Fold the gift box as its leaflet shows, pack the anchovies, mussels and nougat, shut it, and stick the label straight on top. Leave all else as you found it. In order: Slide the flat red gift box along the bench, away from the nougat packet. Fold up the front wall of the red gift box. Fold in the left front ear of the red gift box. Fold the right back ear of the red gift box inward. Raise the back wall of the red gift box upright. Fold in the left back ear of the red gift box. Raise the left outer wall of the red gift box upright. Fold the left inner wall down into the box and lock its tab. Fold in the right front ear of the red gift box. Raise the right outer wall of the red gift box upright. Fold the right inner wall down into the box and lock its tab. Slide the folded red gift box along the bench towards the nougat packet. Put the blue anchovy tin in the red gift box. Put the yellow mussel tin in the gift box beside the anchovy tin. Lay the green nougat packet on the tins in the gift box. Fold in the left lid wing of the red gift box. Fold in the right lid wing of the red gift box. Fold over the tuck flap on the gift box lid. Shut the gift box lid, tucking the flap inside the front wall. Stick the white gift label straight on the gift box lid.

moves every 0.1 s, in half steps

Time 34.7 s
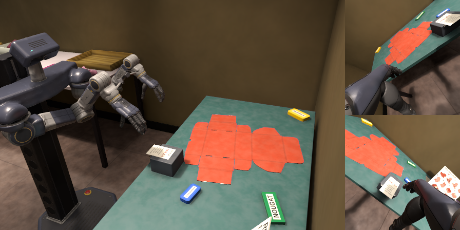C529 R443652497500600500592500461096t515488623i521606624m504606625r487607622l472604602e374652541 L456667597500600500408500539096t515512623i521394624m504394625r487393622l472396602e390668647

R498498499 L498498499
R498494499 L498492499
R496480499e500482500 L496478499e500482500
R496462499e500464500 L496462499e498466499
R496452499e500454500 L496454499e498456499
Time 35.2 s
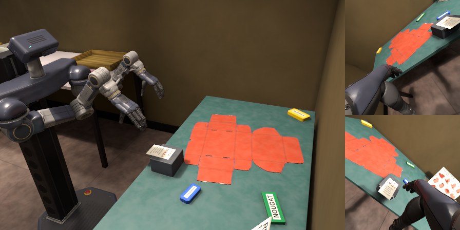C529 R443647497500600500592500461096t515488623i521606624m504606625r487607622l472604602e374648541 L456662597500600500408500539096t515512623i521394624m504394625r487393622l472396602e391663647

R496456499e500456500 L496456499e500456500
R498464499e499462502 L498462499e498462499
R498478499 L498476499e498478499
hold
L498498499
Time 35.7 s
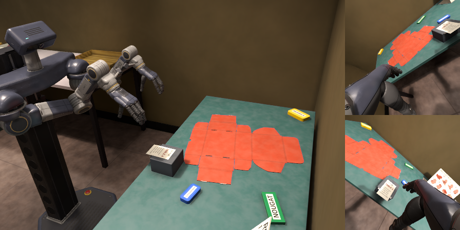C529 R443640497500600500592500461096t515488623i521606624m504606625r487607622l472604602e374640541 L456655597500600500408500539096t515512623i521394624m504394625r487393622l472396602e390656647

hold
hold
hold
B501502500
B503507500
R499498502 B506514499
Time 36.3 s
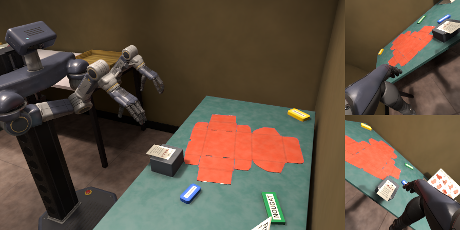C529 R443640498500600500592500461096t515488623i521606624m504606625r487607622l472604602e375640542 L456655597500600500408500539096t515512623i521394624m504394625r487393622l472396602e391655648

B510521498
B513529498
R500500500 B516536498
B519541498
B521546497
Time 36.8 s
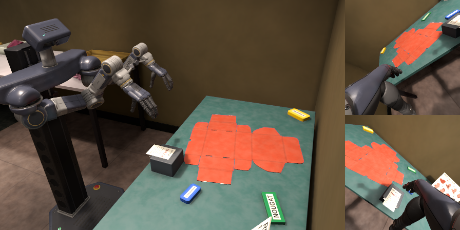C529 R457640510500600500592500460096t515488623i521606624m504606625r487607622l472604602e389640554 L471655609500600500408500540096t515512623i521394624m504394625r487393622l472396602e406656660

B523551497
B525555497
B526558497
B527561496
B528562496
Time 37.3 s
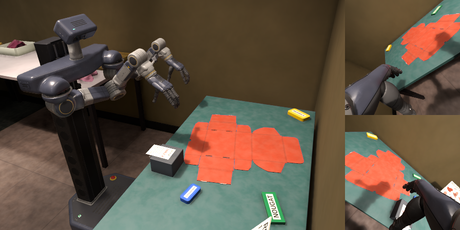C529 R482640531500600500591500459096t515488623i521606624m504606625r487607622l472604602e414640576 L497655630500600500409500541096t515512623i521394624m504394625r487393622l472396602e432656682

B529562496
B528562496
B527561496
B526558496
B525555497
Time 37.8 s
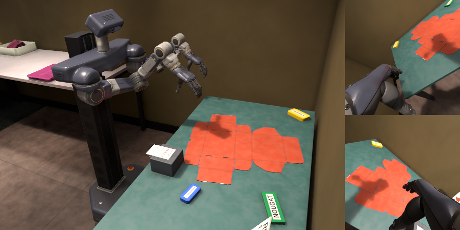C529 R506640551500600500591500458096t515488623i521606624m504606625r487607622l472604602e442640599 L523655650500600500409500543096t515512623i521394624m504394625r487393622l472396602e462655705

B524551497
B522546497
B519541497
B516536498
B513529499
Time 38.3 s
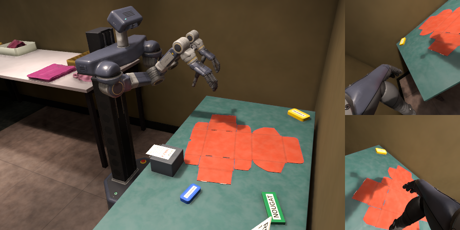C529 R529640569500600500590500456096t515488623i521606624m504606625r487607622l472604602e463640616 L547655668500600500410500544096t515512623i521394624m504394625r487393622l472396602e484655722

B509522499
B506515499
B503507499
hold
hold
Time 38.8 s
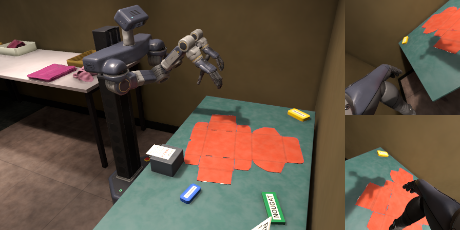C529 R535640574500600500590500456096t515488623i521606624m504606625r487607622l472604602e468640621 L552655673500600500410500544096t515512623i521394624m504394625r487393622l472396602e490655727

hold
hold
hold
R498498499
R501490496500500496500
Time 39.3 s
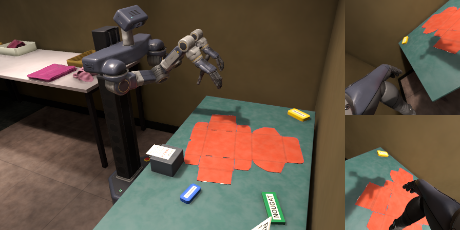C529 R535640574500600500590500456096t515488623i521606624m504606625r487607622l472604602e468640621 L552655673500600500410500544096t515512623i521394624m504394625r487393622l472396602e490655727

R509480493499500491500e511500489
R516470491498498488500e519504480
R525458491498496484500e523504475
R530446489497496480500e528500468
R536436486496494477500e533500460 L496498499
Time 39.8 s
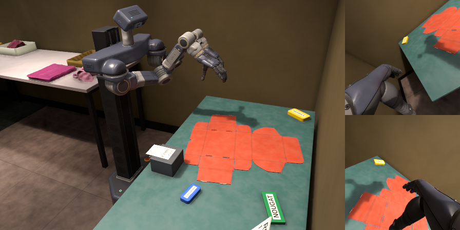C529 R541631572512599498590488458096t515488623i521606624m504606625r487607622l472604602e473640616 L552655673500600500410500544096t515512623i521394624m504394625r487393622l472396602e490655727

R538430487493492474500e537502450
R538426487491492473500e538504444
R539424490489490474500e539502436
R538424491486488475500e537504429
R536432495486486477500e537502418
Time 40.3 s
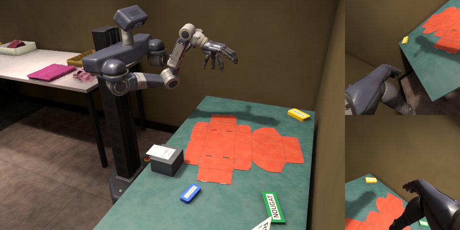C529 R554610569536593491588463469096t515488623i521606624m504606625r487607622l472604602e484640600 L552655673500600500410500544096t515512623i521394624m504394625r487393622l472396602e490655727

R536444497483484483500e534500410
R536460495483482489500e528500403
R535478493483482495500e522498397
R536500486480482501500e514500389
R538522474481484510500e505498386
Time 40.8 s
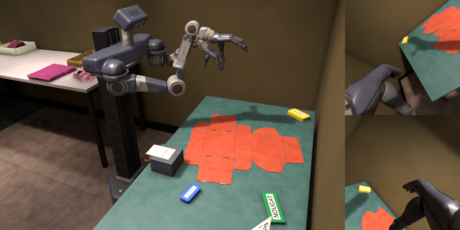C529 R565602568545588482588453491096t515488623i521606624m504606625r487607622l472604602e491640573 L552655673500600500410500544096t515512623i521394624m504394625r487393622l472396602e490655727

R537544457483486517500e496494382
R532560437485486520500e487492383
R524574419490488524500e476490383
R513582402495492528500e467486388
R502588389499496530500e457486392
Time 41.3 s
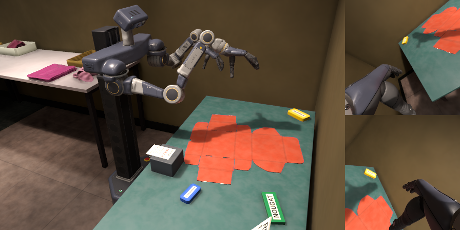C529 R573617552530592474595470505096t515488623i521606624m504606625r487607622l472604602e487637541 L552655673500600500410500544096t515512623i521394624m504394625r487393622l472396602e490656727

R489588377504502527500e451486401
R477586370509506527500e447486412
R463584367512508524500e443484417
R453576369515512521500e439484426
R445568374517514517500e439488437
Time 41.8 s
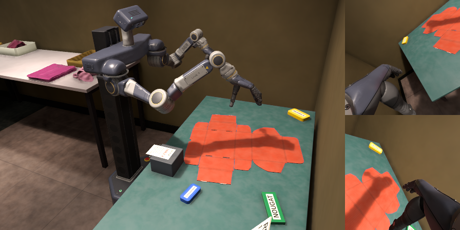C529 R567642517504598479600496500096t515488623i521606624m504606625r487607622l472604602e473633516 L552655673500600500410500544096t515512623i521394624m504394625r487393622l472396602e489656727

R439560383518516514500e441486444
R438554391517518511500e443490454
R440542403516518509500e452488464
R444534415515516506500e458486470
R448526430512514503500e460492475
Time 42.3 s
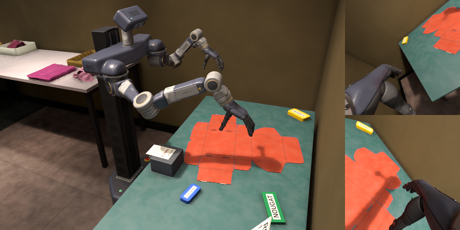C529 R552657488490599495598509485096t515488623i521606624m504606625r487607622l472604602e458630504 L552655673500600500410500544096t515512623i521394624m504394625r487393622l472396602e490656727

R457520446508512501500e469496481
R466516461506510502500e481498488
R478508474504506501500e490498494
R489502489e496498499
R496500499e502500501
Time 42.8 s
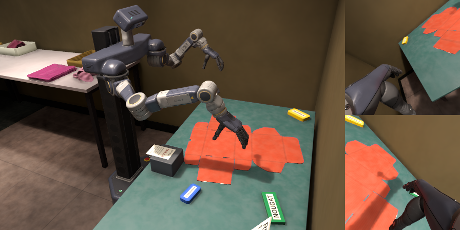C529 R543661476488599503596512477096t515488623i521606624m504606625r487607622l472604602e452629500 L552655673500600500410500544096t515512623i521394624m504394625r487393622l472396602e489656727

R497500501500500500500e504500500
hold
hold
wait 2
R495498502
hold
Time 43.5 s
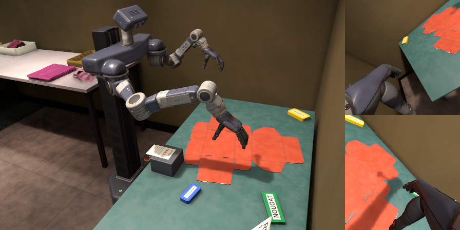C529 R543662476488599503596512477096t515488623i521606624m504606625r487607622l472604602e452629500 L552655673500600500410500544096t515512623i521394624m504394625r487393622l472396602e489656727

R496498500
hold
hold
R497524501497500501500t500508501i500492501m500492500r500492500l500494503 L504510463502498501500t500492501i500508501m500508500r500508500l500506503
R499550502493500501500t500512501i500488501m500488500r500488500l500491505 L512522423501494503500t500489501i500512501m500512500r500512500l500509505
R500562500490500503500t500512501i500488501m500488500r500488500 L516526407501494503500t500488501i500512501m500512500r500512500
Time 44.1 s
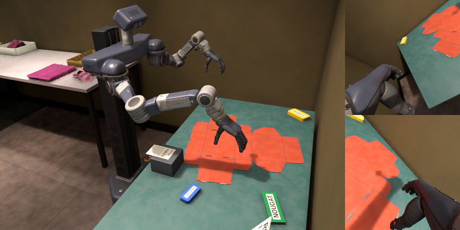C529 R543669476487599499596512476083t515498624i521595626m504597625r488597622l472598606e451632500 L554658662498600500409498541084t515503624i521405625m504403625r488403622l472402606e495655724

R500560500490498503500t500505500i500496500m500495500r500495500l501494503 L513526408501494503500t500495500i500504500m500505500r500505500l501506503
R497558501491498501500m500499500r500496500l501497501e494526500 L512524410501494503500m500501500r500504500e568484460
R497554503493500501500t500511501i500495500m500497500l500498501e494522500 L512524412501494503500t500488501i500506500m500503500e565482457
R497532503496500500500t500502500i500498500 L513524413501494503500t500497500i500502500e564486448
R497510501t500512500i500495500m500496500 L514526411499494502500t500488500i500505500m500504500e561492440
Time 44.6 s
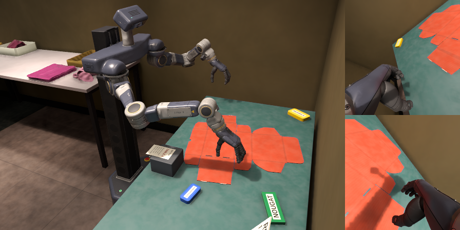C529 R543681476486599493596512476070t515506625i521590626m504591625r488592622l472593608e449639499 L559666637495600502407494536069t515494625i521411626m504409625r488408622l473407608e513651713

Rt500497499i500501500m500499500 L512526410499494502500t500504499i500499500m500501500e559492433
L512524410501494503500e557492428
L514524411501494503500i500498500e551490426
Rt500497500 L513526413501494503500e545492425
L513526413501494503500e539498419
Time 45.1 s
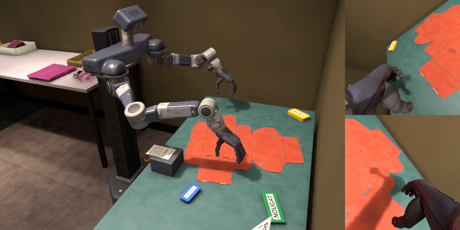C529 R543682476486599493596512476072t515503624i521590626m504590625r488591622l472593608e449639499 L563673613491600503405491531072t515497624i521410626m504410625r488408622l473407608e528649694

L512524412499494502500e533496418
L512524412499494502500e527494416
L513526413501494503500e523492416
L513526413501494503500
L513522419500494500500
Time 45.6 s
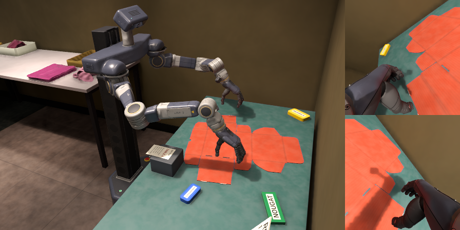C529 R543681476486599493596512476073t515503624i521590626m504590625r488591622l472593608e449639499 L568680588488599503404488525072t515497624i521410626m504410625r488408622l473407608e536647671

L507514451500496500500
L501504486
hold
hold
hold
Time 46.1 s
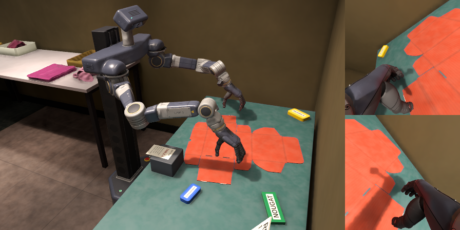C529 R542681476486599493596512476073t515503624i521590626m504590625r488591622l472593608e449639499 L569682584488599503404488524072t515497624i521410626m504410625r488408622l473407608e536647665

hold
L497498501
L497498503
hold
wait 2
R499534502 L499534502
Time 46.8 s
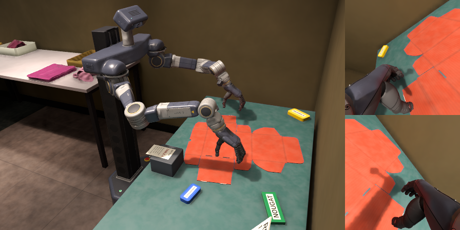C529 R543681476486599493596512476073t515503624i521590626m504590625r488591622l472593608e449639499 L568681584488599503404488524072t515497624i521410626m504410625r488408622l473407608e536647665

R499566502 L501566503
R499570502 L501568503e491532507
R500554500 L499554502e493520506
R499538502 L499538504
R497526503 L497526503
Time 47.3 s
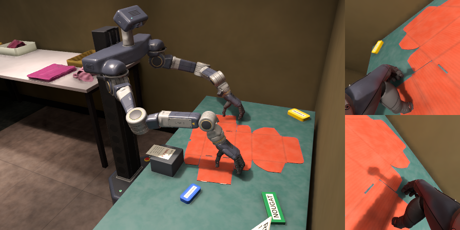C529 R543697475486599493596512476073t515503624i521591626m504590625r488591622l472593608e448647501 L569697584488599503404488524072t515497624i521410626m504410625r488408622l473407608e534654666

R497514503 L497514501
hold
Lm500499500
hold
R497502503 L497502501
R490504513 L488502504i500499499
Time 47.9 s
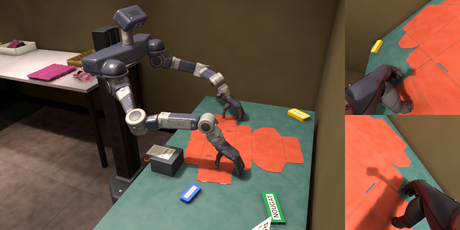C529 R543698476487599493596511476073t515503624i521591626m504590625r488591622l472593608e448648501 L569699584489599503404488524072t515497624i521410626m504410625r488408622l473407608e534655666

R485504526 L480502507
R488504530i501499500 L484502513
R495504528e501496498 L494504521
R500502532i502498500 L503504531i500500501
R502502544 L504502543m499501501
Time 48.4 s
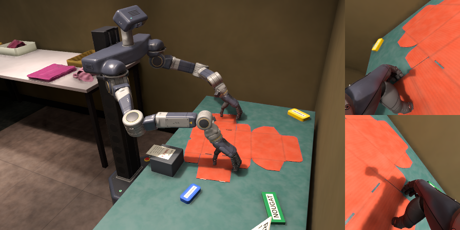C529 R541699483487599493596511476073t515503624i521591625m504590625r488591622l472593608e445649500 L566699589489599503404489524073t515497624i521409625m505409625r488408622l473407608e533657671

R504502566i502498500 L504502564
R503502585 L503502583i500501500e482506572
R498502592501500503500 L501504589
R490502589501502503500 L500504586501502503500
R485502587501504503500e503506503 L500502582501504503500
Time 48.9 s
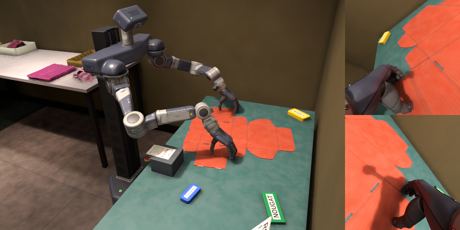C529 R540699504487599493596511475073t515503624i522590625m504590625r488591622l472593608e445651500 L567699610489599503404489525072t515497624i521410625m504410625r488408622l473407608e527659688

R477502584501506503500i500499500e502500501 L498504579501506503500
R471502583501506503500 L494504575501506503500
R465502581501506503500 L490504574501506503500m499499501
R461502577501506503500 L487504570501508503500e459502555
R455502575501508503500 L484504567501508503500e458498552
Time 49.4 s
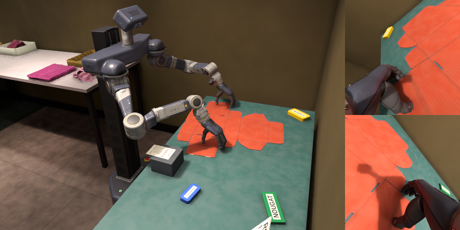C529 R532699525486599494594511469073t515503624i521590625m504590625r488591622l472593608e444653501 L565699629489599503406489532073t515497624i521410625m504409626r488408622l473407608e515661705

R451502573501508503500i500500501 L481504563501508503500
R446502571501508503500 L475504561501508503500m499500500
R440502569501508503500e500510504 L472504558501508503500
R436504567501510503500i500497500e502510505 L469504555501508503500
R431504565501510503500e503514508 L465504550501508503500m500501500
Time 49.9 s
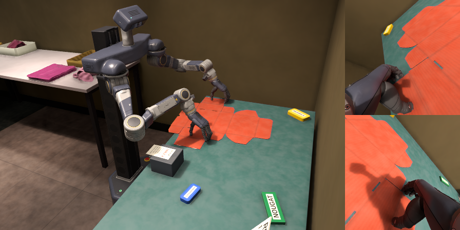C529 R518698542486599495592511462074t515503624i521593625m504590625r488591622l472593608e443656502 L559699642490599504408489538074t515497624i521410625m503408625r488408622l473407608e501662717

R430502560501508503500e505514509 L460504546501508503500
R445502547i501496501 L463504539503506503500m500502500
R461502532 L468502530
R474502522 L474502522501500503500m500502501
R481504514i500497500 L481504514m500502501
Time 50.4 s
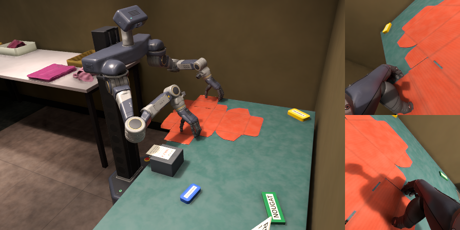C529 R505698553486599496590511458073t515503624i521591626m504590625r488591622l472593608e443659503 L550699652490599504410489542074t515497624i521409625m504408625r488408622l473407608e489664723

R486504509 L487504510
R490498504 L491498507
R496474494 L499474502e518478503
R502450484499500502500i500499500 L508450497m501502500e535462503
R501460486i500502500 L507460494m501500500e529474499
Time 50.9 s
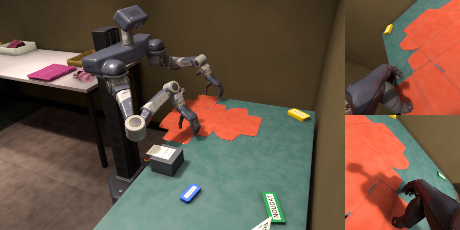C529 R505692552485599496590512458072t515503624i521588626m504590625r488591622l472593608e444657502 L551692652489599505410488542072t515497624i521409625m504411626r488408622l473407608e490660724

R500486496 Lm500499500
R498498499
hold
L499498502
hold
hold
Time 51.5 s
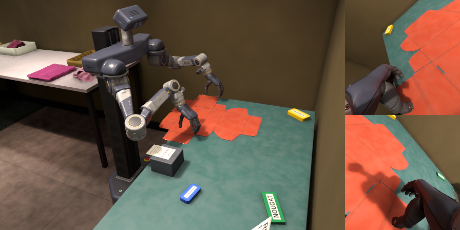C529 R505691551485599496590512458073t515503624i521590626m504590625r488591622l472593608e444656502 L551692652489599505410488542073t515497624i521409625m504410626r488408622l473407608e491659724

R499500497
hold
hold
hold
B497501500
B488506500
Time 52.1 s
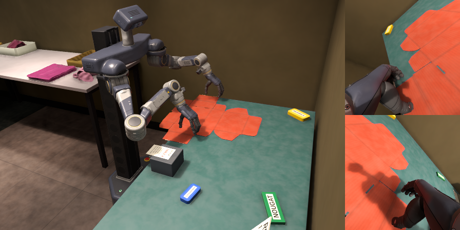C529 R505692551485599496590512458073t515503624i521590626m504590625r488591622l472593608e444656502 L551692652489599505410488542073t515497624i521409625m504410626r488408622l473407608e491659725

L496498500 B476513499
B464519499
B455523499
B449526499
B447528498
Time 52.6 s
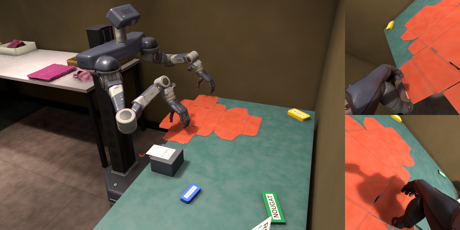C529 R490691569485599496590512458073t515503624i521590626m504590625r488591622l472593608e430656520 L537691670489599505410488542073t515497624i521409625m504410626r488408622l473407608e478659743

B449527498
B454524499
B461520499
B471515499
B484509499
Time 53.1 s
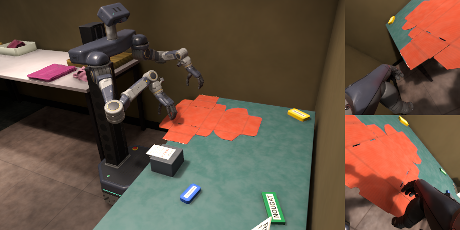C529 R474691591485599495590512457073t515503624i521590626m504590625r488591622l472593608e413656542 L521692691489599505410488543073t515497624i521409625m504410626r488408622l473407608e463659763

hold
hold
hold
hold
hold
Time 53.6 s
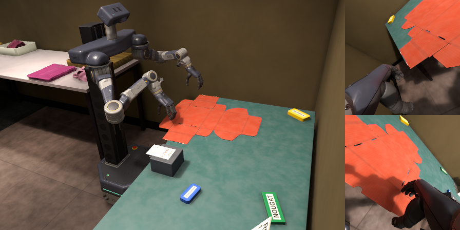C529 R474692591484599496590512457073t515503624i521590626m504590625r488591622l472593608e413656543 L521692691489599505410488543073t515497624i521409625m504410626r488408622l473407608e463659764

hold
hold
hold
hold
hold
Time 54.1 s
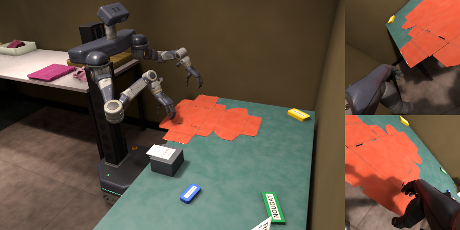C529 R474692591485599496590512457073t515503624i521590626m504590625r488591622l472593608e413656543 L521692692489599505410488543073t515497624i521409625m504410626r488408622l473407608e462659765

Le503492503
Le504474510
Le505458515
Le506458513
hold
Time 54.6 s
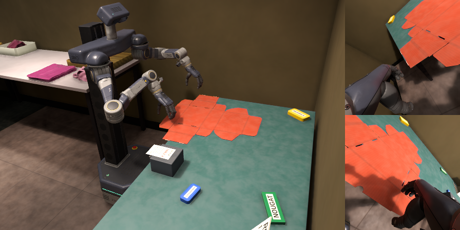C529 R474691592485599496590512458073t515503624i521590626m504590625r488591622l472593608e413656543 L521692692489599505410488543073t515497624i521409625m504410626r488408622l473407608e463651767

hold
hold
R507486526500498500500t500507500i500495500m500493500r500493500l500494501 L464486488
R516478547500494500500t500512500i500490500m500488500r500488500l500488501 L432476471498502495500
R525484534501482498500t500512500i500490500m500488500r500488500l500487501 L432484449493504486500e494516498
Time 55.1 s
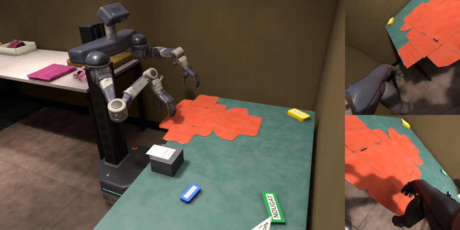C529 R476689597485599496591512459061t515509624i521585626m504584625r488585622l472586609e419655545 L514689689491599505410490543073t515497624i521409625m504410626r488408622l473407608e462651768

R533496509501472498500t500511500i500490500m500488500r500488500l500488500 L446498431487508480500e501532487
R537502493503468499500t500510500i500488500m500488500r500488500l500488500 L454504417484510476500e510546476
R539506488503466499500t500509500i500487500m500488500r500488500l500489500 L456506411483510474500e517558464
R539506488503466499500t500509500i500493500m500495500r500495500l500495500 L457506409483508474500e522564455
R539506490503466499500t500503500i500494500m500496500r500496500l501497500 L458506410483508474500e523566447
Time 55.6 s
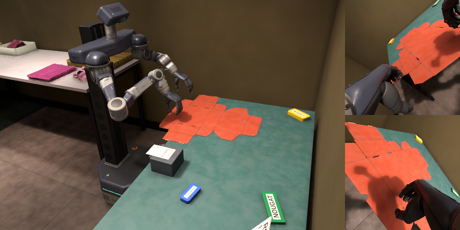C529 R486690596487599493598513488028t515524624i521568626m504566625r488567622l472568609e418654544 L502690666513599490415516550073t515497624i521409625m504410626r488408622l473407608e465664760

R539506488501468498500t500504500 L460506413483510474500
R539506488501468498500t500503499i500496499m500498499 L460506413483510474500
R539506488503466499500t501513497i500493498m500496499 L460506413483508474500
R539506488503466499500t500501500i500501500m500501500 L460508413483508474500
R539506488503466499500m500501501e510494502 L460508411481510471500
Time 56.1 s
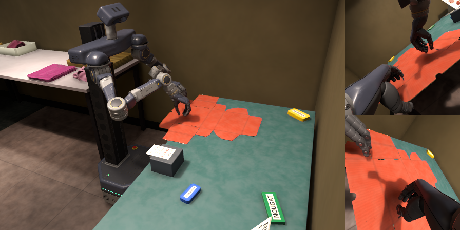C529 R498692593489599491597512520013t516534623i521561625m504563625r488565622l473567609e418653544 L492692641534590473426544552073t515497624i521409625m504409626r488408622l473407608e468682743

R539506490501466498500e514492503 L463510416483510472500
R539506490501466498500i500501500 L469518432485508479500
R540506490501466498500 L477528450489506485500
R540506490501466498500 L494536472495502491500
R539506490503466499500 L510538487
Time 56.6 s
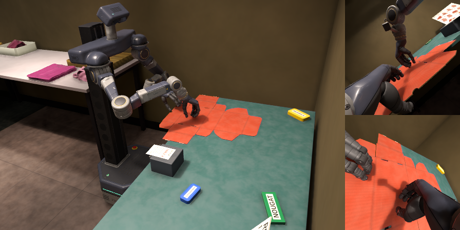C529 R510694590493599489586511550021t515529624i521565625m504565626r488565622l473567609e424652547 L486698623547579461439561550073t515497624i521409625m504409626r488408622l473407608e466690731

R537508489503468499500 L523530490
R534510490501470498500 L530518489
R522518494500480500500 L521506491
R510526497500490500500
R502532501e502510505
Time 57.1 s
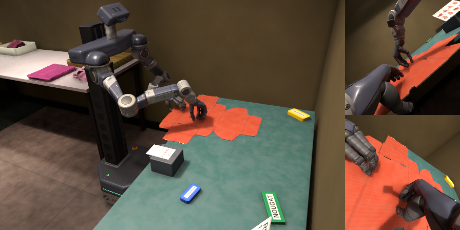C529 R518698588495599490573511568021t515529624i521565625m504565626r488565622l473567609e430654551 L492703621547579461439561550073t515497624i521409625m504409626r488408622l473407608e466690731

R498534499
R495532496m500501500
Ri500505502
Ri500506503m500504501
Ri500508503
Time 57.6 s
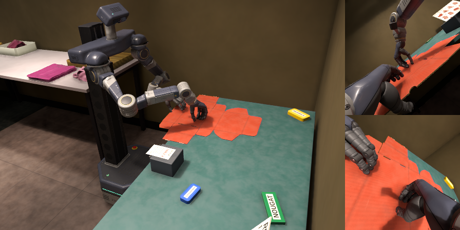C529 R519699589498600491573508568017t515529624i521559623m504562624r488565622l473567609e430654552 L492703621548579461439561550073t515497624i521409625m504409626r488408622l473407608e466690731

Ri500509504m500505502
Ri500511504m499505502
R492530493i501512504m499505502 L501500498
Ri501513504m499505502 L501500496
Ri501514504m500505502
Ri501515504
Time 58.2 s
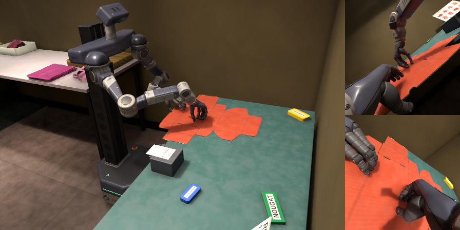C529 R519699589498600491573507568019t515529624i521560624m504565625r488565622l473567609e430654552 L492703621548579461439561550073t515497624i521409625m504409626r488408622l473407608e466690731

Ri501516503
Ri500517503
R491534494i500517503 L503490497503500503500t500495500i500501500r500503500l500502501
R491536494i500518503 L506470496509500510500t500487500i500506500m500503499
R493538495i500518503 L507458494513500516500t500496500i500505500m500505499r500505500l500504501
R493540497i501519503 L511454494514500519500t500497500i500501500m500501500r500505500l500505501
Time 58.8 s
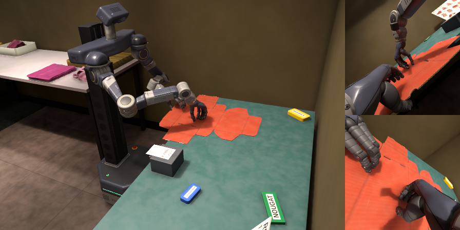C529 R518699589498600491573507568020t515529624i521561624m504566625r488565622l473567609e429654551 L492697620542584466435554553064t515492624i521414625m504412625r488412622l473410609e465693726

R491542496i501520504m500502502 L516456491517500517500t500486500i500504500m500501500
Ri501521504 L522458489517500517500t501469496i500512499m500505499e523504432
Ri501522504 L527462487515500517500t502468495i500513499m500506499
L535464484512500513500t503464490i499516498m500508499
R493542497i501523504 L542468480510498513500t500510502i500498501m500505501r500506500l499503500
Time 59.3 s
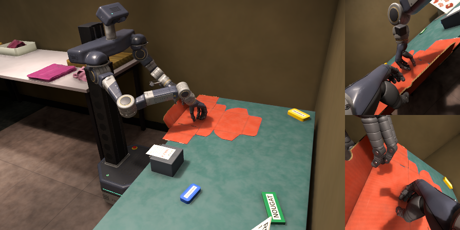C529 R518699589499600492573506568020t515529624i521561624m504566625r488565622l473567609e429655551 L497688618527594478428535560030t515469622i521428624m504419624r488415622l473414610e473692710

Ri501524504m501502502 L548472478510498513500t500519503
Ri501525504 L554482479512498513500t500521503i501494501m500503501r500506500l500506500
Ri501525503m501501502 L559496483512498513500t498509500i500499500
Ri501526503 L562508486510498513500t497498499i500501500m500499500r500506500l500505500
Rm500500501 L560520490510498513500t497481498i500506499m500501499l500506500
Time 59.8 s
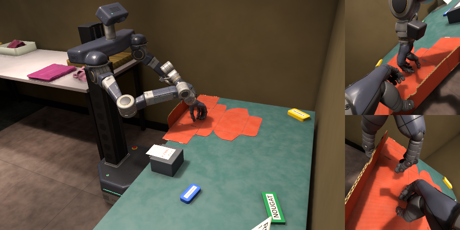C529 R518699588499600492573506568021t515529624i521562625m504567626r488565622l473567609e429654551 L508684613514598488424519563056t519494625i521424626m504423625r488424622l472421610e486683701

Ri501526502 L559530493508498507500t498468496i500512498m500504499r500504500
Rm500499500 L554536494t499458490i499518496m500509498e504496510
Ri501527502 L532522500t498474493i499510498m500505499
Ri502525502m500498500 L493494506497498497500t496513502i500488502m500497501r500496500l500496500
R491544501494500509500m500498500 L466480510494498493500t496525504i501481503m500492502r500494500l500493500
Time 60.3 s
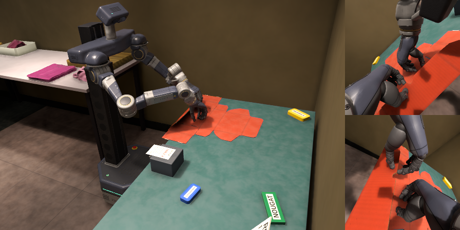C529 R519699588499600492573506568022t515529624i520565625m504566626r488565622l473567609e429654551 L515688613511599491424514563018t517465621i520436624m504428624r488427622l472425610e487681701

L449480514492500488500t497529504i501484502
Ri503525503m500498500 L445494519487500484500t499519500i500494500m500496500r500496500
L444506523483498483500i500498500m500497500r500497500l500497499e452542534
Ri504524503 L456508519486498486500t501497500i500499500e458534530
R489544500 L479504509t501492500e478516513
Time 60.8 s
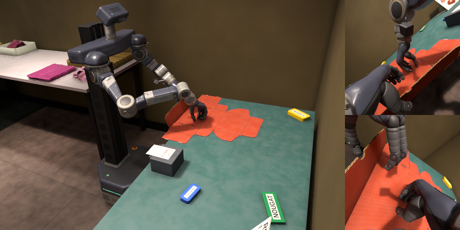C529 R519699588499600492574506568021t515529624i521565625m504564626r488565622l473567609e429655551 L500686616525595480426532560059t514495624i521420625m504420625r488420622l472417609e478690707

Rm500501499
hold
Ri503523503m500501500
hold
Ri503522502
Ri503522502 L506502502
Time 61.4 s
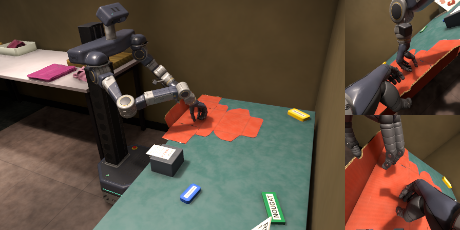C529 R519699588499600492574506567022t515529624i521565626m504565625r488565622l473567609e429655551 L500686617525595480427532560053t515487624i521420626m504420625r488420622l472417609e477690708

hold
hold
L503502499
hold
L503502503
Ri503521503 L518504525502494512500
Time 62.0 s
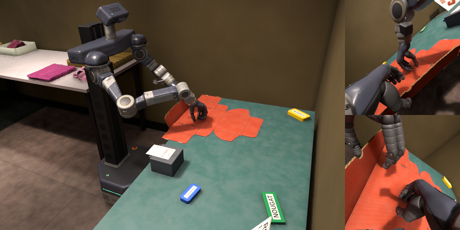C529 R519699588499600492574506567022t515529624i521565625m504565625r488565622l473567609e429655551 L501687618524595480426531560053t515487624i521420626m504420625r488420622l472417609e477690708

L536506549506484524500
L545508561508480529500
Ri503521502 L546508564508482529500
Ri503521502 L545506570506486524500e501496530
L544504578505490515500e487500542
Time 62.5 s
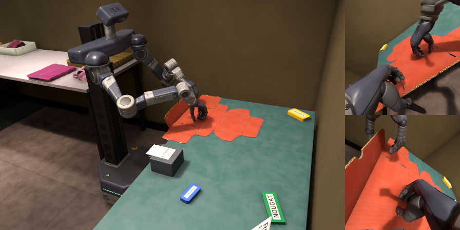C529 R519699588499600492574506567021t515529624i521565625m504565625r488565622l473567609e429655551 L510688634504599487413510549053t515487624i521420626m504420625r488420622l472417609e476690714

L542502588501494507500e472508549
L542502588
L550502552
L557502503502500501500
Ri503520503 L556504468
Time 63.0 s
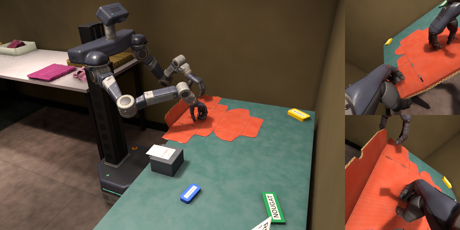C529 R519699588499600492574506567021t515529624i521565625m504565625r488565622l473567609e429655551 L524688649501599488412507547053t515488624i521420626m504420625r488420622l472417609e473690722

L549506453i500499500m500499500r500499500
L536510441
L522514434t502502500i500496500m500496500r500496500l500496500
Ri503520503 L508520432t503504500i500495500m500495500r500495500l500495500e522488468
L496526434i500497500m500497500r500497500l500497500e515492469
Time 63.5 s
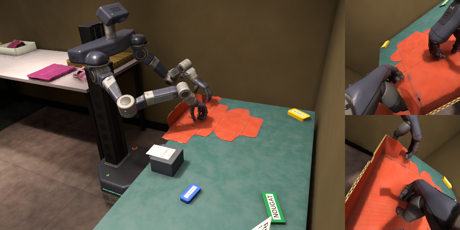C529 R519699588499600492574506567021t515529624i521564625m504565625r488565622l473567609e429655551 L531692632501599488412506547062t513492624i521415626m504416625r488415622l472412609e483685714

L487526441t503511500i500491500m500491500r500491500l500493499
L480526449t503505500i500497500m500497500r500497500l500497500
L474524462t504512500i500490500m500490500r500490500l500493498
Ri503520503 L470518473t503508500i500496500m500496500r500496500l501497499
L471510475t503513499i500491500m500490500r500490500l500493497
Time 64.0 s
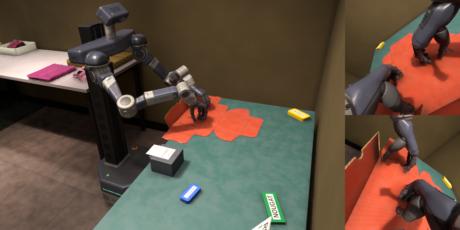C529 R519699588499600492574506567021t515529624i521564625m504565625r488565622l473567609e429655551 L526697622501599488412507547083t516504625i521406626m504406625r488406622l472405607e483685707

L473504470t502510498m500494500r500494500
L476500462t501508498l500496498
L476500458
L484502470e509490482
Ri502520503 Le506494496
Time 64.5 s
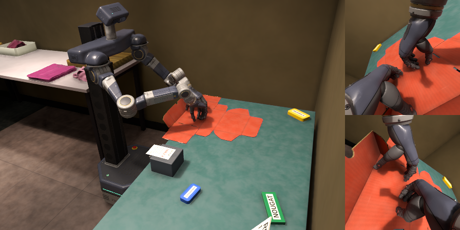C529 R519699588499600492574506568021t515529624i521564625m504565625r488565622l473567609e429654551 L519698613501599488412507547096t517512623i521400626m504400625r487400622l472400605e484684701

Lt499496501
Lt498494502
L502500501t498494502
hold
Ri502519503
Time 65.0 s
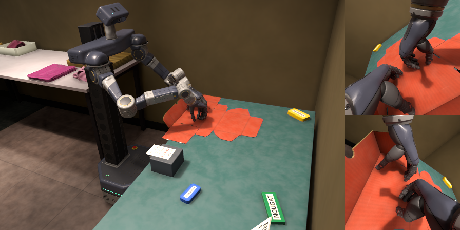C529 R519699588499600492574506568021t515529624i521564625m504565625r488565622l473567609e429655551 L519698613501599488412507547092t515507625i521400626m504400625r487400622l472400605e485684701

hold
hold
L501498496501508498500i500499500m500499500r500499500
L503494493503514497500
L504496495503512499500t500501500
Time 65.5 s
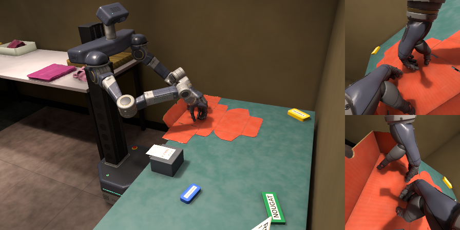C529 R519699588499600492573506568021t515529624i521564625m504565625r488565622l473567609e429655551 L520697612502599489414508551092t515506625i521399626m504400625r487399622l472400605e485683701

R490540498 L503500499500504500500
R490520498
R490498498
R491482490
R491470475t500496500i501513500m500504500r500504500l500504500
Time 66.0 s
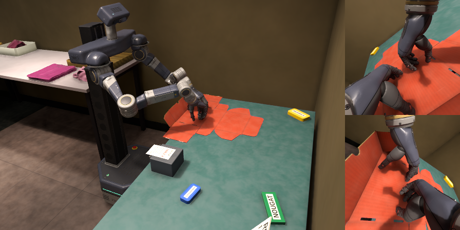C529 R518696586496599490573510568030t515529624i523582628m504565625r488565622l473567609e429653551 L521697612502599489415507553093t515507624i521399626m504400625r487399622l472400605e486683701

R491466458500502496500t500488500i499503498m500512500r500511500l500513500
R494476446504502489500t500483500i498501497m500517500r500514500l500515500e473500483 L496498500500502500500t500501500i500499500m500499500r500499500l500498499
R499488444512502481500i498499498r500513500e464516483 L493502497503514497500
R505494446516504476500i499499499r500508500l500506500 L491502494504526495500t500502500i500499500m500498500r500498500l500498499
R506494448517504474500l500504500 L490500494504532495500m500498500
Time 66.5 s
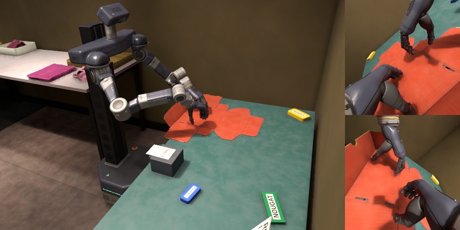C529 R518691572511599500575492566057t515511624i521583625m504583625r488582622l473584609e421655546 L519697611502600491423508564096t515509624i521398626m504398626r487397622l472398604e486683702

R507494451517504474500 L489500496504532495500t500502500i500498500m500497500r500498500l500498499
R507496451517504474500 L489502496505532493500
R507496451517504474500 L489502496505532493500t500502500i500498500m500498500r500498500
R507496451517504474500 L488502493504530495500e512486509
R507496451515504474500 L488502493504530495500t500502500i500497499m500498500r500498500l500499499
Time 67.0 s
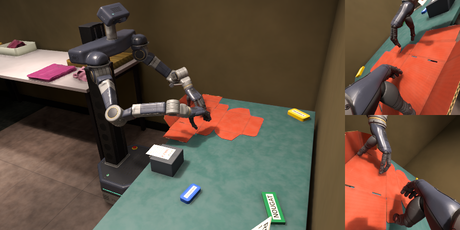C529 R522690560532594514572466560057t515511624i521583625m504583625r488583622l473586609e414665548 L516697609505600494444508582096t515511623i521396625m504395626r487395622l472397603e488681705

R507496451515504474500 L489500496504532495500
R506500453517504474500 L489500496504530495500
R508512464513504477500 L494500498503518497500
R507524477509504482500 L497500501
R504518491506502491500
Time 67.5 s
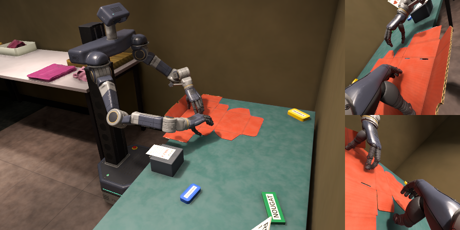C529 R525692549553581524564443551057t515511624i521583625m504583625r488583622l473586609e414671552 L515697608507600496462506592096t515512623i521394624m504394626r487394622l473399604e490678705

R500506500
hold
hold
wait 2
R500496504 L495498502
hold
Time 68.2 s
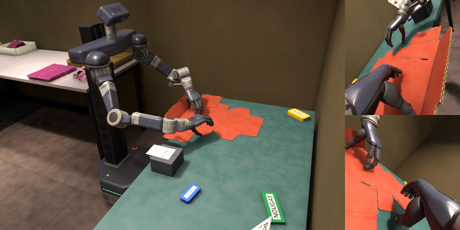C529 R525692549553581525564443551057t515511624i521583625m504583625r488583622l473586609e414672553 L514697608507600496462506592096t515512623i521394624m504394626r487394622l473399604e490678705

hold
hold
R501502507 L501504507
R506504513 L506506513499502497500
R506504517 L504506512495502491500
R504504517e502500501 L498504510491500484500
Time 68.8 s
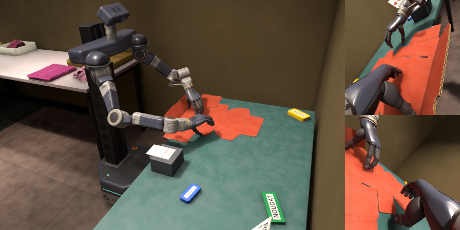C529 R526693551553581525564443551057t515511624i521583625m504583625r488583622l473586609e415672553 L515698610510599495462509592096t515512623i521394624m504394626r487394622l473399604e488680708

R502502512 L493504508490500477500
R500498504 L491504507489500474500
R506500513500498500500 L494504504491500484500
R511500526500494500500 Lt501500500
R513500531500490500500
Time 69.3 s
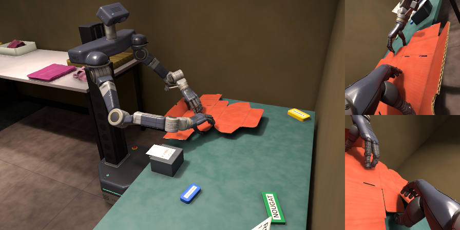C529 R528694555552581526563443552057t515511624i521583625m504583625r488583622l473586609e416672554 L514698610525596488465521591096t514512623i521394624m504394626r487394622l473399604e482686712

R512498529500490500500 L501504503502500501500
R508498518 L503506499509500510500t502499500
R501498509498498499500 L506506496517498517500
R500498506495494502500 L504506495520498521500
R500496506491490505500t502501500 L504506495519500523500t502496501
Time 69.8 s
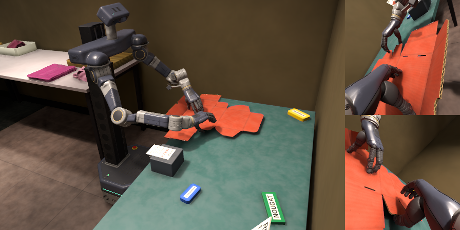C529 R530694559550582528560444557058t514510624i521583625m504583625r488583622l473586609e419670554 L515700610515599498462507592096t515515621i521394624m504394625r487394622l473399604e488680707

R500494504494492504500 L503510497513500520500t502497501
Rt501502500 L502516501509500514500t501499500e513484488
L499528504503500508500t499501501
L499536504499500502500t499500501
L498536506
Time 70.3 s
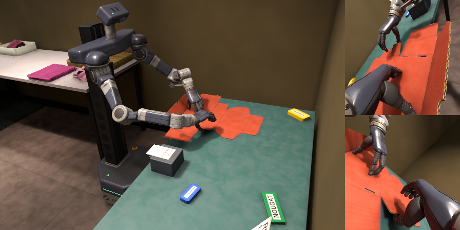C529 R529693559548584527559447561057t515511624i521583625m504583625r488583622l473586609e421668554 L516700610507600499463503593096t515514622i521394624m503394624r487394622l473399604e490678705

Lm501499502
Lt500498501
Lm501498502
Lt500497501m501498502
Rt501501501
R502502501 Lt500496501
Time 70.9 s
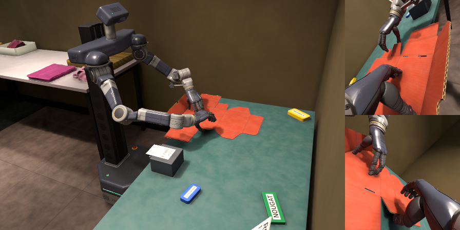C529 R529693559548583527559447561057t515511624i521583625m504583625r488583622l473586609e421668554 L516700610507600499462503593096t515514622i521394624m504394624r487394622l473399604e490678705

R503502499 Lm501498502
hold
Rt501502500 L499534504507500505500t499495502
R502502501 Lm501497502
Rt500502499 Lt499494502
Rt500502499 Lm501497502
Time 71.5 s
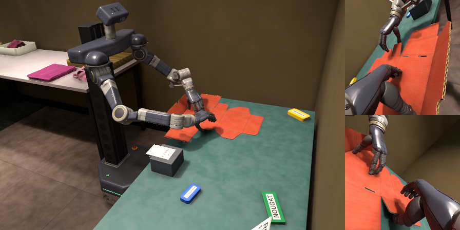C529 R530693559548584527559447561057t515511625i521583625m504583625r488583622l473586609e422668554 L516700610507600499462504592096t515514623i521394624m504394625r487394622l473399604e490679705

R508492512494496504500 Lt499494502
R520476530486490509500 L496538505m501497502
R526468543478486513500t500502500i500499500m500499500r500499500l500499500 L496540505
R527472545475486514500t500503500e536452497 L496542505510502506500t500494502m501496501
R525482545475486514500t500505500i500498500r500494500l500494500e537450500 L496544505
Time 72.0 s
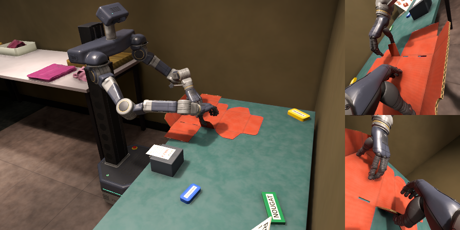C529 R534688568537591516556464574057t515510624i521582625m504582625r488582622l473584609e428660554 L515700610508600499462504592096t515512623i521394624m504393626r487394622l473398604e490679706

R522490543475486514500t501516499i500493500m500496499
R522498543476488512500t501526496i500487499m500493499
R523504544481492510500t503537490i500482497m500490498
R524512542486498507500t502522494i500490498m500495499 Lm502498501
R523524539491506505500t499482504i500507501m500501501l500499500
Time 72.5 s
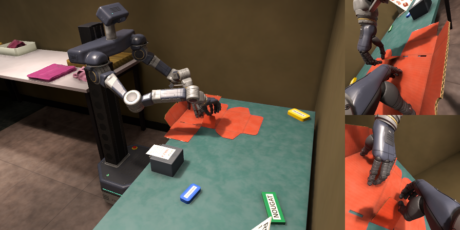C529 R539689580528596501553483583011t517543618i521565623m504573624r488577622l473579609e438651558 L515700610507600499462503592096t515512623i521394624m504393625r487394622l473398604e490679705

R522536532497512503500t497470507i500509502m500501501r500497500l500497500 Lt501495501
R518548525499516502500t497470505m500500501
Rt499483501 Lt501495501m502499501
R496494490501496498500t500492500
R485470473500488500500t501508499i500499500r500498500l500498500 Lt501495502
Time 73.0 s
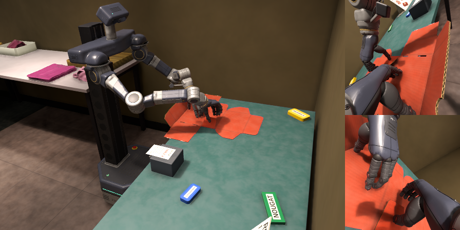C529 R541694583527596499558485580050t514508625i521574625m504574625r488574622l473577609e439654560 L515700610507600500462503592096t515513623i521394624m504393625r487394622l473398604e490678705

R481468467500484500500t502528496i500492499m500496499
R480476468491486505500t503536492i500487497m500494498r500495500l500495500e501470487
R483488474480490513500t502521496i500492499m500496499e509460493
R484494481472490517500i500495500m500495500r500498500l500498500e517458500
R484498485469490518500t499484505i500507502m500501502
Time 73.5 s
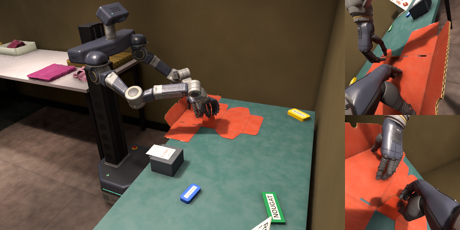C529 R536688575521597489549500587010t516540620i521563624m504568624r488569622l473572609e440646558 L515700610507600500462503592096t515512623i521394624m504393625r487394622l473398604e490678705

R485498483472492517500t499487504i500505501m500502501r500499500l500499500 Lm501499502
R488500487480494513500t499489503i500504501m500500501 Lm501500502
R492500488488496508500t500501500m500499500r500496500l500496500
R497500492499498502500t501516496i500492499m500495499
R499500493505500498500t500504500i500496500m500495500r500495500l500495500
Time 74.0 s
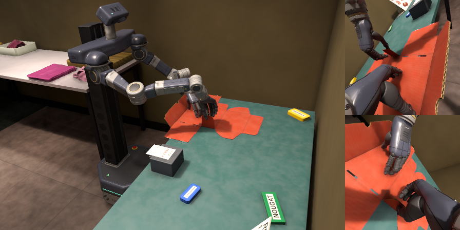C529 R532688571513596475544517588015t516535622i521564625m504566625r488566622l472568610e442641559 L515700610507600500462503592096t515512623i521394624m504393625r487394622l473398603e490678705

R499502493508500497500i500497500
R500500496508500497500t499497502i500498501m500496501r500495500l500495500 Lm502500502
R500502496508500497500t500500501i500497500m500496500
R498502495508500497500t500502501i500496500m500495500r500495500l500495500 Lt502495502
R499502493509500495500t500504500i500496500m500496500
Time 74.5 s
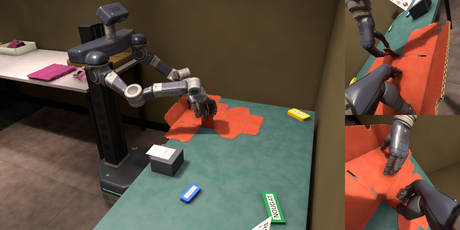C529 R532687571516597481544510589012t515533624i521560625m504560625r488560622l472562610e440643557 L515700610507600500462503592096t515512623i521394624m504393625r487394622l473398603e490678705

R499502493509500495500t500505500i500496500m500495500r500494500l500494500 Lm502501503
R499502493508500497500t500505500i500495500m500495500r500494500l500494500
R500500496505500498500t500505500i500495500m500494500r500494500l500494500
Rt500505500i500495500m500495500
R503502499502500501500t501508498i500497499m500498499r500498499l501496500
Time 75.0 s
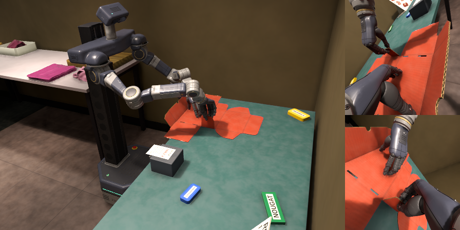C529 R531687570519597486544504590001t515538625i521553626m504553626r487553623l472553610e438645556 L516700610508600499462504592096t515512623i521394624m504393626r487394622l473398603e490679706

Rt503524489i499490495m500495496r501495498 Lm501501502
Rt505538478i498482490m501491494r501493497
Rt506541474i498479489m501488493r501492496
R495498502499500497500t506540475
R481494510498502495500 Lt501494502m501501501
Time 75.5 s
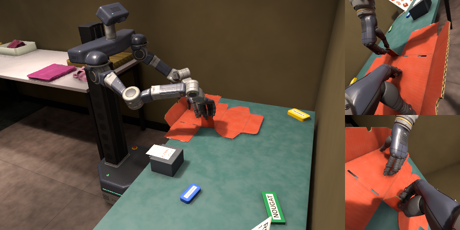C529 R530687570520597486544504590000t515541624i522552625m504553625r487553622l473551610e437645555 L516700610507600499462504592096t515513623i521394624m504393626r487394622l473398603e490679706

R473492513495502491500t506539476e455514467
R467494517491502486500
R466498521489504480500
R466502525487506480500
R467508528487506484500r501494498 Lt502492502
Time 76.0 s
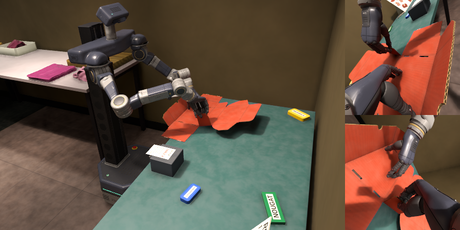C529 R523685573536590474548506588000t515540624i522552625m504552625r487552621l473551610e423652546 L515700610507600499463504593096t514514622i521394624m507395625r487394622l473398603e490679706

R469514529490508487500
R471518529495514496500 Lt503490503m497498503
R473522530500518506500e489500496
R480528529506522513500e503494499 Lm496498503
R484530524512526518500 Lt504489503
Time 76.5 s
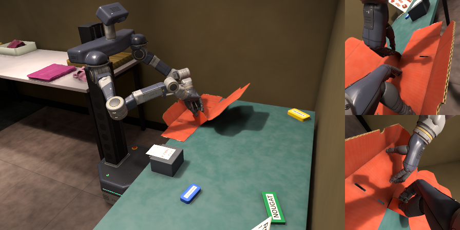C529 R518686579536587465559508580000t513541624i522552625m504552624r487552622l473551610e418653544 L515700610507600498463504593096t514514622i521394624m507394625r487394622l473397603e489679706

R488528519514522519500 Lm495498502
Rt510540476i498478488m500489495r502492497
Rt509540476i498479489r502494497l501497499 Lt505489503m494498501
hold
Lt506489504m494498501
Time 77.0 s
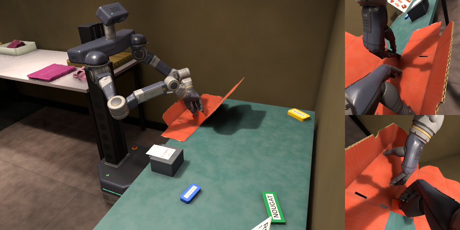C529 R516688581528590466565508575000t510541623i520552625m501552624r488552621l470552610e419652545 L514700610507600499464504593096t513513622i521394624m505394625r487394622l473397603e490679706

R490524503508508507500
R482526508513516510500 Lt507488504m494498502
R477530510518522509500
R479532509522524509500
R484534507522522509500r501496498l501496499 Lt507489503m493498501
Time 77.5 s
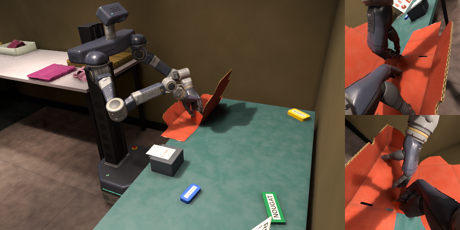C529 R513690584522593471575503566000t509540623i520552625m501552624r488552621l472553610e417655545 L514700610507600499465504593096t514512623i521394624m505394626r487394622l473397603e490679706

R490538504520518508500
R493544501514514508500l499496499 Lt508489503
R497548497
R499544493t512540476r500497499l500498499 Lm497502502
R503534488506504507500
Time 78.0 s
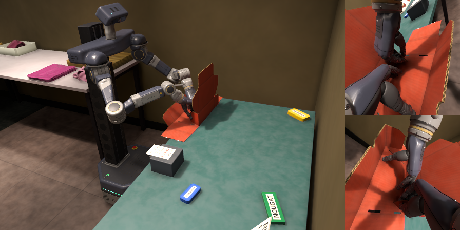C529 R511695586519595475579500562000t510541623i520553625m502552623r488551620l473550609e415660546 L515700610507600500464502593096t515512623i521394624m500389625r487394622l473397603e490678705

Lm499505502
Rl500498499 Lt507489503m499506502
Lm500507502
L503542503502496505500m500508502
L503542503499496504500m501509503
R505526487504500506500 L500542504497494501500t508489503i499501500m501510503
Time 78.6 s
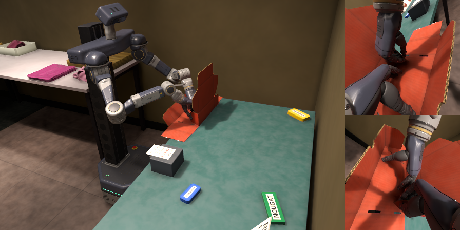C529 R511695586519595476579500562000t511541623i520553625m502552623r488551620l473550609e415660546 L515700610507600499463503593096t515513623i521394624m501390625r487394622l473397603e490679705

R509526484502494505500 L500542504497492501500m502510502
R513526484502492505500 L499542502499488502500m502510502
R516526483502490505500 L499542502499484502500i500499500m502511502
R517526483502488505500 L497542501497484501500t510488503m502512502
R516526483502490505500 L497542503499486502500t512489503
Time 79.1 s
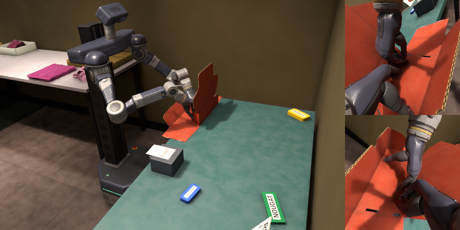C529 R513695586521595478573500569000t513542623i520556626m502551623r488550620l473549608e417659546 L515700610508600500455503589096t510512622i521394624m504391625r487394622l473397603e489680704

R514526482500494504500 L497542503499490504500t514489503m500513502
Lt516491503
R506524485500500504500 Lt517492502m499513502
Rr500498500e498500499 L495544502497496501500t518493502m499513502
Lt518494502
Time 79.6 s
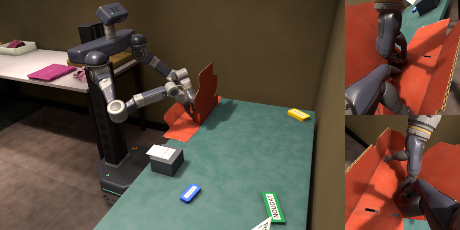C529 R514695585521596480570499571000t513543623i520557626m502552623r488549620l473549608e417659546 L515700610508600500452504588096t510512622i521394624m505394625r487394622l473397603e489680704

Lt518495501
Rr501497499 Lt517496501m499510502
Lt517497501
L495544502t516497501m498507502
Lt515497501m499505502
Lm499504502
Lt514496501m499503502
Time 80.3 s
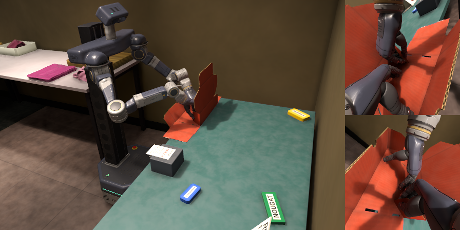C529 R514695585521596480570500571000t513543623i520556626m501552623r488549620l473549608e417659546 L515700610508600499452505588096t511513622i521394624m504398626r487394622l473397603e489680704

Lt511496501m499502501
Lt509496501m499501501
Lt511496501m499500501
Lt510496501m499499501
Lt509497501
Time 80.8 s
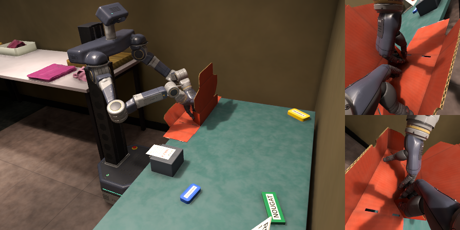C529 R514695585521595479570500571000t513543623i520556626m501552623r488549620l473549608e417659546 L515700610509600499452505587096t510512621i521394624m504397625r487394622l473397603e488680704

Lm499498501
Lt507497501
Lt509497501m500497501
Lm500496502
R505528487 L499530504m500495502
R502532490 L499508504m500495501
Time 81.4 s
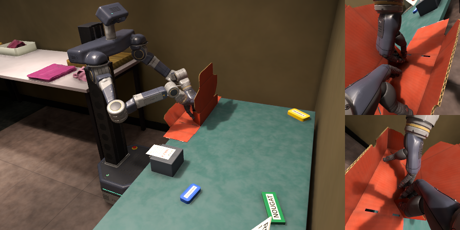C529 R514695585522595479570499571000t513543623i520556626m501552623r488549620l473549608e417659546 L515700611508600499451505587096t510508622i521394624m503394626r487394622l473397603e488681705

R499536491 L503484510502496505500t507495503i500505501m500503499r500505500l500504502
R498542495 L509460521t504497502e515482510
R495544496 L516440530497490503500i500506501e518478514
L520432532494478504500t499500501i500502501m500499500r500503500e517478507
L521432528494472504500t499486502i500508501m501504500e517478500
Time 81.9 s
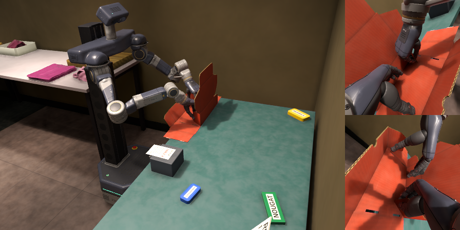C529 R514695585523595479571499571000t512543623i520556626m501552623r488549620l473549608e417659546 L517686617505600497441505581091t515505625i521401626m504398625r487400622l473403606e491677706

L522434526494470504500t499500500i500501500m500503500r500501500e519476497
L524440536493468506500t500491501i500503500m500503500r500501500e516480504
L533454552493470506500t500507498i501496499e507490520
L542472568494472504500e497500533
L547490577494474504500e487512544
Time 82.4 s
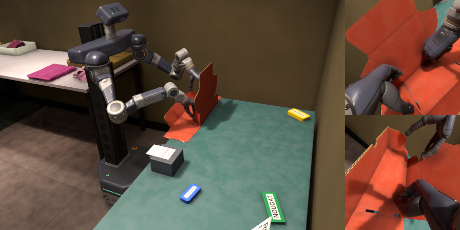C529 R514695585523595479571499571000t512543623i520556626m501552623r488549620l473549608e417659546 L524673629503600492422507563086t515502625i521402626m504401625r487401622l473403606e494673710

L548504580494476504500e479518548
L550516580496478505500
L552526575497482503500
L554538565497486501500
L557550546499492502500
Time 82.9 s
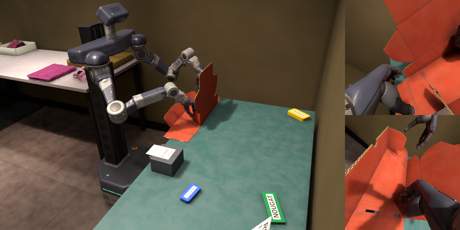C529 R514695585523595479571499571000t512543623i520556626m501552623r488549620l473549608e417659546 L539679652502599487411507546089t515505624i521401625m504401625r487401622l473403606e486679722

L562562527
L561562505
L553556480e501500492
L539546457501500498500e509496482
L512536444e508500475
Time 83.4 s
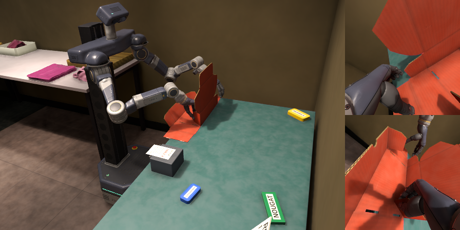C529 R514695585523595479571499571000t512543623i520556626m501552623r488549620l473549608e417659546 L552694649501599488411506545089t515505624i521401625m504401625r487401622l473403606e484681721

L487526445497500497500
L474518464494500493500
L473516481493500491500t500496501i500501500r500502500l499499500
L480518490494500493500t501490501i499504501m500502500r500506500l499502501
L487518495497500497500t501480501i499510501m500505500
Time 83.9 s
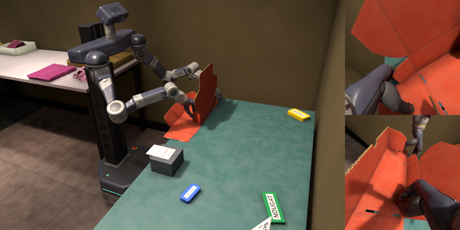C529 R514695585523595479571499571000t512543623i520556626m501552623r488549620l473549608e417659546 L546697642507598483412514545082t514500625i521403626m504402625r487405622l472404607e479687718

L490514498500502500500t501474500i500514502m500507500
L494516498
L497516497500504500500t502479498i500510500m500508500r500505500l500505502
L496514499t502483496i500512498m500511499r500510500l500510502
L496514500t502483495i500514497m500513499r500513500l500512502
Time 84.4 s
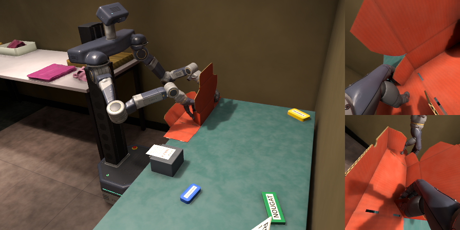C529 R514695585523595479571499571000t512543623i520556626m501552623r488549620l473549608e417659546 L544699642507598482413514546035t516469623i521422626m504416625r487414622l472413609e476688719

L497510501502504501500t501491497i500509498r500508500l500506500
L497504501t499507501i500500499m500501500r500501500l501500500
L497502501500504500500t498521504i500493501m500497501l500498500
L496504500500506500500t498525504i500491501m500495501r500496500l500497500
L494506500500506500500i501496501m500499501r500500499l500501500
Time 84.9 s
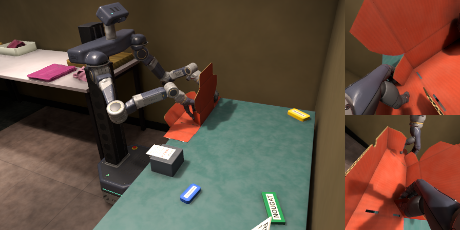C529 R514695585523595479571499571000t512543623i520556626m501552623r488549620l473549608e417659546 L543699643507598482415515550041t516474623i521418626m504418625r487417622l472414609e475689720

L494510500502506501500t499522502i501499500r500501500
L494512500501506503500t499518501i501503500m500504500r500504500l500504500
L494514500501508503500t499519500i500504499
L494510500t499504500i500501499m500501499r500506500l500505500
L494500500502504501500t500492499i500504499m500502499
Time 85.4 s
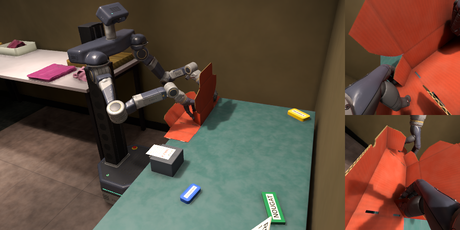C529 R514695585523595479570499571000t512543623i520556626m501552623r488549620l473549608e417659546 L542698643505598482417514554046t515481624i521420625m504421625r487421622l472420609e475689720

L487492495503498503500t501478496i500511499m500505499
L476488484506484507500t503465488i499519497m500509498
L469490470508478507500t504466485i499521496m500509498
L467494459507486505500t499519505i500499501m500501501r500502500l500502500e523490475
L477496465t498530508i501496502
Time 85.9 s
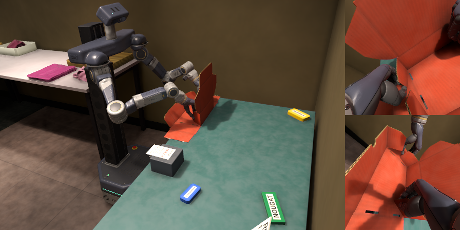C529 R514695585523595479571499571000t512543623i520556626m501552623r488549620l473549608e417659546 L535696638502599488411507544019t516463621i519430625m504429624r488425622l473423609e479687716

Lt498533507i502495502
R501502498500500500500 L501502498500500500500t499511502
Lt500499500i502495501
Li502496500
hold
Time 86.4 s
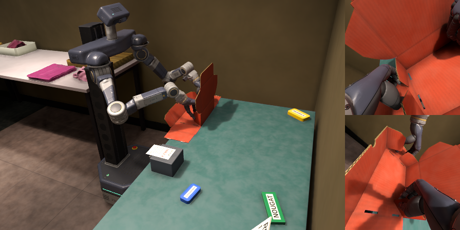C529 R515695584524595479571498571000t513543623i520556626m501552624r488549621l473549608e416659546 L535697637502599489410507544040t515481625i521425626m504427625r488426622l472424609e480687716

Li501499499
hold
R496520500502500505500 L496498494t500499500i501501500
R494540500503500510500 L491498486497502501500i500501500
R492546499502498512500 L482498469497504501500i500502500
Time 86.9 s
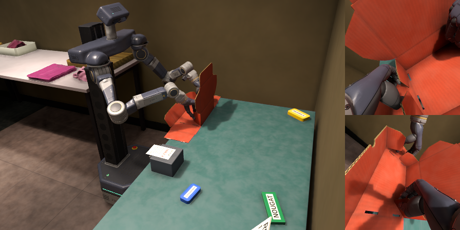C529 R515695585523595479571499571000t512543623i520556626m501552624r488549620l473549608e416660546 L534696636502599488410507544039t515480625i521425625m504427625r488426622l472424609e480687715

R492546499503498510500 L475500449t500501500i501501500m500498500r500499500l500499500
L476476447t500509500i502491500m500490500r500491500l500491500
L477438461t500515499i503482499m500485500r500486500l501488500
L479412472t500513500i504481499r500488500
L484402481t500503500i505487499m500497500r500498500l500496499e553448480
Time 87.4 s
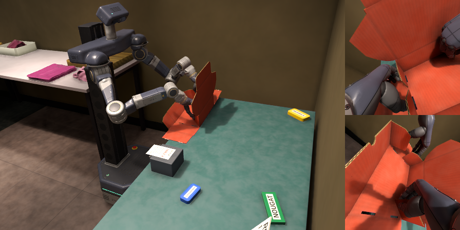C529 R515694583523595479572498570000t512541623i519556626m502549623r489546619l473548608e416660546 L530684630501599488410506543066t515493624i516412625m504413625r487413622l473412609e487682709

L490410498t500504500i507488499m500497500r500496500l499497499
L494424519t500504500i508490499m500496500r500496500l499495498
L498444547i508495500l500497499
L509464575i500504501
L510480562i497507502
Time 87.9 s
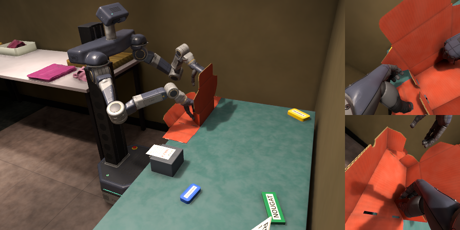C529 R515695584523595480571498571000t513542623i519556626m502551623r488547620l473548608e416660546 L529668642502599487411507545075t515497625i523405625m504409625r487409622l472408608e492674712

R494544504 L506494528i497506501
Ll500499500
hold
hold
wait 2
L506502500
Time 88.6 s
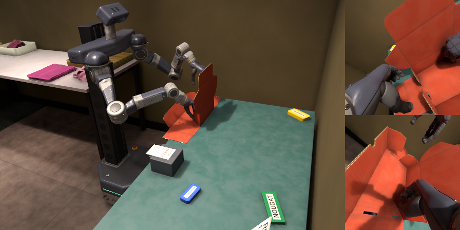C529 R515695584522595480571498571000t513542623i519556626m502551623r488547620l473548608e416660546 L529667643501599487411507545073t515497625i521409625m504409625r487409622l472407608e492675714

hold
hold
hold
L500516528488498504500t500509500i500492500m500491500r500491500l500493497
L499528556475496509500t500511500i499492501m500489500r500489500l500492496e438556546
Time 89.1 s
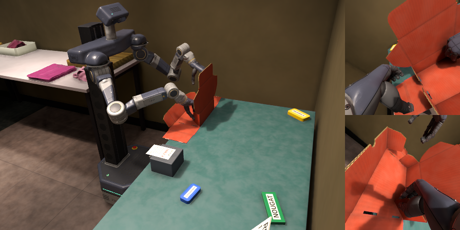C529 R515695584523595480571498571000t513542623i519556626m502551623r488547620l473548608e417660546 L529669647500598481411508544084t514502625i521404626m503404625r487404622l472403606e489677716

L498534568471496512500r500490499l500493497
L497534568471496512500i500496500
L497534566471496514500r500498500
L497534566471496514500
L497534566471496512500
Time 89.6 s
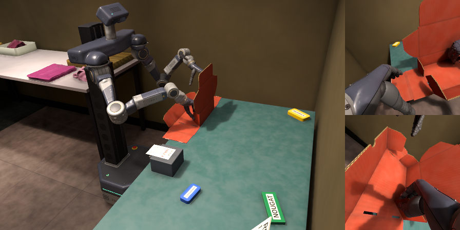C529 R515695584522595480571498571000t513542623i519556626m502551623r488547620l473548608e416660546 L527678665490588454408510538094t515508624i521399626m503398625r487397622l472399604e467693723

L497534566471496512500
L498536564471496512500
L498538564471496512500
L499540562471496512500
L499546556473496513500
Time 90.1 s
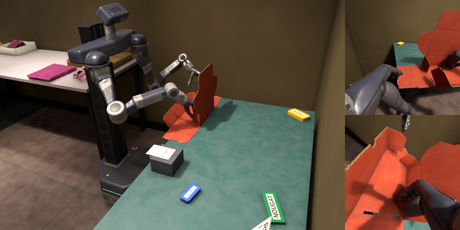C529 R515695584522595480571499571000t513542623i519556626m502551623r488547620l473548608e417660546 L526687682484570431406510531094t515508624i521399626m503398625r487397622l472399604e450700719

L503562542484498509500
L506572528
L505548515
L503518503
hold
hold
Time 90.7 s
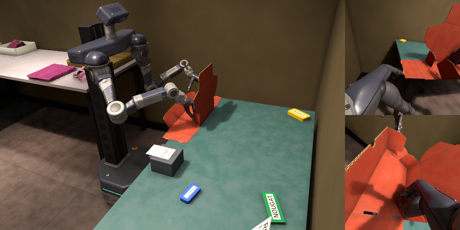C529 R515695584522595479571499571000t513542623i519556626m502551623r488547620l473548608e417660546 L526698687483567427405509530094t515508624i521399626m503398625r487397622l472399604e445702716

hold
hold
hold
L503500499
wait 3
L501530496
L499558493
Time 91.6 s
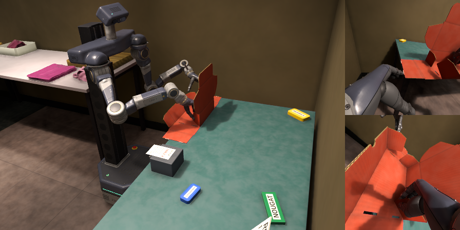C529 R515695584522595479571499571000t513542623i519556626m502551623r488547620l473548608e417660546 L526698687483567428405509530094t515508624i521399626m504398625r487397622l472399604e444702715

L495562485
L491552479500498500500
L486534471
L483512463
L488480471
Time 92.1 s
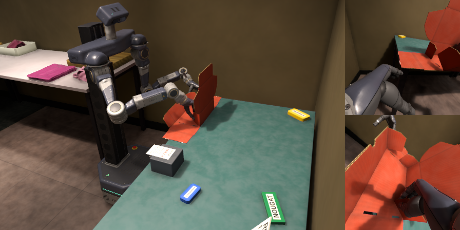C529 R515695584522595479571499571000t513542623i519556626m502551623r488547620l473548608e417660546 L523711680484567427405509530094t515508624i521399626m504398625r487397622l472399604e437704708

L493452484
L497442486500506500500
L496444477500514500500e529494531
L494450465503518497500i500497499e530494532
L494458457507520494500
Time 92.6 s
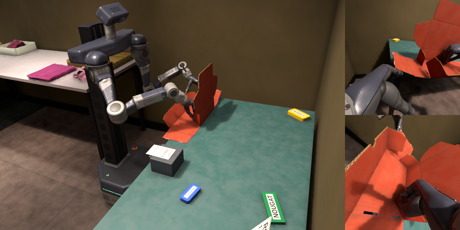C529 R515695584522595479571499571000t513542623i519556626m502551623r488547620l473548608e417660546 L521697674479568430408510537094t515508624i521400626m504398625r487397622l472399604e442703713

L495466448510522491500
R494542504 L495474442515522489500i501496498
R494534504 L494488433519514484500
R494520504 L496498429523506481500i501496498
R496502505e507488499 L496496445519500484500i501495498
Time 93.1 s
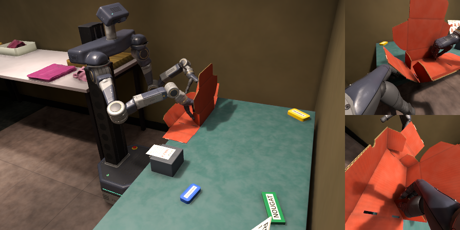C529 R514695584521596479571500571000t513542623i520556626m502551623r488547620l473548608e417659546 L519692659478581445416513552094t515508624i521400626m503398625r487397622l472399604e450701716

R496486505 L498490467513496488500
R496484505 L498490478510496491500i501494497
L496488479510496491500i501494497
L494490478511496489500i501493497
R499504504 L494490478511496489500i501492496
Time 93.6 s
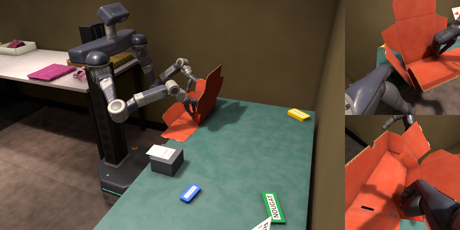C529 R514693584519596480570501571000t514543623i520556626m501551624r488548620l473548608e418657546 L520689651488588454415515551094t515508624i521399626m503398625r487397622l472399604e453700716

R499516502 L492490477510496491500i502491496
R499532502 L489492478513496490500i502491496
R497542501 L487492480513494490500i502491496e516496502
R496544499t506537477i499474487 L487492480510496491500i502492496
R496546499 L493494486505498493500i503492496
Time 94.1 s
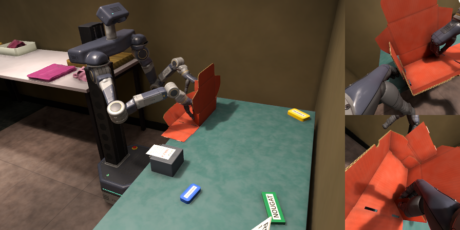C529 R514695585521596480570499571000t514543623i520557626m502551623r488547619l473548608e417660546 L517687647497593463414517548096t515508624i520395624m504398625r487397622l472399604e457699715

Li504493496
Li504493496
L501500496500502500500i505493496
Li505493496
Lt501502499i505491496m500498500r500498500l500498499
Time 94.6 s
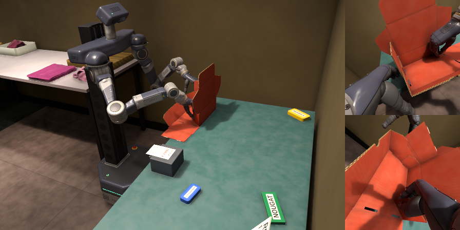C529 R514695585522595480571498571000t514543623i521557626m502550623r488547619l473548608e417660546 L517687646500594465414517548096t515508624i520394624m504398625r487397622l472399604e457699715

L497494501504494500500
L494490504509486499500t500503499m501497500
L493494497509478499500i504493497
L494500489504472500500i502495497r500499500
L493502484503468499500i501497498
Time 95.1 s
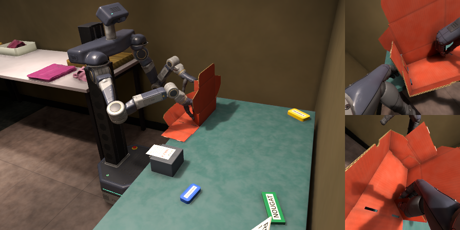C529 R514695585522595480571498571000t514543623i521557626m502550623r488547619l473548608e417660546 L515685646504595470408515537096t515511623i524388622m504395625r487395622l472397603e459699713

L493500484504470500500t500498501i500502500m500502500r500502500l500501501
L501500487504480500500i499503500
L508500490502490501500t500496501i498506502m500504500r500503500l500502501
L512500492502494501500i498507502r500503500l500502501
L512500492502494501500t500495500i499506501m500505500r500504500
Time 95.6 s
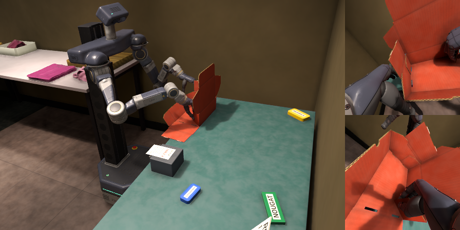C529 R514695585522595480571498571000t514543623i521557626m502550623r488547619l473548608e417660546 L515685643510596474403515517094t515507624i521398625m504399625r487398622l472399604e464697710

L513500490t500497500i500503500r500504500
L513500490502496501500t500495500i500500499m500505500r500504500
L513500490502494501500t500497500i500497498r500504500
L513502490502494501500t500499500i501500498m500505500r500505500l500497498
L513502490502496501500t501492501i501496499m500502500r500502500
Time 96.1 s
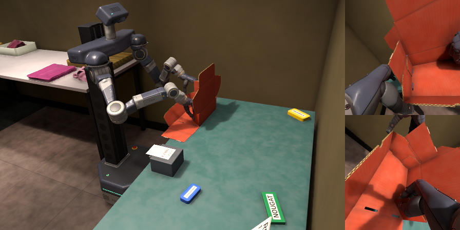C529 R514695585522595480571498571000t514543623i521557626m502550623r488547619l473548608e417660546 L518684642512596475402515512083t515502624i520405627m504404625r487404622l472400604e468695708

L513500490502496501500t501473501i500505501m500506500
L513498490502494501500t503456496i500515503m500510500
L514500493503494499500t503458492i499520502m500510499l500501501
L512500492503494499500t502468489i500519500m500515498r500502500
L511500489t502477489i500517497m500516498r500506500
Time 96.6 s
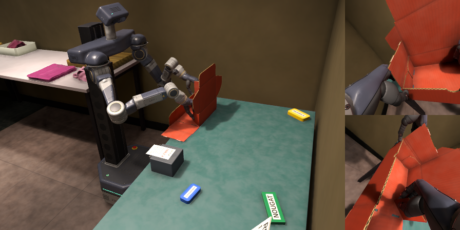C529 R514695585522595480571498571000t514543623i521557626m502550623r488547619l473548608e417660546 L520684640513597477401515507035t516467623i520417629m505417625r487405622l472397603e472693706

L513498488500496500500t502489495i501509497m500508499r500506500l500504502
L512496487501496498500t501510502i502502497m500495501r500506500l500509504
L504492489500498485500t501527504i502496498m499486502r500503500l500511505
L497488490497502469500t502523503i502500498m499493502r500507500l500513504e474516516
L494488493498504462500t502525501i502494499m500492501r500499500l500505502e459522522
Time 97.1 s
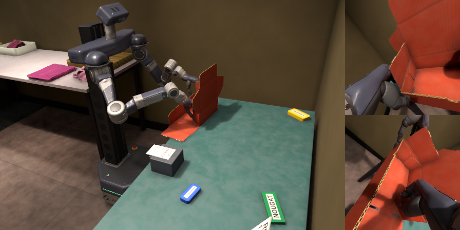C529 R515695585522595480571498571000t514543623i521557626m502550623r488547619l473548608e417660546 L523682639524595478403525503053t514485625i520416626m504417625r488415622l472410609e471694706

L494488493499504461500t501514499i502499499m500499500r500501500l500504500e446526521
L492488493500508463500t501514499i502495500m500495500r500496500l501499500e442524520
L491492490505514465500t500502500i502495500m500496500r500496500l500497499
L492492488508520469500t500497500l500496499
L493494486511524472500t500493501i501500500m500500499r500500499l500499500
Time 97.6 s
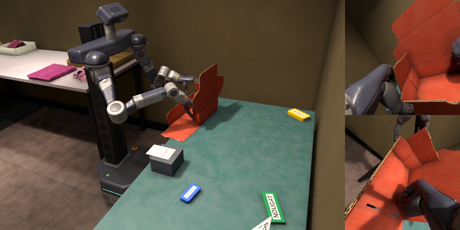C529 R514695585522595480571498571000t514543623i521557626m502550623r488547619l473548608e417660546 L522679637551583478417554513075t515500624i521409625m504411625r487411622l472410609e456700711

L493494484513530479500t500491501i500506501m500503500r500506500l500505500
L494496483514534486500t500475499i500516500m500508499
L494500483515536495500t502459494i501523499m500511499l500504500
L494504483516536502500t502463493i501520498e539484531
L497504481521534506500t502474493i501521496m500510499r500502500l500502500
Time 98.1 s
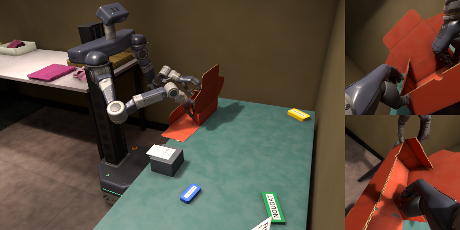C529 R514695585522595480571498571000t514543623i521557626m502550623r488547619l473548608e417660546 L521679635551582474430558542038t514475624i519422626m504422624r488417622l472415609e454700717

L499506482522530509500t503484496i501514498m500508500r500505500l500504500
L500510483525528512500t502501500i500499500m500500501r500501500l500501500
L503514482528524516500t501506502i500494501m500497500r500502500l500502500
L503516482530520516500t501508502i500492501m500495500r500499500l500499500
L502518484532514517500t501504502i500497501m500499500r500501500l500502500
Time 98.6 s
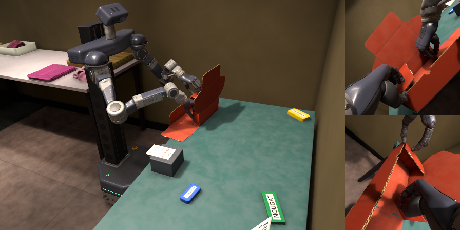C529 R514695585522595480571498571000t514543623i521557626m502550623r488547620l473548608e417660546 L520679632539591482437540567029t512470622i519426625m504426624r488420622l472418609e476688720

L503520486534512518500t502505502i500498501m500499500r500499500l500499500
L504520489534512518500t503508502i500496501m500497500r500497500l500496500
L504518500523520513500t504521501i501487500m500488500r500489500l501492500
L506510511510530508500t503512500i502495500m500498500r500499500l500499500e504486527
L508506518501534507500t502516499i502491499m500491501r500494500l501498500e495494539
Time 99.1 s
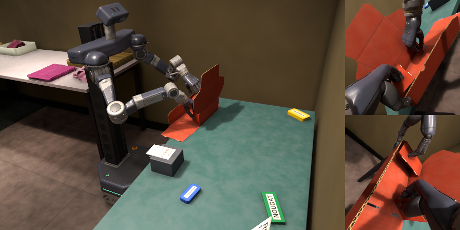C529 R514695585522595480571498571000t514543623i521557626m502550623r488547620l473548608e417660546 L519682632525597500448513584056t515487624i520415626m504418624r487413622l473412609e488679718

L511506520499536508500t500506500i501497500m500493502r500497500l500497499
L513506516498534510500t499509500i500492500m500485501r500490500l500490497
L517506511497534514500t499503500i500498500m500488501r500496500l500496499
L519508507495534513500t499504500i500497500m500488500r500497500l500497499
L518506503493532512500t500501500i500501500m500496500r500503500l500502501
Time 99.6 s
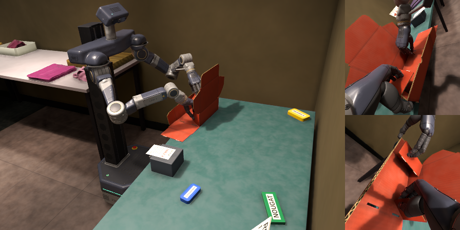C529 R514695585522595480571498571000t514543623i521557626m502550623r488547620l473548608e417660546 L522683635515598490477513596076t515497624i520409626m504403625r487406622l473406607e486677725

L518506499494532510500
L517506496494532509500t500497500i501503500m500502500l500503501
L513506494493528508500t500498500i501499500m500501500r500502500l500501500
L510506491493522508500t500489500i500504500m500503500l500501500
L507506492493516506500t501475498i500512500m500508500r500502500
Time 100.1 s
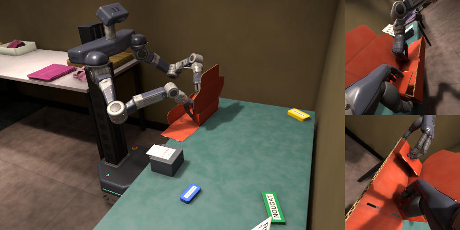C529 R514695585522595480571498571000t514543623i521557626m502550623r488547620l473548608e417660546 L525683634505598481500519598075t515496624i521410626m504402625r488409622l473409608e488676724

L507506492493514506500t502470496i499516499m500510500r500503500l500501501
L506506491491516505500t503463491i499521498m500512500r500504500l500502501
L505506487491518505500t503461489i499519497m500509499
L507508481494524504500t502463490i500518497m500511499r500503500l500504500e515486484
L507510477495532502500t501473493i500509498m500506499r500509500l500510500e524476477
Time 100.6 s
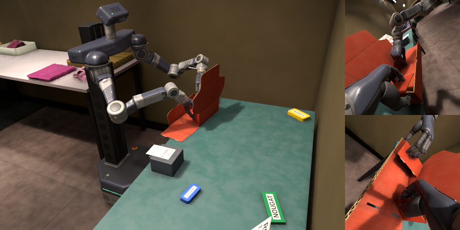C529 R515695584522595479571499570000t514542623i521557626m502550623r489547619l473548608e417660546 L526684634496597474517526595043t517481624i520428625m504419624r488414622l473412609e490674721

L505510476495536502500t500483497i500503500m500501501
L505512476495536502500t497489499i500498501m500496501
L506514474495536502500t495492499i501496501m500495501
L508514475495534502500t494493499i501495500
L506510481497520501500t494493499i500495500m500497500
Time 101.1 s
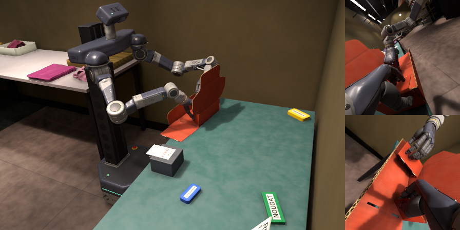C529 R515695584522595479571499570000t514542623i521557626m502550623r489546619l473548608e416660546 L528685631485595474547530583049t521486624i521427625m504417625r488422622l473421609e498667712

Lt494493500
L500506489498502499500t494494500i500497501
Lt494494500
Lt494494500i500498500
L503508493t496495500i500499500
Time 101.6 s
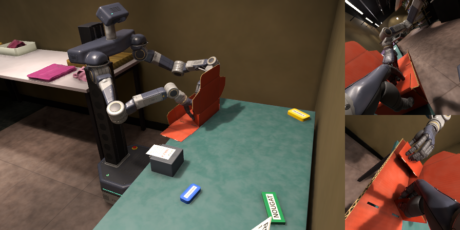C529 R515695584522595479571498570000t514542623i521557626m502550623r489546619l473548608e416660546 L528685630484595474549531582055t521489625i521423625m504415625r488422622l473421609e498666711

L514512486503506497500t499498500i499500500
L523514481509512495500t494499500i500500501m500504500r500497500l500497500
L525516482512512492500t495494500i500503500m500501500r500502500l500501500
L520522489516508487500t496491499i500505499m500501500
L513530494521504485500t500492499i499506499
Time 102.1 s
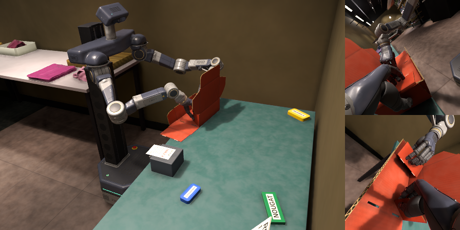C529 R514695584522595480571498570000t514542623i521557626m502550623r489547619l473548608e416660546 L532687628487597481557524579054t517488625i522421626m504417625r488422622l473420609e502660704

L509538495524500484500
L506548496525498482500t498494500i499504500
L509558499527498481500r500501500
L511564504528498483500r500501500e501496496
L512568507527498485500
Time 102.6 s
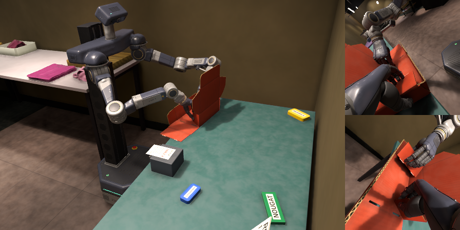C529 R514695584523595479571498570000t513542623i521556626m502550623r488547620l473548608e416660546 L532688626501600496560503580058t519489625i521417625m504415624r488421621l473422609e504656702

L517570511526498489500
L520570515526498495500r500500501
L521570517525496497500
L520572519526496495500
L522572520527496496500
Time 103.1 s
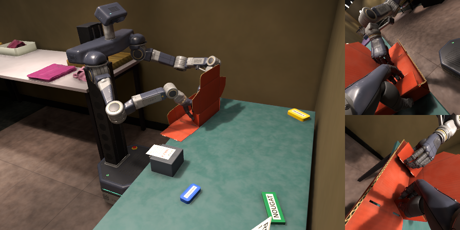C529 R514695584523595479571498570000t513542623i521556626m502551623r488547620l473548608e417660547 L532688626502600500560499580060t519489625i521415625m504413624r488419620l473422609e504654701

L522574520527496496500r500501501
R512508498499500502500 L512508498500500500500
Lr500501501
R507510499
R493510501 Lt498490499i500507500m500502500r500501500
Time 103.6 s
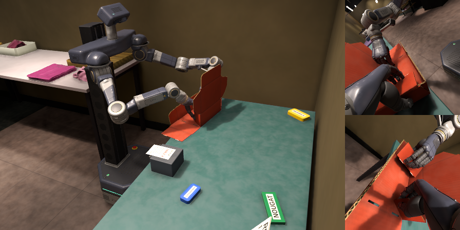C529 R516695584523595479571498570000t515542623i521557626m502550623r488547620l473548608e417660546 L534689626499600497560503580058t518489625i521418625m504415625r488419621l473422609e504655701

hold
L497510503505500498500
hold
R497514501 L496508505502496501500
R497522501 L494504510497488503500
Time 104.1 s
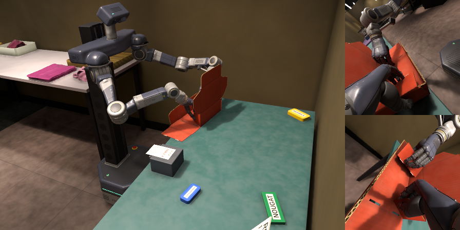C529 R515695583523595479571498570000t514542623i522556626m502551624r488547620l473548608e416660546 L534688626500600499559501581059t517490625i521418625m504415625r488420621l473422609e504655702

R497528501502498505500 L493500517494482504500t501489499r500501500
R497536501501498507500 L494498519491478505500e488524540
R496542499501500509500 L497496518491478507500t504492500e488520540
R496550499 L498494516491478507500i499507500r500501500
R495554496501498509500 L496496516492476503500t502498500i500503500
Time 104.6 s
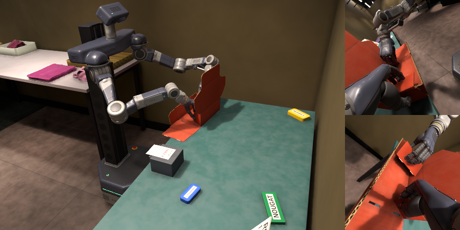C529 R516695584523595480571498571000t514543623i521556626m502551623r488548620l473548608e417660547 L532687630495599489542512590050t517484624i521421626m504416625r488420621l473422609e500662712

L493498512495470496500t499502500i500498500m500499500r500499500
L489498511497466490500r500501500
R495554496500500511500 L490498509500464489500t498504500i500497500m500498500r500499500l500499500
L488500508500464489500t499502500i500499500m500499500r500502500l500499500
L487500506502464490500t500502500i500498500m500498500r500501500l500498500
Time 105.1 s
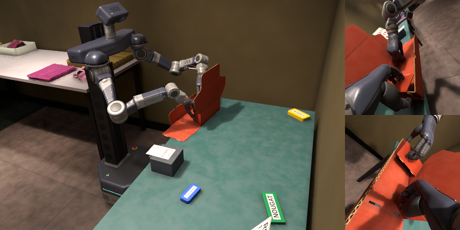C529 R516695584523595480570498571000t514543623i521556626m502551623r488548620l473548608e417660547 L529685634507599486513513598055t515487624i521418626m504415625r488417622l473421609e493670722

L486502503504466491500t500509500i500493500m500493500r500494500l500492500
L484504498507466492500t500516500i500486500m500487500r500486500l500483497
L479506487511470489500t500507500i500494500m500495500r500492500l500491499e502498501
L474506472516476487500t500506499i500494499m500495500r500491499l500493498
L480506470517484490500t500500499i500500499m500501501r500501500l500499500
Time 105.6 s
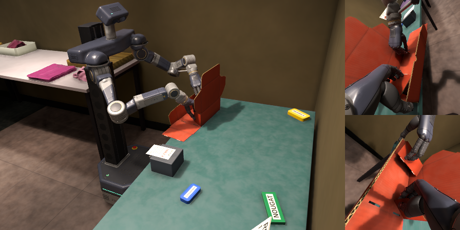C529 R516695584523595480570498571000t514543623i521556626m502551623r488548620l473548608e417660547 L523686632521598499485504599078t514500624i521408626m504405625r488405622l472407608e491672724

L494504478509494495500t501499500m500501500r500502500
L508502490503500497500i500504500m500505500r500506500l500502501
L513502494501502498500m500505500l500503501
L513502494501504498500i500505500m500505500r500505500l500504502
L514502493t499497500i500502500m499500500r500505500l500505501
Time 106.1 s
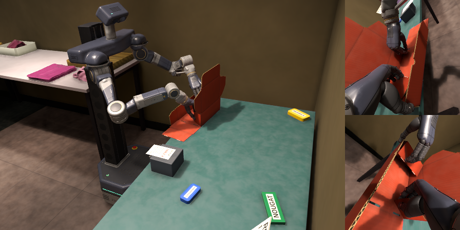C529 R516695584523595480570498571000t514543623i521556626m502551623r488548620l473548608e417660547 L523686630524597503483501599076t516500624i521410625m504409625r488409621l472408608e494670721

L514504493503502499500t499481501i500509501m500503500r500505500l500505501
L513504494503502499500t500464497i499517500m500507500l500502500
L510504496t502452491i499523498m500512499
L507504494500502500500t502458490
Lt502468488i500519495m500517497r500506500l499502498
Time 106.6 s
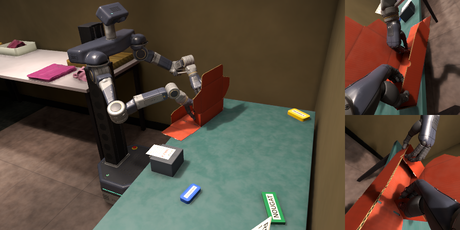C529 R516695584523595480571498571000t514543623i521556626m502551623r488547620l473548608e417660547 L526686629526597504485500599024t517466622i520433624m504420624r488414621l473417611e494669720

Lt500485494i500512497m500514498r500514500l499510498
Lt499494499i500505500m500509500r500519500l499516498
R494552500 L506502491500502500500t499502501i500496502m500502501r500515500l500512499
L514502491500506500500t499505502i501494503m500498502l500507500
R494550498 L523504492502508501500t499501500i500498501m500498501r500499500l500500501
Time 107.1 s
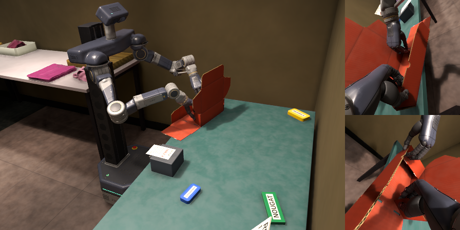C529 R515695583523595480571498571000t514543623i521556626m502551623r488548620l473548608e417660547 L526685629526596503487500599018t517467623i520438624m504432624r488435622l472433609e495669720

R495550496 L522508494506506500500t500497499i500503499m500500499r500495500l500495500
R493548495 L517510496511504500500t500497499i499503498m500500499r500493500l500494500
L510514496518502499500t499499499i500500499m500498500r500494500l500494499
L506518496522500498500t499501499i500497500m500496500r500494500l500495500
L504520495522500498500t498508501i500490501m500491501r500492500l500493500
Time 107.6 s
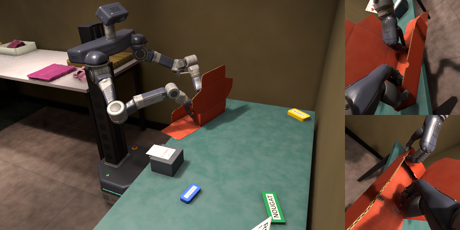C529 R515695583522595480570498571000t514543623i521556626m502551623r488548620l473548608e417660547 L529687628527595514491488599019t518468622i520439623m504430623r488426622l472425609e499664716

L504522495522500500500t497522502i500480502m500482502r500490500l500486500
L505524498523500503500t497528501i500479502m500477501r500487501l500487500
L504522500518500503500t498527499i501485501m500485500r500485500
Lt499515499i501492500m500498500r500486499
Lt500500501m500506500
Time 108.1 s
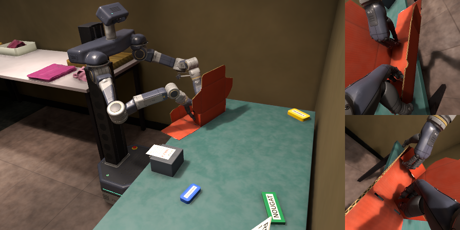C529 R515695583522595480570498571000t514543623i521556626m502551623r488548620l473548608e417660547 L530691629527592529491473596075t515501623i521415625m504407625r488407621l472410609e502660710

Lt500493501
Lt500493501m500504500r500499500
Lt500496500r500505501
Lt500497500i500502500m500501500r500505501l500502500
L502504501t501496500i500503500m500502500r500512501l500505500
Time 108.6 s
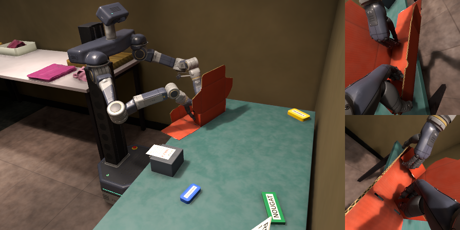C529 R515695583522595480570498571000t514543623i521556626m502551623r488548620l473548608e417660547 L530691628527592528491473596068t515494624i521413625m504410625r488405621l472410609e502660710

L502506501499500502500t501484500i500509500m500504500r500512500
L501506503499502504500t502472496i499515499m500508499l500502500e500498506
L503506503500502506500t502465492i499520497m500513499r500508500l500503500
L504506501t502468489i499518496m500512498r500508500l500505500
L503508499499500504500t501482494i500509498m500507499
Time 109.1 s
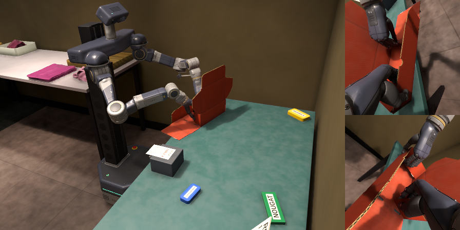C529 R515695583522595480570498571000t514543623i521556626m502551623r488548620l473548608e417660547 L529691630524593528493473596020t517464620i520436622m504423624r488417622l472418609e501660711

L501508496496502505500t500494498i500499501m500501500
L502506494t499507503i501491503m500500502r499505500l500502500
L503508497499502504500t498516504i501488503r499505500l500503500
L503508499498502506500t498515504i501493502m500503501r500507500l500505500
L504508501t498512502r500507500
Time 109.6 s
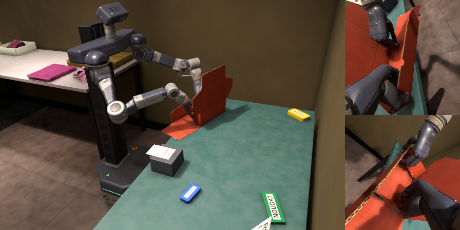C529 R515695583522595480570498571000t514543623i521556626m502551623r488548620l473548608e417660547 L529692629522595524496476597034t516476624i521428625m504426625r487423622l472423609e500661712

L504508501499500504500t499504501i500503500m500503500r500504500l500503500
L504508501498500506500t500493499m500501500r500505500l500503500
L502508501497498507500t502478495i499509498m500504499r500506500l500505500
L502512501497496507500t503467489i499515496m500507498r500506500
L502512501497496507500t504460481i499520493m501511496r500506500l501503500
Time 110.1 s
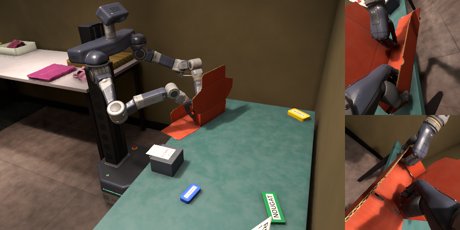C529 R515695583522595480570498571000t514543623i521556626m502551623r488548620l473548608e417660547 L529694630517596522496479598015t517464622i520438623m504432624r487429622l472430609e499663713

L501510496497496507500t503470485i500514495
L500512496497496507500t503474487i500517494m500507498r500508499l500505500
L500514496497496507500t502475487i500518493r501508497
L500516496497496507500t502474486i500519493m500504500r501508497l500505500
L498520495497498507500t502472485i500520492m500504500r500505499
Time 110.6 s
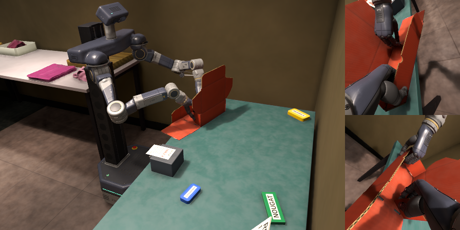C529 R515695583522595480570498571000t514543623i521556626m502551623r488548620l473548608e417660547 L529694631511598518492482598002t517458620i520440623m504443621r488438620l472434609e498665714

L498522495497498507500i500521492r500500501
L498524495t503470484i499519493m500502500r500501500l500503499
Lt503470483r500503500
Li499519492m500501500
L498522495t503470483i501520492m500502500
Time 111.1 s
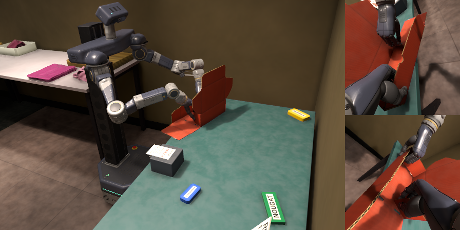C529 R515695583523595480571498571000t513543623i521556626m502551623r488548620l473548608e417660547 L529695630509598516491485598000t517457620i519440624m504446621r488441621l473437608e498666714

Lr500503499
hold
L498522495503500503500t503469482i501521491m500502499r500503499
R497546497501498509500 L497520497504496501500
R497544497 L492520499502490501500
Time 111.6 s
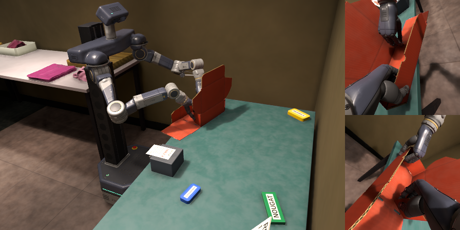C529 R515695583522595480570498571000t514543623i521556626m502551623r488548620l473548608e417660547 L529694631509598516488485598000t524458621i527440624m504449620r488443620l474437608e498666714

R495542496501496509500 L484518502502488501500
R493540495501492509500 L480518503502486501500t497467481i492520492r500502500
R493540495501490507500 L476518501502482501500
R494540493500490506500 L473518502502480501500e493510508
R493540495500488506500 L471518501503478499500i496522491r500503499
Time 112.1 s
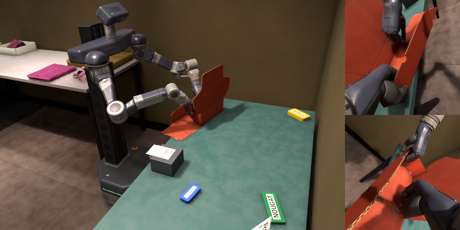C529 R515695583524595482565499576000t514543623i521556626m502551623r488548620l473548608e417660547 L525694632508598516469487594000t520456621i524440625m504449620r488444620l474436609e496668717

R493538495499486508500 L472518500503476499500
R492540493501486509500 L468518498502476501500
R494540493501486507500 L466518499502476501500
R493540495500486506500 L466518499503476499500
R493540495500486506500e501504503 L468518498503476499500
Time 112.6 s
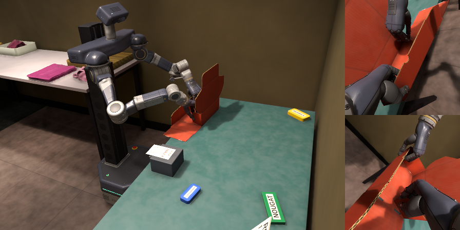C529 R514695583526595485555499584000t514543623i521556626m502551623r488548620l473548608e417660547 L517694632508598518447489584000t522457621i529442625m504449620r488444620l476434609e493672717

R493540495499486508500 L473518498502478501500i491519492l497502500
R493540495499488508500 L475520497502478501500
R495540496500490506500 L477520497503480499500
R494540498500492506500 L479518498503480499500t503470482i496521491l497503500
R496540499499494508500 L484518498502482501500
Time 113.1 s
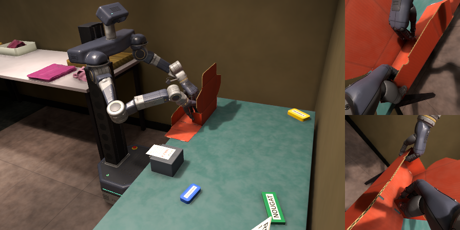C529 R513695583527595487547499588000t514543623i521556626m502551623r488548620l473548608e417659547 L513695632507598519431491572000t517455621i523441625m504446621r488445620l475433609e493674713

R497540497 L490518498502484501500
L493518497
R495540496500498506500
hold
hold
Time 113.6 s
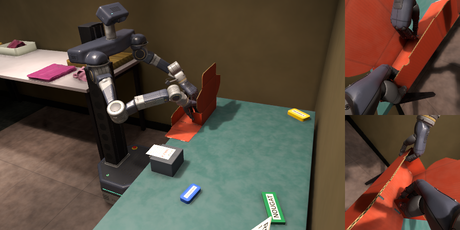C529 R513695583527595487546499589000t514543623i521556626m502551623r488548620l473548608e417659547 L512695632507598519427492568000t516455621i523442625m504446621r488445620l476432609e493674712

R497542497 L501514498503502503500t503475487i497517493m500503499l498503500
L505512498504504506500t501490496i498506498m500501500r500501500l499501500
R499544497 L510512497504506506500t500501500i500499500m500499500r500499500l500499500
R499546497 L513512501505510504500e505492509
L517512505505514504500t500500499i501498500m500498500r500497500l500496500
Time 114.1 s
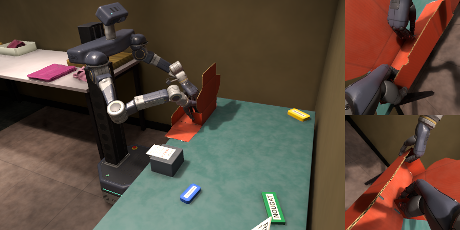C529 R513695583528595487546498589000t514543623i521556626m502551623r488548620l473548608e417660547 L513695632506597521433488573001t517458621i523440625m504445622r488445620l476432609e494673712

L519510507502516505500l499497500
L516508509501518507500t499505500i501495500m500494501r500494500l500494500
R497546497 L513506510504518506500t499511502i500494500m500493502r500494501l499494500
L515506510504518506500t498519503i498488500m500489502r499490502l498494500
L516506509502518505500t499512502i498493500m500493502r499489502
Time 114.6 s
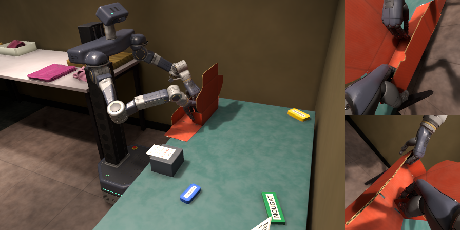C529 R513695583528595487546498589000t514543623i521556626m502551623r488548620l473548608e417660547 L516696635505597523447483583025t515472623i522429625m504435624r488436621l475425609e494672716

L516506509502518505500t500511501i498494500m500490501r499487501l497493500
L513506510502516505500t500505501i499499500m500494501r499486500l497494500
L510504506501510503500t500507501i499496501m500492501r500488500l496490500
Li500497500r500497500l496492500
Lr500502500l495494500
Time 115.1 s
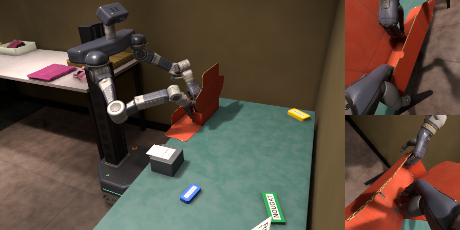C529 R513695583528595487547498589000t514543623i521556626m502551623r488548620l473548608e417660547 L517696636505597523456481588043t515482625i521424625m504424625r487420621l473414609e493671718

Li500499500
Ll496499500
Ll497500500
hold
Ll497501500
Ll497502500
hold
L506502500501502503500l497502501
L509502506501512503500l497502501
L511504511499522502500l497502501
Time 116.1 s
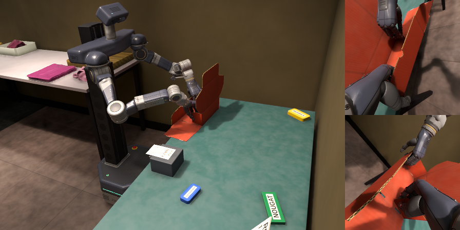C529 R513695583528595487547498589000t514543623i521556626m502551623r488548620l473548608e417660547 L518696637506597523462481591044t515483625i521423626m504424625r487422621l472416609e494671718

L512504513499526504500l497502500
L512504513499528504500e497494523
L511506515499528504500
L514506514498528506500r500501500l497502500
L519506512498528506500i500501500
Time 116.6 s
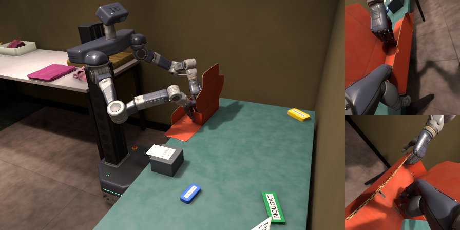C529 R513695583528595487546498589000t514543623i521556626m502551623r488548620l473548608e417660547 L520696640508598519489482598045t515483625i521422626m504424625r487423621l472418609e493670723

L525508508498528506500i500502500
L526506504495528507500i500502500r500501501l497501501
L528506500495530507500t500499500i500501500r500500501l499503500
L529508497497530507500t501489498i500505499m500503499r500501500l501502500
L531506493499528508500t502478495i500511498m500506499r500503499
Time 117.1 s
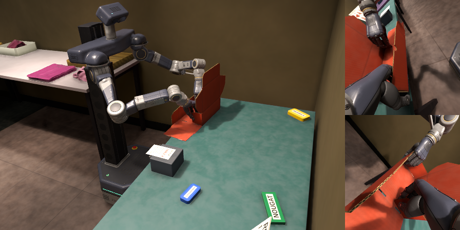C529 R513695583528595487546498589000t514543623i521556626m502551623r488548620l473548608e417660547 L526698640507599513517486598036t516476624i521426625m504425625r488423622l472420609e495668722

L530506489501526509500t503467489i500518496m501510497r500505499l500503500
L529504486501526507500t503469487i500518495m501511497l500503500
L526502483501526507500t503469485i500514495m500511497r500506499l500503500
L525502476501526507500t502472487i499511496r500506499l500503500
L523500470501526507500t501471487i499514496m500510498r500505499
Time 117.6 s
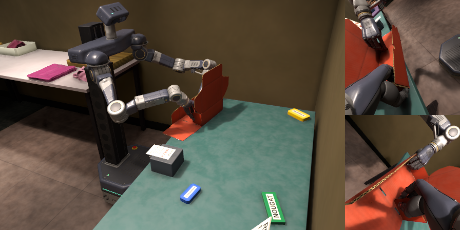C529 R514695582528595487547499588000t514543623i521557626m502550623r488547619l473548608e417659547 L534698638503599514540486590011t519463620i521440622m504434623r488430620l472425609e500661713

L518500471501526507500t500471486m501510498r500504500l500503500
L510500476500516504500t500471487i500513496
Lt498477491i500510497m500506499l500502500
L496500483498502499500t496484494i500505498m500502499
Lt494492498i500501500m499500500l500501500
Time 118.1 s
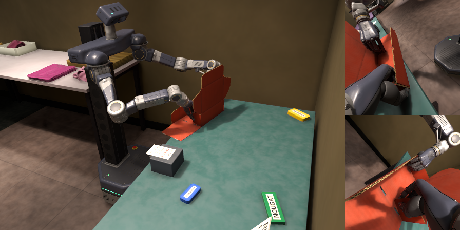C529 R514695582528595487547499588000t514543623i521557626m502550623r489546619l473548608e417659547 L536698637502599515549486586009t519464622i521442623m504438624r488433620l472427609e503657706

Lt493496499i500497501m500499501r499499501
Lt493498499i500496501m500498501
Lt495499499i500495501m500498501
Lt497499499
R494546504 Lt499499500i500497500m500499500
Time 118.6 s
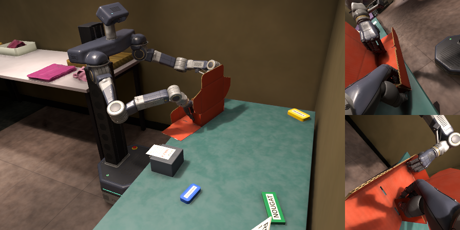C529 R514695582528595487547498588000t514543623i521557626m502550623r489546619l473548608e417659547 L535698635502599515549486586018t515469624i521437625m504435625r487432621l472428609e503657705

Lt499499500i500498500
Lt501498500
Lt501494499i500502500m500501500
Lt501489497i500504499m500503499r500501500l500501500
L500504500t502481494i500508498m500505498r500502500
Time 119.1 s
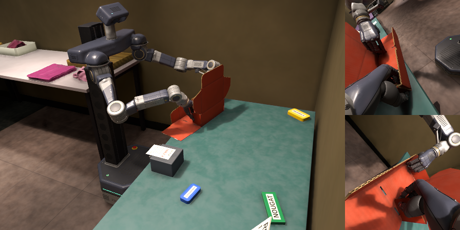C529 R514695582528595487547498588000t514543623i521557626m502550623r489546619l473548608e417659547 L535698635502599515549486586017t515469624i521438624m504436625r487432621l473428609e503657705

R494544504499494508500 L496504505501504498500t503469487i499514496m500508497r501504499l500502500
R494540504 L491506507500508496500t505462481i499516494m500510496r501506498l500502500e499502514
R494538504499492508500 L484506509t504466482i499514494m500509496l500502500e496506520
R492538503499488508500 L478506506499504497500t504468483i500516493m501510496l500502500
R493536501500486506500 L476506506501502496500i500517492m501511496r500502500l500502500
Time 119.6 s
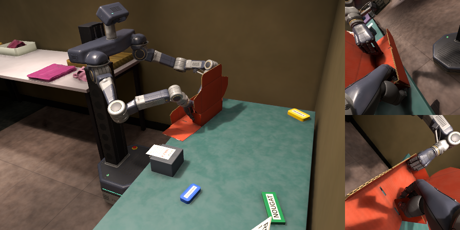C529 R513695582528595488543499590000t515543623i521557626m502550623r489546619l473548608e418659547 L532699638506599514552485584004t517461622i522443623m504440624r488437620l473431609e502659710

R495536502500486506500 L475506503501502496500t503469483l500502500
R496536500500486506500 L475506503501500496500m500509496r500502500l500502500
R496536500500486506500 L475506503501500496500r500502500l500502500
R496536500500486506500 L475506503501500496500
R496536500500488506500 L476506501500500496500r500502500l500502500
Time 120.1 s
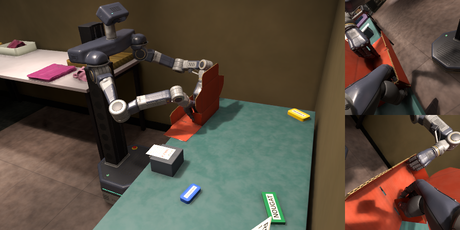C529 R513695582529595492533498594000t515543623i521557626m502550623r489546619l473548608e419659548 L526699640510598515551482584004t518461622i522443623m504441624r488440620l473434609e500662714

R496538499497488507500 L478506500501502496500
R496538499497490507500 L483506500501506498500
R496538499500492506500 L487506499501508496500t500468483m501507497r500502500l500502500
L492506499501508496500
hold
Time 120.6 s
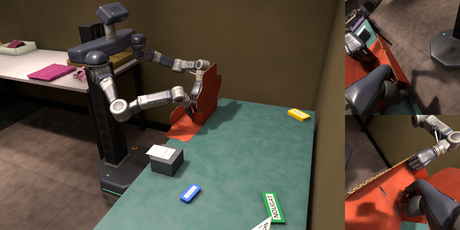C529 R513695582529596493528499596000t515543623i521558626m502550623r489546619l473548608e421658548 L524698640514598515554480582004t519461622i522443623m505442624r488443620l473437609e499663716

L496508499t499468482i498518492r500502500l500502500
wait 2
R496540499 L496506500t498480491i498511496m500504498
R496542499 Lt499496499i499502500m500501500r500500499l500499500
R495546496 L497504501t500501500i500499500m500499500r500498500l500498500
R495548496 L499504502t500502500i501498500m500497500r500497500l500496500
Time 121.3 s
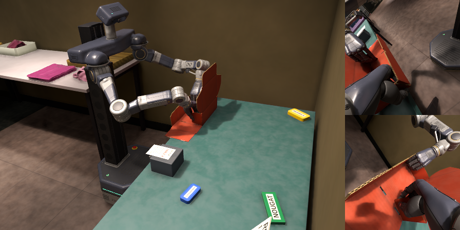C529 R513695582529595493528498596000t515543622i521557626m502550623r489546619l473548608e420659548 L523698640513598515554480582007t520463623i522441624m505441624r488443620l473437609e499663716

Lt500503500i501497500m500496500r500495501l500495500
Lt499508500i501493500m500494500r500491501l500493500
Lt497511501i500488501m500492501r500490501l500493500
Lt497509501i499486501
Lt497506501i499487501m499496501r500496500
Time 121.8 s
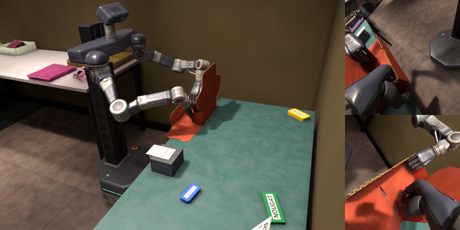C529 R513695582529595493527498596000t515543622i521557626m502550623r489547619l473548608e420659548 L523698641514598515555480581028t517474624i522432624m505432625r488431621l473428609e499663716

Li499488502
Li499489502
Li499489502m500499500
L503506497i499489502
L511506494500498504500
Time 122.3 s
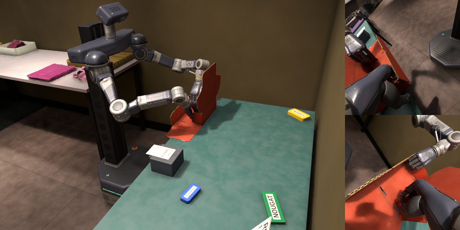C529 R513695582529595493527498596000t515543622i521557626m502550623r489547619l473548608e420659548 L523698640513598515555480581033t516476624i520427625m504429625r488430621l473427609e499663716

R497548497497498507500 L520508487501496509500t499500500i500490501
L527508485503494510500
L529506486503494510500
L529506486501494509500i500496501m500501500
L527506485501494509500i500499501
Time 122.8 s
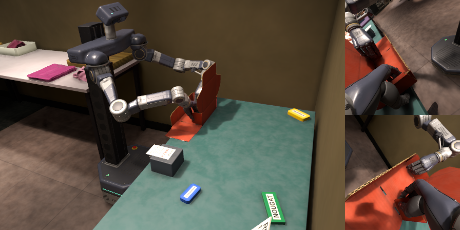C529 R513695582529595493527498596000t515543622i521557626m502550623r488547619l473548608e420659548 L529698637503599515553486584037t515476624i521419626m504429625r488430621l473427609e501660710

L527504487503494510500i500502501
L527504487501494509500i500503500e510482476
L518504492500496506500i500504499e507486488
Li500505499m500502500
L503502499i500505499
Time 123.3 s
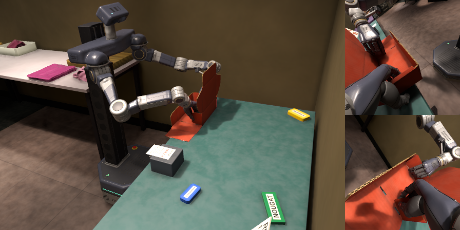C529 R513695582529595493527498596000t515543622i521558626m502550623r488547619l473548608e420659548 L532698635497599515551489585034t515476624i521425626m504430626r488430621l473427609e503657705

Li500506499m500502499
hold
hold
hold
L503504497
hold
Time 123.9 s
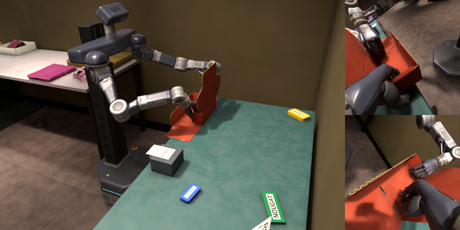C529 R513695582529595493527498596000t515543622i521558626m502550623r488547619l473548608e420659548 L533698635497599515551488585031t515476624i521430625m504431625r488430621l473427609e503657705

hold
Lm499500500
hold
Li500499500r500504501l499505500
L500500500499500502500t501489498i500504499m501502499
Lt502478494i500510498m501505499l500504500
L500500500497500503500t504467487i499517495m501509497r500506498
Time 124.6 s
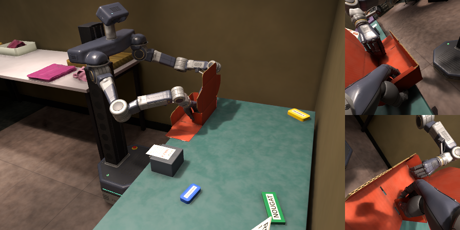C529 R513695582529595493527498596000t515543622i521558626m502550623r488547619l473548608e420659548 L532698635496599515551489585014t516463621i521435624m504434624r488434622l472432609e503657705

L498500499497500503500t503477490i499514496m500507498
L497498497497500503500t503475487i499515495m500506498
L496494494497500503500i500514495
L494494493497500503500t504474487i500518494m500509498r500503500l500505500
L494496493497502503500i500519493m500509498l500506500
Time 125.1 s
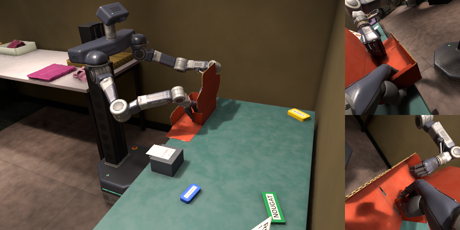C529 R513695582529595493527498596000t515543622i521558626m502550623r489547619l473548608e420659548 L532698636494599512551493586004t516458620i521439624m504439623r488439620l473435609e502658706

L495496491496502505500t504473485i499520492m500510497l500506500
L496496494t504471484i498521491m501511496r500503499l500505500
L494494493497500503500t504470484
hold
Lt505469483i503520492
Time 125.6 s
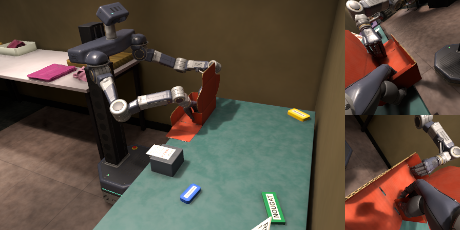C529 R513695582529595493527498596000t515543622i521558626m502550623r489547619l473548608e420659548 L531697636492599510551496586003t515459621i517441624m504441624r488441620l473441609e502659707

L499498493502502501500
L499498491506506500500
L499498491510508502500
L497498492511510500500
L497498492509508499500
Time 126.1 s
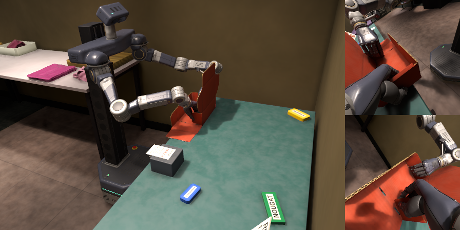C529 R513695582529595493527498596000t515543622i521558626m502550623r489547619l473548608e420659548 L531698636492598516556491583003t517459621i521440625m505441624r488442620l473441609e503656703

hold
hold
R495534496t505529485i499479491m503493497
R495522496t501510496i500493498m501498499
R497510497t500499500i501501500m499500500r500501500l500501500 L498500495
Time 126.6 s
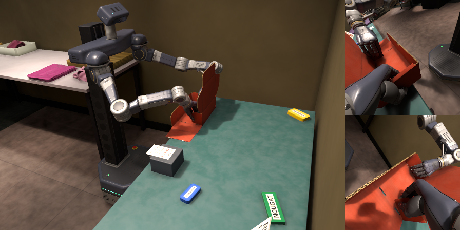C529 R513695582528596493527499596000t514543623i520558626m503552624r489547620l473548608e421658548 L531698636492598518557489582003t518459621i521440625m505441624r488442620l473441609e504656702

R497500497t500498500i503502500m499501500r500502500l500502500e503488497 L497504497t501469483r500501500
R496498499t500497500i501503500m499503500r500504500l500504500 L496508499
R496492500500502500500t500500499i501500500m500500499r500501500l500501500 L496510500
R492460503503508499500t500495500i500504500m499506500r500508501l499506500 L496514500
R487428506505514498500t500494501i500503499m500506501r500508501l499509500 L496518500
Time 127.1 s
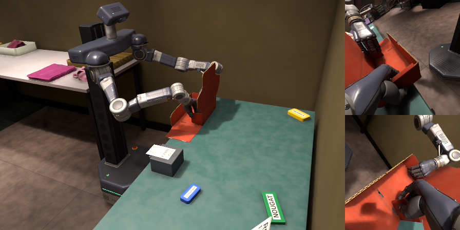C529 R512689582527596493531499595007t515537623i521562626m501556624r488552620l473554608e420656547 L532698635492598518557490582003t517459622i521440625m505441624r488443620l473441609e504656702

R484426507510520497500t500485502i499510499m500512501r499520502l499518501 L496518500
R483442506512526498500t500481501i500514499m501516501r499521502l500521501e474488483
R484454507512530496500l500516501
R486462507513530494500i500506500m501509501r500509500l500510500 Lt503469481r500502500
R487468510513532494500m502504500
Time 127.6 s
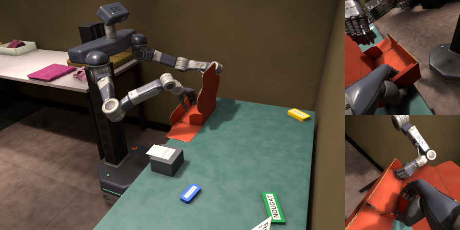C529 R508674584529596496554487583043t514518624i521577625m502575625r487576622l472578610e413654542 L532698635493598517557490582003t518459621i521440625m505441624r488443620l473441609e504656702

R488474514512532496500
R490484524514532497500m501501500
R497492535514532497500e488506497
R498496542512532496500
R499498545512532496500
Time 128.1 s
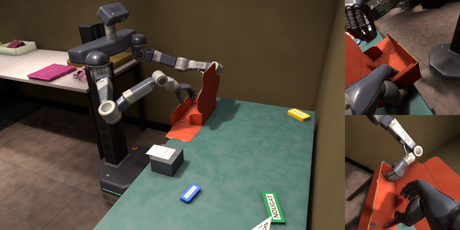C529 R506671593531595498576476561044t514517624i521577625m504576625r487577621l472579610e408656541 L532698635493598517557490582003t518459621i521440625m505442624r488443620l473441609e504656702

R501500546515532495500
R500500548513530494500
R498498547513530494500
R499498545514532497500
R501500546514532497500
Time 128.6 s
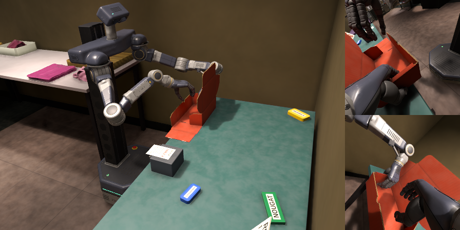C529 R506670605535594501588467533044t514517624i521577625m504576625r487577621l472579610e412662545 L532698635493598517557490582003t518459621i521440625m505442624r488443620l473441609e504656702

R501500546512532496500
R499500545512532496500e539520533
R499498545513534494500e543518537
R501498546513532494500
R501500546513532494500
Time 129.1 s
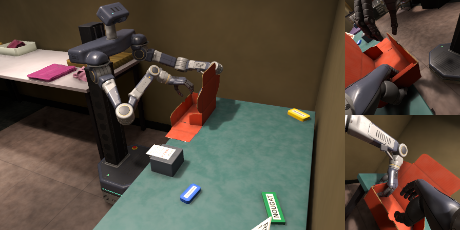C529 R506670618539592501592461500044t514517624i521577625m504576625r487577621l472579610e423668555 L532698635493598517557490582003t518459621i521440625m505442624r488443620l473441609e504656702

R503500546513532494500
R506504550512532496500
R514514555512532496500e556506564
R523524561515532495500e554504569
R530530564515532495500
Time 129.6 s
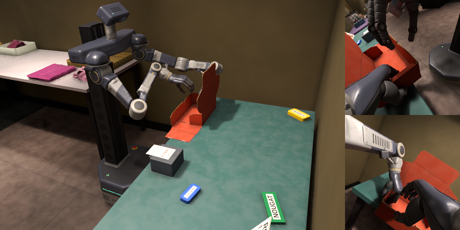C529 R509673631543590501587459471044t514517624i521577625m504576625r487577621l472579610e438671572 L532698635493598517557490582003t518459621i521440625m505442624r488443620l473441609e504656702

R529530561512530496500
R517520539505518498500
R506506513
hold
hold
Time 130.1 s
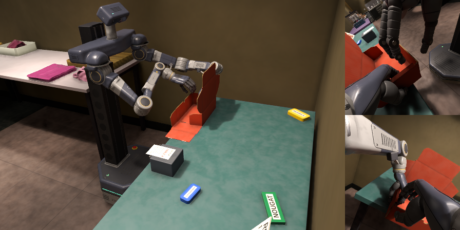C529 R513677640544590499581460457044t514517624i521577625m504576625r487577621l472579610e444671584 L532698635493598517557490582003t518459621i521440625m505442624r488443620l473441609e504656702

hold
hold
R497500497
hold
R497498497
hold
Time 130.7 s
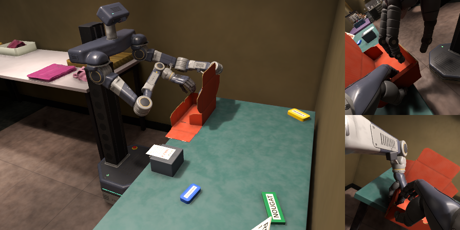C529 R513677640544590499581460457044t514517624i521577625m504576625r487577621l472579610e443672583 L532698635492598517557490582003t518459621i521440625m505442624r488443620l473441609e504656702

R498500499
hold
R503506499501500496500t501503500i500498500m500499500r500498500l500497500
R509514499499502491500t501515498i500492499m500496499
R510520497498502488500t500501500i500499500m500499500r500496500l500496500
R509518499496500488500t501513498i500493499m500495499
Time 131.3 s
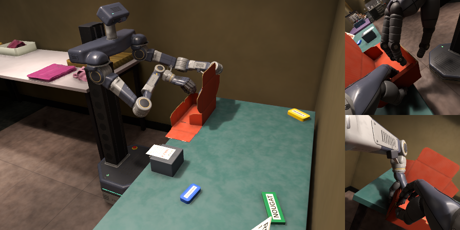C529 R515680640549587498578455456032t515525623i521572625m504574625r487574621l472576610e442673583 L532698635492598517557490582003t518459621i521440625m505442624r488443620l473441609e504656702

R508512497497500486500t500498501i500498500m500498500r500497500l500498500
R503508497498498484500t500500501i500499500m500500501r500497500l500497500e488506487
R502504494498498484500t501509498i500495499m500498500r500495500l500495500
R504502495496498483500t502526492i500487497m500493498
R504506495500500494500t503528490i500487496r500498500
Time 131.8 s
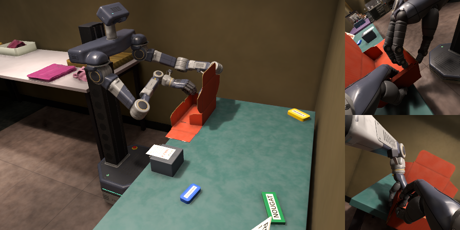C529 R516681640560580497572445458028t515526624i521567624m504571625r487569621l472571610e439675581 L532698635493598517557490582003t518459621i521440625m505442624r488443620l473441609e504656702

R507508494506502513500
R506512496510504530500t501508497i499499500m500501500
R506520496510504534500t500501500i499501501m500503501
R506528496511504537500t500500501i499499502m500499501r500497500l500497500
R507536494511504541500t500495502i500502502m500499501r500495500l500494500e518486514
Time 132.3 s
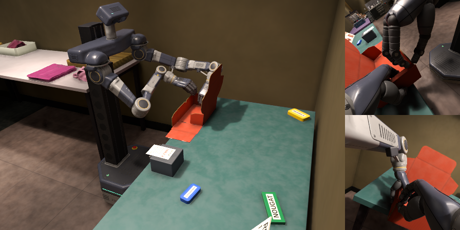C529 R517681639545589503580461454011t516538621i521562622m504567624r488567621l472569610e442673583 L532698635493598517557490582003t517459621i521440625m505441624r488443620l473441609e504656701

R506542496507502535500r500495500 Lt503469482r500503499
R503544499504502523500t500497501i500502502
R497538501497500507500t500498501i500503503 L496514500
R493526501491498490500t500495502i500505504m500501501r500503500l500503500 L496508500
R490514503487498478500t499490502i500510504m500504501r500508500l500508500 L496502500
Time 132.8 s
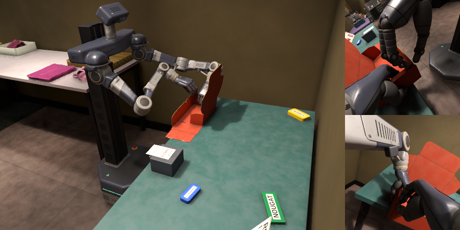C529 R517681639540591503581466453016t516533623i521561622m504566625r488563621l472565610e443672584 L532698635493598518557490582003t517459621i521440625m505441624r487443620l473441609e504656701

R490500503487498473500t499490501i500510503m500505501r500509500l500509500 L496496500
R493492501489498478500i500511502e493502491 L495492502
R495490502i500504501
R495494502499500497500
Ri500499500
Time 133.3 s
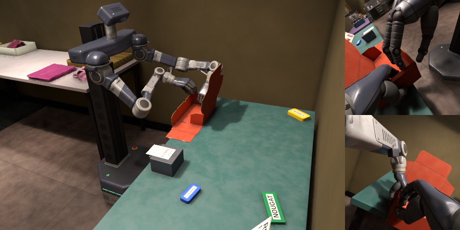C529 R516680640554584497575450457033t515523624i521572626m504571626r487572621l472573610e441673582 L531697635492598518557490581003t518458621i521440625m505441624r487443620l473441609e504656702

L498500499
hold
R496502499t501499500
R494506498500498500500 L496506499
R494508498t500501500i500499500m500499500r500498500l500498500 L496512499
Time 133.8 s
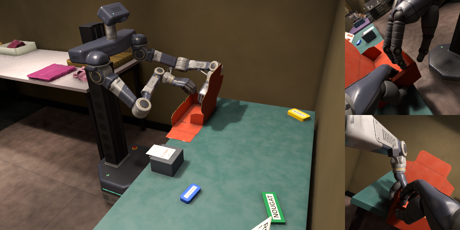C529 R516680640554584498576450457034t515522624i521571625m504571626r487572621l472573610e441674582 L531698635492598518557490582003t518459621i521440625m505441624r487443620l473441609e504656702

R497506497498498495500t500507499i500496499m500498499 L497514501
R500504496498498488500t500503500i500497500m500496500r500497500l500497500 L497518501
R501504496498498484500t501507498i499496499m500497499r500497500
R503504497497498486500t502518495i499491498m500494498l500498500
R503508497503500503500t500502500i500499500m500499500
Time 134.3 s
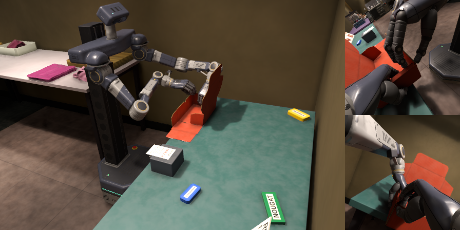C529 R516681639562578497571442460019t516531623i521565624m504566624r488568621l472570610e438676580 L531698635492598517557490582003t518459621i521440625m505441624r487444620l473441609e503656702

R503510497507502520500t500501500i500500501r500495500l500495500
R505512498509504527500i500502501m500501501
R505518498509504532500r500497500e518486509
R505526498510502534500t500502500i500499500m500498500r500503500l500502500e516486509
R506532496510502534500t500503500i500498500r500503500e513490510
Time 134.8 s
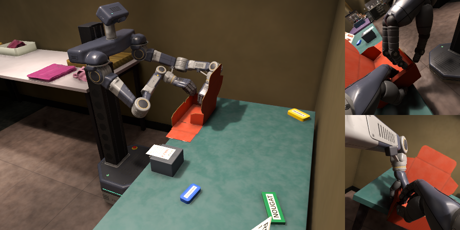C529 R516681639545589503580461454018t516532623i521565624m504566625r488564621l472566610e441673582 L531698635493598517557490582003t518459621i521440625m505441624r487444620l473441609e503656701

R505540498509502536500t500504499i500497500m500498499r500499500l500499500
R504546500509502538500t500505499m500498499r500495500l500495500
R502548501505502530500i499497501
Rt500506499
R499548504
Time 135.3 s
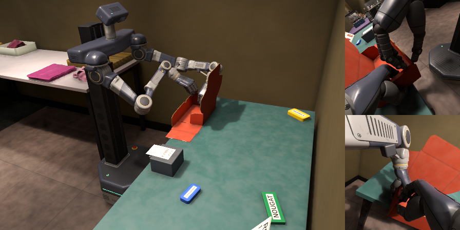C529 R517681638530595508584477451015t516533623i521563622m504563624r488561621l473563610e445670584 L531699635493598518557489582003t518458621i521439625m505441624r487443621l473441609e503656701

Rm500499500
Rt500506498i500497501r500499500
R497548503t500507498m500499500l500499500
R497546503500498511500
R494538504495498502500t500503499i499498502m500501501r500502500l500501500
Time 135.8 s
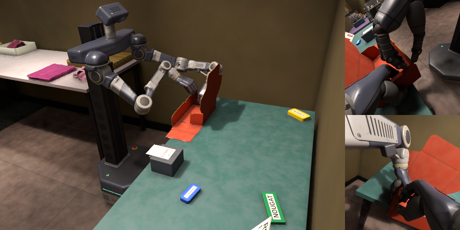C529 R517681638530595508584477451014t516534623i522563622m504562624r488560621l473562610e444670584 L531699635493598518557489582003t518458621i521439625m505441624r487443621l473441609e503656701

R493530506490498492500t500496501i499503503m500505501r500507500l500507500
R491520505489496485500t499491501i499505502m500507501r500509500l500508500
R491510505489496480500t499490501i500506501r500507500l500508500 Lt502471483i499522490m500511495r501504499
R494498504489498478500t500492501i500507501m500505500r500506500l500506500e491504490
R495488502490498477500i500507501r500503500
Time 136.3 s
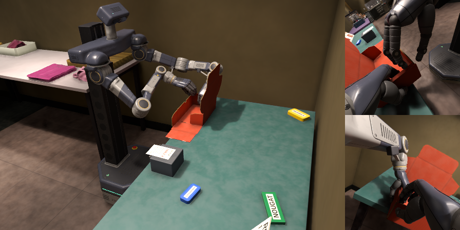C529 R516682639546589501580459455028t515526624i521568625m504569625r488569621l473571610e441673582 L532699635492598518557490581003t518458621i522439625m505441624r488443621l473441609e503656701

R496488500493498484500i500502500
Rt500499500
hold
R497500501i500499500
R496500499501500503500t500499500i500500501r500501500 Lt501477489i497517493m500508497
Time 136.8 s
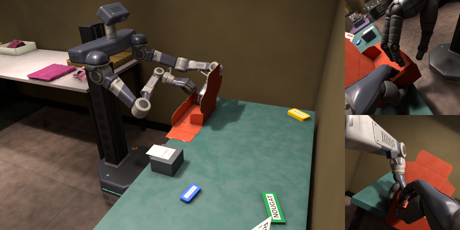C529 R515680639554584498576450458034t515523625i521571625m504571625r487571621l473574610e441673581 L532699635493598518557490582003t519458621i523439625m505441624r488443621l473441609e503656702

R494500487504500512500 L496512500t500492497i499506498m500503499r500501500
R491502473506500524500t500498500i500501500m500501500r500502500l500501500 L496508500t500501500i501499500m500499500r500499500l500499500
R492502467505500530500t500499500r500501500 L497506501t500502500i501498500m500498500r500498500l500497500
R491502468505498530500t500498500i500501500m500502500r500501500l500502500 L497502501t500500499i501500500m500499500r500499500l500499500
R489502470507498531500t500499500i500501500r500501500 L497498501t500500499i500499500m500498501r500498500l500498500
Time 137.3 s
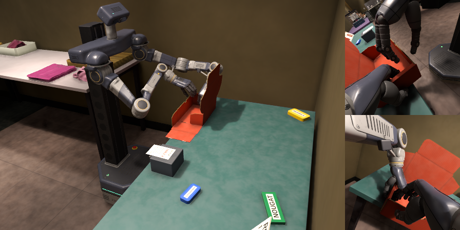C529 R513681632532595502586472457037t515521625i521573626m504573625r487573622l473575610e441672579 L531699635492598518557489582008t519461621i523437625m505440624r488442621l473439609e503656702

R489502470507500531500t500498500i500502500l500502500e503486486 L497496501t499508501i500494500m500492501r500491500l500492500
R489502470506500528500t500499500i500501500m500501500r500501500e506482485 Lt498521503i500484500m500482501r500485500l500486501
R487504467507500526500t500498500i500502500m500502500r500502500l500502500 L496492500t497520503i499487500m500480501r500488501
R479508451504500517500t500498500r500502500 L496458500t498513502i498494500m499486501r500490501l500490499e508478501
R468514433t500497500i500503500m500503500r500503500l500503500 L496420499498500499500t498504501i498501500m499496500r500495500e513462501
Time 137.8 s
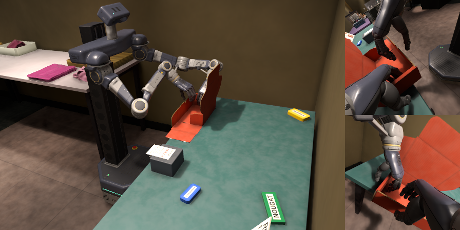C529 R508683621511599507589493456042t515518625i521575626m504575625r487576622l473578610e440670574 L531692635492598518557489582046t516482624i522423625m504419625r488425622l473424609e504654702

R463516427 L492410493495494496500t499503500i499500500m500502500r500495500l500495499e510466506
R463516427t500497500i500503500m500503500r500503500l500503500 L486422486490490494500t499504500i500497500m500501500r500495500l500495500e505482515
R464516428 L482440475483486489500t500509500i500491500m500494500r500490500l500493501
R465516426t500497500i500503500m500503500r500503500l500503499 L476458462480482485500t500508500i500492500r500492500
R464514428 L471484448481482488500
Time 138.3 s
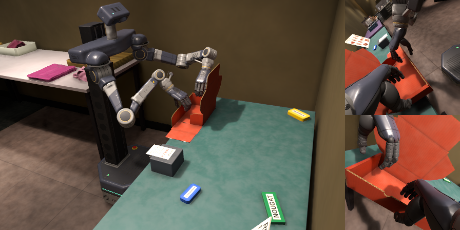C529 R499687601512599507589493456050t515515625i521579626m504580625r487580622l473582609e422678563 L528675628501600504546496589060t515490624i521416626m504415625r488415622l473414610e505651707

R463514427e430518476 L471510439483484489500t500503500i500498500l500497499
R460510428 L479544451490492494500t500509500i500491500m500492500r500492500l500493498
R457504431 L491570473
R456500433 L498584488498500499500e485536500
R459500436 L501584496l499497499
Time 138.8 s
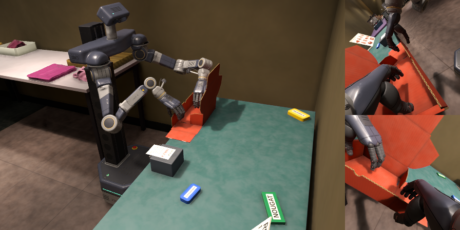C529 R489689581512599507589493456051t515514625i521580626m504580625r487580621l473583609e402683559 L525691618505600498541500591078t515499624i521407626m504407625r488407622l473407608e501661705

R473500461 L502566501
L499550502
L499542502
L499536502
R500500500 L500538504
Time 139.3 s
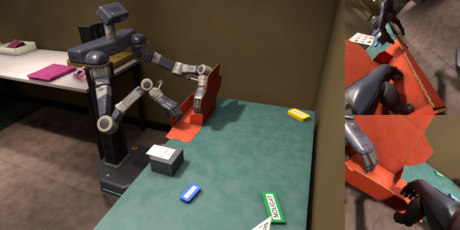C529 R486688578512599507589492456051t515514625i521580626m504580625r487580621l473583609e397684559 L525699618505600496541501591079t514501624i521407625m504407625r488406622l472405607e499666706

hold
L501538503
Lt501498501
hold
Lt501497501
R504502500 Li500498500
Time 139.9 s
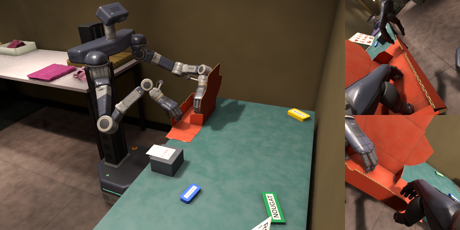C529 R486689578512599507589493456051t515514625i521580626m504580625r487580621l473583609e398684559 L525699617505600497541501591079t514501624i521408625m504407625r488406622l472405607e499666705

hold
Lt501496501
Li500497500
R503500499 Lt502496501
hold
R515500489 Lt502495500
R538502470 Li500497500
R557504465e530474480
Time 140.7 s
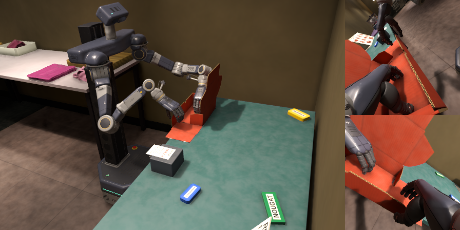C529 R490689575511599507589493456051t515514625i521580626m504580625r487580621l473583609e400683558 L525699618505600497541501591079t515501624i521407625m504406625r488406622l472405607e499666705

R568506476 Lt502495501i500497500
R571508496500500500500t500499500i500501500m500501500r500501500l500501500
R571514518
R563522536t501494500i500507500m500507500r500508500l500505501 Lm500500501
R552526547t502494500i500507500r500507500 Lt502494501
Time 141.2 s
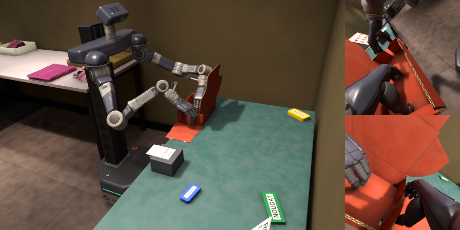C529 R507692576511599507590493456058t514510624i521582626m504583625r487583622l473586609e413677557 L525699618505600497541501591079t515501624i521407625m504406625r488406622l472405607e499666705

R537526554t502492500i500508500m500507500r500507500l500506499e534498518
R521524556t502488499i500513499m500510500r500509500l500508497
R507516548t502489499m500508500
R497508535t503486499i501515499m500509500r500510500l499508497
R494500515t502493499i501508499m500503500r500503500l499503499 Li500496500
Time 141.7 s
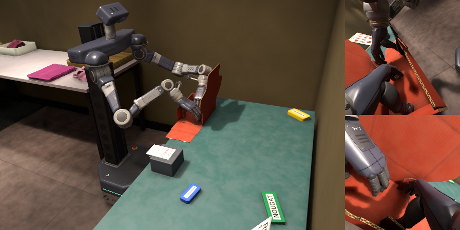C529 R512696589511599507589493456089t515494624i521600625m504596625r487597622l473596606e419678562 L525699618505600497541501591079t515500624i521407625m504406625r488406622l472405607e499666705

R495498491r500501500 Lm500501500
R495496470t500505500i500497500m501498500r500497500l500499500 Lt502494501
R492494456t499506501i500500499 Lt502494501
R483492446i500501499m500498500
R474492436t499503500e461498478 Lt502494501
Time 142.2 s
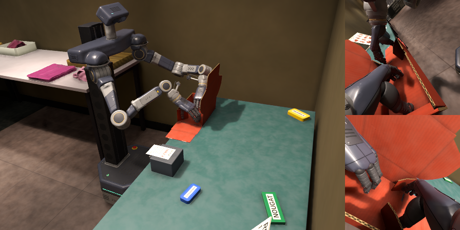C529 R509694581511599507590493456083t516497624i521595627m504596625r487596622l472596606e415679559 L525699618505600497541501591078t515500624i521407626m504406625r488406622l472405607e499666705

R462492439506500496500i500504498
R447492451517502490500t499500500i500507498
R434494461525504486500t500517501i500499500m500495500
R431496464526504484500t499500500i500505498m500499500 Li500497499
R432496464526506483500t500497499i500503498m500501500
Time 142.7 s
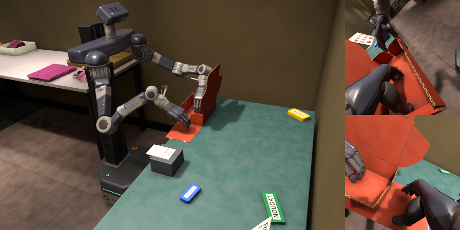C529 R494692569521595522588491453071t515507625i521593628m504593625r487596622l472596606e394687561 L525699618505600497541501591078t515500624i521407626m504407625r488406622l472405607e499666705

R435494463528506483500e425536547 Lm500501501
R434496465527504485500e434530551
R432496464526504484500e446530558 Li499497500
R432496464526504484500e458528561
R434496465526504483500t500507501i500506499m500498500e469522556 Lt502493501m500500501
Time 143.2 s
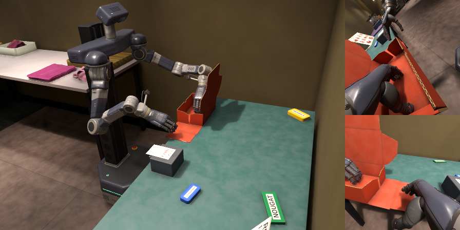C529 R476690559537582543584490446081t515499624i520595627m504595625r487596622l472596606e377696577 L525699618505600497541501591078t515500624i521407625m504407625r488406622l472405607e499666705

R436500466526504483500t501520501i500499500m500494500
R440508467527504485500t500498500i501503498m500501500
R452528470522504489500i501500499m500502500
R469554475510502496500i500500499
R485556483503500499500i500498500m500501500 Lt502492501
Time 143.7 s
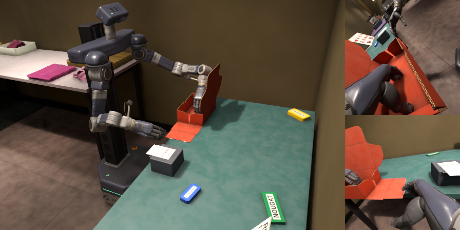C529 R462695552549566557580491441081t515500624i521597626m504594625r487596622l472596606e374701591 L525699618505600497541501591078t515500624i521407625m504407625r488406622l472405607e499666705

R497530492 Lm501499501
hold
R503502499
hold
R502516501
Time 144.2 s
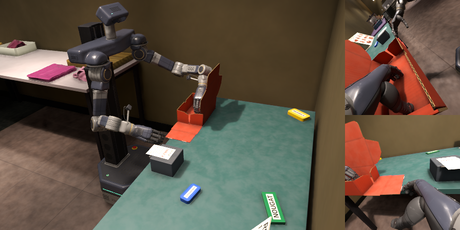C529 R461699551549566557581491441081t515499624i521595626m504595625r487596622l472596606e375701593 L525699618505600497541501591078t515500624i521407625m504407625r488406622l472405607e499666705

R504544501
R506560507
R509556514
R514542525
R521526534
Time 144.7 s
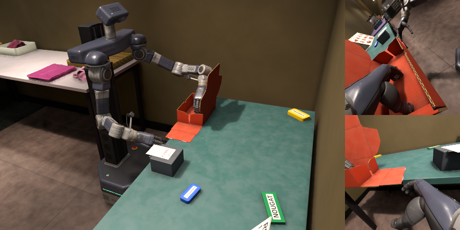C529 R463711555549566557581491441081t515499624i521595626m504595625r487596622l472596606e379703603 L525699618505600497541501591078t515500624i521407625m504407625r488406622l472405607e499666705

R520496532
R513464520
R511446511500494500500
R513446510501484498500i500500499
R518452514497476497500 Lm500499501
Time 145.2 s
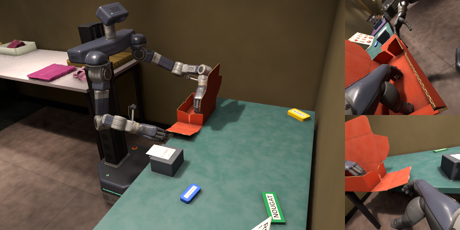C529 R466700560545566560585490448081t515499624i521594626m504595625r487596622l472596606e378703599 L525699618506600497541501591079t515500624i521405625m504407625r488406622l472405607e499666705

R524458516494472498500 Lt502491501i500499500
R527468517492470499500
R529478518489472500500
R530484516486474499500
R530486516486472499500 Li501500500m500498501
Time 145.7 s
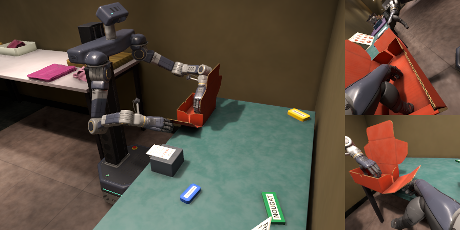C529 R472693565529572563595484473081t515499624i521595625m504595625r487596622l472596606e376698580 L525699618506600497541501591079t515500624i521405625m504407625r488406622l472405607e499666705

R529492514486474499500 Lt502491500
R524498510487480499500
R521502506490484498500i501500501 Li500501500
R519502506491484496500
R517504505490484498500 L499538504
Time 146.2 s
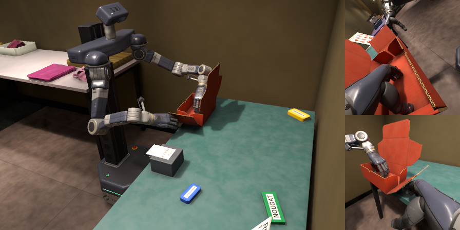C529 R477692567520578559598481493081t515499624i521595626m504595625r487596622l472596606e380693570 L525699618506600497541501591080t515500624i521405625m504407625r488406622l472405607e499666705

R517504505490484498500 Li500502500
R519504506490484498500 Lt501490501
R520502504490484498500 Li500503501
R522500504489480496500i500501499 Lt501490502m499498502
R525494502486474492500
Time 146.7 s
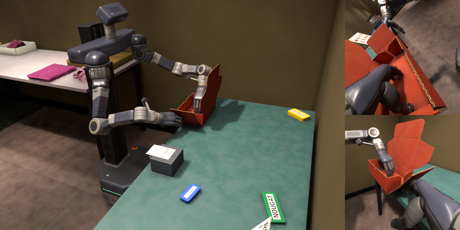C529 R481693568513583555597478510081t515499624i521594626m504595625r487596622l472596606e385689563 L525699618506600497541501591079t515500624i521405625m504407625r488406622l472405607e499666706

R530490499483470489500i500502499 Li501503501
R532488500483470489500 Li501503500
R531488504483470489500 Lt501493501i501502500m500499501
R529488509484470487500i500503500 Lt501491501i500504501m500501500
R524490514484472485500 Lt501485501i500507501m500503500
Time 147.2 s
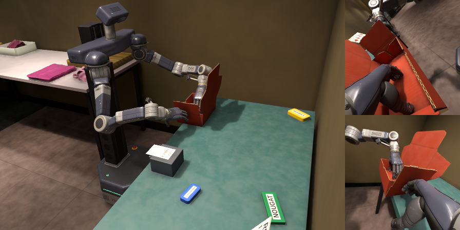C529 R488690569509589544587472541081t515499624i521594625m504595625r487596622l472596606e395681555 L525699617506600497541501591079t515501625i521406625m504408625r488406622l472405607e499666705

R524490516484472485500 Lt501483501i500508501m500503500
R523488513486476486500t500504501i500499500m500499500r500497500l500498501e523478486
R521484506488484487500t501515501i500493501m500496500 Lm500503500
R518482503490488487500t501526500i500488501m500493500r500495500l500496502 Lt501484501
R517482500492488488500t502538494i500481499m500490499 Lt501485501i500507501
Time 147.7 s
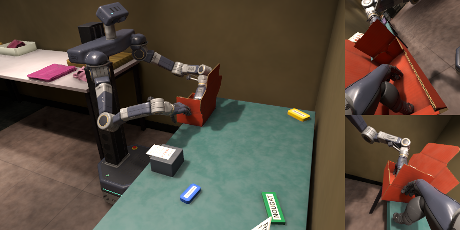C529 R494685571514593534571467562052t516518625i520584627m504588625r487592622l472593608e402676552 L525699617505600497541501591078t515501625i520406625m504410625r488406622l472405607e499666705

R517482500492488488500t502530493i500482498m501490499r500495500l500496502 Lt501487501m500501501
R517482500492488488500t499481500i501507499m500501500 Lt501488501i500506501
R517482500492488488500t498472504i501512500m500503501r500496500l500497501
R517482500492488488500r500497500l500499500 Lt501489500i500505500
R517484505498490488500t500493500i500501500m500500501r500497500l500496500 Lm500499500
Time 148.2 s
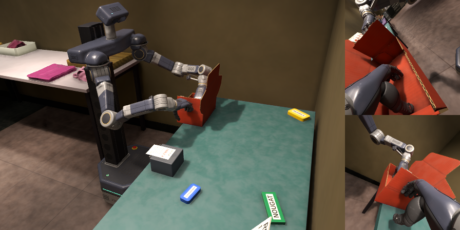C529 R498680571521593530560464571059t515510625i521585625m504583625r487586622l473589609e406672550 L525699617505600497541501591078t515501624i520406625m504410625r488406622l472405607e499666705

R515486510508494486500t500498499i500501500m500502500r500499500l500499500
R514492519516496483500t500498500i500502500m500504500r500501500 Lt500491501i500504501
R515498527517494483500t500498500i500504500m500505500 Lt500493501
R517506537513488488500t500498500i500507500r500502500l500501500 Lt500494501i500503501m500498501
R519514544506482496500i500510500 Lt500495501
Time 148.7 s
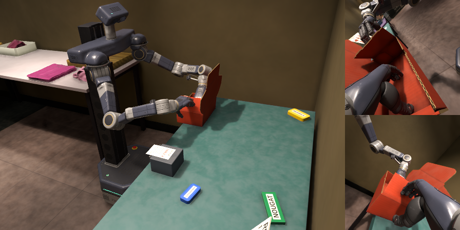C529 R502678578530585543548448570062t515507624i520581625m504587626r487587622l473589609e409676554 L525699617505600497541501591078t515502624i520407625m504410625r488406622l472405607e499666705

R519524549496478505500i501511500 Li501502500
R520530547486476509500i501509500m500499500 Lt500496501
R516526535486482509500i501502500e533474494 Li501501500
R509512516491492505500i500497500
Ri500496500
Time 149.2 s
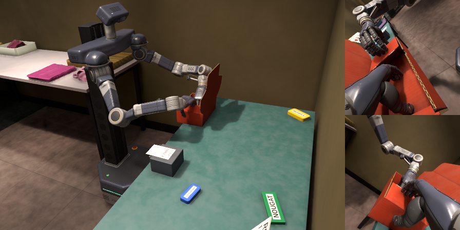C529 R505683586520590539540456581066t515507624i521589625m504587625r487587622l473589609e416672554 L525699617505600497541501591078t515501624i521406625m504410625r488406622l472405607e499666705

Lt500497501
R502504501
R504508501497500503500t500503500i500498500m500499500r500498500l500498500 Lt500497500
R505514504488498508500t501515499i499493500m500496499
R505518504481498510500t502526497i499487500m500493499r500495500l500496500
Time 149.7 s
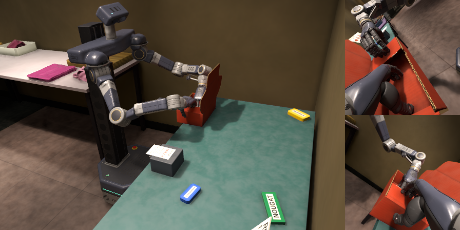C529 R505685586516593534540462583055t515514624i521583625m504585625r487585622l473587609e417671554 L525699617505600497541501591079t515502624i521406625m504410625r488406622l472405607e499666705

R505518504478500511500t502534492i499482498m501489498r500494500l500495500 Lm500497501
R504520506478500513500t501523495i500487498m501492499
R505522509478500513500t501521496i500487498m500492500r500492500l500492500
R506528511476500512500t501518496m500494500r500493500
R506536511478498513500t500510498i500494499m500497500
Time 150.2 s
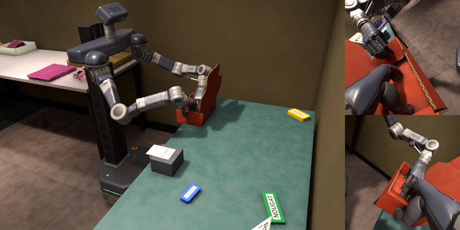C529 R504689585507599512544486589031t515526622i521572625m504573624r487575622l473577609e421665552 L525699617505600496540501591079t514502624i521407625m504410625r488406622l472405607e499666705

R506542511478498513500t500505500i500499500m500501500
R506544511480500511500t500501501i500503501m500503501
R505536509481500510500t501508499i500501500m500501500
R503528503483500510500t502519495i500494499m500497499
R502518501488500508500t503526492i500489498m500495499
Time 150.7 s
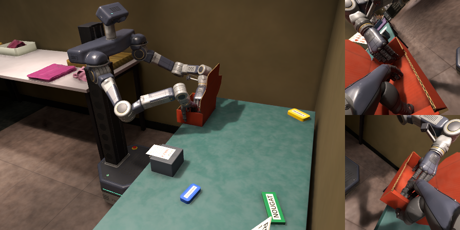C529 R504696585497600494544507589029t515527622i521569624m504573624r487574622l473576609e425662553 L525699617505600497540501591079t515502624i521406625m504410625r488406622l472405607e499666705

R502514501495500507500
R503514503500500506500t503527491i500487497m500492499r500494500l500494500 L502538505504500501500
R503514503500500506500t503527491i500485497m500492499l500493500
R502516501500500506500t504529489i499484496m500492499r500494500l500494500
R502516501500498506500t504531488i499484496m500493499r500496500l500496500
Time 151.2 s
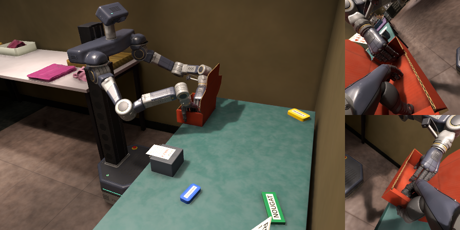C529 R504696583492599491544511589015t515534622i521563624m504565623r487567622l473569609e427661553 L525699617505600497540501592079t515502624i521406625m504410625r488406622l472405607e499666705

R501516503502498505500t504531487i499485496m500493499r500496500l500496500
R502516505503500503500t504530487i500486496m500494499r500496500l500496500
Rt504529486i500486495m500494498r500496500l500496500e500502500
Rt504530485i500486494m500493498r500496500l500496500
R505514509504500501500t504530485i499485494r500497500
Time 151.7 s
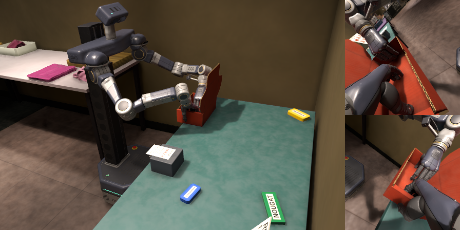C529 R503697582491599492544511589004t516540621i522558623m504559623r487561622l473563609e427660553 L525699617505600496540501592079t514502624i521407625m504411625r488406622l472405607e499666705

R503514508t505530484 L499538504
R503514508t505531483
R503514508503498503500i499484493
Rm501493497
Rr501493498
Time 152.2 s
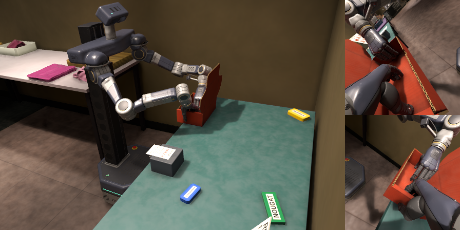C529 R503696582490599494544510589004t515540621i520559623m505559623r487560622l473562609e427660553 L525699617505600496540501592079t514502624i521407625m504411625r488406622l472405607e499666706

hold
Rr500495498
Rr500498499
hold
R504514506504500500500
R503514503513500499500r501496498
R501514503519500497500
R501512503519500497500
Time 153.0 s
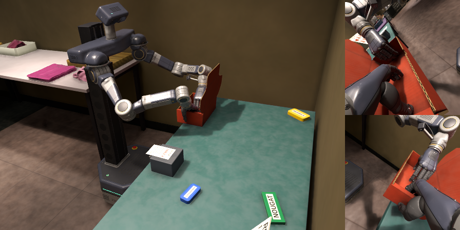C529 R503696582491600501544503590003t516541620i520559624m505559623r488559621l473562609e426661553 L525699617505600496540501592079t514502624i521407625m504410625r488406622l472405607e499666706

R503512503513496501500
R504512506503490508500
R504512506495486513500t504529485r500495498
R503510508492484514500
R503510508494488510500i500482492r500497499
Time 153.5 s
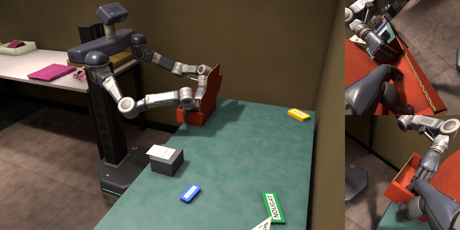C529 R503696582486599502536503593003t516541620i520560624m505559623r488558621l473562609e431658555 L525699617505600496540501592079t514502624i521407625m504410625r488406622l472405607e499666706

hold
R500512504499498504500
hold
hold
L500526504
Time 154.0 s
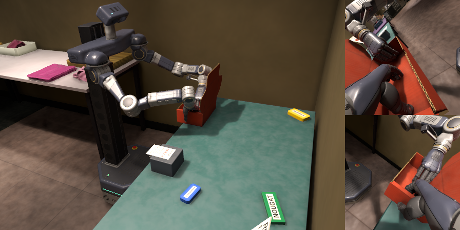C529 R504696582483599499533507594003t517541621i521560624m505559623r488557620l473562609e433657556 L525699617505600496540501592079t514502624i521407625m504410625r488406622l472405607e499666706

L500512504
R500516506 L499500504
R500520506 L497482503
R498524506 L491448505500496500500e512478509
R495528502 L489420506496490500500t500495500i500505500m500504499r500504500l500502501e513472516
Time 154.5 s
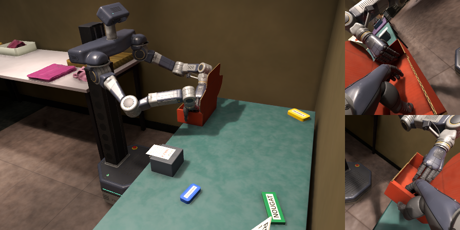C529 R504697582483599499533506594003t518542621i521560624m505559623r488557620l473562609e433657556 L524694618505600497539501592077t515499624i521407625m504407626r488406622l472405607e500664706

R495532502 L486418509496484500500t500487500i500513500m500511499r500512500l500509502
R497534503 L486428509493478501500t500487500i500513500m500512500r500512500l500510502
R497534503 L486442509490474503500t500489500i500507500m500511500r500512500l500512501
L486452509490470504500t501490500i499505500m500502500r500506500
L484460507488468504500t501500500i500503500m500502500r500502500l500502500
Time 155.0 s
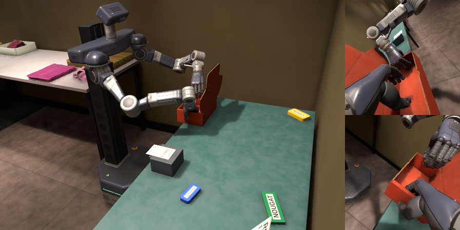C529 R504697582483599500533506594003t518542620i521560624m505559623r488557620l473562609e433657556 L520675620505599491518508598047t515483624i521421625m504421625r488422622l472420609e500662713

L483466504488468502500t501493499i500506500m500503500r500501500l500501500e491508527
L480480496490468503500t502478495i500513498m500510499
L478490489490468503500t500496500i500502500m500501500
L476498484488468502500t499508501i500495500m500499500
L474500483488468502500i500493501
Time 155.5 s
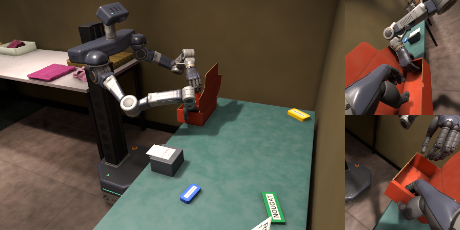C529 R504697582483599500533506594003t518542620i521560624m505559623r488557620l473562609e433657556 L514670618507598482488519597034t516475624i521427625m504425625r488423622l472421609e497666717

L474500483488468504500
L475500481488468504500
L475502481488468502500
L475500481488468502500e494516483
L475500481490468503500
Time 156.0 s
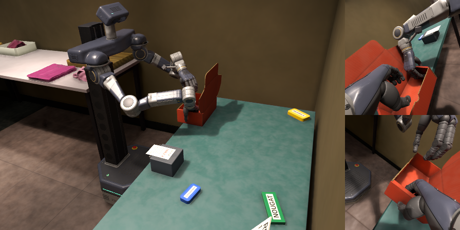C529 R504697582483599500533506594003t518542620i521560624m505559623r488557620l473562609e433657556 L507669613512596474459529586043t515482624i521424625m504424625r488423622l472421609e494672714

L474500483490468503500
L475500481488468502500
L475500481488468502500
L473502481488468504500
L473504476488466502500
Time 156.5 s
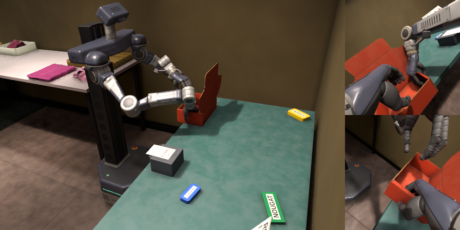C529 R504697582483599500533506594003t518542620i521560624m505559623r488557620l473562609e433657556 L500669608519593468434536566043t515482624i521424625m504424625r488423622l472421609e491677703

L471514460488466502500
L468524446488468502500e486504428
L463532436488468502500e481500419
L464534434488470502500e474500419
L478522459493482501500
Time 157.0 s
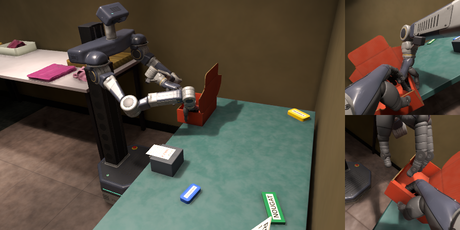C529 R504697582483599500532506594003t518542620i521560624m505559623r488557620l473562609e433657556 L491675593528590465417541539043t515482624i521424625m504424625r488423622l472421609e487678683

L494508487
hold
hold
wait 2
L501500503
hold
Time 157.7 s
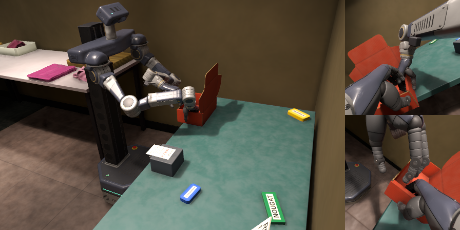C529 R504697582483599500532506594003t518542620i521561624m505559623r488557620l473562609e433657556 L490676591528589465416541537043t515482624i521424625m504424625r488423622l472421609e486678681

hold
L502500501
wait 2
L505514504497502497500t500497500i500502500r500503500l500503500
L508524507494504493500t501488498i500506499m500503499r500505500l500505500
L510524508490504492500t500497500i500501500m500501500
L508518507491502490500t501487498i500507499m500504500r500505500l500505500
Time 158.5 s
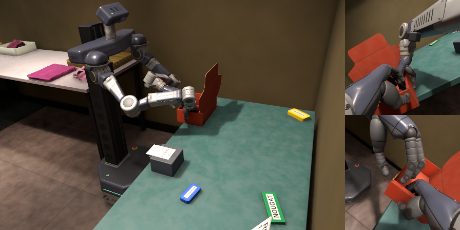C529 R504697582483599500532506594003t518542620i521561624m505559623r488557620l473562609e433657556 L491679592531587462419545537034t516476623i521428625m504426624r488426622l472424609e484682686

L505512504489502489500t499501501i500502501m500502501r500503500l500502500
L504506500487502488500t499500501i500504501m500504501r500504500l500504500
L507504499487502488500t499503501i500502500m500504500
L504506500490502492500t500500501i500503500m500505500r500502500l500503500
L504508500502500505500t501491498i500506499m500502499
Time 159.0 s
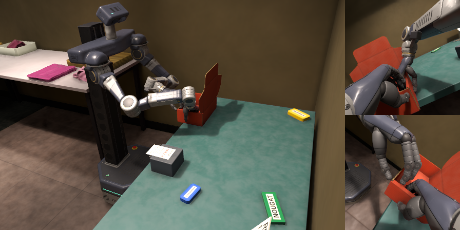C529 R504697582483599500532506594003t518542620i521561624m505559623r488557620l473562609e433657556 L493681592539579452425557533027t515474624i521433625m504431625r488432622l472430609e482685693

L505512498516498519500t500499500i500501500m500502500r500501500l500501500e512486477
L505514498522496526500e514480465
L503520497523496529500t500503501m500502501r500501500l500501500e510482465
L506528496524496531500t500495499i500504500m500501500e509482467
L506534496525498529500t501491498i500506499m500501499
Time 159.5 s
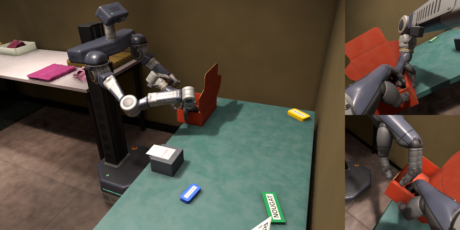C529 R504697582484599499533506594003t518542620i521561624m505559623r488558621l473562609e433657556 L493682592523591465414536537023t515471624i521433625m504434626r488433622l472431609e485680685

L503538497520498521500t500501500i500501501m500501500
L501538498513500512500t500507501i499498501m500497500r500498500l500498500
R497526503 L496528500501502496500t499508501i499497501
R497518503 L495516502492502482500t500507500i499495501m500495500r500495500l500496500
R497512503 L495502502486502475500t500504500i499495501
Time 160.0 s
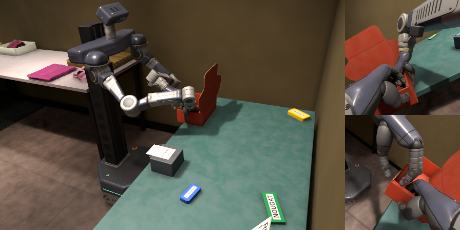C529 R504697582483599499533506594003t518542620i521561624m505560623r488558621l473562609e433657556 L493682592524591465415537538029t515475624i521431625m504431625r488431622l473429609e485681685

R497508503 L494488504484504474500l500497500
L494484504490504483500i500499500
R497508503500500500500t502528484r500496499 Li500501500
hold
hold
Rr501497499
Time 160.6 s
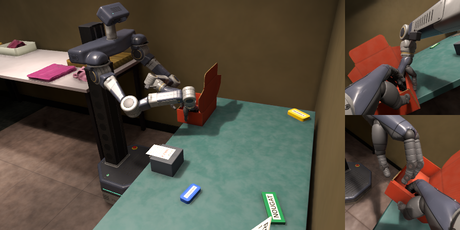C529 R504697582483599500532506594003t518543620i521562624m505560624r488558621l473562609e433657556 L492680592534584458421550536034t515477624i521429626m504429625r488428622l473426609e484683688

hold
L497500503
hold
hold
hold
L511496532502502501500t500501500e507502531
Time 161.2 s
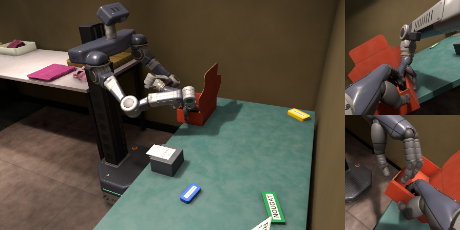C529 R504697582483599500532506594003t518543620i521562624m505560624r488558621l473562609e433657556 L492680593534585459421549537034t515477624i521429626m504429625r488428622l473426609e484683688

L519494559504504501500t500503500i500498500m500497500r500498500l500497500e506506561
R497508503496504494500 L520498553508508501500
R494508504494508487500e472514484 L516502530510512502500r500498500l500498500
R493508501493508484500 L514504519512512503500
R493508501493508484500 L515504517512512503500t500503500i500497500m500498500r500497500l500498500
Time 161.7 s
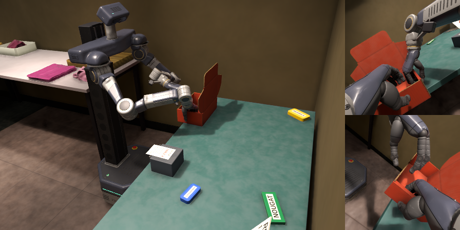C529 R504697582491600497536506593003t518543620i521562624m505561624r488559622l473562609e428659553 L496680603529588462424545546039t515480624i521427626m504426625r488426622l473423609e485683701

R495508502493510486500 L514504519510512502500
R495508502491510486500t503526485m500491496r500495498 L514504519510512502500
R496508500491510484500 L513506516512512503500
R496508500493508484500 L515506517512514503500t500502500i500498500m500497500r500498500l500497500
R497508501496506490500 L521508523516518504500t500502500
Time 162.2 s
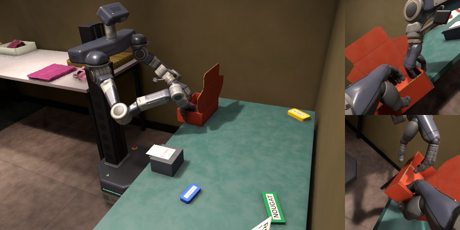C529 R503697582505599491545506589003t517543620i522562624m505561625r487560622l473562609e420664551 L500681608523592469429538560044t515483624i521423626m504424625r488423622l473421610e487681708

L527510530520522504500t500504500i500497500m500496500r500497500l500497500e523470539
L528510533522524504500e525464540
L527508530519520506500t500499500i500501500m500501500r500501500l500501500e519470533
L521504523510512502500e507482526
L517502517t500496500i500504500m500504500r500504500l500502500
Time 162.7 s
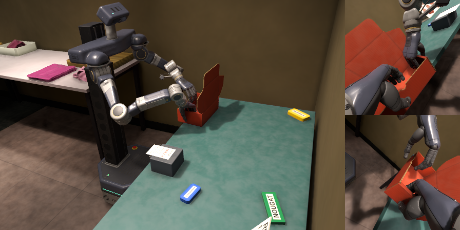C529 R503697583506599490546506589003t517543620i522561624m505561625r487560622l473562609e419665551 L507684616515597481440524577048t515485624i521422626m504421625r488422622l473419610e492673717

L514502514t501494500m500501500l500503500
Rt505526486i498481493m500490495r501494497 L513502512t501483497i500509498m500504499r500504500l500505500
R500508496 L507502505t500498500i500503500m500501500
R502508490 L503502497t501489498i500508499m500506499r500505500l500505500
R506508479498500499500i500480492r501493497 L503502486t500503502i500501501m500502501l500501500
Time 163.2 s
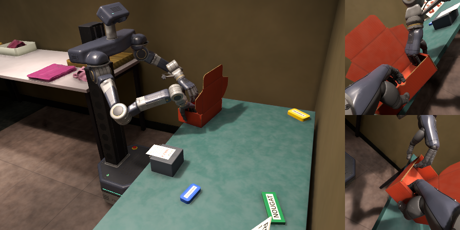C529 R504697581506599490546506589003t518544620i519563625m504561624r488558621l473562609e419665551 L510684618515597481441524577028t516472623i521431625m504427625r488428622l473426610e491674720

R510508470t504527485i500476490m500487494l499497500 L505500476t500500501i500503500m500504500r500505500l500504500
R512510460 L509500467t499502501i500498500m500504500
R516510450 L511502461t500497500m500505500r500505500l500504500
R519508443498500499500 L512502455t500497500m500505500l500504500
R520508439 L514502450500498500500t500496500i500501500m499500500r500505500l499504500
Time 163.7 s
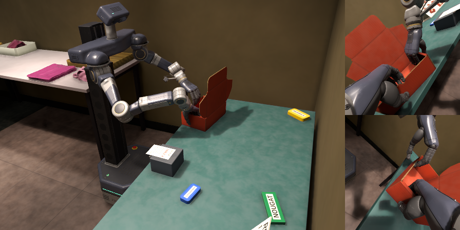C529 R509697570506599491544506589003t517544620i516562624m503560624r488558621l472559609e422661551 L513685608515597481440524577027t515472624i521428625m504432626r488435622l473431610e494671712

R522510435 L515502446m500501500r500501500
R520510435 L516502444t501491498i500506499m500504499
R520510435 L518502445t502479492i500513497m500508498r500501499e514478454
R520510435 L517502447t504467484i500521494m500511496r500504499
R520510439 L516502450t504470483i499521493m501510496r500504499
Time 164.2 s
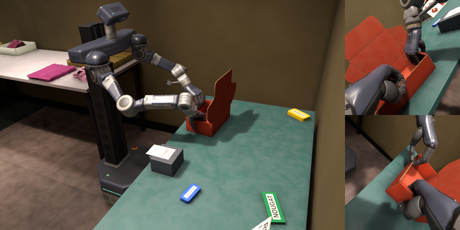C529 R515697555506599491544505590003t516543620i517562624m503561625r488559621l472559609e429654552 L518685592515597481440524576000t518447616i521435624m504439623r488438621l472433610e498666699

R516510444 L513502456t502482490i499519494m501509497r500505499l500502500
R512510453498502499500r500495498 L512504464i499520493m500510497r500504499l500504500
R509510461 L510504470i500520493m500511496r500503499l500505500
R508510469 L507506481502498501500t501486492i500518494m500510496r500502500l500505500
R504510478t504521490i503481493m501490495r500496498 L504506489t500491496i500511497m501507498l500503500
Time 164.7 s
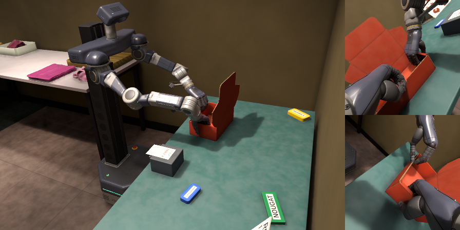C529 R518697546506599491543505590003t516543620i517562624m503561625r487559621l472559609e437646555 L521684584515597480440525576000t519447617i521439624m504441624r488443620l472438610e499663690

Rt501507497i502494498m500496498r500498499 Lt499497498i499503499m500502499r500499500l500499500
Rt500499500i499501500m500501500r500501500l500501500 Lt499501499i499498500m500499499r500498500l500496500
Rt500498500i499502500m500502500r500502500l500503500 Lt499502500i499497500m500498499r500497500l500494500
Rt500497500i499503500m500503500r500503500l500504500 Lt499503500i500496500m500497499r500496500l500494500
Rt500496500i499503500m500503500r500504500l500505500 Lt499504501i500496501m500496500r500495500l500495500
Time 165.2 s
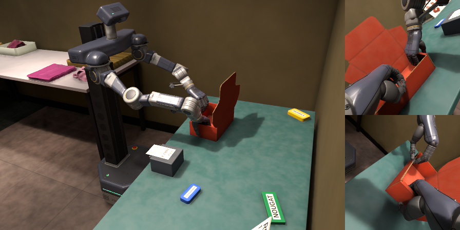C529 R519698545506599490544506590010t516540620i517566625m503565625r487563621l472563609e438646556 L522684583515597481439524576000t518449617i521435623m504437624r488439620l472432610e499663689

Rt499488503i501507500m500506500r501507500l500509500 Lt498519505i500490501m500493500r500491501l500494500
Rt499487503i503508500m501506500r501509500l500509500 Lt498521506i500488502m500495501r500492501
Rt499489503i503505500m501505500r500506500 Lt498519505i500491501m500497501
Rt500493502i503499501m500501501r500502500 Lt499511503i500499501m500499501
R497498503t500496501m500499500 Lt499506502i500505500
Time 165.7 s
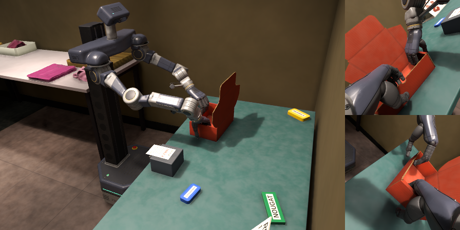C529 R518698544506599490545506589031t515526624i520573625m504571625r488571621l472572609e437646555 L522685583515597481439524576031t515472623i521423625m504431625r488430621l472427610e499663689

Ri501497500 Li500507500
Lt500502501
Lt500501500
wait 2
Lr500499501
R496498505
R493496506 L497498501
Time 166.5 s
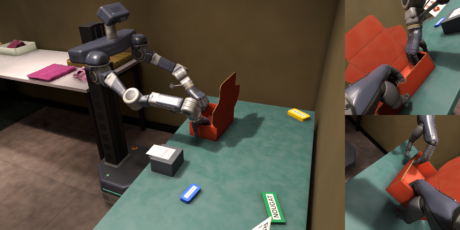C529 R518698544506599490545506589031t515524624i521570625m504570625r488571621l472572609e437646555 L522685583515597482439524576031t515476624i521430625m504430625r488430622l472427610e499663689

hold
hold
hold
R488458508 L504464512
R479418515e473482472 L509434527500502500500e519468512
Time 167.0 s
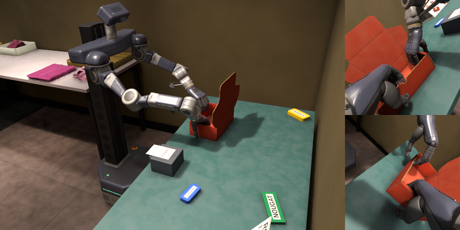C529 R517695545506599490545506589031t515524624i521570625m504570625r488571621l472572609e435647554 L522682584515597482439524576031t515476624i521430625m504431625r488429622l472427610e500662689

R475404514498500499500 L518440552502508501500e519474538
R477412510 L527466578504510501500e513492565
R475434503504510500500 L536482592504512501500e505502578
R468456498506522500500 L539488597504512501500e498504579
R462472493509528499500 L537490597505512504500e494504579
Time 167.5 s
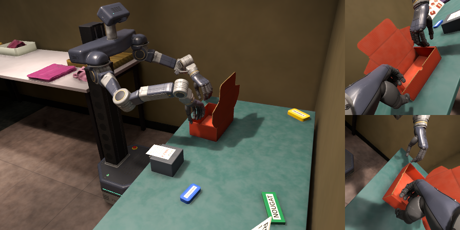C529 R510675546506599491552505586031t515524624i521570625m504570625r488571621l472572609e426643546 L530673605513598483446521582031t515476624i521430625m504431625r488429622l472427610e502659707

R458480492510530497500 L535490596505514504500
R456484491510532497500 L535488596506514502500
R457484489507532499500 L537488597504512501500
R457484489507532499500 L537490597504512501500e485496559
R456484491509530499500 L537492597506512502500
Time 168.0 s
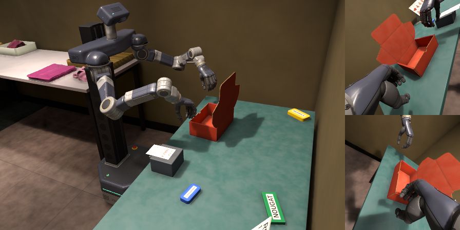C529 R499670543506600497575497566031t515524624i521570625m504570625r488571621l472572609e410651540 L539670631508599485456517588031t515476624i521430625m504431625r488429622l472427610e498660726

R456486491510530497500 L537488597506512502500
R459486490510530497500 L537488597506514502500
R457484489509530499500 L537488597504514501500
R461484491507528499500e456510497 L537490597504512501500e491482533
R476492495504518500500 L537490597506512502500e494476530
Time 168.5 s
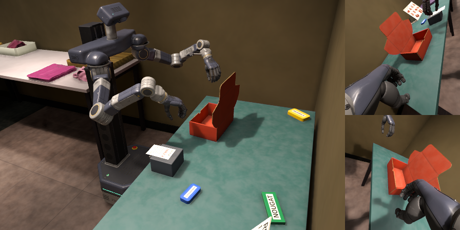C529 R488666540508600503590491542031t515524624i521570625m504570625r488571621l472572609e397656539 L549667658505599488467513594031t515476624i521430625m504431625r488429622l472427610e493658737

R490496498 L537490597506512502500e497476523
L537490595504512501500e501474518
R499500502500500500500 L533490589504512501500
L519492555504508501500
hold
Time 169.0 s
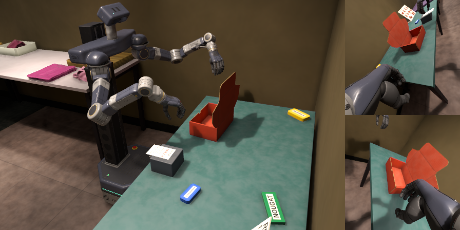C529 R487666540508600504591491540031t515524624i521570625m504570625r488571621l472572609e396656539 L557665680502600491476509597031t515476624i521430625m504431625r488429622l472427610e493652742

R498498499
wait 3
R498500499
L498500499
hold
hold
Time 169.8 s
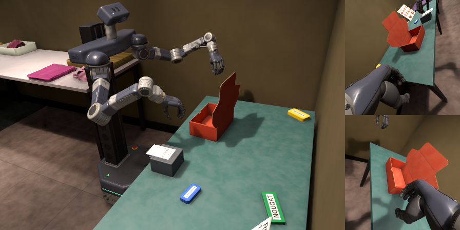C529 R487666540508600504591491540031t515524624i521570625m504570625r488571621l472572609e396656539 L557665681502600492477508597031t515476624i521430625m504431625r488429622l472427610e493652742

hold
B502499499
B507498497
B515496493
B523493490
B531491487
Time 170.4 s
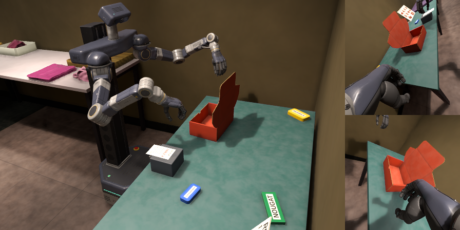C529 R489666534508600504592491538031t515524624i521570625m504570625r488571621l472572609e398656534 L562665674502600491479509597031t515476624i521430625m504431625r488429622l472427610e499652735

B537489484
B543487482
B548486480
B552485478
B554483476
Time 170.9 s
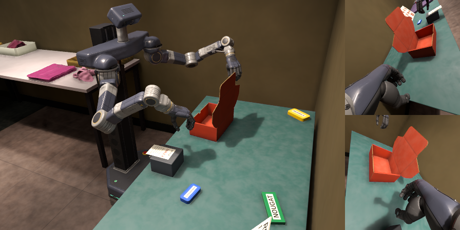C529 R497666513508600503594491532031t515524624i521570625m504570625r488571621l472572609e407656517 L579665647501600492485508598031t515476624i521430625m504431625r488429622l472427610e522652710

B556482476
B557482476
B556483476
B555483476
B552484478
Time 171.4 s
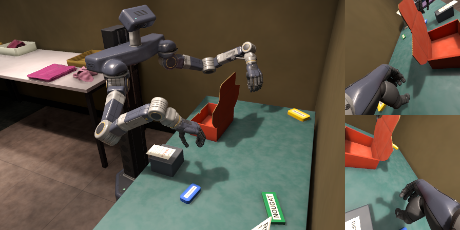C529 R506666477509600503597491522031t515524624i521570625m504570625r488571621l472572609e416656493 L601665603500600492495508600031t515476624i521430625m504431625r488429622l472427610e549652675

B548485479
B544487481
B539489484
L499498504 B532491487
B524493489
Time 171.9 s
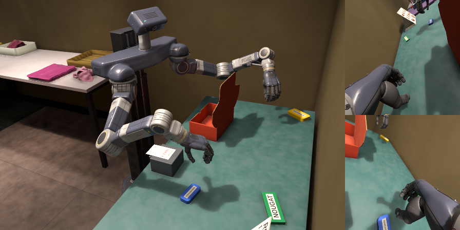C529 R510666453509600502598491516031t515524624i521570625m504570625r488571621l472572609e421656475 L614665572500600492502508600031t515476624i521430625m504431625r488429622l472427610e566652647

B517495492
B510497496
hold
hold
hold
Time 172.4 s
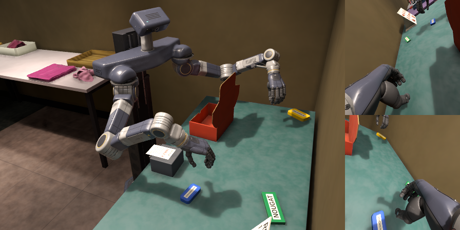C529 R511666448509600502599491514031t515524624i521570625m504570625r488571621l472572609e422656471 L616665565500600492503508600031t515476624i521430625m504431625r488429622l472427610e570652641

hold
hold
hold
hold
hold
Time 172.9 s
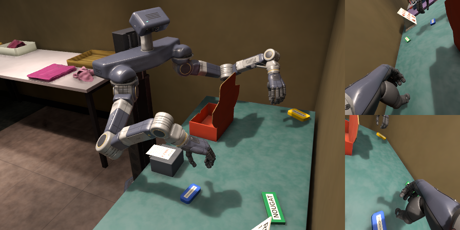C529 R511666448509600502599491514031t515524624i521570625m504570625r488571621l472572609e422656471 L616665566500600492503508600031t515476624i521430625m504431625r488429622l472427610e570652641

R494508500500512500500t500495500i500504500m500504500r500504500l500504500
R488516497501526503500t500487500i500512500m500512500r500512500l500511500
R486520499500530504500t500480500i500520500m500520500r500516501l501516500
R486520499500530504500t500480500i500520500m500520500r500518501l501516498
R486520497501530503500r500513500
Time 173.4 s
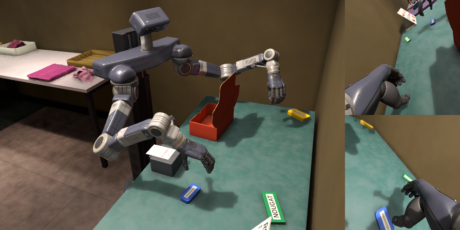C529 R508671447506600501599494490074t515503624i521592625m504592625r488590622l473591608e418660473 L616665566500600492503508600031t515476624i521430625m504431625r488429622l472427610e570652641

R488518497501530503500l500506498
R486518497500530504500l499505498
R486520497499530504500e486508507
R487520499499530502500e486508507
R486518499501530503500
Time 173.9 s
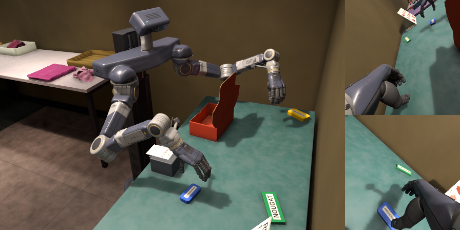C529 R505676446504600499594496465081t515499624i521595625m504595625r488595622l473594607e414663476 L616665566500600492503508600031t515476624i521430625m504431625r488429622l472427610e570652641

R486518497501530503500
R486520497500530504500
R486520497500528504500
R488518497501526503500
R492510499499518502500
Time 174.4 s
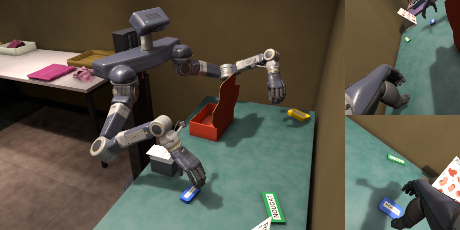C529 R501682445500600500579500439081t515499624i521595625m504595625r488595622l473594607e413667478 L616665566500600492503508600031t515476624i521430625m504431625r488429622l472427610e570652641

hold
R499500502500500500500
hold
hold
hold
R497522501t500502500i500499500m500499500r500496500l499498501
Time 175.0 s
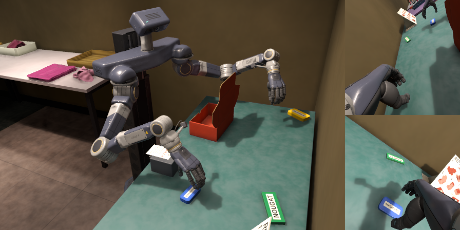C529 R501682445500600500579500438081t515499624i521595625m504595625r488595622l473594607e413667478 L616665566500600492503508600031t515476624i521430625m504431625r488429622l472427610e570652641

R495544502t500508501i500496501m500498500r500494500l499497501
R495548502t500504500i500496500m500496500r500498500l500497501e493522519
R497542503t500505500i500495500m500495500r500495500l500496501
R497536501500500500500t500503500m500495500
R499532502t500504500i500495500m500495500
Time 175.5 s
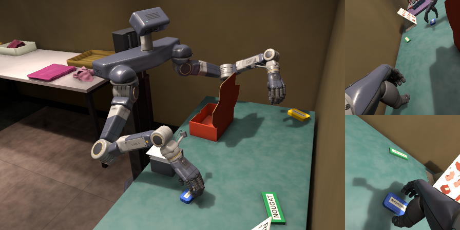C529 R501694445500600500579500439067t515506625i521589625m504589625r488587622l473588609e411673483 L616665566500600492503508600031t515476624i521430625m504431625r488429622l472427610e570652641

R497532501t500506500i500497500m500498500
R498528499t501515499i500492500m500497500
R498516499t500503500i500498500
Rt500495500i500501500m500499500
hold
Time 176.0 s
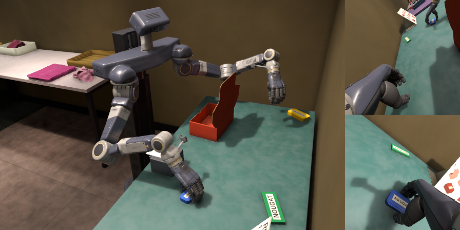C529 R501699445500600500579500439057t515513624i521584625m504585625r488586622l473588609e411676486 L616665566500600492503508600031t515476624i521430625m504431625r488429622l472427610e570652641

Rt500504500i500495500m500496500r500496500l500496500
Rt500504500i500495500m500495500r500495500l500495500
Rt500504500i500495500m500495500r500495500l500496500
Rt500504500i500495500m500495500r500495500l500496500
Ri500495500m500495500r500495500l500496500
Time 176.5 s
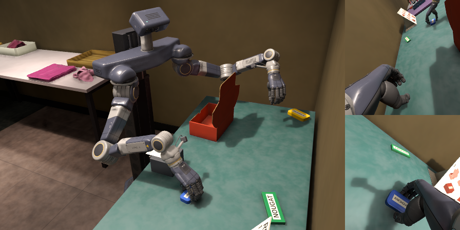C529 R501699445500600500579500439047t515516625i521577626m504578625r488579622l473581609e411676486 L616665566500600492503508600031t515476624i521430625m504431625r488429622l472427610e570652641

Rt500504500i500495500m500495500r500495500l500496500
Rt500504500i500494500m500495500r500495500l500496500
Rt500499500i500499500m500495500r500495500l500496500
Rt500504499i500498499m500499499r500494500l500493500
Rt501514497i500494498m500499499
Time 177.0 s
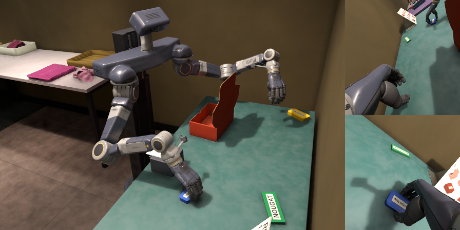C529 R501699445500600500579500439043t516516624i521574625m504574625r488573622l473573609e411676486 L616665566500600492503508600031t515476624i521430625m504431625r488429622l472427610e570652641

Rt501523495i500489498m500497499r500498499
Rt501524495i500488498m500495499r500497499
Rt500523495i500487498m500494499
Ri499486497r500497499l500499500
hold
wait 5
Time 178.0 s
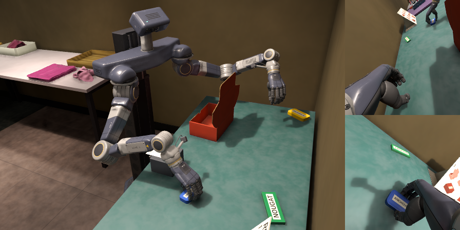C529 R501699445500600500579500439040t516519624i520574625m504574625r487573621l473570609e411676486 L616665566500600492503508600031t515476624i521430625m504431625r488429622l472427610e570652641

R499470502
R499444504e504468474
R499438514500496500500
R499446530500490500500
R502460555500478500500
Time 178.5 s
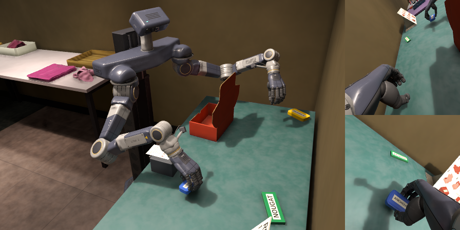C529 R501687448500600500581500441040t516519624i520574625m504574625r487573621l473570609e411671481 L616665566500600492503508600031t515476624i521430625m504431625r488429622l472427610e570652641

R503474574500470500500t499523495
R503480585500466500500
R504482588500466500500e496498500
R504484588502466501500
R502482587502466501500
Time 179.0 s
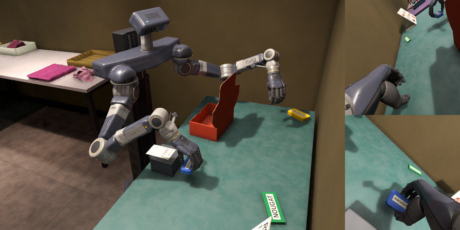C529 R502682471500600500595500469040t515519624i520574625m504574625r487574621l473570609e410670482 L616665566500600492503508600031t515476624i521430625m504431625r488429622l472427610e570652641

R504482588500466500500
R504482588500466500500
R502482587502466501500
R502482587502466501500e519490486
R504482588500468500500e525486482
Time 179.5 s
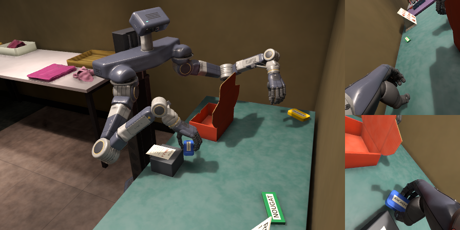C529 R502677495500600500600500501040t515519624i520574625m504574625r487574621l473570609e414670480 L616665566500600492503508600031t515476624i521430625m504431625r488429622l472427610e570652641

R504482588501468498500e530488484
R504482588503466499500
R504482586502466501500
R505484584500466500500
R510486584500466500500
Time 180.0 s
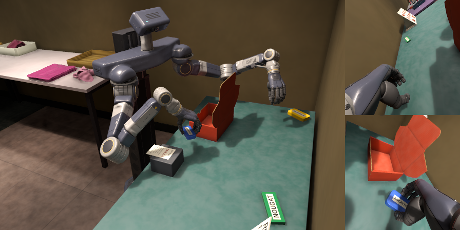C529 R504673518500600500595500532040t515519624i520574625m504574625r487574621l473570609e426666475 L616665566500600492503508600031t515476624i521430625m504431625r488429622l472427610e570652641

R524488579500466500500
R542492573500466500500e586476489
R552498568503466499500e587476498
R556500565503466499500
R556498564501468498500
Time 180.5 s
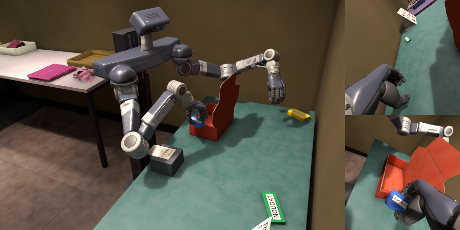C529 R515671538500600500579500561040t515519624i520574625m504574625r487574621l473570609e449660474 L616665566500600492503508600031t515476624i521430625m504431625r488429622l472427610e570652641

R558498566501468498500
R558498566500466500500
R556500564500466500500
R549508556501470498500
R538520545501476498500e545498529
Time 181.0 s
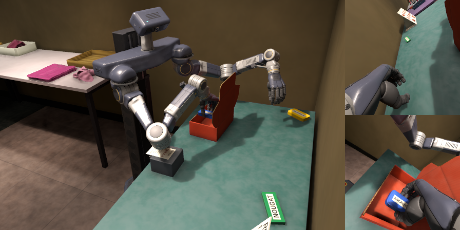C529 R531672556499600500556501583040t515519624i520574625m504574625r487574621l473570609e472656483 L616665566500600492503508600031t515476624i521430625m504431625r488429622l472427610e570652641

R523540529501486498500e517512517
R508560512e492530510
R499570502
R496570499
R496562499
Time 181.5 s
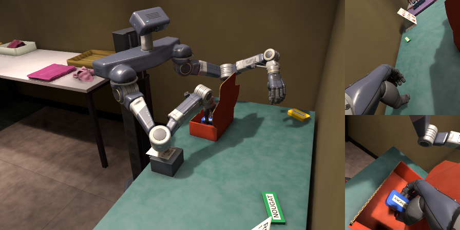C529 R534688560500600500551500586040t515519624i520574625m504574625r487574621l473570609e471663486 L616665566500600492503508600031t515476624i521430625m504431625r488429622l472427610e570652641

R498550499
R497540501
R497532501
R498516499
hold
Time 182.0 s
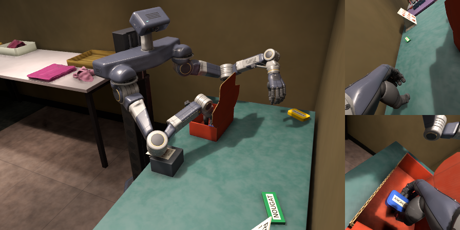C529 R534698560500600500551500586040t515519624i520574625m504574625r487574621l473570609e467669488 L616665566500600492503508600031t515476624i521430625m504431625r488429622l472427610e570652641

hold
hold
hold
Rt500512498i500493499m500497499r500498500 L511502504500486500500t500508500i500492500m500491500r500492500l500492500
Rt500501500i500499500m500499500r500499500 L524508510502470501500t500517500i500484500m500483500r500484500l500484500
Rt500499500i500502500m500502500r500502500l500502500 L530510512502466501500t500523500i500477500m500477500r500482500l500480497
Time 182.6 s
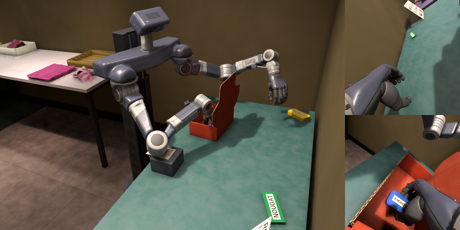C529 R534698560500600500551500586042t515517624i520574625m504574625r487574622l473571609e467669488 L620667567500600492489507599055t515488625i521418626m504418626r488418622l472414610e569652642

Rt500498500i500503500m500503500r500503500l500503500 L528508511500466500500t500524500i500479501m500477500r500477499l500481494
R497486501t500497500i500504500m500504500r500504500l500505500 L528508511500466500500r500483499l501490496
R497470501t500497500i500503500m500504500r500504500l500504500e512480492 L528508511502466501500t500508499i500493499l500493497
R498446499l500508500 L530508512502466501500l499496498
R496424499m500501500r500502500l500507500 L530508512500466500500e499498508
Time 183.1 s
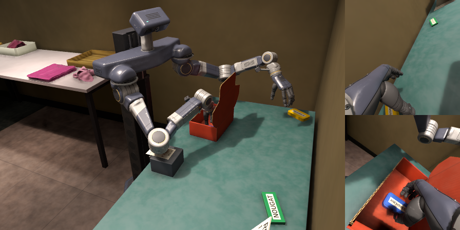C529 R534690560500600500551500586051t515514624i520579625m504580625r487579622l473579610e470665486 L629669571501600493458506590093t515508624i521401626m504399626r488398621l472400605e568654644

R493416497 L528508511500466500500
R487420490t500497500i500504500m500503500r500504500l500505500 L527508513502466501500
R469436470501510498500t500488500i501513500m500512500r500512500l500511499 L528508511502466501500
R452456448501520498500t500485500i501516500m500516500r500516500l499513497e450490465 L528508511502466501500
R440470435503524499500e428500460 L528508511502466501500
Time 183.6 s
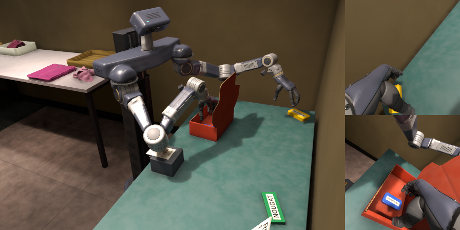C529 R527673552501600500559499580077t515501625i521593626m504593625r487593622l472594607e468658481 L637672574502600495431505572093t515508624i521401626m504399626r488398621l472400605e568653645

R433476430503524499500i500505500l500505498e415508464 L528508511500466500500
R430478427501526498500l500502499 L528508511500466500500
R430478427501526498500 L530508512502466501500
R430480427501526498500 L530508510502466501500
R433482426500526500500 L528508511502466501500
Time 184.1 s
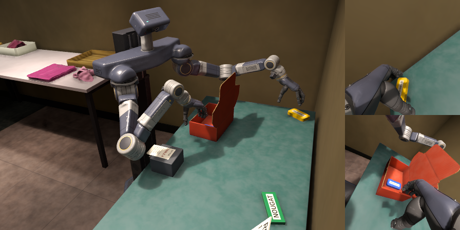C529 R509667531504600501577496563083t515498624i521596626m504596625r487596622l472597606e442661474 L646675577502600497411503546093t515508624i521401626m504399626r488398621l472400605e569652643

R436486423502526501500e402514502 L528508511502466501500e508486486
R440490418503526499500e402516513 L530510512502466501500
R444494415501526498500e409520522 L530508512502466501500
R446498414501524498500e419524530 L528508511502466501500
R446500414501524498500e426522535 L530508512502466501500
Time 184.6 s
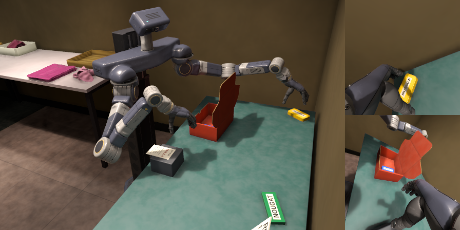C529 R494665508506600502590493542083t515498624i521596626m504596625r487596622l472597606e416667478 L654678581501600498401501515093t515508624i521401626m504399626r488398621l472400605e572649638

R447500412501526498500 L530510512502466501500
R447500412500526500500 L530508512500466500500
R449500413501526498500 L530508512500466500500
R448500415501526498500 L530510512502466501500
R450500420500524500500e466500521 L528508511502470501500
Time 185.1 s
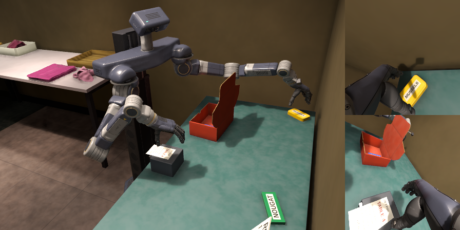C529 R480665484509600502598491519083t515498624i521596626m504596625r487596622l472597606e401672487 L663681584500600499402500482093t515508624i521401626m504399626r488398621l472400605e575645628

R468498451500516500500e477494510 L516504509503482499500
R489498485
L499498502500498500500
hold
hold
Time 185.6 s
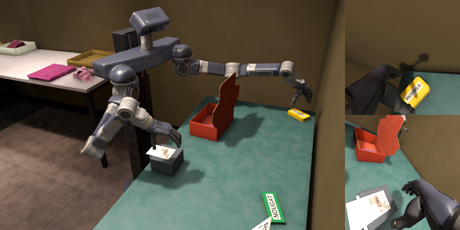C529 R478665479509600501599491514083t515498624i521596626m504596625r487596622l472597606e398672489 L665682585500600500403500477093t515508624i521401626m504399626r488398621l472400605e575643625

hold
hold
L497498503
hold
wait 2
L497522501t500499500i500498499r500501500
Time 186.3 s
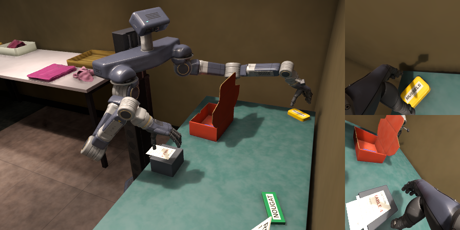C529 R478665480509600501599491514083t515498624i521596626m504596625r487596622l472597606e398672489 L665681585500600500403500477093t515508624i521401626m504399626r488398621l472400605e575643625

L496544500500502500500t500495500i500499499m500503499r500505500l500503501
L498550499i500499499m500504500
L498542499m500504500
L498536499t500499500
L497532501
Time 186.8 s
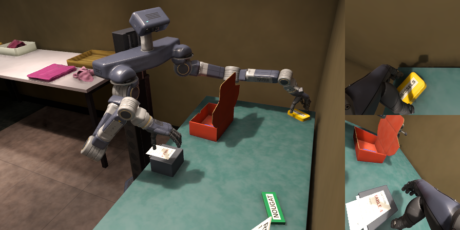C529 R478665479509600501599491514083t515498624i521596626m504596625r487596622l472597606e398672489 L664693585500600500403500477084t515503624i520405627m504403625r488403621l473406607e574649624

L497530501
L497526501t500497501i501493498
L498514499t500489501i500497499m500503500
L497504501t500501500i500497498m501500500
Lm500499500
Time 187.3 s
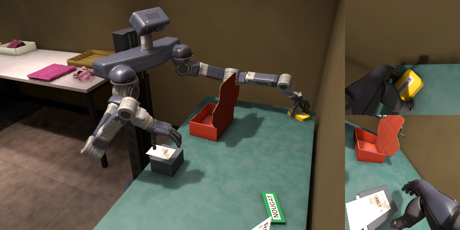C529 R478665479509600501599491514083t515498624i521596626m504596625r487596622l472597606e398672489 L664699584500600500403500478077t515497625i520405627m504405625r488403621l473406607e573652624

Lt500502499m500503500r500505500l499500500
Lt500497500m500505500r500506500l499506502
Lt500496500i501496498r500506500
Lt500495500i501495498m500505500r500506500l500505500
Li501491498m500505500r500506500
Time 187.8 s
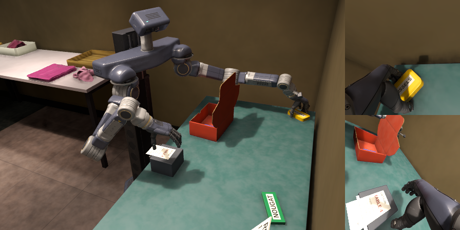C529 R478665479509600501599491514083t515498624i521596626m504596625r487596622l472597606e398672489 L664699585500600500403500477075t515497625i521405627m504410625r488410621l473414610e573652624

Lt500496500m500505500r500506500
Lt500496500i500493498m500505500r500505500l499503500
Lt500496500m500505500r500505500l500506500
Lt500496500m500505500r500505500
Lt500496500m500501500r500505500l500505500
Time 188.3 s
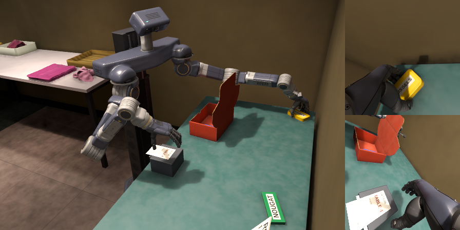C529 R478665479509600501599491514083t515498624i521596626m504596625r487596622l472597606e398672489 L664699585500600500403500477070t515492624i521397625m504417626r488419621l473421609e573652624

Lt500494500i500502501m500501500r500493500l500489500
Lt501485499i500507502m500504499
Lt501477497i500512502m500507498
Li500510502m500509498
Lt500481497i500508501m501514498r500502500l500503500
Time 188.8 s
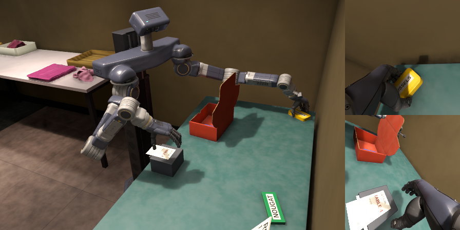C529 R478665479509600501599491514083t515498624i521596626m504596625r487596622l472597606e398672489 L664699585500600500403500477060t516485624i521407627m504413625r488412621l473410609e573652624

Lm501517498
Lt499482497
Lt499481497
hold
hold
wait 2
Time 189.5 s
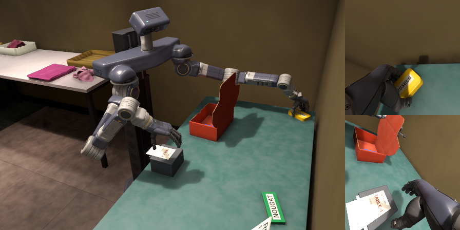C529 R478665479509600501599491514083t515498624i521596626m504596625r487596622l472597606e398672489 L664699585500600500403500477060t516486624i521408628m504414626r488414621l473413609e573652624

L499482502e504486501
L499466502
L497458501
L498456499
L498458499
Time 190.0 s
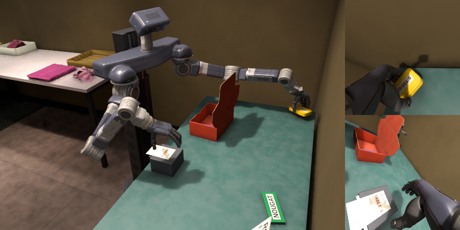C529 R478665480509600501599491514083t515498624i521596626m504596625r487596622l472597606e398672489 L664692585500600500403500477060t516486624i521408628m504414626r488414621l473413609e574648625

L498462499
L497476501
hold
hold
hold
B499499503
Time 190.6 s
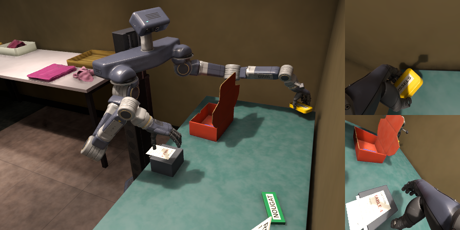C529 R478665480509600501599491514083t515498624i521596626m504596625r487596622l472597606e398672489 L664687585500600500403500477060t516486624i521408628m504414626r488414621l473413609e575646625

B498495513
B497489528
B496483542
B494479553
B493476562
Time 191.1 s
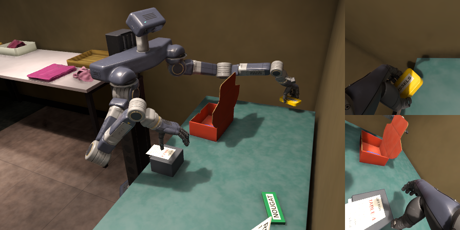C529 R487665480508600502596491528083t515498624i521596626m504596625r487596622l472597606e405672479 L656687611500600500407500464060t516486624i521408628m504414626r488414621l473413609e564646636

B493473569
B493472572
B493472571
B493474568
Lt498480496 B494476562
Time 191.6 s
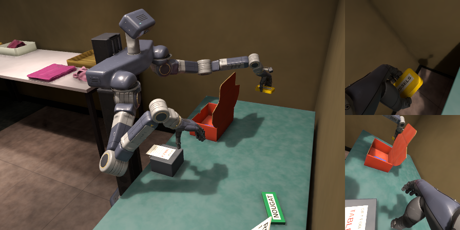C529 R503665484507600505585491553083t515498624i521596626m504596625r487596622l472597606e425672462 L632686655500600500420500440060t515486624i521408628m504414626r488414621l473413609e537646654

B495479553
B496484541
B497490528
B498495513
Lt501480497
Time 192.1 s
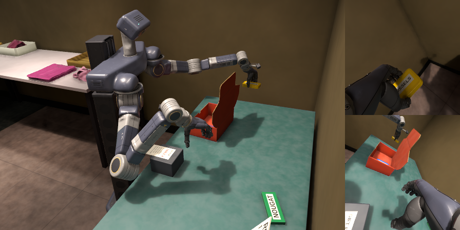C529 R510665486507600505578491562083t515498624i521596626m504596625r487596622l472597606e437672454 L619687671500600500427500432060t514486624i521408628m504414626r488414621l473413609e521646661

hold
hold
hold
hold
L482492486500516500500
L466490471500530500500
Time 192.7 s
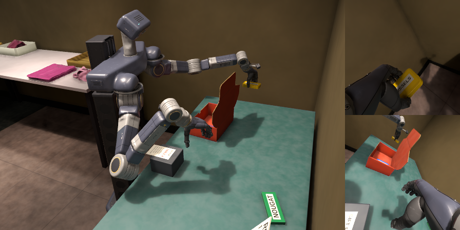C529 R510665486507600505578491562083t515498624i521596626m504596625r487596622l472597606e436672455 L618686670500600500424500435060t514486624i521408628m504414626r488414621l473413609e519647662

L457488468500534500500
L457486468500536500500
L460488467500536500500
L460488467500536500500
L460488467497536501500e470512522
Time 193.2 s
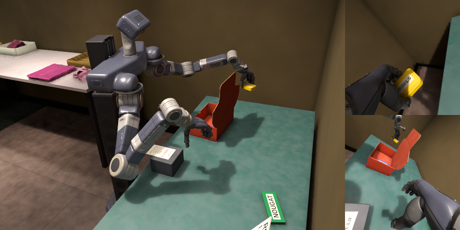C529 R510665486507600505578491562083t515498624i521596626m504596625r487596622l472597606e436672455 L607683660500600501407500464060t514486624i521408628m504414626r488414621l473413609e509654671

L461488467497536501500e472508521
L461488467500536500500
L460488467500536500500
L460486467500534500500t502480497i499504500
L461488467499534502500
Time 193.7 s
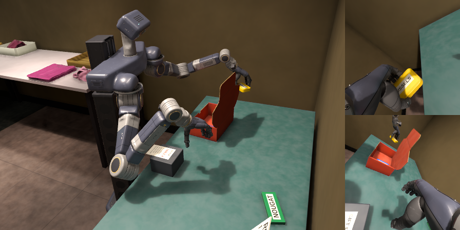C529 R510665486507600505578491562083t515498624i521596626m504596625r487596622l472597606e437672454 L597681652500600500400500494060t514486624i521408628m504414626r488414621l473413609e501657676

L461488467499536502500
L460488467498536499500
L459488468498534499500e483502510
L461488469500534500500
L461488467500536500500
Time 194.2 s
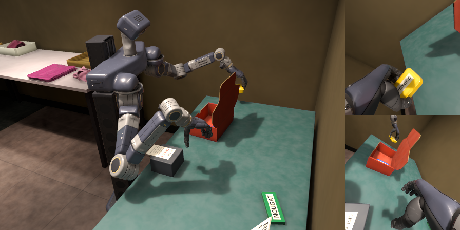C529 R510665486507600505578491562083t515498624i521596626m504596625r487596622l472597606e437672455 L586678642500600500405500531059t516486624i521408627m504414626r488414621l473413609e496659678

L460488467499536502500
L460488467499536502500
L461488467500536500500t499480497m501516497
L461488469500534500500
L461488469500534500500
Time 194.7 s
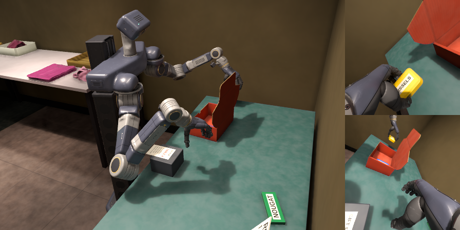C529 R510665486507600505578491562083t515498624i521596626m504596625r487596622l472597606e437672455 L576675633500600501421500561059t516486624i521409627m504414626r488414621l473413609e495660678

L460488467499536502500e502496501
L460488467499536502500e501494503
L460488467500534500500
L460488467500534500500
L461488467500536500500
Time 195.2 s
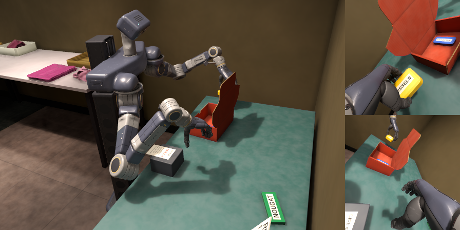C529 R510665486507600505578491562083t515498624i521596626m504596625r487596622l472597606e437672455 L565673623500600501445499584059t515486625i520409627m504414626r488414621l473413609e495660678

L464488466500536500500
L468492461499536502500
L471496458499536502500
L475498455500534500500e522494487
L476498454500534500500e525492486
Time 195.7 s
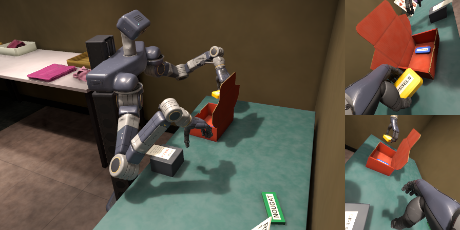C529 R510665486507600505578491562083t515498624i521596626m504596625r487596622l472597606e436672455 L557671612500600501477499597059t515486625i520409627m504414626r488414621l473413609e501659675

L476498454498536499500e529494481
L477498454497536501500
L477498454499534502500
L477498454500534500500t498480497i501503501
L477498454500534500500
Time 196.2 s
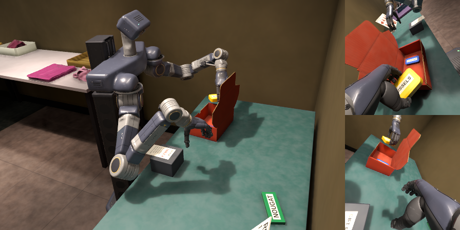C529 R510665486507600505578491562083t515498624i521596626m504596625r487596622l472597606e437672454 L552671599500600500511500599060t515486625i521408627m504414626r488414621l473413609e509658669

L477498454500534500500
L476498454500536500500e532488470
L476498454498536499500e532486468
L477498454498536499500t501480497m500516497
L477500456500534500500
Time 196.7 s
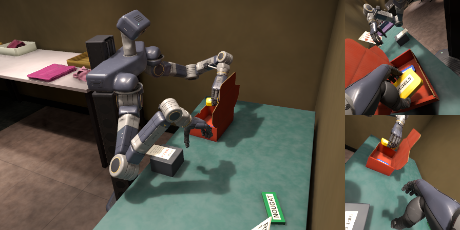C529 R510665486507600505578491562083t515498624i521596626m504596625r487596622l472597606e436672455 L546671586500600500543500590060t514486625i522408628m504414626r488414621l473413609e518655660

L478502457500534500500
L481512462500532500500
L486534475500520500500
L492556488e491526494
L496570499e483530504
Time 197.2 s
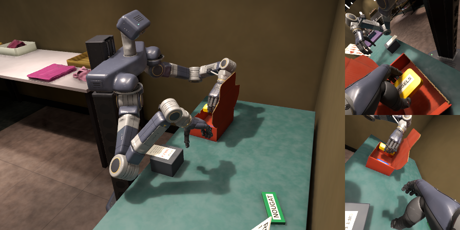C529 R510665486507600505578491562083t515498624i521596626m504596625r487596622l472597606e436672455 L542679577500600500562500578060t514486625i521408628m504414626r488414621l473413609e522657653

L497574503
L499566504t502480497i499503500
L499554502
L497544501
L497534501
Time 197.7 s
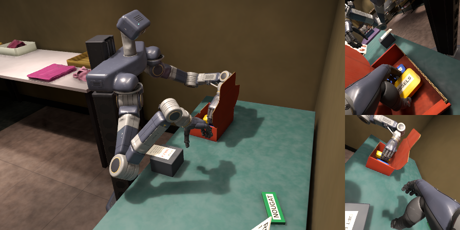C529 R510665486507600505578491562083t515498624i521596626m504596625r487596622l472597606e436672455 L542696578500600500562500578060t516486625i521408627m504414626r488414621l473413609e516666653

L499518502
hold
hold
hold
R529508471499510502500t500498500i500502500m500502500r500502500l500501500 Lt500490499i500502500m500508499
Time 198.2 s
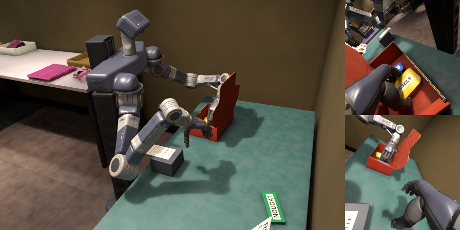C529 R511665486507600505579491561083t515498624i521596626m504596625r487596622l472597606e436672455 L542698578500600500562500579060t516486625i521408627m504414626r488414621l473413609e516667653

R559514438499520502500 Lt499500500i500501500m500501500
R572518428499524502500l500501500 Lt500501500i500498500m500499500r500498500l500498500
R572518428499526502500e527480487 L498496499t500502500i500497500m500497500r500497500l501500500
R570518427499526502500 L498486499t500503500i500496500m500496500r500495500l500496499
R570516427497526501500 L497468501500502500500i500499500
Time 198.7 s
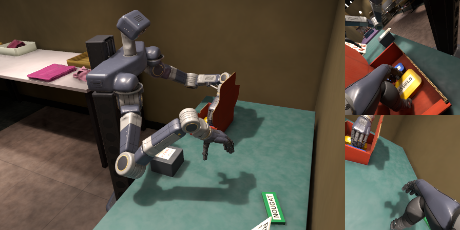C529 R531671466505600504591494541087t515496624i521598626m504598625r487598622l472597606e444668452 L542696578500600500562500578067t516490625i521404627m504410626r488410621l473410608e516667653

R570516427497526501500 L499442502i500503500e519468501
R570516427497526501500 L499422502t500511500i500497500m500495500r500495500l500495498e523458501
R572518428497524501500 L499416504t500512500i500494499m500494500r500494500l500495498e524458499
R572518428497524501500 L497422507500496500500e519462501
R570516427497526501500 L496444520498486499500i500500499
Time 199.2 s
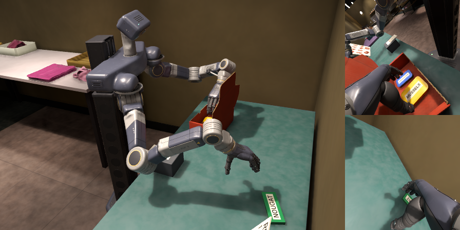C529 R551676446503600502598497520087t515496624i521598626m504598625r487598622l472597606e455661450 L542676579500600500561500580085t515502625i521400626m504404626r488404621l473404606e521657654

R570514427497526501500 L496468533497474501500i500503499l499499500
R572514428497526501500 L495482539497466501500i500503499
R572516428497526501500 L494488541497466501500
R570516429497526501500e573450512 L494490541497466501500
R565514434497524501500e576444520 L494490541498468499500
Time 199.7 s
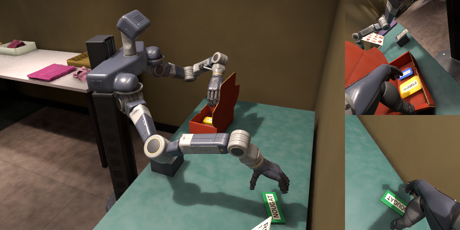C529 R571681427500600501600500496087t515496624i521598626m504598625r487598622l472597606e473651452 L541672589500600498533502594084t515502625i521404625m504404626r488404621l472403606e513660664

R541508458498514499500 L496490542498468499500
R514502486498506499500 L494490543496468500500
L492490542496466500500e456510534
L494488541498466499500
L496488542498466499500
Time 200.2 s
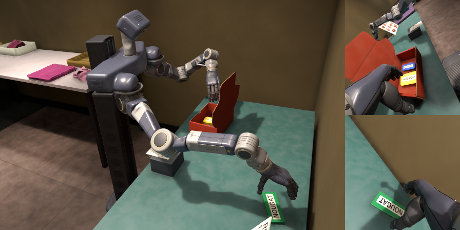C529 R574682423500600500600500491087t515496624i521598626m504598625r487598622l472597606e479646455 L540669600502600495502505600084t515502625i521404625m504404626r488404621l472403606e501663673

L496490542497466501500
L494490541497468501500
L494490541497468501500
L494490541497466501500
L494490543498466499500
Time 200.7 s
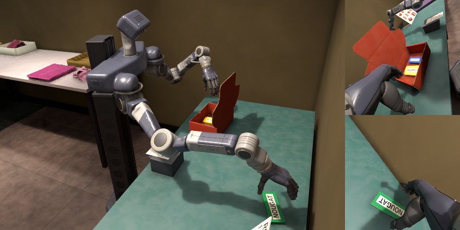C529 R574682423500600500600500491087t515496624i521598626m504598625r487598622l472597606e479646455 L539667610502600493473507596084t515502625i521404625m504404626r488404621l472403606e488666678

L494488543498468499500e459502516
L495490539497470501500e462500515
L497494525499480502500
L496498509500492500500
hold
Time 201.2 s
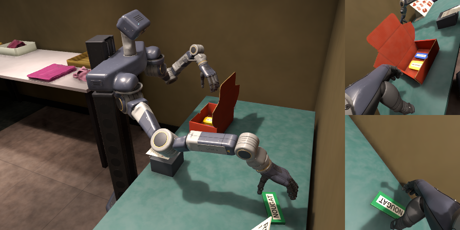C529 R574682423500600500600500491087t515496624i521598626m504598625r487598622l472597606e479646455 L538665618504600492453509588084t515502625i521404625m504404626r488404621l472403606e480667681

hold
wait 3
R499496502
hold
hold
hold
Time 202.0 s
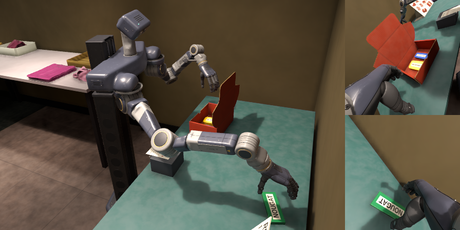C529 R574682423500600500600500491087t515496624i521598626m504598625r487598622l472597606e480646455 L538665618504600492453509588084t515502625i521404625m504404626r488404621l472403606e480667681

R497522501t500501500r501496500l500498501
R499544502t500506501i500498500m500498500r501494500l500497501
R499550502t500503500i500497500m500497500r500497500l500497501
R499542502t500504500i500496500m500495500r500495500l500497501 L500498500
R499536502i500496500m500495500l500497501
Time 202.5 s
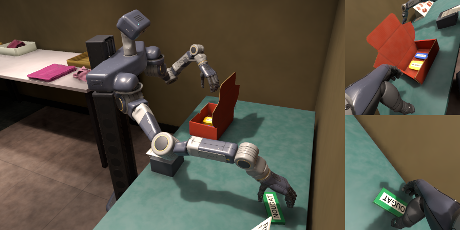C529 R575693423500600500600500491078t515501625i521594626m504594625r488592622l473593608e479651456 L538665618504600492453509588084t515502625i521404625m504404626r488404621l472403606e480667681

R499530502t500503500i500496500m500495500l500498501
R499528502t500503500i500496500m500496500
R497526501t500504500i500499500m500499500 L497500501
R497518501t500501500i500498500m500499500
Rt500502500m500499500
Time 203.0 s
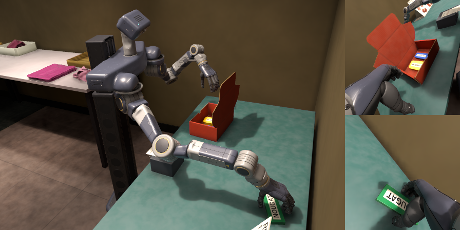C529 R575700423500600500600500491070t515504625i521590626m504590625r488590622l473592608e480654458 L538665618504600492453509588084t515502625i521404625m504404626r488404621l472403606e480667681

Rt500506500i500496500m500497500
Rt500501500i500499500m500499500r500495500l500495501
Rt500506500i500497500m500498500r500493500l500494501
Rt500503500i500496500m500495500r500495500l500494500
Ri500496500r500495500l500496500
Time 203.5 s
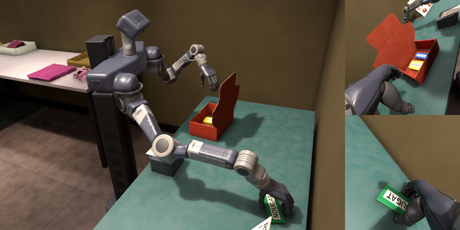C529 R575699423500600500600500491059t515510625i521585626m504585625r488584622l473584609e480654458 L538665618504600492453509588084t515502625i521404625m504404626r488404621l472403606e480667681

Rt500503500i500495500m500495500r500495500l500496500
Rt500503500i500495500m500495500r500495500l500495500
Rt500503500i500495500m500495500r500495500l500495500
Rt500503500i500495500m500495500r500495500l500495500
Rt500504500i500495500m500495500r499500500l500495500
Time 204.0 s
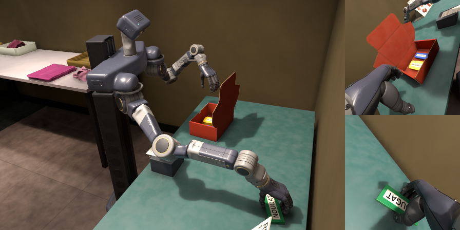C529 R575699423500600500600500491050t515513625i521578626m504578625r488577622l473577609e480654458 L538665618504600492453509588084t515502625i521404625m504404626r488404621l472403606e480667681

Rt500499500i500495500m500495500r500501500l500495500
Rt500503500i500499500m500500499r500499500l499498500
Rt500508499i500498499m500500499r500499500
Rt501514498i500496499m500499499r500498500
Ri500495499m500497500
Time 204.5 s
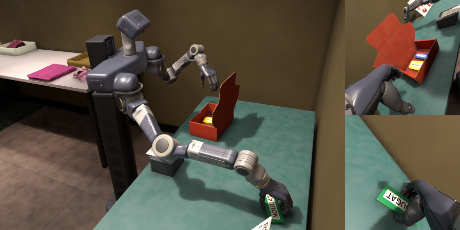C529 R575699423500600500600500491048t515515624i521577625m504577625r487577622l472574609e480654458 L538665618504600492453509588084t515502625i521404625m504404626r488404621l472403606e480667681

Ri500492499m500495499r500498499l500499500
Rr500497499
hold
Rt500512499m500496500r500499500
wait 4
R497482501
R497464501
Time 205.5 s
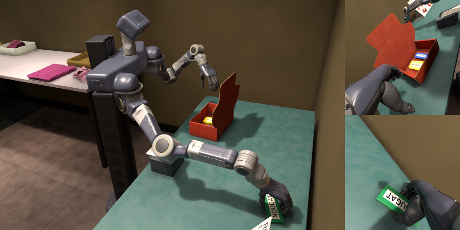C529 R575699423500600500600500491047t516514625i521576625m504576626r487577621l472573609e480653457 L538665618504600492453509588084t515502625i521404625m504404626r488404621l472403606e480667681

R497456501
R497458501
R499458502t499512498
R499462502e502478494
R497476501e500482494
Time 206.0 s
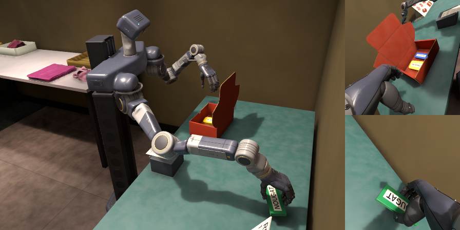C529 R575688423500600500600500491047t515514624i521576625m504576626r487577621l472573609e480649456 L538665618504600492453509588084t515502625i521404625m504404626r488404621l472403606e480667681

hold
hold
hold
hold
hold
B497506497
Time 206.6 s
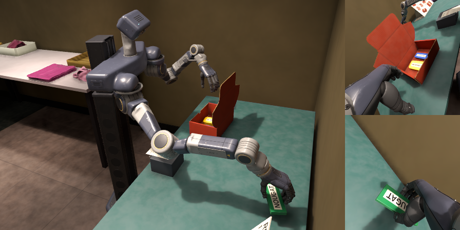C529 R575687423500600500600500491047t515514624i521576625m504576626r487577621l472573609e479648455 L538665618504600493453508588084t515502625i521404625m504404626r488404621l472403606e480667681

B493516492
B487527485
B482536480
B478544476
B476551473
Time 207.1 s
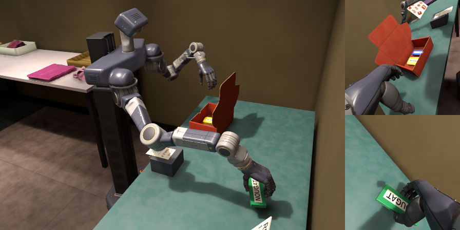C529 R561687432500600500599500485047t515514624i521576625m504576626r487577621l472573609e468648469 L536665628504600492458509591084t515502625i521404625m504404626r488404621l472403606e482667694

B475556470
B474558469
B473558469
B474555470
B476551472
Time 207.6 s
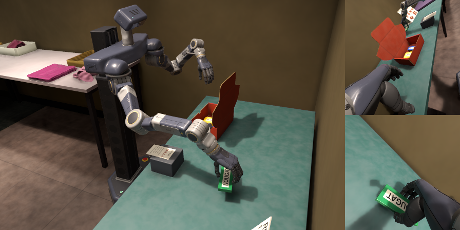C529 R535686453500600500596500473047t515514624i521576625m504576626r487577621l472573609e449648500 L535665651503600492470509595084t515502625i521404625m504404626r488404621l472403606e490667721

B479545475
B482537479
B486528485
B491518491
hold
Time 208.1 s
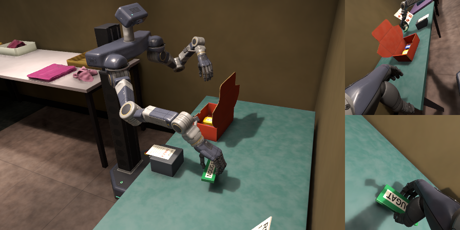C529 R524686465500600500594500467047t515514624i521576625m504576626r487577621l472573609e440648519 L536665662502600491476509597084t515502625i521404625m504404626r488404621l472403606e496667737

hold
hold
hold
hold
hold
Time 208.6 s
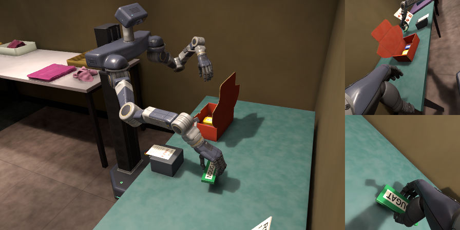C529 R524687464500600500594500467047t515514624i521576625m504576626r487577621l472573609e439648518 L536665662502600492476509597084t515502625i521404625m504404626r488404621l472403606e496667737

hold
hold
hold
hold
R488488536500502500500
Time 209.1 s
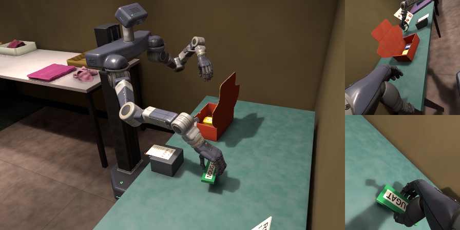C529 R524687465500600500594500467047t515514624i521576625m504576626r487577621l472573609e439648519 L536665662502600492476509597084t515502625i521404625m504404626r488404621l472403606e496667737

R475478572500504500500
R469474589500504500500
R468472597500504500500
R468474601500506500500
R468474601500506500500e457522506
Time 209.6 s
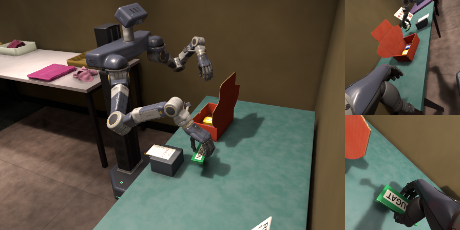C529 R516680490501600499593499462047t515514624i521576625m504576626r487577621l472573609e423659519 L536665662502600492476509597084t515502625i521404625m504404626r488404621l472403606e496667737

R467472599502504501500e464514505
R466472601502504501500t501512499i499494499m501496498r501498500e474512505
R466474601502506501500e483512506
R467474599502506501500e490508504
R478476599502504501500e506500500
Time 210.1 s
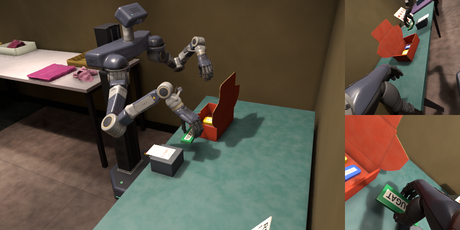C529 R506673517501600500591499458047t515514624i521576625m504576625r488576622l472573609e416663520 L536665662502600492476509597084t515502625i521404625m504404626r488404621l472403606e496667737

R492480596501504503500e523494496
R517484593499506502500e547490495
R544492589500506500500e572482497
R561496585502504501500
R566498583502504501500
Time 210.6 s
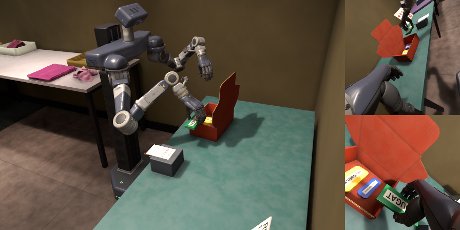C529 R516671541500600500589500454047t516514624i521576625m504576625r488576622l472573609e430660520 L536665662502600492476509597084t515502625i521404625m504404626r488404621l472403606e496667737

R566498583500506500500
R564498582e592478524
R564498582500504500500e589472529
R564498582501506498500
R555508572
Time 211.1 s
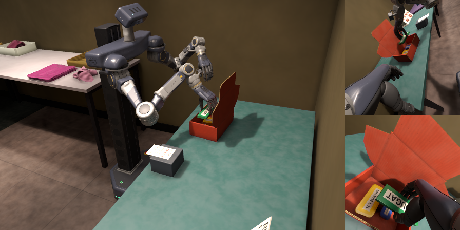C529 R534672564500600500586500449047t516514624i521576625m504576625r488576622l472573609e455654528 L536665662502600492476509597084t515502625i521404625m504404626r488404621l472403606e496667737

R540524555500502500500
R524544531500502500500
R508562512e494530510
R499566502e482532501
R496558499e480530501
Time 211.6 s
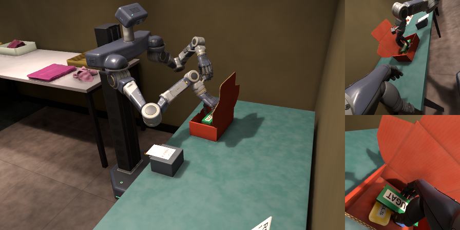C529 R538686570500600500586500449047t516514624i521576625m504576625r488576622l472573609e460659534 L536665662502600492476509597084t515502625i521404625m504404626r488404621l472403606e496667737

R497546497e484524502
R497536497e488518502
R498524499
R497508501
hold
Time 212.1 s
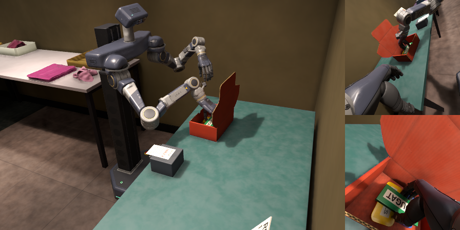C529 R538694570500600500586500449047t516514624i521576625m504576625r488576622l472573609e457664535 L536665662502600492476509597084t515502625i521404625m504404626r488404621l472403606e496667737

hold
hold
Rt499512499m500496500r500498500
R498498499
R499498497
hold
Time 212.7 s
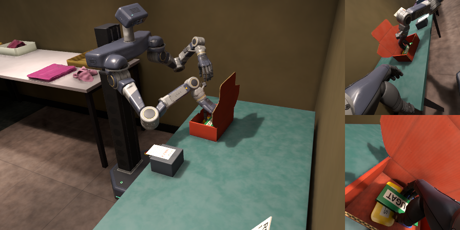C529 R538694570500600500586500449047t515514625i520576625m504576625r488576622l472573609e457664535 L536665662502600492476509597084t515502625i521404625m504404626r488404621l472403606e496667737

hold
Ri501494500 L502498494i500501500r500501500
R496498499t500506500i500497500m500498500r500499500 L523498470497494507500t500492499i500510500m500508499r500510500l501508503
Rt500499500i499500500m500501500r500501500 L546500445497488514500t500489499i500512500m500511499r500513500l501510503
Rt500498500i499502500m500502500r500502500l500502500 L557500432496486516500t499489500i500512500m500512500r500512500l500510502
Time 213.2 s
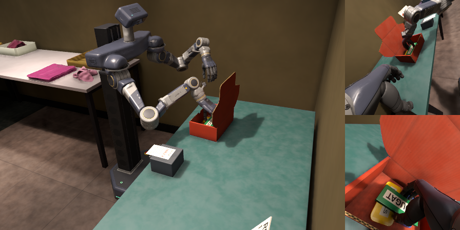C529 R538694569500600500586500449050t515512625i520577626m504577626r488577622l472573609e457664534 L543665654495599490470508595065t516494624i521415625m504413625r488414621l473412609e502665734

R498496499t500498500i500503500m500503500r500503500l500504500 L558498431493486517500t499495500i500505500m500505500r500505500l500507501e559476461
R497484501t500497500i500504500m500504500r500504500l500505500 L557498432493484517500t500495500i500503500m500505500r500503500
R497466501t500497500i500505500m500505500r500506500l500507500 L557500432494484515500t500496500l500502500
R498442499t500499500l500509500 L557500432494484515500t501491500i500506500m500503500
R497424501t500498500i501505500m500505500r500505500l500509500 L557498432494486515500t500499500i500501500
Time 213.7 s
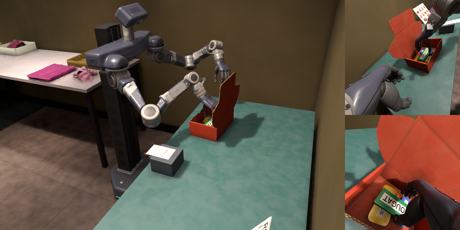C529 R538684569500600500586500448059t515509625i520583626m504583626r488584622l472584609e459660534 L559665635481597483456508589049t515484624i521422625m504419625r488419621l473417609e518660722

R497428503500494500500t500491500i501511500m500511500r500511500l501510499e516462491 L557498432494486515500t500501500e545476447
R493446506500484500500 L557500432493484517500e541474445
R490468509501476498500l500505499 L556500436493484517500
R489486511501470498500l499503499 L555502442491484518500
R489494511500466500500 L554506451488484519500
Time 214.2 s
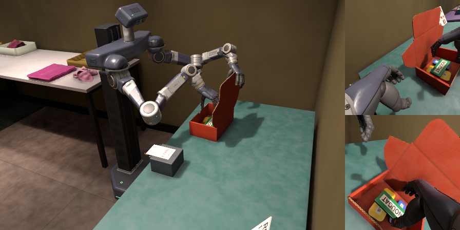C529 R537674571501600500593500464078t515500625i521593626m504593626r488594622l473593608e459655532 L574666620469592474444505583052t515487624i521420625m504420625r488419621l473417609e528654706

R490494513503466499500l500502499 L555508460485482520500
R490494513503466499500 L555508464485482522500
R488494513500466500500 L554510463485482522500
R488494513500466500500e485498490 L552510463485482522500e514484450
R489494511503466499500 L549510464485482522500
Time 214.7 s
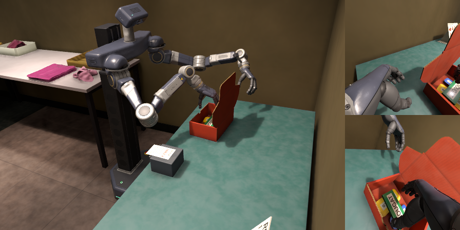C529 R534673575501600501600499499078t515500625i521593626m504593626r488594622l473592608e455656529 L591668607456577454429502571052t515487624i521420625m504420625r488419621l473417609e532652693

R489492511503466499500 L536510458483482521500
R490494513503466499500t500495500i500506500m500506500r500505500l499507497 L518510451482482519500
R491498512500468500500t500491500i500509500m500509500r500509500l499509496 L497510443480482518500
R493500512500468500500 L483510439478482517500
R496502511503466499500 L476510436479480515500
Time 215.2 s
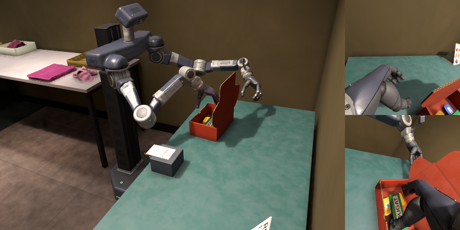C529 R533672578500600502595499531095t515492624i521602625m504602626r488602622l472601604e452657528 L593671591453558433418500558052t515487624i521420625m504420625r488419621l473417609e532656683

R498504510503466499500 L476508441481482514500
R498506510500466500500 L483504463487490510500
R498508510500466500500e504498501
R498508510503466499500
R498506510501466498500
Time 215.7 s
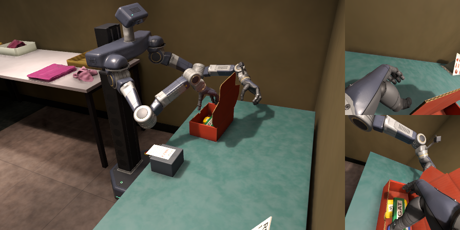C529 R533674581500600504580498560096t515492624i521602625m504602626r488603622l472601604e452658529 L590671584454550426415500552052t515487624i521420625m504420625r488419621l473417609e529662681

R498506510501466498500
R498510510500468500500
R499524508500474500500
R498538506500482500500
R497556503
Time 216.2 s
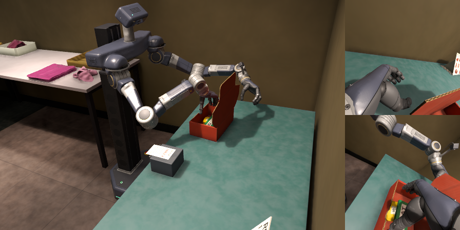C529 R533680583499600504564498577096t515492624i521602625m504602626r488603622l472601604e454661531 L590672585454550426415500552052t515487624i521420625m504420625r488419621l473417609e529662681

R497568501500498500500e484532509
R498574499e481532510
R498572499e482534512 L495498502
R498556499e487526510 L483500510e497508518
R498538499 L469500518
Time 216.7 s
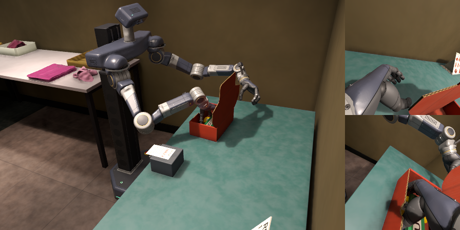C529 R533699583499600504563498577096t515492624i521602625m504602626r488603622l472601604e449670534 L588672586454550426415500552052t515487624i521420625m504420625r488419621l473417609e529663683

R499528502 L461498521
R497532501 L461498523
R496532499 L463502522
Rt501503501 L467502517500500500500
Rt501504501m500503501 L479502509t500503500
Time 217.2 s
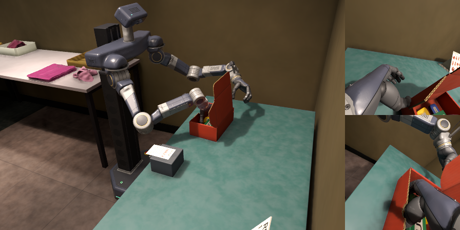C529 R533700583501600504564497577096t515489623i521602625m504600624r488603622l472601604e449671534 L578671591455550426415500552048t515483624i521420625m504420625r488419621l473417609e524670692

R494532498
Rt501505502m499504501 Lt500506500
Lt500507500
Rt501506502m499505502 L496498499t499511500i500497500m500497500r500497500l500497500
R496534499500500504500 L481492499t499511500
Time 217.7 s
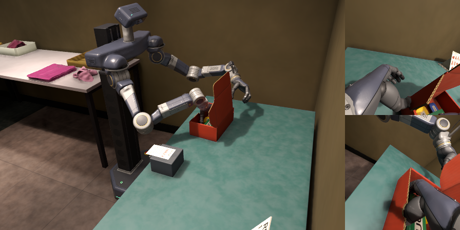C529 R533700583501600504564497577096t515490624i521602625m504600625r488603622l472601604e449671534 L577671591455550426415500552053t515486624i521418625m504418625r488417621l473415609e523671693

R496534499500500506500t501506502m499505502 L465486501t500511500i500497500m500497500e492504520
R496536499497500507500m499506501 L457482496t501513500i500496500m500497500r500497500l500497500
Rt501506501 L460480488t502512500m500497500r500497500
R496536499496500509500 L466480478t502510500i500497500m500497500r500497500l500499500
Rt501507502m498506502 L473482470t502505500i501500500m500499500r500499500
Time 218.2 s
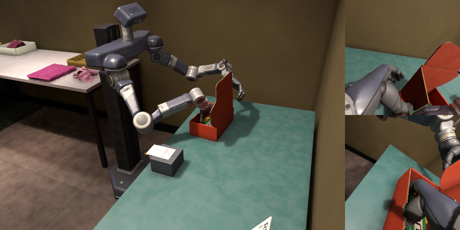C529 R533700583500600503564498577096t515490624i521602625m505602624r488603622l472601604e449670534 L567666588455550426415500552071t513499624i521414625m504414625r488413621l473412609e522672696

Rm498506502 L478484468t503501500
L484488470t502498500i500503500m500503500r500503500l500502500
R497538501497500507500m498506502 L489492474t502495500
L492494477t501490500i500505500m500505500r500505500l500504500
L495496481t502494501i500503500m500501500
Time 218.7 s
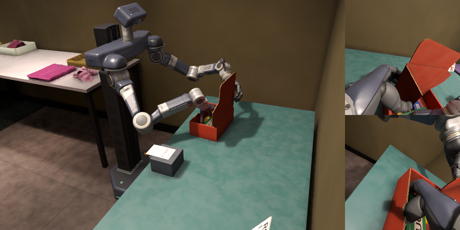C529 R533700583501600503564497577096t515491624i521602625m505601625r488603622l472601604e449670534 L563663582455550426415500553063t513495624i521417625m504417625r488416621l473415609e523670692

L498498484t503483499i500510499m500505499r500505500l500505500
Rt500507502m498507502 L499500487t504470496i499517498m500509499
Rm497507502 L498500488t504466493i499518497m500511498r500506500l499506500
Rm497508502 L498502488t504465489i500521495m501511498r500505500e507492499
L499502487t501485495i500514496m500505499e506492496
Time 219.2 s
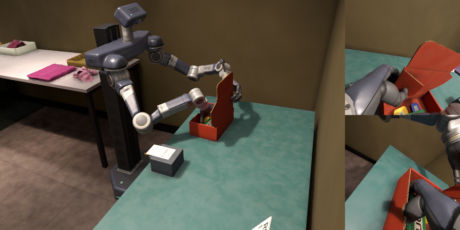C529 R533700583501600504563496577096t515491624i521602625m504601626r488603622l472601604e449671534 L562663578455550426415500552010t517459619i521437623m504431623r488425622l472423609e524669691

R498538499 L498502488t499493498i500513497m500510499r500507500l500507500
Rm497508501 L498500488t499501501i500506500m500506500r500508500l500508500
Rm497508500 L497502490t501500500i500500501m501500500r500501500l500501500
Rm497509500 L496504490t502497499i500499500m500498500r500498500l500498500
L496504488m500500499r500499500l500499500
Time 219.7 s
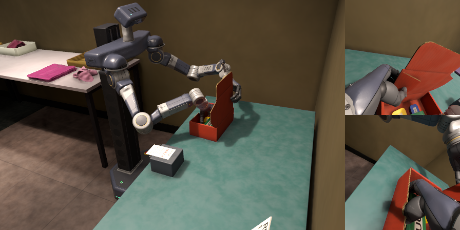C529 R533700583501600504563496577095t515492624i521602625m504602626r488603622l472601604e449671534 L562663576455550426415500552007t516458619i520438623m504435623r488429622l472427609e525669690

Rt501507502 L500504489t499514505i501493502m499500502r500505500l500505500
L499504491t500508504i500497502m500497502r500507500l500507500
L500504494t501490497i500507499m500500501
L504504495t504469486i499517495m500506498
L504504495t503475489i500514495m500506498r500502500
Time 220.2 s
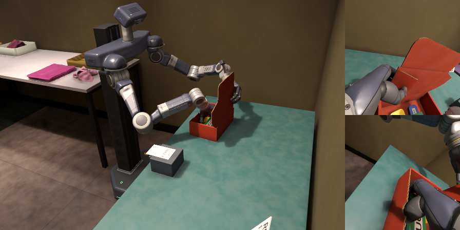C529 R533700583501600504563497577095t515492624i521602625m504602625r488603622l472601604e449670534 L562663574455550426415500552005t516457620i520438624m504437623r488436622l472434609e525668688

L506502496t502484493i500514495m500505498r500503500l500503500
L506502496t502484493i500516494m500505498r500503500
L504502495t502482492i499517494m500506498r500503500l500503500
Rt501505502m498509500 L504502495t502479490i499518494r500505498
L502502494t503475487i499519492m501507498r500506498
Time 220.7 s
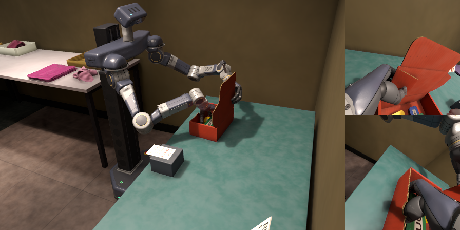C529 R533700583501600503563497577095t515492624i521602625m504602625r488603622l472601604e449671534 L563663573455550426415500552004t516457621i521439624m504438623r487438622l472437609e525668687

Lt504472484i499521491m501508497
hold
Lt503478489i501518494m500507498r501504499l500501500
L499504502t501492497i502507498m500502499r500501500
L495506507t501501500i501500500m500499500r500499500l500499500
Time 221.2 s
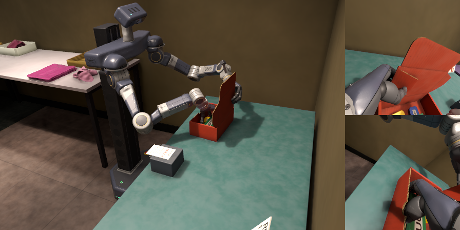C529 R533700583501600504563496577095t515492624i521602625m504602625r488603622l472601604e449671534 L563663573455550426415501552004t516458621i520439625m504438624r487439622l472438609e525668687

Rt501505501 L493504508t500502500i500498500m500498500r500498500l500497500
Rm498507500 L496504511t500499500i500501500m500501500r500501499l500499500
L499504519t500499500i500500499m500500499r500500499l500499500
Rm499501501 L504504532t500507501i500494500m500495500r500494499l500493500
Rm500498502 L519506551t499522501i500482500m500486500r500484499l500484500
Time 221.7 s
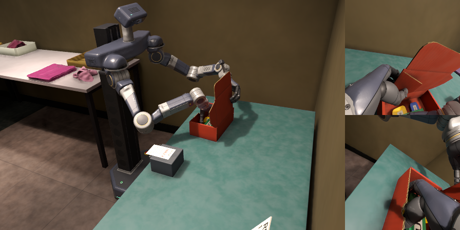C529 R533700583500600502564498577096t516490623i521602625m503611624r488603622l472601604e450670534 L561664579455550426415500553017t516465623i520433625m504432624r487431622l473431610e524670691

Rt500507502m500495502 L531504562t499532501i501474500m500478500r500483499l499483500e492504536
Rm500494502 L539504565i501485500m500478499r501483499l500485499e495500535
R496536500t500508502i499500500m500492503 L540506557t500510500i501497500m500491500r501494500l500493499
Rm501491503 L526504532t500500501m500502501
Rt500510502m501490503 Lm500506501r500502501
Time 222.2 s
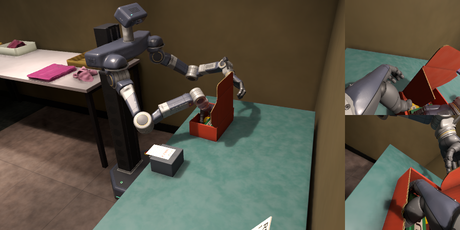C529 R533700583500600503564498577096t516489623i521602626m503609624r488603622l472601604e450670534 L569665592455550426415500552060t515490624i521417625m504414625r488415621l472414609e522671698

Rm501489503 Ll500501500
Rt500511503m502487503 L500502500r500501500
Rm502486503
R494530500t499512503i500501499m502485503 L500502506501502498500i500501500r500503500l500502500
R494506500t499510503m502491503 L491502533504512491500t501488499i500507500m500503500
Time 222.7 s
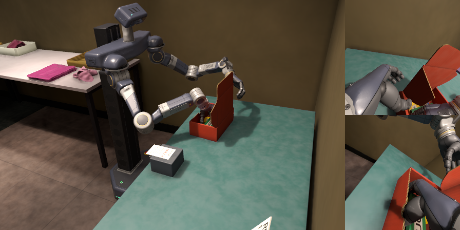C529 R533700583500600503564498577096t516489624i521601626m503609624r488603622l472601604e450670534 L569665593455550426415501553058t515490625i521417625m504416625r488417621l473416609e522671698

R494478500t500520504i500495501m501491502 L482504562506522481500t500497500i500503500
R494442500501500503500t500532503i500488503m501489502 L475502572506526479500t501485498i500509499m500505499
R496410500503500497500t501532500i500487502m500493500e516460483 L469502567506526479500t500504500i500498500m500501500
R495398502t500482496i500510497m500502499e522450483 L458502550507528477500
R491406494502502501500t500476497i500511497m500499499r500496500l500496502e517452483 L451506532507528477500
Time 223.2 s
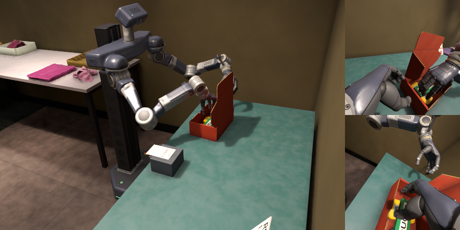C529 R532680583499600504564497577073t515509627i521594627m504599626r488603622l472601604e453663531 L560667610450565443433513573050t515485624i521420625m504420625r488419622l473417609e518673706

R470436467504514501500t499486497i500501497m500490499r500489500l500491504e483476478 L446508517506528479500
R449464439505528504500t500504498i500491499r500489500l500491504e445500469 L444508512506526479500
R438474430507534505500t500508499i500490499m500488500r500489500l500492503 L439506508506526479500
R440476430507532503500t500509500i500489500m500495500r500489500l500491502 L439506506506526479500t500505500i500495500m500495500r500495500l500495500e496498509
R447478429506532502500t500504500i500494500m500495500r500490500 L444508499506528479500t500510500i500490500m500489500r500490500l500490499
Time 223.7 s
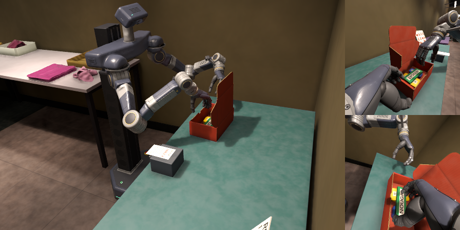C529 R519670566499600510582495557059t515510624i521583625m504585625r488585622l472586609e440661524 L545670613453578459456519588058t515489624i521417625m504417625r488416622l473413609e515674709

R456482426507532505500t500504500i500495500m500496500r500496500l500495500 L450508486506528479500l500492499
R467488420511532504500t499500500i500499500m500499500r500498500 L455508467506526479500t500506500
R477492418514532503500t500513499i500493500m500497500e455506493 L458508453506526479500
R483494418514530503500t500502500i500499500m500498500e462502493 L459506447506526479500
R485494419513530501500t501512499i500494500m500495500e467502496 L460506445507526477500
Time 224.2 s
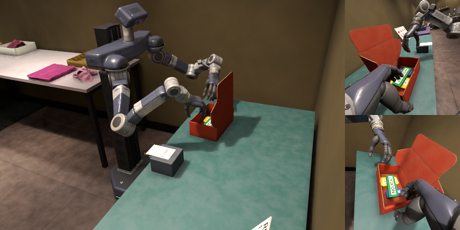C529 R513668547499598520594494532046t515518624i521578625m504581625r488581622l473583609e426663521 L535672604461588475481519596073t515497624i521410625m504409625r488409622l473407608e521670703

R483494418513532501500t500495500i500503500m499500500 L461506448505526476500
R483494418514532503500m500501500 L461508446504526478500t500495500i500504500m500505500r500504500l500504501
R483494418514530503500 L464506438506526479500t500492500i500505500m500502500e528466442
R485494419513530501500 L468506429506526479500t501477499i500513500m500506500e528460429
R490494423513532501500 L473504422504524478500t500493500i500505500m500502500e524460419
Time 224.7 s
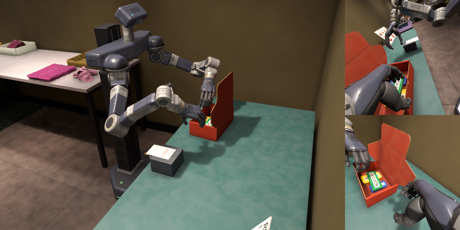C529 R509666522506594533600493499052t515513624i521580625m504580625r488581622l473583609e419663521 L526675586477597490512513598051t516482624i521419625m504414625r488413622l473411609e529661687

R500496429514530501500 L474504419504524478500t500505500i500498500e518458412
R521500442520524499500 L475502417504526478500
R540506454525520497500 L477506422506526479500
R554510461527518496500 L482520437505520483500
R559510466527518496500 L487538456501514487500
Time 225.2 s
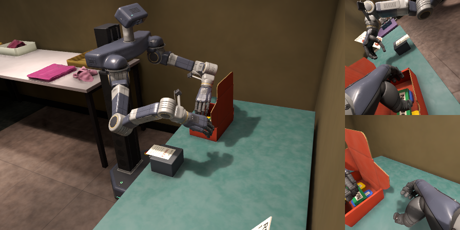C529 R519667507516584552597496477052t515513624i521581625m504580625r488581622l472583609e425661520 L521678565494600499535503594062t515492624i521415625m504414625r488413622l473411609e531651664

R560510468527518496500e546482499 L493556480t500501500
R559510472527518496500 L496570499
R556510484528518494500 L499576504e490534509
R555510503527520491500 L499572504500500500500
R550510526526520489500 L499556502
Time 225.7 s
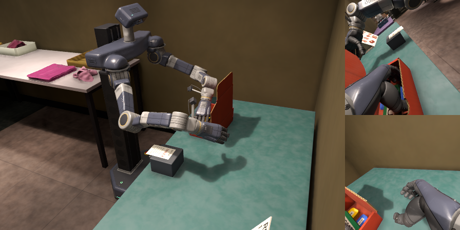C529 R536670504530566569592500460052t515513624i521581625m504580625r488581622l472583609e436660522 L521697563495600499537503593063t515492624i521415625m504414625r488413622l473411609e528659663

R547508545525520486500 L497538501
R547506554523520486500 L497530503
R541508553522516487500 L499534504
R512508539514510493500 L499536504m500498500
R481506527e470528510
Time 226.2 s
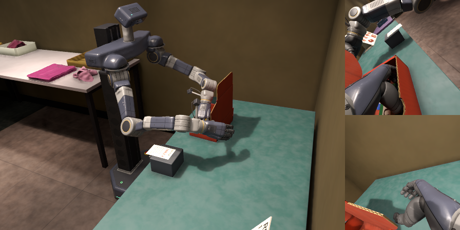C529 R544671517546550574585499448052t515513624i521581625m504580625r488581622l472583609e436672529 L521699563496600499537502593064t515493624i521415625m504415625r488413622l473411609e527661662

R468504522 Lt500499501
R467504523
R467506523 Lt500498501m500497500
R470504522
R481502514t500497500
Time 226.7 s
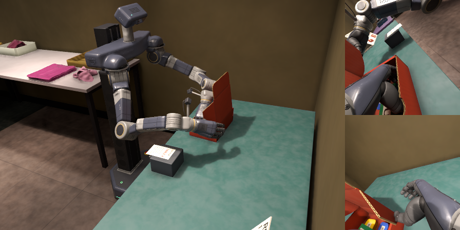C529 R536672522546550573585499447048t515517624i521581625m504580625r488581622l472583609e427679532 L521699563496600499537502593063t515493624i521415625m504415625r488413622l473411609e527661662

Rt499494501 Lt500498501
Rt499493501
Lt500498502m500496501
Rt499493500
R499498504t499488500i500504500m500504500r500503500l500503500 L498536506
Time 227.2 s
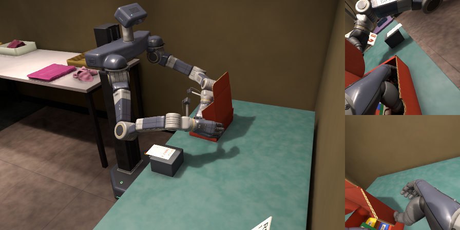C529 R535672523546550574585500448050t515516625i521581625m504581625r488581622l472583609e427679532 L521699563497600500537501593063t515493625i521415625m504415626r488413622l473411609e527660662

R489488517t499487500 L498538506500500500500
R485480533500498500500t500486499i500504500m500504500r500504500l500504500 L500538506502500501500t500499500i500501500m500498500
R490476541t501487499i500503500m500503500r500504500l501501500 L499538508504502501500t500491499i500506500m500502499
R503476542t502489499m500503500l500502500 L499538508504502500500t501480498i500512500m500506499
R515480538i500502500 L498538506t501475496i499512499m500508499
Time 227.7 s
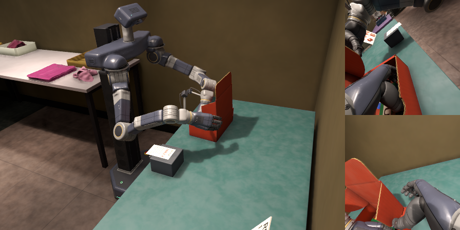C529 R533666532545550574586499448071t513500624i521586625m504586625r488587622l473589609e425681534 L521699563498600501537500593057t515490625i521420625m504416624r488413622l473411609e527660662

R522484537t502503500i500498500m500498500r500498500l500499500e509492495 Lt501481498i500505500m500505500
R521488528t502506501l500498500 Lt500488499i500501500m500500501
R518490520t502507501i500495500m500495500r500496500l500496500 Lt500496500i500499501m500497501
R517494517t502507500 Lt500501501i500497501m500496501
R517496516t502510500i500495500m500495500r500495500l500496500 Lt500504501i500496501
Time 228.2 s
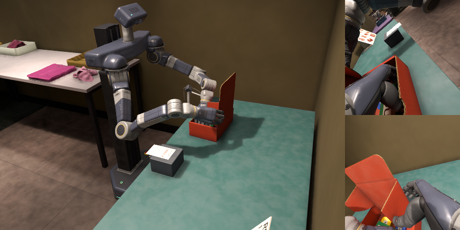C529 R538663539545550574586499449060t513507624i521582625m504582625r488583622l473584609e428679533 L521699563497600501537500593048t516483624i521421625m504419624r488413622l473411609e527660661

R514498512i500496500m500498500 Lt500505501
R512500509t502519499i500489499m500494499r500495500l500495500 Lt500506501i500495500m500496501
R510500508t503532494i500482497m500489498
R510500506t505543486i500476494m500486497r500493500l500493500 Lt500507501
R512502509t504531489m500491498 Li500494501
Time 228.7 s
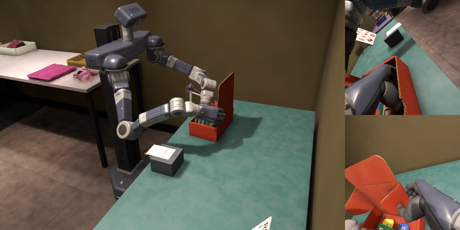C529 R541663541545550574586500448010t516541619i521564623m504568623r488575622l473576609e430679533 L521699563498600501537500593049t516483624i521420625m504419624r488413622l473411609e527660661

R510500508t502518493i500480494m500488498r500490499l500491500
R508498507t499501501i500490499m500492500r500488499l500488500
R508500507t499496503i500493500m500495501r500489500l500489500 Lt499508500i500494500
R509500510t499495503i500496501r500491500l500491500
R510502513t499498501i500498500m500499500r500497500l500497500 Lm500495501
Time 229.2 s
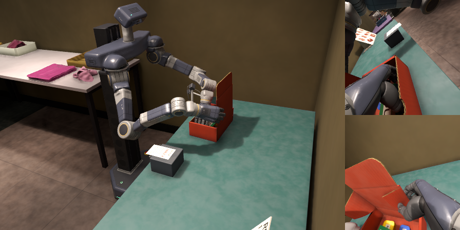C529 R542663542545550574585499448006t515538621i521557623m504559623r488560622l473561609e431679533 L521699563497600500537501593049t516484623i521421625m504419624r488413622l473411609e527660662

R511502511t501502499i500501500m500501500r500503500l500503500
R508502507t500493503i500506502m500504502
R507502505t501494503i500504502m500503502r500499500l500499500
R507502503t501504499i500496499m500499500r500496500l500496500
R507502499t503523491i499487496m500494498
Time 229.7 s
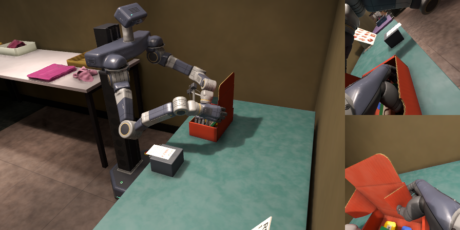C529 R544663543545550574586499448010t515535623i521560624m504561624r488560622l473561609e432678533 L521699563497600500537501593049t516484623i521421625m504419624r488413622l473411609e527660662

R507502499t505533484i499483493m500491496r500495498
R505502498t504527487i499485494r500495498
R504502500t504526487i499482492m500492497r500495498l500498500
Rt504529484i499480491m501491496
Rt504530483i500479490r501495498
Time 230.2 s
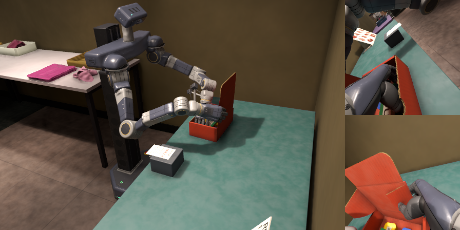C529 R545663543545550574586499448003t514541621i516558624m504559624r487558621l473559609e433678533 L521699563497600500537501593049t516484623i521420625m504419624r488413622l473411609e527660662

Rt505531483i503478491m501490496l500498500
R500502500t503521490i502485494m500493497r501497499l500499500
R495500502t499505498i496495498m499499499r500499500l500501500
R490502503t499500500i497500500m499500500r499500500l500501500
R487502499t499499500i497501500m500502500r499501500l500502500
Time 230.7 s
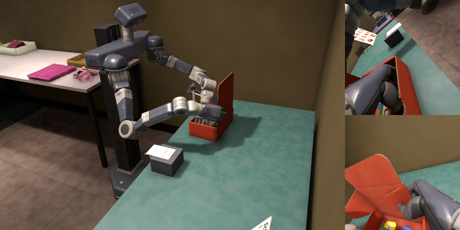C529 R544663543545550574586499448005t515539622i518559624m504559624r487559622l473559610e432679533 L521699563497600500537501593049t516484623i521420625m504419624r488413622l473411609e527660662

R484504496t500501500m501500500r500500499l500501500
R480504490t500500499i499501499m500501499r500501499l500501500
R472504478t500492500i499508500m500507500r501505499l500508500
R463504459t500478501i500518501m500511501r500518499l500522499
R456504444t500470500i502521501m500515501r500519499l500524498e471496491
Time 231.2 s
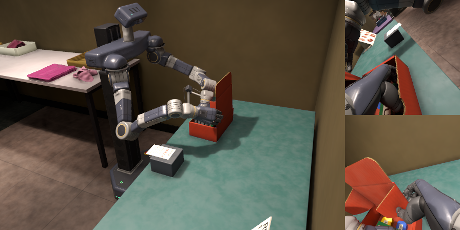C529 R538664539545550574586499448025t514528623i516568625m504568625r487569621l473571610e428680534 L521699563497600500537501593049t516484623i521420625m504419624r488413622l473411609e527660662

R458504438t501479501i502514501m500513501r501519499l500514499
R468506444t500493500m500510500r501508500l500505500
R485504468i503502500r500501501
hold
Rt500501501
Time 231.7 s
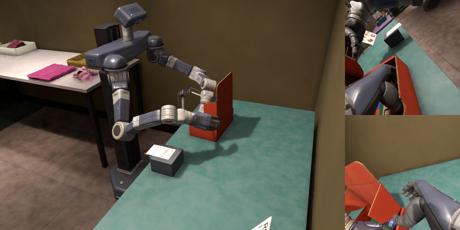C529 R531665528545550574586499448058t515510624i520583625m504583625r487584622l473586609e424679532 L521699563497600500537501593049t516484623i521420625m504419624r488413622l473411609e527660662

hold
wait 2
R502504501
R504504500
hold
hold
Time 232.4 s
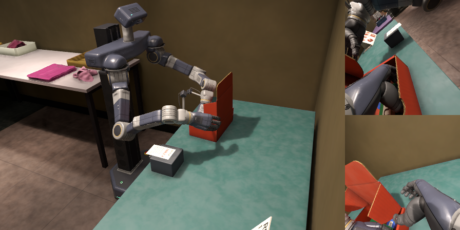C529 R531665528545550574586499448058t515510625i521583625m504583625r487584622l473586609e424679532 L521699563497600500537501593049t516484623i521420625m504419624r488413622l473411609e527660662

hold
L499510508
L499482508
L499446504499500502500t500504501e512474503
L497412503494498504500t500502500i500498500e516464504
L498400506495498502500t500501500i500499500e514458497
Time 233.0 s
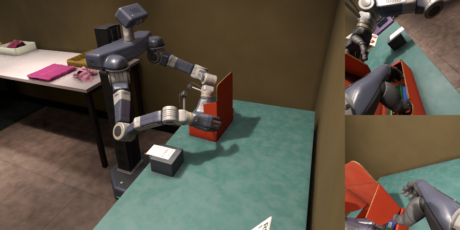C529 R532666527545550574586500448058t515510625i521583625m504583625r487584622l473586609e424680532 L521692563496600501537501593062t515491624i521415625m504415625r488413622l473411609e529656662

L498404506496498500500t500495500i500505500m500504500r500504500l500505500e513456494
L494422510491492496500t500493500i500504500m500502500r500506500l500506500
R503506499t500495500i500505500m500505500r500505500l499504500 L488442519483482493500t501479498i500511500m500505499
R522518483500494500500t500487500i500514500m500513500r500513500l499510497 L484452524478478491500t500496500i500503500m500502500
R543530463503490499500t500480499i500519500m500521500r500517500l500515494 L482454523478478491500t500504500i501500500m500502500
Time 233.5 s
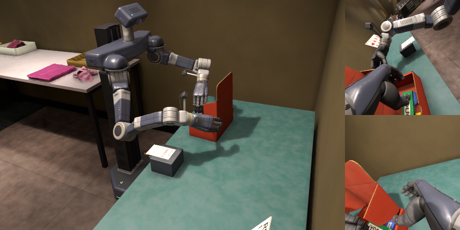C529 R533667526544550575587500450069t515505625i521589626m504589625r487589622l472592608e426678532 L519669566502599487526512596042t515478623i521423625m504419625r488419622l473417609e532651669

R554538453503490499500t501483498m500518500r500517500l500513494 L488456519477478493500i500497500
R554542453503490499500i500508498 L495458513477478493500e504502532
R552540456501490498500 L501458509477478493500
R552538467501490498500 L504460506477478493500
R551536492 L507460505477480493500
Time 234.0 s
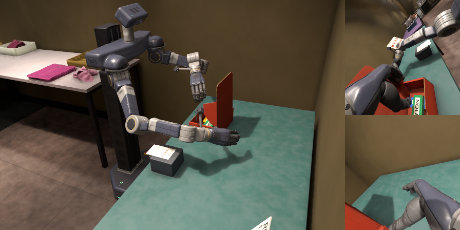C529 R548678514536547581592500460096t515488623i520601626m504607625r487606622l472603603e444667529 L518657568514594468507531595052t515487624i521420625m504419625r488419622l473417609e533652677

R548536519500498500500 L509460504475480492500
R545534538 L507462503475478492500
R543530549 L507462503477478493500
R534522555e512514518 L508462501477480493500
R529510552e506514513 L508462501475480492500
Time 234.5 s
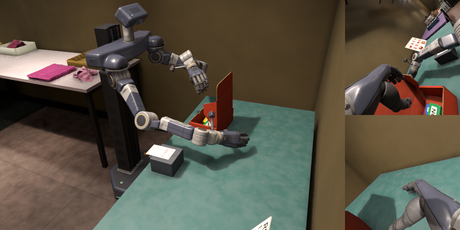C529 R560686524535547581592500461096t515488623i520601626m504607625r487606622l472604603e453667534 L522646568528583452492552585052t515487624i521420625m504419625r488419622l473417609e532656678

R523504550e506514513 L512462498475480492500
R519500551 L522464494477478493500
R519498551 L532466489477478493500
R518500546 L539468483475478492500e491518486
R510500530 L542468480475480492500e489518480
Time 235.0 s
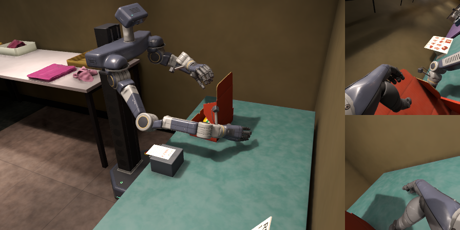C529 R566687537535547581592500461096t515488623i520601626m504607625r487606622l472603603e453671537 L529636565544568442480571568052t515487624i521420625m504419625r488419622l473417609e529661674

R502498512 L544468481475480492500e486522477
L544466481475478492500
L542470482477480493500
L526482489487488495500
hold
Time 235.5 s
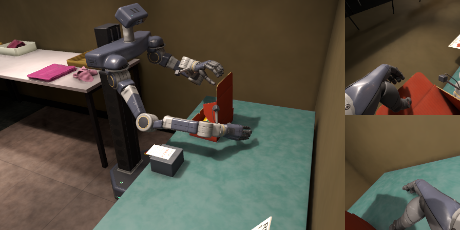C529 R567687538535547581592500461096t515488623i520601626m504607625r487606622l472603603e453671538 L541628560558554439475583549052t515487624i521420625m504419625r488419622l473417609e526666667

L499498504498498499500
hold
L497498501
hold
hold
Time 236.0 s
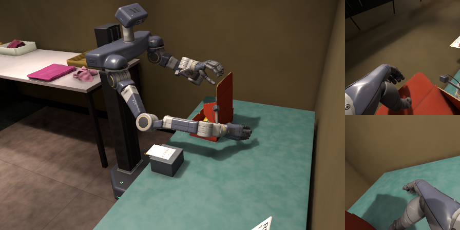C529 R567687538535547581592500461096t515488623i520601626m504607625r487606622l472603603e453671538 L541628560559553439475584549052t515487624i521420625m504419625r488419622l473417609e525666667

R497498503 L500498504
R497496503
L501498503
hold
hold
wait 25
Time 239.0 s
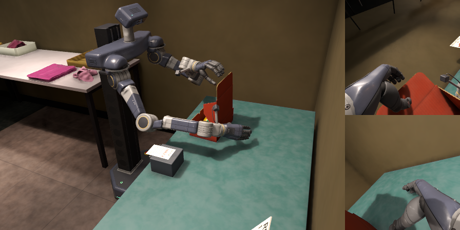C529 R567687539535547581592500461096t515488623i520602625m504607625r487606622l472603603e453672538 L541628560559553439475584549052t515487624i521420625m504419625r488419622l473417609e525666667

R493498506 L513500494498500499500
R490498509 L527502485497500497500
R490498509 L531504482495500496500
R490498509500498500500 L527508485493500495500
R493498508 L517520494490498492500
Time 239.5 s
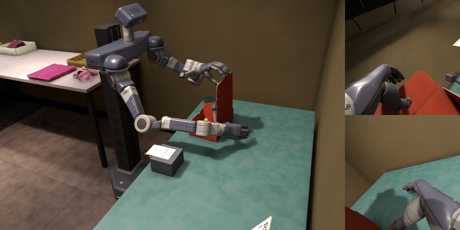C529 R565687540535547581592500461096t515488623i520602625m504607625r487606622l472603603e451673538 L548629556560549437477586546052t515487624i521420625m504419625r488419622l473417609e525667666

R496498505 L508534501486498488500
L500540504481500482500e449568519
L495542507478500478500t500501500i500499500m500499500r500499500l500499500e435576517
L490542509478500480500
L490544509481500484500t500502500i500501500m500498500r500498500l500498500e428564508
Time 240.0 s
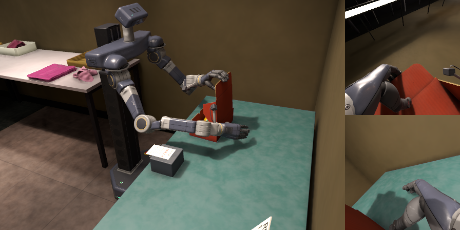C529 R564687540534547581592500461096t515488623i520602625m504607625r487606622l472603603e451673538 L548637557567527431492595530057t515487624i521411625m504419625r488418622l473416609e510686670

L486546507490500487500t500510500i500500501m500492500r500492500l500494500
L482548508498500495500t500506500i501510501m500497500r500497500l500497500
L480552507t500510500i501507502m500491500r500490500l501497500
Rt500498500 L483556504t500504500i501515503m500496500r500495500l501502501
L483546504t500510500i501506503m500488499r500488499l501494498
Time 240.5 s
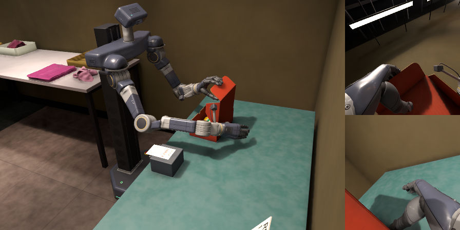C529 R565687540534547581592500461096t516489623i520602625m504607625r487606622l472603603e451673538 L543647560568520430498597525077t515498624i520403624m504408625r488407622l472406607e498694674

L478538506501500503500t500510500i501501503m500490500r500490500l500492496
Rt499498499 L479536509505500504500i502498502m500493500r500493500
L482536508510500508500t500502500i502503501m500500501r500500501l499498499
L482526512514500514500t500499500m500502500r500502500
Rt501497499 L477510521519498518500i501505501
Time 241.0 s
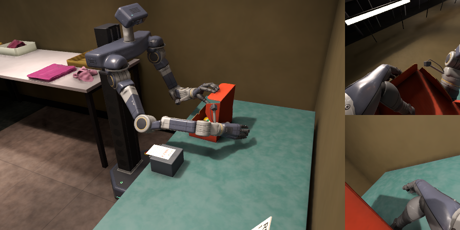C529 R564687540534547581592500461096t514489623i520602625m504607625r487606622l472603603e451673538 L537656562567528431492595530092t515506624i522399626m504400626r488400622l473402606e490698677

L469500529520498519500t500496501i500502501r500505500l500501501
L465502529522498520500t501484502i498508502m500503500r500504500
L461510527523496522500t501475502i498513502m500506500
L460518525521492523500t500486501i498509501m500504500
L459524522517490522500t500500499i499505500m500502500r500503500l500502501
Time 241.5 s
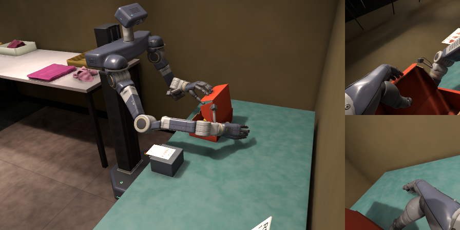C529 R564687540534547581592500461096t515487622i521602625m504607625r487606622l472603603e451673538 L527659569561553440473584547066t516485626i521404627m504404625r488404622l473404606e492698678

Rt500501500 L459526520515488521500t499517498i500500499r500499500l500499500
L461530517514484523500i500500499r500499500
L464534514514482525500t500510499
L473534509514482525500m500506501
L485532500512480524500m500507501
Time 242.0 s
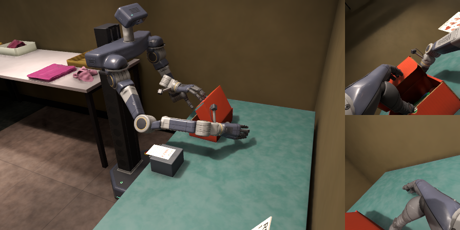C529 R564687540534547581592500461096t515488622i521602625m504607625r487606622l472603603e451673538 L517667574555571456450570551085t515502625i521404625m504400625r488404622l473404607e491697671

L493508497511482522500t500498500i500503500m500507501r500502500l499501500
L494470498509486516500t500489501i500507501m500502500
L496440499504490510500t501477500i499513501m500504500r500504500l500502501e542452428
L500430496503492508500t500500499i500502500m500503500
L507430494503494508500t500504499i500500499m500505500r500504500l500501500
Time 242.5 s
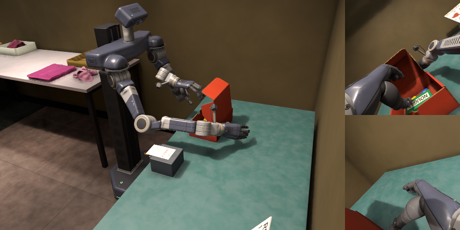C529 R564687540534547581592500461096t515488622i521602625m504607625r487606622l472603603e451673538 L516660573549581468434558548061t516487625i521414626m504408625r488408622l473408608e499687653

L513430490503494508500r500503500
L523428492501496507500t500501500i500499500m500499500r500505500l500503501
L532424496500498504500t500488500i500505501m500502500
L540424497501498503500t500497500i500504500m500504500l500504501
L545426496501500503500t500498500m500505500r500503500
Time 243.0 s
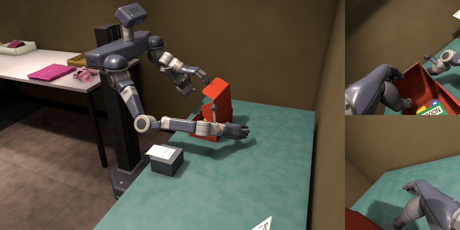C529 R564687540534547581592500461096t515488622i521603625m504607625r487606622l472603603e451673538 L522642571545584471430554547061t515489625i521414626m504411625r488413622l473411609e506672639

L552438489t500498500m500501500e528448483
L564456474t501483498i500507500m500503499e526460493
L555476475498498499500t500501500i500501500m500502500e516476498
L526492489
hold
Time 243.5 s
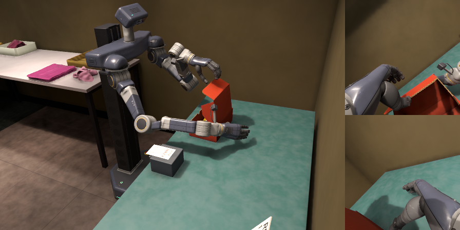C529 R565687540534547581592500461096t515488622i521603625m504607625r487606622l472603603e451673538 L536630566544585472429552547054t515486625i521417625m504416625r488415622l473413609e511663636

hold
hold
hold
hold
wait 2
L514490493500494500500
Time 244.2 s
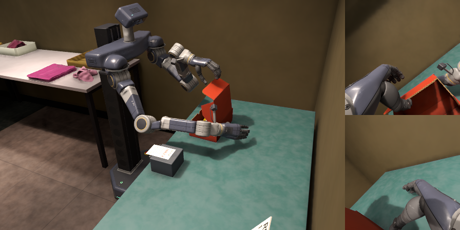C529 R564687540534547581592500461096t515488622i521603625m504607625r487606622l472603603e451673538 L536630566544585471429553547058t515490625i521417625m504416625r488415622l473413609e511663637

L530482480500490500500
L536494476
L532512480498498499500
L512522496
L487524512498502499500
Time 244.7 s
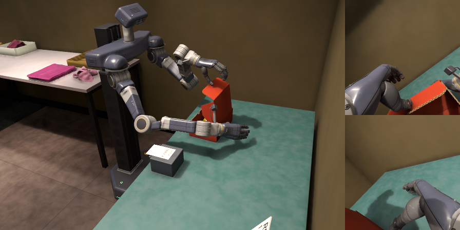C529 R564687540534547581592500461096t515488622i521603625m504607625r487606622l472603603e451673538 L543631561546585473427553543058t515490625i521416625m504416625r488415622l473413609e511661636

L470526520500504500500
L465530523502506501500
L466532521501506503500
L468534520503506503500
L468536520503508503500
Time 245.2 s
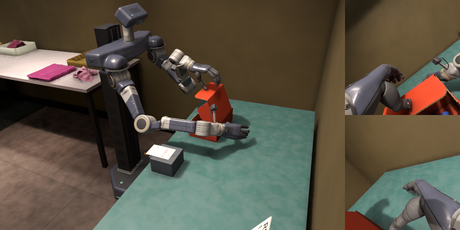C529 R564687540534547581592500461096t515488622i521603625m504607625r487606622l472603603e451673538 L535640565543586472428551547057t515489625i521416625m504416625r488415622l473413609e509670640

L471538519503508503500t500502500
L474540516502506505500
L480544511502506505500t500503499
L486548509505506504500e493528527
L488548508505506504500t500503500
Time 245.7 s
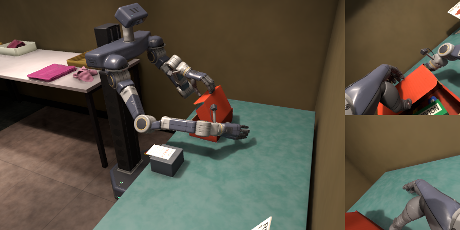C529 R564687540534547581592500461096t515488622i521604625m504607625r487606622l472603603e451673538 L528651569538588472430547553058t515490624i521417625m504416625r488415622l473413609e506678646

L493548506504506506500
L500556500506506507500
Rt502494499 L506546496506504507500
Rt502492498 L508520497
Rt501493498 Lt501498500i500501500r500503500l500502500
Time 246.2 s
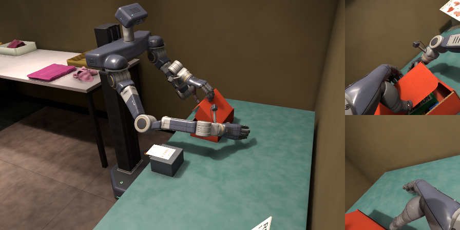C529 R565687540534547581592500461096t516491624i521604625m504607625r487606622l472604603e451673538 L527661569533590472430543557062t515493624i521416625m504416625r488415622l473413609e503683650

Rt500493498 Lt501491500i500505500m500502500r500506500l500506500
L499500502500500500500t501484499i500508500m500504499
Rt501494498 L510516496503502503500t501481498i500509499m500505499
Rt501494498 L519532490504502506500t500489500i500506500m500502500
L518542492506502507500t500494500i500506500m500504500r500506500l499505500
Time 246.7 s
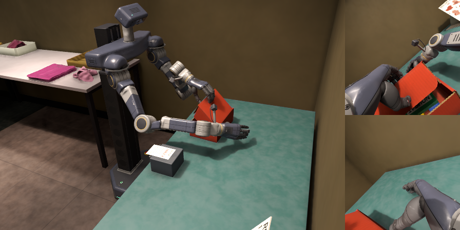C529 R564687540534547581592500461096t515489623i521604625m504607625r487606622l472604603e451673538 L529663568531591474430541559046t516482624i521421625m504421625r488421622l473419609e503683651

L510546496t500497500i500504500
L502546501t499499500i500502500m500502500
Rt502493498 L495544507t499500499
L495530507t499499500i500499501
L500516504500500500500t499497500i500498501m500499501
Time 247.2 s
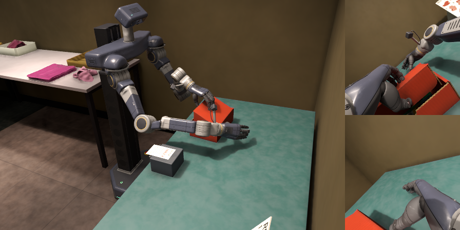C529 R564687540534547581592500461096t515489623i521604625m504607625r487606622l472603603e451673538 L529673568530592474430539560051t516489624i521424625m504423625r488427622l472424609e500688655

L504508501t499496500
Rt502492497
L502504501t499495500
L493506506504500501500t499495500
Rt502491497 L484508513505502504500t499497500
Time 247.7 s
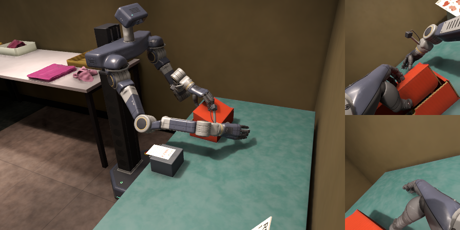C529 R565687540535547581592500461096t515488623i521604625m504607625r487606622l472603603e451673538 L528674568530592474430539560055t516491625i521422625m504421626r488427622l472424609e499689656

L478510517509502510500t500499500i500501500
L475510518514500514500t500501500i500500499m500500499r500499500l500498500
Rt500499500 L475516518516500515500t500502500i500499500m500499500r500497500l500496500
Rt499505502 L476522516514500514500t500504500i500497500m500498500r500495500l500495500
Rt499506502 L485522511509500510500t500509500i500487500m500489500r500485500l500488500
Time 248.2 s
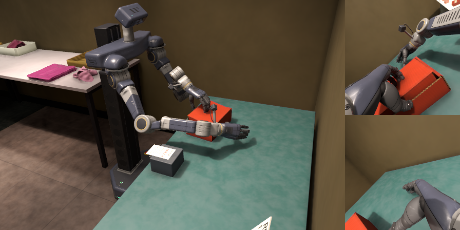C529 R564687540534547581592500461096t516482621i521604625m504607625r487606622l472603603e451673538 L522678572519597484427525564062t515494625i521419625m504416626r488423622l472420610e499688654

Rt499505502 L493520506t500507500m500487499r500484500l501488499
Rt499503501 L497520503t500504500m500488499r500487499l501492498
L499520504m500492499l500494498
L499522502t500499499
R499498497 L499520502t500499500m500499500
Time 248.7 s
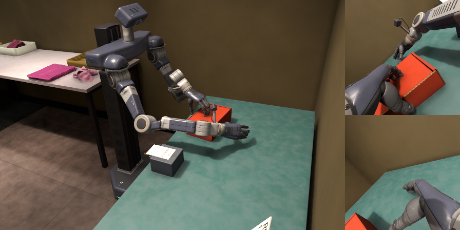C529 R564687540534547581592500461096t515488623i521604625m504607625r487606622l472603603e451673538 L521683573518597485427523564082t515500625i521406625m504401624r488406621l472407608e496691656

R494498465 Lm500502501
R488498433 Li501502501m500505501
R479490423 L502506501503500503500m500507501
R472478431500502500500 L502498501m500507501
R463466438 L499490502m500508501
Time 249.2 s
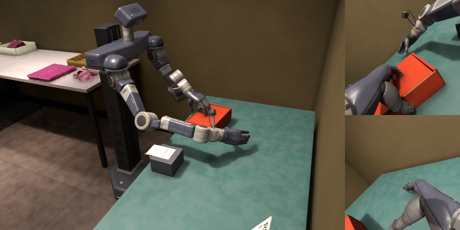C529 R560684525535547581592500461096t515488623i521604625m504607625r487606622l472603603e453667534 L521683573518597484427524564080t515500625i521407626m504402625r488406621l472405607e496691657

R456458444t500504501i500496501m500496500r500496500l500497502 L499482502i500501500e517486490
R449456449t500512502i500488501m500488500r500489500l500491505 L499468502m500504500
R445456459497498501500t500514501r500489500e470480473 L499456504i500499500m500499500
R437462475493496501500t500506500i501493499m500489500r500490499l500493503e457492474 L497450503
R426468490488494504500t500503500i501500499m500495500r500496500l500498501 L499452502
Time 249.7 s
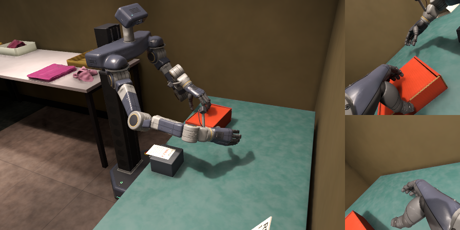C529 R547674511534549580592499461077t515501625i521591626m504594625r487594622l472594607e444663526 L521674573517597485427522564078t515500625i521407626m504408626r488406621l472405607e501686652

R420476500487492506500t500504500i500501500m500499500r500497500l500498501 L499470502
R418476506484490507500t500518500i500494500m500497500r500499500
R417478508484490507500t500504500i500498500m500498500
R418476506485492505500t500513500i500491500m500494500
R418476506487492506500t500492500i500503500m500501500e447500492
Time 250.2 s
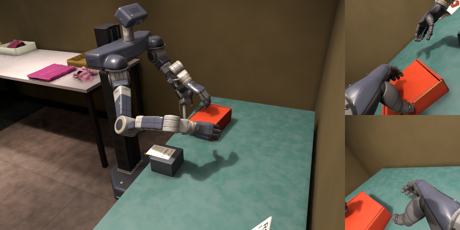C529 R526669511526561575595499468064t515510625i521588626m504590625r487591622l472592608e428667524 L521670573517597485427522564078t515500625i521407626m504407626r488406621l472405607e502684650

R422480505487492506500
R453486505492494503500
hold
R501498503
hold
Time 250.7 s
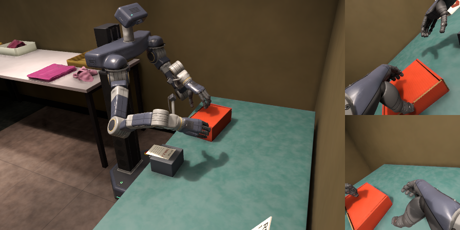C529 R513666511521567572596500472072t515504625i521591626m504591625r487591622l472592608e422667523 L521671573517597485427522564078t515500625i521407626m504407626r488406621l472405607e502684650

B499500499
L497498503 B495500490
B487501475
R495496502498500499500 B477502458
B470503445
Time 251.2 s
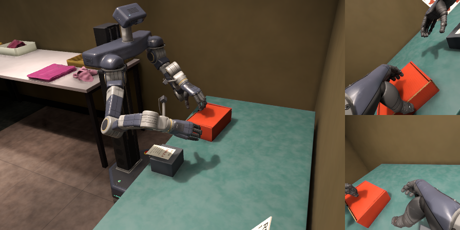C529 R500666507526567570594500466072t515504625i521591626m504591625r487591622l472592608e408667526 L511671568515598484431522569078t515500625i521407626m504407626r488406621l472405607e498684647

B467503438
B466503437
B469503442
B475502453
B483501468
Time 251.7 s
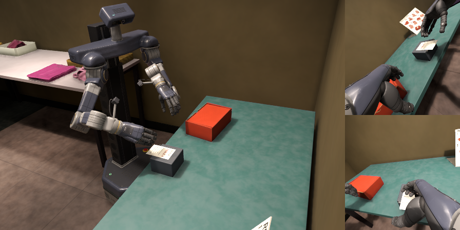C529 R453665503541567562584499446072t515504625i521591626m504591625r487591622l472592608e369666541 L478670561512597481448523583078t515500625i521407626m504407626r488406621l472405607e482684640

B492501485
hold
hold
hold
hold
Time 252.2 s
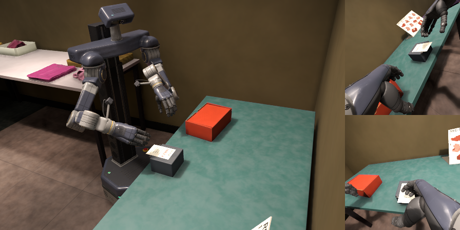C529 R449666503542567561583500444072t515504625i521591626m504591625r487591622l472592608e365666543 L475671560511598481450522584078t515500625i521407626m504407626r488406621l472405607e481684639

hold
hold
hold
R506500517486504497500t500501500m500498500r500497500l500498501
R512500535473506493500t500509500i500491500m500489500r500489500l500489501
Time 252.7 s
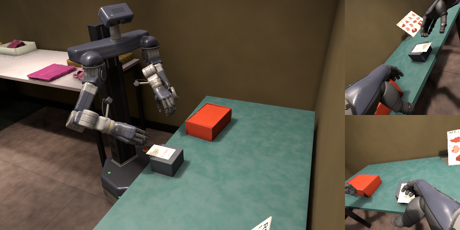C529 R448666504544569558582496443072t515504625i521591626m504591625r487591622l472592608e364668544 L474671560511597481450522584078t515500625i521407626m504407626r488406621l472405607e481684639

R511498541466506493500t500510500i500490500m500488500r500488500l500488501
R513498542466506493500t500509500i500491500m500488500r500488500l500489500
R514500540467508491500t500509500i500490500m500489500r500490500l500491500
R512502539469508492500t500509500i500490500m500494500r500495500l500496500
R509504536468506494500t500508500i500494500m500496500r500496500l500497500
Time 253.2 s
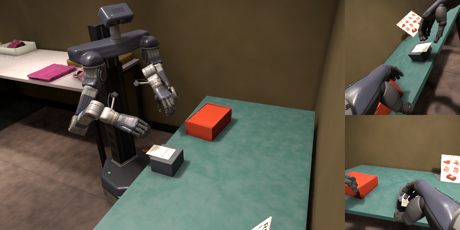C529 R452666513552579534577474442043t515517625i521576626m504574626r487574622l473575609e360681555 L474670560511597481450522584078t515500625i521407626m504407626r488406621l472405607e481684639

R504504527466506493500i500496500
R495510513467506491500t500506498i500495499m500497499e491536548
R485516500469508492500t500500499i500499500m500499500
R478520491468508494500i500501500
R477520488468506494500
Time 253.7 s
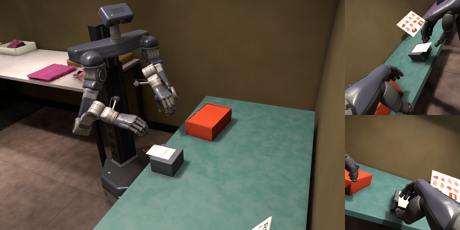C529 R450670515560580502570449449032t515523624i521570626m504571625r487571622l473574609e359691569 L474670560511597481450522584078t515500625i521407626m504407626r488406621l472405607e481684639

R477522488469506492500
R478522489467508491500
R478522489466508493500
R478522489468506494500
R488524487473506493500
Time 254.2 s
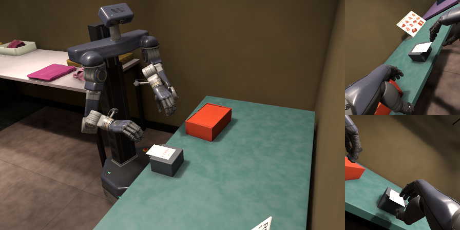C529 R444676510565572475562431463034t515522624i521571626m504571626r487571622l473574609e363699587 L474670560511597481450522584078t515500625i521407626m504407626r488406621l472405607e481684639

R500526483478504496500
R520530482487502499500
R533528483
R523516490
R507504499
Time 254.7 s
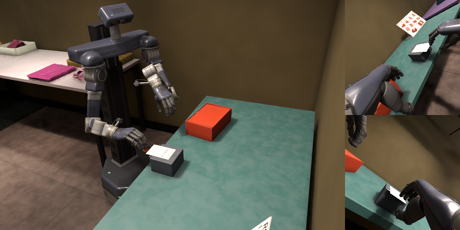C529 R449683505566567466560426469034t515522624i521571626m504571626r487571622l473574609e366701589 L474671560511597481450522584078t515500625i521407626m504407626r488406621l472405607e481684639

hold
hold
hold
R514498493
R527500485
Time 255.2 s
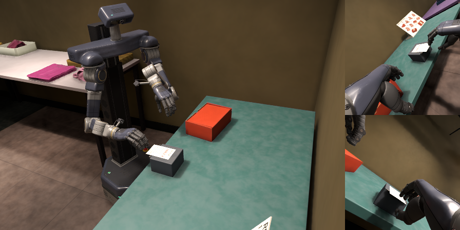C529 R451683503566567466560426469034t515522624i521571626m504571626r487571622l473574609e365700588 L474670560511597481450522584078t515500625i521407626m504407626r488406621l472405607e481684639

R531500487
R528498490
R523498490e493490474
R521498491
R518498492
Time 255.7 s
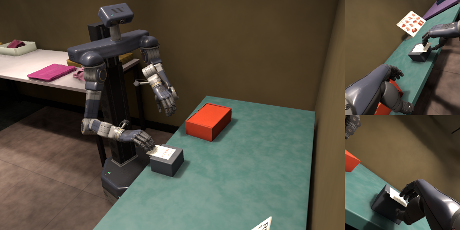C529 R458684500566567466560426469034t515522624i521571626m504571626r487571622l473574609e365698581 L474670560511597481450522584078t515500625i521407626m504407626r488406621l472405607e481684639

R517498494t500503501i500497500m500498500r500498500l500497500
R512496496t500503500i500497499
Rt500502500i500496500m500496500r500497500
R499496502t500502500i500498500m500499500r500497500l500497500
R499496504t500506499i500496499m500498499r500495500l500495500
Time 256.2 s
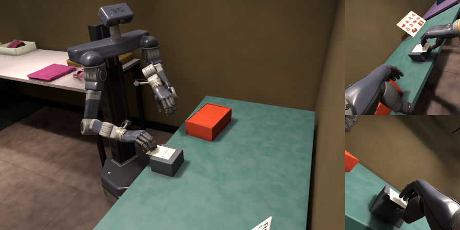C529 R460683499566567466560426469027t515526624i521567625m504568625r487568622l473570609e365697578 L474670560511597481450522584078t515500625i521407626m504407626r488406621l472405607e481684639

R499494504t500504500i500497500m500496500
Rt500501500i500499500m500499500r500495500l500495500
R501494503t500504499i500497499m500498499
Rt500503500i500495500m500495500r500496500l500496500
R499494502i500497500m500496500r500497500
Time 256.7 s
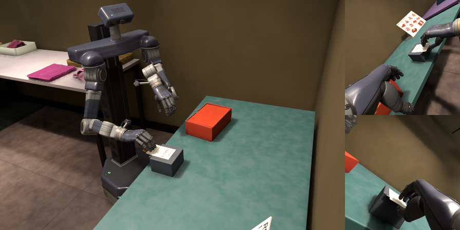C529 R460682499566567466560426469016t516532624i521561625m504562625r487561622l473563609e365697578 L474670560511597481450522584078t515500625i521407626m504407626r488406621l472405607e481684639

Rt499502501i500497501m500496501r500496500l500496500
R499494502t499503500i500496500m500495500
Rt500504500i500496500m500495500r500495500l500494500
R501496503t500504500i500495500m500494500r500495500l500494500
R500496504t500504500i500495500m500495500r500495500l500494500
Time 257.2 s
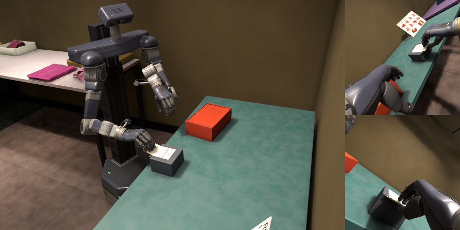C529 R460682499566567466560426469005t515536624i521556626m504555626r487554622l473555610e365697577 L474670560511597481450522584078t515500625i521407626m504407626r488406621l472405607e481684639

Rt500504500i500495500m500495500r500496500
Rt500504500i500495500m500496500
Rt500502499i500499499m500499499r500495500l500496500
Rt501506498i500497498m501498498
Rt501511496i499496497m501497497r500498499
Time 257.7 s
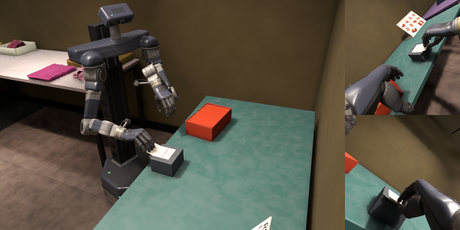C529 R460681499566567466560426470001t515537624i521552625m504553625r487550623l473550610e365697578 L474670560511597481450522584078t515500625i521407626m504407626r488406621l472405607e481684639

R499498502t501512496i499495498m500497498r501497499
R499496502m500497499
R502484501r501496498
R504472500
R504464501i500495498m500497499
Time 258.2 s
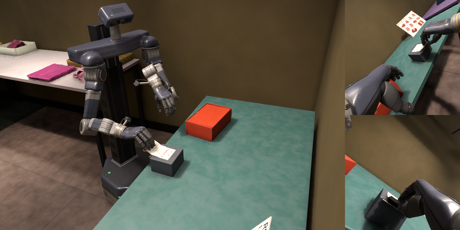C529 R460678498566567466560426469000t515540623i521552625m504552625r488547621l473549610e365696575 L474671560511597481450522584078t515500625i521407626m504407626r488406621l472405607e481684639

R504458501r500499500
R501450503t501507498r500501500
R501446503
R501444503
R499440502e493476465
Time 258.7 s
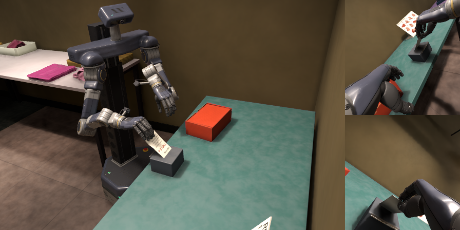C529 R461664498566567466560426469000t515541623i521552625m504552626r488548621l473549610e365692568 L474670560511597481450522584078t515500625i521407626m504407626r488406621l472405607e481684639

R499440502e491474462
R499444504
R500464504
hold
hold
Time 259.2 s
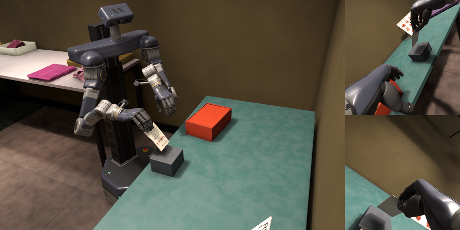C529 R461655498566567466560426469000t515541623i521552625m504552626r488548621l473549610e364687561 L474670560511597481450522584078t515500625i521407626m504407626r488406621l472405607e481684639

hold
R527498530 L542498513501506503500t500493500i500507500m500508500r500509500l500508502
R557498557 L587498524502514505500t500490500i500510500m500512500r500513500l500512502
R570498571 L607498530503516508500t500490500i500510500m500512500r500513500l500513501
R569498571498502499500m500496498 L605500527503516508500t500490500i500510500m500512500r500512500l500508499
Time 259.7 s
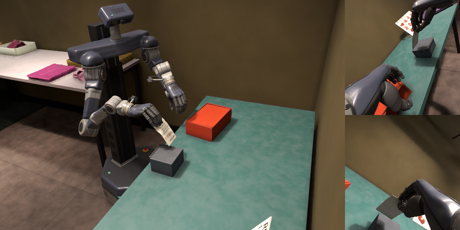C529 R472655510566567466560426469000t515541623i521552625m504552626r488548621l473549610e369689563 L492670565505598482458518589057t515490625i521417626m504420626r488419621l473420610e486685645

R566500567 L602498526501516507500t500491500i500511500m500512500r500512500l500509499
R564500567 L602498526502516505500t500491500i500512500m500513500r500512500l500511500
R566498567500502500500 L602498526504516506500t500490500i500514500m500513500r500512500l500512500
R566498567 L602498526503514508500t500489500i500514500m500508500r500511500l500511500
R566500567500502500500e550500505 L602498526501514507500t500488499i500507499m500506499r500505500l500505500
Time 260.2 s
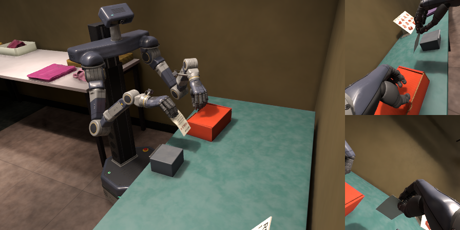C529 R490655528565567465559426468000t515541623i521552625m503552625r488548621l473549610e383692567 L520670572496599485470513595022t515474625i521437626m504437626r488438621l472436609e496682651

R564498567e551496503 L602498526502516505500t500496499i500504499r500503500l500503500
R564498567e553496506 L599498527502516505500t501484495i499510497m500507498
R565500565500502500500e555494507 L599498527502516505500t500497500i500502500m500501500
R565500565e557490508 L600498525504516506500
R564498567e557488508 L594498523502514505500t499503501i500498500m500499500
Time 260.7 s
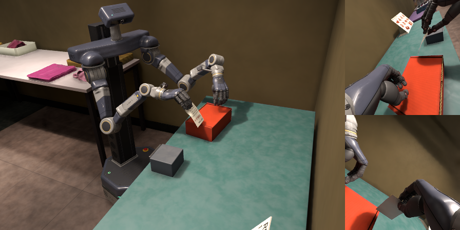C529 R508655546565567464559426467000t515541623i521552625m503552625r488548621l473549610e398691569 L547670579488599489485509598010t515466624i521441625m504441625r488440621l472438609e508671654

R564498567498502499500e559486509 L556498516501508503500t501485494i499509497m500504498
R564500567e558482510 L517500507t500500501i500499501m500500501
R562498566e560480511 Lt501494499i500501500m500501500
R562498566501502498500e561476514 Lt502487495i500506498m500503499
R565500565 Lt499505502i500497501m500498501
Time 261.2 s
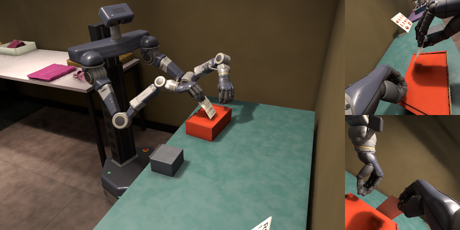C529 R526655565564567463558426466000t515541623i521552625m503552625r488548621l473549610e414686572 L552670581487599489487509599000t516456621i521445624m504444624r488440621l472438609e511666654

R560500561 Lt499509503m500497501
R535498538500500500500
hold
R496498500500500500500
hold
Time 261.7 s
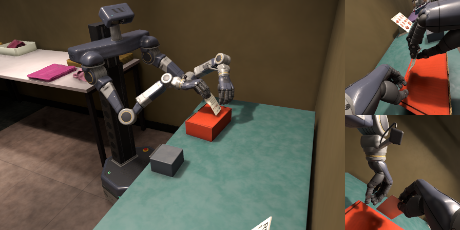C529 R533655571564567462558426466000t515541623i521552625m503552625r488548621l473549610e422682575 L552670581487599489487509599010t515465624i521441626m504441625r488440621l472438609e511666654

hold
L497498501
R498500499 L496496499
R497500497
hold
hold
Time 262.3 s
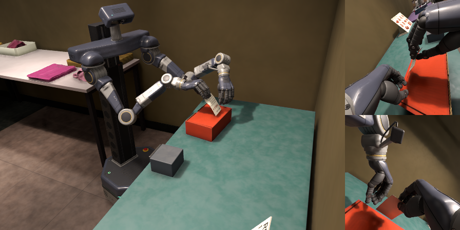C529 R533656571564567462558426466000t515541623i521552625m503552625r488548621l473549610e421683575 L552670580487599489487509599010t515465624i521441626m504441625r488440621l472438609e511666654

hold
R497520501500506500500
R496542499500510500500
R493550501
R487544506
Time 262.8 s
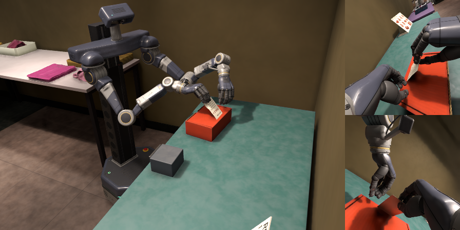C529 R532663571562567460556426464000t515541623i521552625m503552625r488548621l473549610e419686578 L552670580487599489487509599010t515465624i521441626m504441625r488440621l472438609e511666654

R484538507
R484532509
R486530509
R486528509500502500500
R486526507
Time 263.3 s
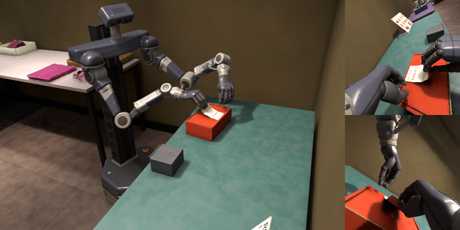C529 R529672573562567460556426464000t515541623i521552625m503552625r488548621l473549610e413691581 L552670580487599489487509599010t515465624i521441626m504441625r488440621l472438609e511666654

R488522508
R492512503
hold
hold
L480508475
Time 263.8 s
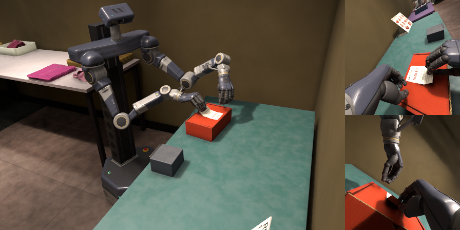C529 R527676574562567459556426463000t515541623i521552625m503552625r488548621l473549610e411692582 L552670580487599489487509599010t515465624i521441626m504441625r488440621l472438609e511666654

L464516451
L457520442
L460518445
L468520457
Rt501506498m501495497 L476520469
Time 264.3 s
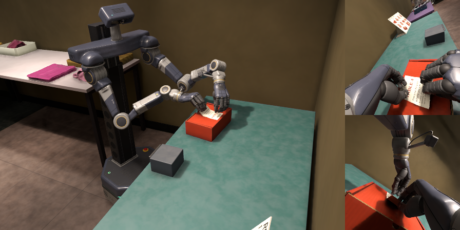C529 R527676574562567459556426463000t515541623i521552625m503552625r488548621l473549610e411692582 L543675567487599490487509599010t515465624i521441626m504441625r488440621l472438609e507668648

L487522484
L495522496
L497522501
L497526503
L497528501
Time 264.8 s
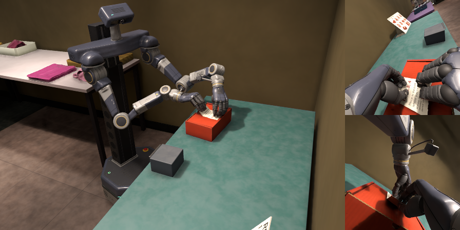C529 R527676574562567459556426463000t515540624i521552625m504552625r488548621l473549610e411692582 L542679564488599488487510599009t516465624i521441626m504440625r488440621l472438609e505670648

Rt500506498i500496499m500497498 Lt499502501
R503494499t500502500i500499500m500499500 Lt498502501
R505490498t500499500i500501500m500501500r500501500l500501500 Lt498502501
R506488496t500498500i500502500m500502500r500502500l500503500 Lt497503501
R504490495t500497500i500504500m500504500r500504500l500504500 Lm500499501
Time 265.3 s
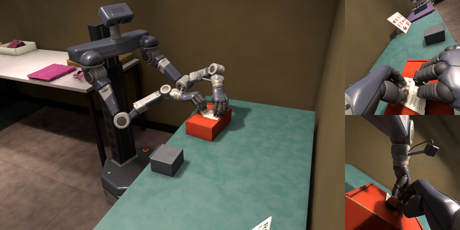C529 R528675574562567459556426463000t515538624i521552625m504552625r488549621l473550610e412691581 L542679564488599489487510599009t516465624i521441626m504441625r488440621l472438609e505669647

R495494502t500497499i500505500m500505500r500505500l500505500
R486498509t500489499i500513500m500513500r500517501l500516500
R480500513t500489499l500512500 Lt496503501
R476500516t500490499e484508502 Lt496504501m499499501
R472500521r500504500l500506500e481510503 Lt495505501
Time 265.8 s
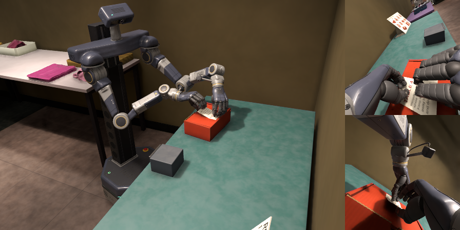C529 R525674575562567459556426463025t515526624i521566625m504566625r488566622l473565610e410693582 L541679564487599489487510599008t518465624i521441626m504442625r488440621l472438609e505669647

R465502527t500494499e479514509 Lt493505501
R459504533t499494500 Lm500497502
R456510530t500502501 Lt491504501m500497502
R458514529t500505501 Lt490504501
R461514527 Lt490504500m500497502
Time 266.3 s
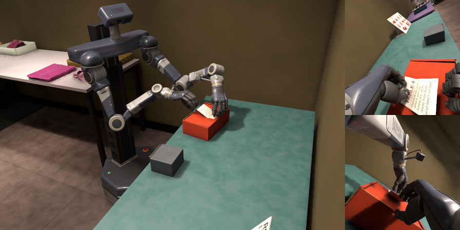C529 R514676583562567459556425464029t515523624i521567625m504567625r488568622l473570610e402697586 L541679564488599488487510599009t518465625i521441626m504441625r488440621l472438609e505670647

R478510517t500503500 Lt489504500
Lt489505500
Lt490505500m500496502
Lt490505500
hold
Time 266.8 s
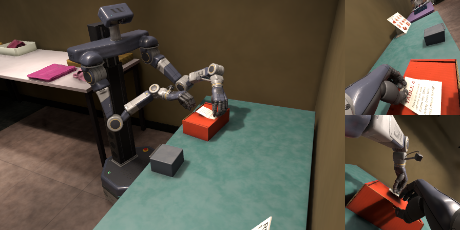C529 R511677585562567459556426463026t515526624i521567625m504567625r488568622l473570610e400699588 L541679564488599488487510599009t515465624i521441626m504442625r488440621l472438609e505670647

R500500500 Lm501496502
R498512506500504500500 Lt491506501m501495502
R493532517499512497500
R490546524497516497500 Lm500495502
R493550523497516497500
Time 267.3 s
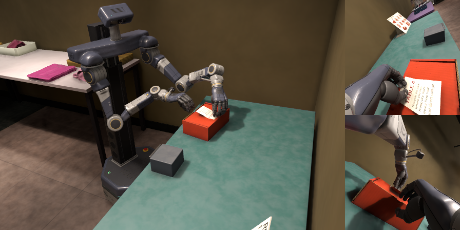C529 R509683588560565454552424460026t515526624i521567625m504567625r488568622l473570610e399700590 L541679564488599488487510599009t515464624i521441626m505441625r488440621l472438609e505670647

R499546513497512497500 L501526503t491507501
R508540501498506499500 L500524500502504501500t492508501m499496502
R514528493 L497522497502506501500t492508501
R516516487 L496520494502506501500
R513508488 L491520501501506503500
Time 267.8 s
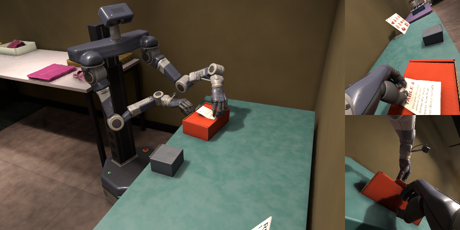C529 R511692588558564450549423459026t515526624i521567625m504567625r488568622l473570610e400700591 L540678563488599489489510599013t512468625i521441626m504439626r488440621l472438609e505669647

L485520511t495505500
L477520519m500499501
Rm500502501 L473520524504500501500t500506502m500501501
L471520523t503506502
R501502498502500501500m500503501 L471520523t505505502m501502500
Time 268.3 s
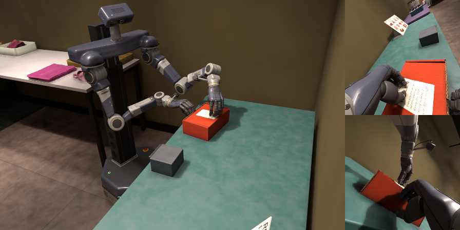C529 R512692587558564450548423459025t515526624i521567625m504566625r488568622l473570610e400699591 L536679566488599488490511599012t507466624i521441626m503437627r488440621l472438609e503673649

Rm500503501 L472520521t506506502m501503500
L472520521t507506502
L472518521t506506502m500502500
Rm500503501 L474518522t506506502e492520520
L474518522m500501500
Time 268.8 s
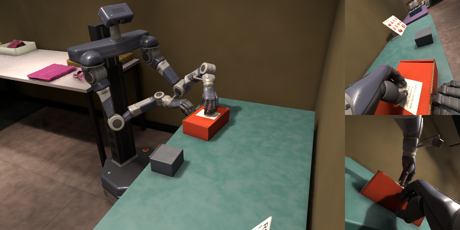C529 R512692587558564450548423458026t515526624i521567625m504566625r488568622l473570610e400699591 L530679570488599489490510599010t513466624i521441626m504440626r488440621l472438609e501678652

Rm500504501 L472518521t505506502
L472518521m500501500
Rm500504502 L472518521t504508501
L477516519
Lt503510501m500499500
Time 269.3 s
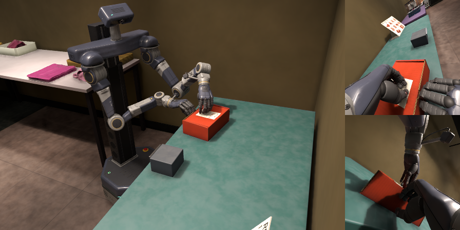C529 R512692588558564450548423458026t515526624i521567625m504567626r488568622l473570610e400699591 L523679575488599489491510599009t517465624i521441626m504442625r488440621l472438609e498682655

hold
hold
Lt501507502
Lt499498500i500503499m500501500
R495502502 L497506503t499490497i500506498m500502499
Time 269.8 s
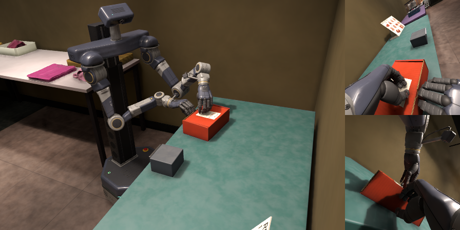C529 R512692588558564450548423458026t515526624i521567625m504567626r488568622l473570610e400699591 L523679576488599489491510599011t517467624i521441625m504441625r488440621l472438609e498682655

R486500509m501504500 L496492505t500483494i500509496m500504498
R474492507m501501499 L503472510t500487495i500506498m500503499
R464480498501498503500m500498499 L510452519t498508503i500494502m500498502
R460470486503498503500 L517446528
R474478485503500503500 L511466520
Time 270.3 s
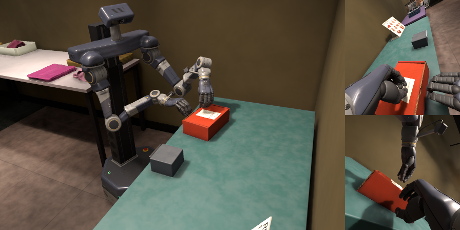C529 R506689588558565451550424458027t515526624i521567625m504569626r488568622l473570610e393701593 L525673579487599490491509599002t516460623i521444625m504442625r488440621l472438609e502678655

Rm500499500 Lt500503501m500499500
hold
R498498499 L499498502
R487486490502498501500 L507484514
R470472477505498504500 L519470527
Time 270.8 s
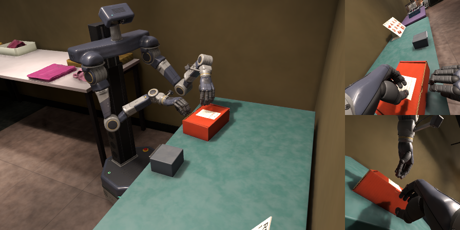C529 R503687585557567452551426457026t515526624i521567625m504568625r488568622l473570610e392702594 L527669581487599490491509599010t515466624i521441625m504441625r488440621l472438609e503677655

R460460465506496507500 L532464543
R455452456506496507500 L542466556
R451450455506496507500 L547470564
R450450454506496507500 L549472567e532478532
R450450454505496509500 L549472567500502500500e541470553
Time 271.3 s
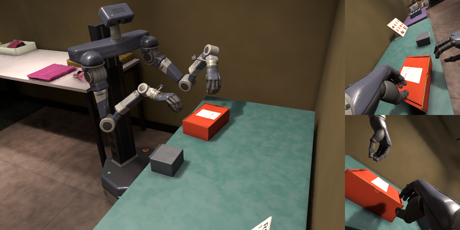C529 R491675574554573459558432455026t515526624i521567625m504568625r488568622l473570610e387703595 L538660597487599490491509599010t515466624i521441625m504441625r488440621l472438609e510672661

R453450455505498509500 L547472564e544464567
R469466470504498506500 L532480543e529474551
R487486490 L510492517
hold
R498500499 L496500499
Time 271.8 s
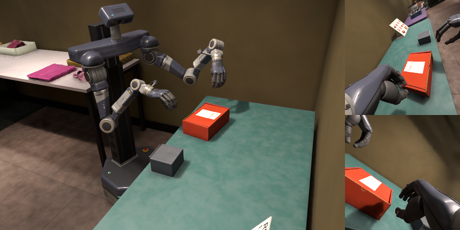C529 R485667567551577462562436454026t515526624i521567625m504568625r488568622l473570610e389702592 L545656606487599490491509599010t515466624i521441625m504441625r488440621l472438609e516666671

hold
hold
R479490483t500493500i500508500m500507500r500508500l500507500 L504494532t500506500i500494500m500493500r500494500l500494500e507496531
R460480465t500485500i500516500m500516500r500516500l500514500 L511488565t500515500i500485500m500485500r500490500l499486500e513490564
R453476457t500478500i500523500m500519500r500522500l499521498 L512486578t500522500i500478500m500483500r500484500l501482501e513488576
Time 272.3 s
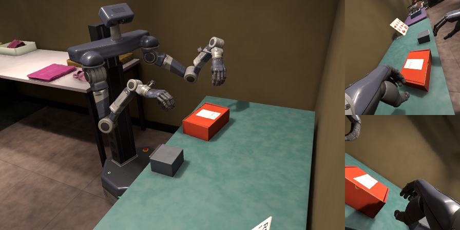C529 R480665562551577462562436454048t515516624i521578625m504579626r488579622l473581610e387702592 L547655615487599490491509599030t515475625i521430626m504430625r488432622l472428610e518666677

R454476458t500476500i500522500m500522500r500520501l499521495 L510488571t500526500i500475500m500481501r500479501l500480500e508486570
R455476456i500516500m500516500r500515500 L506492543t500526500i500475500m500478501r500475500l500480497e504490543
R459478458r500509499 Lm500480500r500480499l501487496
R472486474r500504499 Lm500487499r500487499l500491496
hold
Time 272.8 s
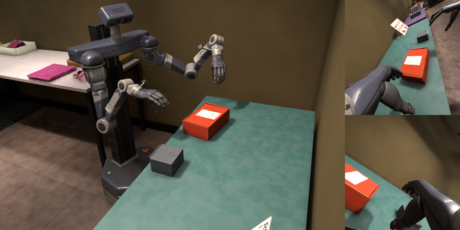C529 R471660553551577462562436454088t515495624i521599625m504598626r488599621l472598605e385702591 L548654622487599490492509599088t515505625i521401626m504402626r488402621l473405607e519664687

Lr500498500
R499500502 Ll499496498
hold
hold
hold
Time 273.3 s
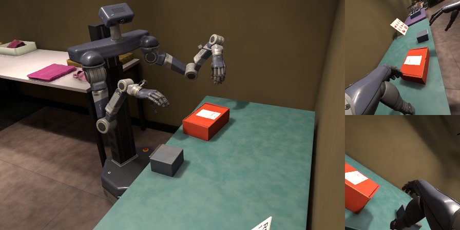C529 R471660553551577461562436454088t515495624i521599625m504598626r488599621l472598605e385702591 L548654623487599490491509599089t515505625i521401626m504402625r487401622l473405607e519664687

hold
hold
hold
hold
hold
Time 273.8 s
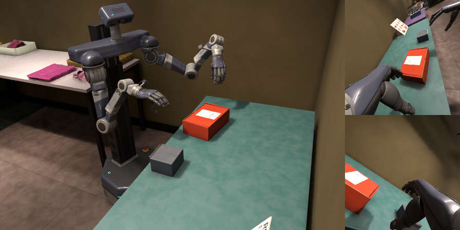C529 R471660553551577461562436454088t515495624i521599625m504598626r488599621l472598605e385702591 L548654623487599490491509599089t515505625i521401626m504402625r487401622l473404607e519664687

done
